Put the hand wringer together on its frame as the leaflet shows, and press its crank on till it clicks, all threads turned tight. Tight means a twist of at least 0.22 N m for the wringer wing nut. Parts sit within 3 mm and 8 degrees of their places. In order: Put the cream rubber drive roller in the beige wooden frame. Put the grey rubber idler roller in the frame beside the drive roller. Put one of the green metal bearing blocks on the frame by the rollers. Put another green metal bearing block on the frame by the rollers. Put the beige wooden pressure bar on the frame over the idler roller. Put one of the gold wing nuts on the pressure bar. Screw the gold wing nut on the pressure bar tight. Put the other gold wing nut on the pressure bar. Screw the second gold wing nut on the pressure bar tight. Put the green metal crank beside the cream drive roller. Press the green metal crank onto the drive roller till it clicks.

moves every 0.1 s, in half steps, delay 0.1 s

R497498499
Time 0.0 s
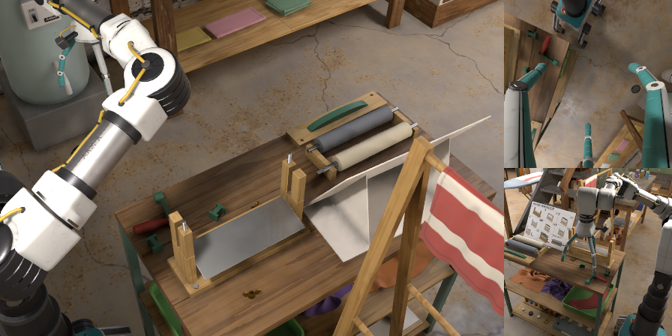C547 R410740538500600500455500589175t500404700i583548700m417548700e458675460

R497502499e503512503
R497512499e509536507
R500526500e515562512
R500542500e519586516
R500554500e520598518
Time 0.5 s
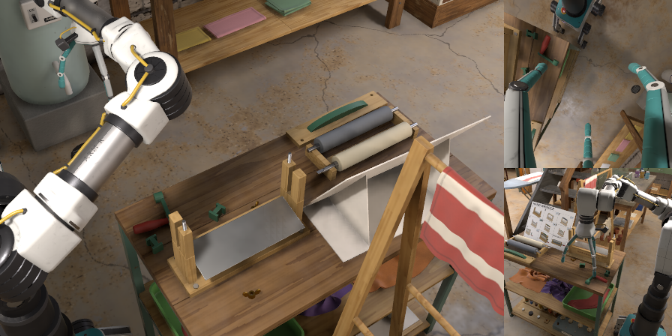C547 R410742538500600500455500589175t500404700i583548700m417548700e459678461

R500568500e522606520
R500566500500500500500e522598520
R498566501e520594518
R498562501e518590519
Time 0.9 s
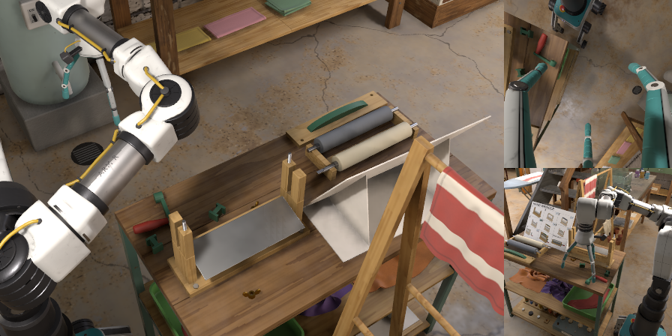C547 R411752538499600500455500589175t500404700i583548700m417548700e463694464

R497564499498500501500e518592519
R500556500e517580517
R499554498e517578517
R497554499e519578516
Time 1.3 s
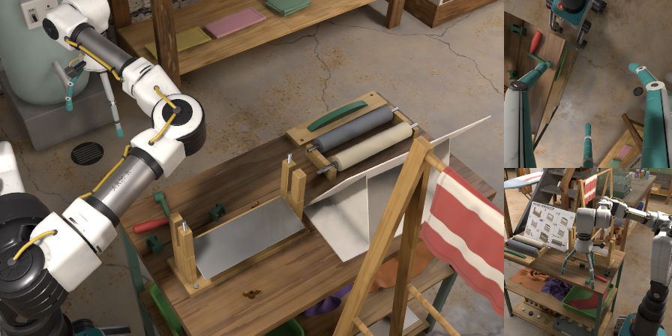C547 R411762539499600500455500589175t500404700i583548700m417548700e465707466

R497556499e520582518
R498558501e520582520
R499558498e520584520
R497558499e520582520
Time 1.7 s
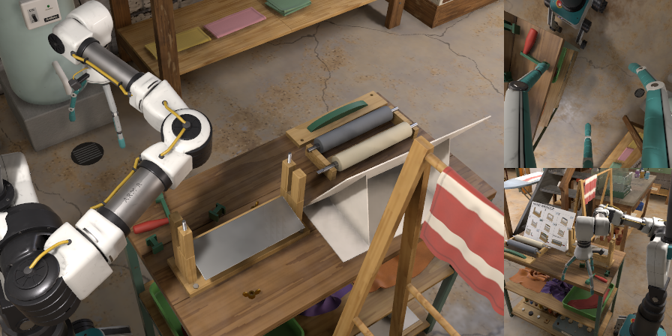C547 R411771539499600500455500589175t500404700i583548700m417548700e468719469

R497558499e519584523
R497558499e519584523
R497554499e517582523
R495546498e515574524
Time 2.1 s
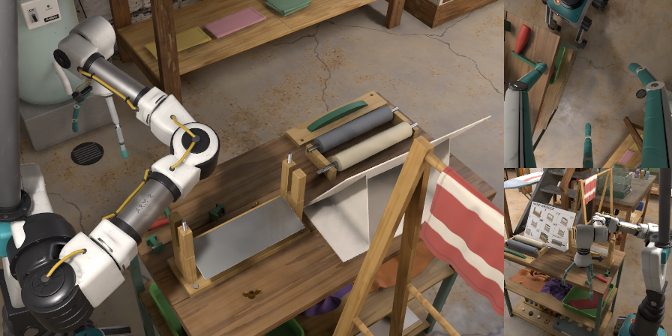C547 R411780539499600500455500589175t500404700i583548700m417548700e471732473

R495534498501500497500e514558520
R495520498
hold
hold
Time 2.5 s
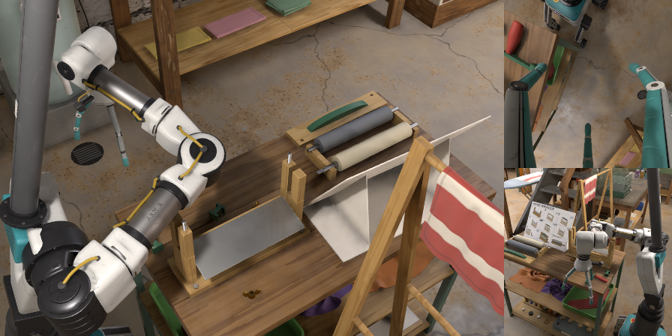C547 R411787539499600500455500589175t500404700i583548700m417548700e472742476

hold
hold
hold
hold
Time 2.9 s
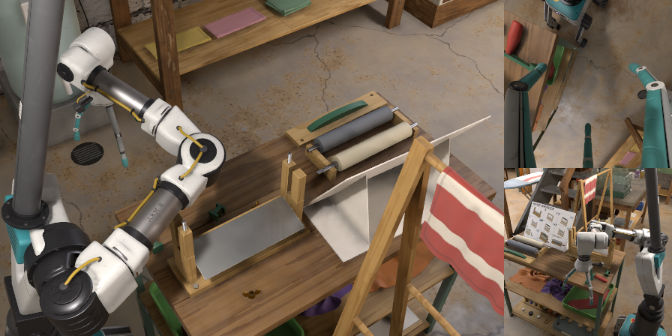C547 R410787538500600500455500589175t500404700i583548700m417548700e472742477

B500501499
B498505495
B495512487
B491520478
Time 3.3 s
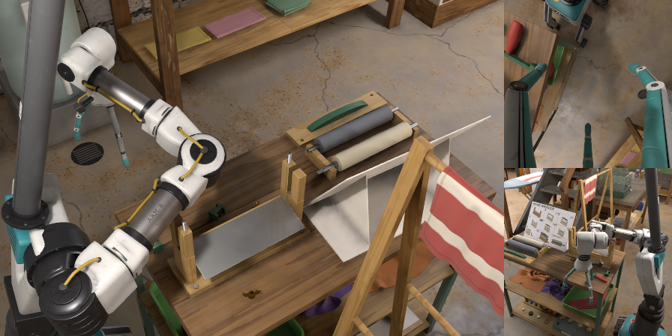C547 R411787538500600500456500590175t500404700i583548700m417548700e472742477

B488528469
B486535461
B484542454
B481548447
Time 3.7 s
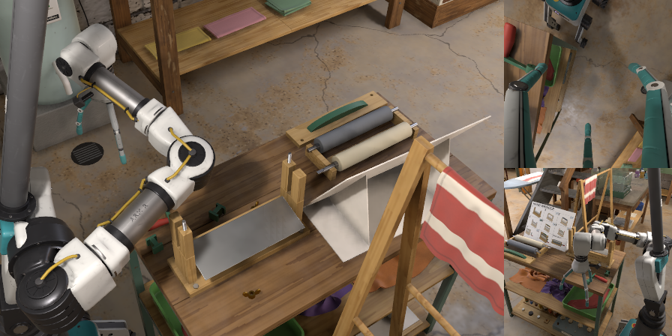C547 R411787543500600500465500594175t500404700i583548700m417548700e466742476

B479553441
R496498501 B477558435
B476562431
B475566428
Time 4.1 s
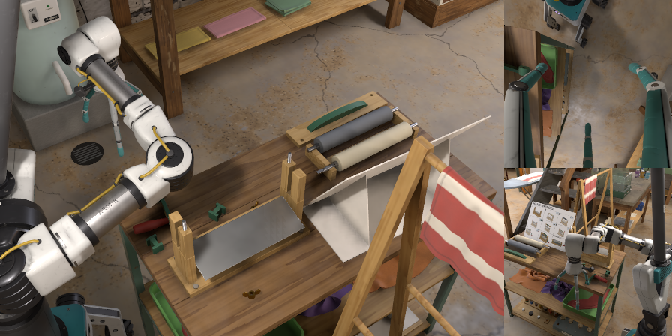C547 R412787551500600500482500598175t500404700i583548700m417548700e456742476

B475569425
B474570423
B474570423
B474570423
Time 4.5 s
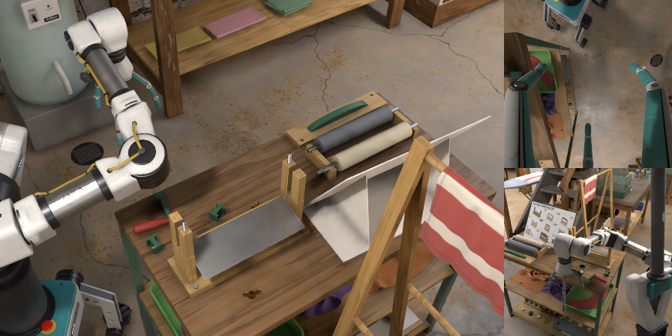C547 R416787561500600500503500600175t500404700i583548700m417548700e443742478

B475569425
B476566427
B477562431
B478558435
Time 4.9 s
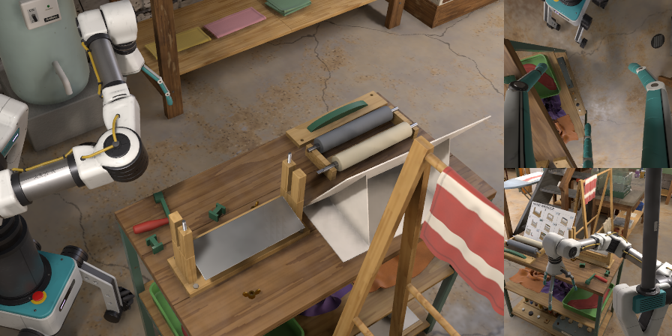C547 R422787570500600500525500597175t500404700i583548700m417548700e430742482

B479554441
B481548447
B483542454
B486535461
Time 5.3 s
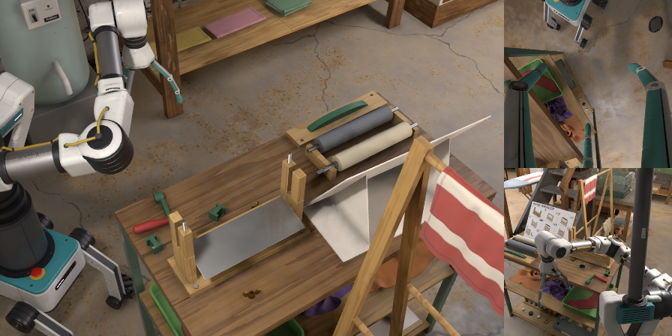C547 R427787576500600500540500592175t500404700i583548700m417548700e420742487

B489528469
B492520477
B495512486
B498506494
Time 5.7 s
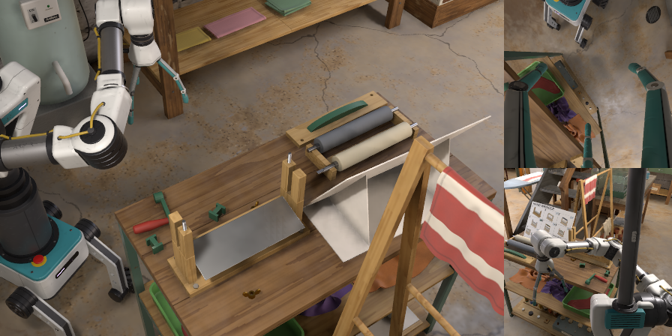C547 R431787578500600500548500588175t500404700i583548700m417548700e416742491

B500505497
B502509496
B504516493
B505524490
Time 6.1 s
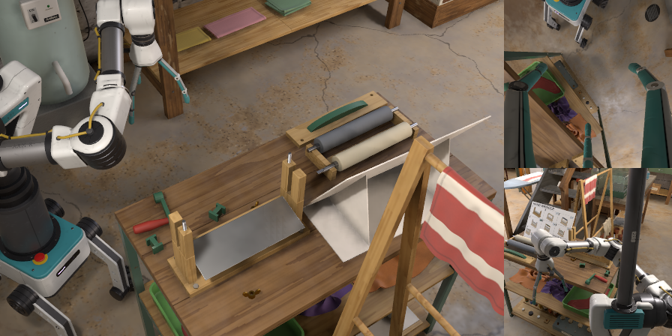C547 R432786578500600500549500587175t500404700i583548700m417548700e416742492

B506531486
B508537483
B510542480
B511547478
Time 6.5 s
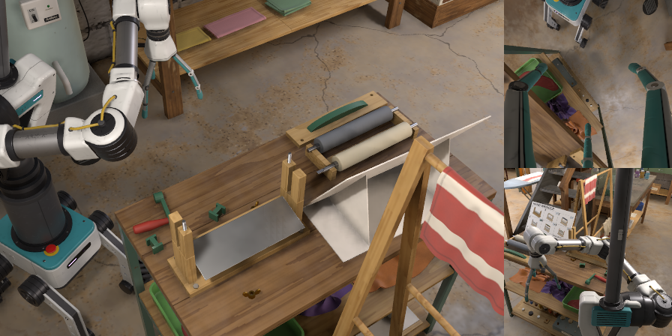C547 R442787584500600500552500585175t500404700i583548700m417548700e422742499

B512552475
B513557473
B515562471
B516565470
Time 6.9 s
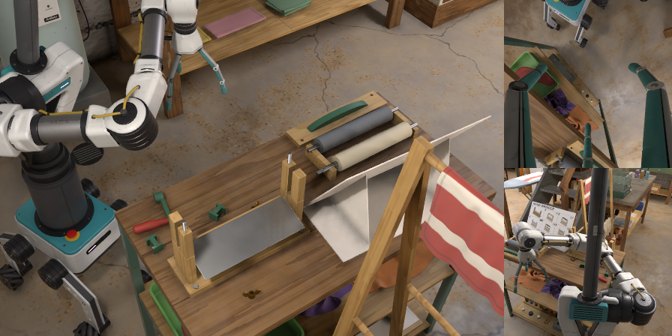C547 R460787591500600500559500581175t500404700i583548700m417548700e433742508

B516568468
B517571467
B517573466
B518574465
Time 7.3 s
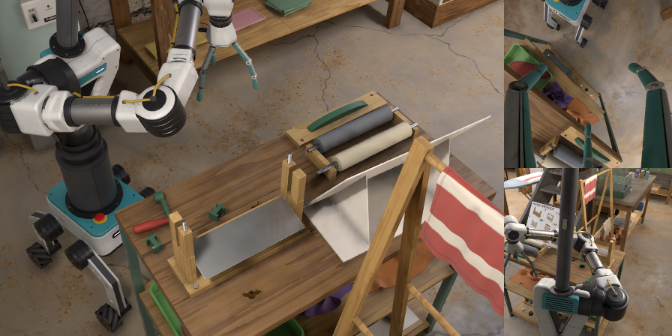C547 R483787600500600500566500575175t500404700i583548700m417548700e448742518

B518575465
B518575465
B518574465
B518573466
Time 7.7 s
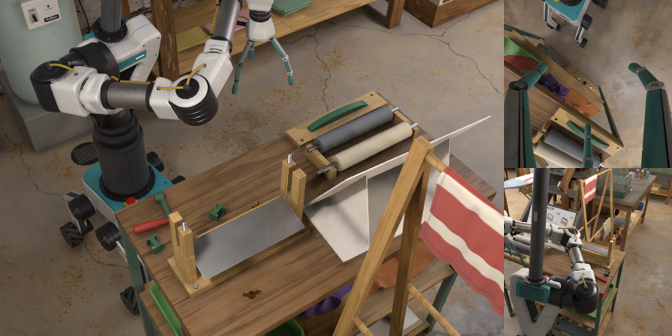C547 R510787606500600500573500568175t500404700i583548700m417548700e466742528

B517571467
B516568468
B516565469
B515562471
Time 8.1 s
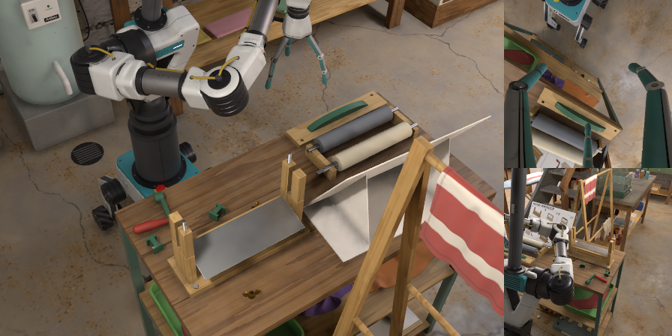C547 R535787610500600500579500561175t500404700i583548700m417548700e484742536

B514558473
B512553475
B511548478
B509543480
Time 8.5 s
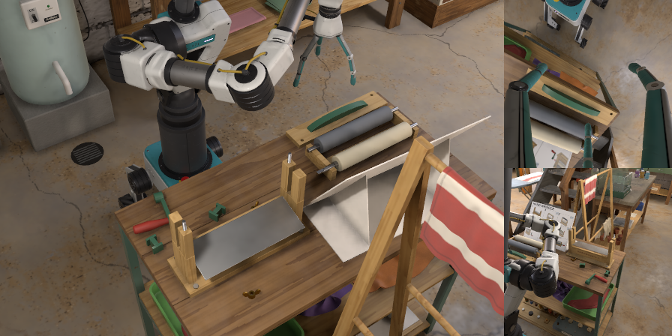C547 R555787611500600500584500555175t500404700i583548700m417548700e499742541

B508537483
B507531486
B506524489
B504518491
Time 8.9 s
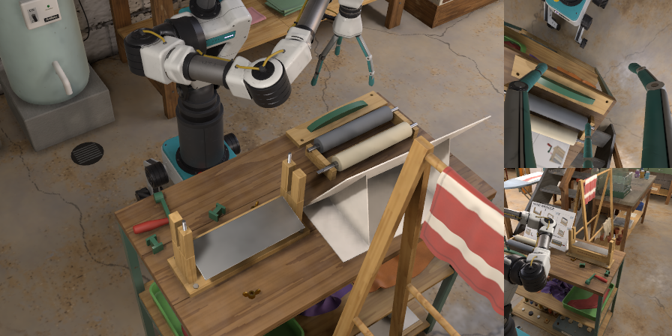C547 R568787611500600500586500551175t500404700i583548700m417548700e510742544

B502511495
hold
hold
hold
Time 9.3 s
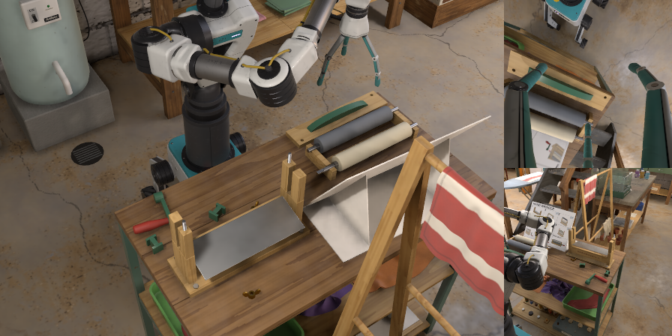C547 R571787611500600500587500550175t500404700i583548700m417548700e513742545

hold
hold
R502498499500498500500
R506496481500488500500t500506500i495497500m505497500e488488485
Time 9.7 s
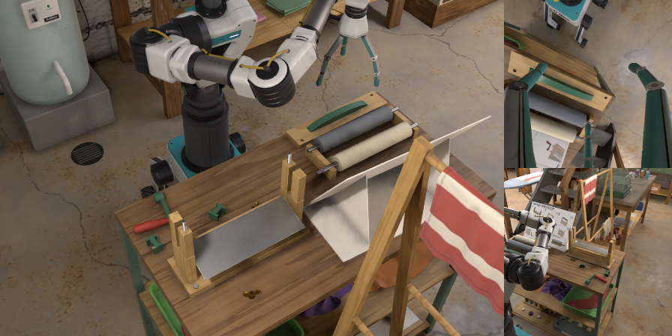C547 R571787610500600500587500550175t500404700i583548700m417548700e513742545

R510494458500474500500t500512500i490494500m510494500e477472472
R517492430500452500500t500512500i490494500m510494500e462446461
R521492413500434500500t500511500i491495500m509495500e452432456
R523494402500422500500t500511500i490495500m510495500e446422458
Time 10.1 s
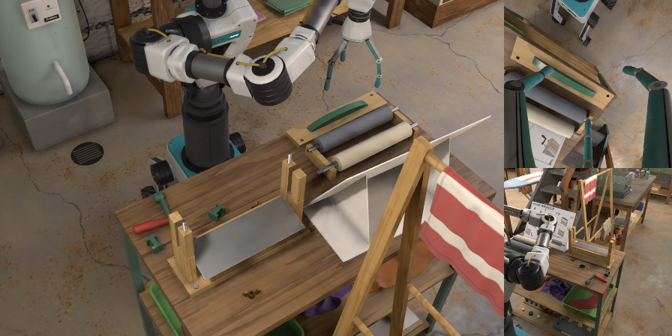C547 R573786604500600500578500563153t500417700i572541700m428541700e511738542

R523496400500414500500t500511500i491495500m509495500e446426463
R521498401500410500500t500511500i491495500m509494500e457460465
R520502405499408498500t500511500i491494500m509494500e470496464
R519506408499408498500t500511500i491494500m510495500e479518465
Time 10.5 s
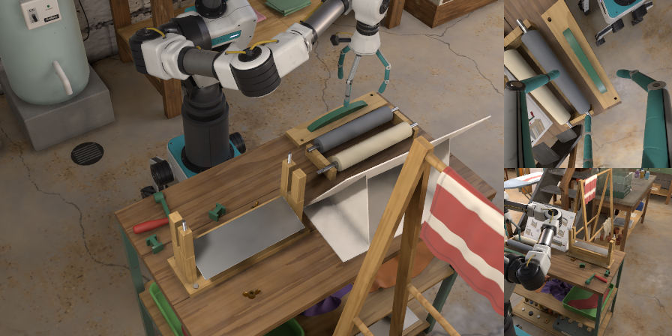C547 R576786588499600500543500590125t500432700i560535700m440534700e503727537

R519510408500406500500t500511500i490494500m510495500e478512470
R520512405500406500500t500511500i490495500m510494500e480508473
R520514405500408500500t500511500i490495500m510494500e482516475
R522518404499412498500t500501500i499499500m501499500e486530473
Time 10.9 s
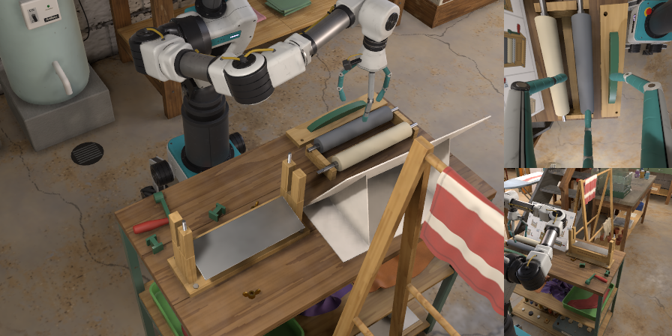C547 R579788573499600500494500600095t500447700i547527700m453527700e499728532

R522522404499418498500t500513498i483490498m516491498e491538476
R518524417497432499500t500503500i498499500m502499500e495536481
R516520432498450501500t500504500i496498500m504498500e498528488
R510514458498470501500t500497501i504502501m496502501
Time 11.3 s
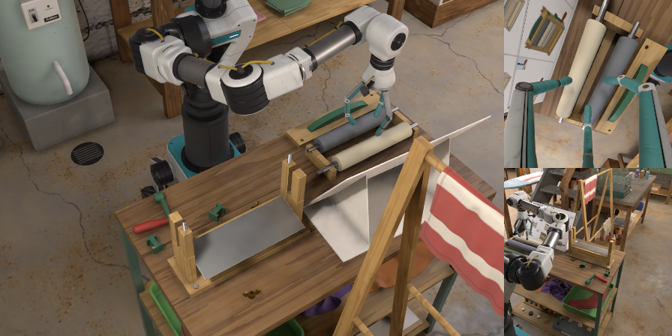C547 R582791559500600500454500589076t500456699i538522699m462522699e497733528

hold
R502502495499494498500
Rt500499500
hold
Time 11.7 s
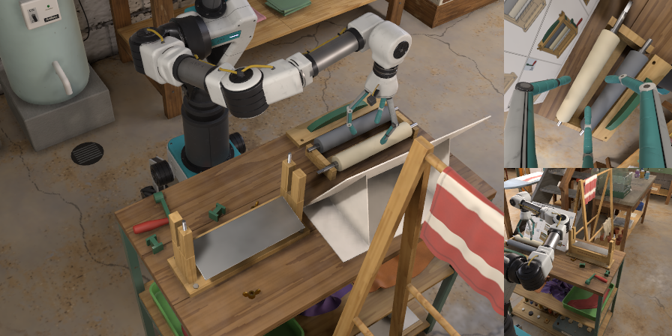C547 R583793555500600500445500584079t500454700i540523700m460523700e497735527

R501498502
R501500502
R498512501
R497528499
R495544498
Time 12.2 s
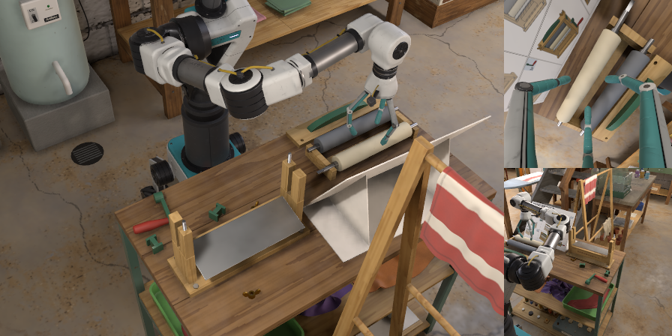C547 R583794555500600500445500584080t500454700i540523700m460523700e497735527

R495552498498498501500t500503500i498499500m502499500
R497556499t500507499i491495499m509495499
R498554501t500502500i498499500m502499500
R501546502500500500500t500503499i496498499m504498499
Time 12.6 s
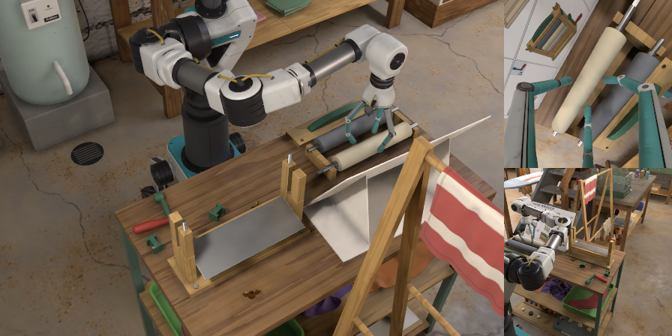C547 R583802554500600500445500583068t500459699i535520699m465520699e496740525

R499536503t500501500i501500500m499500500e498520494
R499522503e499510498
hold
hold
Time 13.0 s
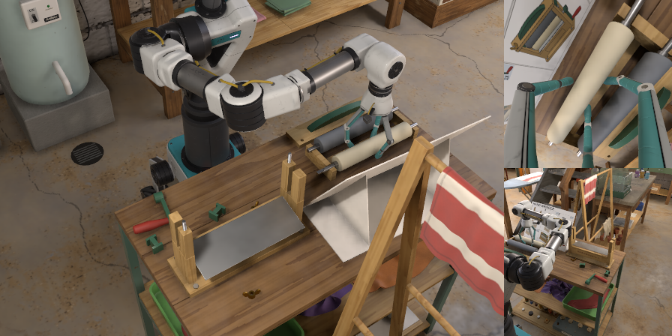C547 R583807554500600500445500583068t500459699i535520699m465520699e496743524

Rt500502500i498499500m503499500
Rt500508500i493496500m507496500
Rt500512500i490495500m510494500
Rt500501500i498499500m502499500
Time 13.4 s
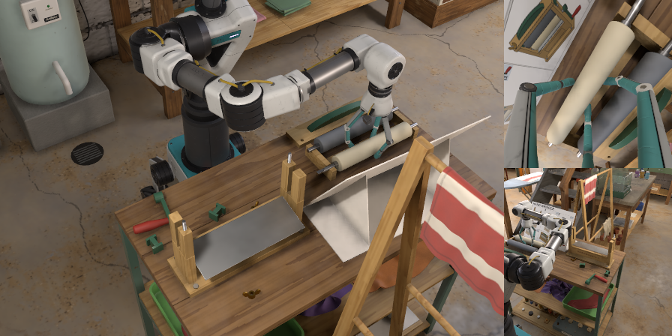C547 R583808554500600500445500583059t500465699i532518700m469518699e496743524

R501498502t500512497i483490496m517490496
Rt500531490i462477485m538478485
Rt500547481i445467470m554468470
Ri454468473m546469473
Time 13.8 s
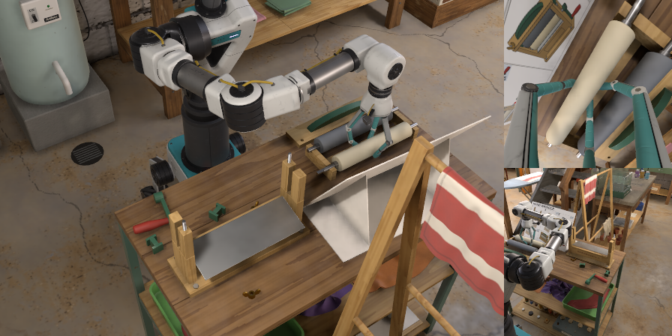C547 R583808554500600500445500583037t500468698i514516696m486516696e496743524

Rt500545484i467470479m534470479
Rt500537488i479476488m521475488
Rt500531492i487480493m514480493
Rt500525494i493483496m508483496
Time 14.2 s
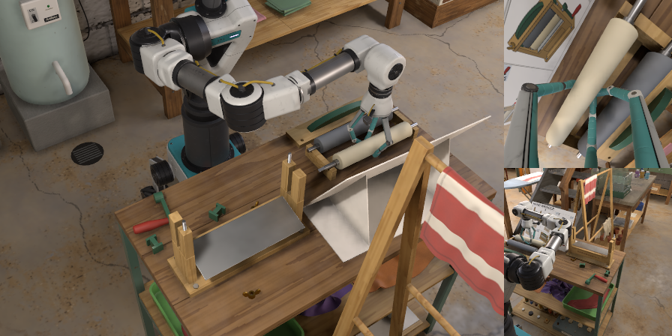C547 R583808554500600500445500583028t500470697i504515694m496515694e496743524

Rt500521496i497486498m503486498
Rt500518497i502489499m498489499
Rt500514498i506491501m494491501
Rt500511499i509493502m491493502
Rt500509499i511495502m489495502
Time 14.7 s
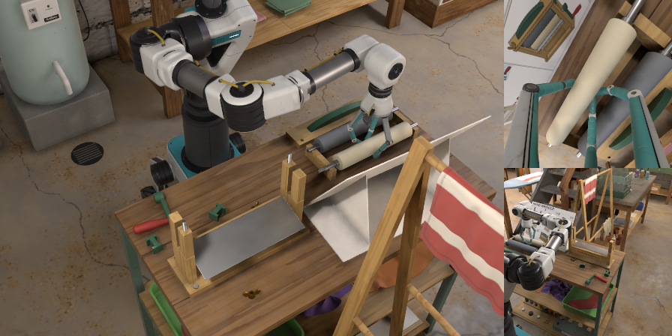C547 R583808554500600500445500583031t500468699i506515695m494515696e496743524

R499494503t500508499i512496502m488496502
R499492503t500506499i511497502m489497502
hold
R499490503t500508499i503495500m497495500
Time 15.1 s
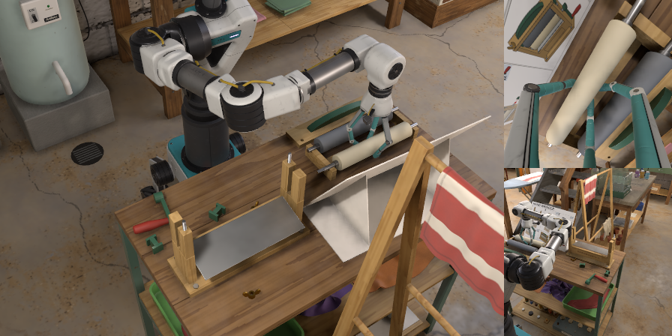C547 R583808554500600500445500583040t500467700i517516698m483516699e496743524

Rt500512497i497492498m503492498
Rt500513497i495491497m505491497
Ri497492498m504492498
hold
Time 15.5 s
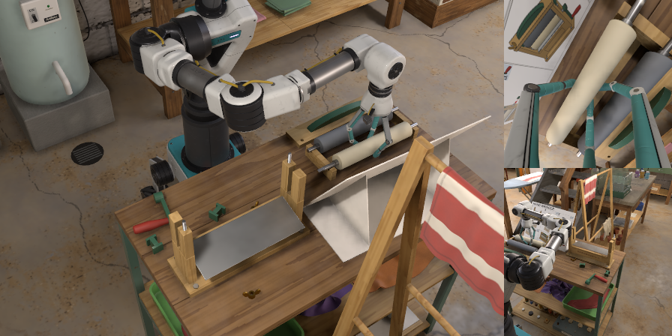C547 R583808554500600500445500583039t500468700i516515698m484515698e496743524

R499488503
R499470503
R494448500
R478424491500500500500
R456402478502500499500
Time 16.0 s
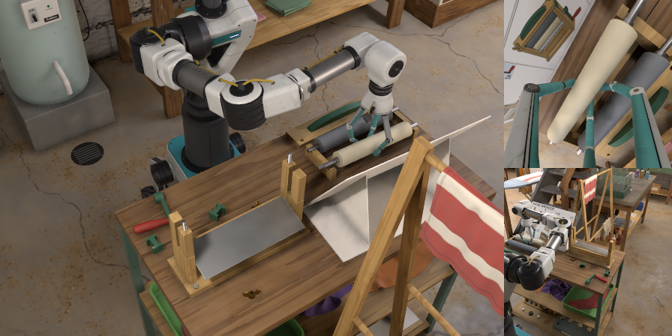C547 R583805554500600500445500583039t500468700i516515698m483516699e496741525

R429392464503500501500e444454463
R414388453505500502500t500511497i499493499m502493498e423428460
R404390448506500504500e413420462
R399392441506500504500i498493499m503492498e406420464
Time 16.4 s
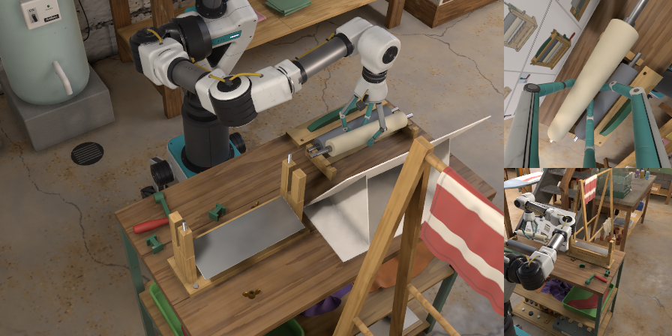C547 R574791550499600501445499583039t500468700i516515698m483516699e489734520

R398394438506500504500t500514497i496492498m505491497e402422470
R398398433508500504500t500517496i492490497m509489496e399426475
R400402430508502505500e399420486
R401406428508502505500i493490497e403428491
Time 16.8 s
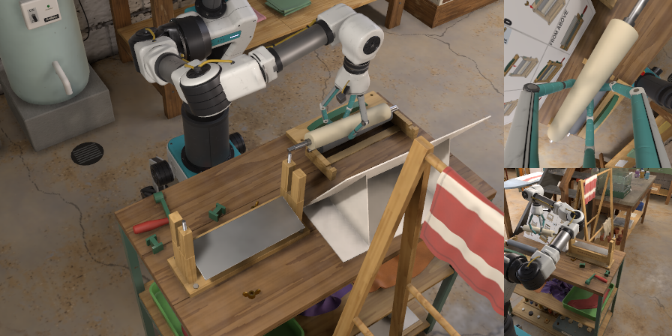C547 R559775540497600504445495583038t500468699i516515697m484515698e473721515

R401410423508500505500t500516496i495491497m507490496e406430499
R402412419507500506500t500515497i496491498m506491497e409442502
R401414417507500506500e415446506
R402418413507500506500e421458506
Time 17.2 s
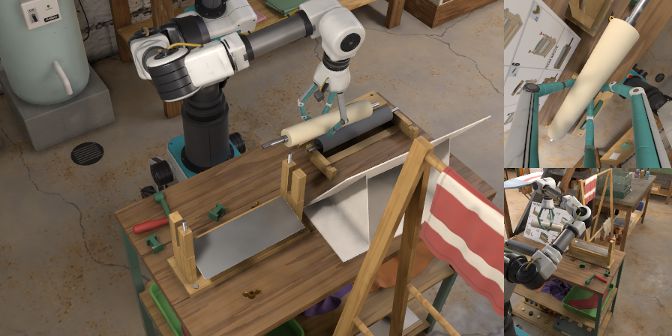C547 R543762528495599509445490583037t500468699i515515697m484515698e457710514

R403422410508500505500e428456512
R401426406508500505500i496492498e435468509
R402432402508500505500e445476507
R403438399506500504500e452480507
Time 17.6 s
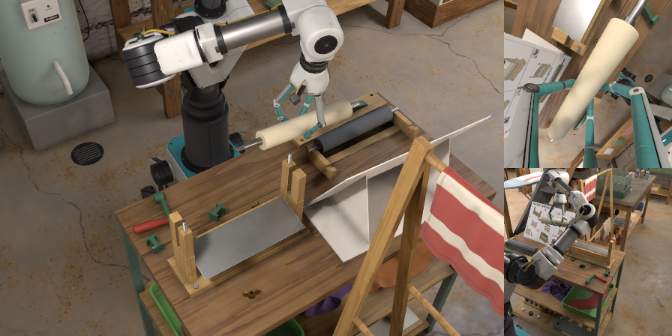C547 R527751515492599514446484583038t500467700i515515697m484515698e445703516

R402446396506502504500e458484507
R403456393506500504500e468474516
R403470389506500504500e478470521
R407488387504500505500e488474519
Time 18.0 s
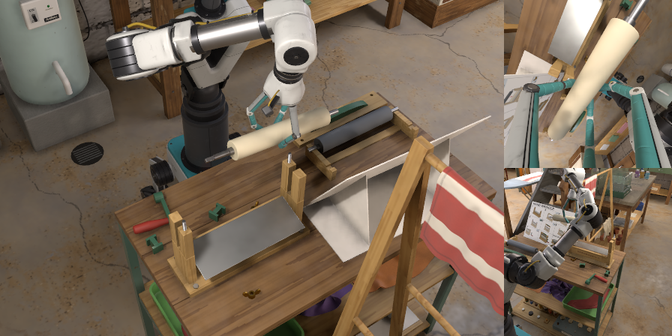C547 R511743498490598518447479582038t500467700i515515697m484515698e437699517

R411516392504500505500e487500500
R422544403e482524481
R441570426501500504500e478540470
R463580452e478542470
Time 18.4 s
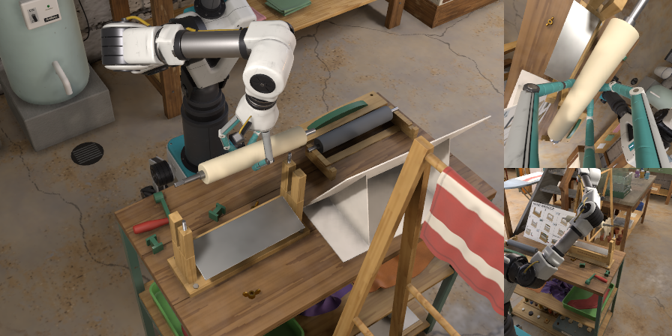C547 R497745481487597521447475581038t500467700i515515697m484515698e434697519

R481568477e483534477
R491546493e489524483
R497524499e496516489
Re500510494
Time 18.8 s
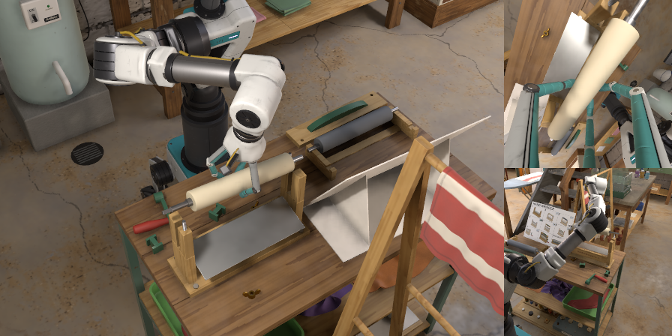C547 R492757475486597522448474581038t500467700i515515697m484515698e430702515

hold
hold
hold
hold
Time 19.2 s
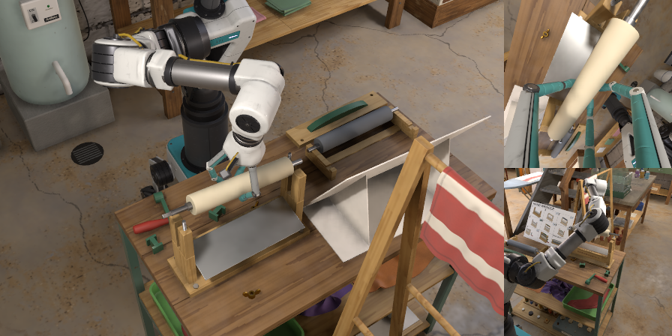C547 R492759474486597522448474581038t500467700i515515697m484515698e429703515

hold
hold
R502492506
R503492508
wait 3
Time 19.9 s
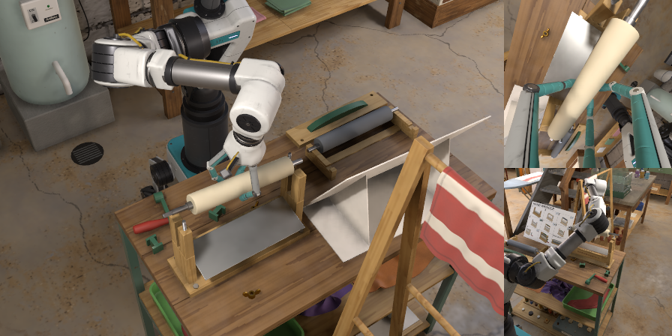C547 R492759475486597522448474581038t500467700i515515697m484515698e429703515

R494492500505502492500
R488492496509504484500
R485502495511504483500
R487514494510504486500e477522489
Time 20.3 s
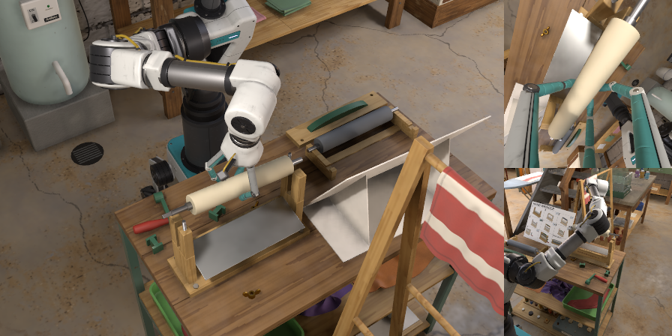C547 R491758475490597524447474581037t500467700i515514697m484515698e428704514

R494528500505502492500e485520488
R499536503e486520490
R500548504e486526486
R501560504e489530483
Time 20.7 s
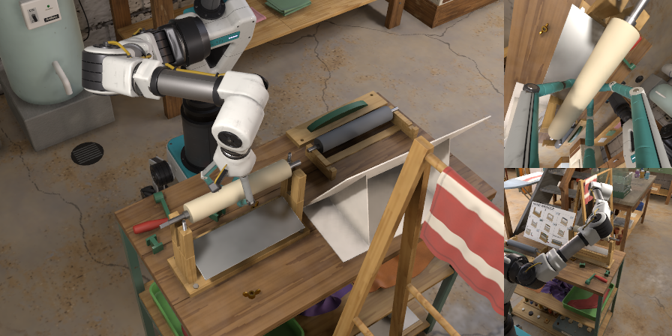C547 R490764474495596528447474581037t500467700i515514697m484515698e424706513

R501576504e487536481
R501588504t500513497i499495499m502494498e485538482
R500580504t500508498i503498501m497496500e489534483
R500560504t500506499i506500501m494498501e494528485
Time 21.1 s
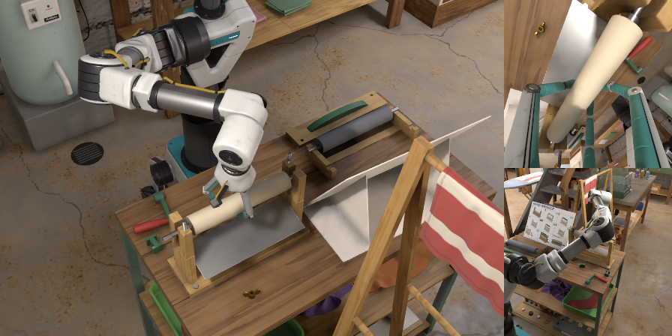C547 R490776474495596528447474581030t500470699i513511696m488513697e421711511

R500542504t500505499i507501501m493499501e498522488
R500532506t500504499i507501501m493499501e498518490
R500518504t500505499i503501501e500512494
Rt500509498i497497499m502496499
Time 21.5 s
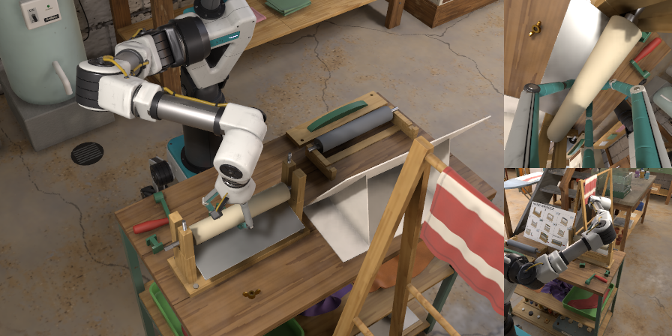C547 R490784474495596528447474581039t500468699i520512698m481513698e420714509

Rt500516497i488493497m510492497
Rt500522494i481489493m518488493
Rt500520495i485491495m515489495
Rt500515496i494494498m507492497
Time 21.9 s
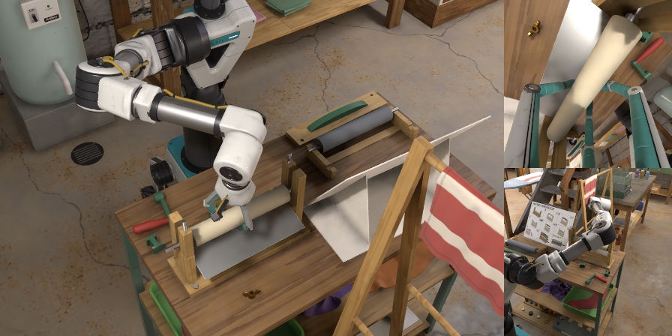C547 R490785474495596528447474581030t500470699i512510696m487512697e419714509

R500494506t500512497i499496499m502494499
Rt500506498i506500501m495498500
Rt500494500i517507503m483505502
Rt500487500i525512503m475510502
Rt500487500i520511502m477511502
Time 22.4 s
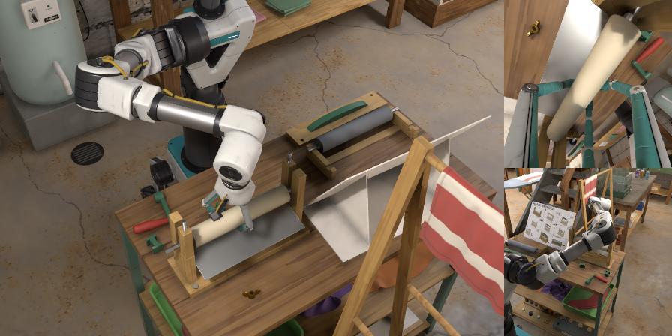C547 R490785474495596528447474581049t500463700i524514699m476514698e419714509

Rt500492500m489506501
Rt500497500
R500500500t500501500
hold
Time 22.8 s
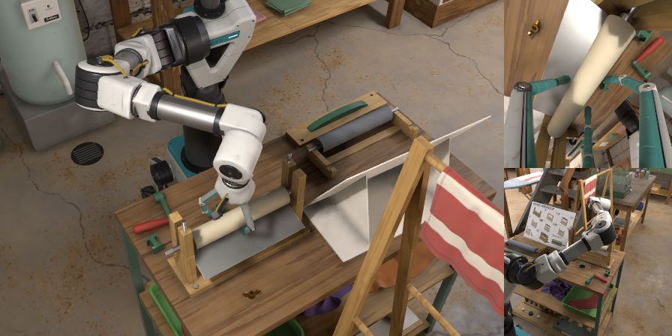C547 R490785474495596527447474581079t500453699i539523700m460523700e419714509

hold
hold
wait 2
R502478499
R502458495t500499500i501500500m499500500
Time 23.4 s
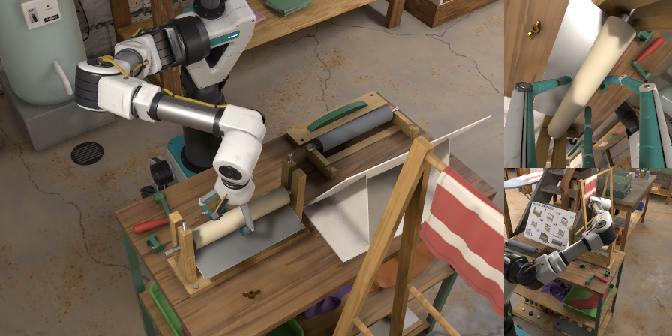C547 R490785474496596527447474581078t500455699i539523700m460523700e419714509

R506432498e522482507
R508416510e521474511
R513410546e510460520
R519412585
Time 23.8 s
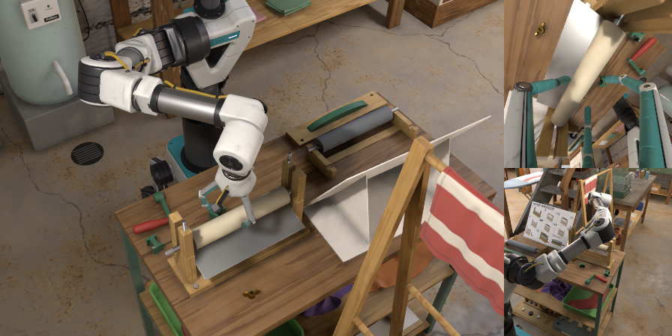C547 R491776474496596527447475581079t500454699i540523700m460523700e421712510

R526422616498500501500
R534432632e481458530
R543446640496498500500e488456532
R551458643493498498500
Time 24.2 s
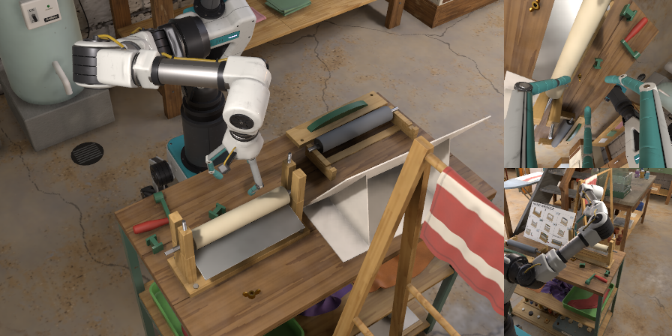C547 R495764490496596526447475581079t500454699i540523700m460523700e419704515

R556470646491498499500e504474518
R562480644491498499500e516484509
R568492639490498497500e530500495
R576502636490498497500e543500495
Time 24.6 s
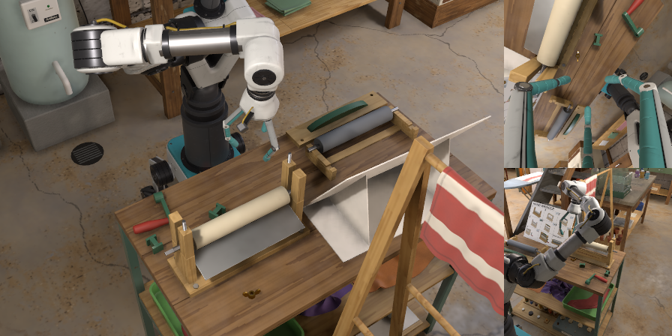C547 R505760512496598521446480582079t500454699i540523700m460523700e419698519

R583512633490498497500e558508489
R586520630490498497500e570498498
R591528624490498495500e582496502
R595534618490498495500e594504499
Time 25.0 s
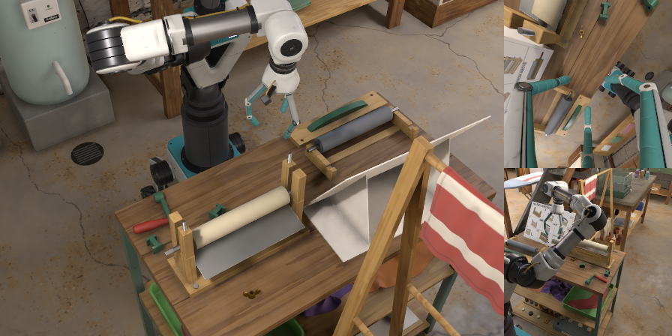C547 R518762531496599515445485582079t500454699i540523700m460523700e428698519

R599542613490498495500
R603548607490498497500
R606554602490498497500e620500526
R609556598490498497500e620498537
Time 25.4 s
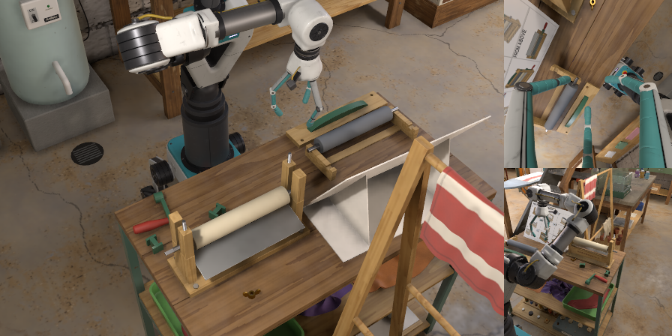C547 R533769547498600509444491582079t500454699i540523700m460523700e444697520

R611560591490498495500e623500544
R613564586490498495500e624508548
R613566582490498497500e624516552
R614568577492498496500e625524556
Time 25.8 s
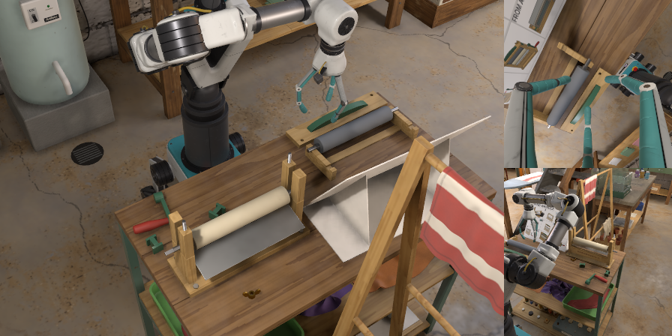C547 R551778561498600504443496582079t500454699i540523700m460523700e464696527

R613566569495498498500e618534554
R608562560e606540550
R590552548497500497500
R571540536
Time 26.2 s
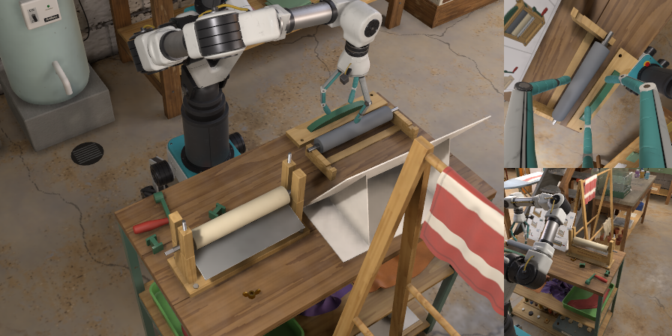C547 R568788570499600501442499581079t500454699i540523700m460523700e483700536

R542526521
R521512511
hold
hold
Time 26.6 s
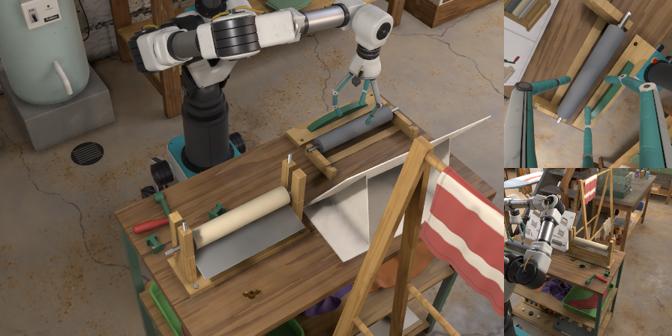C547 R575793573499600500442500582079t500454699i540523700m460523700e491705540

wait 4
R498498501
hold
hold
R493514498500502500500
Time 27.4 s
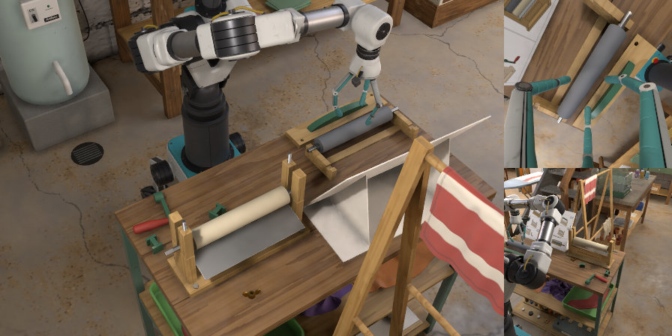C547 R575793573500600500442500582079t500454699i540523700m460523700e491705540

R488528496500504500500
R485544493e497512486
R485552493500506500500t500503500i498499500m503499500e496514484
R490556495t500507500i491495499m509495499e500516487
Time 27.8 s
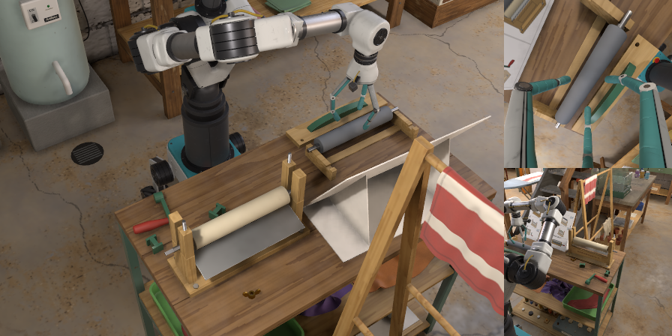C547 R574797572500600500443500582079t500454699i540523700m460523700e491706538

R493554498t500502500i498499500m502499500e506522487
R496548501t500503500i496498500m504498500e510522492
R499538503t500501500i501501500m499501500e511520494
R500524504e508514497
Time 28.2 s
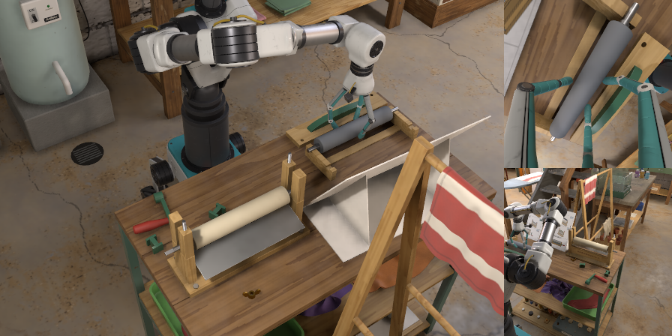C547 R573806572500600500445500583068t500459699i535520699m465520699e491708537

R501512502e500508496
hold
Rt500503500i498499500m502499500
Rt500508500i493496500m507496500
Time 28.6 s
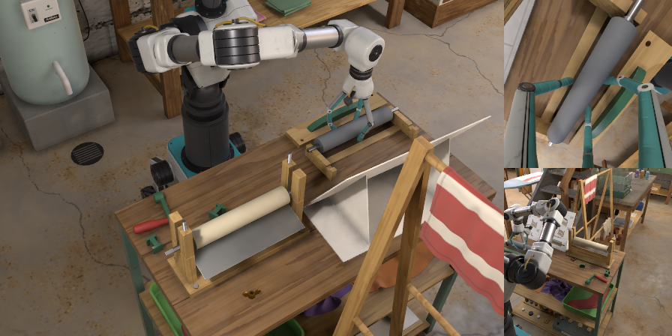C547 R573808572500600500445500583068t500460699i535520699m465520699e492709537

Rt500512500i490494500m510494500
Rt500501500i499499500m501499500
Rt500512497i485491496m515491496
Rt500531490i463478486m536479486
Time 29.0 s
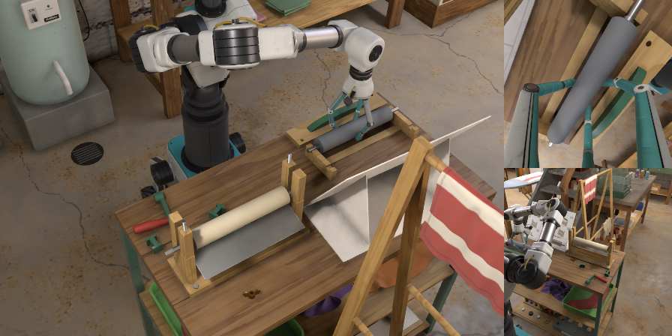C547 R573808572500600500445500583055t500466700i529518699m471517699e492709537

Rt500547481i446468471m553469472
Ri455469473
Rt500544484i470472482m531473482
Rt500535489i481477489m520477489
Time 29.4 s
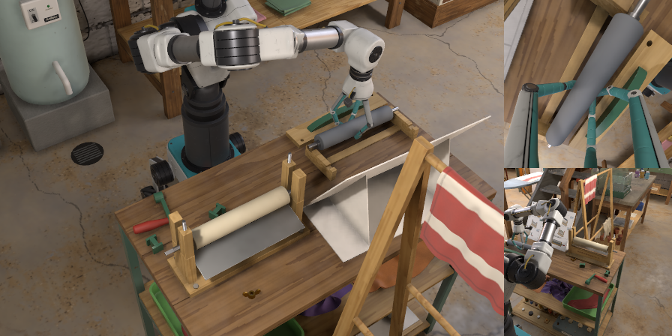C547 R573809572500600500445500583025t500472697i504514693m495514693e492709537

Rt500527494i490482495m511483495
Rt500521496i497486497m504486497
Rt500516498i502490500m498490500
Rt500512498i506492501m494492501
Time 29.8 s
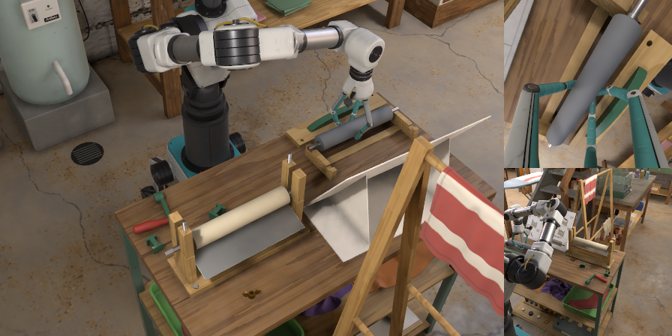C547 R573809572500600500445500583028t500471698i505514695m494514695e492709537

Rt500510499i509494502m491494502
Rt500508499i511495502m489496502
Rt500507499i512496502m488497502
R499492503t500507499i510497501m491497501
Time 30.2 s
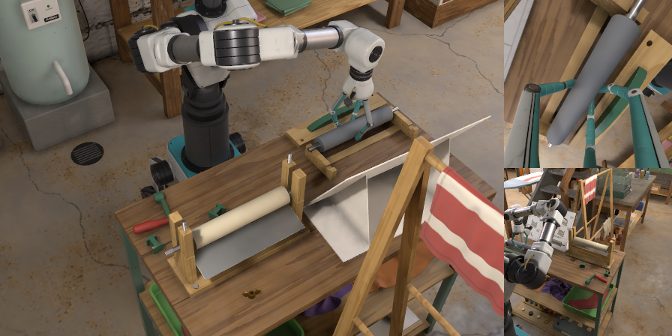C547 R573809572500600500445500583034t500469700i512515698m487515698e492709537

R499490503t500506499i508497501m493498501
Ri506498501m494498501
Ri504497500m496497500
Rt500508498i501495499m500496499
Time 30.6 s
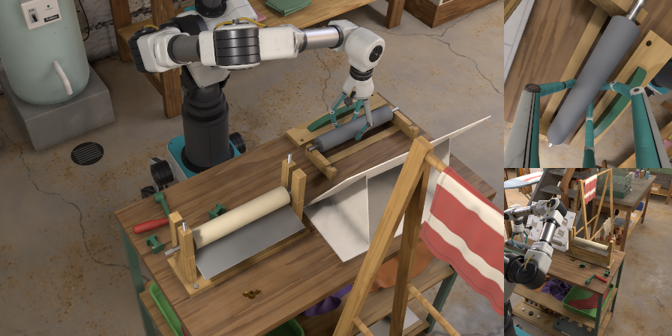C547 R573808572500600500445500583042t500468700i519516699m480516699e492709537

Rt500510498i498494499m502495499
Rt500512497i496493498m504493498
Rt500513497i495492498m505493498
R499482503t500512497i496493498
R499462503i497493498m504494498
R490438491t500511498i498494499m503494499e476480494
R473416474e458470484
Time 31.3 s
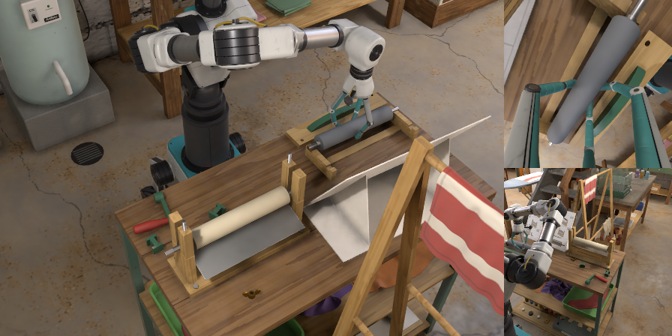C547 R573807572499600500445499583040t500469700i518515698m481515699e492709537

R453404449e434462471
R436398430t500510498m502494499e414462457
R425396417t500509498i500495499m501495499e402464453
R420398410t500508498i501495499m500496499e393468452
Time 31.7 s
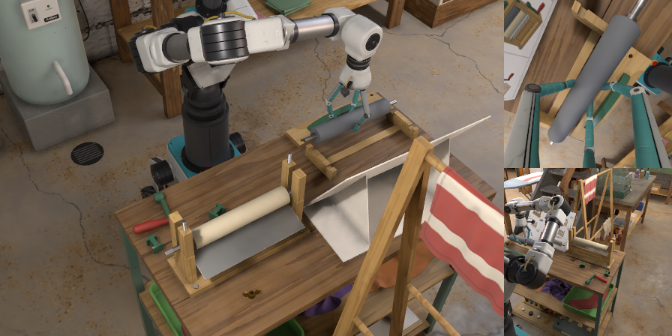C547 R567795566500600500445500583040t500469700i518516698m481516699e483703534

R417400407t500507498i502496499m499496499e394474456
R417402403i501495500e393480459
R417404403t500510498i498494499m503494498e397484463
R419406402t500514497i493491498m508491497e401488468
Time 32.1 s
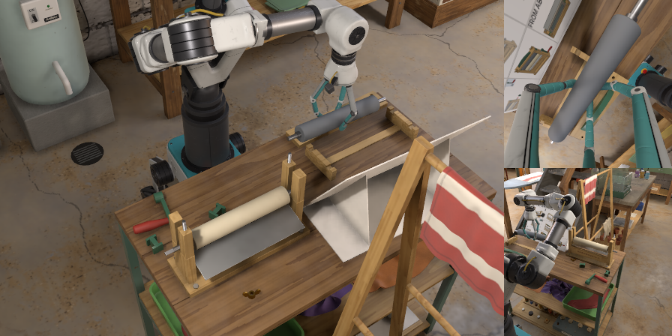C547 R555780551500600500445500583041t500469700i519516698m480516699e466698527

R418408400t500516496i491490496m510490496e405492473
R418410400t500515496i492490497m508490497e408496476
R418412398t500513497i495492498m506492498e413500479
R417414396t500512497i496493498m504493498e420504480
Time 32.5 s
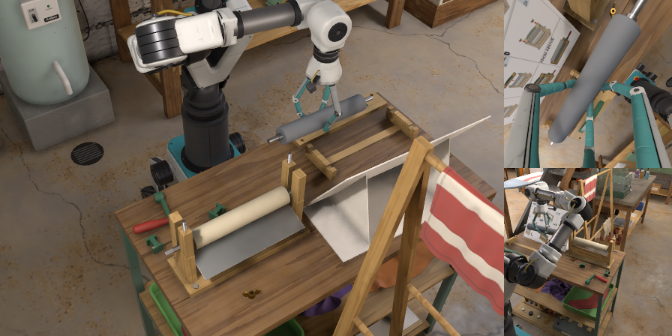C547 R542766536500600500445500583039t500469700i517515698m482515698e451696522

R417418396i497493499e424506483
R416422395t500511498m503493498e427508487
R416426393i498493499e430508490
R415428391498502501500e436512489
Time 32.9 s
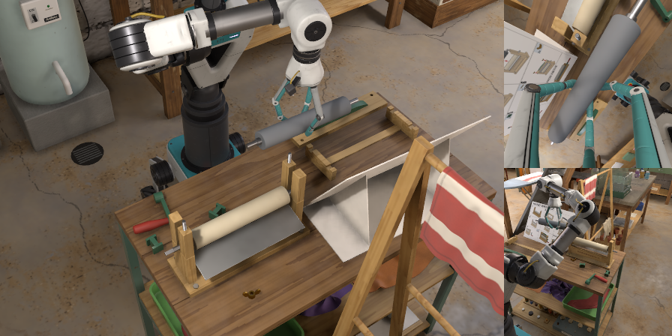C547 R529754519500600501445500583040t500469700i518515698m482516699e438696520

R412434390t500510498i498494499m502494499e443514489
R411440386e448520487
R410452384i499495499m501494499e449522489
R408466383t500509498e455524487
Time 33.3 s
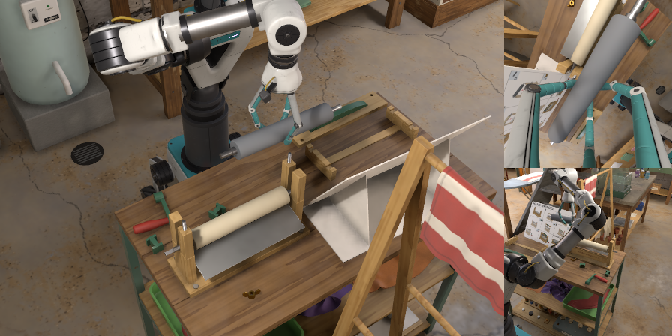C547 R515745501500600500445500584040t500469700i518515698m481516699e428698519

R409492387i500495499m501495499e453532483
R413522391e453542477
R427554407i499494499m501494499e450554474
R446578435t500510498i498494499m503494498e452554475
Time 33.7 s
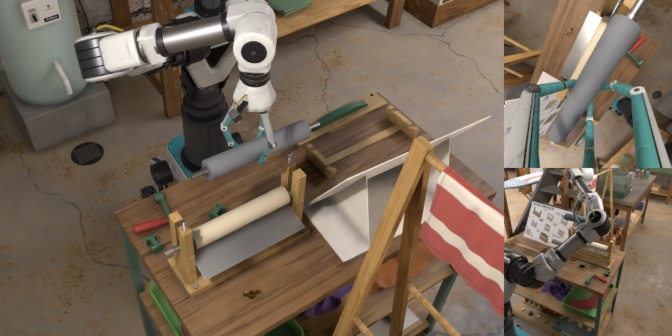C547 R500743483500600500446500584040t500469700i518516698m481516699e420702516

R469582462t500511498i497493499m503493498e463546480
R486566484
R494542496
R499518503499500498500t500510498i498494499m502494499
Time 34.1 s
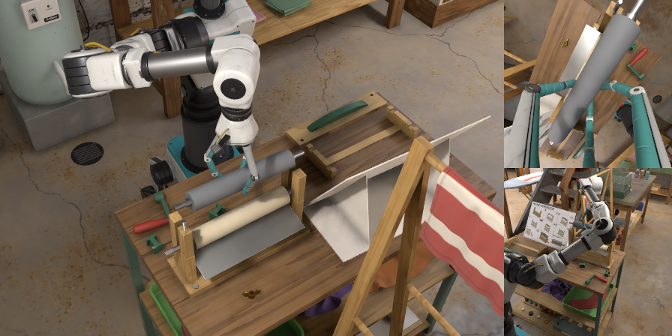C547 R493756474500600500445500584040t500469700i518515698m481516699e414709513

Rt500509498i499495499m501495499
Ri500495499m500495499
Rt500508498i501496499
Rm500495499
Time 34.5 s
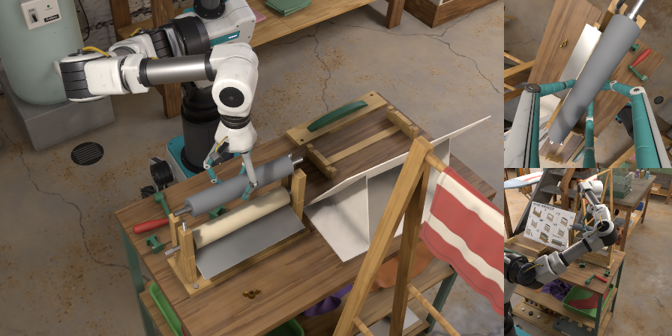C547 R493759474500600500446500584040t500469700i518515698m481516699e412711512

Rt500510498i499494499m502494499
Rt500512498i496493499m504493498
Rt500513497i495492498m506492497
R501494504t500512497m505492498
Rt500510498i498494499m502494499
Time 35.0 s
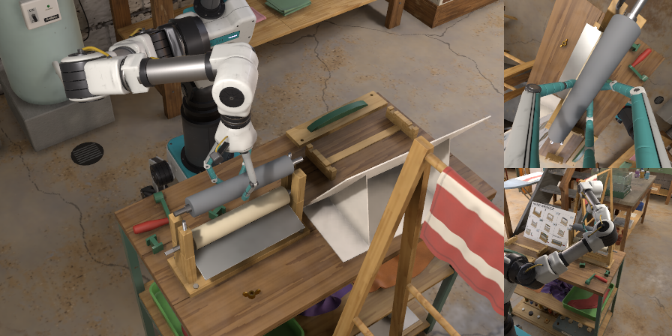C547 R493759474500600500446500584039t500469700i518515698m482516698e412711512

Rt500509498i499495499m501494499
Ri500495500m500495499
Rt500508498i501495500
Rm500495499
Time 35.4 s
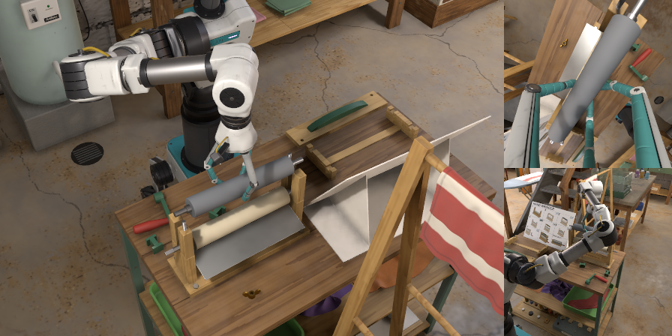C547 R493759474500600500446500584041t500469700i518516699m481516699e413711512

hold
R500494504t500509498i499495499m501495499
R496502501500502496500m501494499
R491514499502502493500
R491524499504502492500
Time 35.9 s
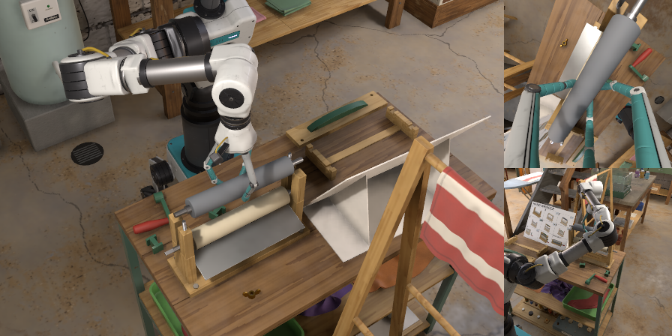C547 R493760474501600500446500584041t500469700i518515698m481516699e412711512

R494532500
R499538503
R501544504e490524491
R501542504e493520492
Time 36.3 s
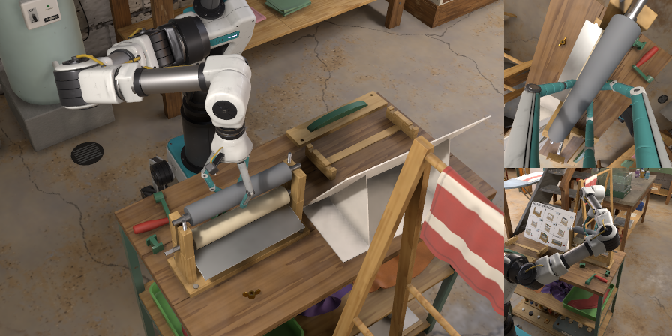C547 R492766473504600502446500584040t500469700i518515698m481516699e409715511

R500538504e492516495
R500530504
R500522504
R500512504
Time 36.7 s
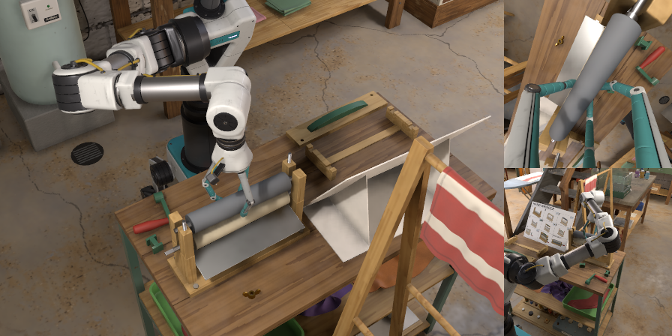C547 R492773473504600502446500584040t500469700i518515698m481516699e407717510

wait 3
R501492504
hold
R501496504m501495499
Rt500504499i505498500m496497500
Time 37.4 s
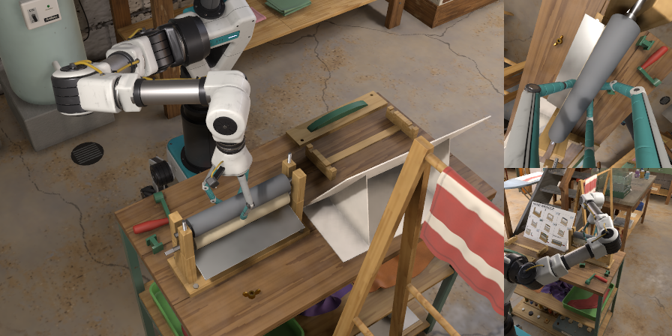C547 R492775473504600502446500584040t500469700i518515698m481516699e407718510

Rt500494500i514503501m487503501
Rt500487500i520507501m481506501
Rt500487499i517507500m482507500
Ri508505500
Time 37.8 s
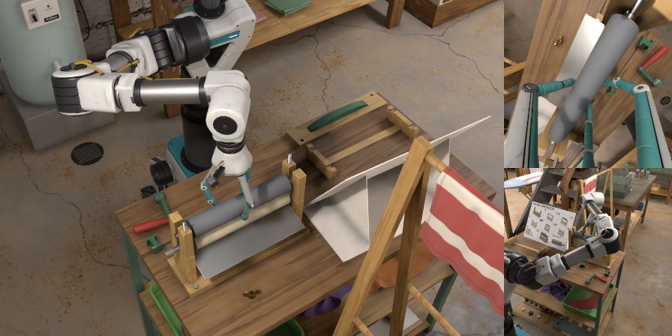C547 R492775473504600502446501584061t500462700i531518699m469519700e407718510

Rt500498500i502501500m497501500
hold
hold
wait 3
R499476503
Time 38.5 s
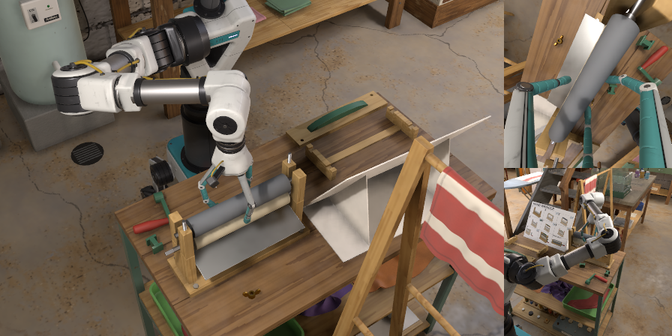C547 R492775473504600502446501584078t500454700i539523699m460523700e407718510

R496454501t500503500i498499500m503499500
R486428503501506502500t500508500i493496500m507496500
R469416507501516502500t500512500i490494500m511494500e494468517
R434420518501538502500t500505499i493496499m507496499
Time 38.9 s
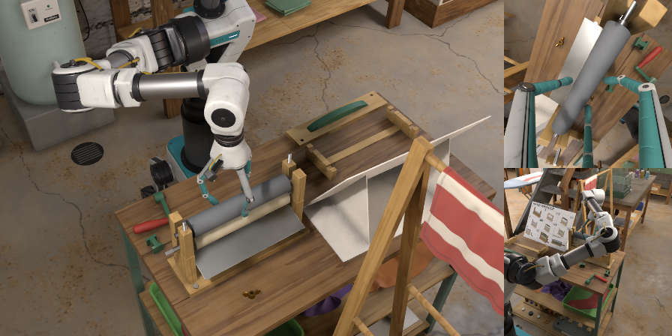C547 R491768473504600502447500585067t500460700i535520699m465520700e407717511

R402434530501560504500t500521495i475486493m525485493
R379468536501580504500t500502500i498499500m502499500
R373502536501590504500t500511498i488493498m513493497e390524536
R381536529501594504500t500492502i511506503m489506503e392536536
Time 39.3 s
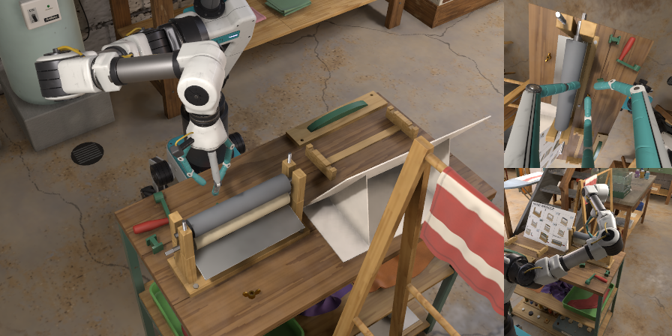C547 R477760477503600501476499597037t500473698i521512697m480512698e398713516

R391558523502596506500i507504502
R404576512502596506500
R413586500502596506500m497502501
R417594488500596504500
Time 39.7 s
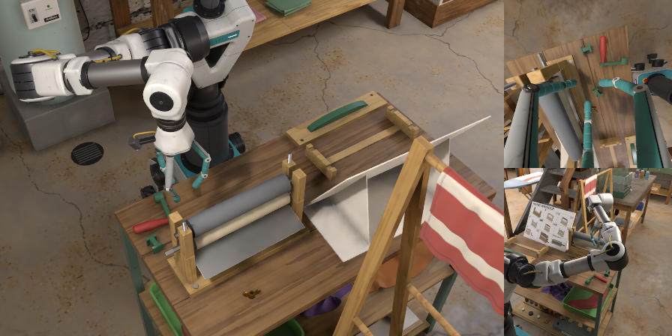C547 R459769480502600501527499596051t500468699i527516699m472516699e382720521

R420600479500596504500e437566521
R422602467499590503500e446562520
R425600459499584503500e457556516
R436584460499566503500
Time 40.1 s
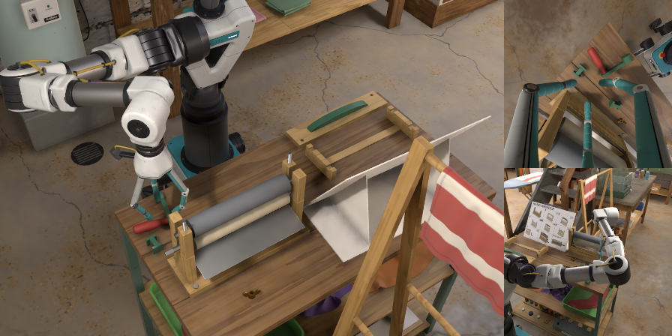C547 R447785476501600501570499571051t500468699i527516699m472516700e372730525

R449564466499548503500
R468538478499528503500
R485518488498514501500
hold
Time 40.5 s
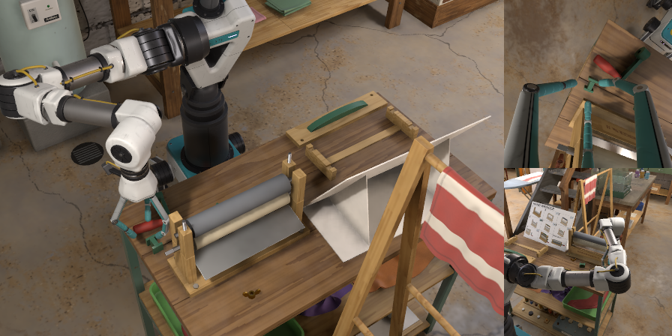C547 R439795471500600501586500550051t500468699i527516699m472516700e367736527

hold
hold
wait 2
R501508502500490500500
R503522501500480500500
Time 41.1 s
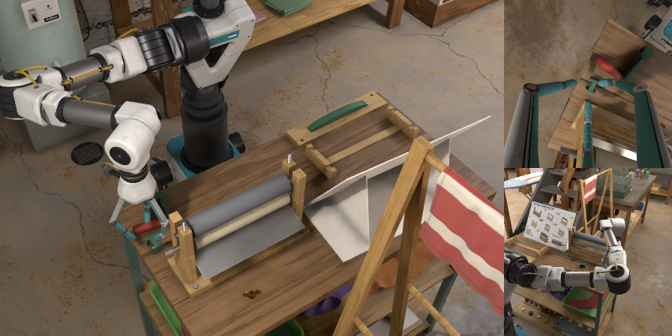C547 R438796470500600500587500549051t500468699i527516699m472516700e367737527

R503542501500474500500
R503552501500476500500t500502500i498499500m503499500
R503552503t500503500i496498499m505497499
R501544504t500507499i490494498m510494498
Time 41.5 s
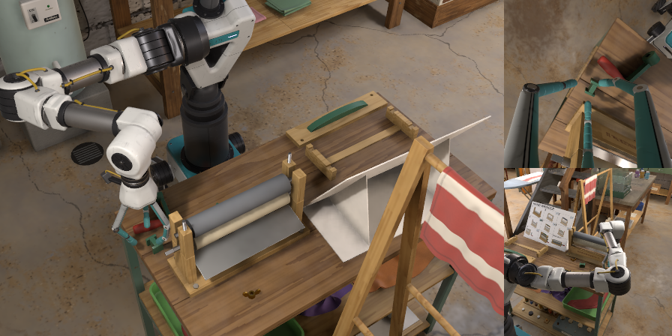C547 R439801470500600500581500558050t500468699i527516699m473516700e366738526

R501528504t500501500i499499500m501499500
Ri503502501m497502501
Rt500497501m494504502
Rt500502501i498499501m500501502
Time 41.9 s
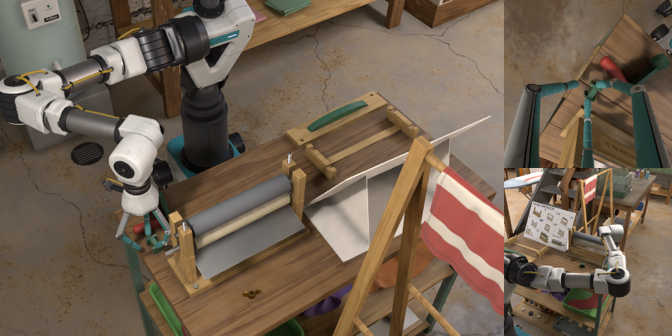C547 R439806470500600500579500561041t500472699i523513699m477512698e366740526

Rt500504500
Rt500505500i496497500m505499500
Rt500505500i495497500m500501500
Rt500505500i499500500
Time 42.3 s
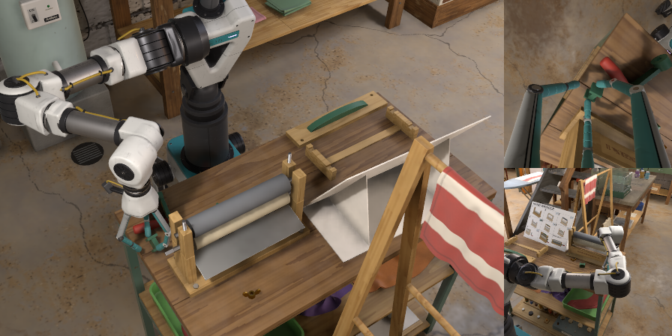C547 R439807470500600500579500561040t500475699i522513700m476513700e366741527

Rt500505500
Rt500505500
Rt500505500
Rt500505500
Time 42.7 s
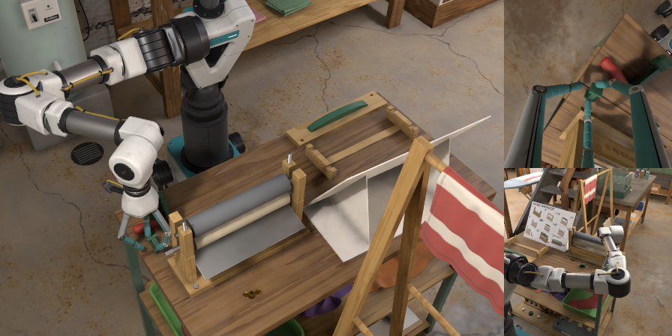C547 R439807470500600500579500561035t500482700i522512700m475514700e366741526

Rt500505500
Rt500505500
Rt500505500
Rt500505500
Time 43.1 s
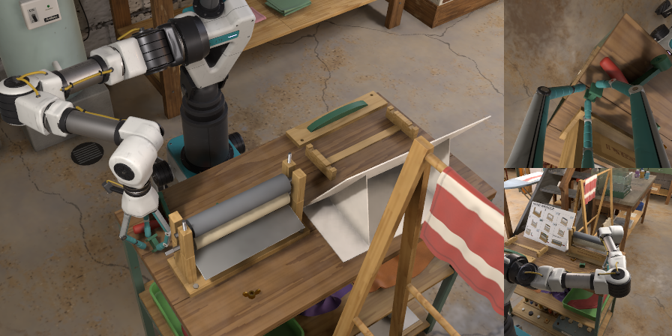C547 R439807470500600500579500561030t500489699i522512700m475514700e366741526

Rt500505500
Rt500505500
Rt500501499i496498499m503498499
Rt500504498i491495497m509495498
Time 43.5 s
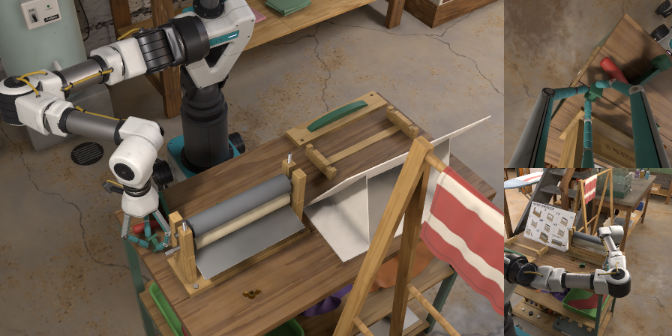C547 R439807470500600500579500561026t500495700i522512700m475514700e366741526

Rt500504498i490494497m510495498
Rt500503499i491496498m507496499
Rt500503498i491497498m507497498
Ri491497498
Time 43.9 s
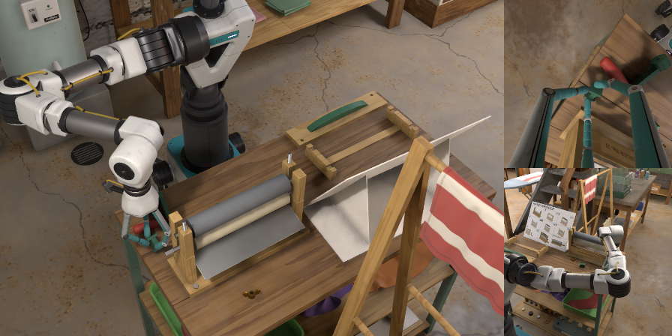C547 R439807470500600500579500561020t500497698i520509699m479511699e366740526

Rt500504498i490496497m508496498
Rt500505498i488496496m509496497
Rt500507498i487495496m511495497
Rt500503499i492498498m506498499
R501498502
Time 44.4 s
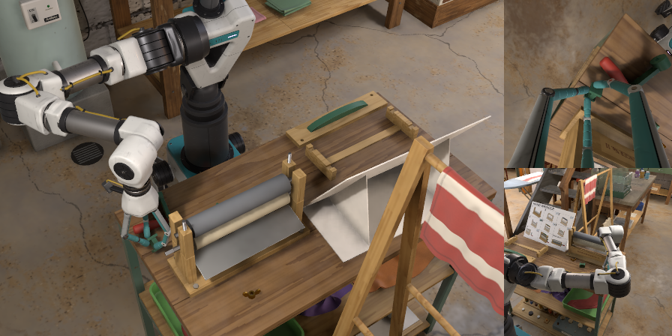C547 R439806470500600500579500561018t500497698i519508698m480510698e366740526

R501482502500502500500
R501460504498506501500e506482500
R506428511498524501500
R510400520496542501500t500504499i495497499m504498499
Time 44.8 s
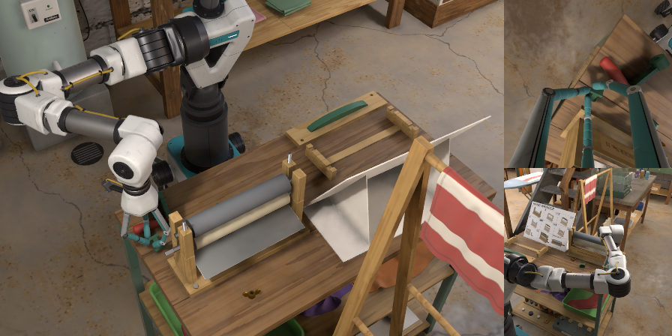C547 R439805470500600500580500560010t500499697i513507697m484509697e366740526

R516382526496564501500t500505499i495497499m505497499
R516392526496564501500t500497503i502501503m499500503e515472494
R513424519496546501500i501501503m499501503
R507462512i500500502m500500502
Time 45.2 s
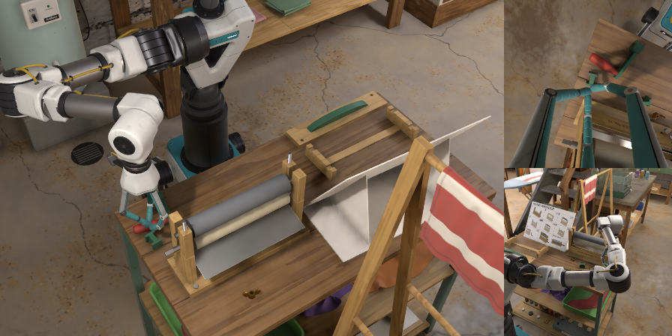C547 R441789473499600498593501537006t500501697i511506697m488507697e367734527

Ri496498500m504498500
Ri496497500m504498500
Ri496498500m504498500
Ri496498500m504498500
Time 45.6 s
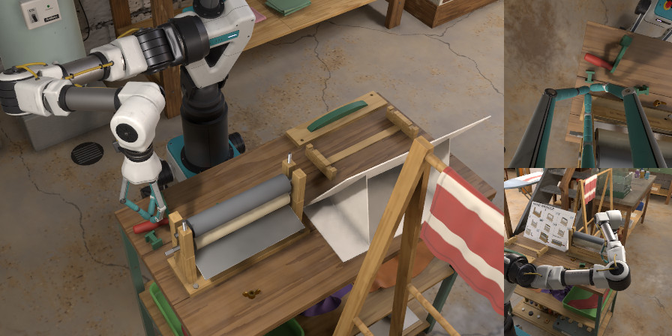C547 R441785474499600497596502527004t500498700i509505699m489506699e368733526

R499502503500496500500t500492500i501501500m501500500
R496514501500484500500t500487500i506504500m495503500
R491528499502468499500t500483500i511506500m489506500
R487542499504450499500t500483500i514508500m486508500
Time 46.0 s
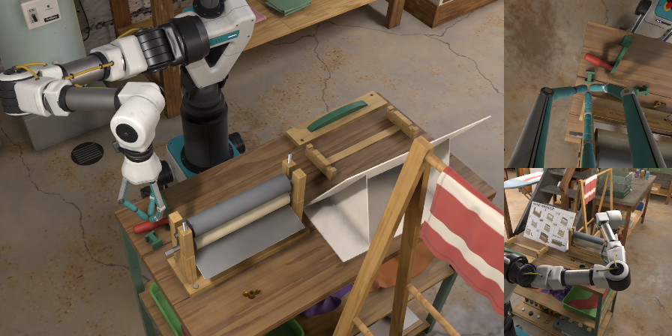C547 R441785474499600497596502529009t500489700i510506700m490506700e368734526

R484548497504440499500t500484500i514508500m486508500
R487546499504444499500
R489538500502454499500
hold
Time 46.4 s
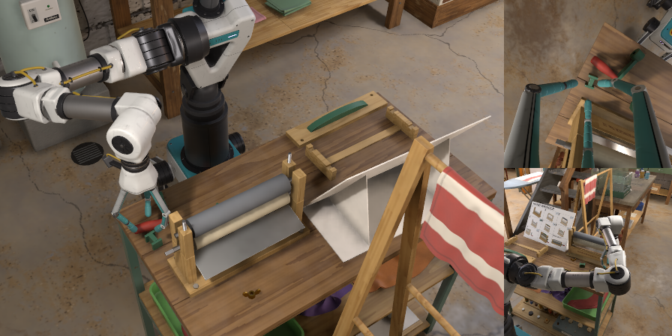C547 R439792473500600499584500554049t500468700i526515700m474515700e366738527

R496510501
hold
R501498502500498500500
hold
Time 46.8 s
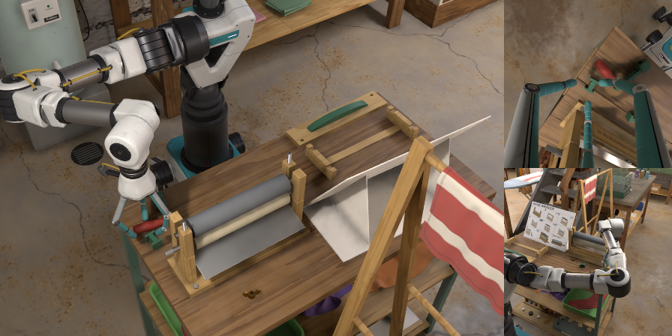C547 R438796473500600500577500564051t500468700i528516700m472516700e365740527

hold
R501498504
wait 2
R501508502
R501526502
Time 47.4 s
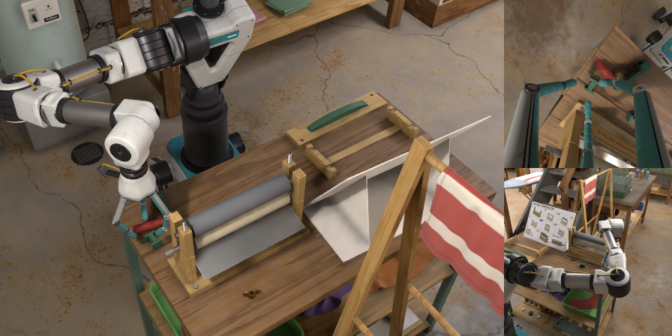C547 R438796473500600500577500564051t500468700i528516700m472516700e365740527

R501542502501498502500
R501552502t500502500i498499500m501499500
R501550502t500504499i495497499m504498499e499510503
R500542504t500501500i499499500m501500500
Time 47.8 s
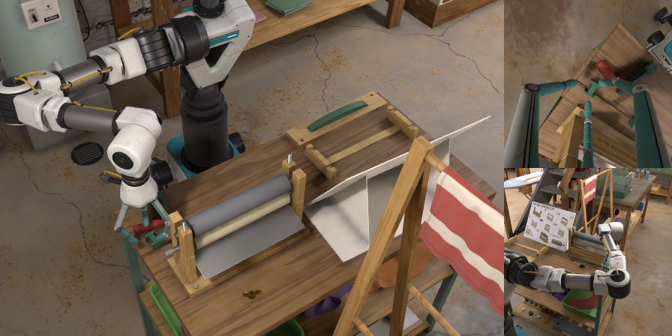C547 R438802473499600500576500565050t500469700i527516700m473516700e365741527

R500528504t500501500m501500500
Ri501501500
Rm501499500
Rt500501500i499499500
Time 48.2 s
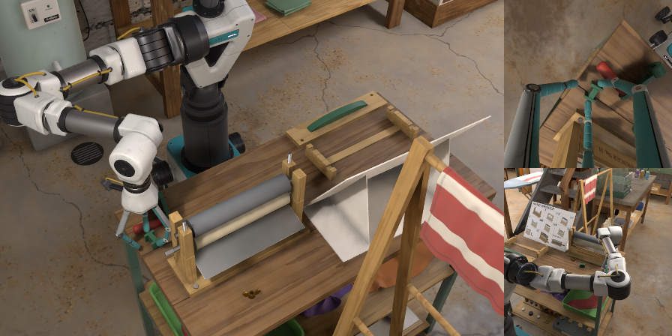C547 R438807473499600500576500565047t500470700i526515700m474515699e365742527

Rt500505500i496497500m504497500
hold
Rt500505500i495498500m501500500
Rt500505500i500501500m500501500
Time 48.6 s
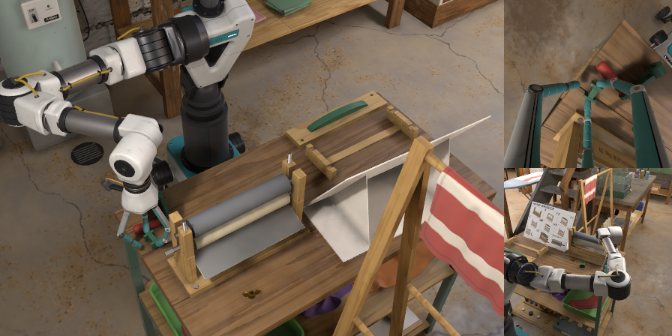C547 R438807473499600500576500565040t500475699i524513700m476513700e364742528

Rt500505500
Rt500505500
Rt500505500
Rt500505500
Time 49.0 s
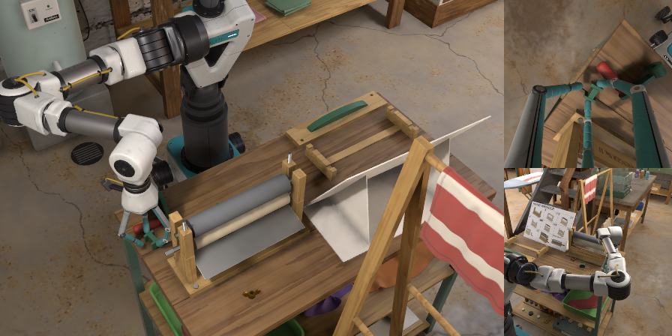C547 R438807473499600500576500565037t500482699i524514700m475514700e364742528

Rt500505500
Rt500505500
Rt500505500
Rt500505500
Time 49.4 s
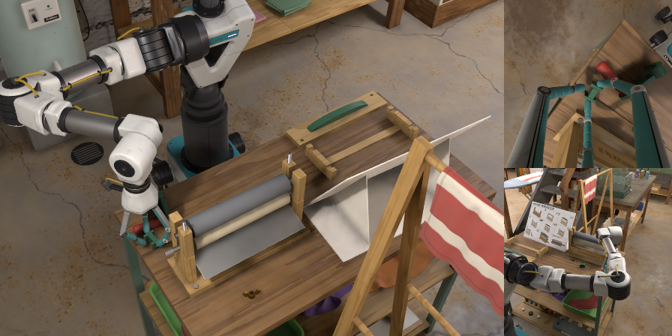C547 R438807473499600500576500565033t500489699i524514700m475514700e364742528

Rt500505500
Rt500505500
Rt500501500i498499500
Rt500503498i493496498m507496498
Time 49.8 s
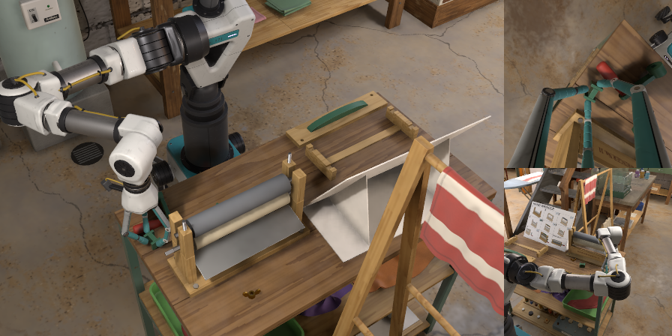C547 R438807473499600500576500565028t500495699i524514700m475514700e364742528

Rt500506497i488493497m512493497
Rt500509496i485492495m515492495
Rm514494496
Rt500504498m514495496
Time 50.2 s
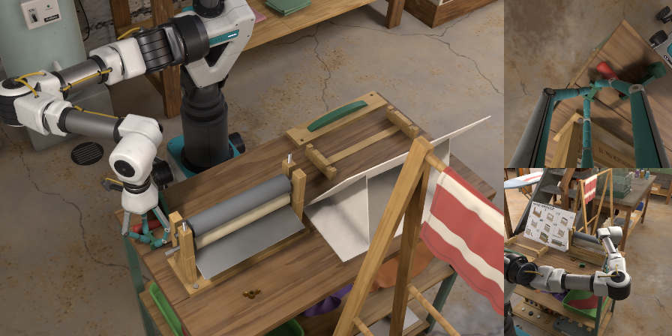C547 R438807473499600500576500565021t500500697i522510699m477511699e364742528

hold
hold
R501478502498502501500i486496496
R503456503498508501500
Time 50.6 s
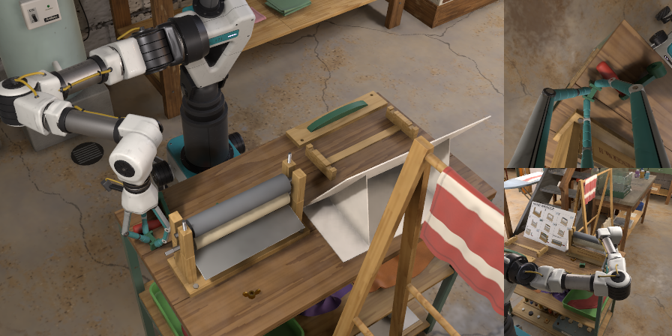C547 R438807473499600500576500565021t500500697i522509699m477511699e364742528

R507422506497526499500
R512396508496544500500
R517380513496564501500i486495496e523454492
R525372514494578502500e530442489
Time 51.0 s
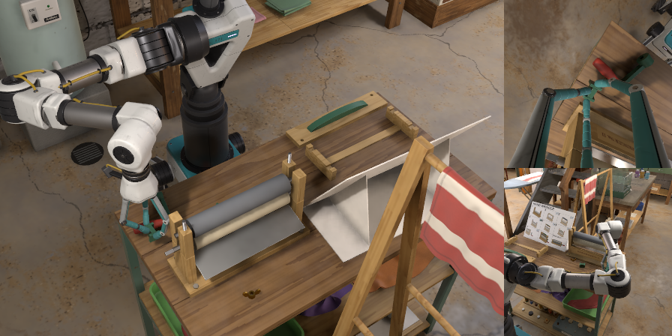C547 R439796473500600499584501553021t500501696i522509699m476510699e365740527

R532374516494586502500i486496496e534436489
R535378515494590500500e540436487
R540386511494590500500e543436488
R544390503493592498500e549432488
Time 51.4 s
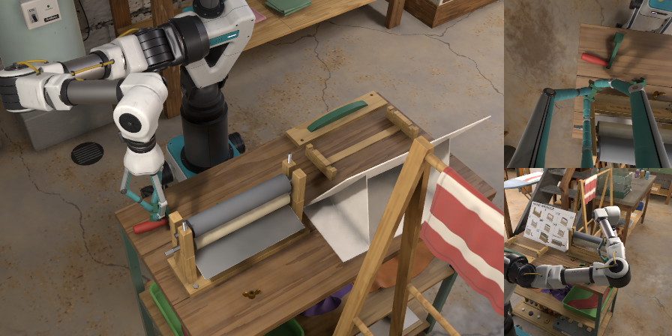C547 R443778475498600496599503511021t500501696i522509699m477510699e370731526

R548394493493592498500e557430487
R551398481493592498500e562428490
R554404463492590496500e577428484
R556412445490588497500e587430483
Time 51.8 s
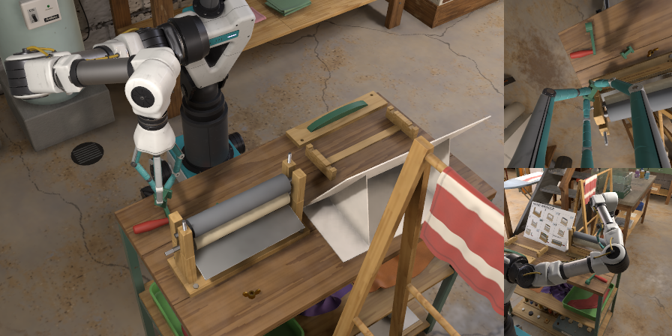C547 R450762473496600494593502463021t500501696i522509699m477510699e378719524

R557422428490584497500e594436482
R555436418490578497500e599446480
R546454423490562497500i486497496
R534468436492544496500
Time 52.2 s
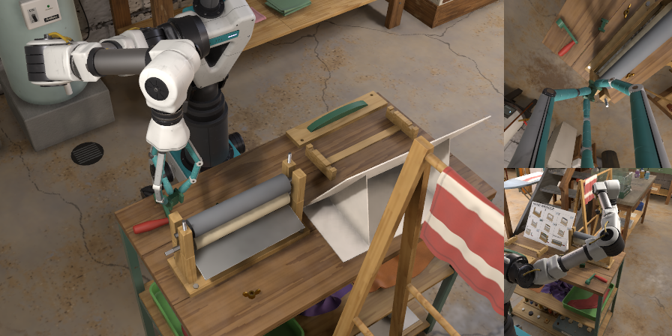C547 R459750461494600493567498426021t500501696i522509699m477510699e392708521

R520480461495526498500
hold
R504494494
hold
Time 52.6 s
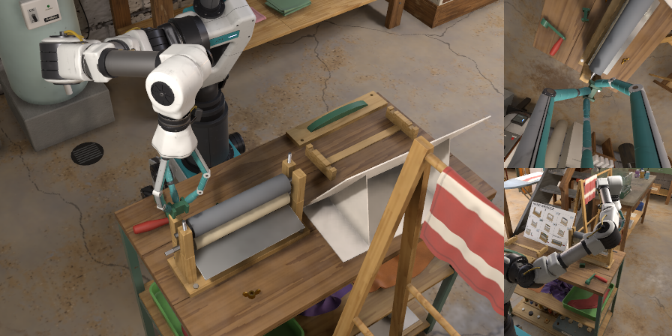C547 R462748454494599491555496417021t500501696i522509699m476510699e401705519

R501496502498500501500
hold
R500496504497500499500
R499496509492502496500
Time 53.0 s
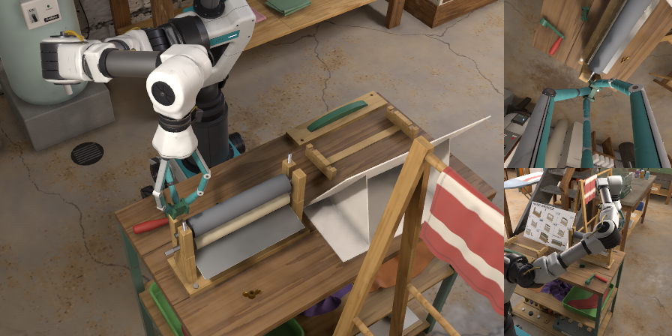C547 R462747454494599491555496417021t500501696i522509699m476510699e401705519

R500498513486504492500
R500512513486502492500
R500526511
R500536506
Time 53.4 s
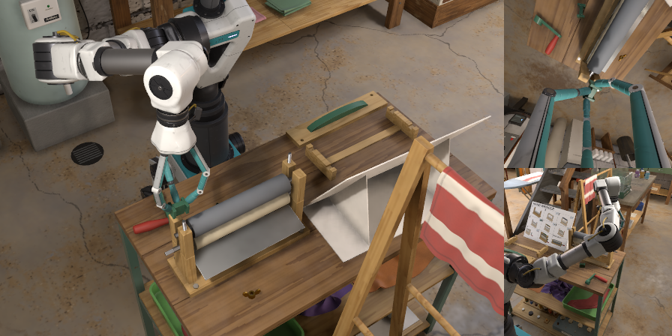C547 R462748455497599485554489416021t500501696i522509699m476510699e397706520

R501534504e484518497
R501528504e490512497
R502524506
R500522504
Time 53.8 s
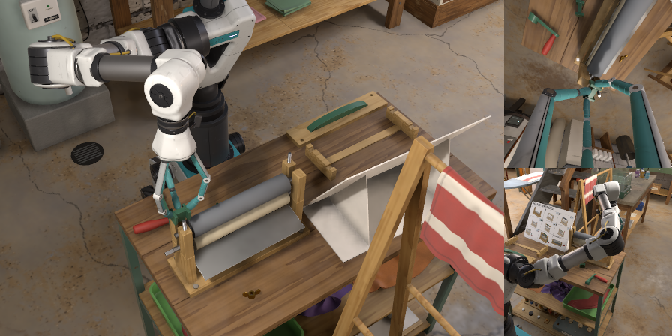C547 R462754455498599484554488417021t500501696i522509699m476510699e394709520

R501522504
R501520504499502498500
R501518504m515496496
R501512504
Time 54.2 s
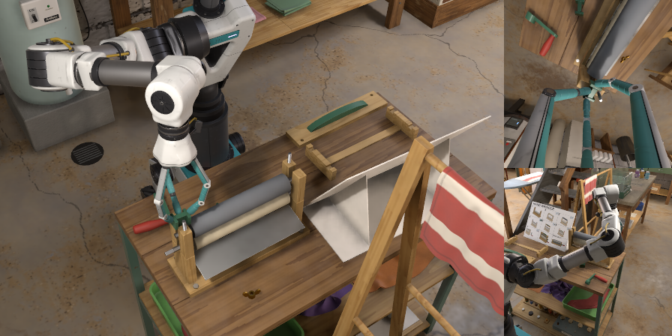C547 R462758455498599484553488416021t500501696i522509699m476510699e392710520

Ri485497496
hold
hold
Ri486497496
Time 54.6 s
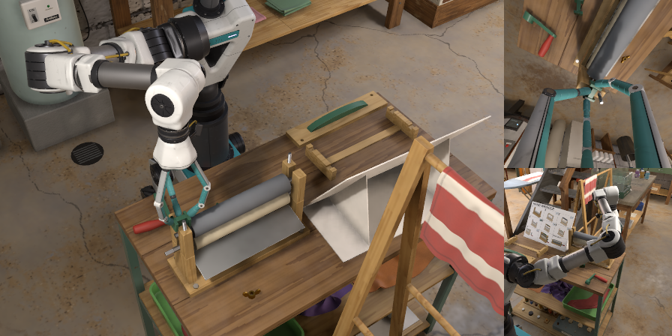C547 R462759455498599484553487416021t500501696i522509699m476510699e392711520

hold
Ri489498497m511497497
Rt500501500i496499499m504499499
Rt500499500i501500500m499500500
Rt500498500i501501500m499501500
Rt500498500i502501500m499501500
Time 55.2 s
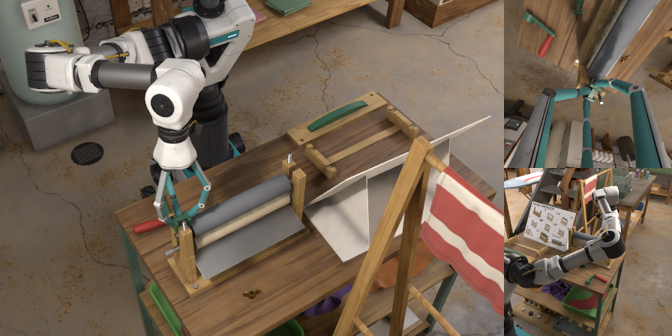C547 R462759455498599484553487416022t500500696i523509699m475511699e392711520

Rt500492501i503503500m497503500
Rt500479502i508507500m492506500
Rt500476502i507507500m493507500
Rt500483502i504504501m496504501
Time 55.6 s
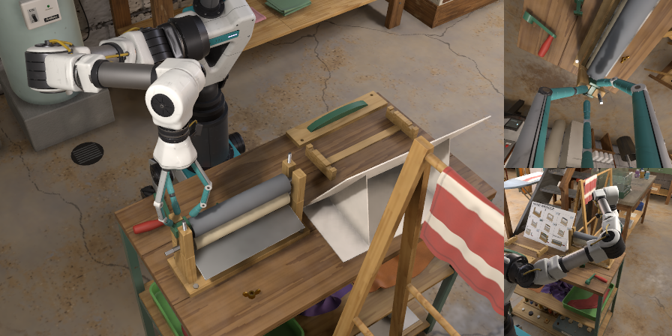C547 R462759455498599484553487416036t500489697i527513699m471514699e392711520

Rt500492501i500501500m501501500
Ri497499500m503499500
Ri496498500m504499500
Ri496498500m504498500
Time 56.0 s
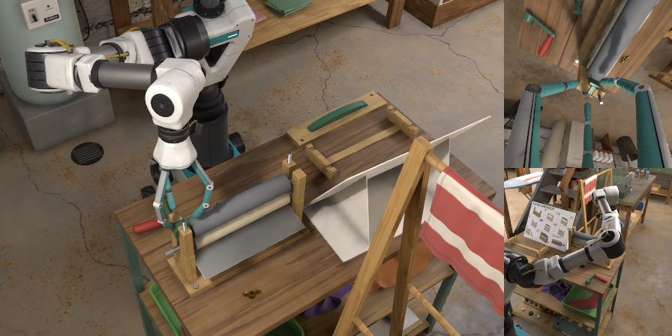C547 R462759455498599484553487416053t500471699i530517699m469518699e392711520

Rm504498500
Ri498499500m503498500
hold
hold
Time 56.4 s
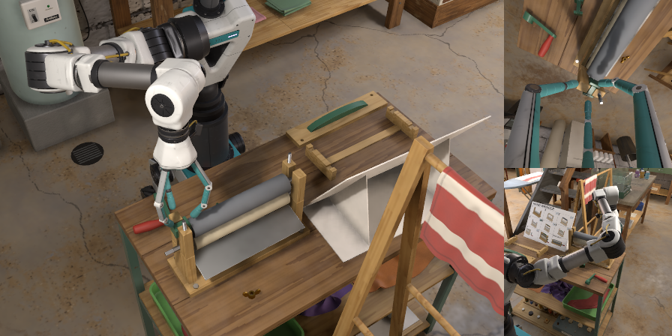C547 R462759455498599484553487416046t500471699i525514699m474515699e392711520

hold
R500480504
R503466508t500497500i503502500m498501500
R512466532501496502500
R525482563503494501500e501486508
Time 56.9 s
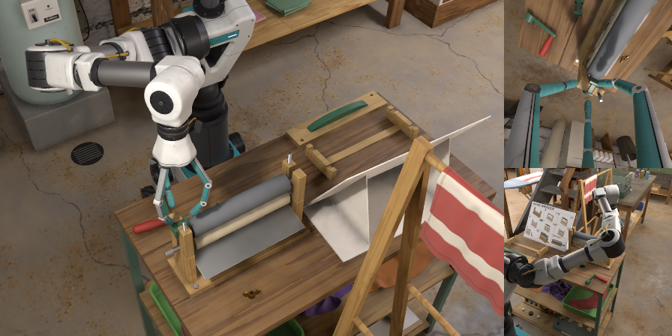C547 R462757455498599484553487416049t500469699i527515699m473515699e392711520

R535512589505486502500t500499500
R541538604508482504500
R540562607511474502500
R536580604513472501500
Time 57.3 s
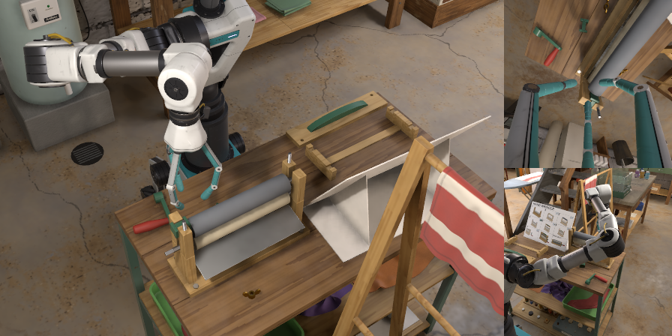C547 R468759468498599486559490420052t500468699i528516699m472516699e391709521

R532592597515468501500e484530491
R528600592515468501500
R523606590515468501500
R519608585513470501500
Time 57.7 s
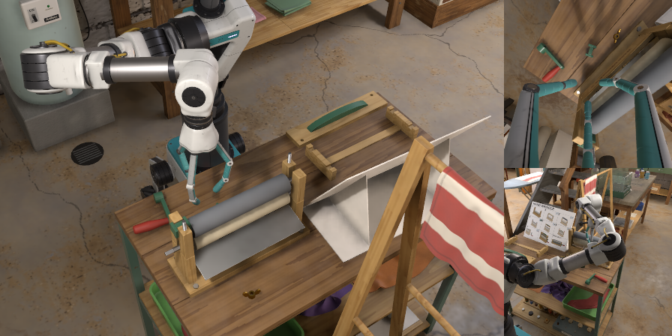C547 R473773483499600493572496430052t500468699i528516699m472516699e389713521

R515604580513474500500
R511596575510480498500e486536490
R506580564
R504560552504494499500
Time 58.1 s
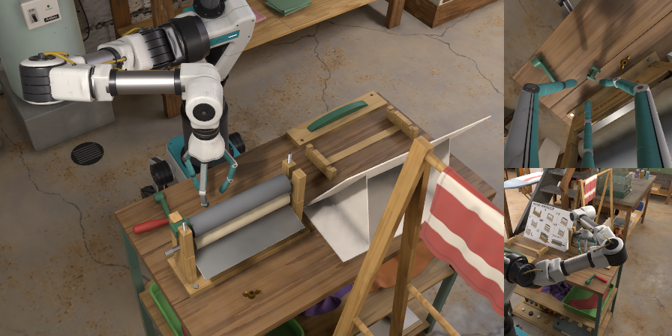C547 R475790495499600499580500441052t500468699i528516699m472516699e387719518

R504536533
hold
R501504508
hold
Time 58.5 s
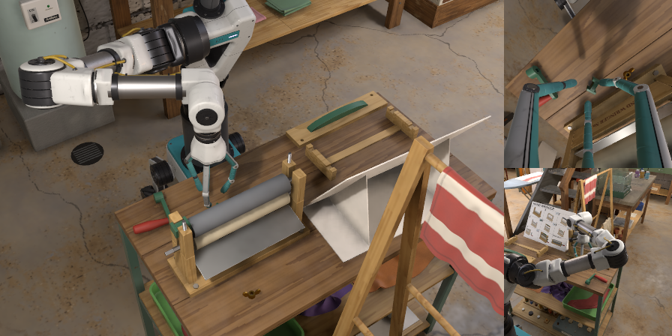C547 R476796500500600500581500442052t500468699i528516699m472516699e386721518

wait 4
R501498502
hold
hold
R506514498500496500500
R508530497500492500500
R509546497
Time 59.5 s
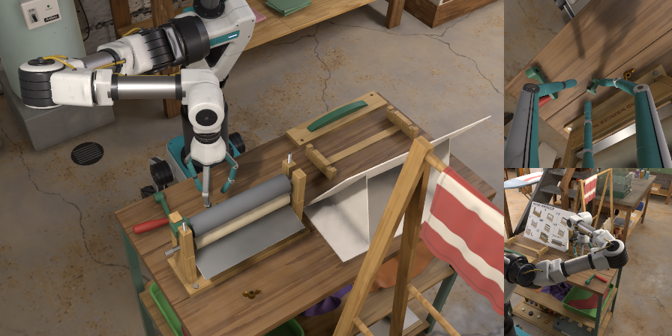C547 R476797500500600500582500442052t500468699i528516699m472516699e386721518

R506552498500494500500t500502500i498499500m502499500
R504546499t500503499i496498499m504498499
R501538502t500507499i490494498m510494498e498516494
R501524502t500501500i499499500m501499500e499506498
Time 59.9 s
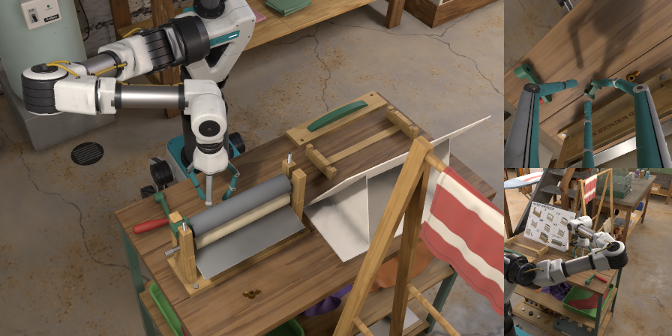C547 R477804499499600500584501445048t500469699i526515699m474515699e387724516

Rt500504500i496497500m504497500e497506499
Rt500498501i504503502m495503502
Rt500501501i502502501m498502501
R501498504t500504500i501502500m499502500
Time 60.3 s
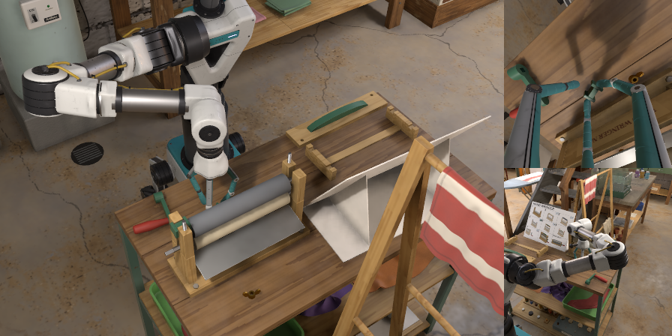C547 R477807499500600500584500445041t500473699i524513699m476512699e387725516

Rt500505500
Rt500505500
Rt500504500
Rt500505500
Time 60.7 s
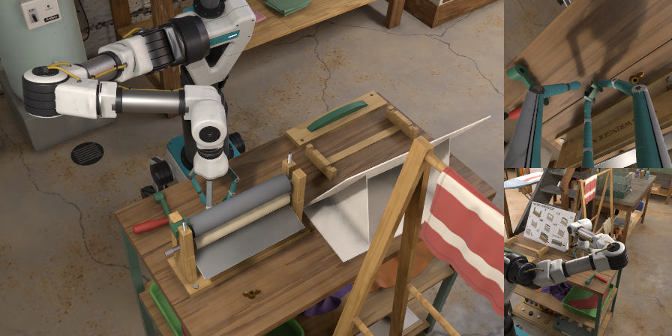C547 R477807499500600500584500445041t500478699i525515699m474514699e387725516

Rt500505500
Rt500504500
Rt500505500
Rt500505500
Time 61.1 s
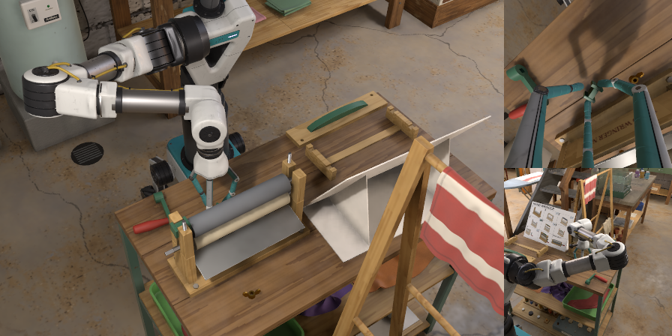C547 R477807499500600500584500445037t500484699i525515699m474514699e387725516

Rt500505500
Rt500505500
Rt500505500
Rt500505500
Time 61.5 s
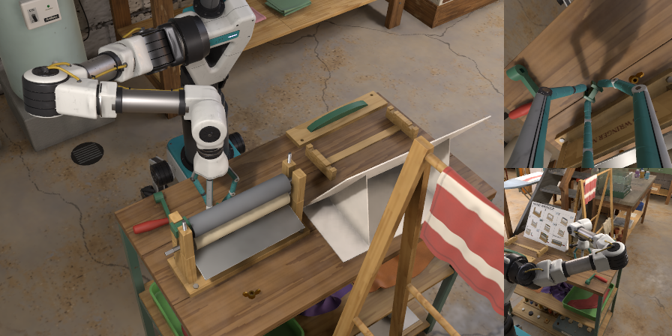C547 R477807499500600500584500445033t500491699i525515699m474514699e387725516

Rt500505500
Rt500502499i497498499m504499499
Rt500505498i491494498m510495498
Rt500508496i486492496m515492496
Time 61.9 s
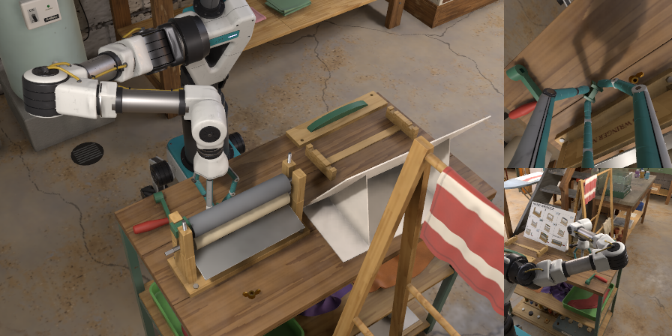C547 R477807499500600500584500445028t500497699i524514699m475514699e387725516

Rt500508496i486493496m514492496
Rt500506498
Rt500504499i486494497
Rm514495497
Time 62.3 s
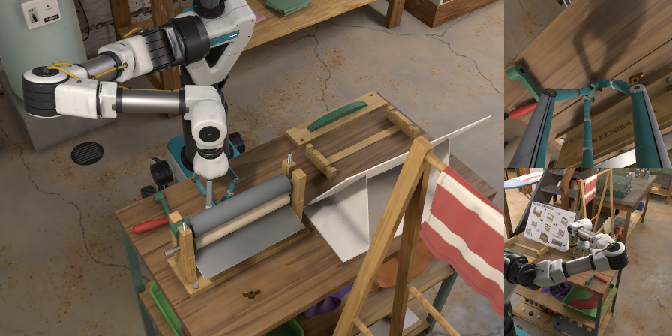C547 R477807499500600500584500445022t500501697i523511698m477511699e387725516

Rt500505498i486495497
hold
hold
R501478502500496500500
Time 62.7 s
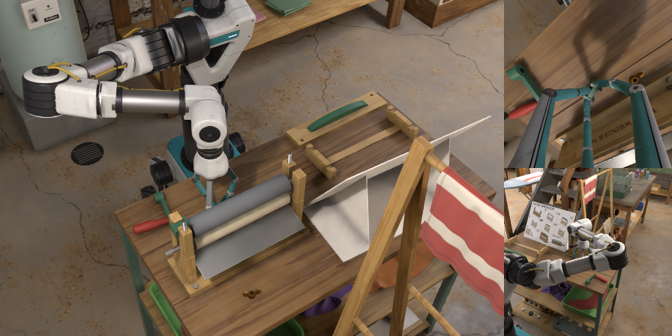C547 R477807499500600500584500445021t500500697i522510699m477511699e387725516

R503456501500490500500
R509428501499472498500
R515408501499450498500e509472507
R523396500501430497500m515496496e519464506
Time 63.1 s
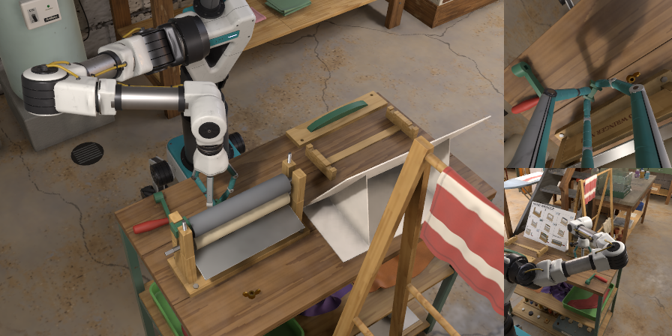C547 R477803499500600500586500449021t500500697i523511699m477511699e387724516

R529392498502418499500i486496496
R533396496501412497500
R535404496503410497500t500504498i485496496
R537410495503408497500
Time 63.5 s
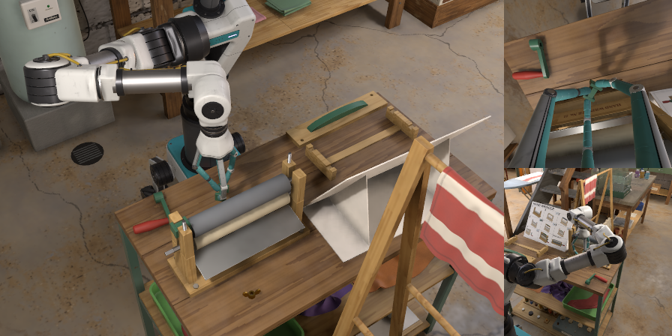C547 R481787498501600501599499486021t500501697i523511699m477512699e391718517

R538414494503408497500e541480491
R540416494500408496500t500504499e544478492
R540420494500410496500e546480492
R542422493500410494500e548484491
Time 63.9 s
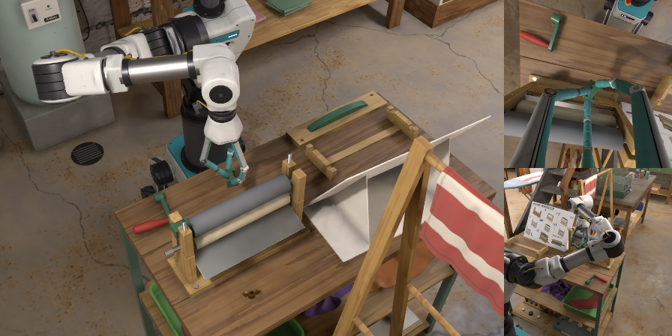C547 R487774497502600503594497535021t500500697i523511699m477512699e397714515

R544426492500408494500e551490488
R546428492500408494500e553490489
R548430491500408494500e559492487
R552430491498408494500e562494488
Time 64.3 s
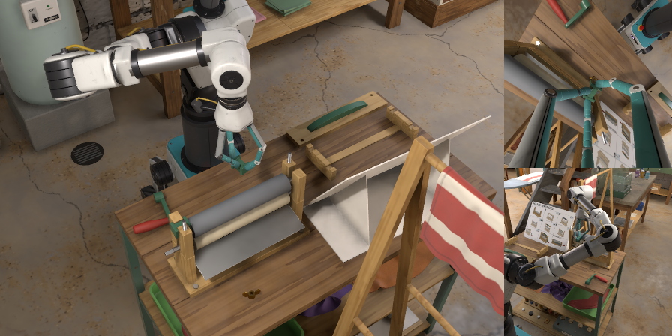C547 R493762495503600505566494575021t500500697i523511699m477512699e405712514

R558432489497410492500e568494488
R563436487499410492500i484497496e577494489
R570440487499410492500e580482498
R578448486499408492500e589476503
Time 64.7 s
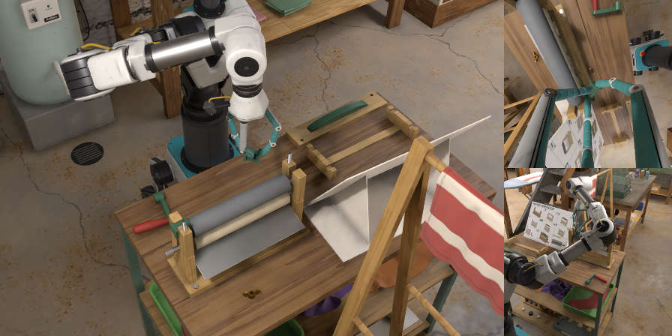C547 R502752493504600506523493597021t500501697i523511699m477512699e415710512

R587458487497410492500e596480505
R593474491497414491500e596480507
R593492493497422492500t500503499e591490509
R583508499497436492500
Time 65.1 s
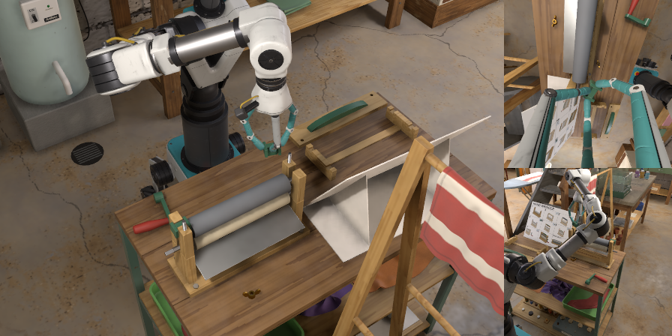C547 R515745491505600508475494597022t500501697i522511699m477512699e430706513

R565514504498452494500
R541512506498470494500
R521506505499484496500
hold
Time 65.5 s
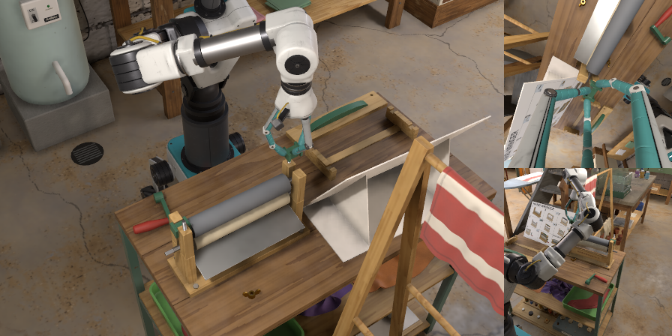C547 R526747490506599509447495585021t500500698i522511699m477511699e440706513

hold
R501498504
Rm516496496
hold
hold
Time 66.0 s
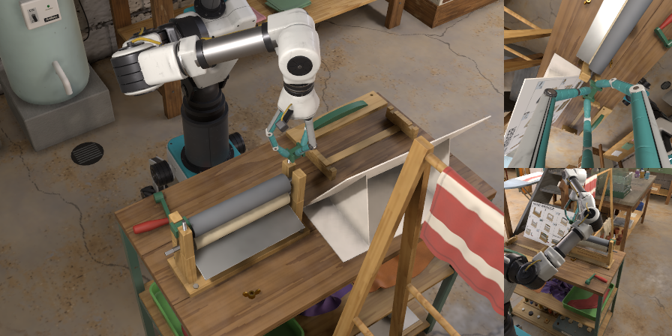C547 R527748490506599509445496583021t500500698i522511699m477512699e440706513

R501512502
R500526500
R499536498
R499536498500498500500
R500532500e497512491
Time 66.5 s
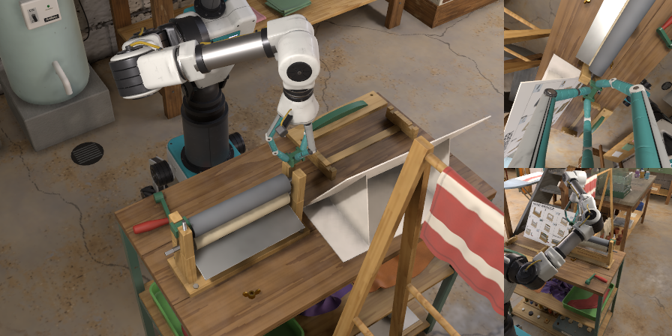C547 R527752490506599509445496583021t500500698i522511699m477512699e440708512

R501528502e495510493
R499524503t500503499e495510493
R500522504
R501522502
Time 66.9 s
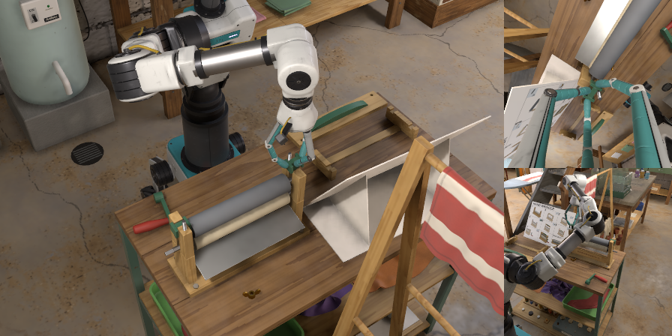C547 R527756490506599509444496583021t500500698i522511699m477512699e438709511

R501520502
Rm516497496
Ri484496495
R499502503
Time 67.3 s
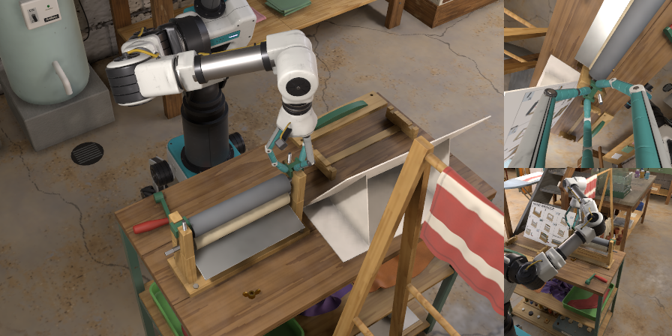C547 R527760490506599509444496583021t500500698i522511699m477512699e437711510

hold
Rt500502499
hold
Ri488497497m512498497
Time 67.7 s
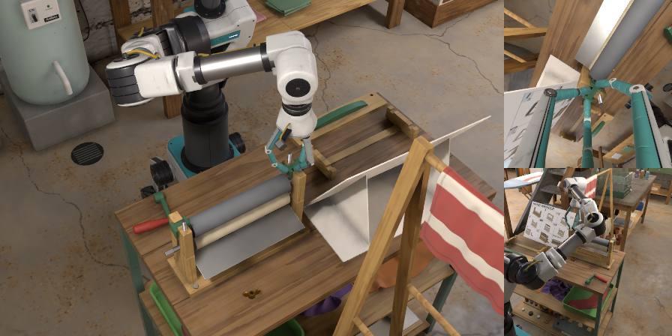C547 R527760490506599509444496583021t500500698i522511699m477512699e437712510

Rt500501500i496499499m504499499
Rt500499500i501500500m499500500
Ri501501500m499501500
Rt500498500i502501500m499501500
Rt500497500i502502500m499501500
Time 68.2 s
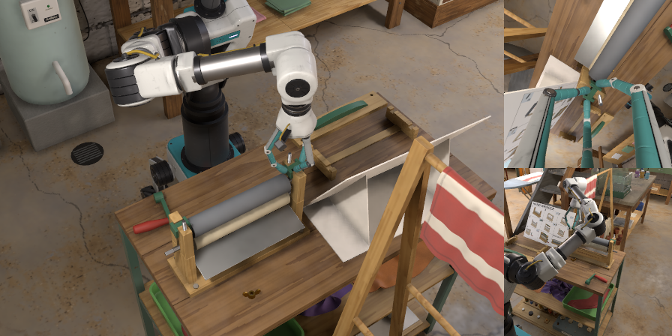C547 R527760489506599509444496583024t500499698i523512699m474512699e437712510

Rt500492501i505503500m496503500
Rt500480501i509506500m492507500
Rt500477501i508506500
Rt500483501i504503500m497503500
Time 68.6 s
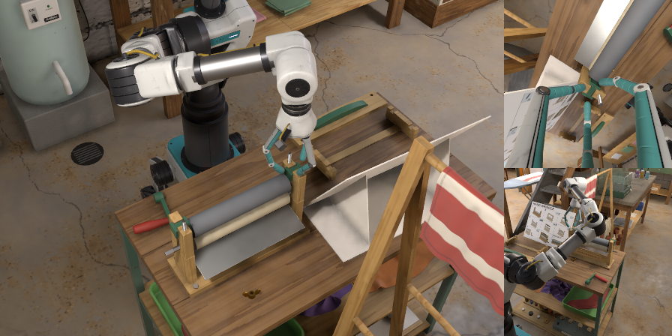C547 R527760489506599509444496583046t500483699i531517699m468517699e437712510

Ri499500500m501500500
Ri497499500m503499500
Rt500499500i496499500m503498500
Ri496498500m504498500
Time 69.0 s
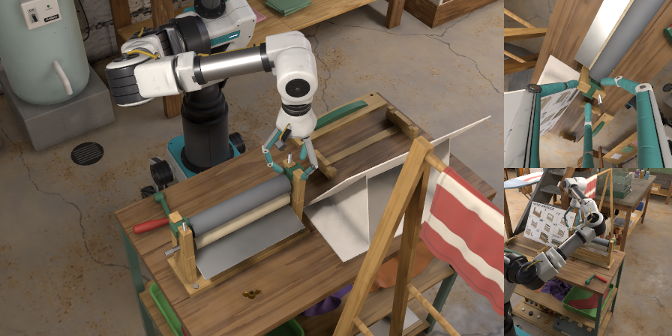C547 R527760489506599509444496583054t500471700i531518699m469518699e437712510

Ri496498500m504498500
Ri496498500m504498500
Rm503498500
R501494504
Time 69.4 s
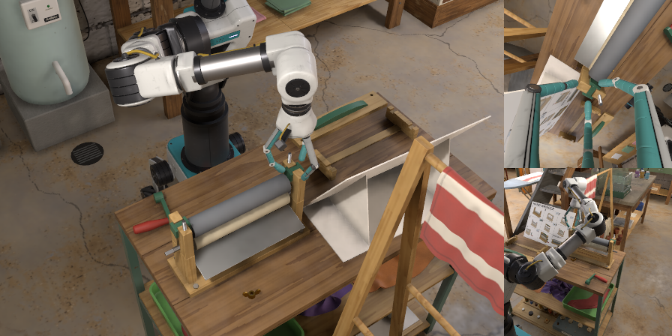C547 R527760489506599509444496583048t500471700i526515699m473516699e437712510

R501480504
R502460506t500497500i503501500m498501500
R503438525t500491500i508504500m493504500
R508428550t500486500i512507500m488507500e512466521
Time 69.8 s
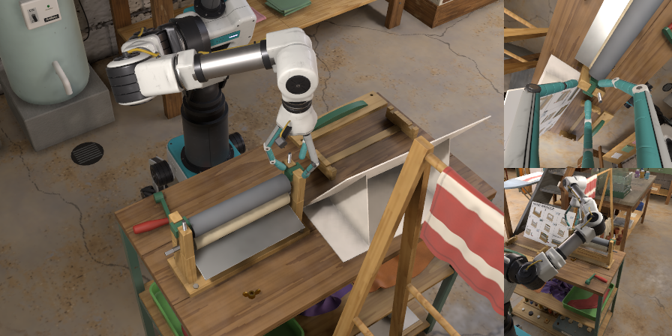C547 R527757490506599509444496583050t500469700i527516699m473516699e438711510

R517444586t500484500i514508500m485508500e510464522
R525472614t500484500i515509500m485509500e507470519
R533508629t500484500i515508500m485508500e509482512
R538532633499500503500e515492507
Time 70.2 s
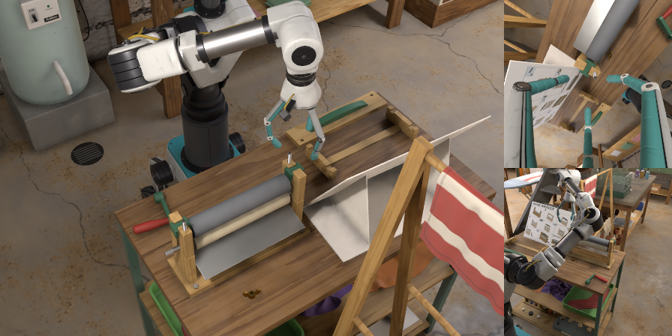C547 R529750502506599508444497583092t500447700i545526699m455526700e439705514

R540548632m495503500e524494506
R542556632499500503500i501501500e528496507
R543564627498500501500e537496508
R545568626496500501500e544498509
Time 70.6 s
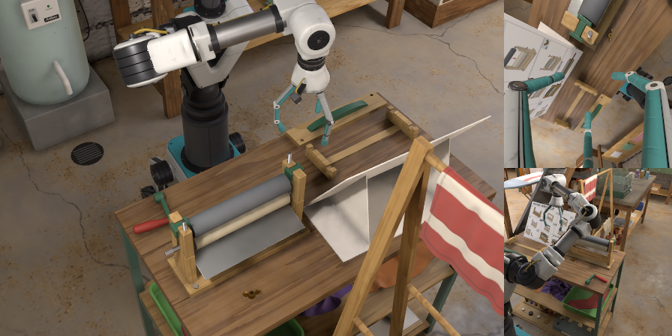C547 R536757522505600507444497583108t500440700i552530699m448530700e442703515

R544570624496500501500e554498512
R546572624497500503500e561498516
R545572622497500503500e566500518
R547574621e575500524
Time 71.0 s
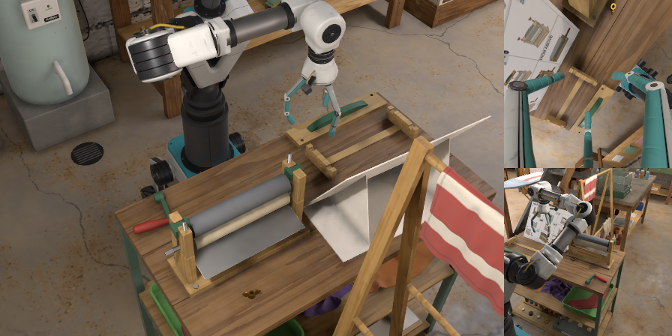C547 R543768540504600505444498583108t500440700i552530699m448530700e450702518

R547574621496500501500
R547574621496500501500
R547572621496500501500e591506539
R547572621497500503500e596508546
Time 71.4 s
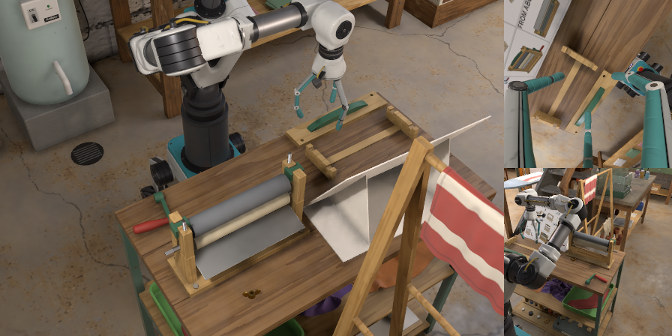C547 R550780558502600503444499583108t500440700i552530699m448530700e462701522

R549572621e596508552
R549572621496500501500
R547570615
R544564607498500501500
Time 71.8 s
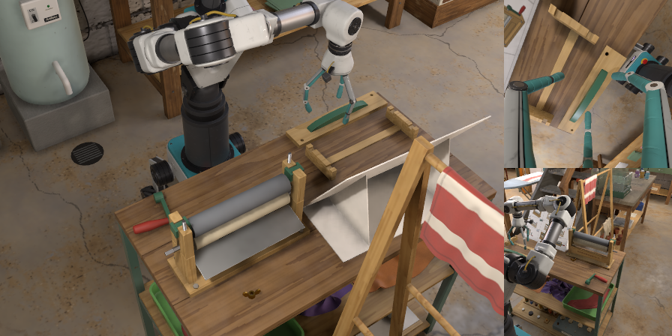C547 R558791577500600501444499583108t500440700i552530699m448530700e478702530

R536552591e569518549
R528540571500500500500
R517524545
hold
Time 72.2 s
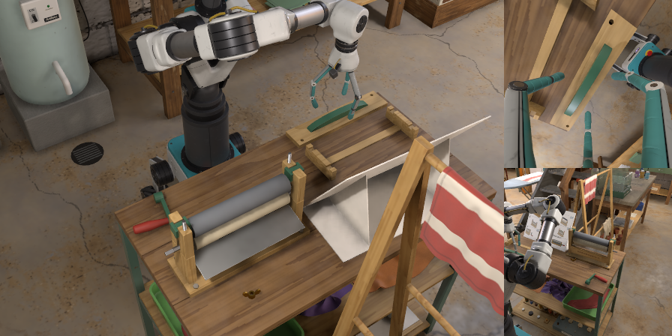C547 R564800590499600500444500583108t500440700i552530699m448530700e490704539

hold
hold
hold
hold
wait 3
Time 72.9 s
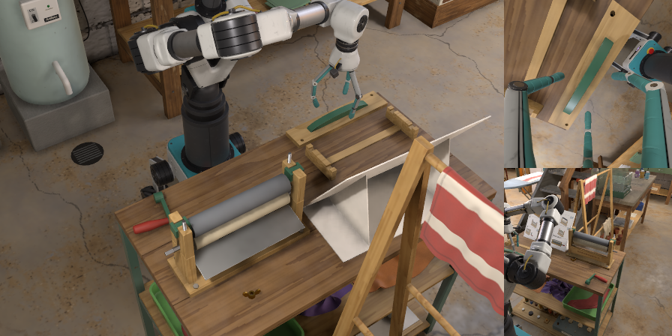C547 R565801592500600500444500583108t500440700i552530699m448530700e492705541

hold
R497516503
R497532503
R496550506
R497556503t500503500i498499500m502499500
R498550505498500501500t500504500i494496500m506497500e515520499
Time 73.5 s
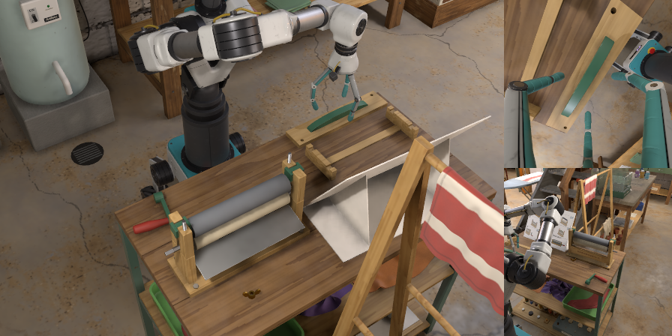C547 R564805592500600500445500583108t500440700i552530699m448530700e493706540

R499540503t500514499i482489499m518490499e511514500
R499526503t500503500i496498500m503498500e504506500
Rt500496500i506503500m494503500
R500506500t500494500i511504500m489504500
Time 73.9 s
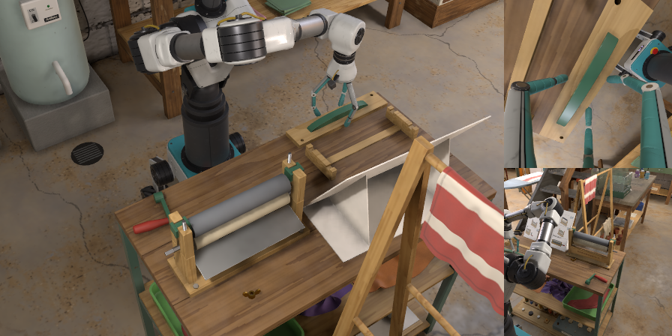C547 R564811592499600500445500583087t500448699i541526699m459526699e495708540

Rt500503500i498498500m503498500
Ri496498500m504498500
Rt500505500i495497500m504497500
Rt500505500i500500501m504497500
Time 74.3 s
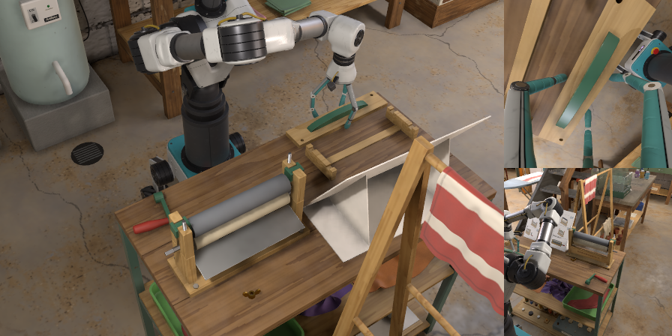C547 R564812592499600500445500583093t500447699i546527699m454527700e495709540

Rt500501500
Rm504497500
Rt500499500m504497500
Rt500502500i499499500m501498500
Rt500521497i476486496m523485496
Rt500540492i453472487m545472487
Rt500553485i444465478m556463476
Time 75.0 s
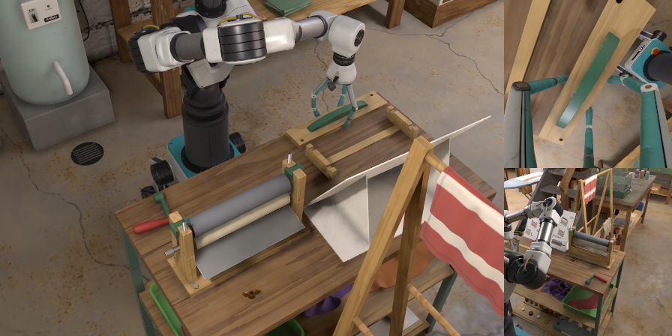C547 R564812592499600500444500583077t500450699i534525699m467525699e495709540

Rt500554484i464464483m538463481
Rt500552486i487464491m516462489
Rt500552486i499464494m502462493
Ri500463494m500461493
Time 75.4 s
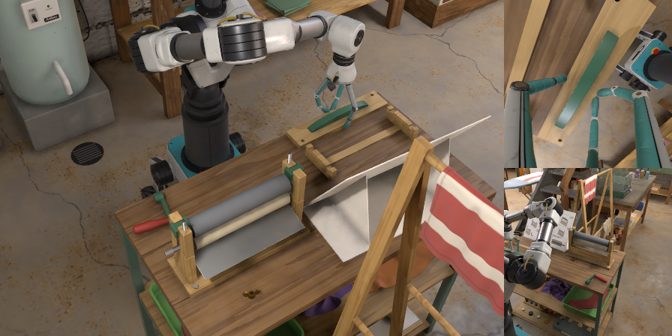C547 R564813592500600500445500583053t500448699i509522694m493522693e495709540

Ri501462494m499460493
Ri503461494m498459493
R499494503
R498478501
R496458495
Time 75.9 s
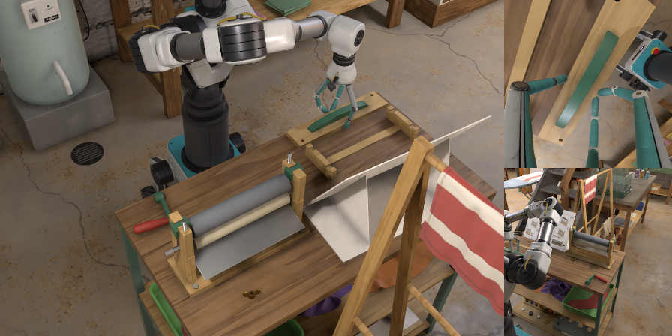C547 R564812592499600499445500583053t500449699i510522694m493522694e495708541

R485430476
R471412455e438466465
R455396436e417460454
R445392420e407460451
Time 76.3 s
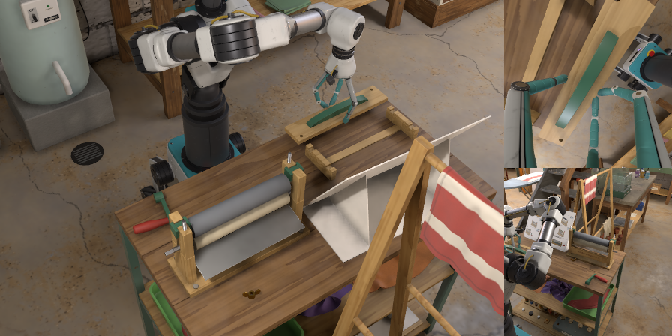C547 R562803588500600500445500583053t500449699i510522694m493522694e491706538

R440392411e400466448
R436398407e394474445
R432402403500500500500e393480448
R432404402e393484454
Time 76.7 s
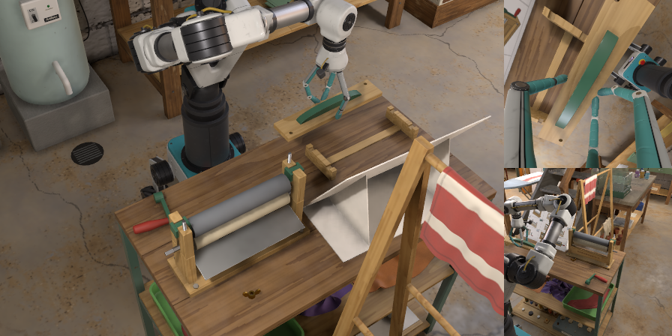C547 R552787574500600500445500583053t500449699i510522694m493522694e475700531

R431408400e393488459
R430412398e396494462
R430416396e398498465
R428418397e403502470
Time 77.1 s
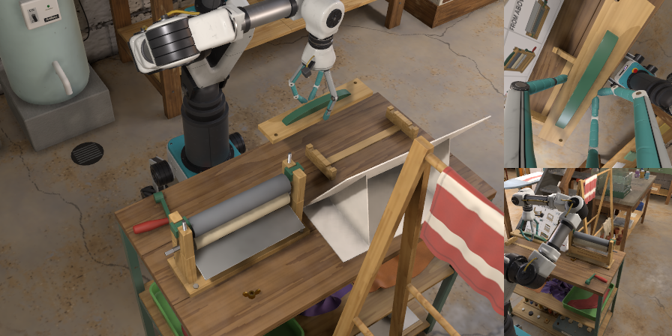C547 R541773558500600500445500583053t500449699i510522694m493522694e458697524

R428424392498502501500e404508471
R427428390e407512475
R426432387e410516476
R424436387e414516481
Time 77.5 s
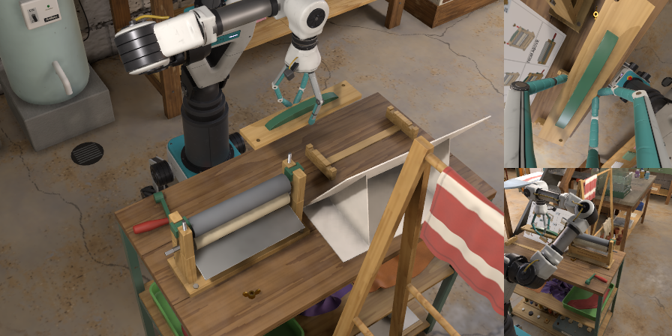C547 R530762541500600500445500584053t500449699i510522694m493522694e443698519

R425442383e420522480
R425448383t500553485e425524483
R425454378e432528483
R425460378e437528485
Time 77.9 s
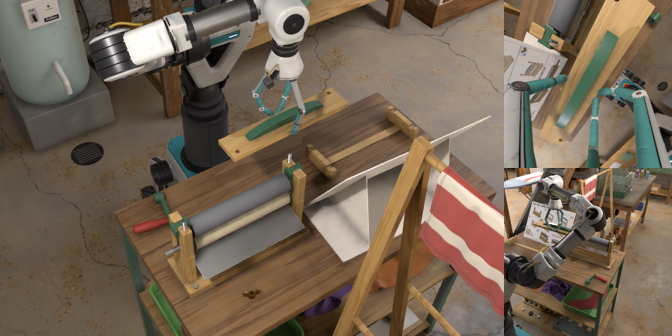C547 R518754523500600500445500584053t500448699i510522694m493522694e429700517

R424466377e444528487
R426474374e450534485
R429482371i502461494m497459494e456536484
R431488370e465534485
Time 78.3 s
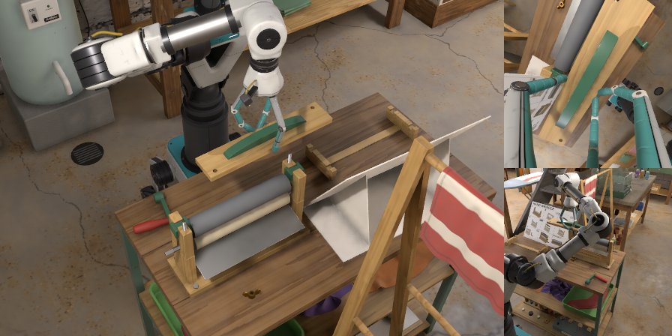C547 R506749503500600500445500584053t500448699i510522695m493522694e420704515

R436496374500502500500e469524492
R442504383e478512498
R454508404e487506499
R467508427
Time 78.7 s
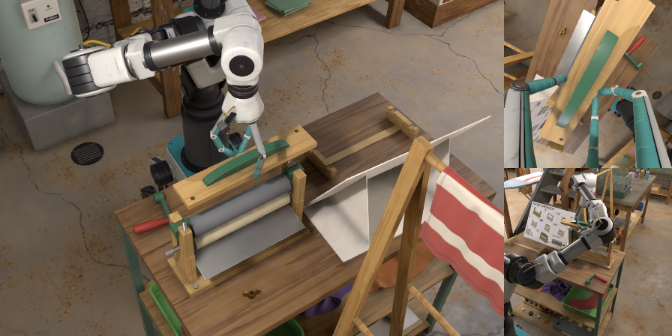C547 R495750483500600502446499584053t500449699i510522695m493522695e415708513

R480504456
hold
R498498494
hold
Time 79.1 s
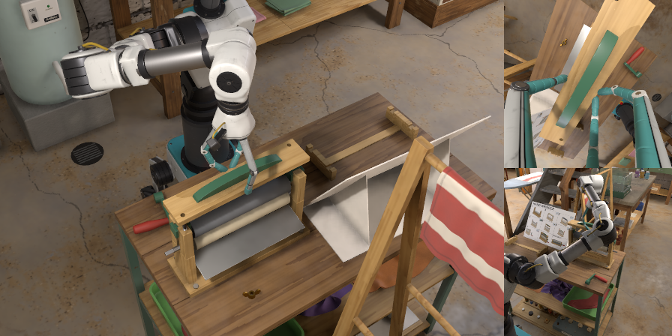C547 R492751475500600501446499584053t500448699i510522695m493522695e414709513

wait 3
R502492506
hold
R502492506
hold
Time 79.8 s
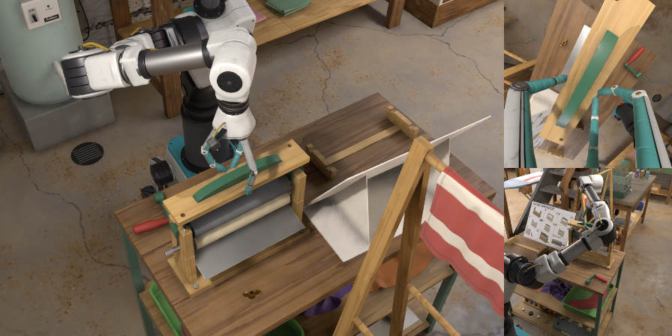C547 R492751475500600501446499584053t500448699i510522695m493522695e414709513

hold
R501500504496500500500
R503506503496502500500
R503512503496502500500
R501514504
R501518504
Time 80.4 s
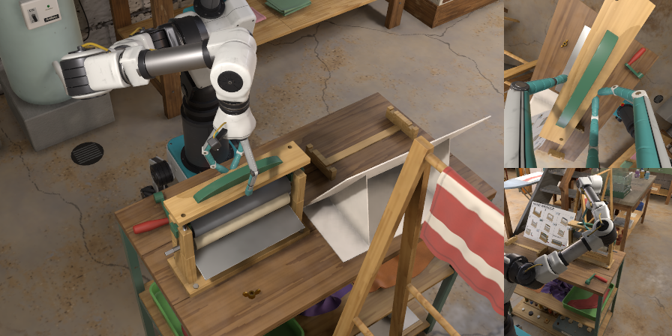C547 R492752475500600499447501585053t500448699i510522695m493522695e413709513

R501520502
R501524502
R501526504
R500524504
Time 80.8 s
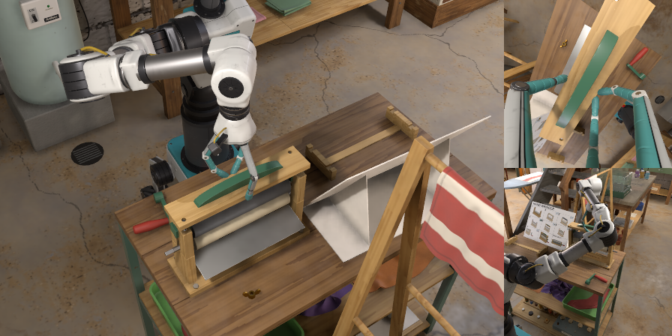C547 R492756475500600499447501585053t500448699i510522695m493522695e412711512

R500520504e494510496
hold
hold
hold
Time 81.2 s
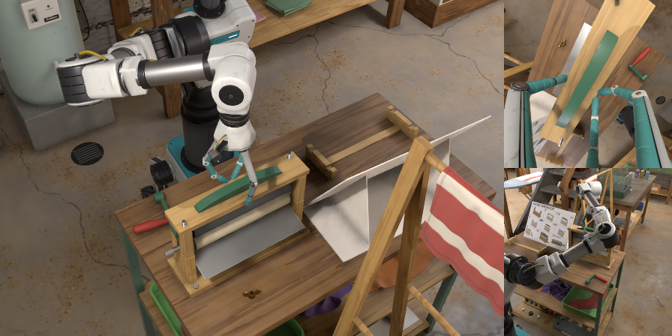C547 R492760475500600499447501585053t500449699i510522695m493522695e411713512

hold
R501498504t500528495i496484497m502483497
Rt500499500i500500501m501500500
Ri501501500m499501500
Rt500499500i502501500m498501500
Ri503501500m497501500
Rt500499500i503501500m497501500
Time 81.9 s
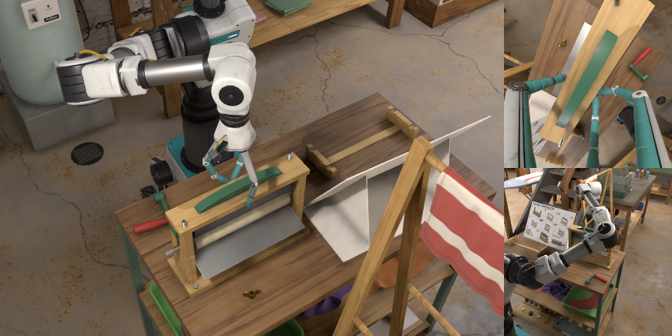C547 R492761475501600499447501585058t500445699i511524695m493524695e411713512

Rt500493501i517502503m482504503
Rt500486501i529505503m470504504
Ri529505503m468505504
Rt500496500i519503501m479502501
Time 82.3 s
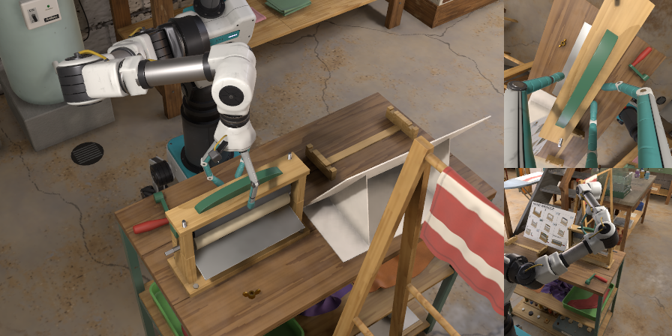C547 R492761475501600499447501585080t500437699i529526698m474527698e411713512

Rt500503500m490500500
Rt500505500m496499500
Rt500505500i502499500
Rt500504500m499500500
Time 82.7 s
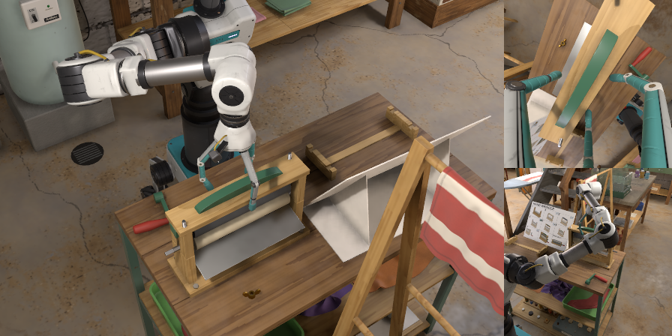C547 R492761475500600499447501585105t500435699i547529699m453528699e411713512

Rt500504500m499500500
Rt500504500
Rt500504500
Rt500503500
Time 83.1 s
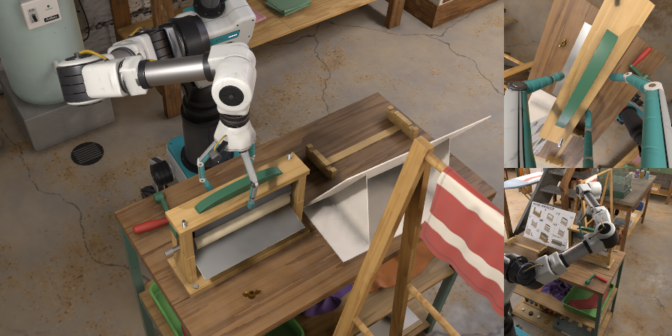C547 R492761475500600499447501585102t500440699i549528699m452528699e411713512

hold
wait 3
R499478503
R499458503
R501432504
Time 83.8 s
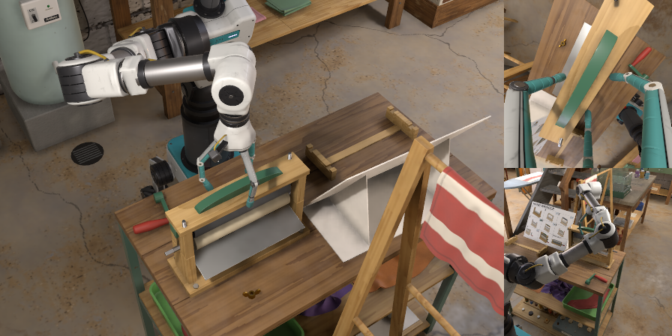C547 R492760475500600499447501585100t500443699i549528699m451528699e411713512

R501420504e526468512
R501426504
R501440504
R500464504
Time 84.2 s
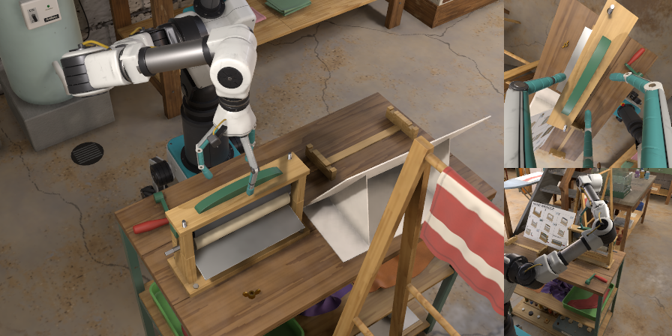C547 R492749475501600499447501585100t500443699i549528699m451528699e414708513

hold
hold
hold
R501496504
hold
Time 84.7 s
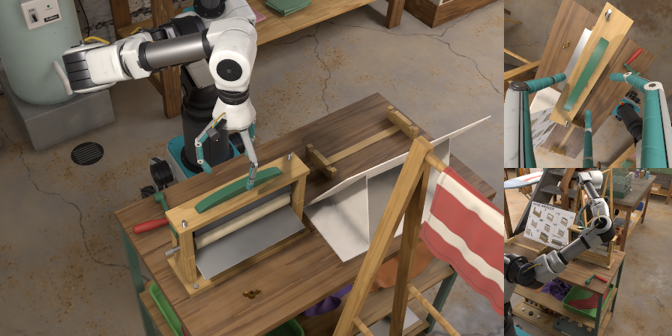C547 R492746475501600499447501585100t500443699i549528699m451528699e415707514

hold
B501495500
B502486501
B503474503
B504463504
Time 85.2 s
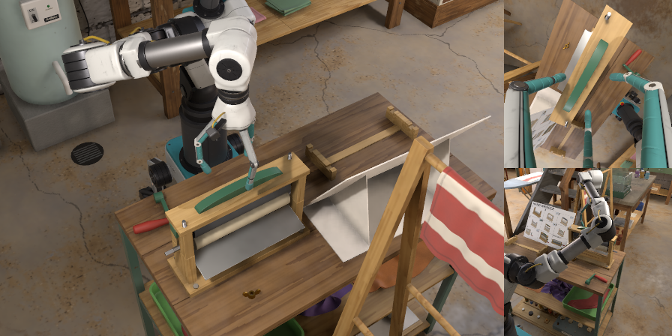C547 R491745474500600498447501585100t500443699i549528699m451528699e413707513

B505453504
B506446505
B507440505
B508436506
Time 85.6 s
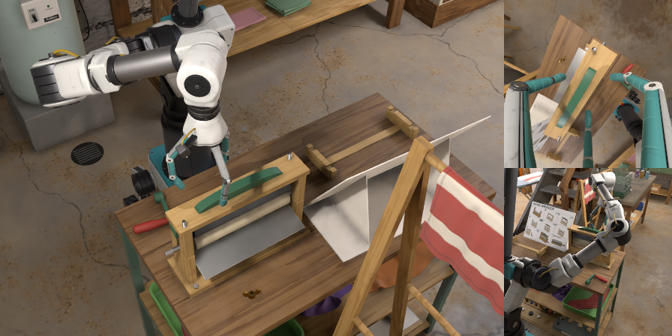C547 R476746462500600499446501584100t500443699i549528699m451528699e399707501

B509432506
B509430507
B508430506
B508431506
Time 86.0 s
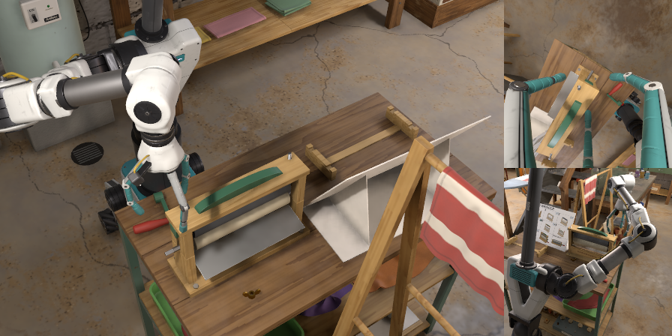C547 R456746445501600499444501583100t500443699i549528699m451528699e380707483

B508435506
B507440506
B506447505
B505454504
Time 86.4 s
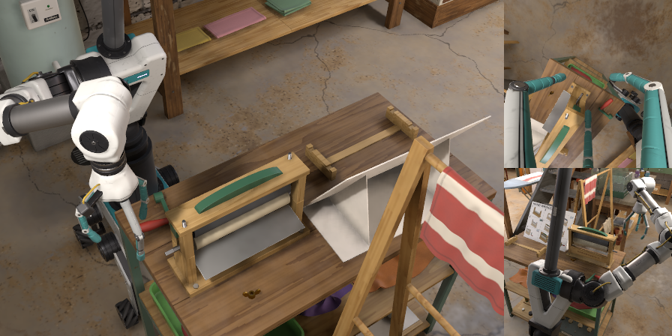C547 R438746429501600499443501582100t500443699i549528699m451528699e361707466

B505464503
B503474502
B502485501
hold
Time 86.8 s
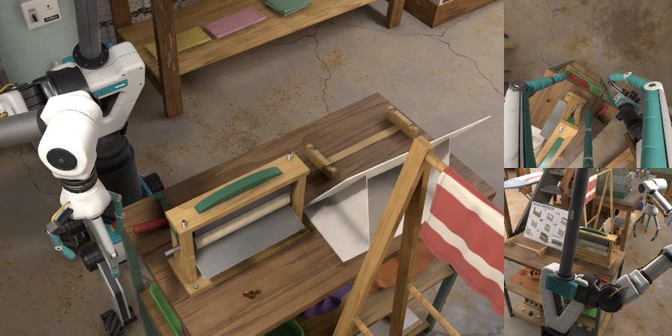C547 R429746420501600499442501581100t500443699i549528699m451528699e351706455

hold
hold
hold
hold
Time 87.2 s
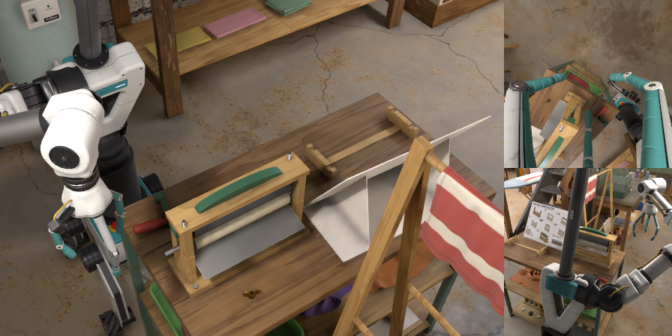C547 R430745421500600498442501581100t500443699i549528699m451528699e351706455

R506500521499510498500t500502500i498499500m502499500 B500500500
R520502548497520499500t500507500i493496500m506496500
R536504585495538498500t500512500i489494500m510494500
R546510613493552498500t500512500i489494500m510494500e500474517
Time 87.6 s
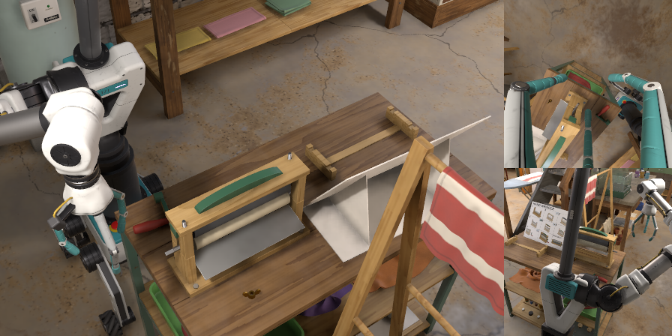C547 R431746424501600498447502585090t500448699i544525699m455526699e349706455

R552518630492566495500t500512500i489494500m510494500e500464523
R554524640493578494500t500512500i490494500m510494500e507456530
R555532642492586490500t500512500i490494500m510494500e512454532
R554538640494590489500t500512500i490494500m510494500e522466524
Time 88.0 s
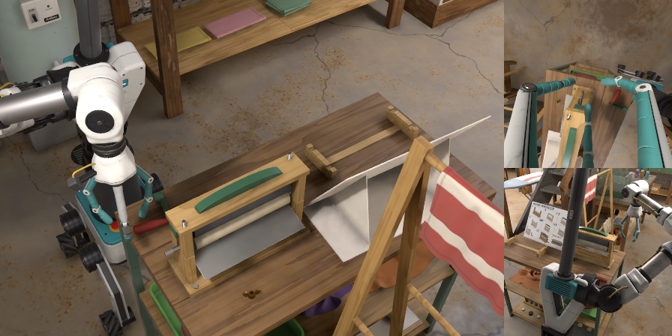C547 R439749442502600493479507598058t500465699i530517699m469518699e350701458

R554542634493592488500t500512500i490494500m510494500e531478514
R553544627493594486500t500504499i495497499m505497499e546492502
R555548620494594485500t500518494i477487492m523487492e556500496
R556550618494594483500t500502500i498499500m503499500e564498500
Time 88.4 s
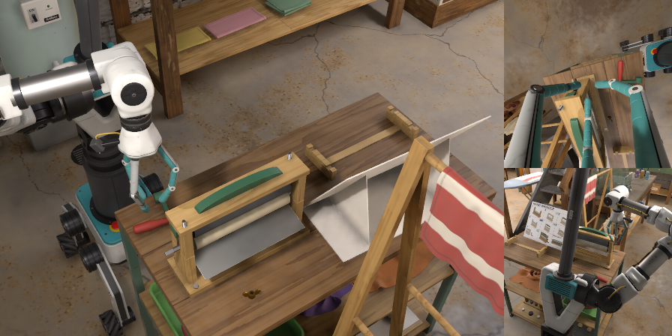C547 R448756462503599487528512595032t500477699i519511698m480511699e355695462

R561554612495594481500t500507499i491495498m509495498e575500502
R563556607495594481500t500493503i509506504m492505504e582496508
R567560601494592479500
R571564595495592476500e596490524
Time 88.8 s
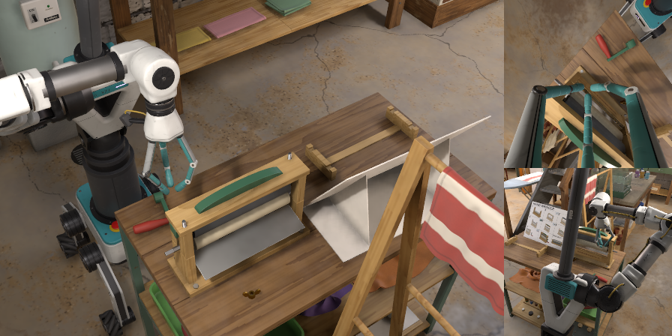C547 R458764479504598481571510569020t500482698i513508698m486508698e366694463

R576570589495592476500e604496528
R582574585495592474500m499500500
R590580577497592474500i501500500
R598584570496590472500
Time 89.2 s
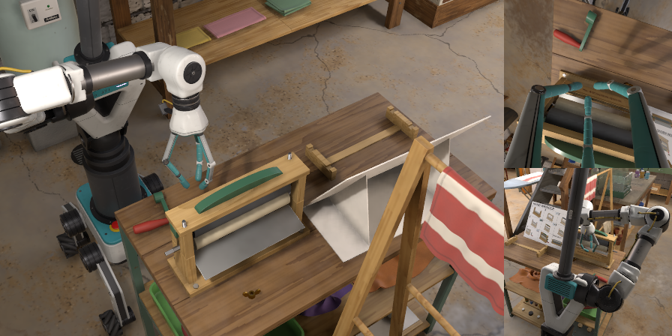C547 R470775491505597475596501527027t500480699i517510699m483510699e383692468

R604586562495588470500
R610590551495584470500e622510570
R613588539498576471500e617520570
R608582528498566473500
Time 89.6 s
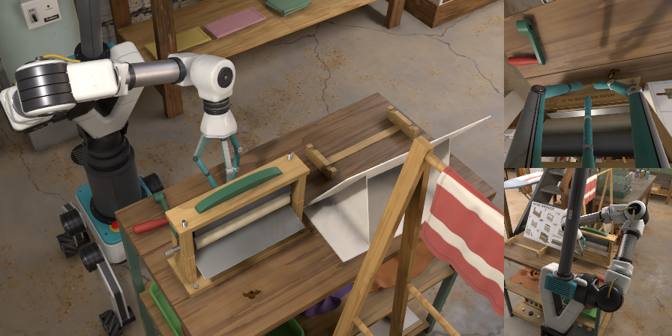C547 R486789500506595470597487480028t500480699i518510699m482510699e403691478

R592568517498552477500
R571552508498538484500
R544530503
R522514502500510494500
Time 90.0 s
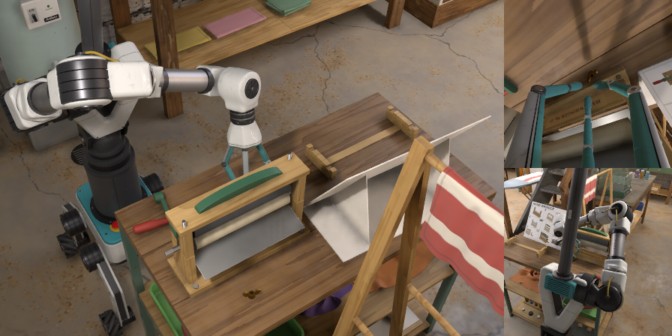C547 R501799502507594467586477454028t500480699i518510699m482510699e418695487

hold
hold
hold
hold
hold
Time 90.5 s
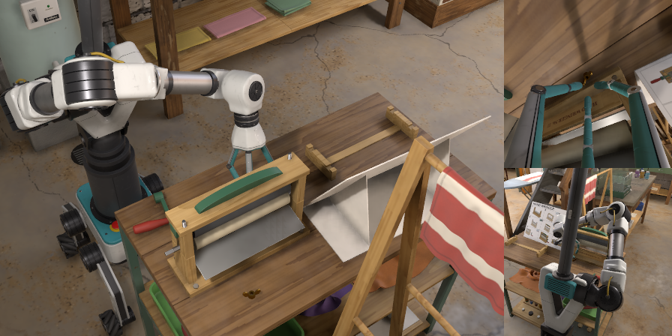C547 R502801502508594467584475452028t500480699i518510699m482510699e420697488

R498498501
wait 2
R503516501501502504500
R505532502503504508500
R505550502503504509500
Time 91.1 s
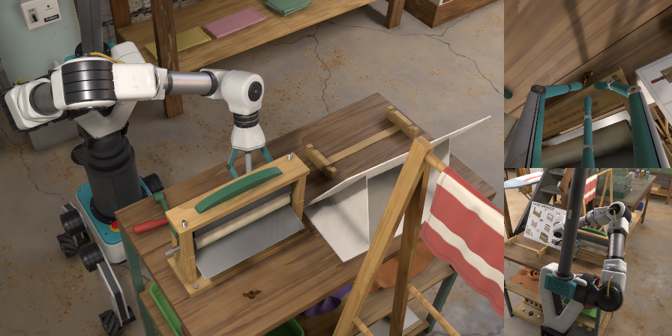C547 R502801502508594467584475452028t500480699i518510699m482510699e420697488

R505554502503504508500t500502500i498499500m502499500e532536499
R503548501i497498499m503498499e524526502
R501540502t500506498i492495497m509495497
Rt500500501i500500501m500500501
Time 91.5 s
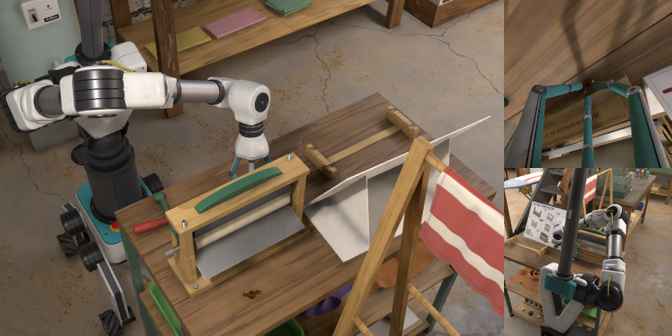C547 R503809502503595468584480450024t500481699i516510699m484509699e425702488

R499512503t500503500i497498500m503498500
R499504503t500507498i492496498m507496498
Rt500501501i499500501m501500501
Rt500498501i503501501m497502501
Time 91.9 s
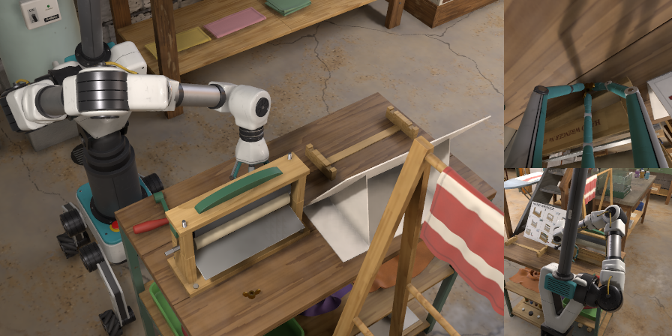C547 R503812502503595468584480450014t500486698i511507698m490506698e426703488

Rt500501500i498497499m502498499
Rt500506498i491493496m509494496
Rt500508497i487492495m512492495
Rt500509497i489493496m509494497
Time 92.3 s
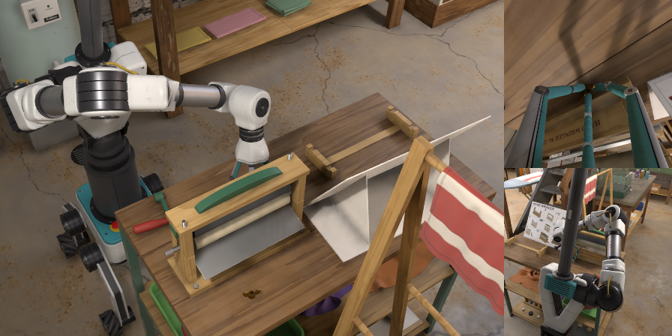C547 R503812502503595468584480450013t500486698i511507698m491506698e426703488

Ri490493496
Ri491492496
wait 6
Ri492491497m508494497
hold
hold
R499480503500498500500
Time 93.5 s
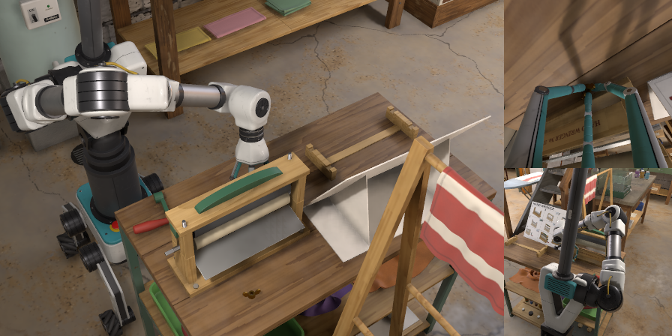C547 R503812502503595468584480450011t500487698i511507699m491506698e426703488

R498458505503492501500
R493426511505476502500
R485400518508458505500e452470473
R482382526509438507500i491491495m506494497
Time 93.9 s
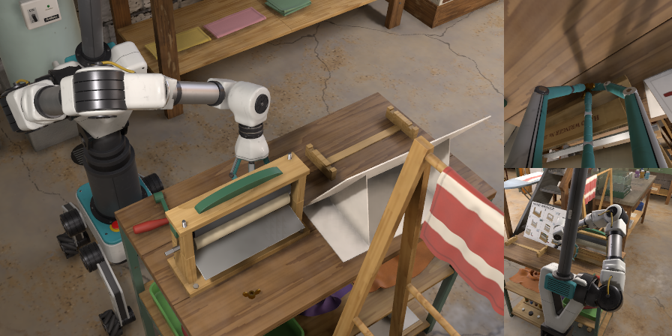C547 R503808502504595469586481453011t500487698i511506699m492505698e424701487

R481372528511424507500
R486370525511416507500
R493374515510412505500e443498449
R506378504508410504500e455508453
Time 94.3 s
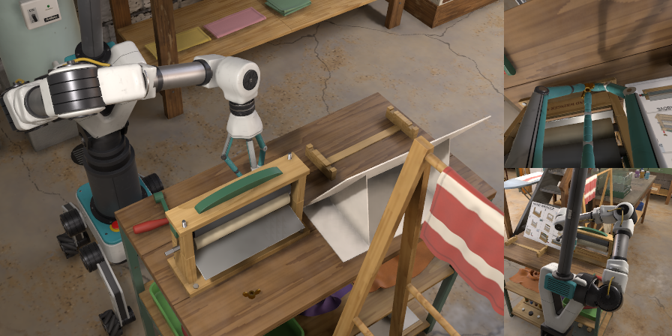C547 R501789507511597477598486486011t500487698i511506698m491505698e414697481

R518382496506410500500e465514457
R529386487503410497500e477522462
R539390479502410495500e488528466
R551394471501410491500e505534473
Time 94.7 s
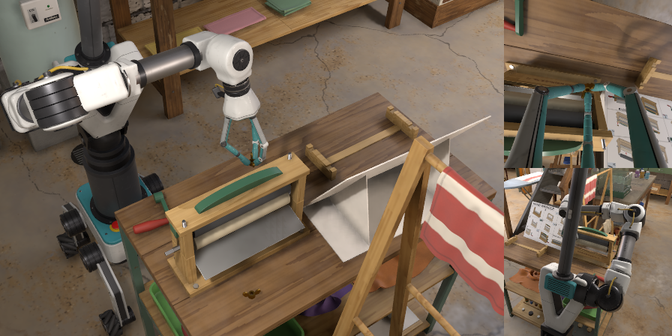C547 R503771507519598489594486532011t500487698i511506698m491505698e407698474

R561396464498410490500e519536482
R572404458498416488500e531536493
R576414459496424489500e543532507
R572434463496440489500e545528513
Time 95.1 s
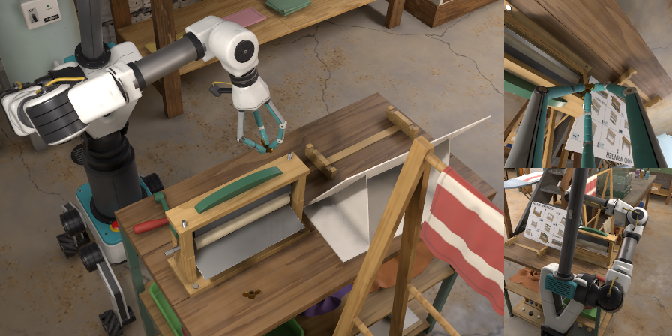C547 R512755503526596500568482571011t500487698i511506698m491505698e408702471

R557454470497456491500e540520515
R538472482i492491496m506493497
R521484492499488496500
hold
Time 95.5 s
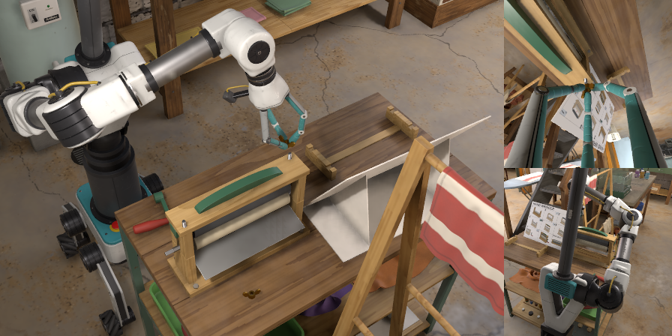C547 R522746497530595507544480587011t500487698i511506698m491504698e415706474

hold
hold
hold
hold
hold
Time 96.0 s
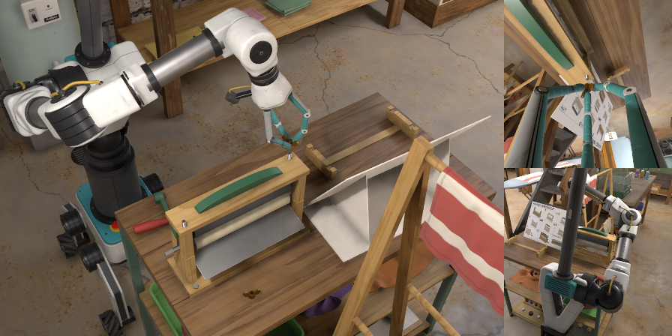C547 R523745497531595507543480588011t500486698i511506698m491504698e415706474

Ri493491497m505494498
hold
hold
R500498506497490497500
R500500506495484493500
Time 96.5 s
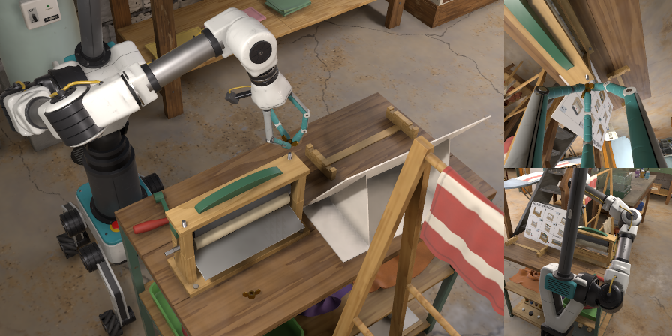C547 R523745497531595507543480588011t500486698i511506698m491504698e415706474

R500512506495482491500
R500528504495484493500
R500536504
R500536504
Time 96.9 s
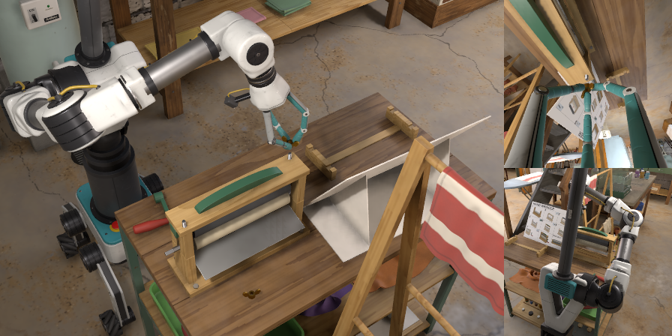C547 R523747497533594507535481592011t500486698i511506699m491504698e414707472

R500532504
R501526502
R501524502
R501520504
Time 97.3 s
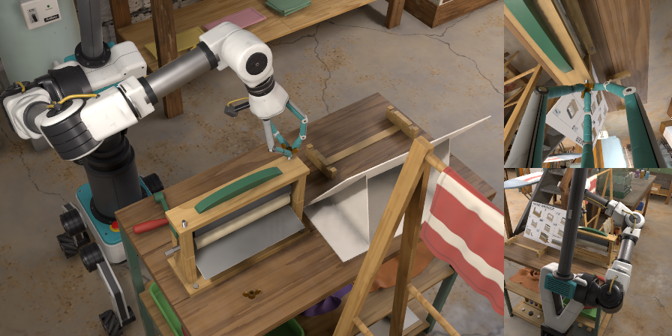C547 R523752497534594507532481593011t500486698i511506699m491504698e413710469

R500514504i493490496
hold
R500502504
hold
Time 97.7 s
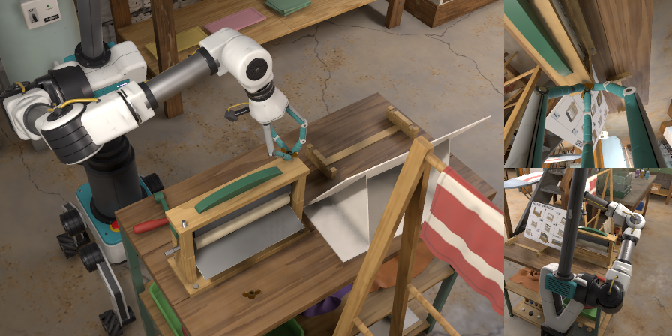C547 R523755497534594507532481593011t500486698i511505698m491504698e413712468

hold
R500500504500516500500e500492504
R500500506500530500500
R500500506500544500500
R501500508500550500500
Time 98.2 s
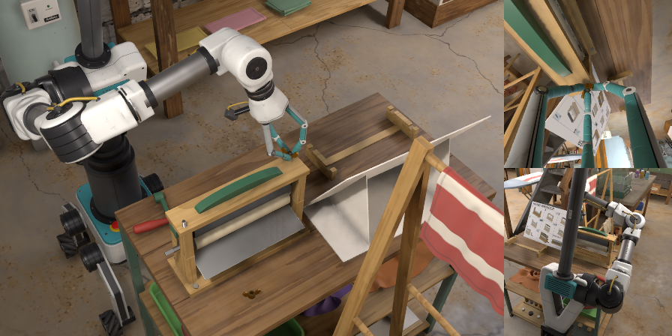C547 R523755497534594505538481591011t500486698i511505698m491504698e413710469

R501500508500552500500e498470522
R501500508500552500500
R501500508500552500500i493492497m503493498
R501500508500552500500
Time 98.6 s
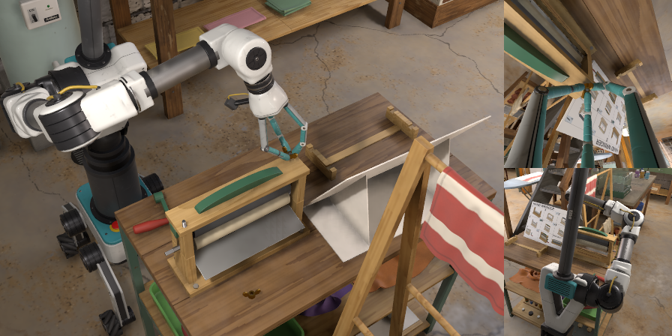C547 R523755497535594496560481578011t500486698i511504698m491504698e413706472

R501500508500552500500
R501500508500552500500
R501500508500552500500
R503500508500550500500t500509497i495493497m503493498e519478540
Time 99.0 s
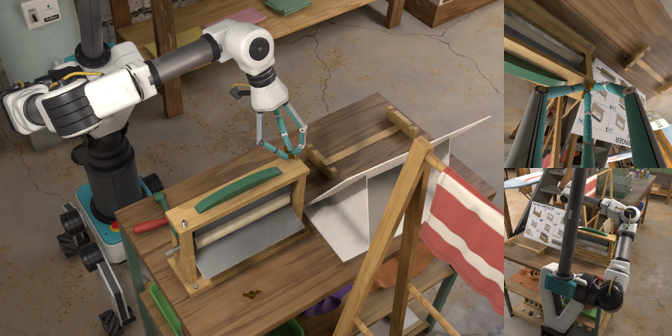C547 R523755497532594487579481558011t500486698i510505698m491504698e414702477

R503500508500536500500t500507498i496495498m501494498e516484531
R502500506501522502500i497496498m501495498
R503498503506510511500t500506498i497496499m501496499
R506498498514504520500t500508498i497495499m503495499
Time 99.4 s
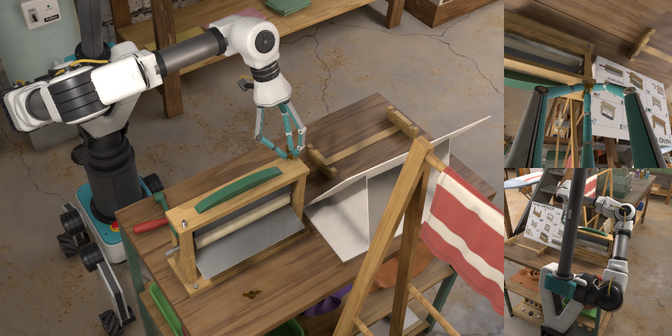C547 R523755497528594480590481539012t500485698i510505698m490504698e416698482

R508500497520500531500t500511496i494493497m505493497
R508500497523500534500
R508502497524500536500t500507497i495494497m502493498
R508502497523500534500t500508498i494493497m502493499
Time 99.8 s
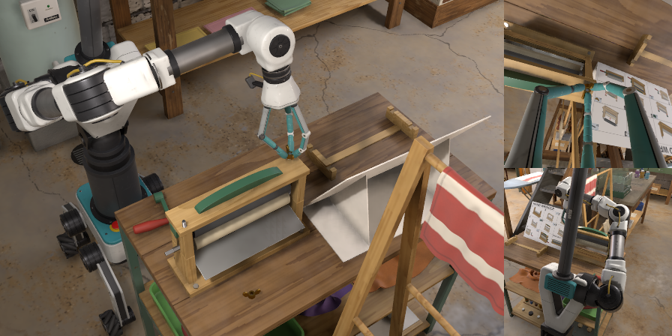C547 R523755497516598488592489537011t500486698i511505698m491505697e424702486

R504502500518500525500t500511497i493493497m504493499
Rm505493498
Rt501510497
Rt500508497
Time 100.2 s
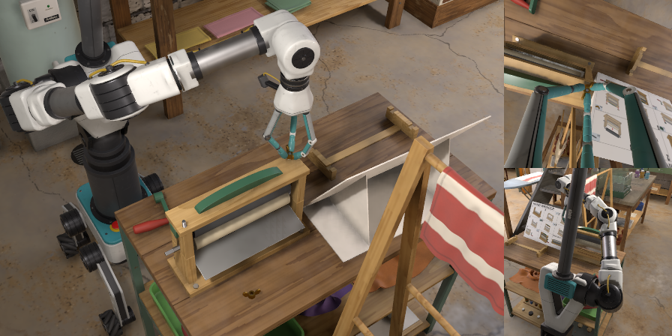C547 R524756497501600499593499536012t500486698i511505698m490504698e433707494

Ri494494497m504494498
Rt500507498i495494498
R499498503t500510497
hold
hold
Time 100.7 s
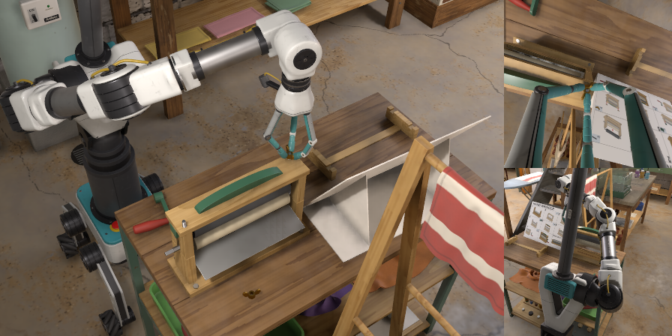C547 R524756497500600500593500536012t500486698i510505698m489504698e434708495

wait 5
Rt500508497
Rt500504499i498497499m502497499
R497500503t500499500i500501500m499500500
R498502505i501501500m499501500
Rt500499500i502501500m498501500
Rt500498500i503501500
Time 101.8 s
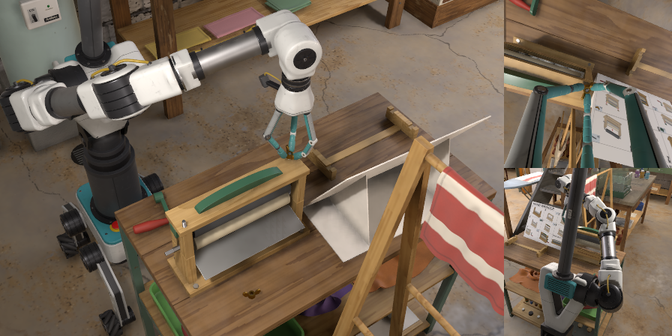C547 R523756497501600500593500536015t500484698i511506699m488505698e434708495

Rt500497500i503501500m498501500
Rt500490500i509505500m491506500
Rt500487501i512507501m487508501
Rt500491501i510506501m490507501
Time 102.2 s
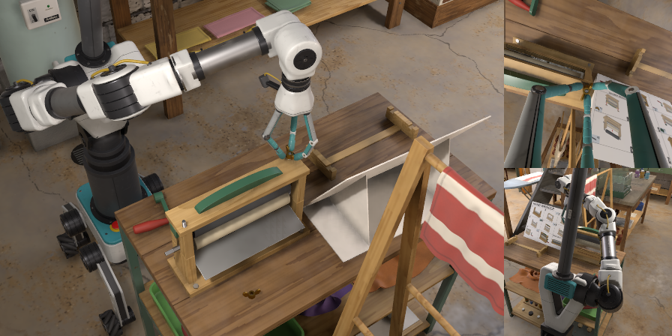C547 R523756497500600500593500536025t500479699i516508699m484507698e434708495

Rm495504501
Rt500499500i502502500
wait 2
R501498502
R501496504
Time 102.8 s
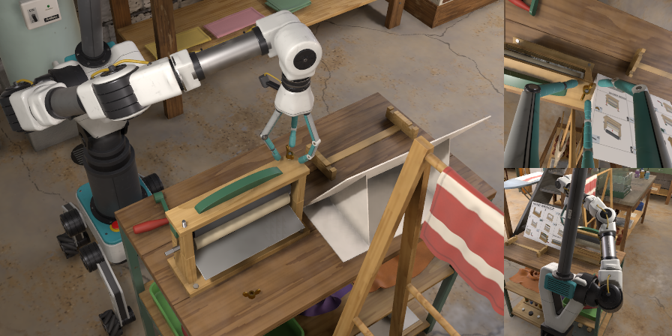C547 R523756497500600500593500536047t500470699i526515700m474515699e434708495

R504496505
R504496505
R506496504
R506496517
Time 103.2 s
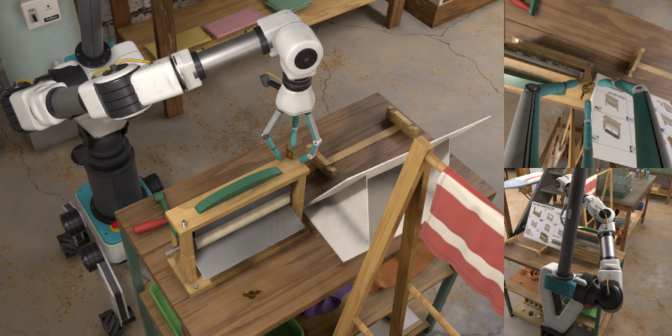C547 R524756498500600500593500536047t500470699i526515700m474515699e435708496

R509494535
R512494545
R511494536e523516528
R508496521e519516516
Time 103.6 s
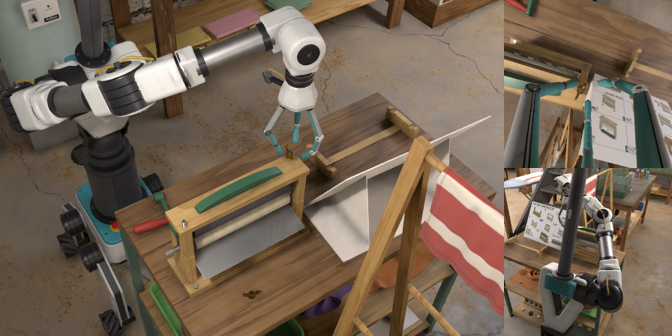C547 R526755501500600500593500536047t500470699i526515700m474515699e437708499

hold
hold
hold
R499500503
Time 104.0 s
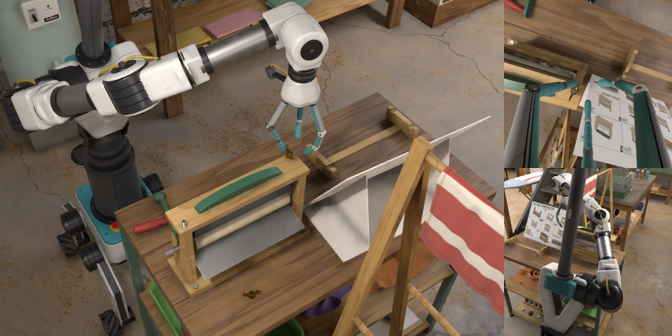C547 R527755503500600500593500536048t500469699i526515700m474515699e438710501

hold
hold
Rt500501500
hold
R496500501
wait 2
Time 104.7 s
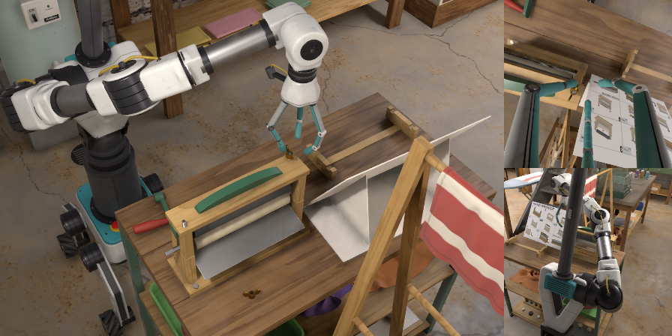C547 R527755503500600500593500536048t500469699i526515700m474515699e438710501

R496498501t500501500
hold
hold
R498498505500484500500
R498498511501466502500
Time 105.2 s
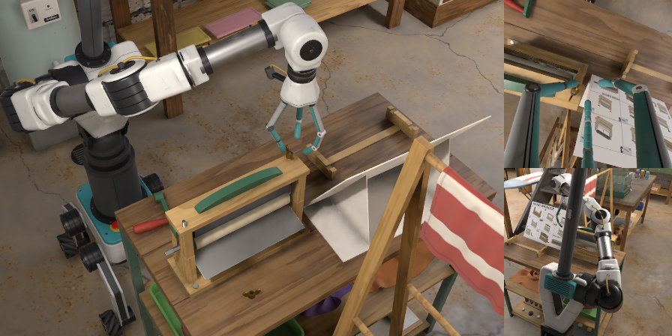C547 R527755503500600500593500536047t500470699i526515700m474515699e438710500

R497498514501452502500
R495498517501448502500
R495498517500446500500
R494500517500446500500t500501500
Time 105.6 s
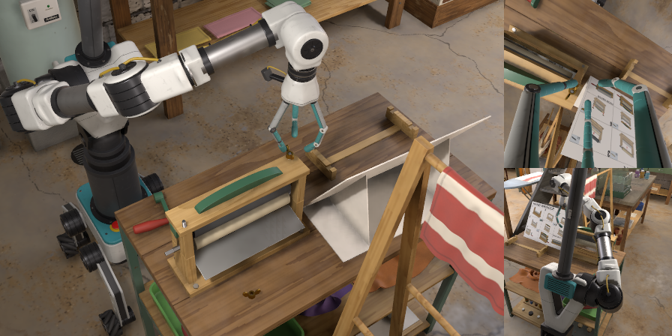C547 R526755505500600500584500554048t500469700i526515700m474515699e439711500

R494500517500444500500
R493498515500444500500e496502495
R493498515500446500500t500503499e494492500
R494498513500446500500t500504499e491486503
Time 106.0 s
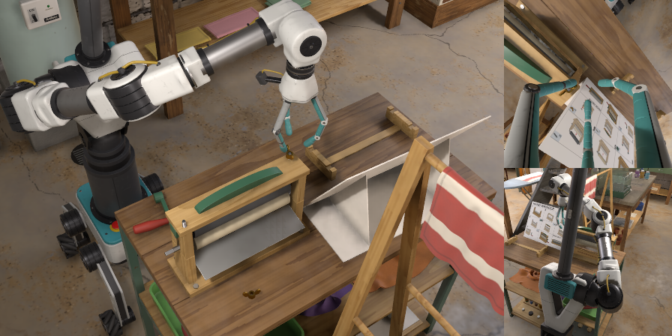C547 R526755507500600500565500576049t500467700i526515700m474515699e439712499

R492498512500446500500
R493498511502446499500t500505499
R493498509500446500500
R492500507500444500500
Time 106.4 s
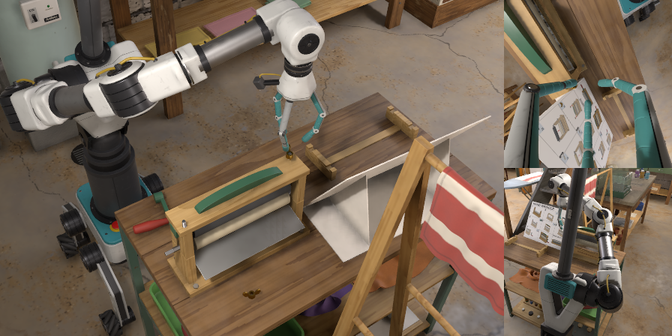C547 R525755508500600500540500592048t500468700i526515700m474515699e437709498

R491500505500444500500e493496494
R491498505500444500500e490492495
R491498503500446500500e492492495
R491498503500446500500e495498491
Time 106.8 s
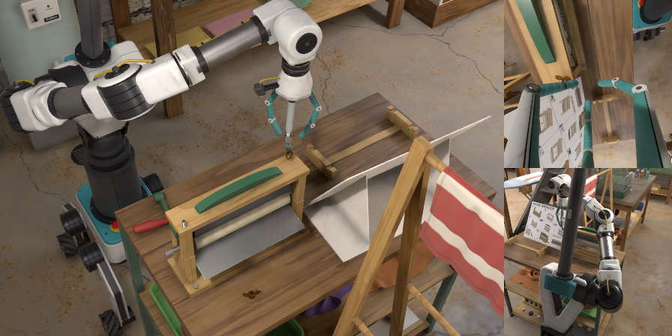C547 R523755509500600500511500599046t500471699i526515700m474515699e436709497

R492498501500446500500t500501500
R494498500500444500500
R493498498500444500500t500499501e498506490
R496500495500448500500e496500495
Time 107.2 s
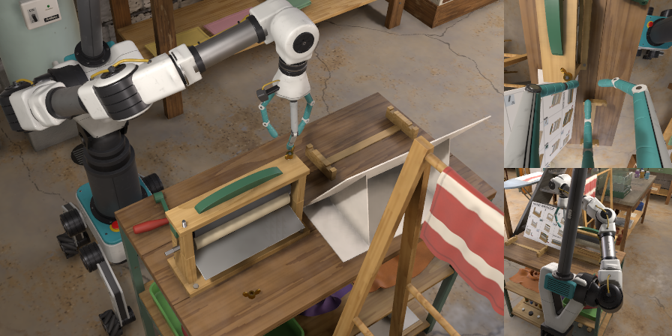C547 R522755509500600500483500598045t500472699i526515700m474515699e435709495

R509500484500462500500t500497501
R522500468
R519500453t500496500e516510515
R503500444t500495500
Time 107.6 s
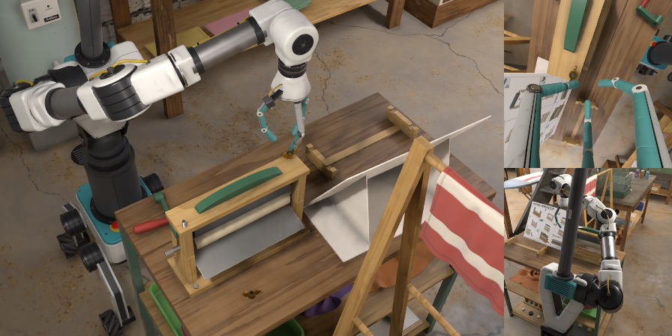C547 R522755507500600500460500592045t500473699i526515700m474515699e435709495

R474500452t500493501
R450500469500500500500
R443500502t500496501
R449498529
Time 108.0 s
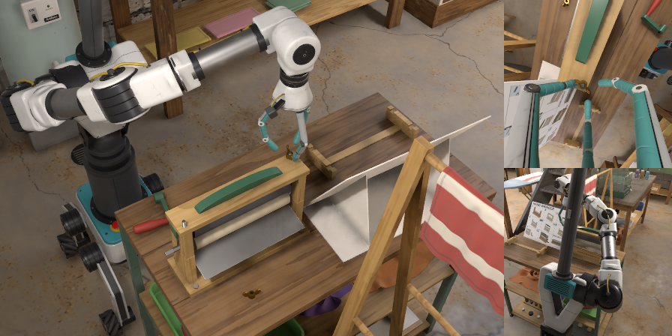C547 R521755500500600500459500591048t500468700i526515700m474515699e433709492

R474498550e489490493
R504498556t500503499e514494527
R534498545t500505499
R554498525t500507499
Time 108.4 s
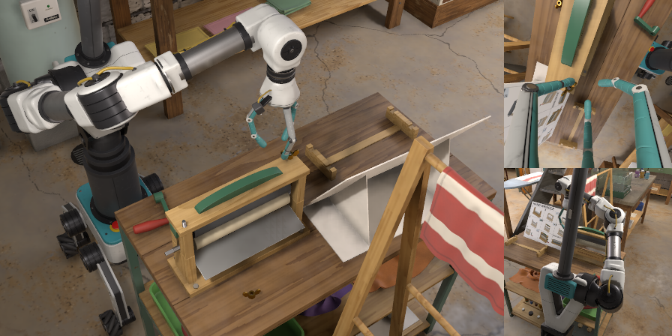C547 R516755504500600500459500591052t500463700i526515700m474515699e428706488

R561500497t500506499
R558502478t500505499
R540502470t500499500
R519500470t500492501
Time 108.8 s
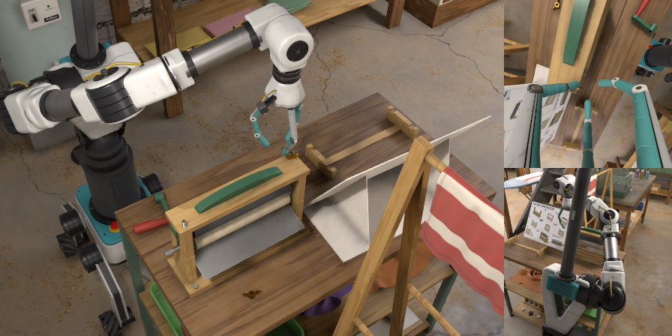C547 R518755502498600500463499593041t500479698i526515700m474515699e434709495

R494498485t500484503e460490442
R477498502t500478504e446480435
R475496524t500474504
R479498542t500474504
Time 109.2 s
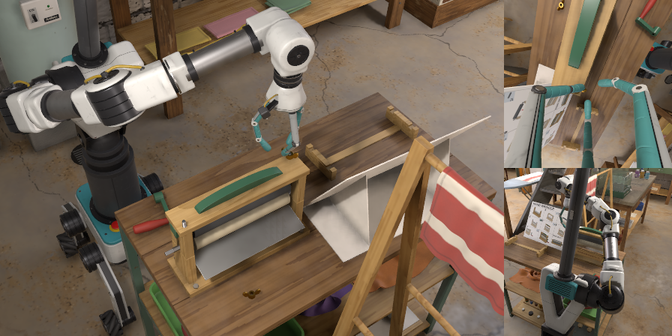C547 R518756501499600500460499592038t500484696i526515700m474515699e433708491

R503500548t500483502
R526496546t500495501
R547498523t500502500
R559500504t500509500
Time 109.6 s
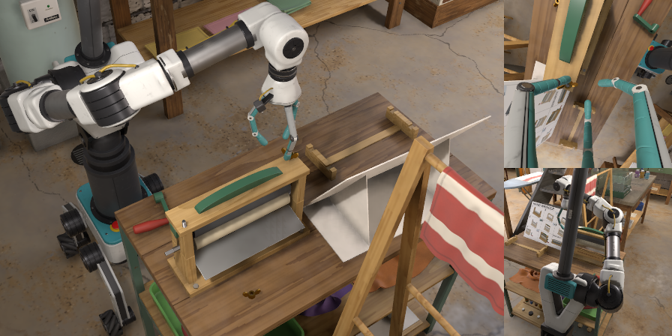C547 R517755506500600500460500592059t500453701i526515700m474515699e430707489

R548502480t500515499
R521502460t500517499e516514509
R484498451t500512498e483500466
R458498460t500506499e460488442
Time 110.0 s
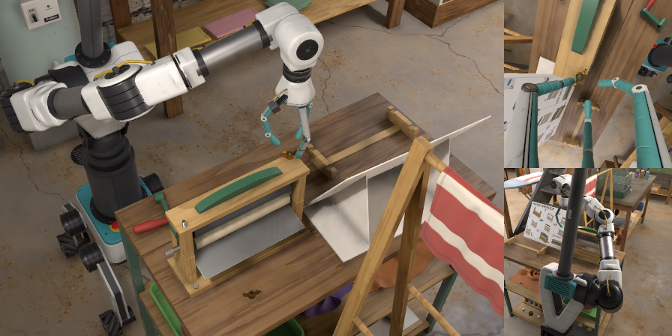C547 R524756504500600500459500591050t500465700i526515700m474515699e436710497

R443498491t500501500e450488435
R446498520e459486451
R466498547t500499500
R494498558
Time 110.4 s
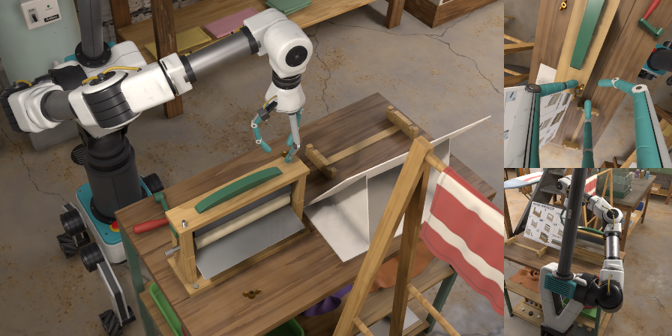C547 R517756500500600500459500591047t500470700i526515700m474515699e429707488

R526500552
R547500536
R558500506t500504499
R563500485t500503499
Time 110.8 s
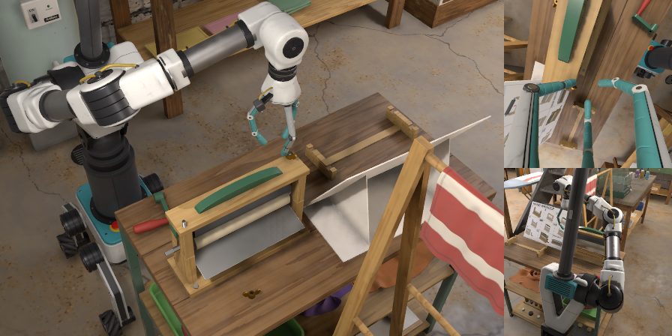C547 R516756506499600500461500592048t500469700i526515700m474515699e431707490

R536504463t500497501
R504506454t500493502e494506479
R485502459t500491502
Rt500492502
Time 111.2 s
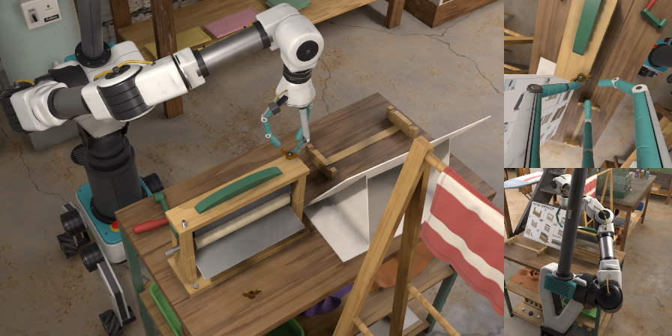C547 R524756503500600500459500591044t500475698i526515699m474515699e436710496

Rt500494501
hold
hold
hold
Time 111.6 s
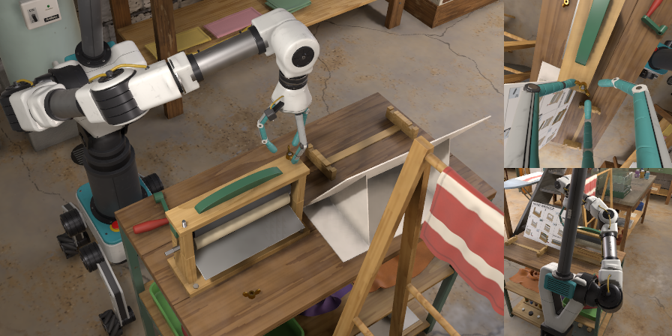C547 R522756500500600500459500591050t500466700i526515699m474515699e433709492

Rt500501500
R501496504t500502500
R505496507t500503499
R505494509t500503499
R501494508t500503499
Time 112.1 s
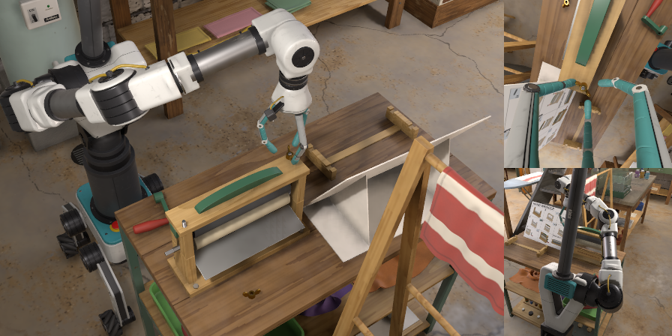C547 R522756500500600500459500591049t500467700i526515699m474515699e434709493

R495494504
R489496500
R486498497
R483498495
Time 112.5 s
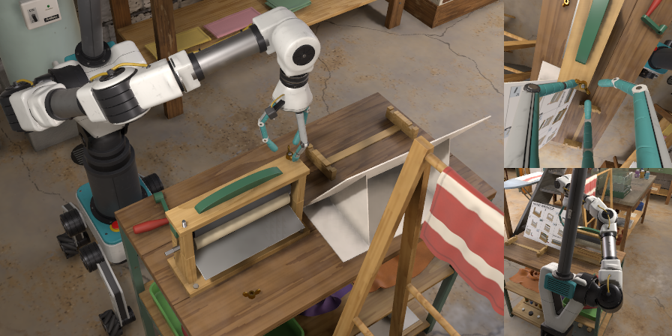C547 R522755500500600500459500591047t500470699i526515699m474515699e434709493

R482498496t500500501
R481498501
R482498502
R481498505
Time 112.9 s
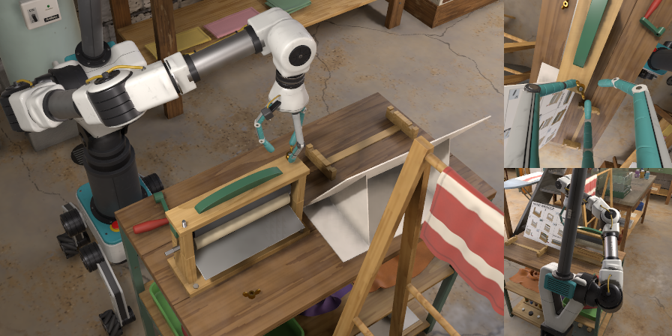C547 R520755500500600500459500591048t500468700i526515700m474515699e432708490

R481498507t500502499
R483498511
R485498512t500503499
R487498516
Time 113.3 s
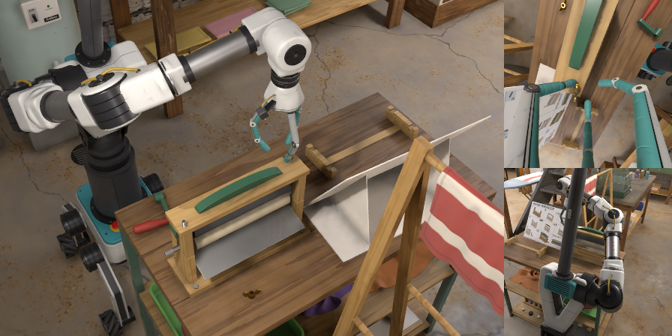C547 R518755500500600500459500591049t500468700i526515699m474515699e429708488

R489498517
R492498518t500504499
R494498519e500496504
R497498520t500505499
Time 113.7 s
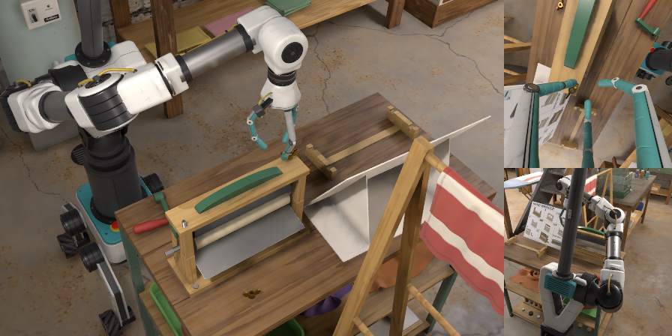C547 R516755502500600500459500591049t500468700i526515699m474515699e428707487

R499498520
R501498521
R505498519t500505500
R507498519
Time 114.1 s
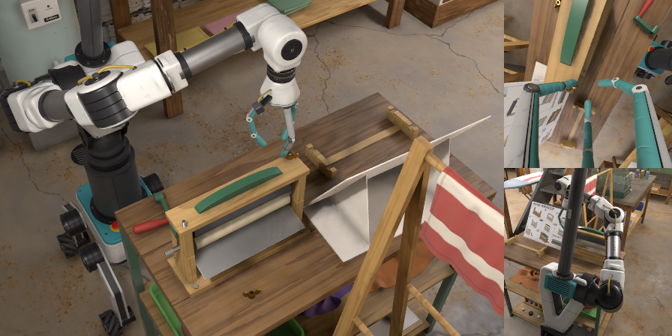C547 R516755504500600500459500591048t500468699i526515699m474515699e428706488

R511498517t500505499
R512498515t500504499
R511498513
Rt500502500
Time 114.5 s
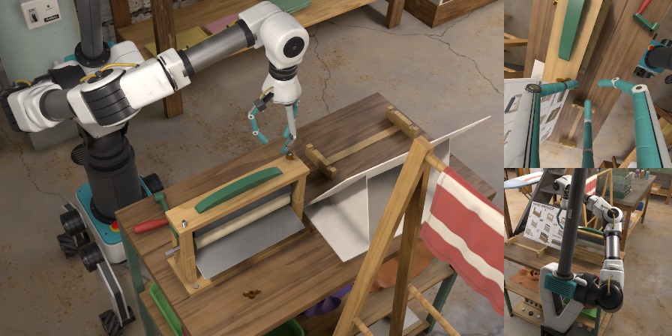C547 R517755506500600500459500591046t500472699i526515699m474515699e430707489

Rt500501500
hold
Rt500499500
hold
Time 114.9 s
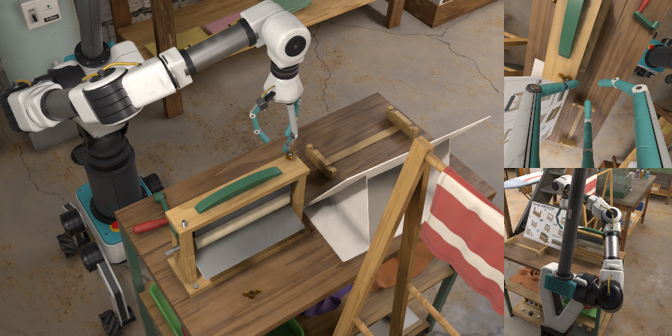C547 R518755507500600500459500591046t500472699i526515699m474515699e430707490

hold
Rt500499500
hold
R510498505t500498500
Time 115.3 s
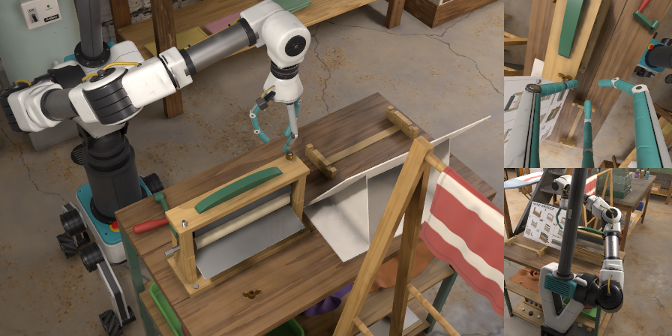C547 R518755507500600500459500591046t500471699i526515699m474515699e431707490

R523498504
R533498498
R539498490
R534500481t500497500
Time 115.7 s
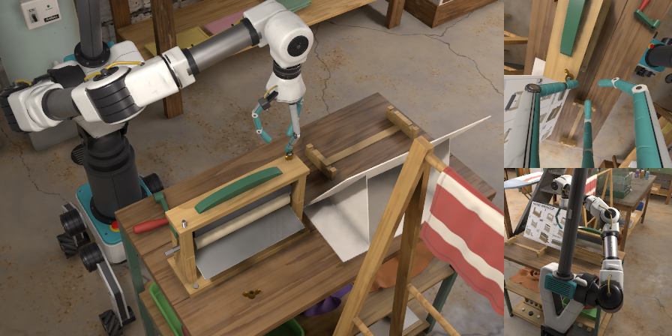C547 R520755507500600500460499591046t500471699i526515699m474515699e433708493

R522500468t500495501
R505500462t500494501
R489500459t500493502
R476500469t500493501e477496466
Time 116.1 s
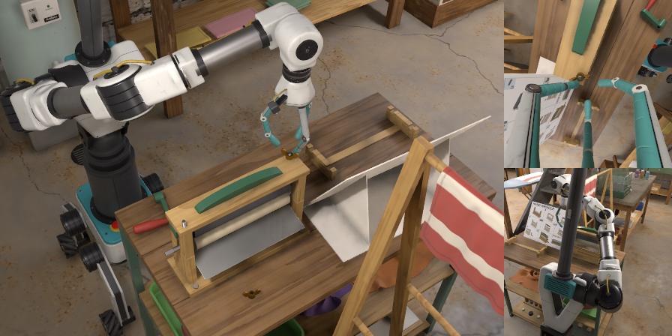C547 R524755504500600501459499591046t500472699i526515699m474515699e436710496

R465500479t500495501
R459498494
R459496509t500500501
R466496523t500502500
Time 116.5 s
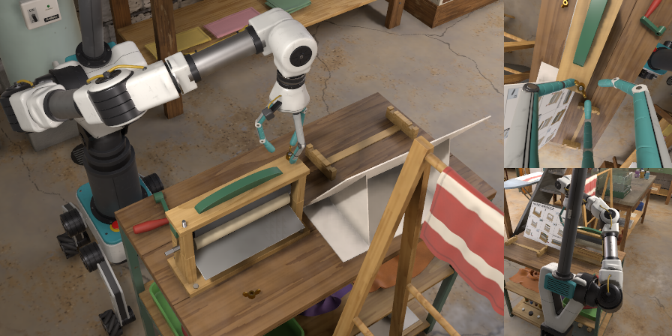C547 R520756500500600500459500591050t500465700i526515699m474515699e431708490

R477498536t500503499
R493498539t500505499
R509498541t500506499
R523498534t500508499
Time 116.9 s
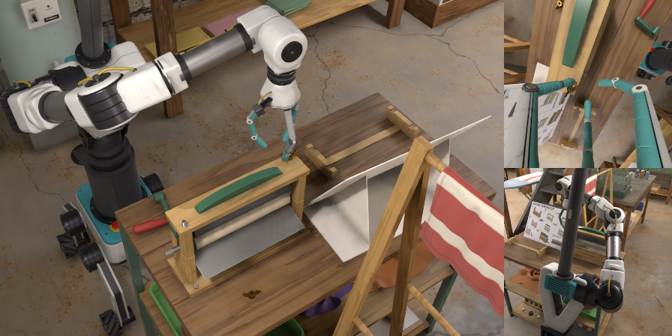C547 R516756503500600500459500591051t500464700i526515699m474515699e428707487

R535498525t500508499
R543500514t500506499
R548502502e538514546
R538502486
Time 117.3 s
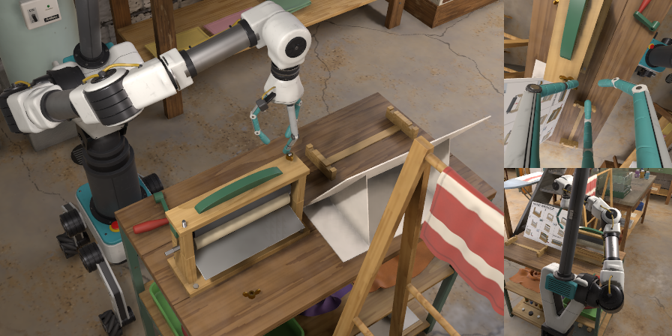C547 R519755506500600500460500592046t500472699i526515700m474515699e432708492

R526502473t500498500
R508502465t500495501
R492502460t500492501
R484500468t500491501
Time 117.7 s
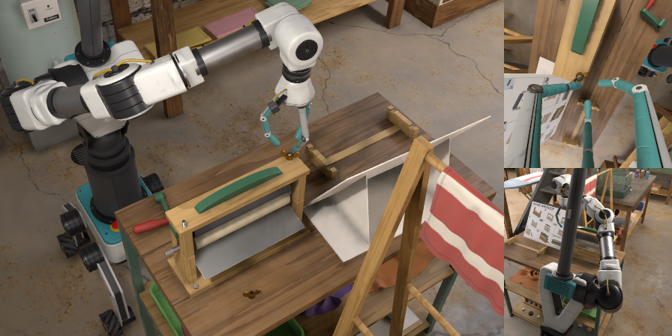C547 R524756504500600500459499591042t500477698i526515699m474515699e436709496

R483498478t500491501
Rt500494501
hold
R496498500t500498501
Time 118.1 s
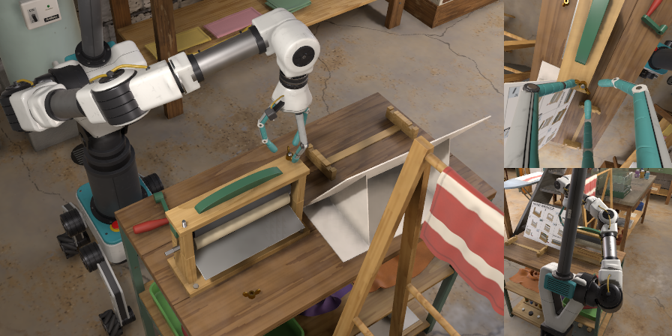C547 R522756500500600500459500591049t500468699i526515699m474515699e433709492

Rt500500501
Rt500499500
R497498499500496500500t500506500i495497500m505497500
R499500496500486500500t500512499i490494500m510494500
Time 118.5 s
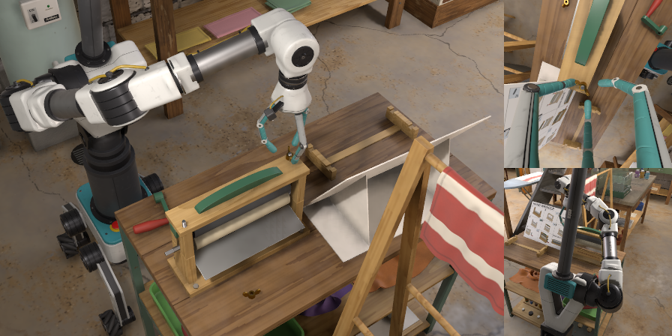C547 R522756500500600500459500591050t500466700i526515700m474515699e433709492

R498500494500478500500t500513499i490494500m510494500
R498500494500472500500t500513499i496497500m504498500
R498500494500472500500t500506500i497498500m503499500
R500500494500472500500t500506500m501500500e506506504
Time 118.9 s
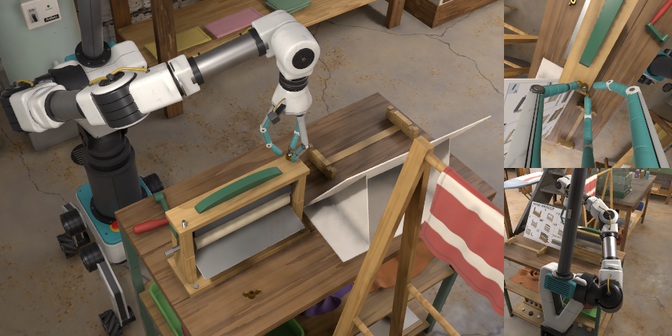C547 R522756499500600500449500586027t500478700i516509699m483509700e434710491

R500500496500478500500t500503499i496498499m504498499
R502500495t500507497i492496497m510494496
R502500495t500509496i488493495m516491494
R502500495i490494496m516493494
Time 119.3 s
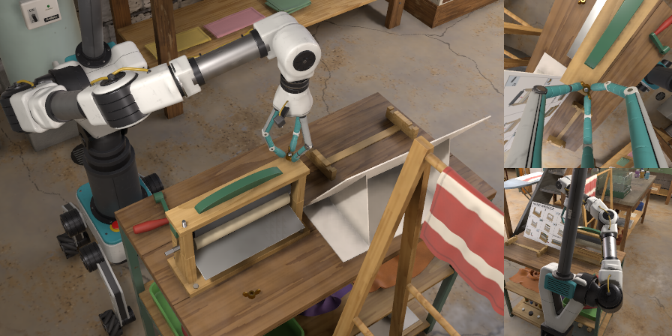C547 R523757498500600500440500580016t500484698i510506698m486506698e434711492

R500498496500520500500m509498498
R501498497498552501500t500504500i494494498m506501500
R499498498498582501500t500504499i493492497m507499498
R499500498498600501500t500505499i491491496m509497497e500490513
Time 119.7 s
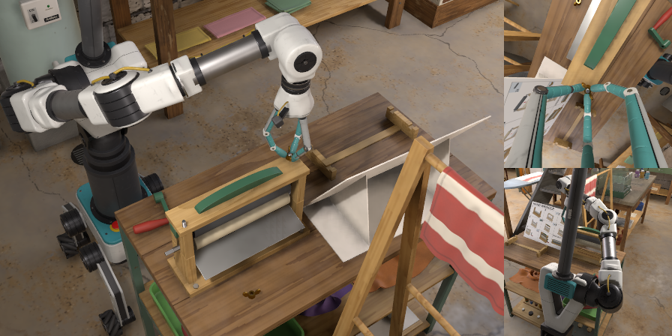C547 R523757497500600500451499587012t500487698i510507698m489506698e435711493

R497500499500610500500t500504499i493493497m507496498
R497498499500612500500t500502500i494494498m504497499
R497500499500614500500t500501500i495494498m503498499e497490510
R497500499498614501500t501500500i497495498m502499499
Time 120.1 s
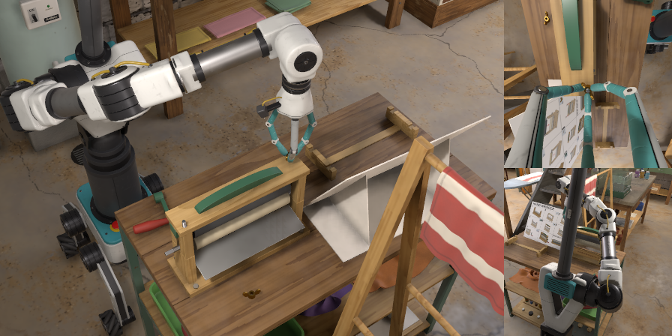C547 R523757497500600501505500600012t500486698i511507698m490506698e434709494

R496500500498614501500t500499500i498497499m500501500
R496500500498614501500i499499500m500499500e499488513
R496498501499614498500m500499500
R496498501499614498500t500501500i495497499m503498499
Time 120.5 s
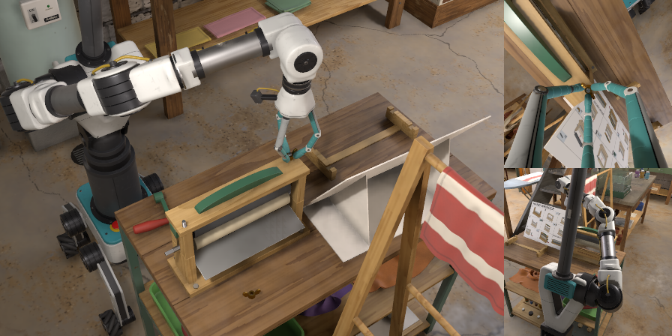C547 R523757497499600500561500579014t500486698i512507699m489506698e434707496

R495498504500614500500i494496498m504498499e499488515
R496500501500614500500t500503500i493496498m505497499
R497498503500612500500t500501500i495497498m503498499e501488521
R497500503500612500500i496498499m501499500
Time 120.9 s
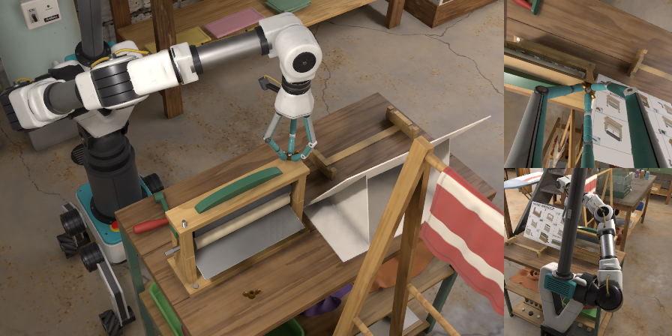C547 R523757497500600500595500530013t500486698i512507699m490505698e433704498

R497498503500612500500t500499500i498498499m501500500
R497500503500612500500m500501500
R497498503500612500500t500499501i499499500m499501500
R497498503500612500500t500499501e505504502
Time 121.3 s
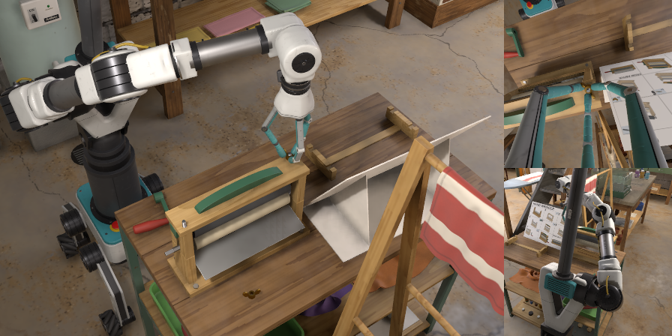C547 R523757496500600500596500471014t500485698i513507699m490506698e432702500

R500498504500612500500
R500500504500612500500t500498500
R500500504498612501500i499500500m499501500e504508500
R500500504498612501500
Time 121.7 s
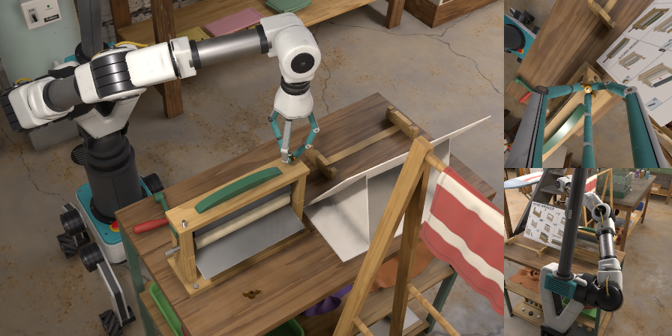C547 R523757496500600500563501422016t500484699i513507699m489506699e432701501

R502500506498612501500e508512497
R504500505499612498500i497499499
R505500507499612498500t500502499i495498498m503498499
R506500504499612498500t500504499i493496498m505497499e506508498
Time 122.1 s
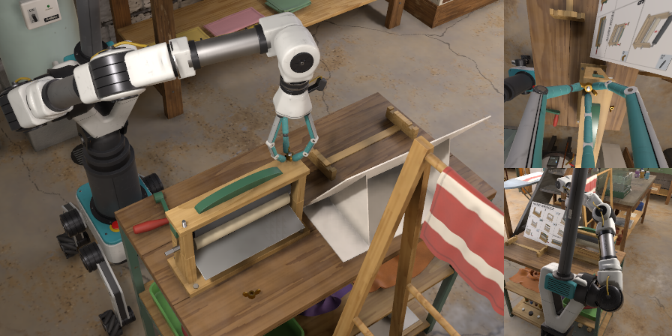C547 R522757496499600500508500400018t500484699i514508700m488507699e432701501

R508500504499614498500i492496497m505497498
R511500502500614500500t500505499i490495497m504497499
R513500500499614498500t500502500i491496498m501499500
R512498498497614499500t500501500i492498498m498501501
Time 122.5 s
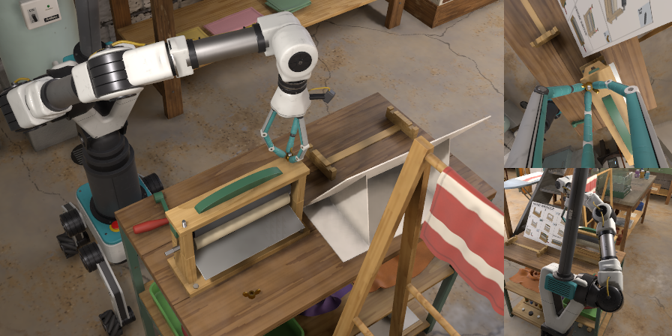C547 R521757497499600501452500412013t500486699i516507700m494503697e432701501

R511498494497596499500t500499500i493498498m497502501
Rm497502501
Rt500496501i488500498m497502501
R516500479499518498500t500495501
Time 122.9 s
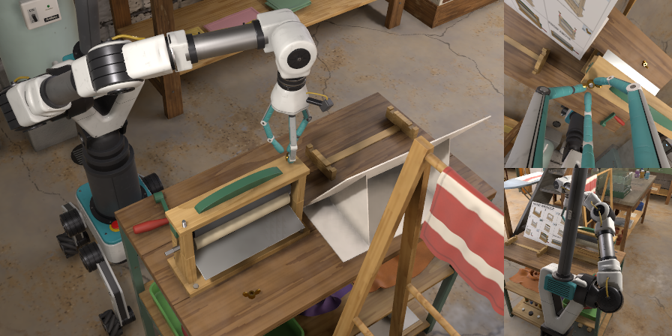C547 R521757500499600500419500441019t500489698i525505701m491505698e432699503

Ri486501498
Rm499501500
Rt500493501
R517500477500506500500
R517500477500480500500
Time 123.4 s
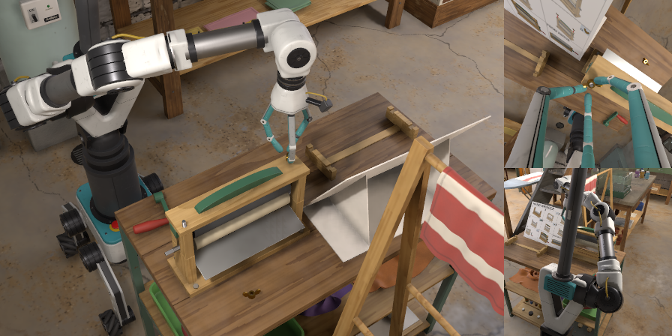C547 R521757500500600500417500444020t500490698i526505701m489507699e432699503

R517500477500440500500e512522491
R515500477501402497500t500494501i485500498m501499500e508520480
R514500480501378497500t500496501i486498498m502499500e507522478
R514500486501368497500t500497501i489498498m501499500e509524478
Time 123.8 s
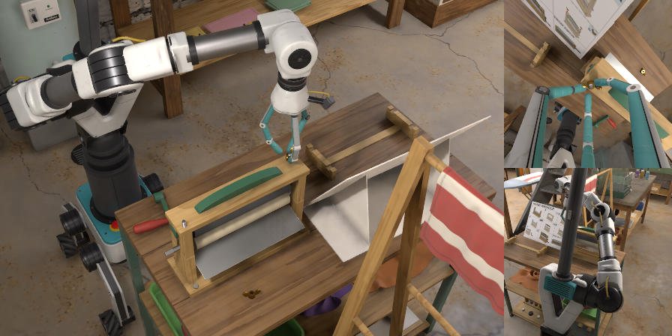C547 R521757499499600500434499425019t500488698i521508700m489507699e432700501

R512500493500366500500t500496501i496500499m497502501e510528481
R508500499500390500500t500495501i503502500m493504501e507522485
R505498502500428500500t500495501m493504501
Rt500496501i504502500
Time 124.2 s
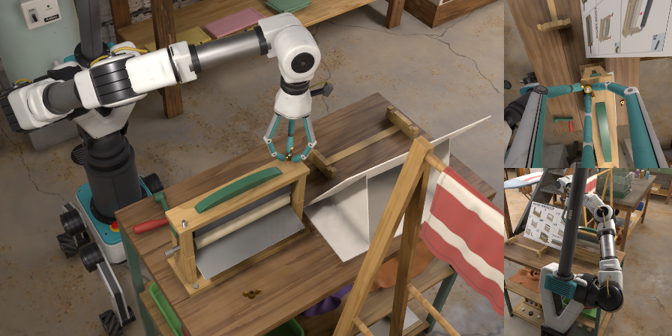C547 R523757497500600500496500400020t500483699i514508699m487508699e433704498

hold
hold
hold
R497496503
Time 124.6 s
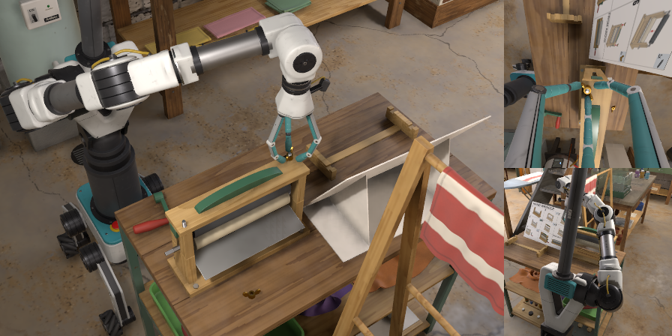C547 R523757497500600500511500401028t500479700i518510699m482510700e433704498

R497478503
R495460498500496500500t500498500i502501500m498501500
R483450472500476500500m497501500
R470454443500452500500t500498500i502501500m498501500
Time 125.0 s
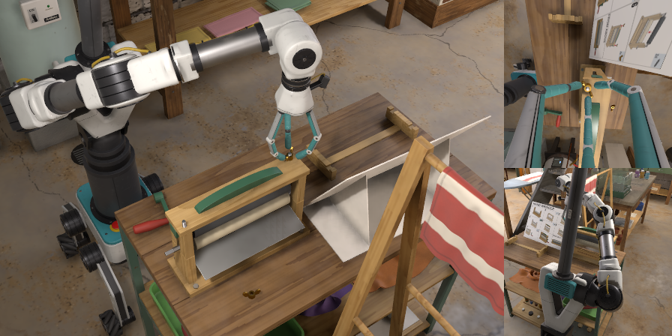C547 R523753496500600500512500401031t500478700i519511699m481511700e433704499

R459462417502428499500
R455472406504414499500e478508446
R455482406504408499500e477512444
R458492409502406499500e479514450
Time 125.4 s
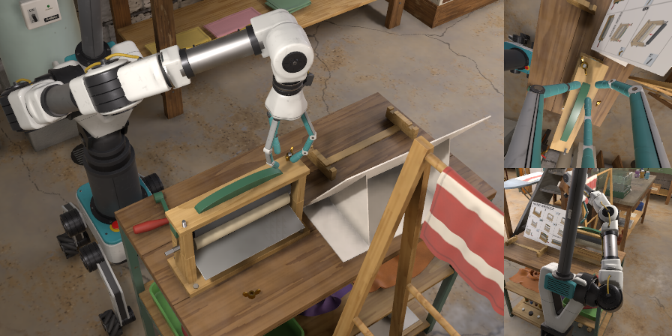C547 R517748484500600501547501412034t500477700i520511699m480511700e430703494

R464502413502404499500
R468514418502404499500
R473524422504404499500
R475530426504404499500
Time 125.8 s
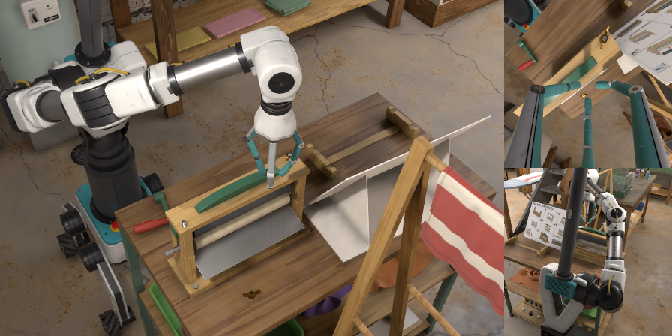C547 R512748471500600503584502446034t500477700i520511699m480511700e426706486

R479538431504404499500e494540462
R481542437503404497500e494538460
R482548440503404497500e491538463
R483554442503404497500
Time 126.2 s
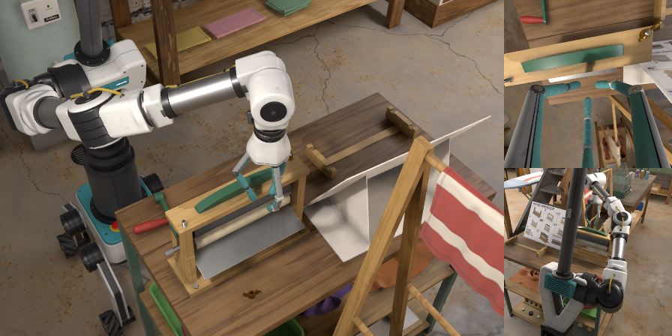C547 R508754460499600505600501495034t500477700i520511699m480511700e424711478

R486558444503404497500
R484554451502404495500
R484558457502404495500
R486566456502404495500e491548465
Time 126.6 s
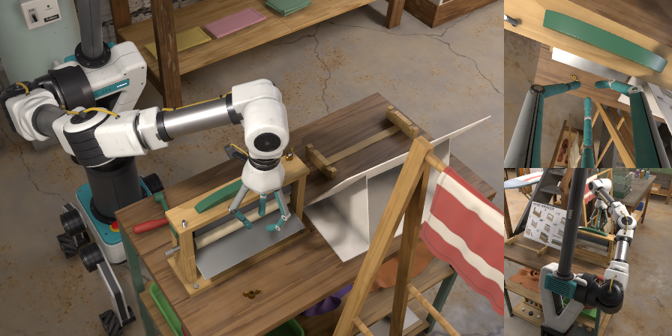C547 R505763451499600506590499545034t500477700i520511699m480511700e422717472

R489572459504404494500e493550469
R488574462504404494500e493550470
R489580466504404494500e494552472
R491584469504404494500
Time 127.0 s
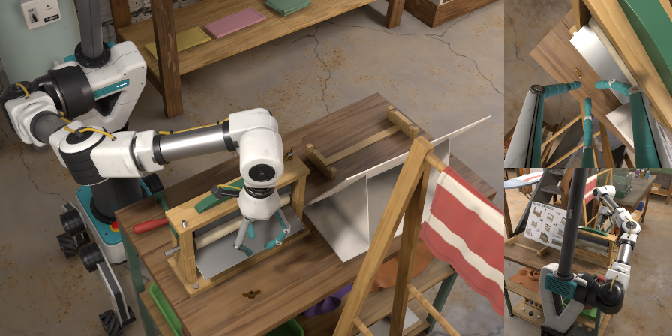C547 R504774444498600507556495583034t500477700i520511699m480511700e419724466

R490592474504406492500
R492596479504406492500
R494596483504414492500
R497590491504424494500
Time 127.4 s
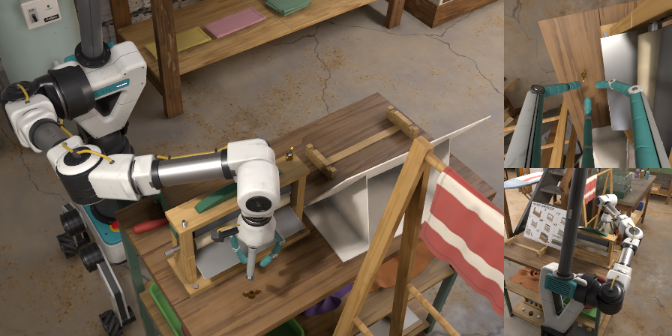C547 R502788439498600509508492599034t500477700i520511699m480511700e417733461

R497572497502442495500
R497552499501460497500
R498530501499478498500
hold
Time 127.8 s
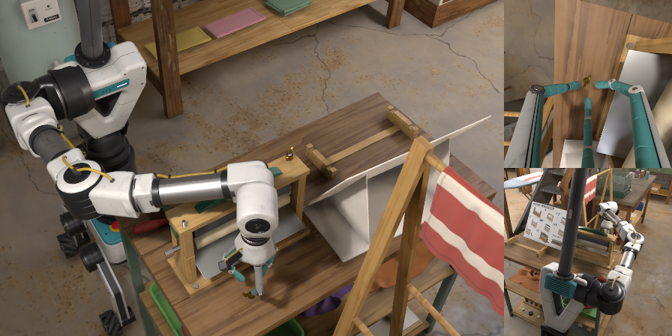C547 R502800438498600510477490597034t500477700i520511699m480511700e416741458

hold
R500500504500498500500
hold
hold
R500514504e503506501
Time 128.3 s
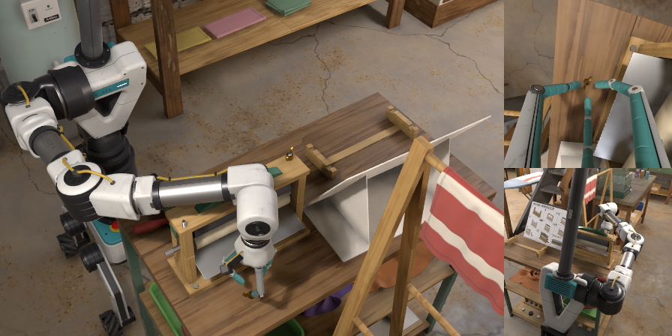C547 R502801438497600509474490596034t500477700i520511699m480511700e415742458

R500532506500502500500e501514497
R500548504
R501552504t500503500i498499500m502499500
R500548504t500505499i495497499m505497499
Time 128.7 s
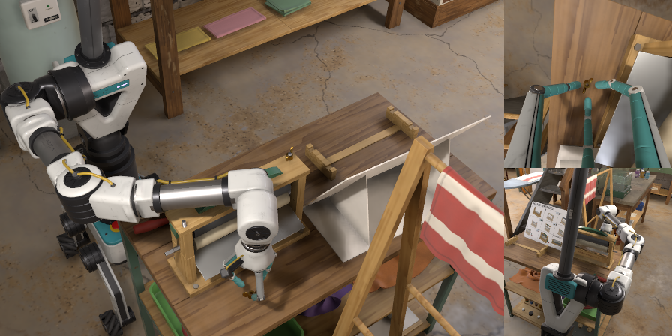C547 R502806439497600510475490596033t500477700i520511699m480511700e415744457

R500538504t500502500i498499500m502499500
R500524504
hold
hold
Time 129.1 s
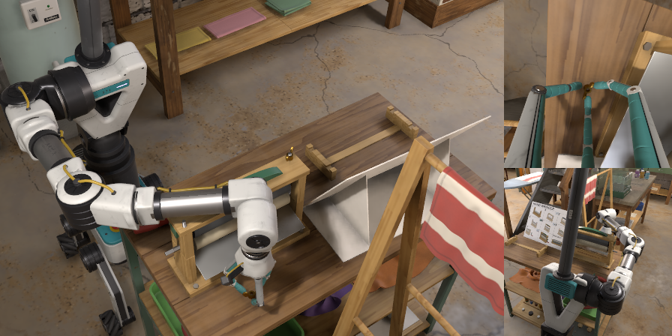C547 R502812439497600509475490596027t500480700i517510699m483510700e414747456

Rt500503500i498499500m503499500
Rt500505500i496498500m505497500
Rt500505500i496498500
Rt500505500i496498500m505497500
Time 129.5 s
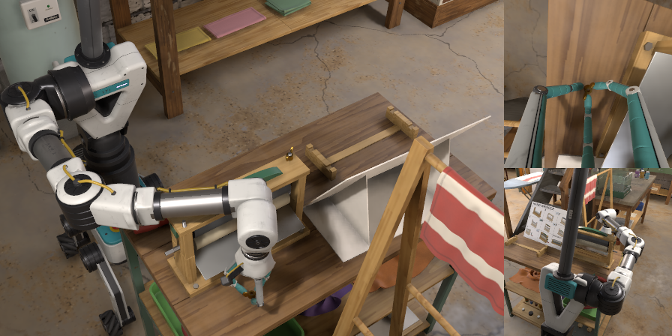C547 R502812439498600509475490596020t500484699i515509699m486508700e414748456

Rt500505500i496498500m505497500
Rt500501500i496497500m505497500
Rt500499500i496497500m500499500
Rt500502499i498498499m503498498
Rt500507498i493496497m509495496
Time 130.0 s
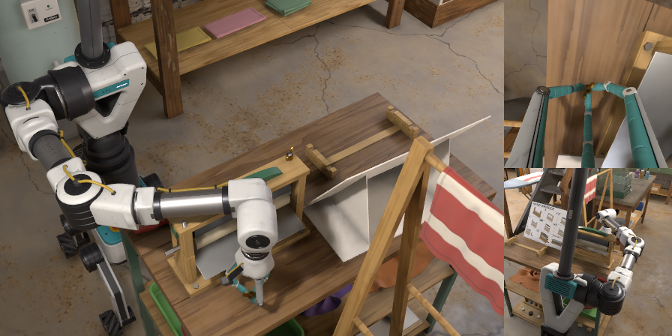C547 R502812439498600509475490596014t500486699i512507700m489506700e414748456

Rt500512497i488493495m514492495
Rt500512496i487492494m515491494
Ri487491494
Rm513491494
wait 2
R499480503500502500500
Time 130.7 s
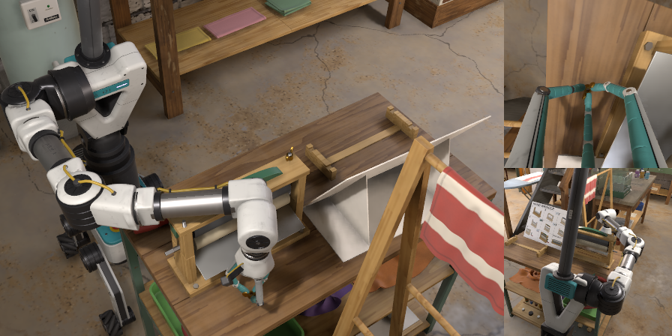C547 R502812439497600509475490596011t500487699i510507699m492506699e414748456

R499460503500506500500
R497428503500518500500
R494402502498534501500e500452511
R489380504498550501500e493438509
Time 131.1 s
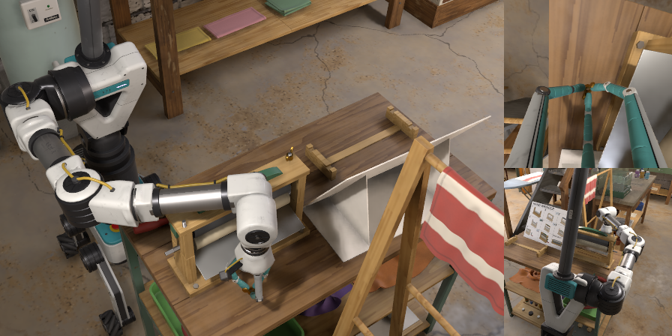C547 R502806439498599510480490597011t500487699i510507699m491506699e414746456

R482366504497564499500e482428504
R475362507498574501500e474426505
R467362508498582501500
R457366510500586500500
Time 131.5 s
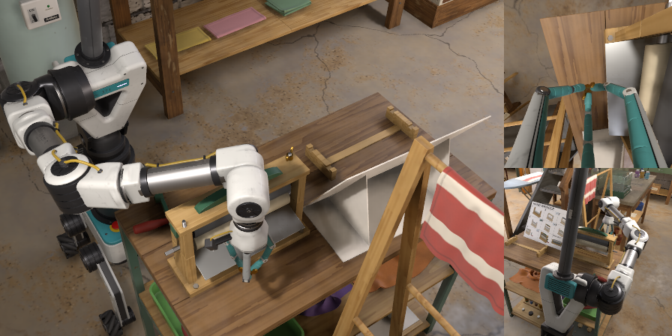C547 R499786439502600509513491599011t500487699i510507699m491506699e411735456

R445370512500586500500
R431376515502586499500i488490495m512491495e429422492
R418384515502584499500e412414494
R408392521502578499500e399418493
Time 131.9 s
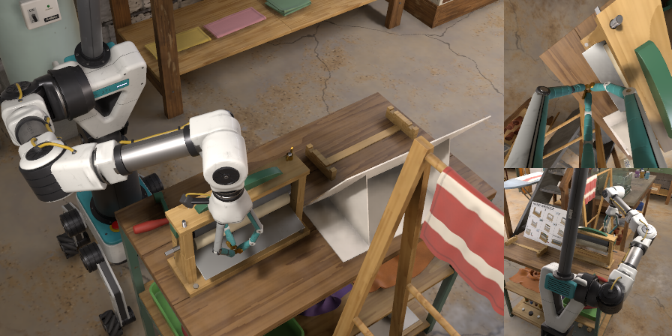C547 R491767440506600507556491583011t500487699i510507699m491505699e403724455

R398402525504568499500
R396416530504550500500
R400426530504532500500
R417442531503516501500e424462502
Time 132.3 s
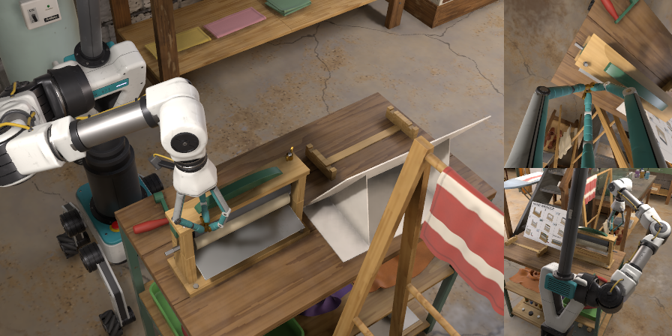C547 R476752444509599506581490558011t500487699i511506699m491505699e386712454

R437456525e441462509
R461476516e463472509
Re482488504
R493494505
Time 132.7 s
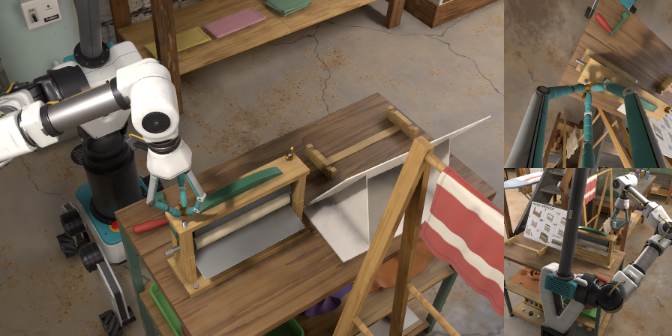C547 R466746447509599506583489554011t500487699i511506699m491505699e375706455

hold
hold
hold
hold
Rm511490495
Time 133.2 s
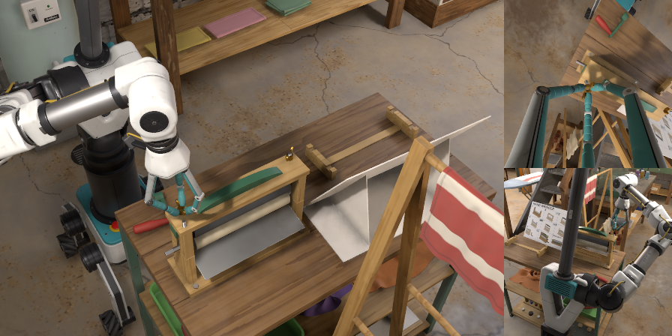C547 R466745447509599506583489554011t500487699i511506699m491505699e374705455

R501498504
R504498505
hold
Ri489489495m512491495
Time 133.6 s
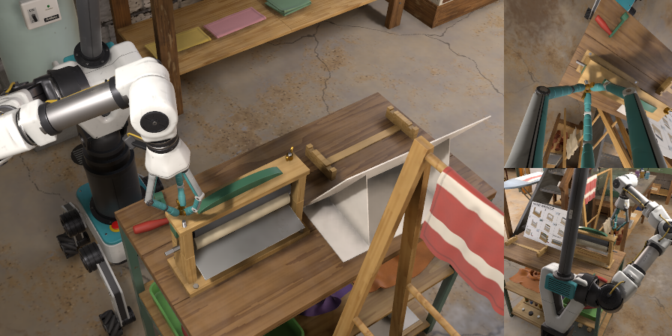C547 R466745447509599506583489554011t500487699i510506699m491505699e374705455

hold
hold
R501502504497494499500
R503510503496488500500
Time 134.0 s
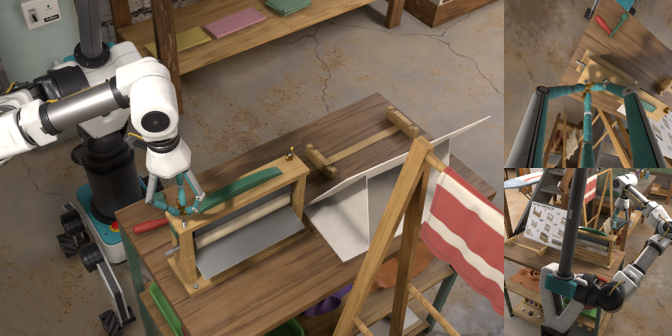C547 R466745447509599506583489554011t500487699i511506699m491504699e374705455

R503524503
R503534503
R501534502
R501530502
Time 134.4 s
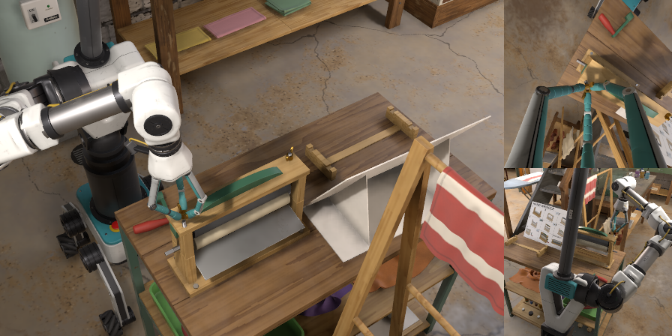C547 R466749447509600505580490559011t500487699i511506699m491504699e374707454

R501524502
R501522504e492510495
R500520504
R500518504
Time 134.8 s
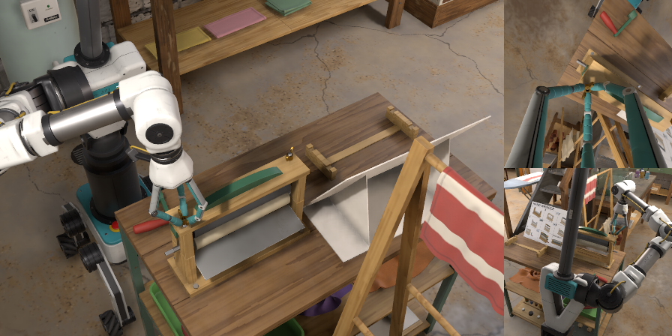C547 R466754447509600505580490559011t500487699i511505699m491504699e373709453

hold
R501506502
hold
hold
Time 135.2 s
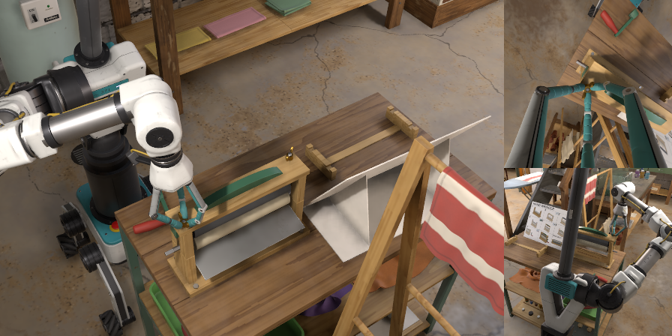C547 R466755447509600505580490559011t500487699i511506699m491504699e372709453

R501500502498514501500
R501500502498530501500i487490494m510491495
R501500504498544501500
R499500503500550500500
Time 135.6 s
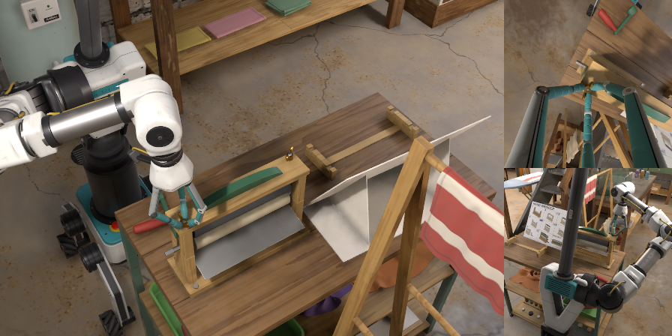C547 R466756447509600503585491552011t500487699i511505699m492505699e372709453

R499500503499552498500e489486506
R499500503499552498500
R500500504500554500500
R501500504500554500500
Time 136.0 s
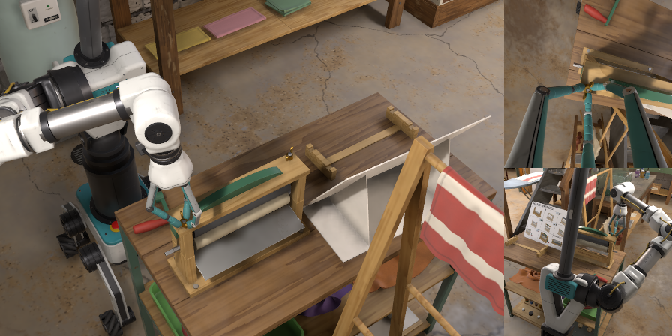C547 R466756447510600501596490528011t500487699i511505699m492505699e371707454

R501500504500554500500
R500500504500552500500i486492494m509490496
R500500504500552500500
R501500504500550500500t500509497i490494496m507492497e499486509
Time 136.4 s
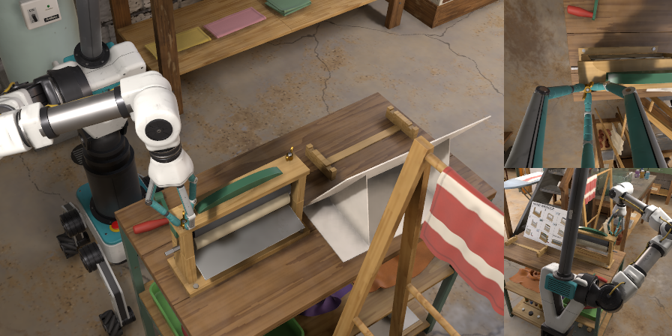C547 R466756447509600498600491500011t500486699i511505699m492505699e370705455

R501500504500538500500t500503499i497497499m503497499
Rt500499500i501500500m500501500
R501500504503510509500t500499500i501500500m499501500
R504498505507502519500
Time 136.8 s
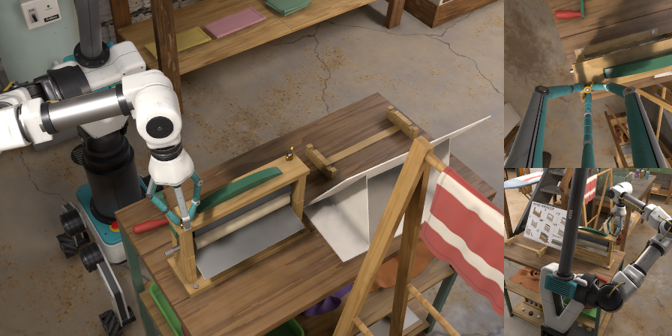C547 R466756447509600497598491481014t500485699i512506699m491506700e370702457

R504498505505500519500
hold
Rm501498499
hold
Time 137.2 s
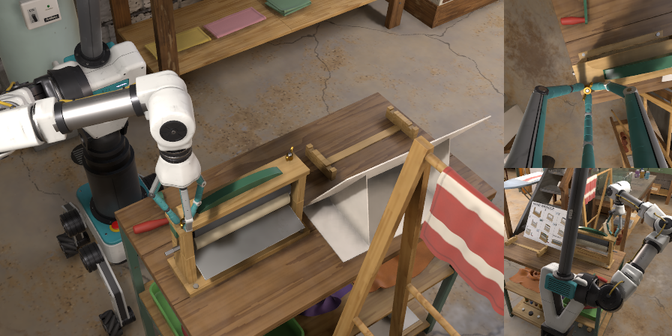C547 R466756447500600500598500480016t500484699i513506699m489507700e376702458

Rt500501500m502497499
Rt500502500
Rt500499500i503501500m500498499
Rt500492500i509505500m491503499
Rt500484500i514509500m483507499
Rm481509499
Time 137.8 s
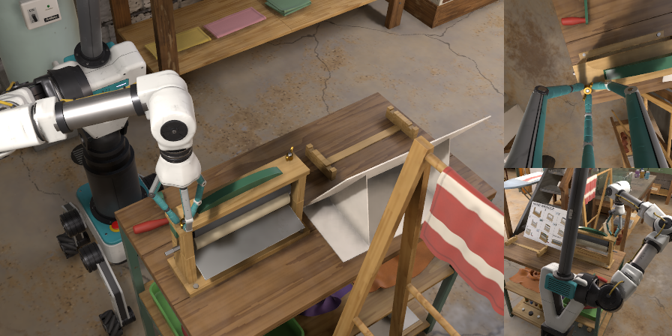C547 R466756447500600499598500480021t500482699i516508699m487508699e376702458

R501498502i505504500m491505500
Rt500499500m499502501
Rm503500501
R503498503
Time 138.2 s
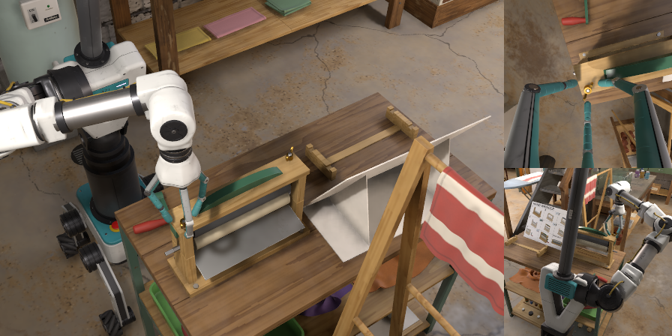C547 R466756447500600499598500480049t500469699i526515699m473516699e376702458

R505496502
hold
R507496502
R507494502
R512494504
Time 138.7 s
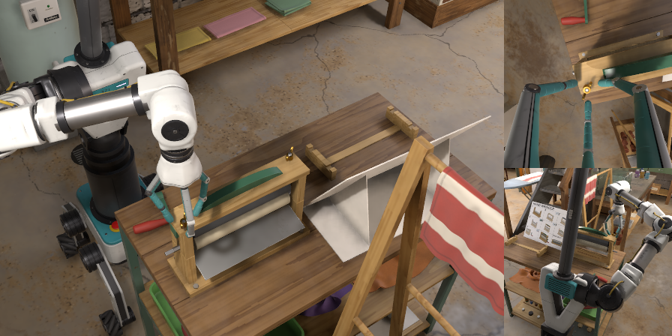C547 R467756447500600499598500480048t500469699i526515699m474516699e377702458

R521494516
R533494526
R547494523e546498515
R555496510
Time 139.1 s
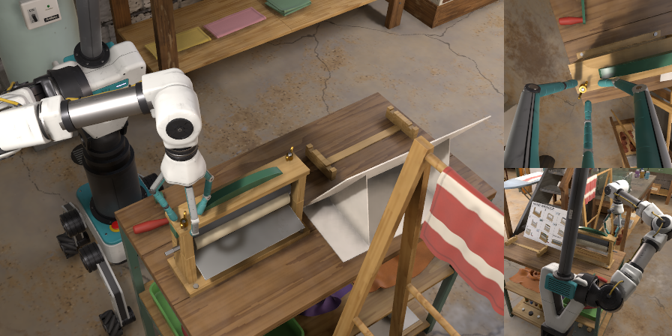C547 R469755448500600499598500480048t500469699i526515699m474516699e380701459

R548498486
R535500468
R512500457t500505499
R487500454t500505499
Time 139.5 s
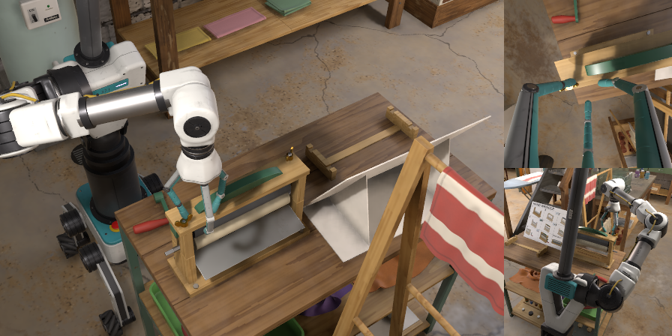C547 R476755448500600500598500480050t500466700i526515699m474516699e388702461

R463500463t500505500
R449500483t500504500e455502482
R452500507e451496488
R463498533t500495501e462492495
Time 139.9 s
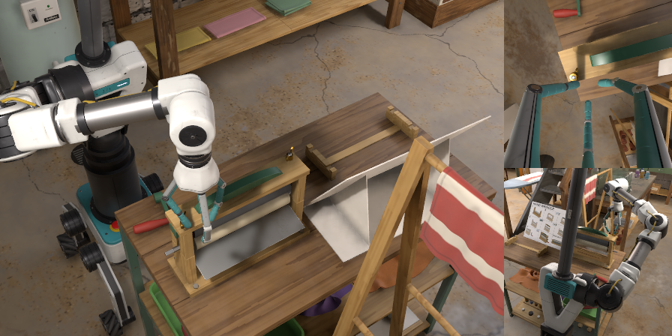C547 R474755443500600500598500480044t500476699i526515699m474516699e385703459

R486496550500500500500t500492502e485492501
R511498553t500491502e511494507
R536500540t500494501e536500510
R550500520t500496500e549506512
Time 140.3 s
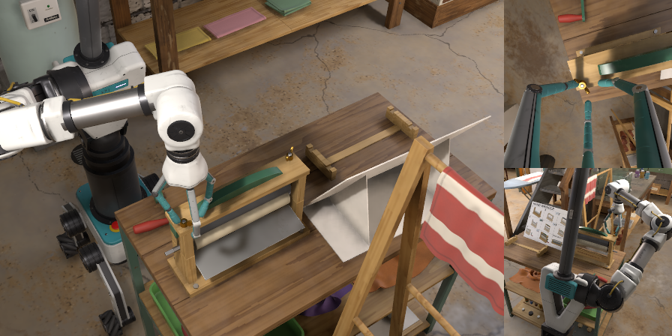C547 R470755447500600499598500480048t500470700i526515699m474516699e381701459

R548500491e552512508
R536498470t500503499
R512498457t500507499
R486498452t500509499
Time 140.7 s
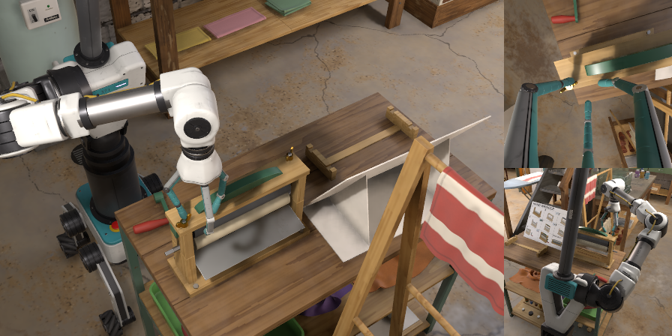C547 R476755448499600500598501480054t500461700i526515699m474516699e388702461

R463500456t500509499
R447502479t500506499
R450500508
R462498535t500497501e460490496
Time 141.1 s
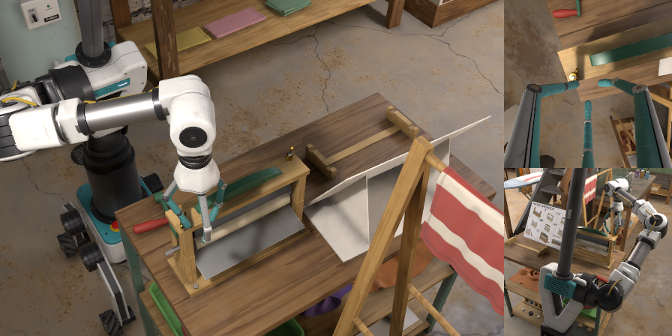C547 R474755442500600500598500479044t500476698i526515699m474516699e385703459

R486496550t500492502
R513498553t500491502
R536500540t500493501
R550500520
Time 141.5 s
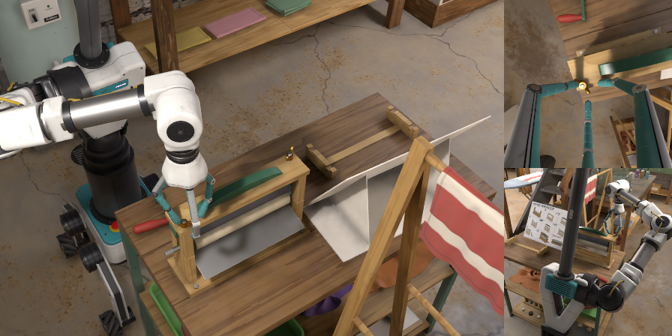C547 R470755447500600499598500479047t500471700i526515699m474516699e380701459

R548498493
R536498472t500503499
R512500457t500506499
R486500452t500509499
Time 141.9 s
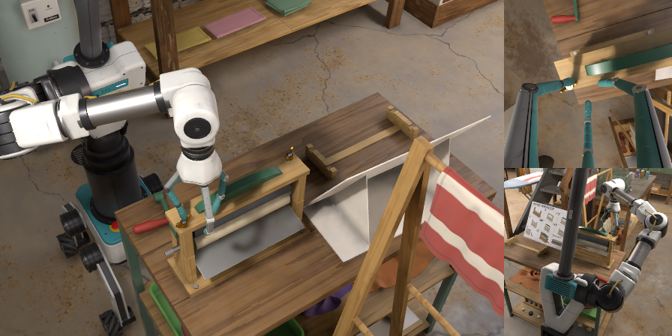C547 R476755448499600500598501480053t500461700i526515699m474516699e388702461

R461500457t500509499e465504485
R447502479t500506499
R450500508t500502500
R464498535t500496501
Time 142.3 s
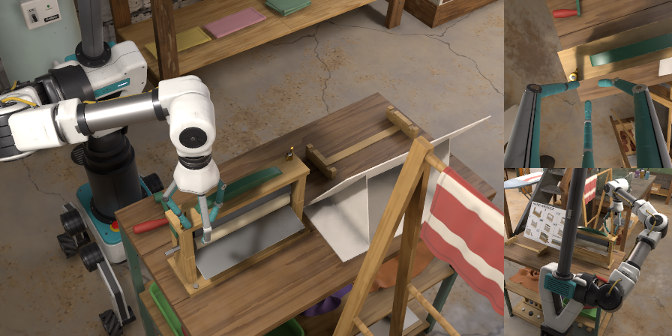C547 R474755443500600500598500479044t500476698i526515699m474516699e385703460

R486498550t500492502
R513498553t500491502
R536500540t500493501
R550500520
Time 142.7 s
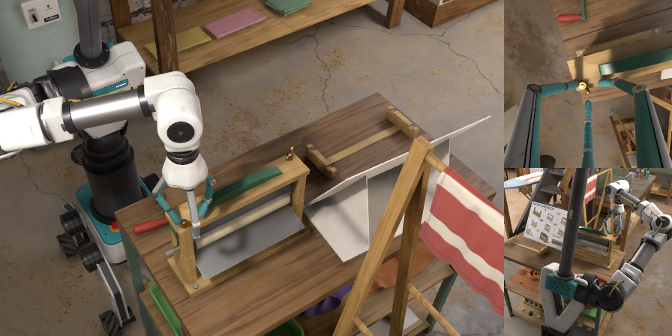C547 R470755447500600499598500479047t500471699i526515699m474516699e380701459

R547498493
R536498472t500503500
R513498459t500506499e520514497
R488500451t500509499e497510491
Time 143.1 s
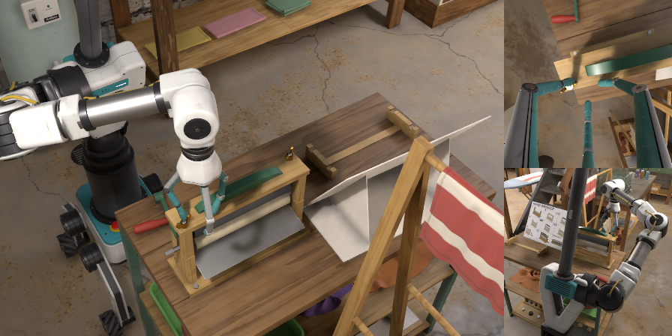C547 R476755448499600500598501480053t500462701i526515699m474516699e388702461

R463500456t500510498e467506485
R449502476t500506499e451504482
R452500507e454500485
R462498531t500497501e463496492
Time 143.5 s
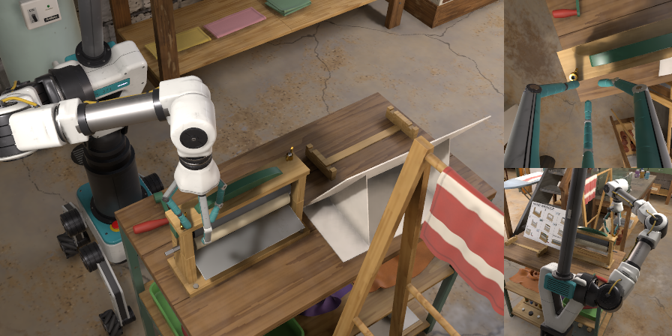C547 R474756443500600500598500479044t500476698i526515699m474516699e385703459

R477498536t500493502e476494498
Rt500491502e491498499
Rt500492502
Rt500494501
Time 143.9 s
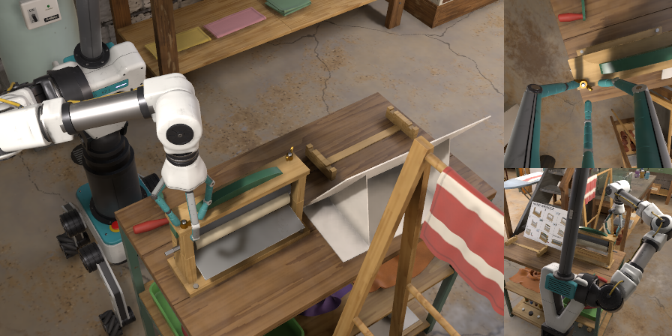C547 R469756446500600499598500480046t500473699i526515699m474516699e380702459

hold
Rt500498500
hold
Rt500502500i498499500m502499500
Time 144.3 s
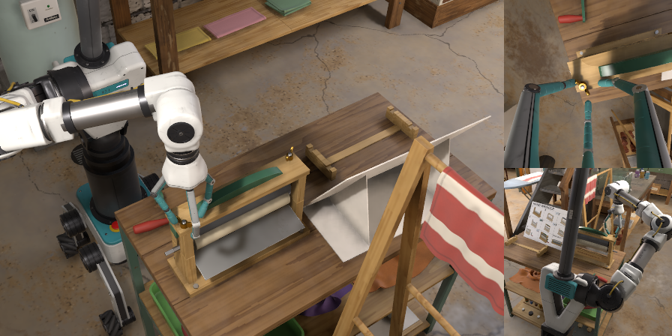C547 R469756446500600500598500480050t500467700i526515699m474516699e380702459

R498498505t500509499i493497500m506496500
R495498504t500513499i490495500m510494500
R495498504t500513499i490495500m510494500
R495498504t500506500i496497500m504497500
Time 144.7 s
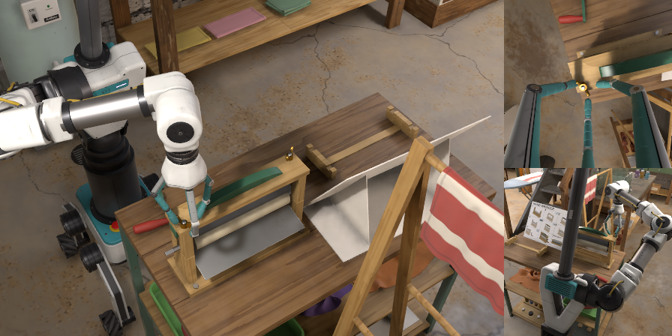C547 R468756447500600500598500480036t500473700i520512699m480512699e379702459

R496500506t500506500i497498500m503498500
R494500507t500503499
R494500507t500507498i493496498m507496498
R494500507t500511497i488493496m512493496
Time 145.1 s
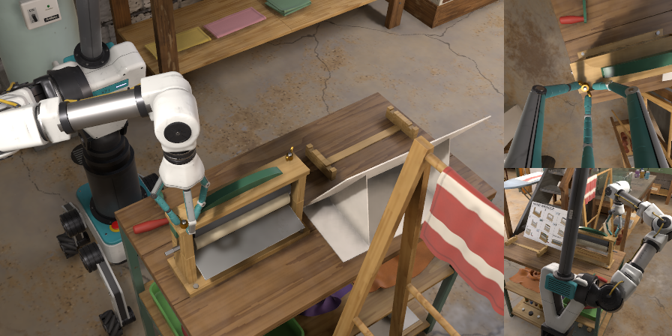C547 R467756447500600500598500480023t500479700i514508699m486508699e378702459

R494500507t500512496i487493495m513493495
R494500507500504500500t500509497i491495496
R496500506500528500500t500506498i494495498m507497498
R496500506500560500500t500504500i496494499m505498499e495486508
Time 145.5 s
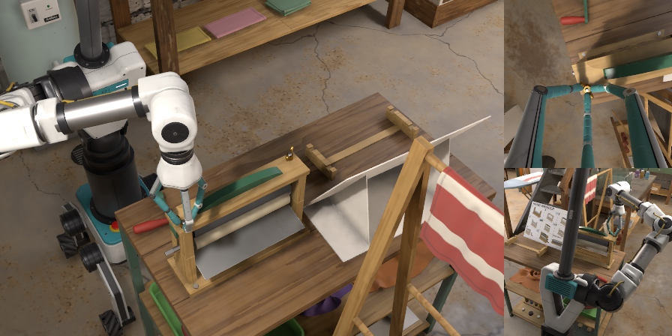C547 R466757447500600500598500480011t500485698i508507698m491504698e377702458

R498498505500586500500t500503500i497494499m504498499
R498500507500602500500t500502500i498495499m503498499
R500500506500608500500t500501499i498497499m502499499e497474520
R500500506500608500500t500500499i499498500m501500500
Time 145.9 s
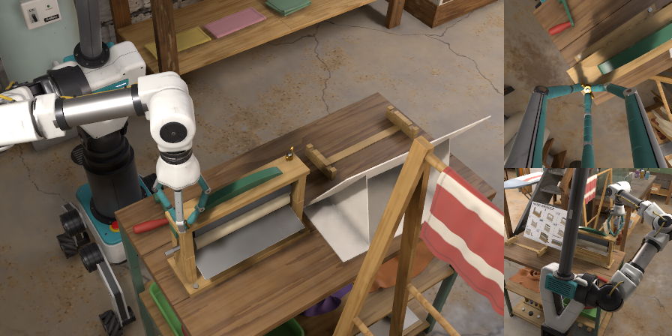C547 R466756447500600500584500446012t500485699i510507699m491505698e376699460

R500500506500608500500t500499500i500498500m500500501
R502500506500608500500i500498500e502474523
R502498506500610500500
R502498506500610500500e505486513
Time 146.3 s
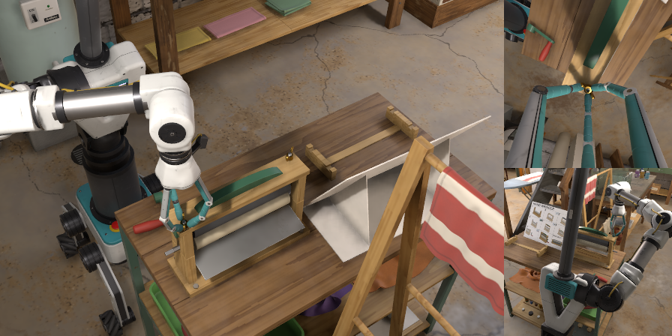C547 R466757447500600500542500409015t500484698i511508699m490506699e376694464

R502498506499610498500i500499500m499500500
R504500505499610498500t500499501e500500500
R506498504497610499500e503504497
R508498504498610501500
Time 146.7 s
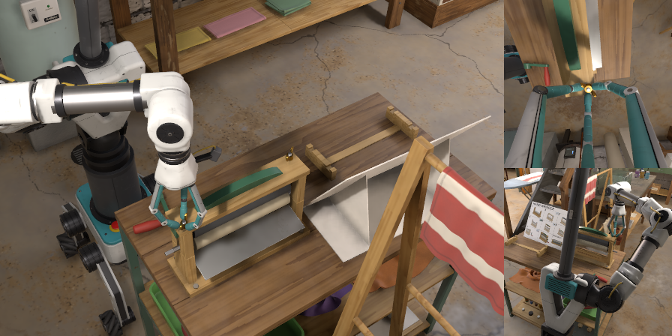C547 R465757447500600500485500401016t500484699i514508700m489506699e376691466

R509500501500610500500e504508494
R511500500499608498500e504502499
R510500498499592498500t500498500
R511500496497572499500
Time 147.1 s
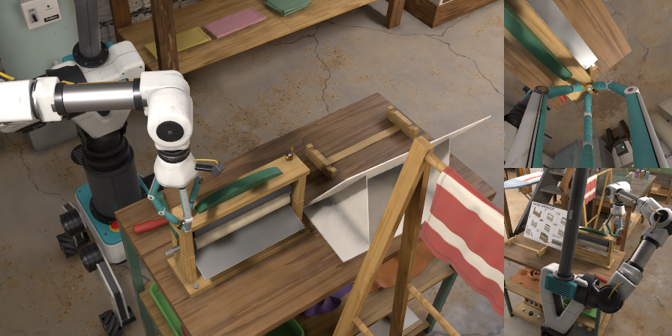C547 R464756448499600500434500425017t500485699i516508700m489506699e376691466

R504500500500490500500e498506494
Rm500501500
hold
Ri497498499
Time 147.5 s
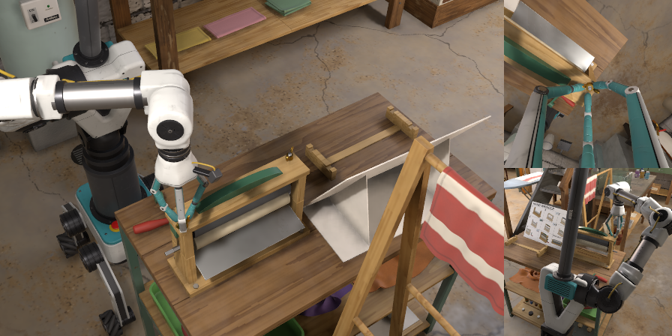C547 R465757449499600500425500434017t500486698i516509700m489506699e376691467

hold
R501494502
R501478502
R500460504500496500500i497498499
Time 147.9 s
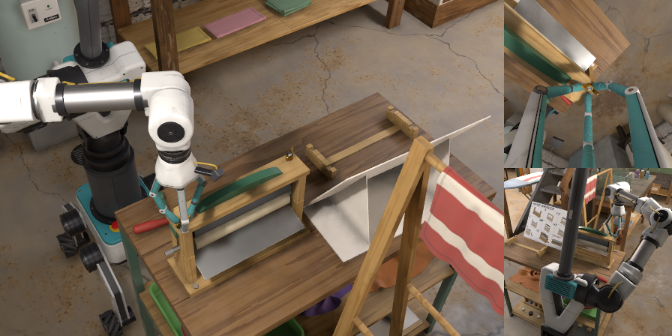C547 R465757448499600500429500430018t500484698i515509700m489507699e376691466

R496456518500476500500i498499499m498501500
R493462533499452498500t500498500i500500499m496502500
R487478545500430500500i503502500m495502500e483508489
R483488551500416500500m496502500e479512484
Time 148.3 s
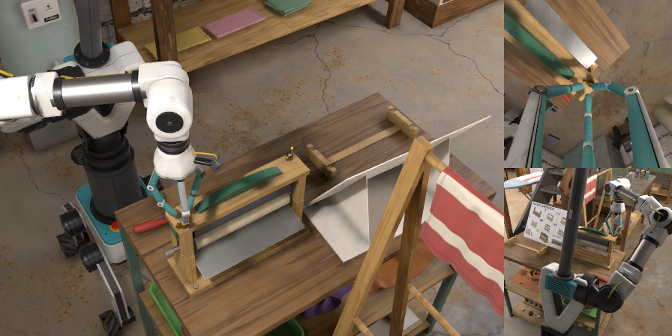C547 R464751450499600500436500423020t500482699i514508699m487508699e375691467

R481494552500408500500e483514483
R483498553500406500500e482520479
R482504549502404499500e485524476
R484506549503404501500
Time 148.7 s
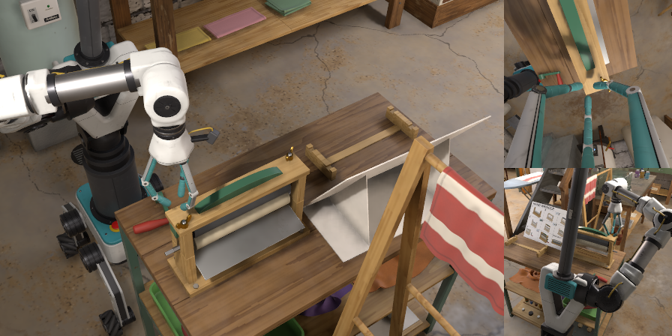C547 R462750458499600500477499403025t500481699i516509699m483510699e372692465

R485508546503404501500
R486508543502404499500
R487510541502406499500e495532474
R487510541500404500500e494530477
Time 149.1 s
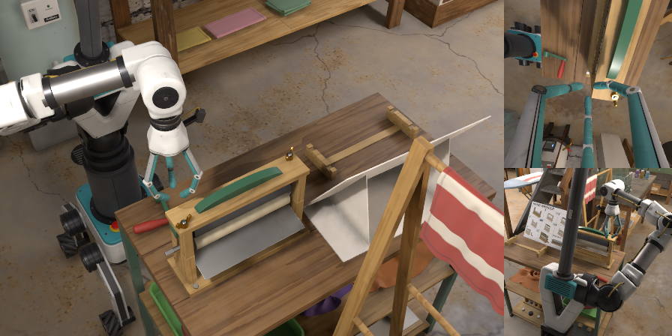C547 R459752465499600500528500404025t500481699i516509699m483510699e370696462

R487512539500404500500e498530477
R487514539500404500500e500532477
R488516536502404499500e499536475
R488518536503404501500
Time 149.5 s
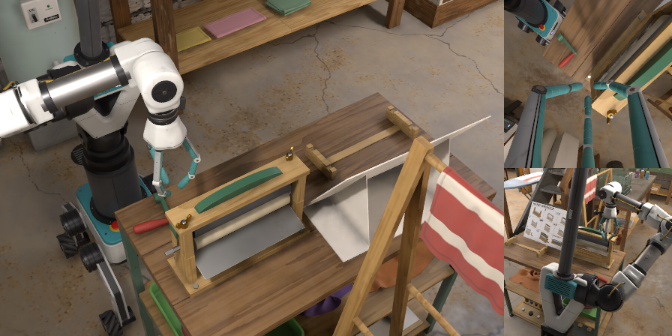C547 R457754470500600500572500430025t500481699i516509699m483510699e369700458

R489518534501404502500
R488518532500406500500
R490518531500406500500
R490520531500404500500e504540477
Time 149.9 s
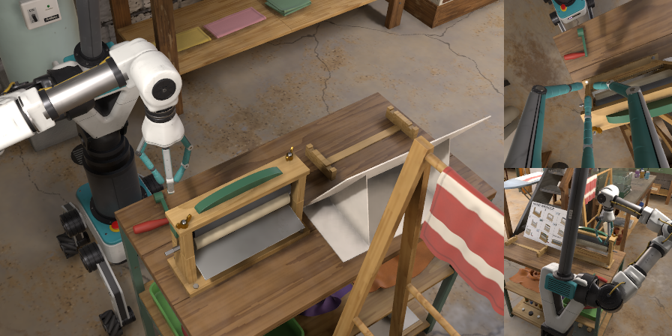C547 R456757475499600500597501475025t500481699i516509699m483510699e369705455

R490520531500404500500e507540478
R490522531501404502500e502534482
R490522529501404502500e498518490
R491524527501404502500e497518491
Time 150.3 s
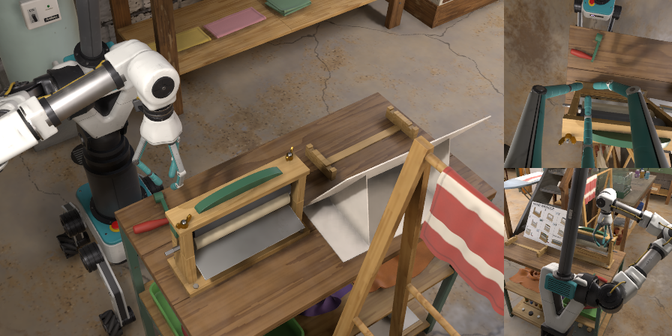C547 R454760480500600500597500526025t500481699i516509699m483510699e371711452

R490524529500404500500e496522489
R491526527502404499500e502536482
R490526525502404499500e502538482
R490524525500404500500e497518491
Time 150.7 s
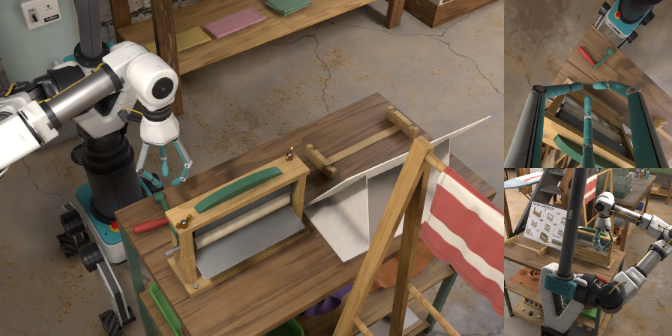C547 R452765484500600500571500570025t500481699i516509699m483510699e371713450

R491526527500404500500e498520490
R492526524500404500500e500524489
R491528527500404500500
R492530524500404500500
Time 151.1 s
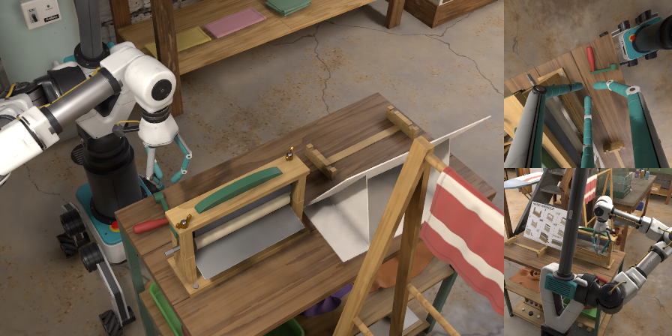C547 R451769487500600500527500596025t500481699i516509699m483510699e371716449

R492530524500404500500e506534487
R491530522500404500500e499522492
R491532522500404500500e500520494
R489532523500404500500
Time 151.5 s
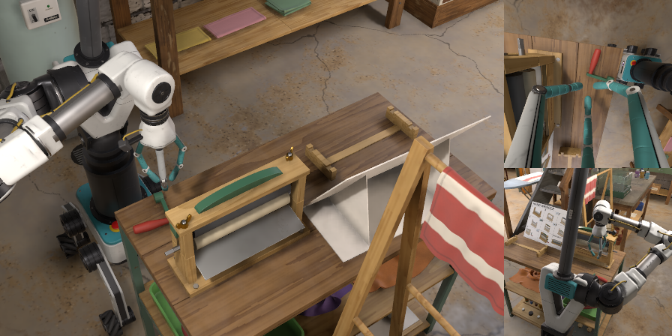C547 R450774490500600500476500597025t500481699i516509699m483510699e372721447

R491534522500404500500
R491534521500406500500e510548486
R491536522500404500500e501528491
R491538522500404500500e497522492
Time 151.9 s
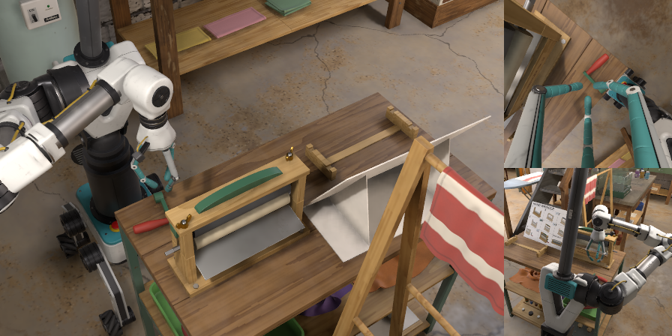C547 R448779493500600500431500573025t500481699i516509699m483510699e374726445

R491540522500404500500e499528492
R491542521500404500500
R491544521500404500500
R491546521500406500500
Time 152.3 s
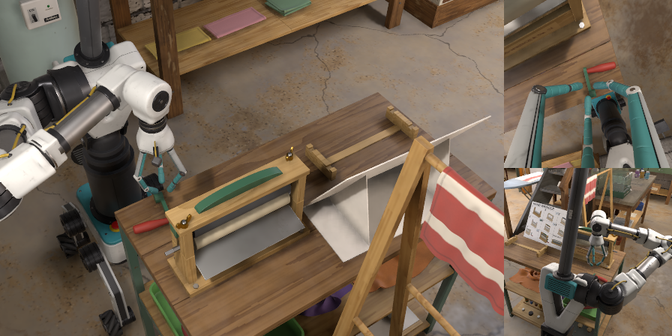C547 R447785496500600500404500529025t500481699i516509699m483510699e374730444

R492546518500412500500
R493544515500420500500e505554492
R496536512500438500500
R497528510500454500500
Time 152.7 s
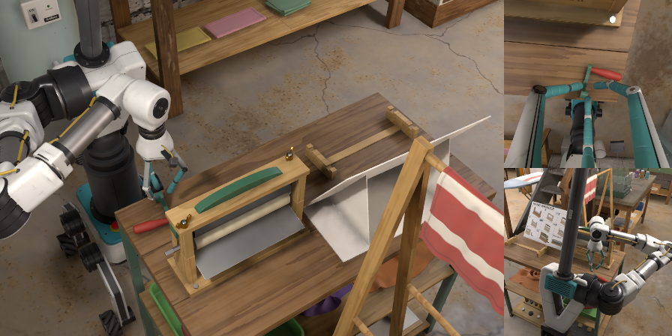C547 R445793499500600500402500481025t500481699i516509699m483510699e377739443

hold
hold
hold
hold
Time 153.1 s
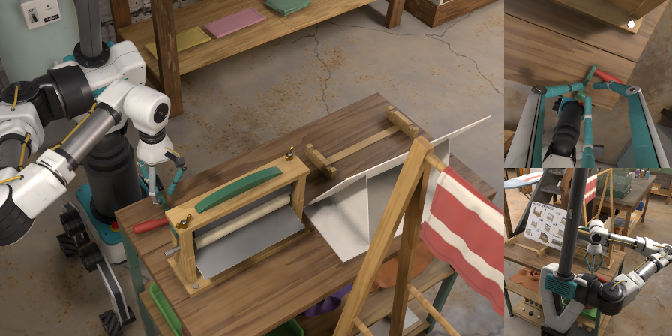C547 R445796500500600500407500462025t500481699i516509699m483510699e377743442

hold
R501514502
R501530504
R501546504
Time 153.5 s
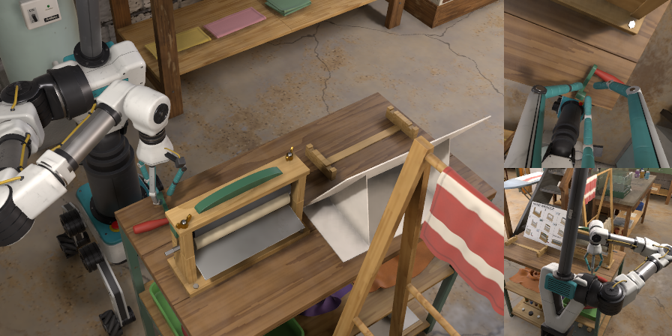C547 R445797500500600500407500462025t500481699i516509699m483510699e377743442

R501554504
R501556504
R501554504
R501546502
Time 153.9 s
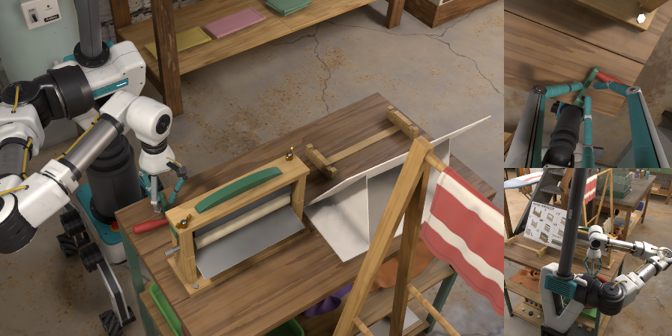C547 R445806500500600500407500462025t500481699i516509699m483510699e377749442

R501534502
R499520503
hold
hold
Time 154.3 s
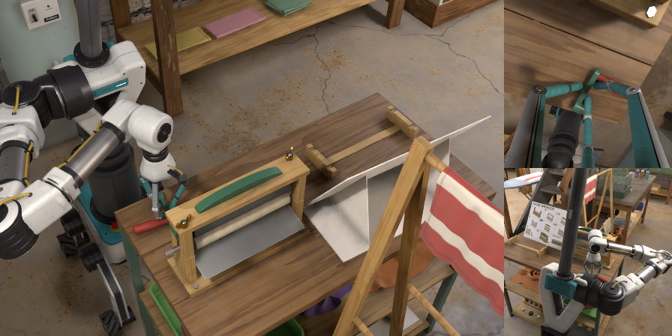C547 R445811500500600500407500462025t500481699i516509699m483510699e377753441

Rt500502500i498499500m502499500
R501500504t500504500i496498500m504498500
Rm504498500
Rt500504500i496498500m504498500
R501498502t500504500i496498500m504497500
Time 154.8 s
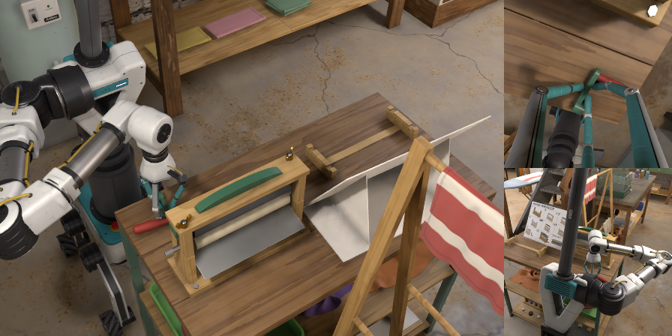C547 R445812500500600500407500462018t500485699i513508699m486508699e377754441

Ri496497500m504497500
Rt500499500i501500500m504497500
Rm505497500
Rm505496500
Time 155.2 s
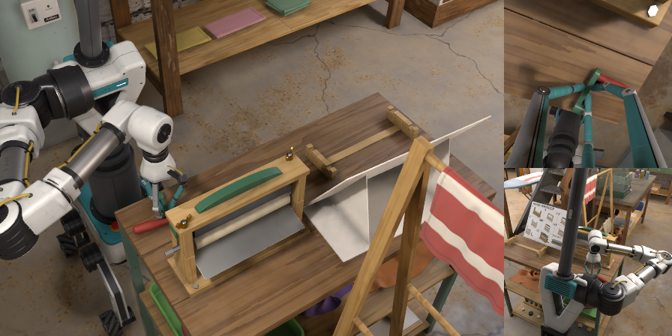C547 R445812500500600500407500462013t500486700i510507700m490506700e377754441

Rt500518494i479487491m519488491
Rt500535485i459476477m537477476
Rt500547474i451470464m547469462
Ri452470464
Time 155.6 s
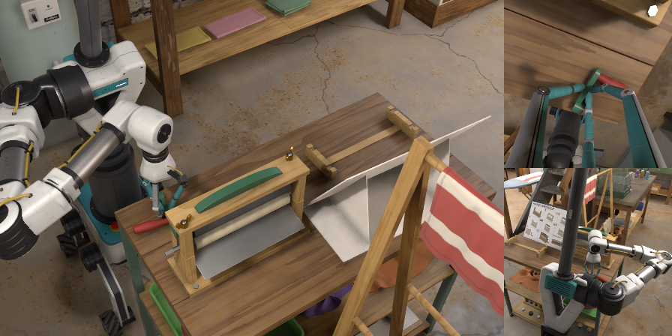C547 R445812500500600500407500462004t500487699i504505697m497504699e377754441

Rt500544476m548469461
Rt500543478m548469462
hold
hold
R499482503498502501500
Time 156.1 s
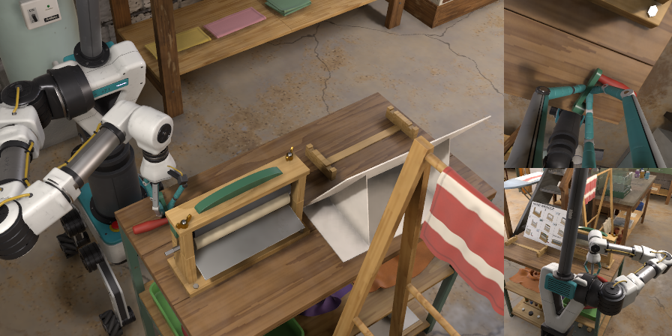C547 R445812500500600500407500462003t500489697i503506697m497505698e377754441

R497464499498510501500e491472499
R493448492501528502500e483458500
R488440485501546502500
R484440480501560502500
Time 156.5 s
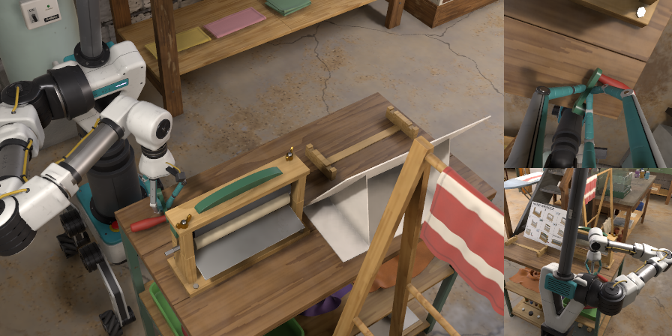C547 R445807499500600500405500469003t500490697i503506697m497505698e377750441

R483442477500568504500
R482444475500572504500
R482448475500572504500
R482452475500572504500
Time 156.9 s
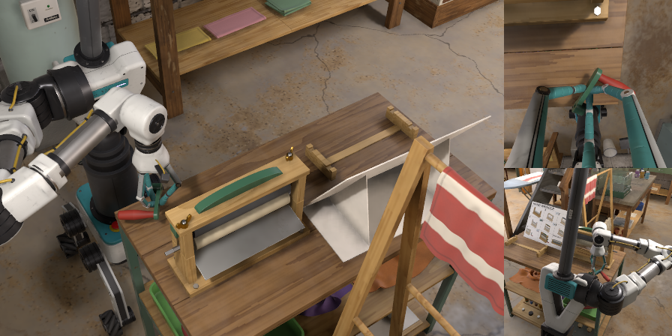C547 R442798495498600501400498505003t500490697i503506697m497505698e372743441

R482454475498572505500e461460504
R484458474498572505500e462458506
R484458474498572505500
R484462474498572505500
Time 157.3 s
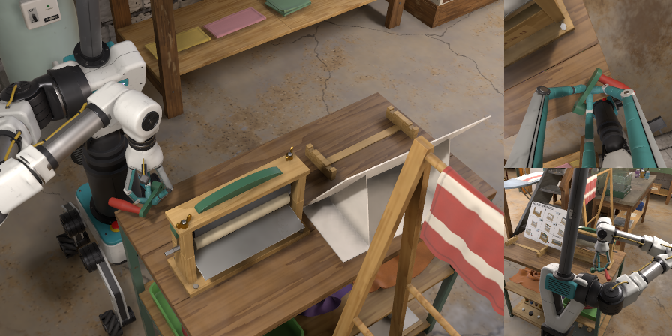C547 R439792491496600501409496542003t500490697i503506697m497505698e366736442

R486462473498572505500
R486464473496570506500
R487464475496570506500
R486466473496570506500e466474506
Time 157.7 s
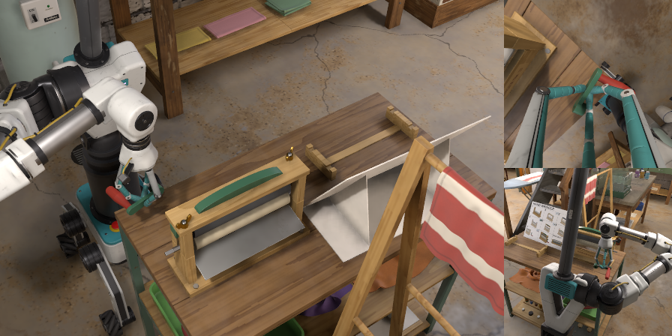C547 R436786486495600502432495573003t500490697i503506697m497505698e361731443

R486468473496572506500e467472508
R488470473496572506500e467474508
R488470473495572504500e469476509
R490472472495572504500e469476509
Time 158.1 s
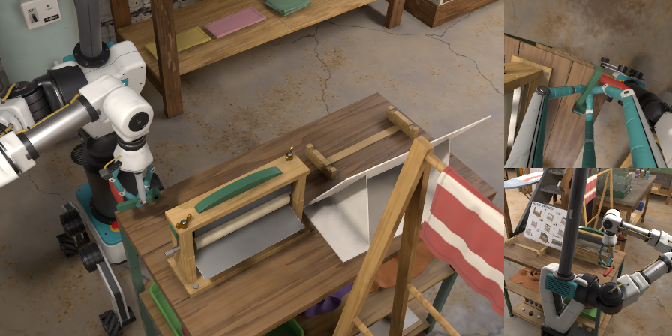C547 R434782482493600503465495593003t500490697i503506697m497505698e357726445

R487472471495572504500
R489474470496572506500
R489474470496572506500
R489476470494570507500
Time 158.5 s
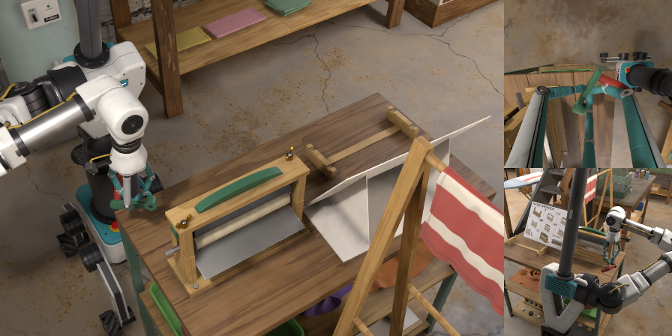C547 R432778477492600503503497600003t500490697i503506697m497505698e353722446

R489478470494570507500e480482510
R491478469494570507500e478482510
R491478469494572507500e483480511
R493480469494572507500e484486508
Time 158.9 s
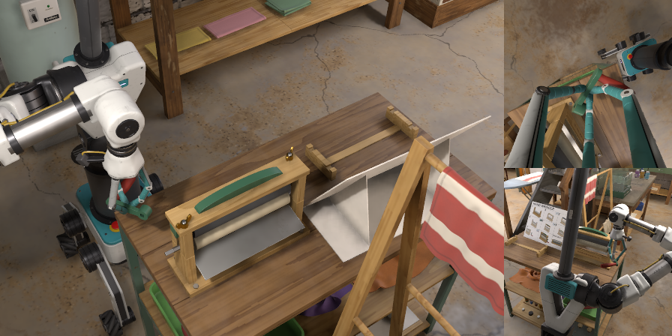C547 R430775472490599504540500592003t500490697i503506697m497505698e350719448

R492482467494572507500e486488507
R492482467492570507500e486488507
R492484467491570505500e486484509
R494486466491570505500
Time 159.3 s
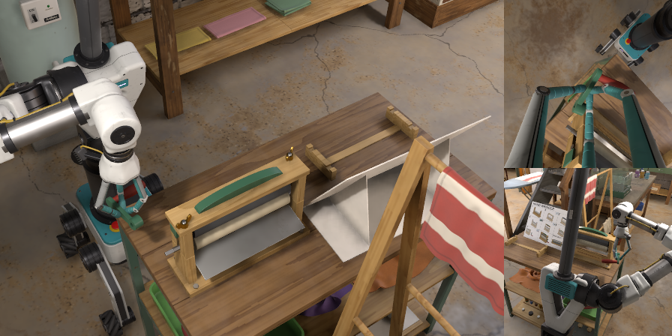C547 R428773466488599505572505570003t500490697i503506697m497505698e348716450

R494486466491572505500
R494488466492572507500
R495490463490572508500
R497492463490570508500e500488506
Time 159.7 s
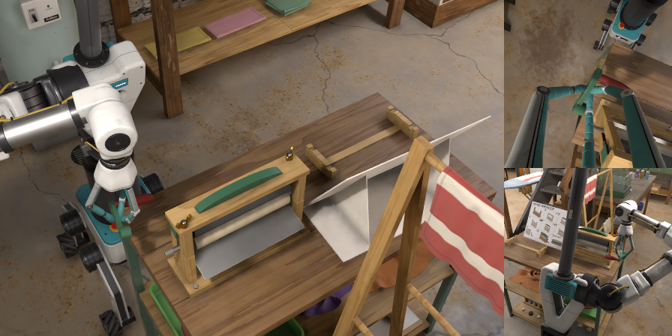C547 R427771461487599506592510537003t500490697i503506697m497505698e346714451

R498492465490570508500e500488506
R499494464489570506500e499484509
R499496464489570506500
R499498464489570506500
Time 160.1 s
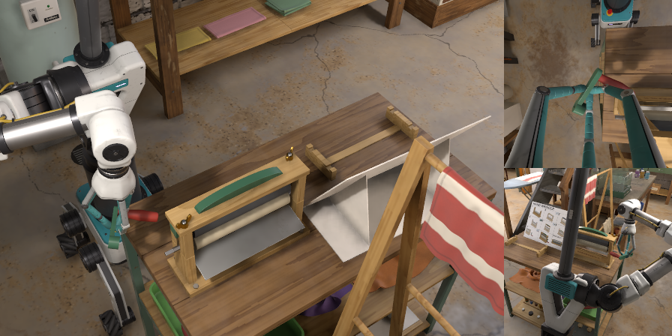C547 R426771455485599506599515500003t500490697i503506697m497505698e347711452

R501498463489570506500
R503500463488570509500
R505502462488572509500e512490504
R506504464488572509500e517488505
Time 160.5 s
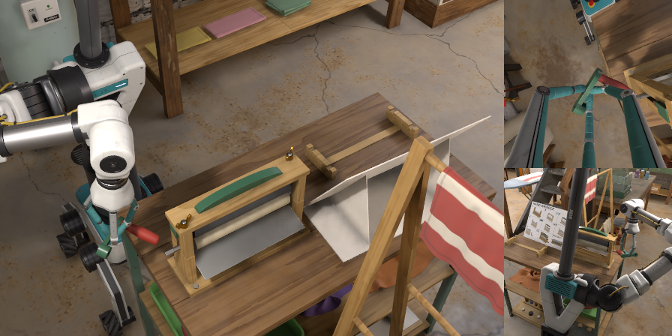C547 R426771448483598507591518462003t500490697i503506697m497505698e347709453

R508506463488570507500e515488505
R508508463488570507500
R510510464486570507500
R513510465486570507500
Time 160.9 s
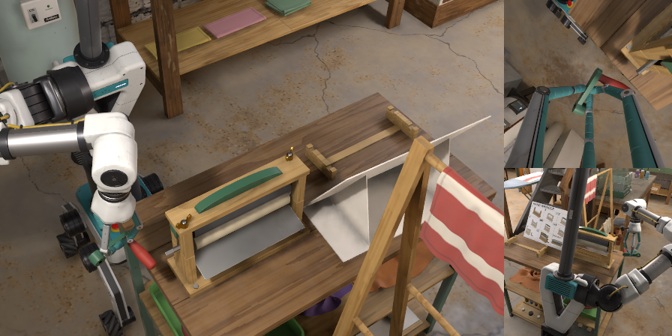C547 R427773442482598508569519430003t500490697i503506697m497506698e350707454

R515512465486570507500
R517514466486570507500e533490503
R520516467486570509500
R521518471486570509500
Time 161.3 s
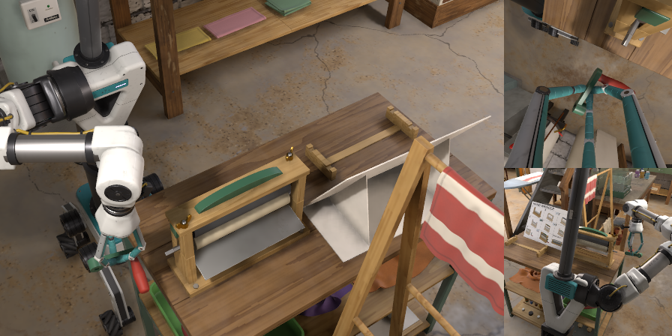C547 R429775436480598509537516408003t500490697i503506697m497506698e354706454

R524518472486570507500
R526520473484570508500
R531522476484570508500e550496503
R535522480485568510500
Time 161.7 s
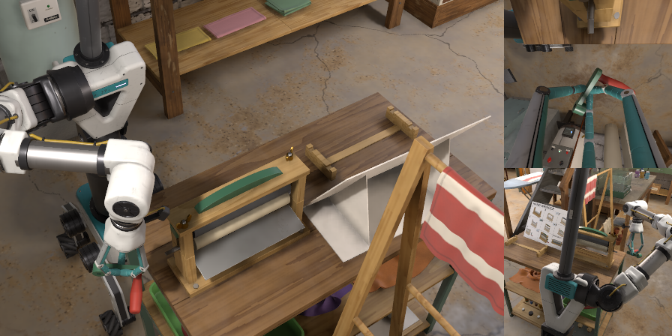C547 R433779431479597509500510400003t500490697i503506697m497506698e360704455

R539524484485568510500
R543524488484568508500
R544522492484566508500
R533514498488550507500
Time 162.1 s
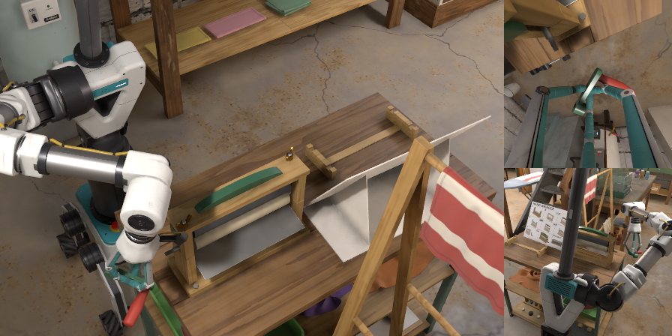C547 R439783428477597510463501407003t500490697i503506697m497506698e369704456

hold
hold
hold
R501496502
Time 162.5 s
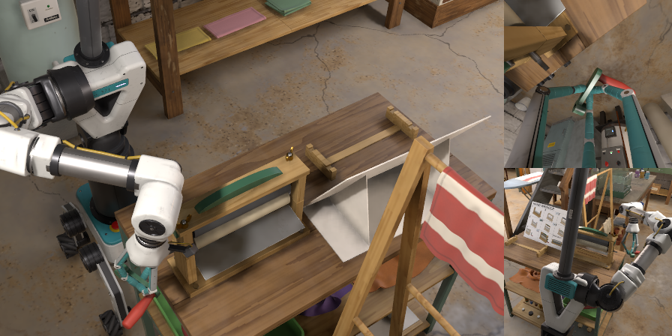C547 R442784428476597510448497415003t500490697i503506697m497506698e374704456

hold
R503498503498504501500
R517502506494520502500e529500504
R536508510489540506500e554498512
R553510517486554509500e569498519
R562510524485558510500e580502520
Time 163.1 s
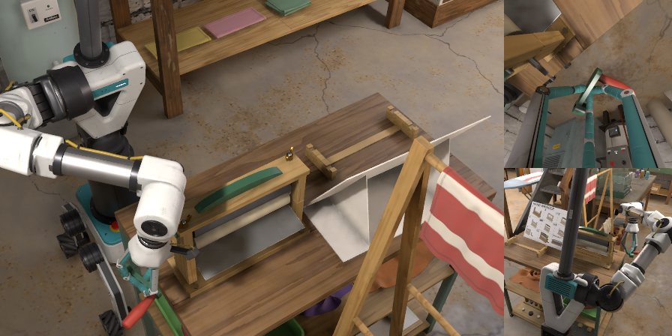C547 R444785428476597511441494419003t500490697i503506697m497506698e377703457

R557508526488548507500e566502518
R545504524491536503500
R528502517494522502500
R514498510
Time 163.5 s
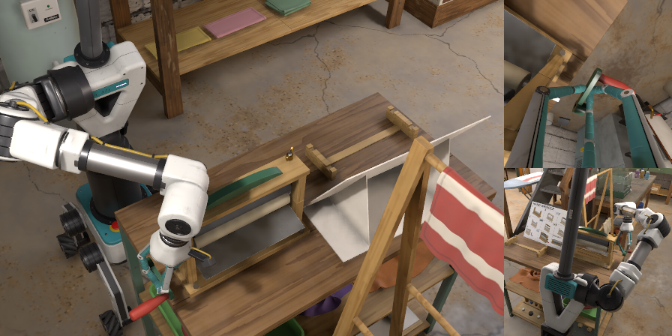C547 R452787431475596511422487439003t500490697i503506697m497506698e387702460

hold
R501496504
hold
hold
hold
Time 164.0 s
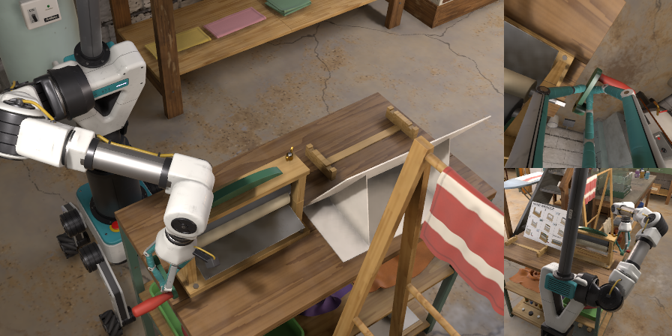C547 R454787432475596511419486443003t500490697i503506697m497506698e389702461

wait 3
R503498508508500504500
R509500512517502506500
R514504516527504509500
R517508517529504510500
R518504519522504509500
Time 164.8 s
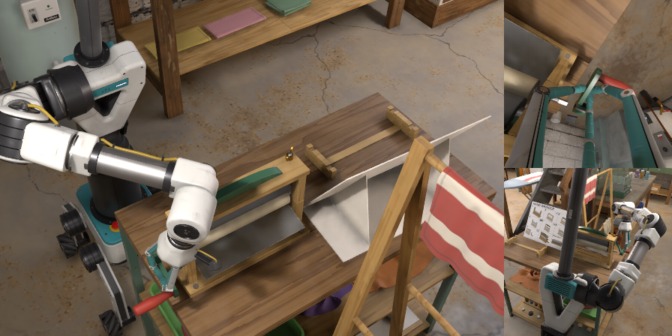C547 R455788434473595518419488443003t500490697i503506697m497506698e392705460

R514502516514504508500
R511498513506504504500
R507498508
R506498504501504502500
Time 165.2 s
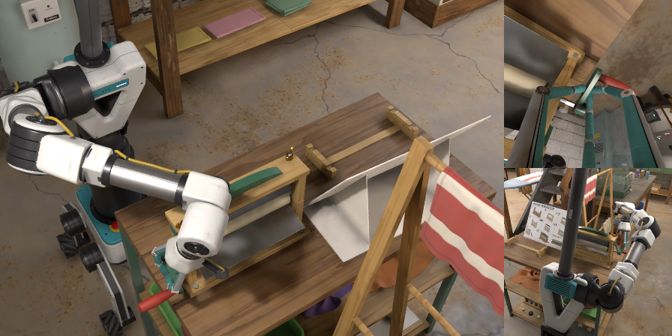C547 R457788436470591528418490443003t500490697i503506697m497506698e398711460

R503496503
R502494506499504503500
hold
R498494507
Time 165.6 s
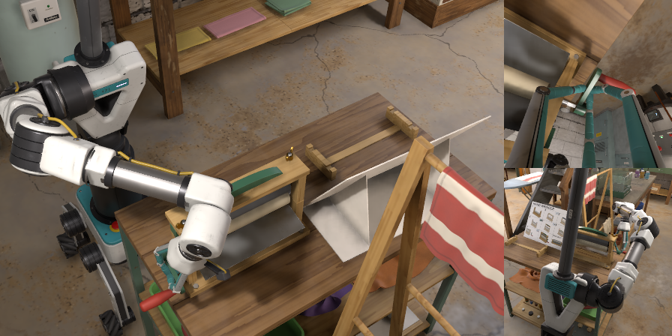C547 R458788437469591530417490445003t500490697i504506697m497506698e399711460

R498496507498502501500
R500498506498502501500
R500500506498504501500
R504500505
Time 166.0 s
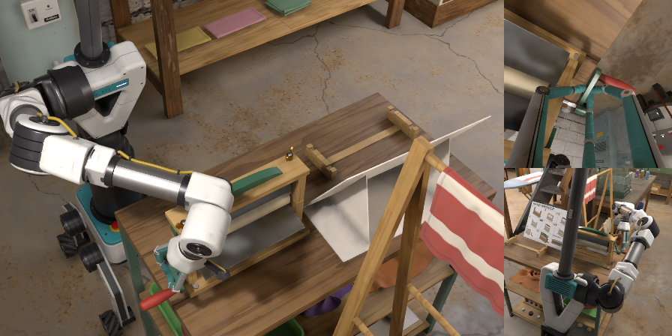C547 R458788437469591529417489446003t500490697i504506697m498506698e399711460

hold
R504496500499502503500
R503494501499502503500
hold
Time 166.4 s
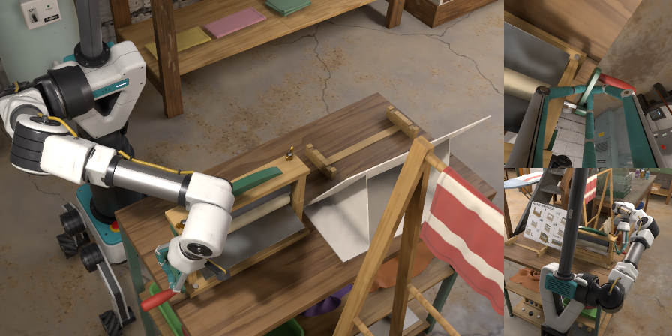C547 R458789437469591529416489447003t500490697i504506697m498506698e399711460

R500496504498502501500
R500496504
hold
hold
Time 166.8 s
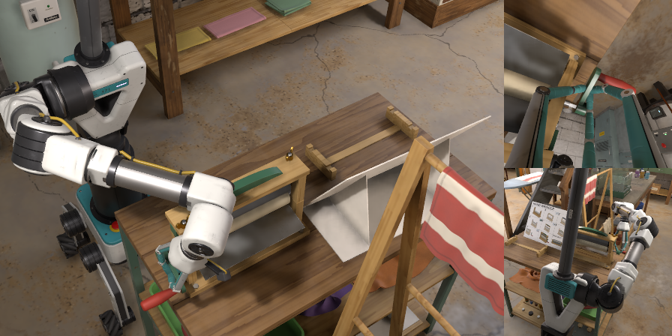C547 R458789437469590529415488448003t500490697i504506697m498506698e400711460

hold
R501498504498502501500
R503496503
R503496503499504503500
hold
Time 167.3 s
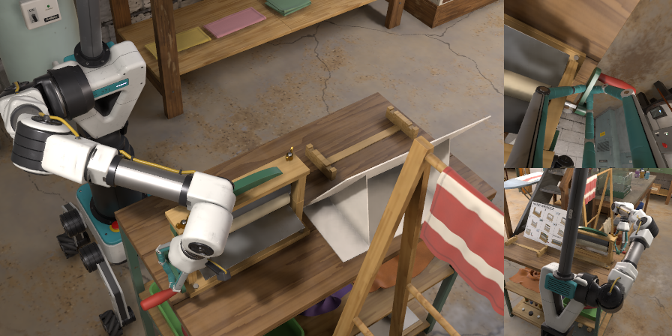C547 R459789437469591529415488449003t500490697i504506697m498506698e400711460

R502496506499504503500
hold
R501496508498504501500
R500498506
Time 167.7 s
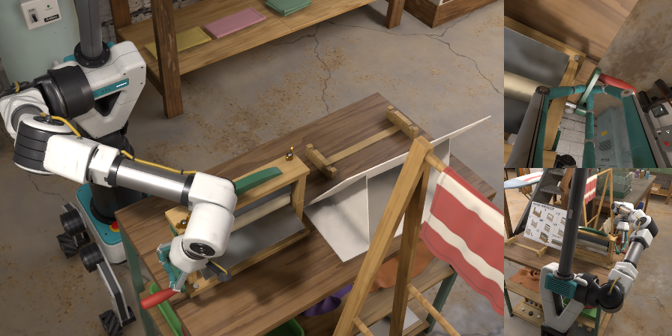C547 R459789437469590530414487450003t500490697i504506697m498506698e401711460

R502498506498504501500
R501498504499504503500
R503498503
hold
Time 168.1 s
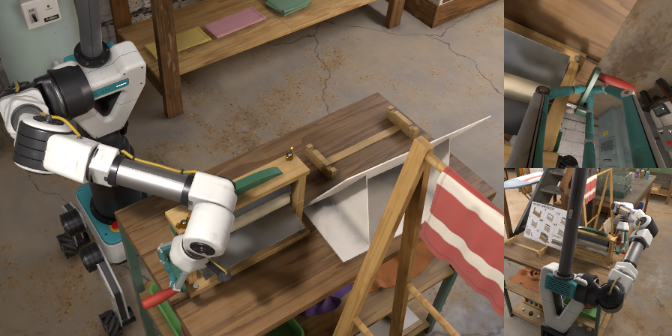C547 R459789438469590530413486452003t500490697i504505697m498506698e401711460

R501496504
hold
hold
Rt500522491i474483486m526482485
Rt500501500i500500501m500500501
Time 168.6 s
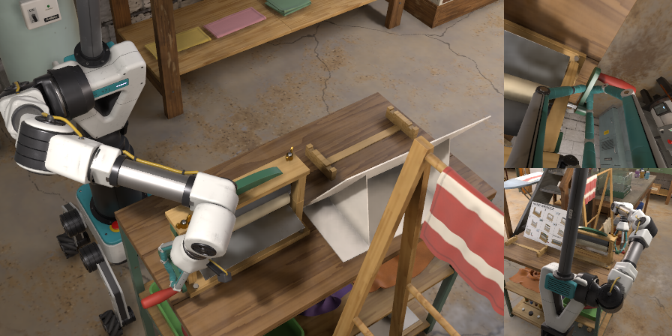C547 R459789438469590530413485453003t500490697i504506697m498506698e401712461

Rt500499500m499500500
Rt500499500i501500499m499500499
Rt500499500m499500499
Rt500499499i501500499m499500499
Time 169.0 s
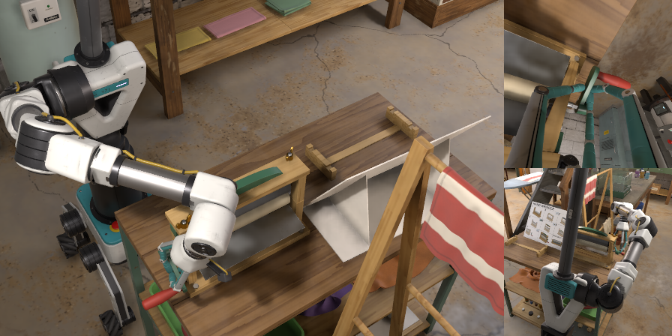C547 R459789438469590530413485453009t500486698i507507698m495508699e401712461

Rt500495500i507502501m491502500
Rt500493501i509502501m488502500
Ri507502501m491501500
Rt500499501m497500500
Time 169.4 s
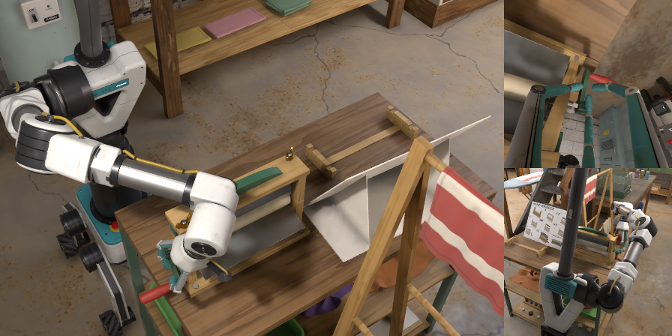C547 R459789438469590530413485453023t500480699i514509699m486510699e401712461

Rt500502501i501500501m498500501
hold
Rm497500501
Rt500501500
hold
Rm497499501
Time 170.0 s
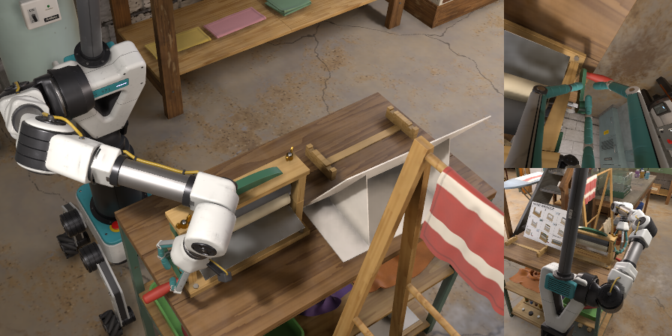C547 R459789438468590530413485452023t500482700i516509700m485509699e401712461

Rm496499501
R502490499
R504474492e519504506
R498460488503502490500t500505500i495497500m503497501e496494501
R485450488507504474500m505498500
R467452491514506452500t500505500i495497500m506498500e369484452
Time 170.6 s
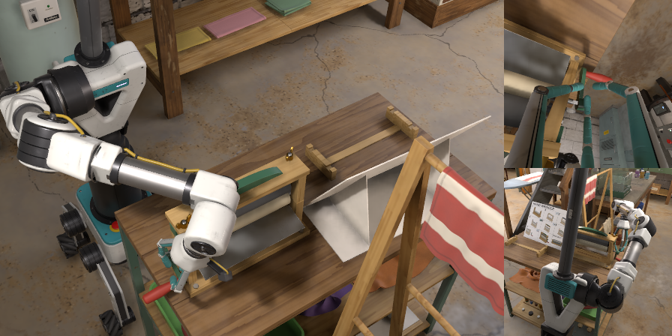C547 R460785436470590530413487453019t500485700i513508700m485507700e402711461

R454460496520506433500t500505500i495497500m506497500e312496435
R447470500522508421500t500505500i495497500m506497500e277518433
R444480506520508416500t500505500i495497500m506497500
R445490512519510414500t500505500i495497500m506497500
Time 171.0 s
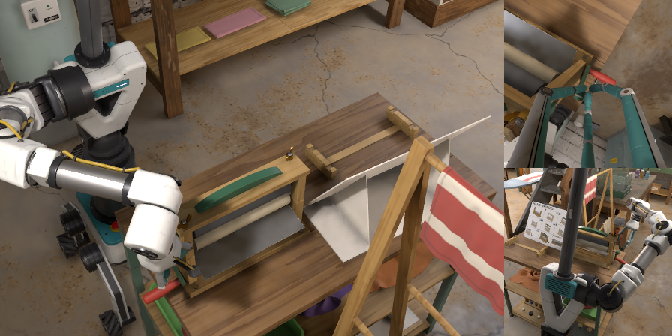C547 R455780436503592540413521456004t500491700i507504700m493504700e377708454

R448504515517510413500t500505500
R452514520514512416500t500512495i485492493m515491493
R458522524511512421500t500506498i492495497m509495496e309606509
R465522526509512431500e342600516
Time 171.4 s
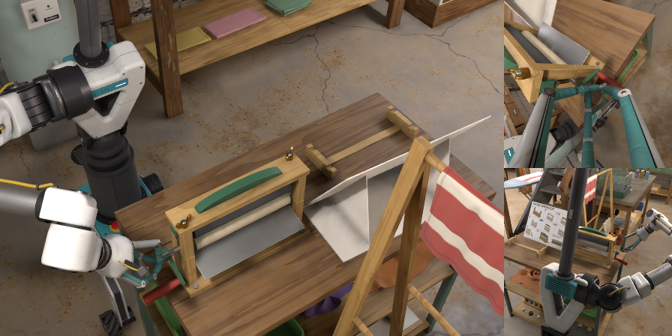C547 R450780438544577545430561463000t500495699i504503700m495503700e341719450

R475522524507510444500e381582518
R484518519504506460500t500506498
R490510514502504476500
hold
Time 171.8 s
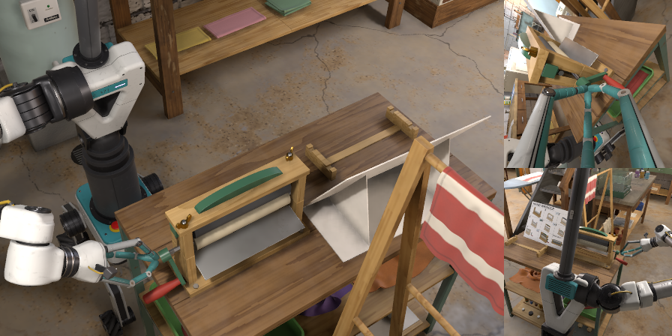C547 R447782441567559544450580468000t500494700i505503700m495503700e319732453

Rt500505498m508496497
hold
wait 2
R504498505
R509498507
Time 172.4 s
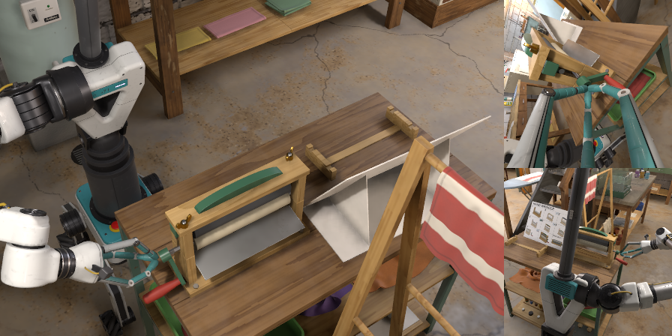C547 R447783442569557544452582469000t500494700i505503700m495503701e317734454

R512498508
R512498510i493496497
R512498510
R513498512501500502500m507496497
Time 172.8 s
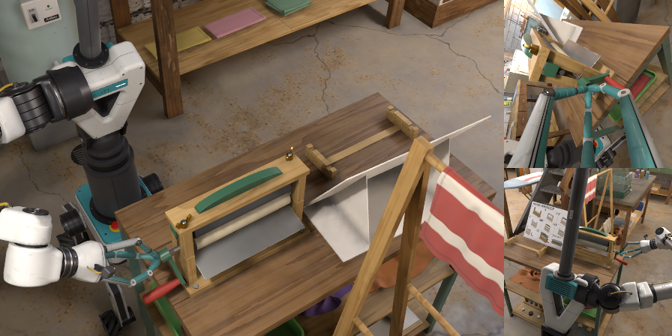C547 R448783442569557544452582469000t500495699i505503700m495503701e317734454

R516500513
R518500515
R519500516
R519500516t500517492i474483485m527484485
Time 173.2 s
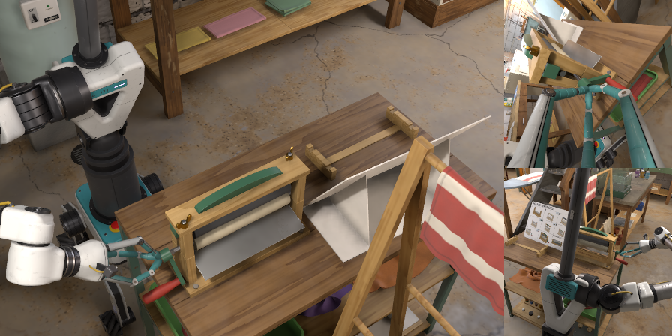C547 R449783443569557544452582469000t500497698i505504700m495504701e318733453

R516500515500498500500t500525488i466479479m535480479
R514500514t500516493i476485487m524486487
R516500513t500528485i460476473m540476473e508514493
R518502515t500541475i446467457m554467457e505520492
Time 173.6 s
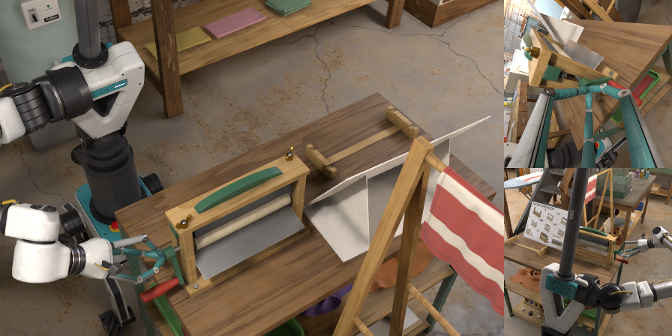C547 R451783444569557544452582469000t500498697i504504700m497505700e320733453

hold
Rt500538477
Rt500537478
Rt500538478i446467457m553464458
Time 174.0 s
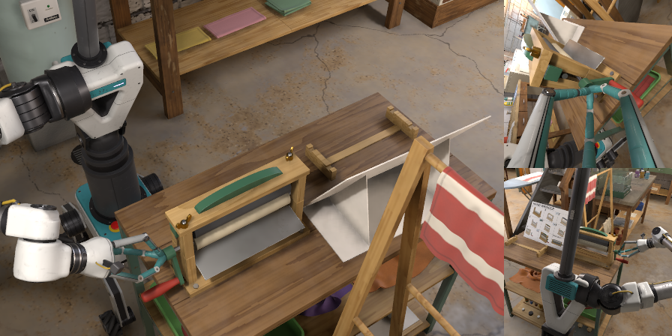C547 R452783445569557545452582469000t500501695i504504700m498506699e320735452

hold
R515502512
R512502510
R501502502t500531483i453470465m545468466
R488504490t500527486i458473471m540471472
R483516466t500517491i469479480m529477481
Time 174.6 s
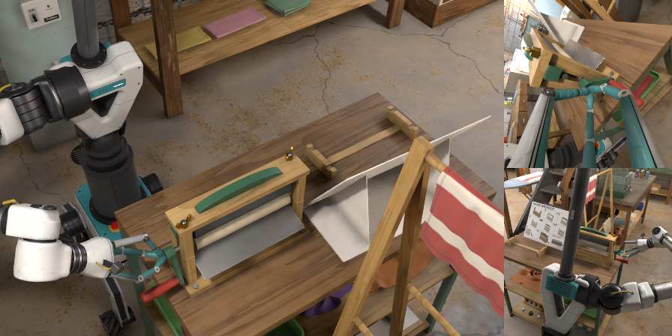C547 R452783445569557545452582469000t500501695i504504700m498506699e320735452

R482532440t500499499i492493493m507491494
R487548413t500486503i508503500m490502500
R491558401t500486503i510506501m488505501
R495558410m490505502e543542473
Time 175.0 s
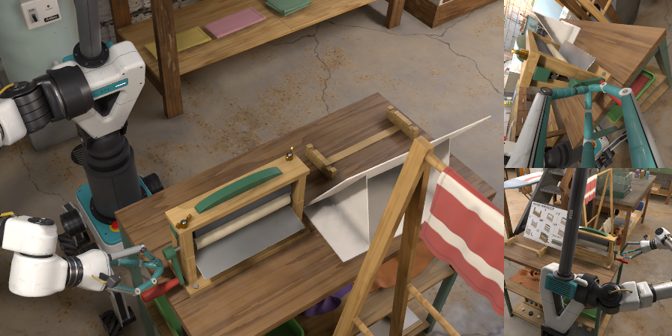C547 R450787437569557545452582469000t500494696i506502698m495503698e321738451

R494554432t500497501i504503501m496502501
R488546468t500501500i500501500
R485540499i499500500m501499500
R482530520t500501500
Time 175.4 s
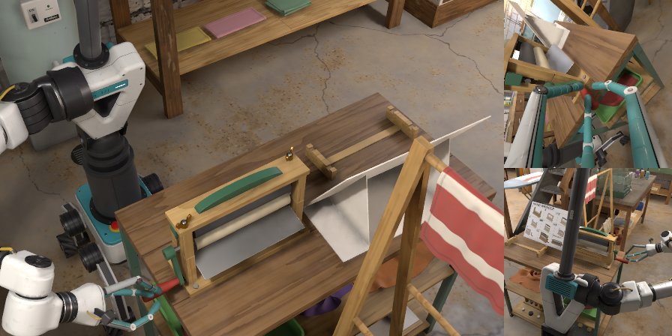C547 R448796425569557545452582469019t500484699i514508700m486508700e326743448

R484524527i499499499m501501500
R486520526t500501501i499499500
R489514521
R491508516t500501500i499500500
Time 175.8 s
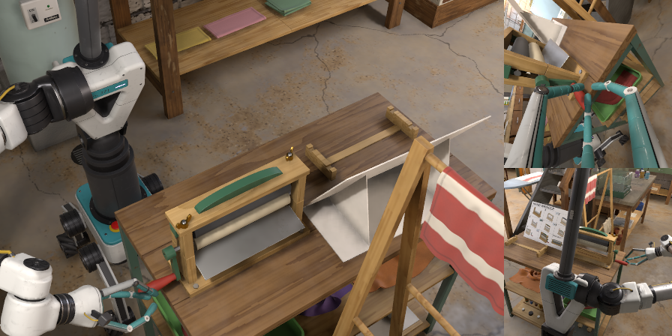C547 R446800427569557545452582469016t500485699i513507699m488507699e322745449

Rt500501500m500500501
Ri499500500m498501501
R500500506m496502502
hold
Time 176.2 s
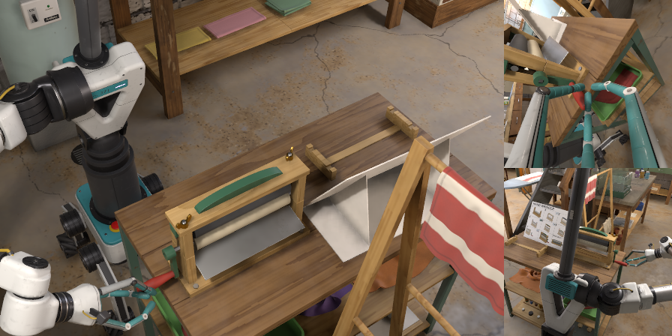C547 R445802429569557545452582469012t500487700i512507700m492505698e321746450

Rm494503502
R501496504
R500486494m493504502
R496472484t500498500i502501500m491505502
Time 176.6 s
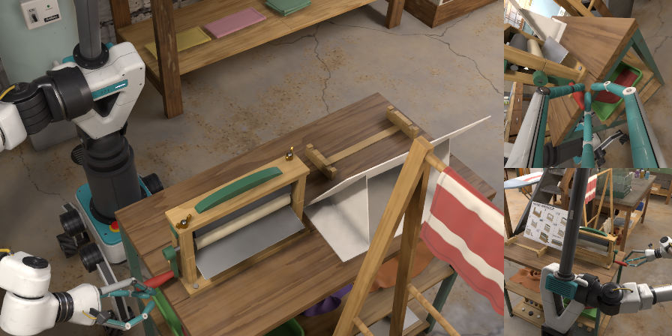C547 R444802429569557545452582469012t500487700i512507700m491505699e321746450

R482448479t500492500i507504500m485508502
R465426481t500487500i511506500m485509500e488480509
R448406487t500484500i514508500m488507499
R440398492t500486500i513508500m491505499
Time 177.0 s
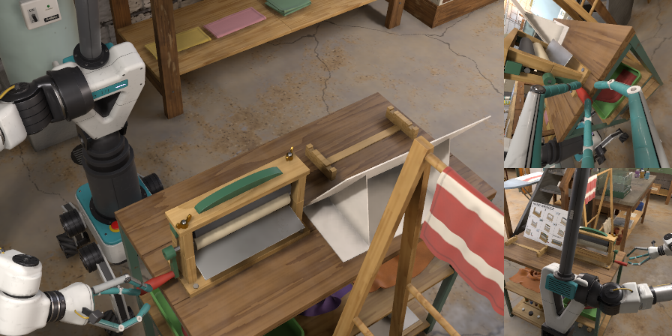C547 R441794426569557545452582469039t500475700i521512700m474515700e320744450

R441404496t500491500m496502500
R448418498m498501500
R461436499
R473454502
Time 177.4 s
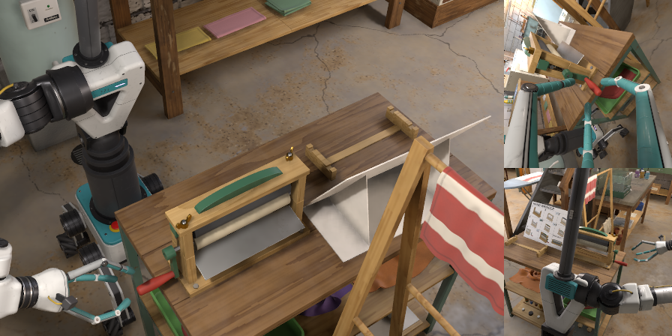C547 R432780425569557544452582469060t500464700i531518700m469518700e314741454

R484472502
hold
hold
hold
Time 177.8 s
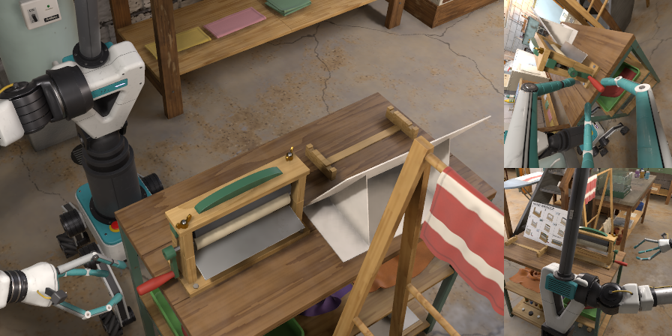C547 R430776425569557545452582469060t500464700i531518700m468518700e312740455

hold
hold
hold
hold
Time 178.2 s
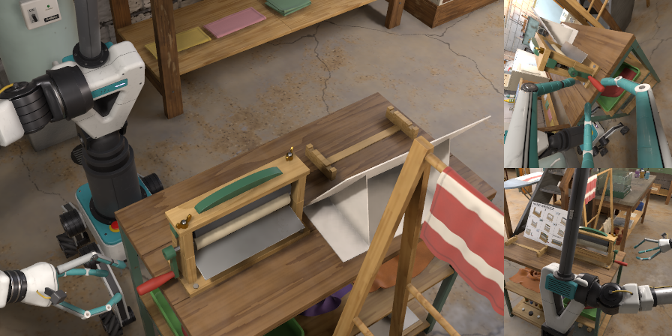C547 R430776425569557545452582469060t500464700i531518700m468518700e312740455

hold
hold
hold
hold
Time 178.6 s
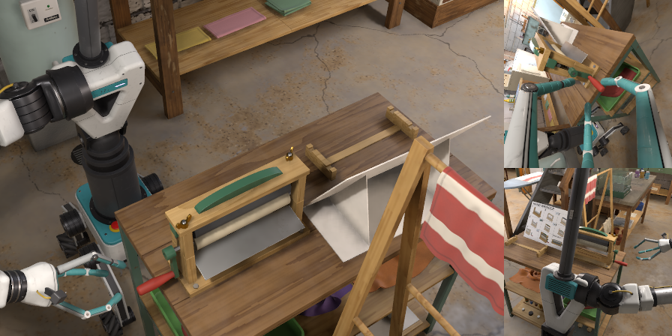C547 R430776425569557545452582469060t500464700i531518700m468518700e312740455

done
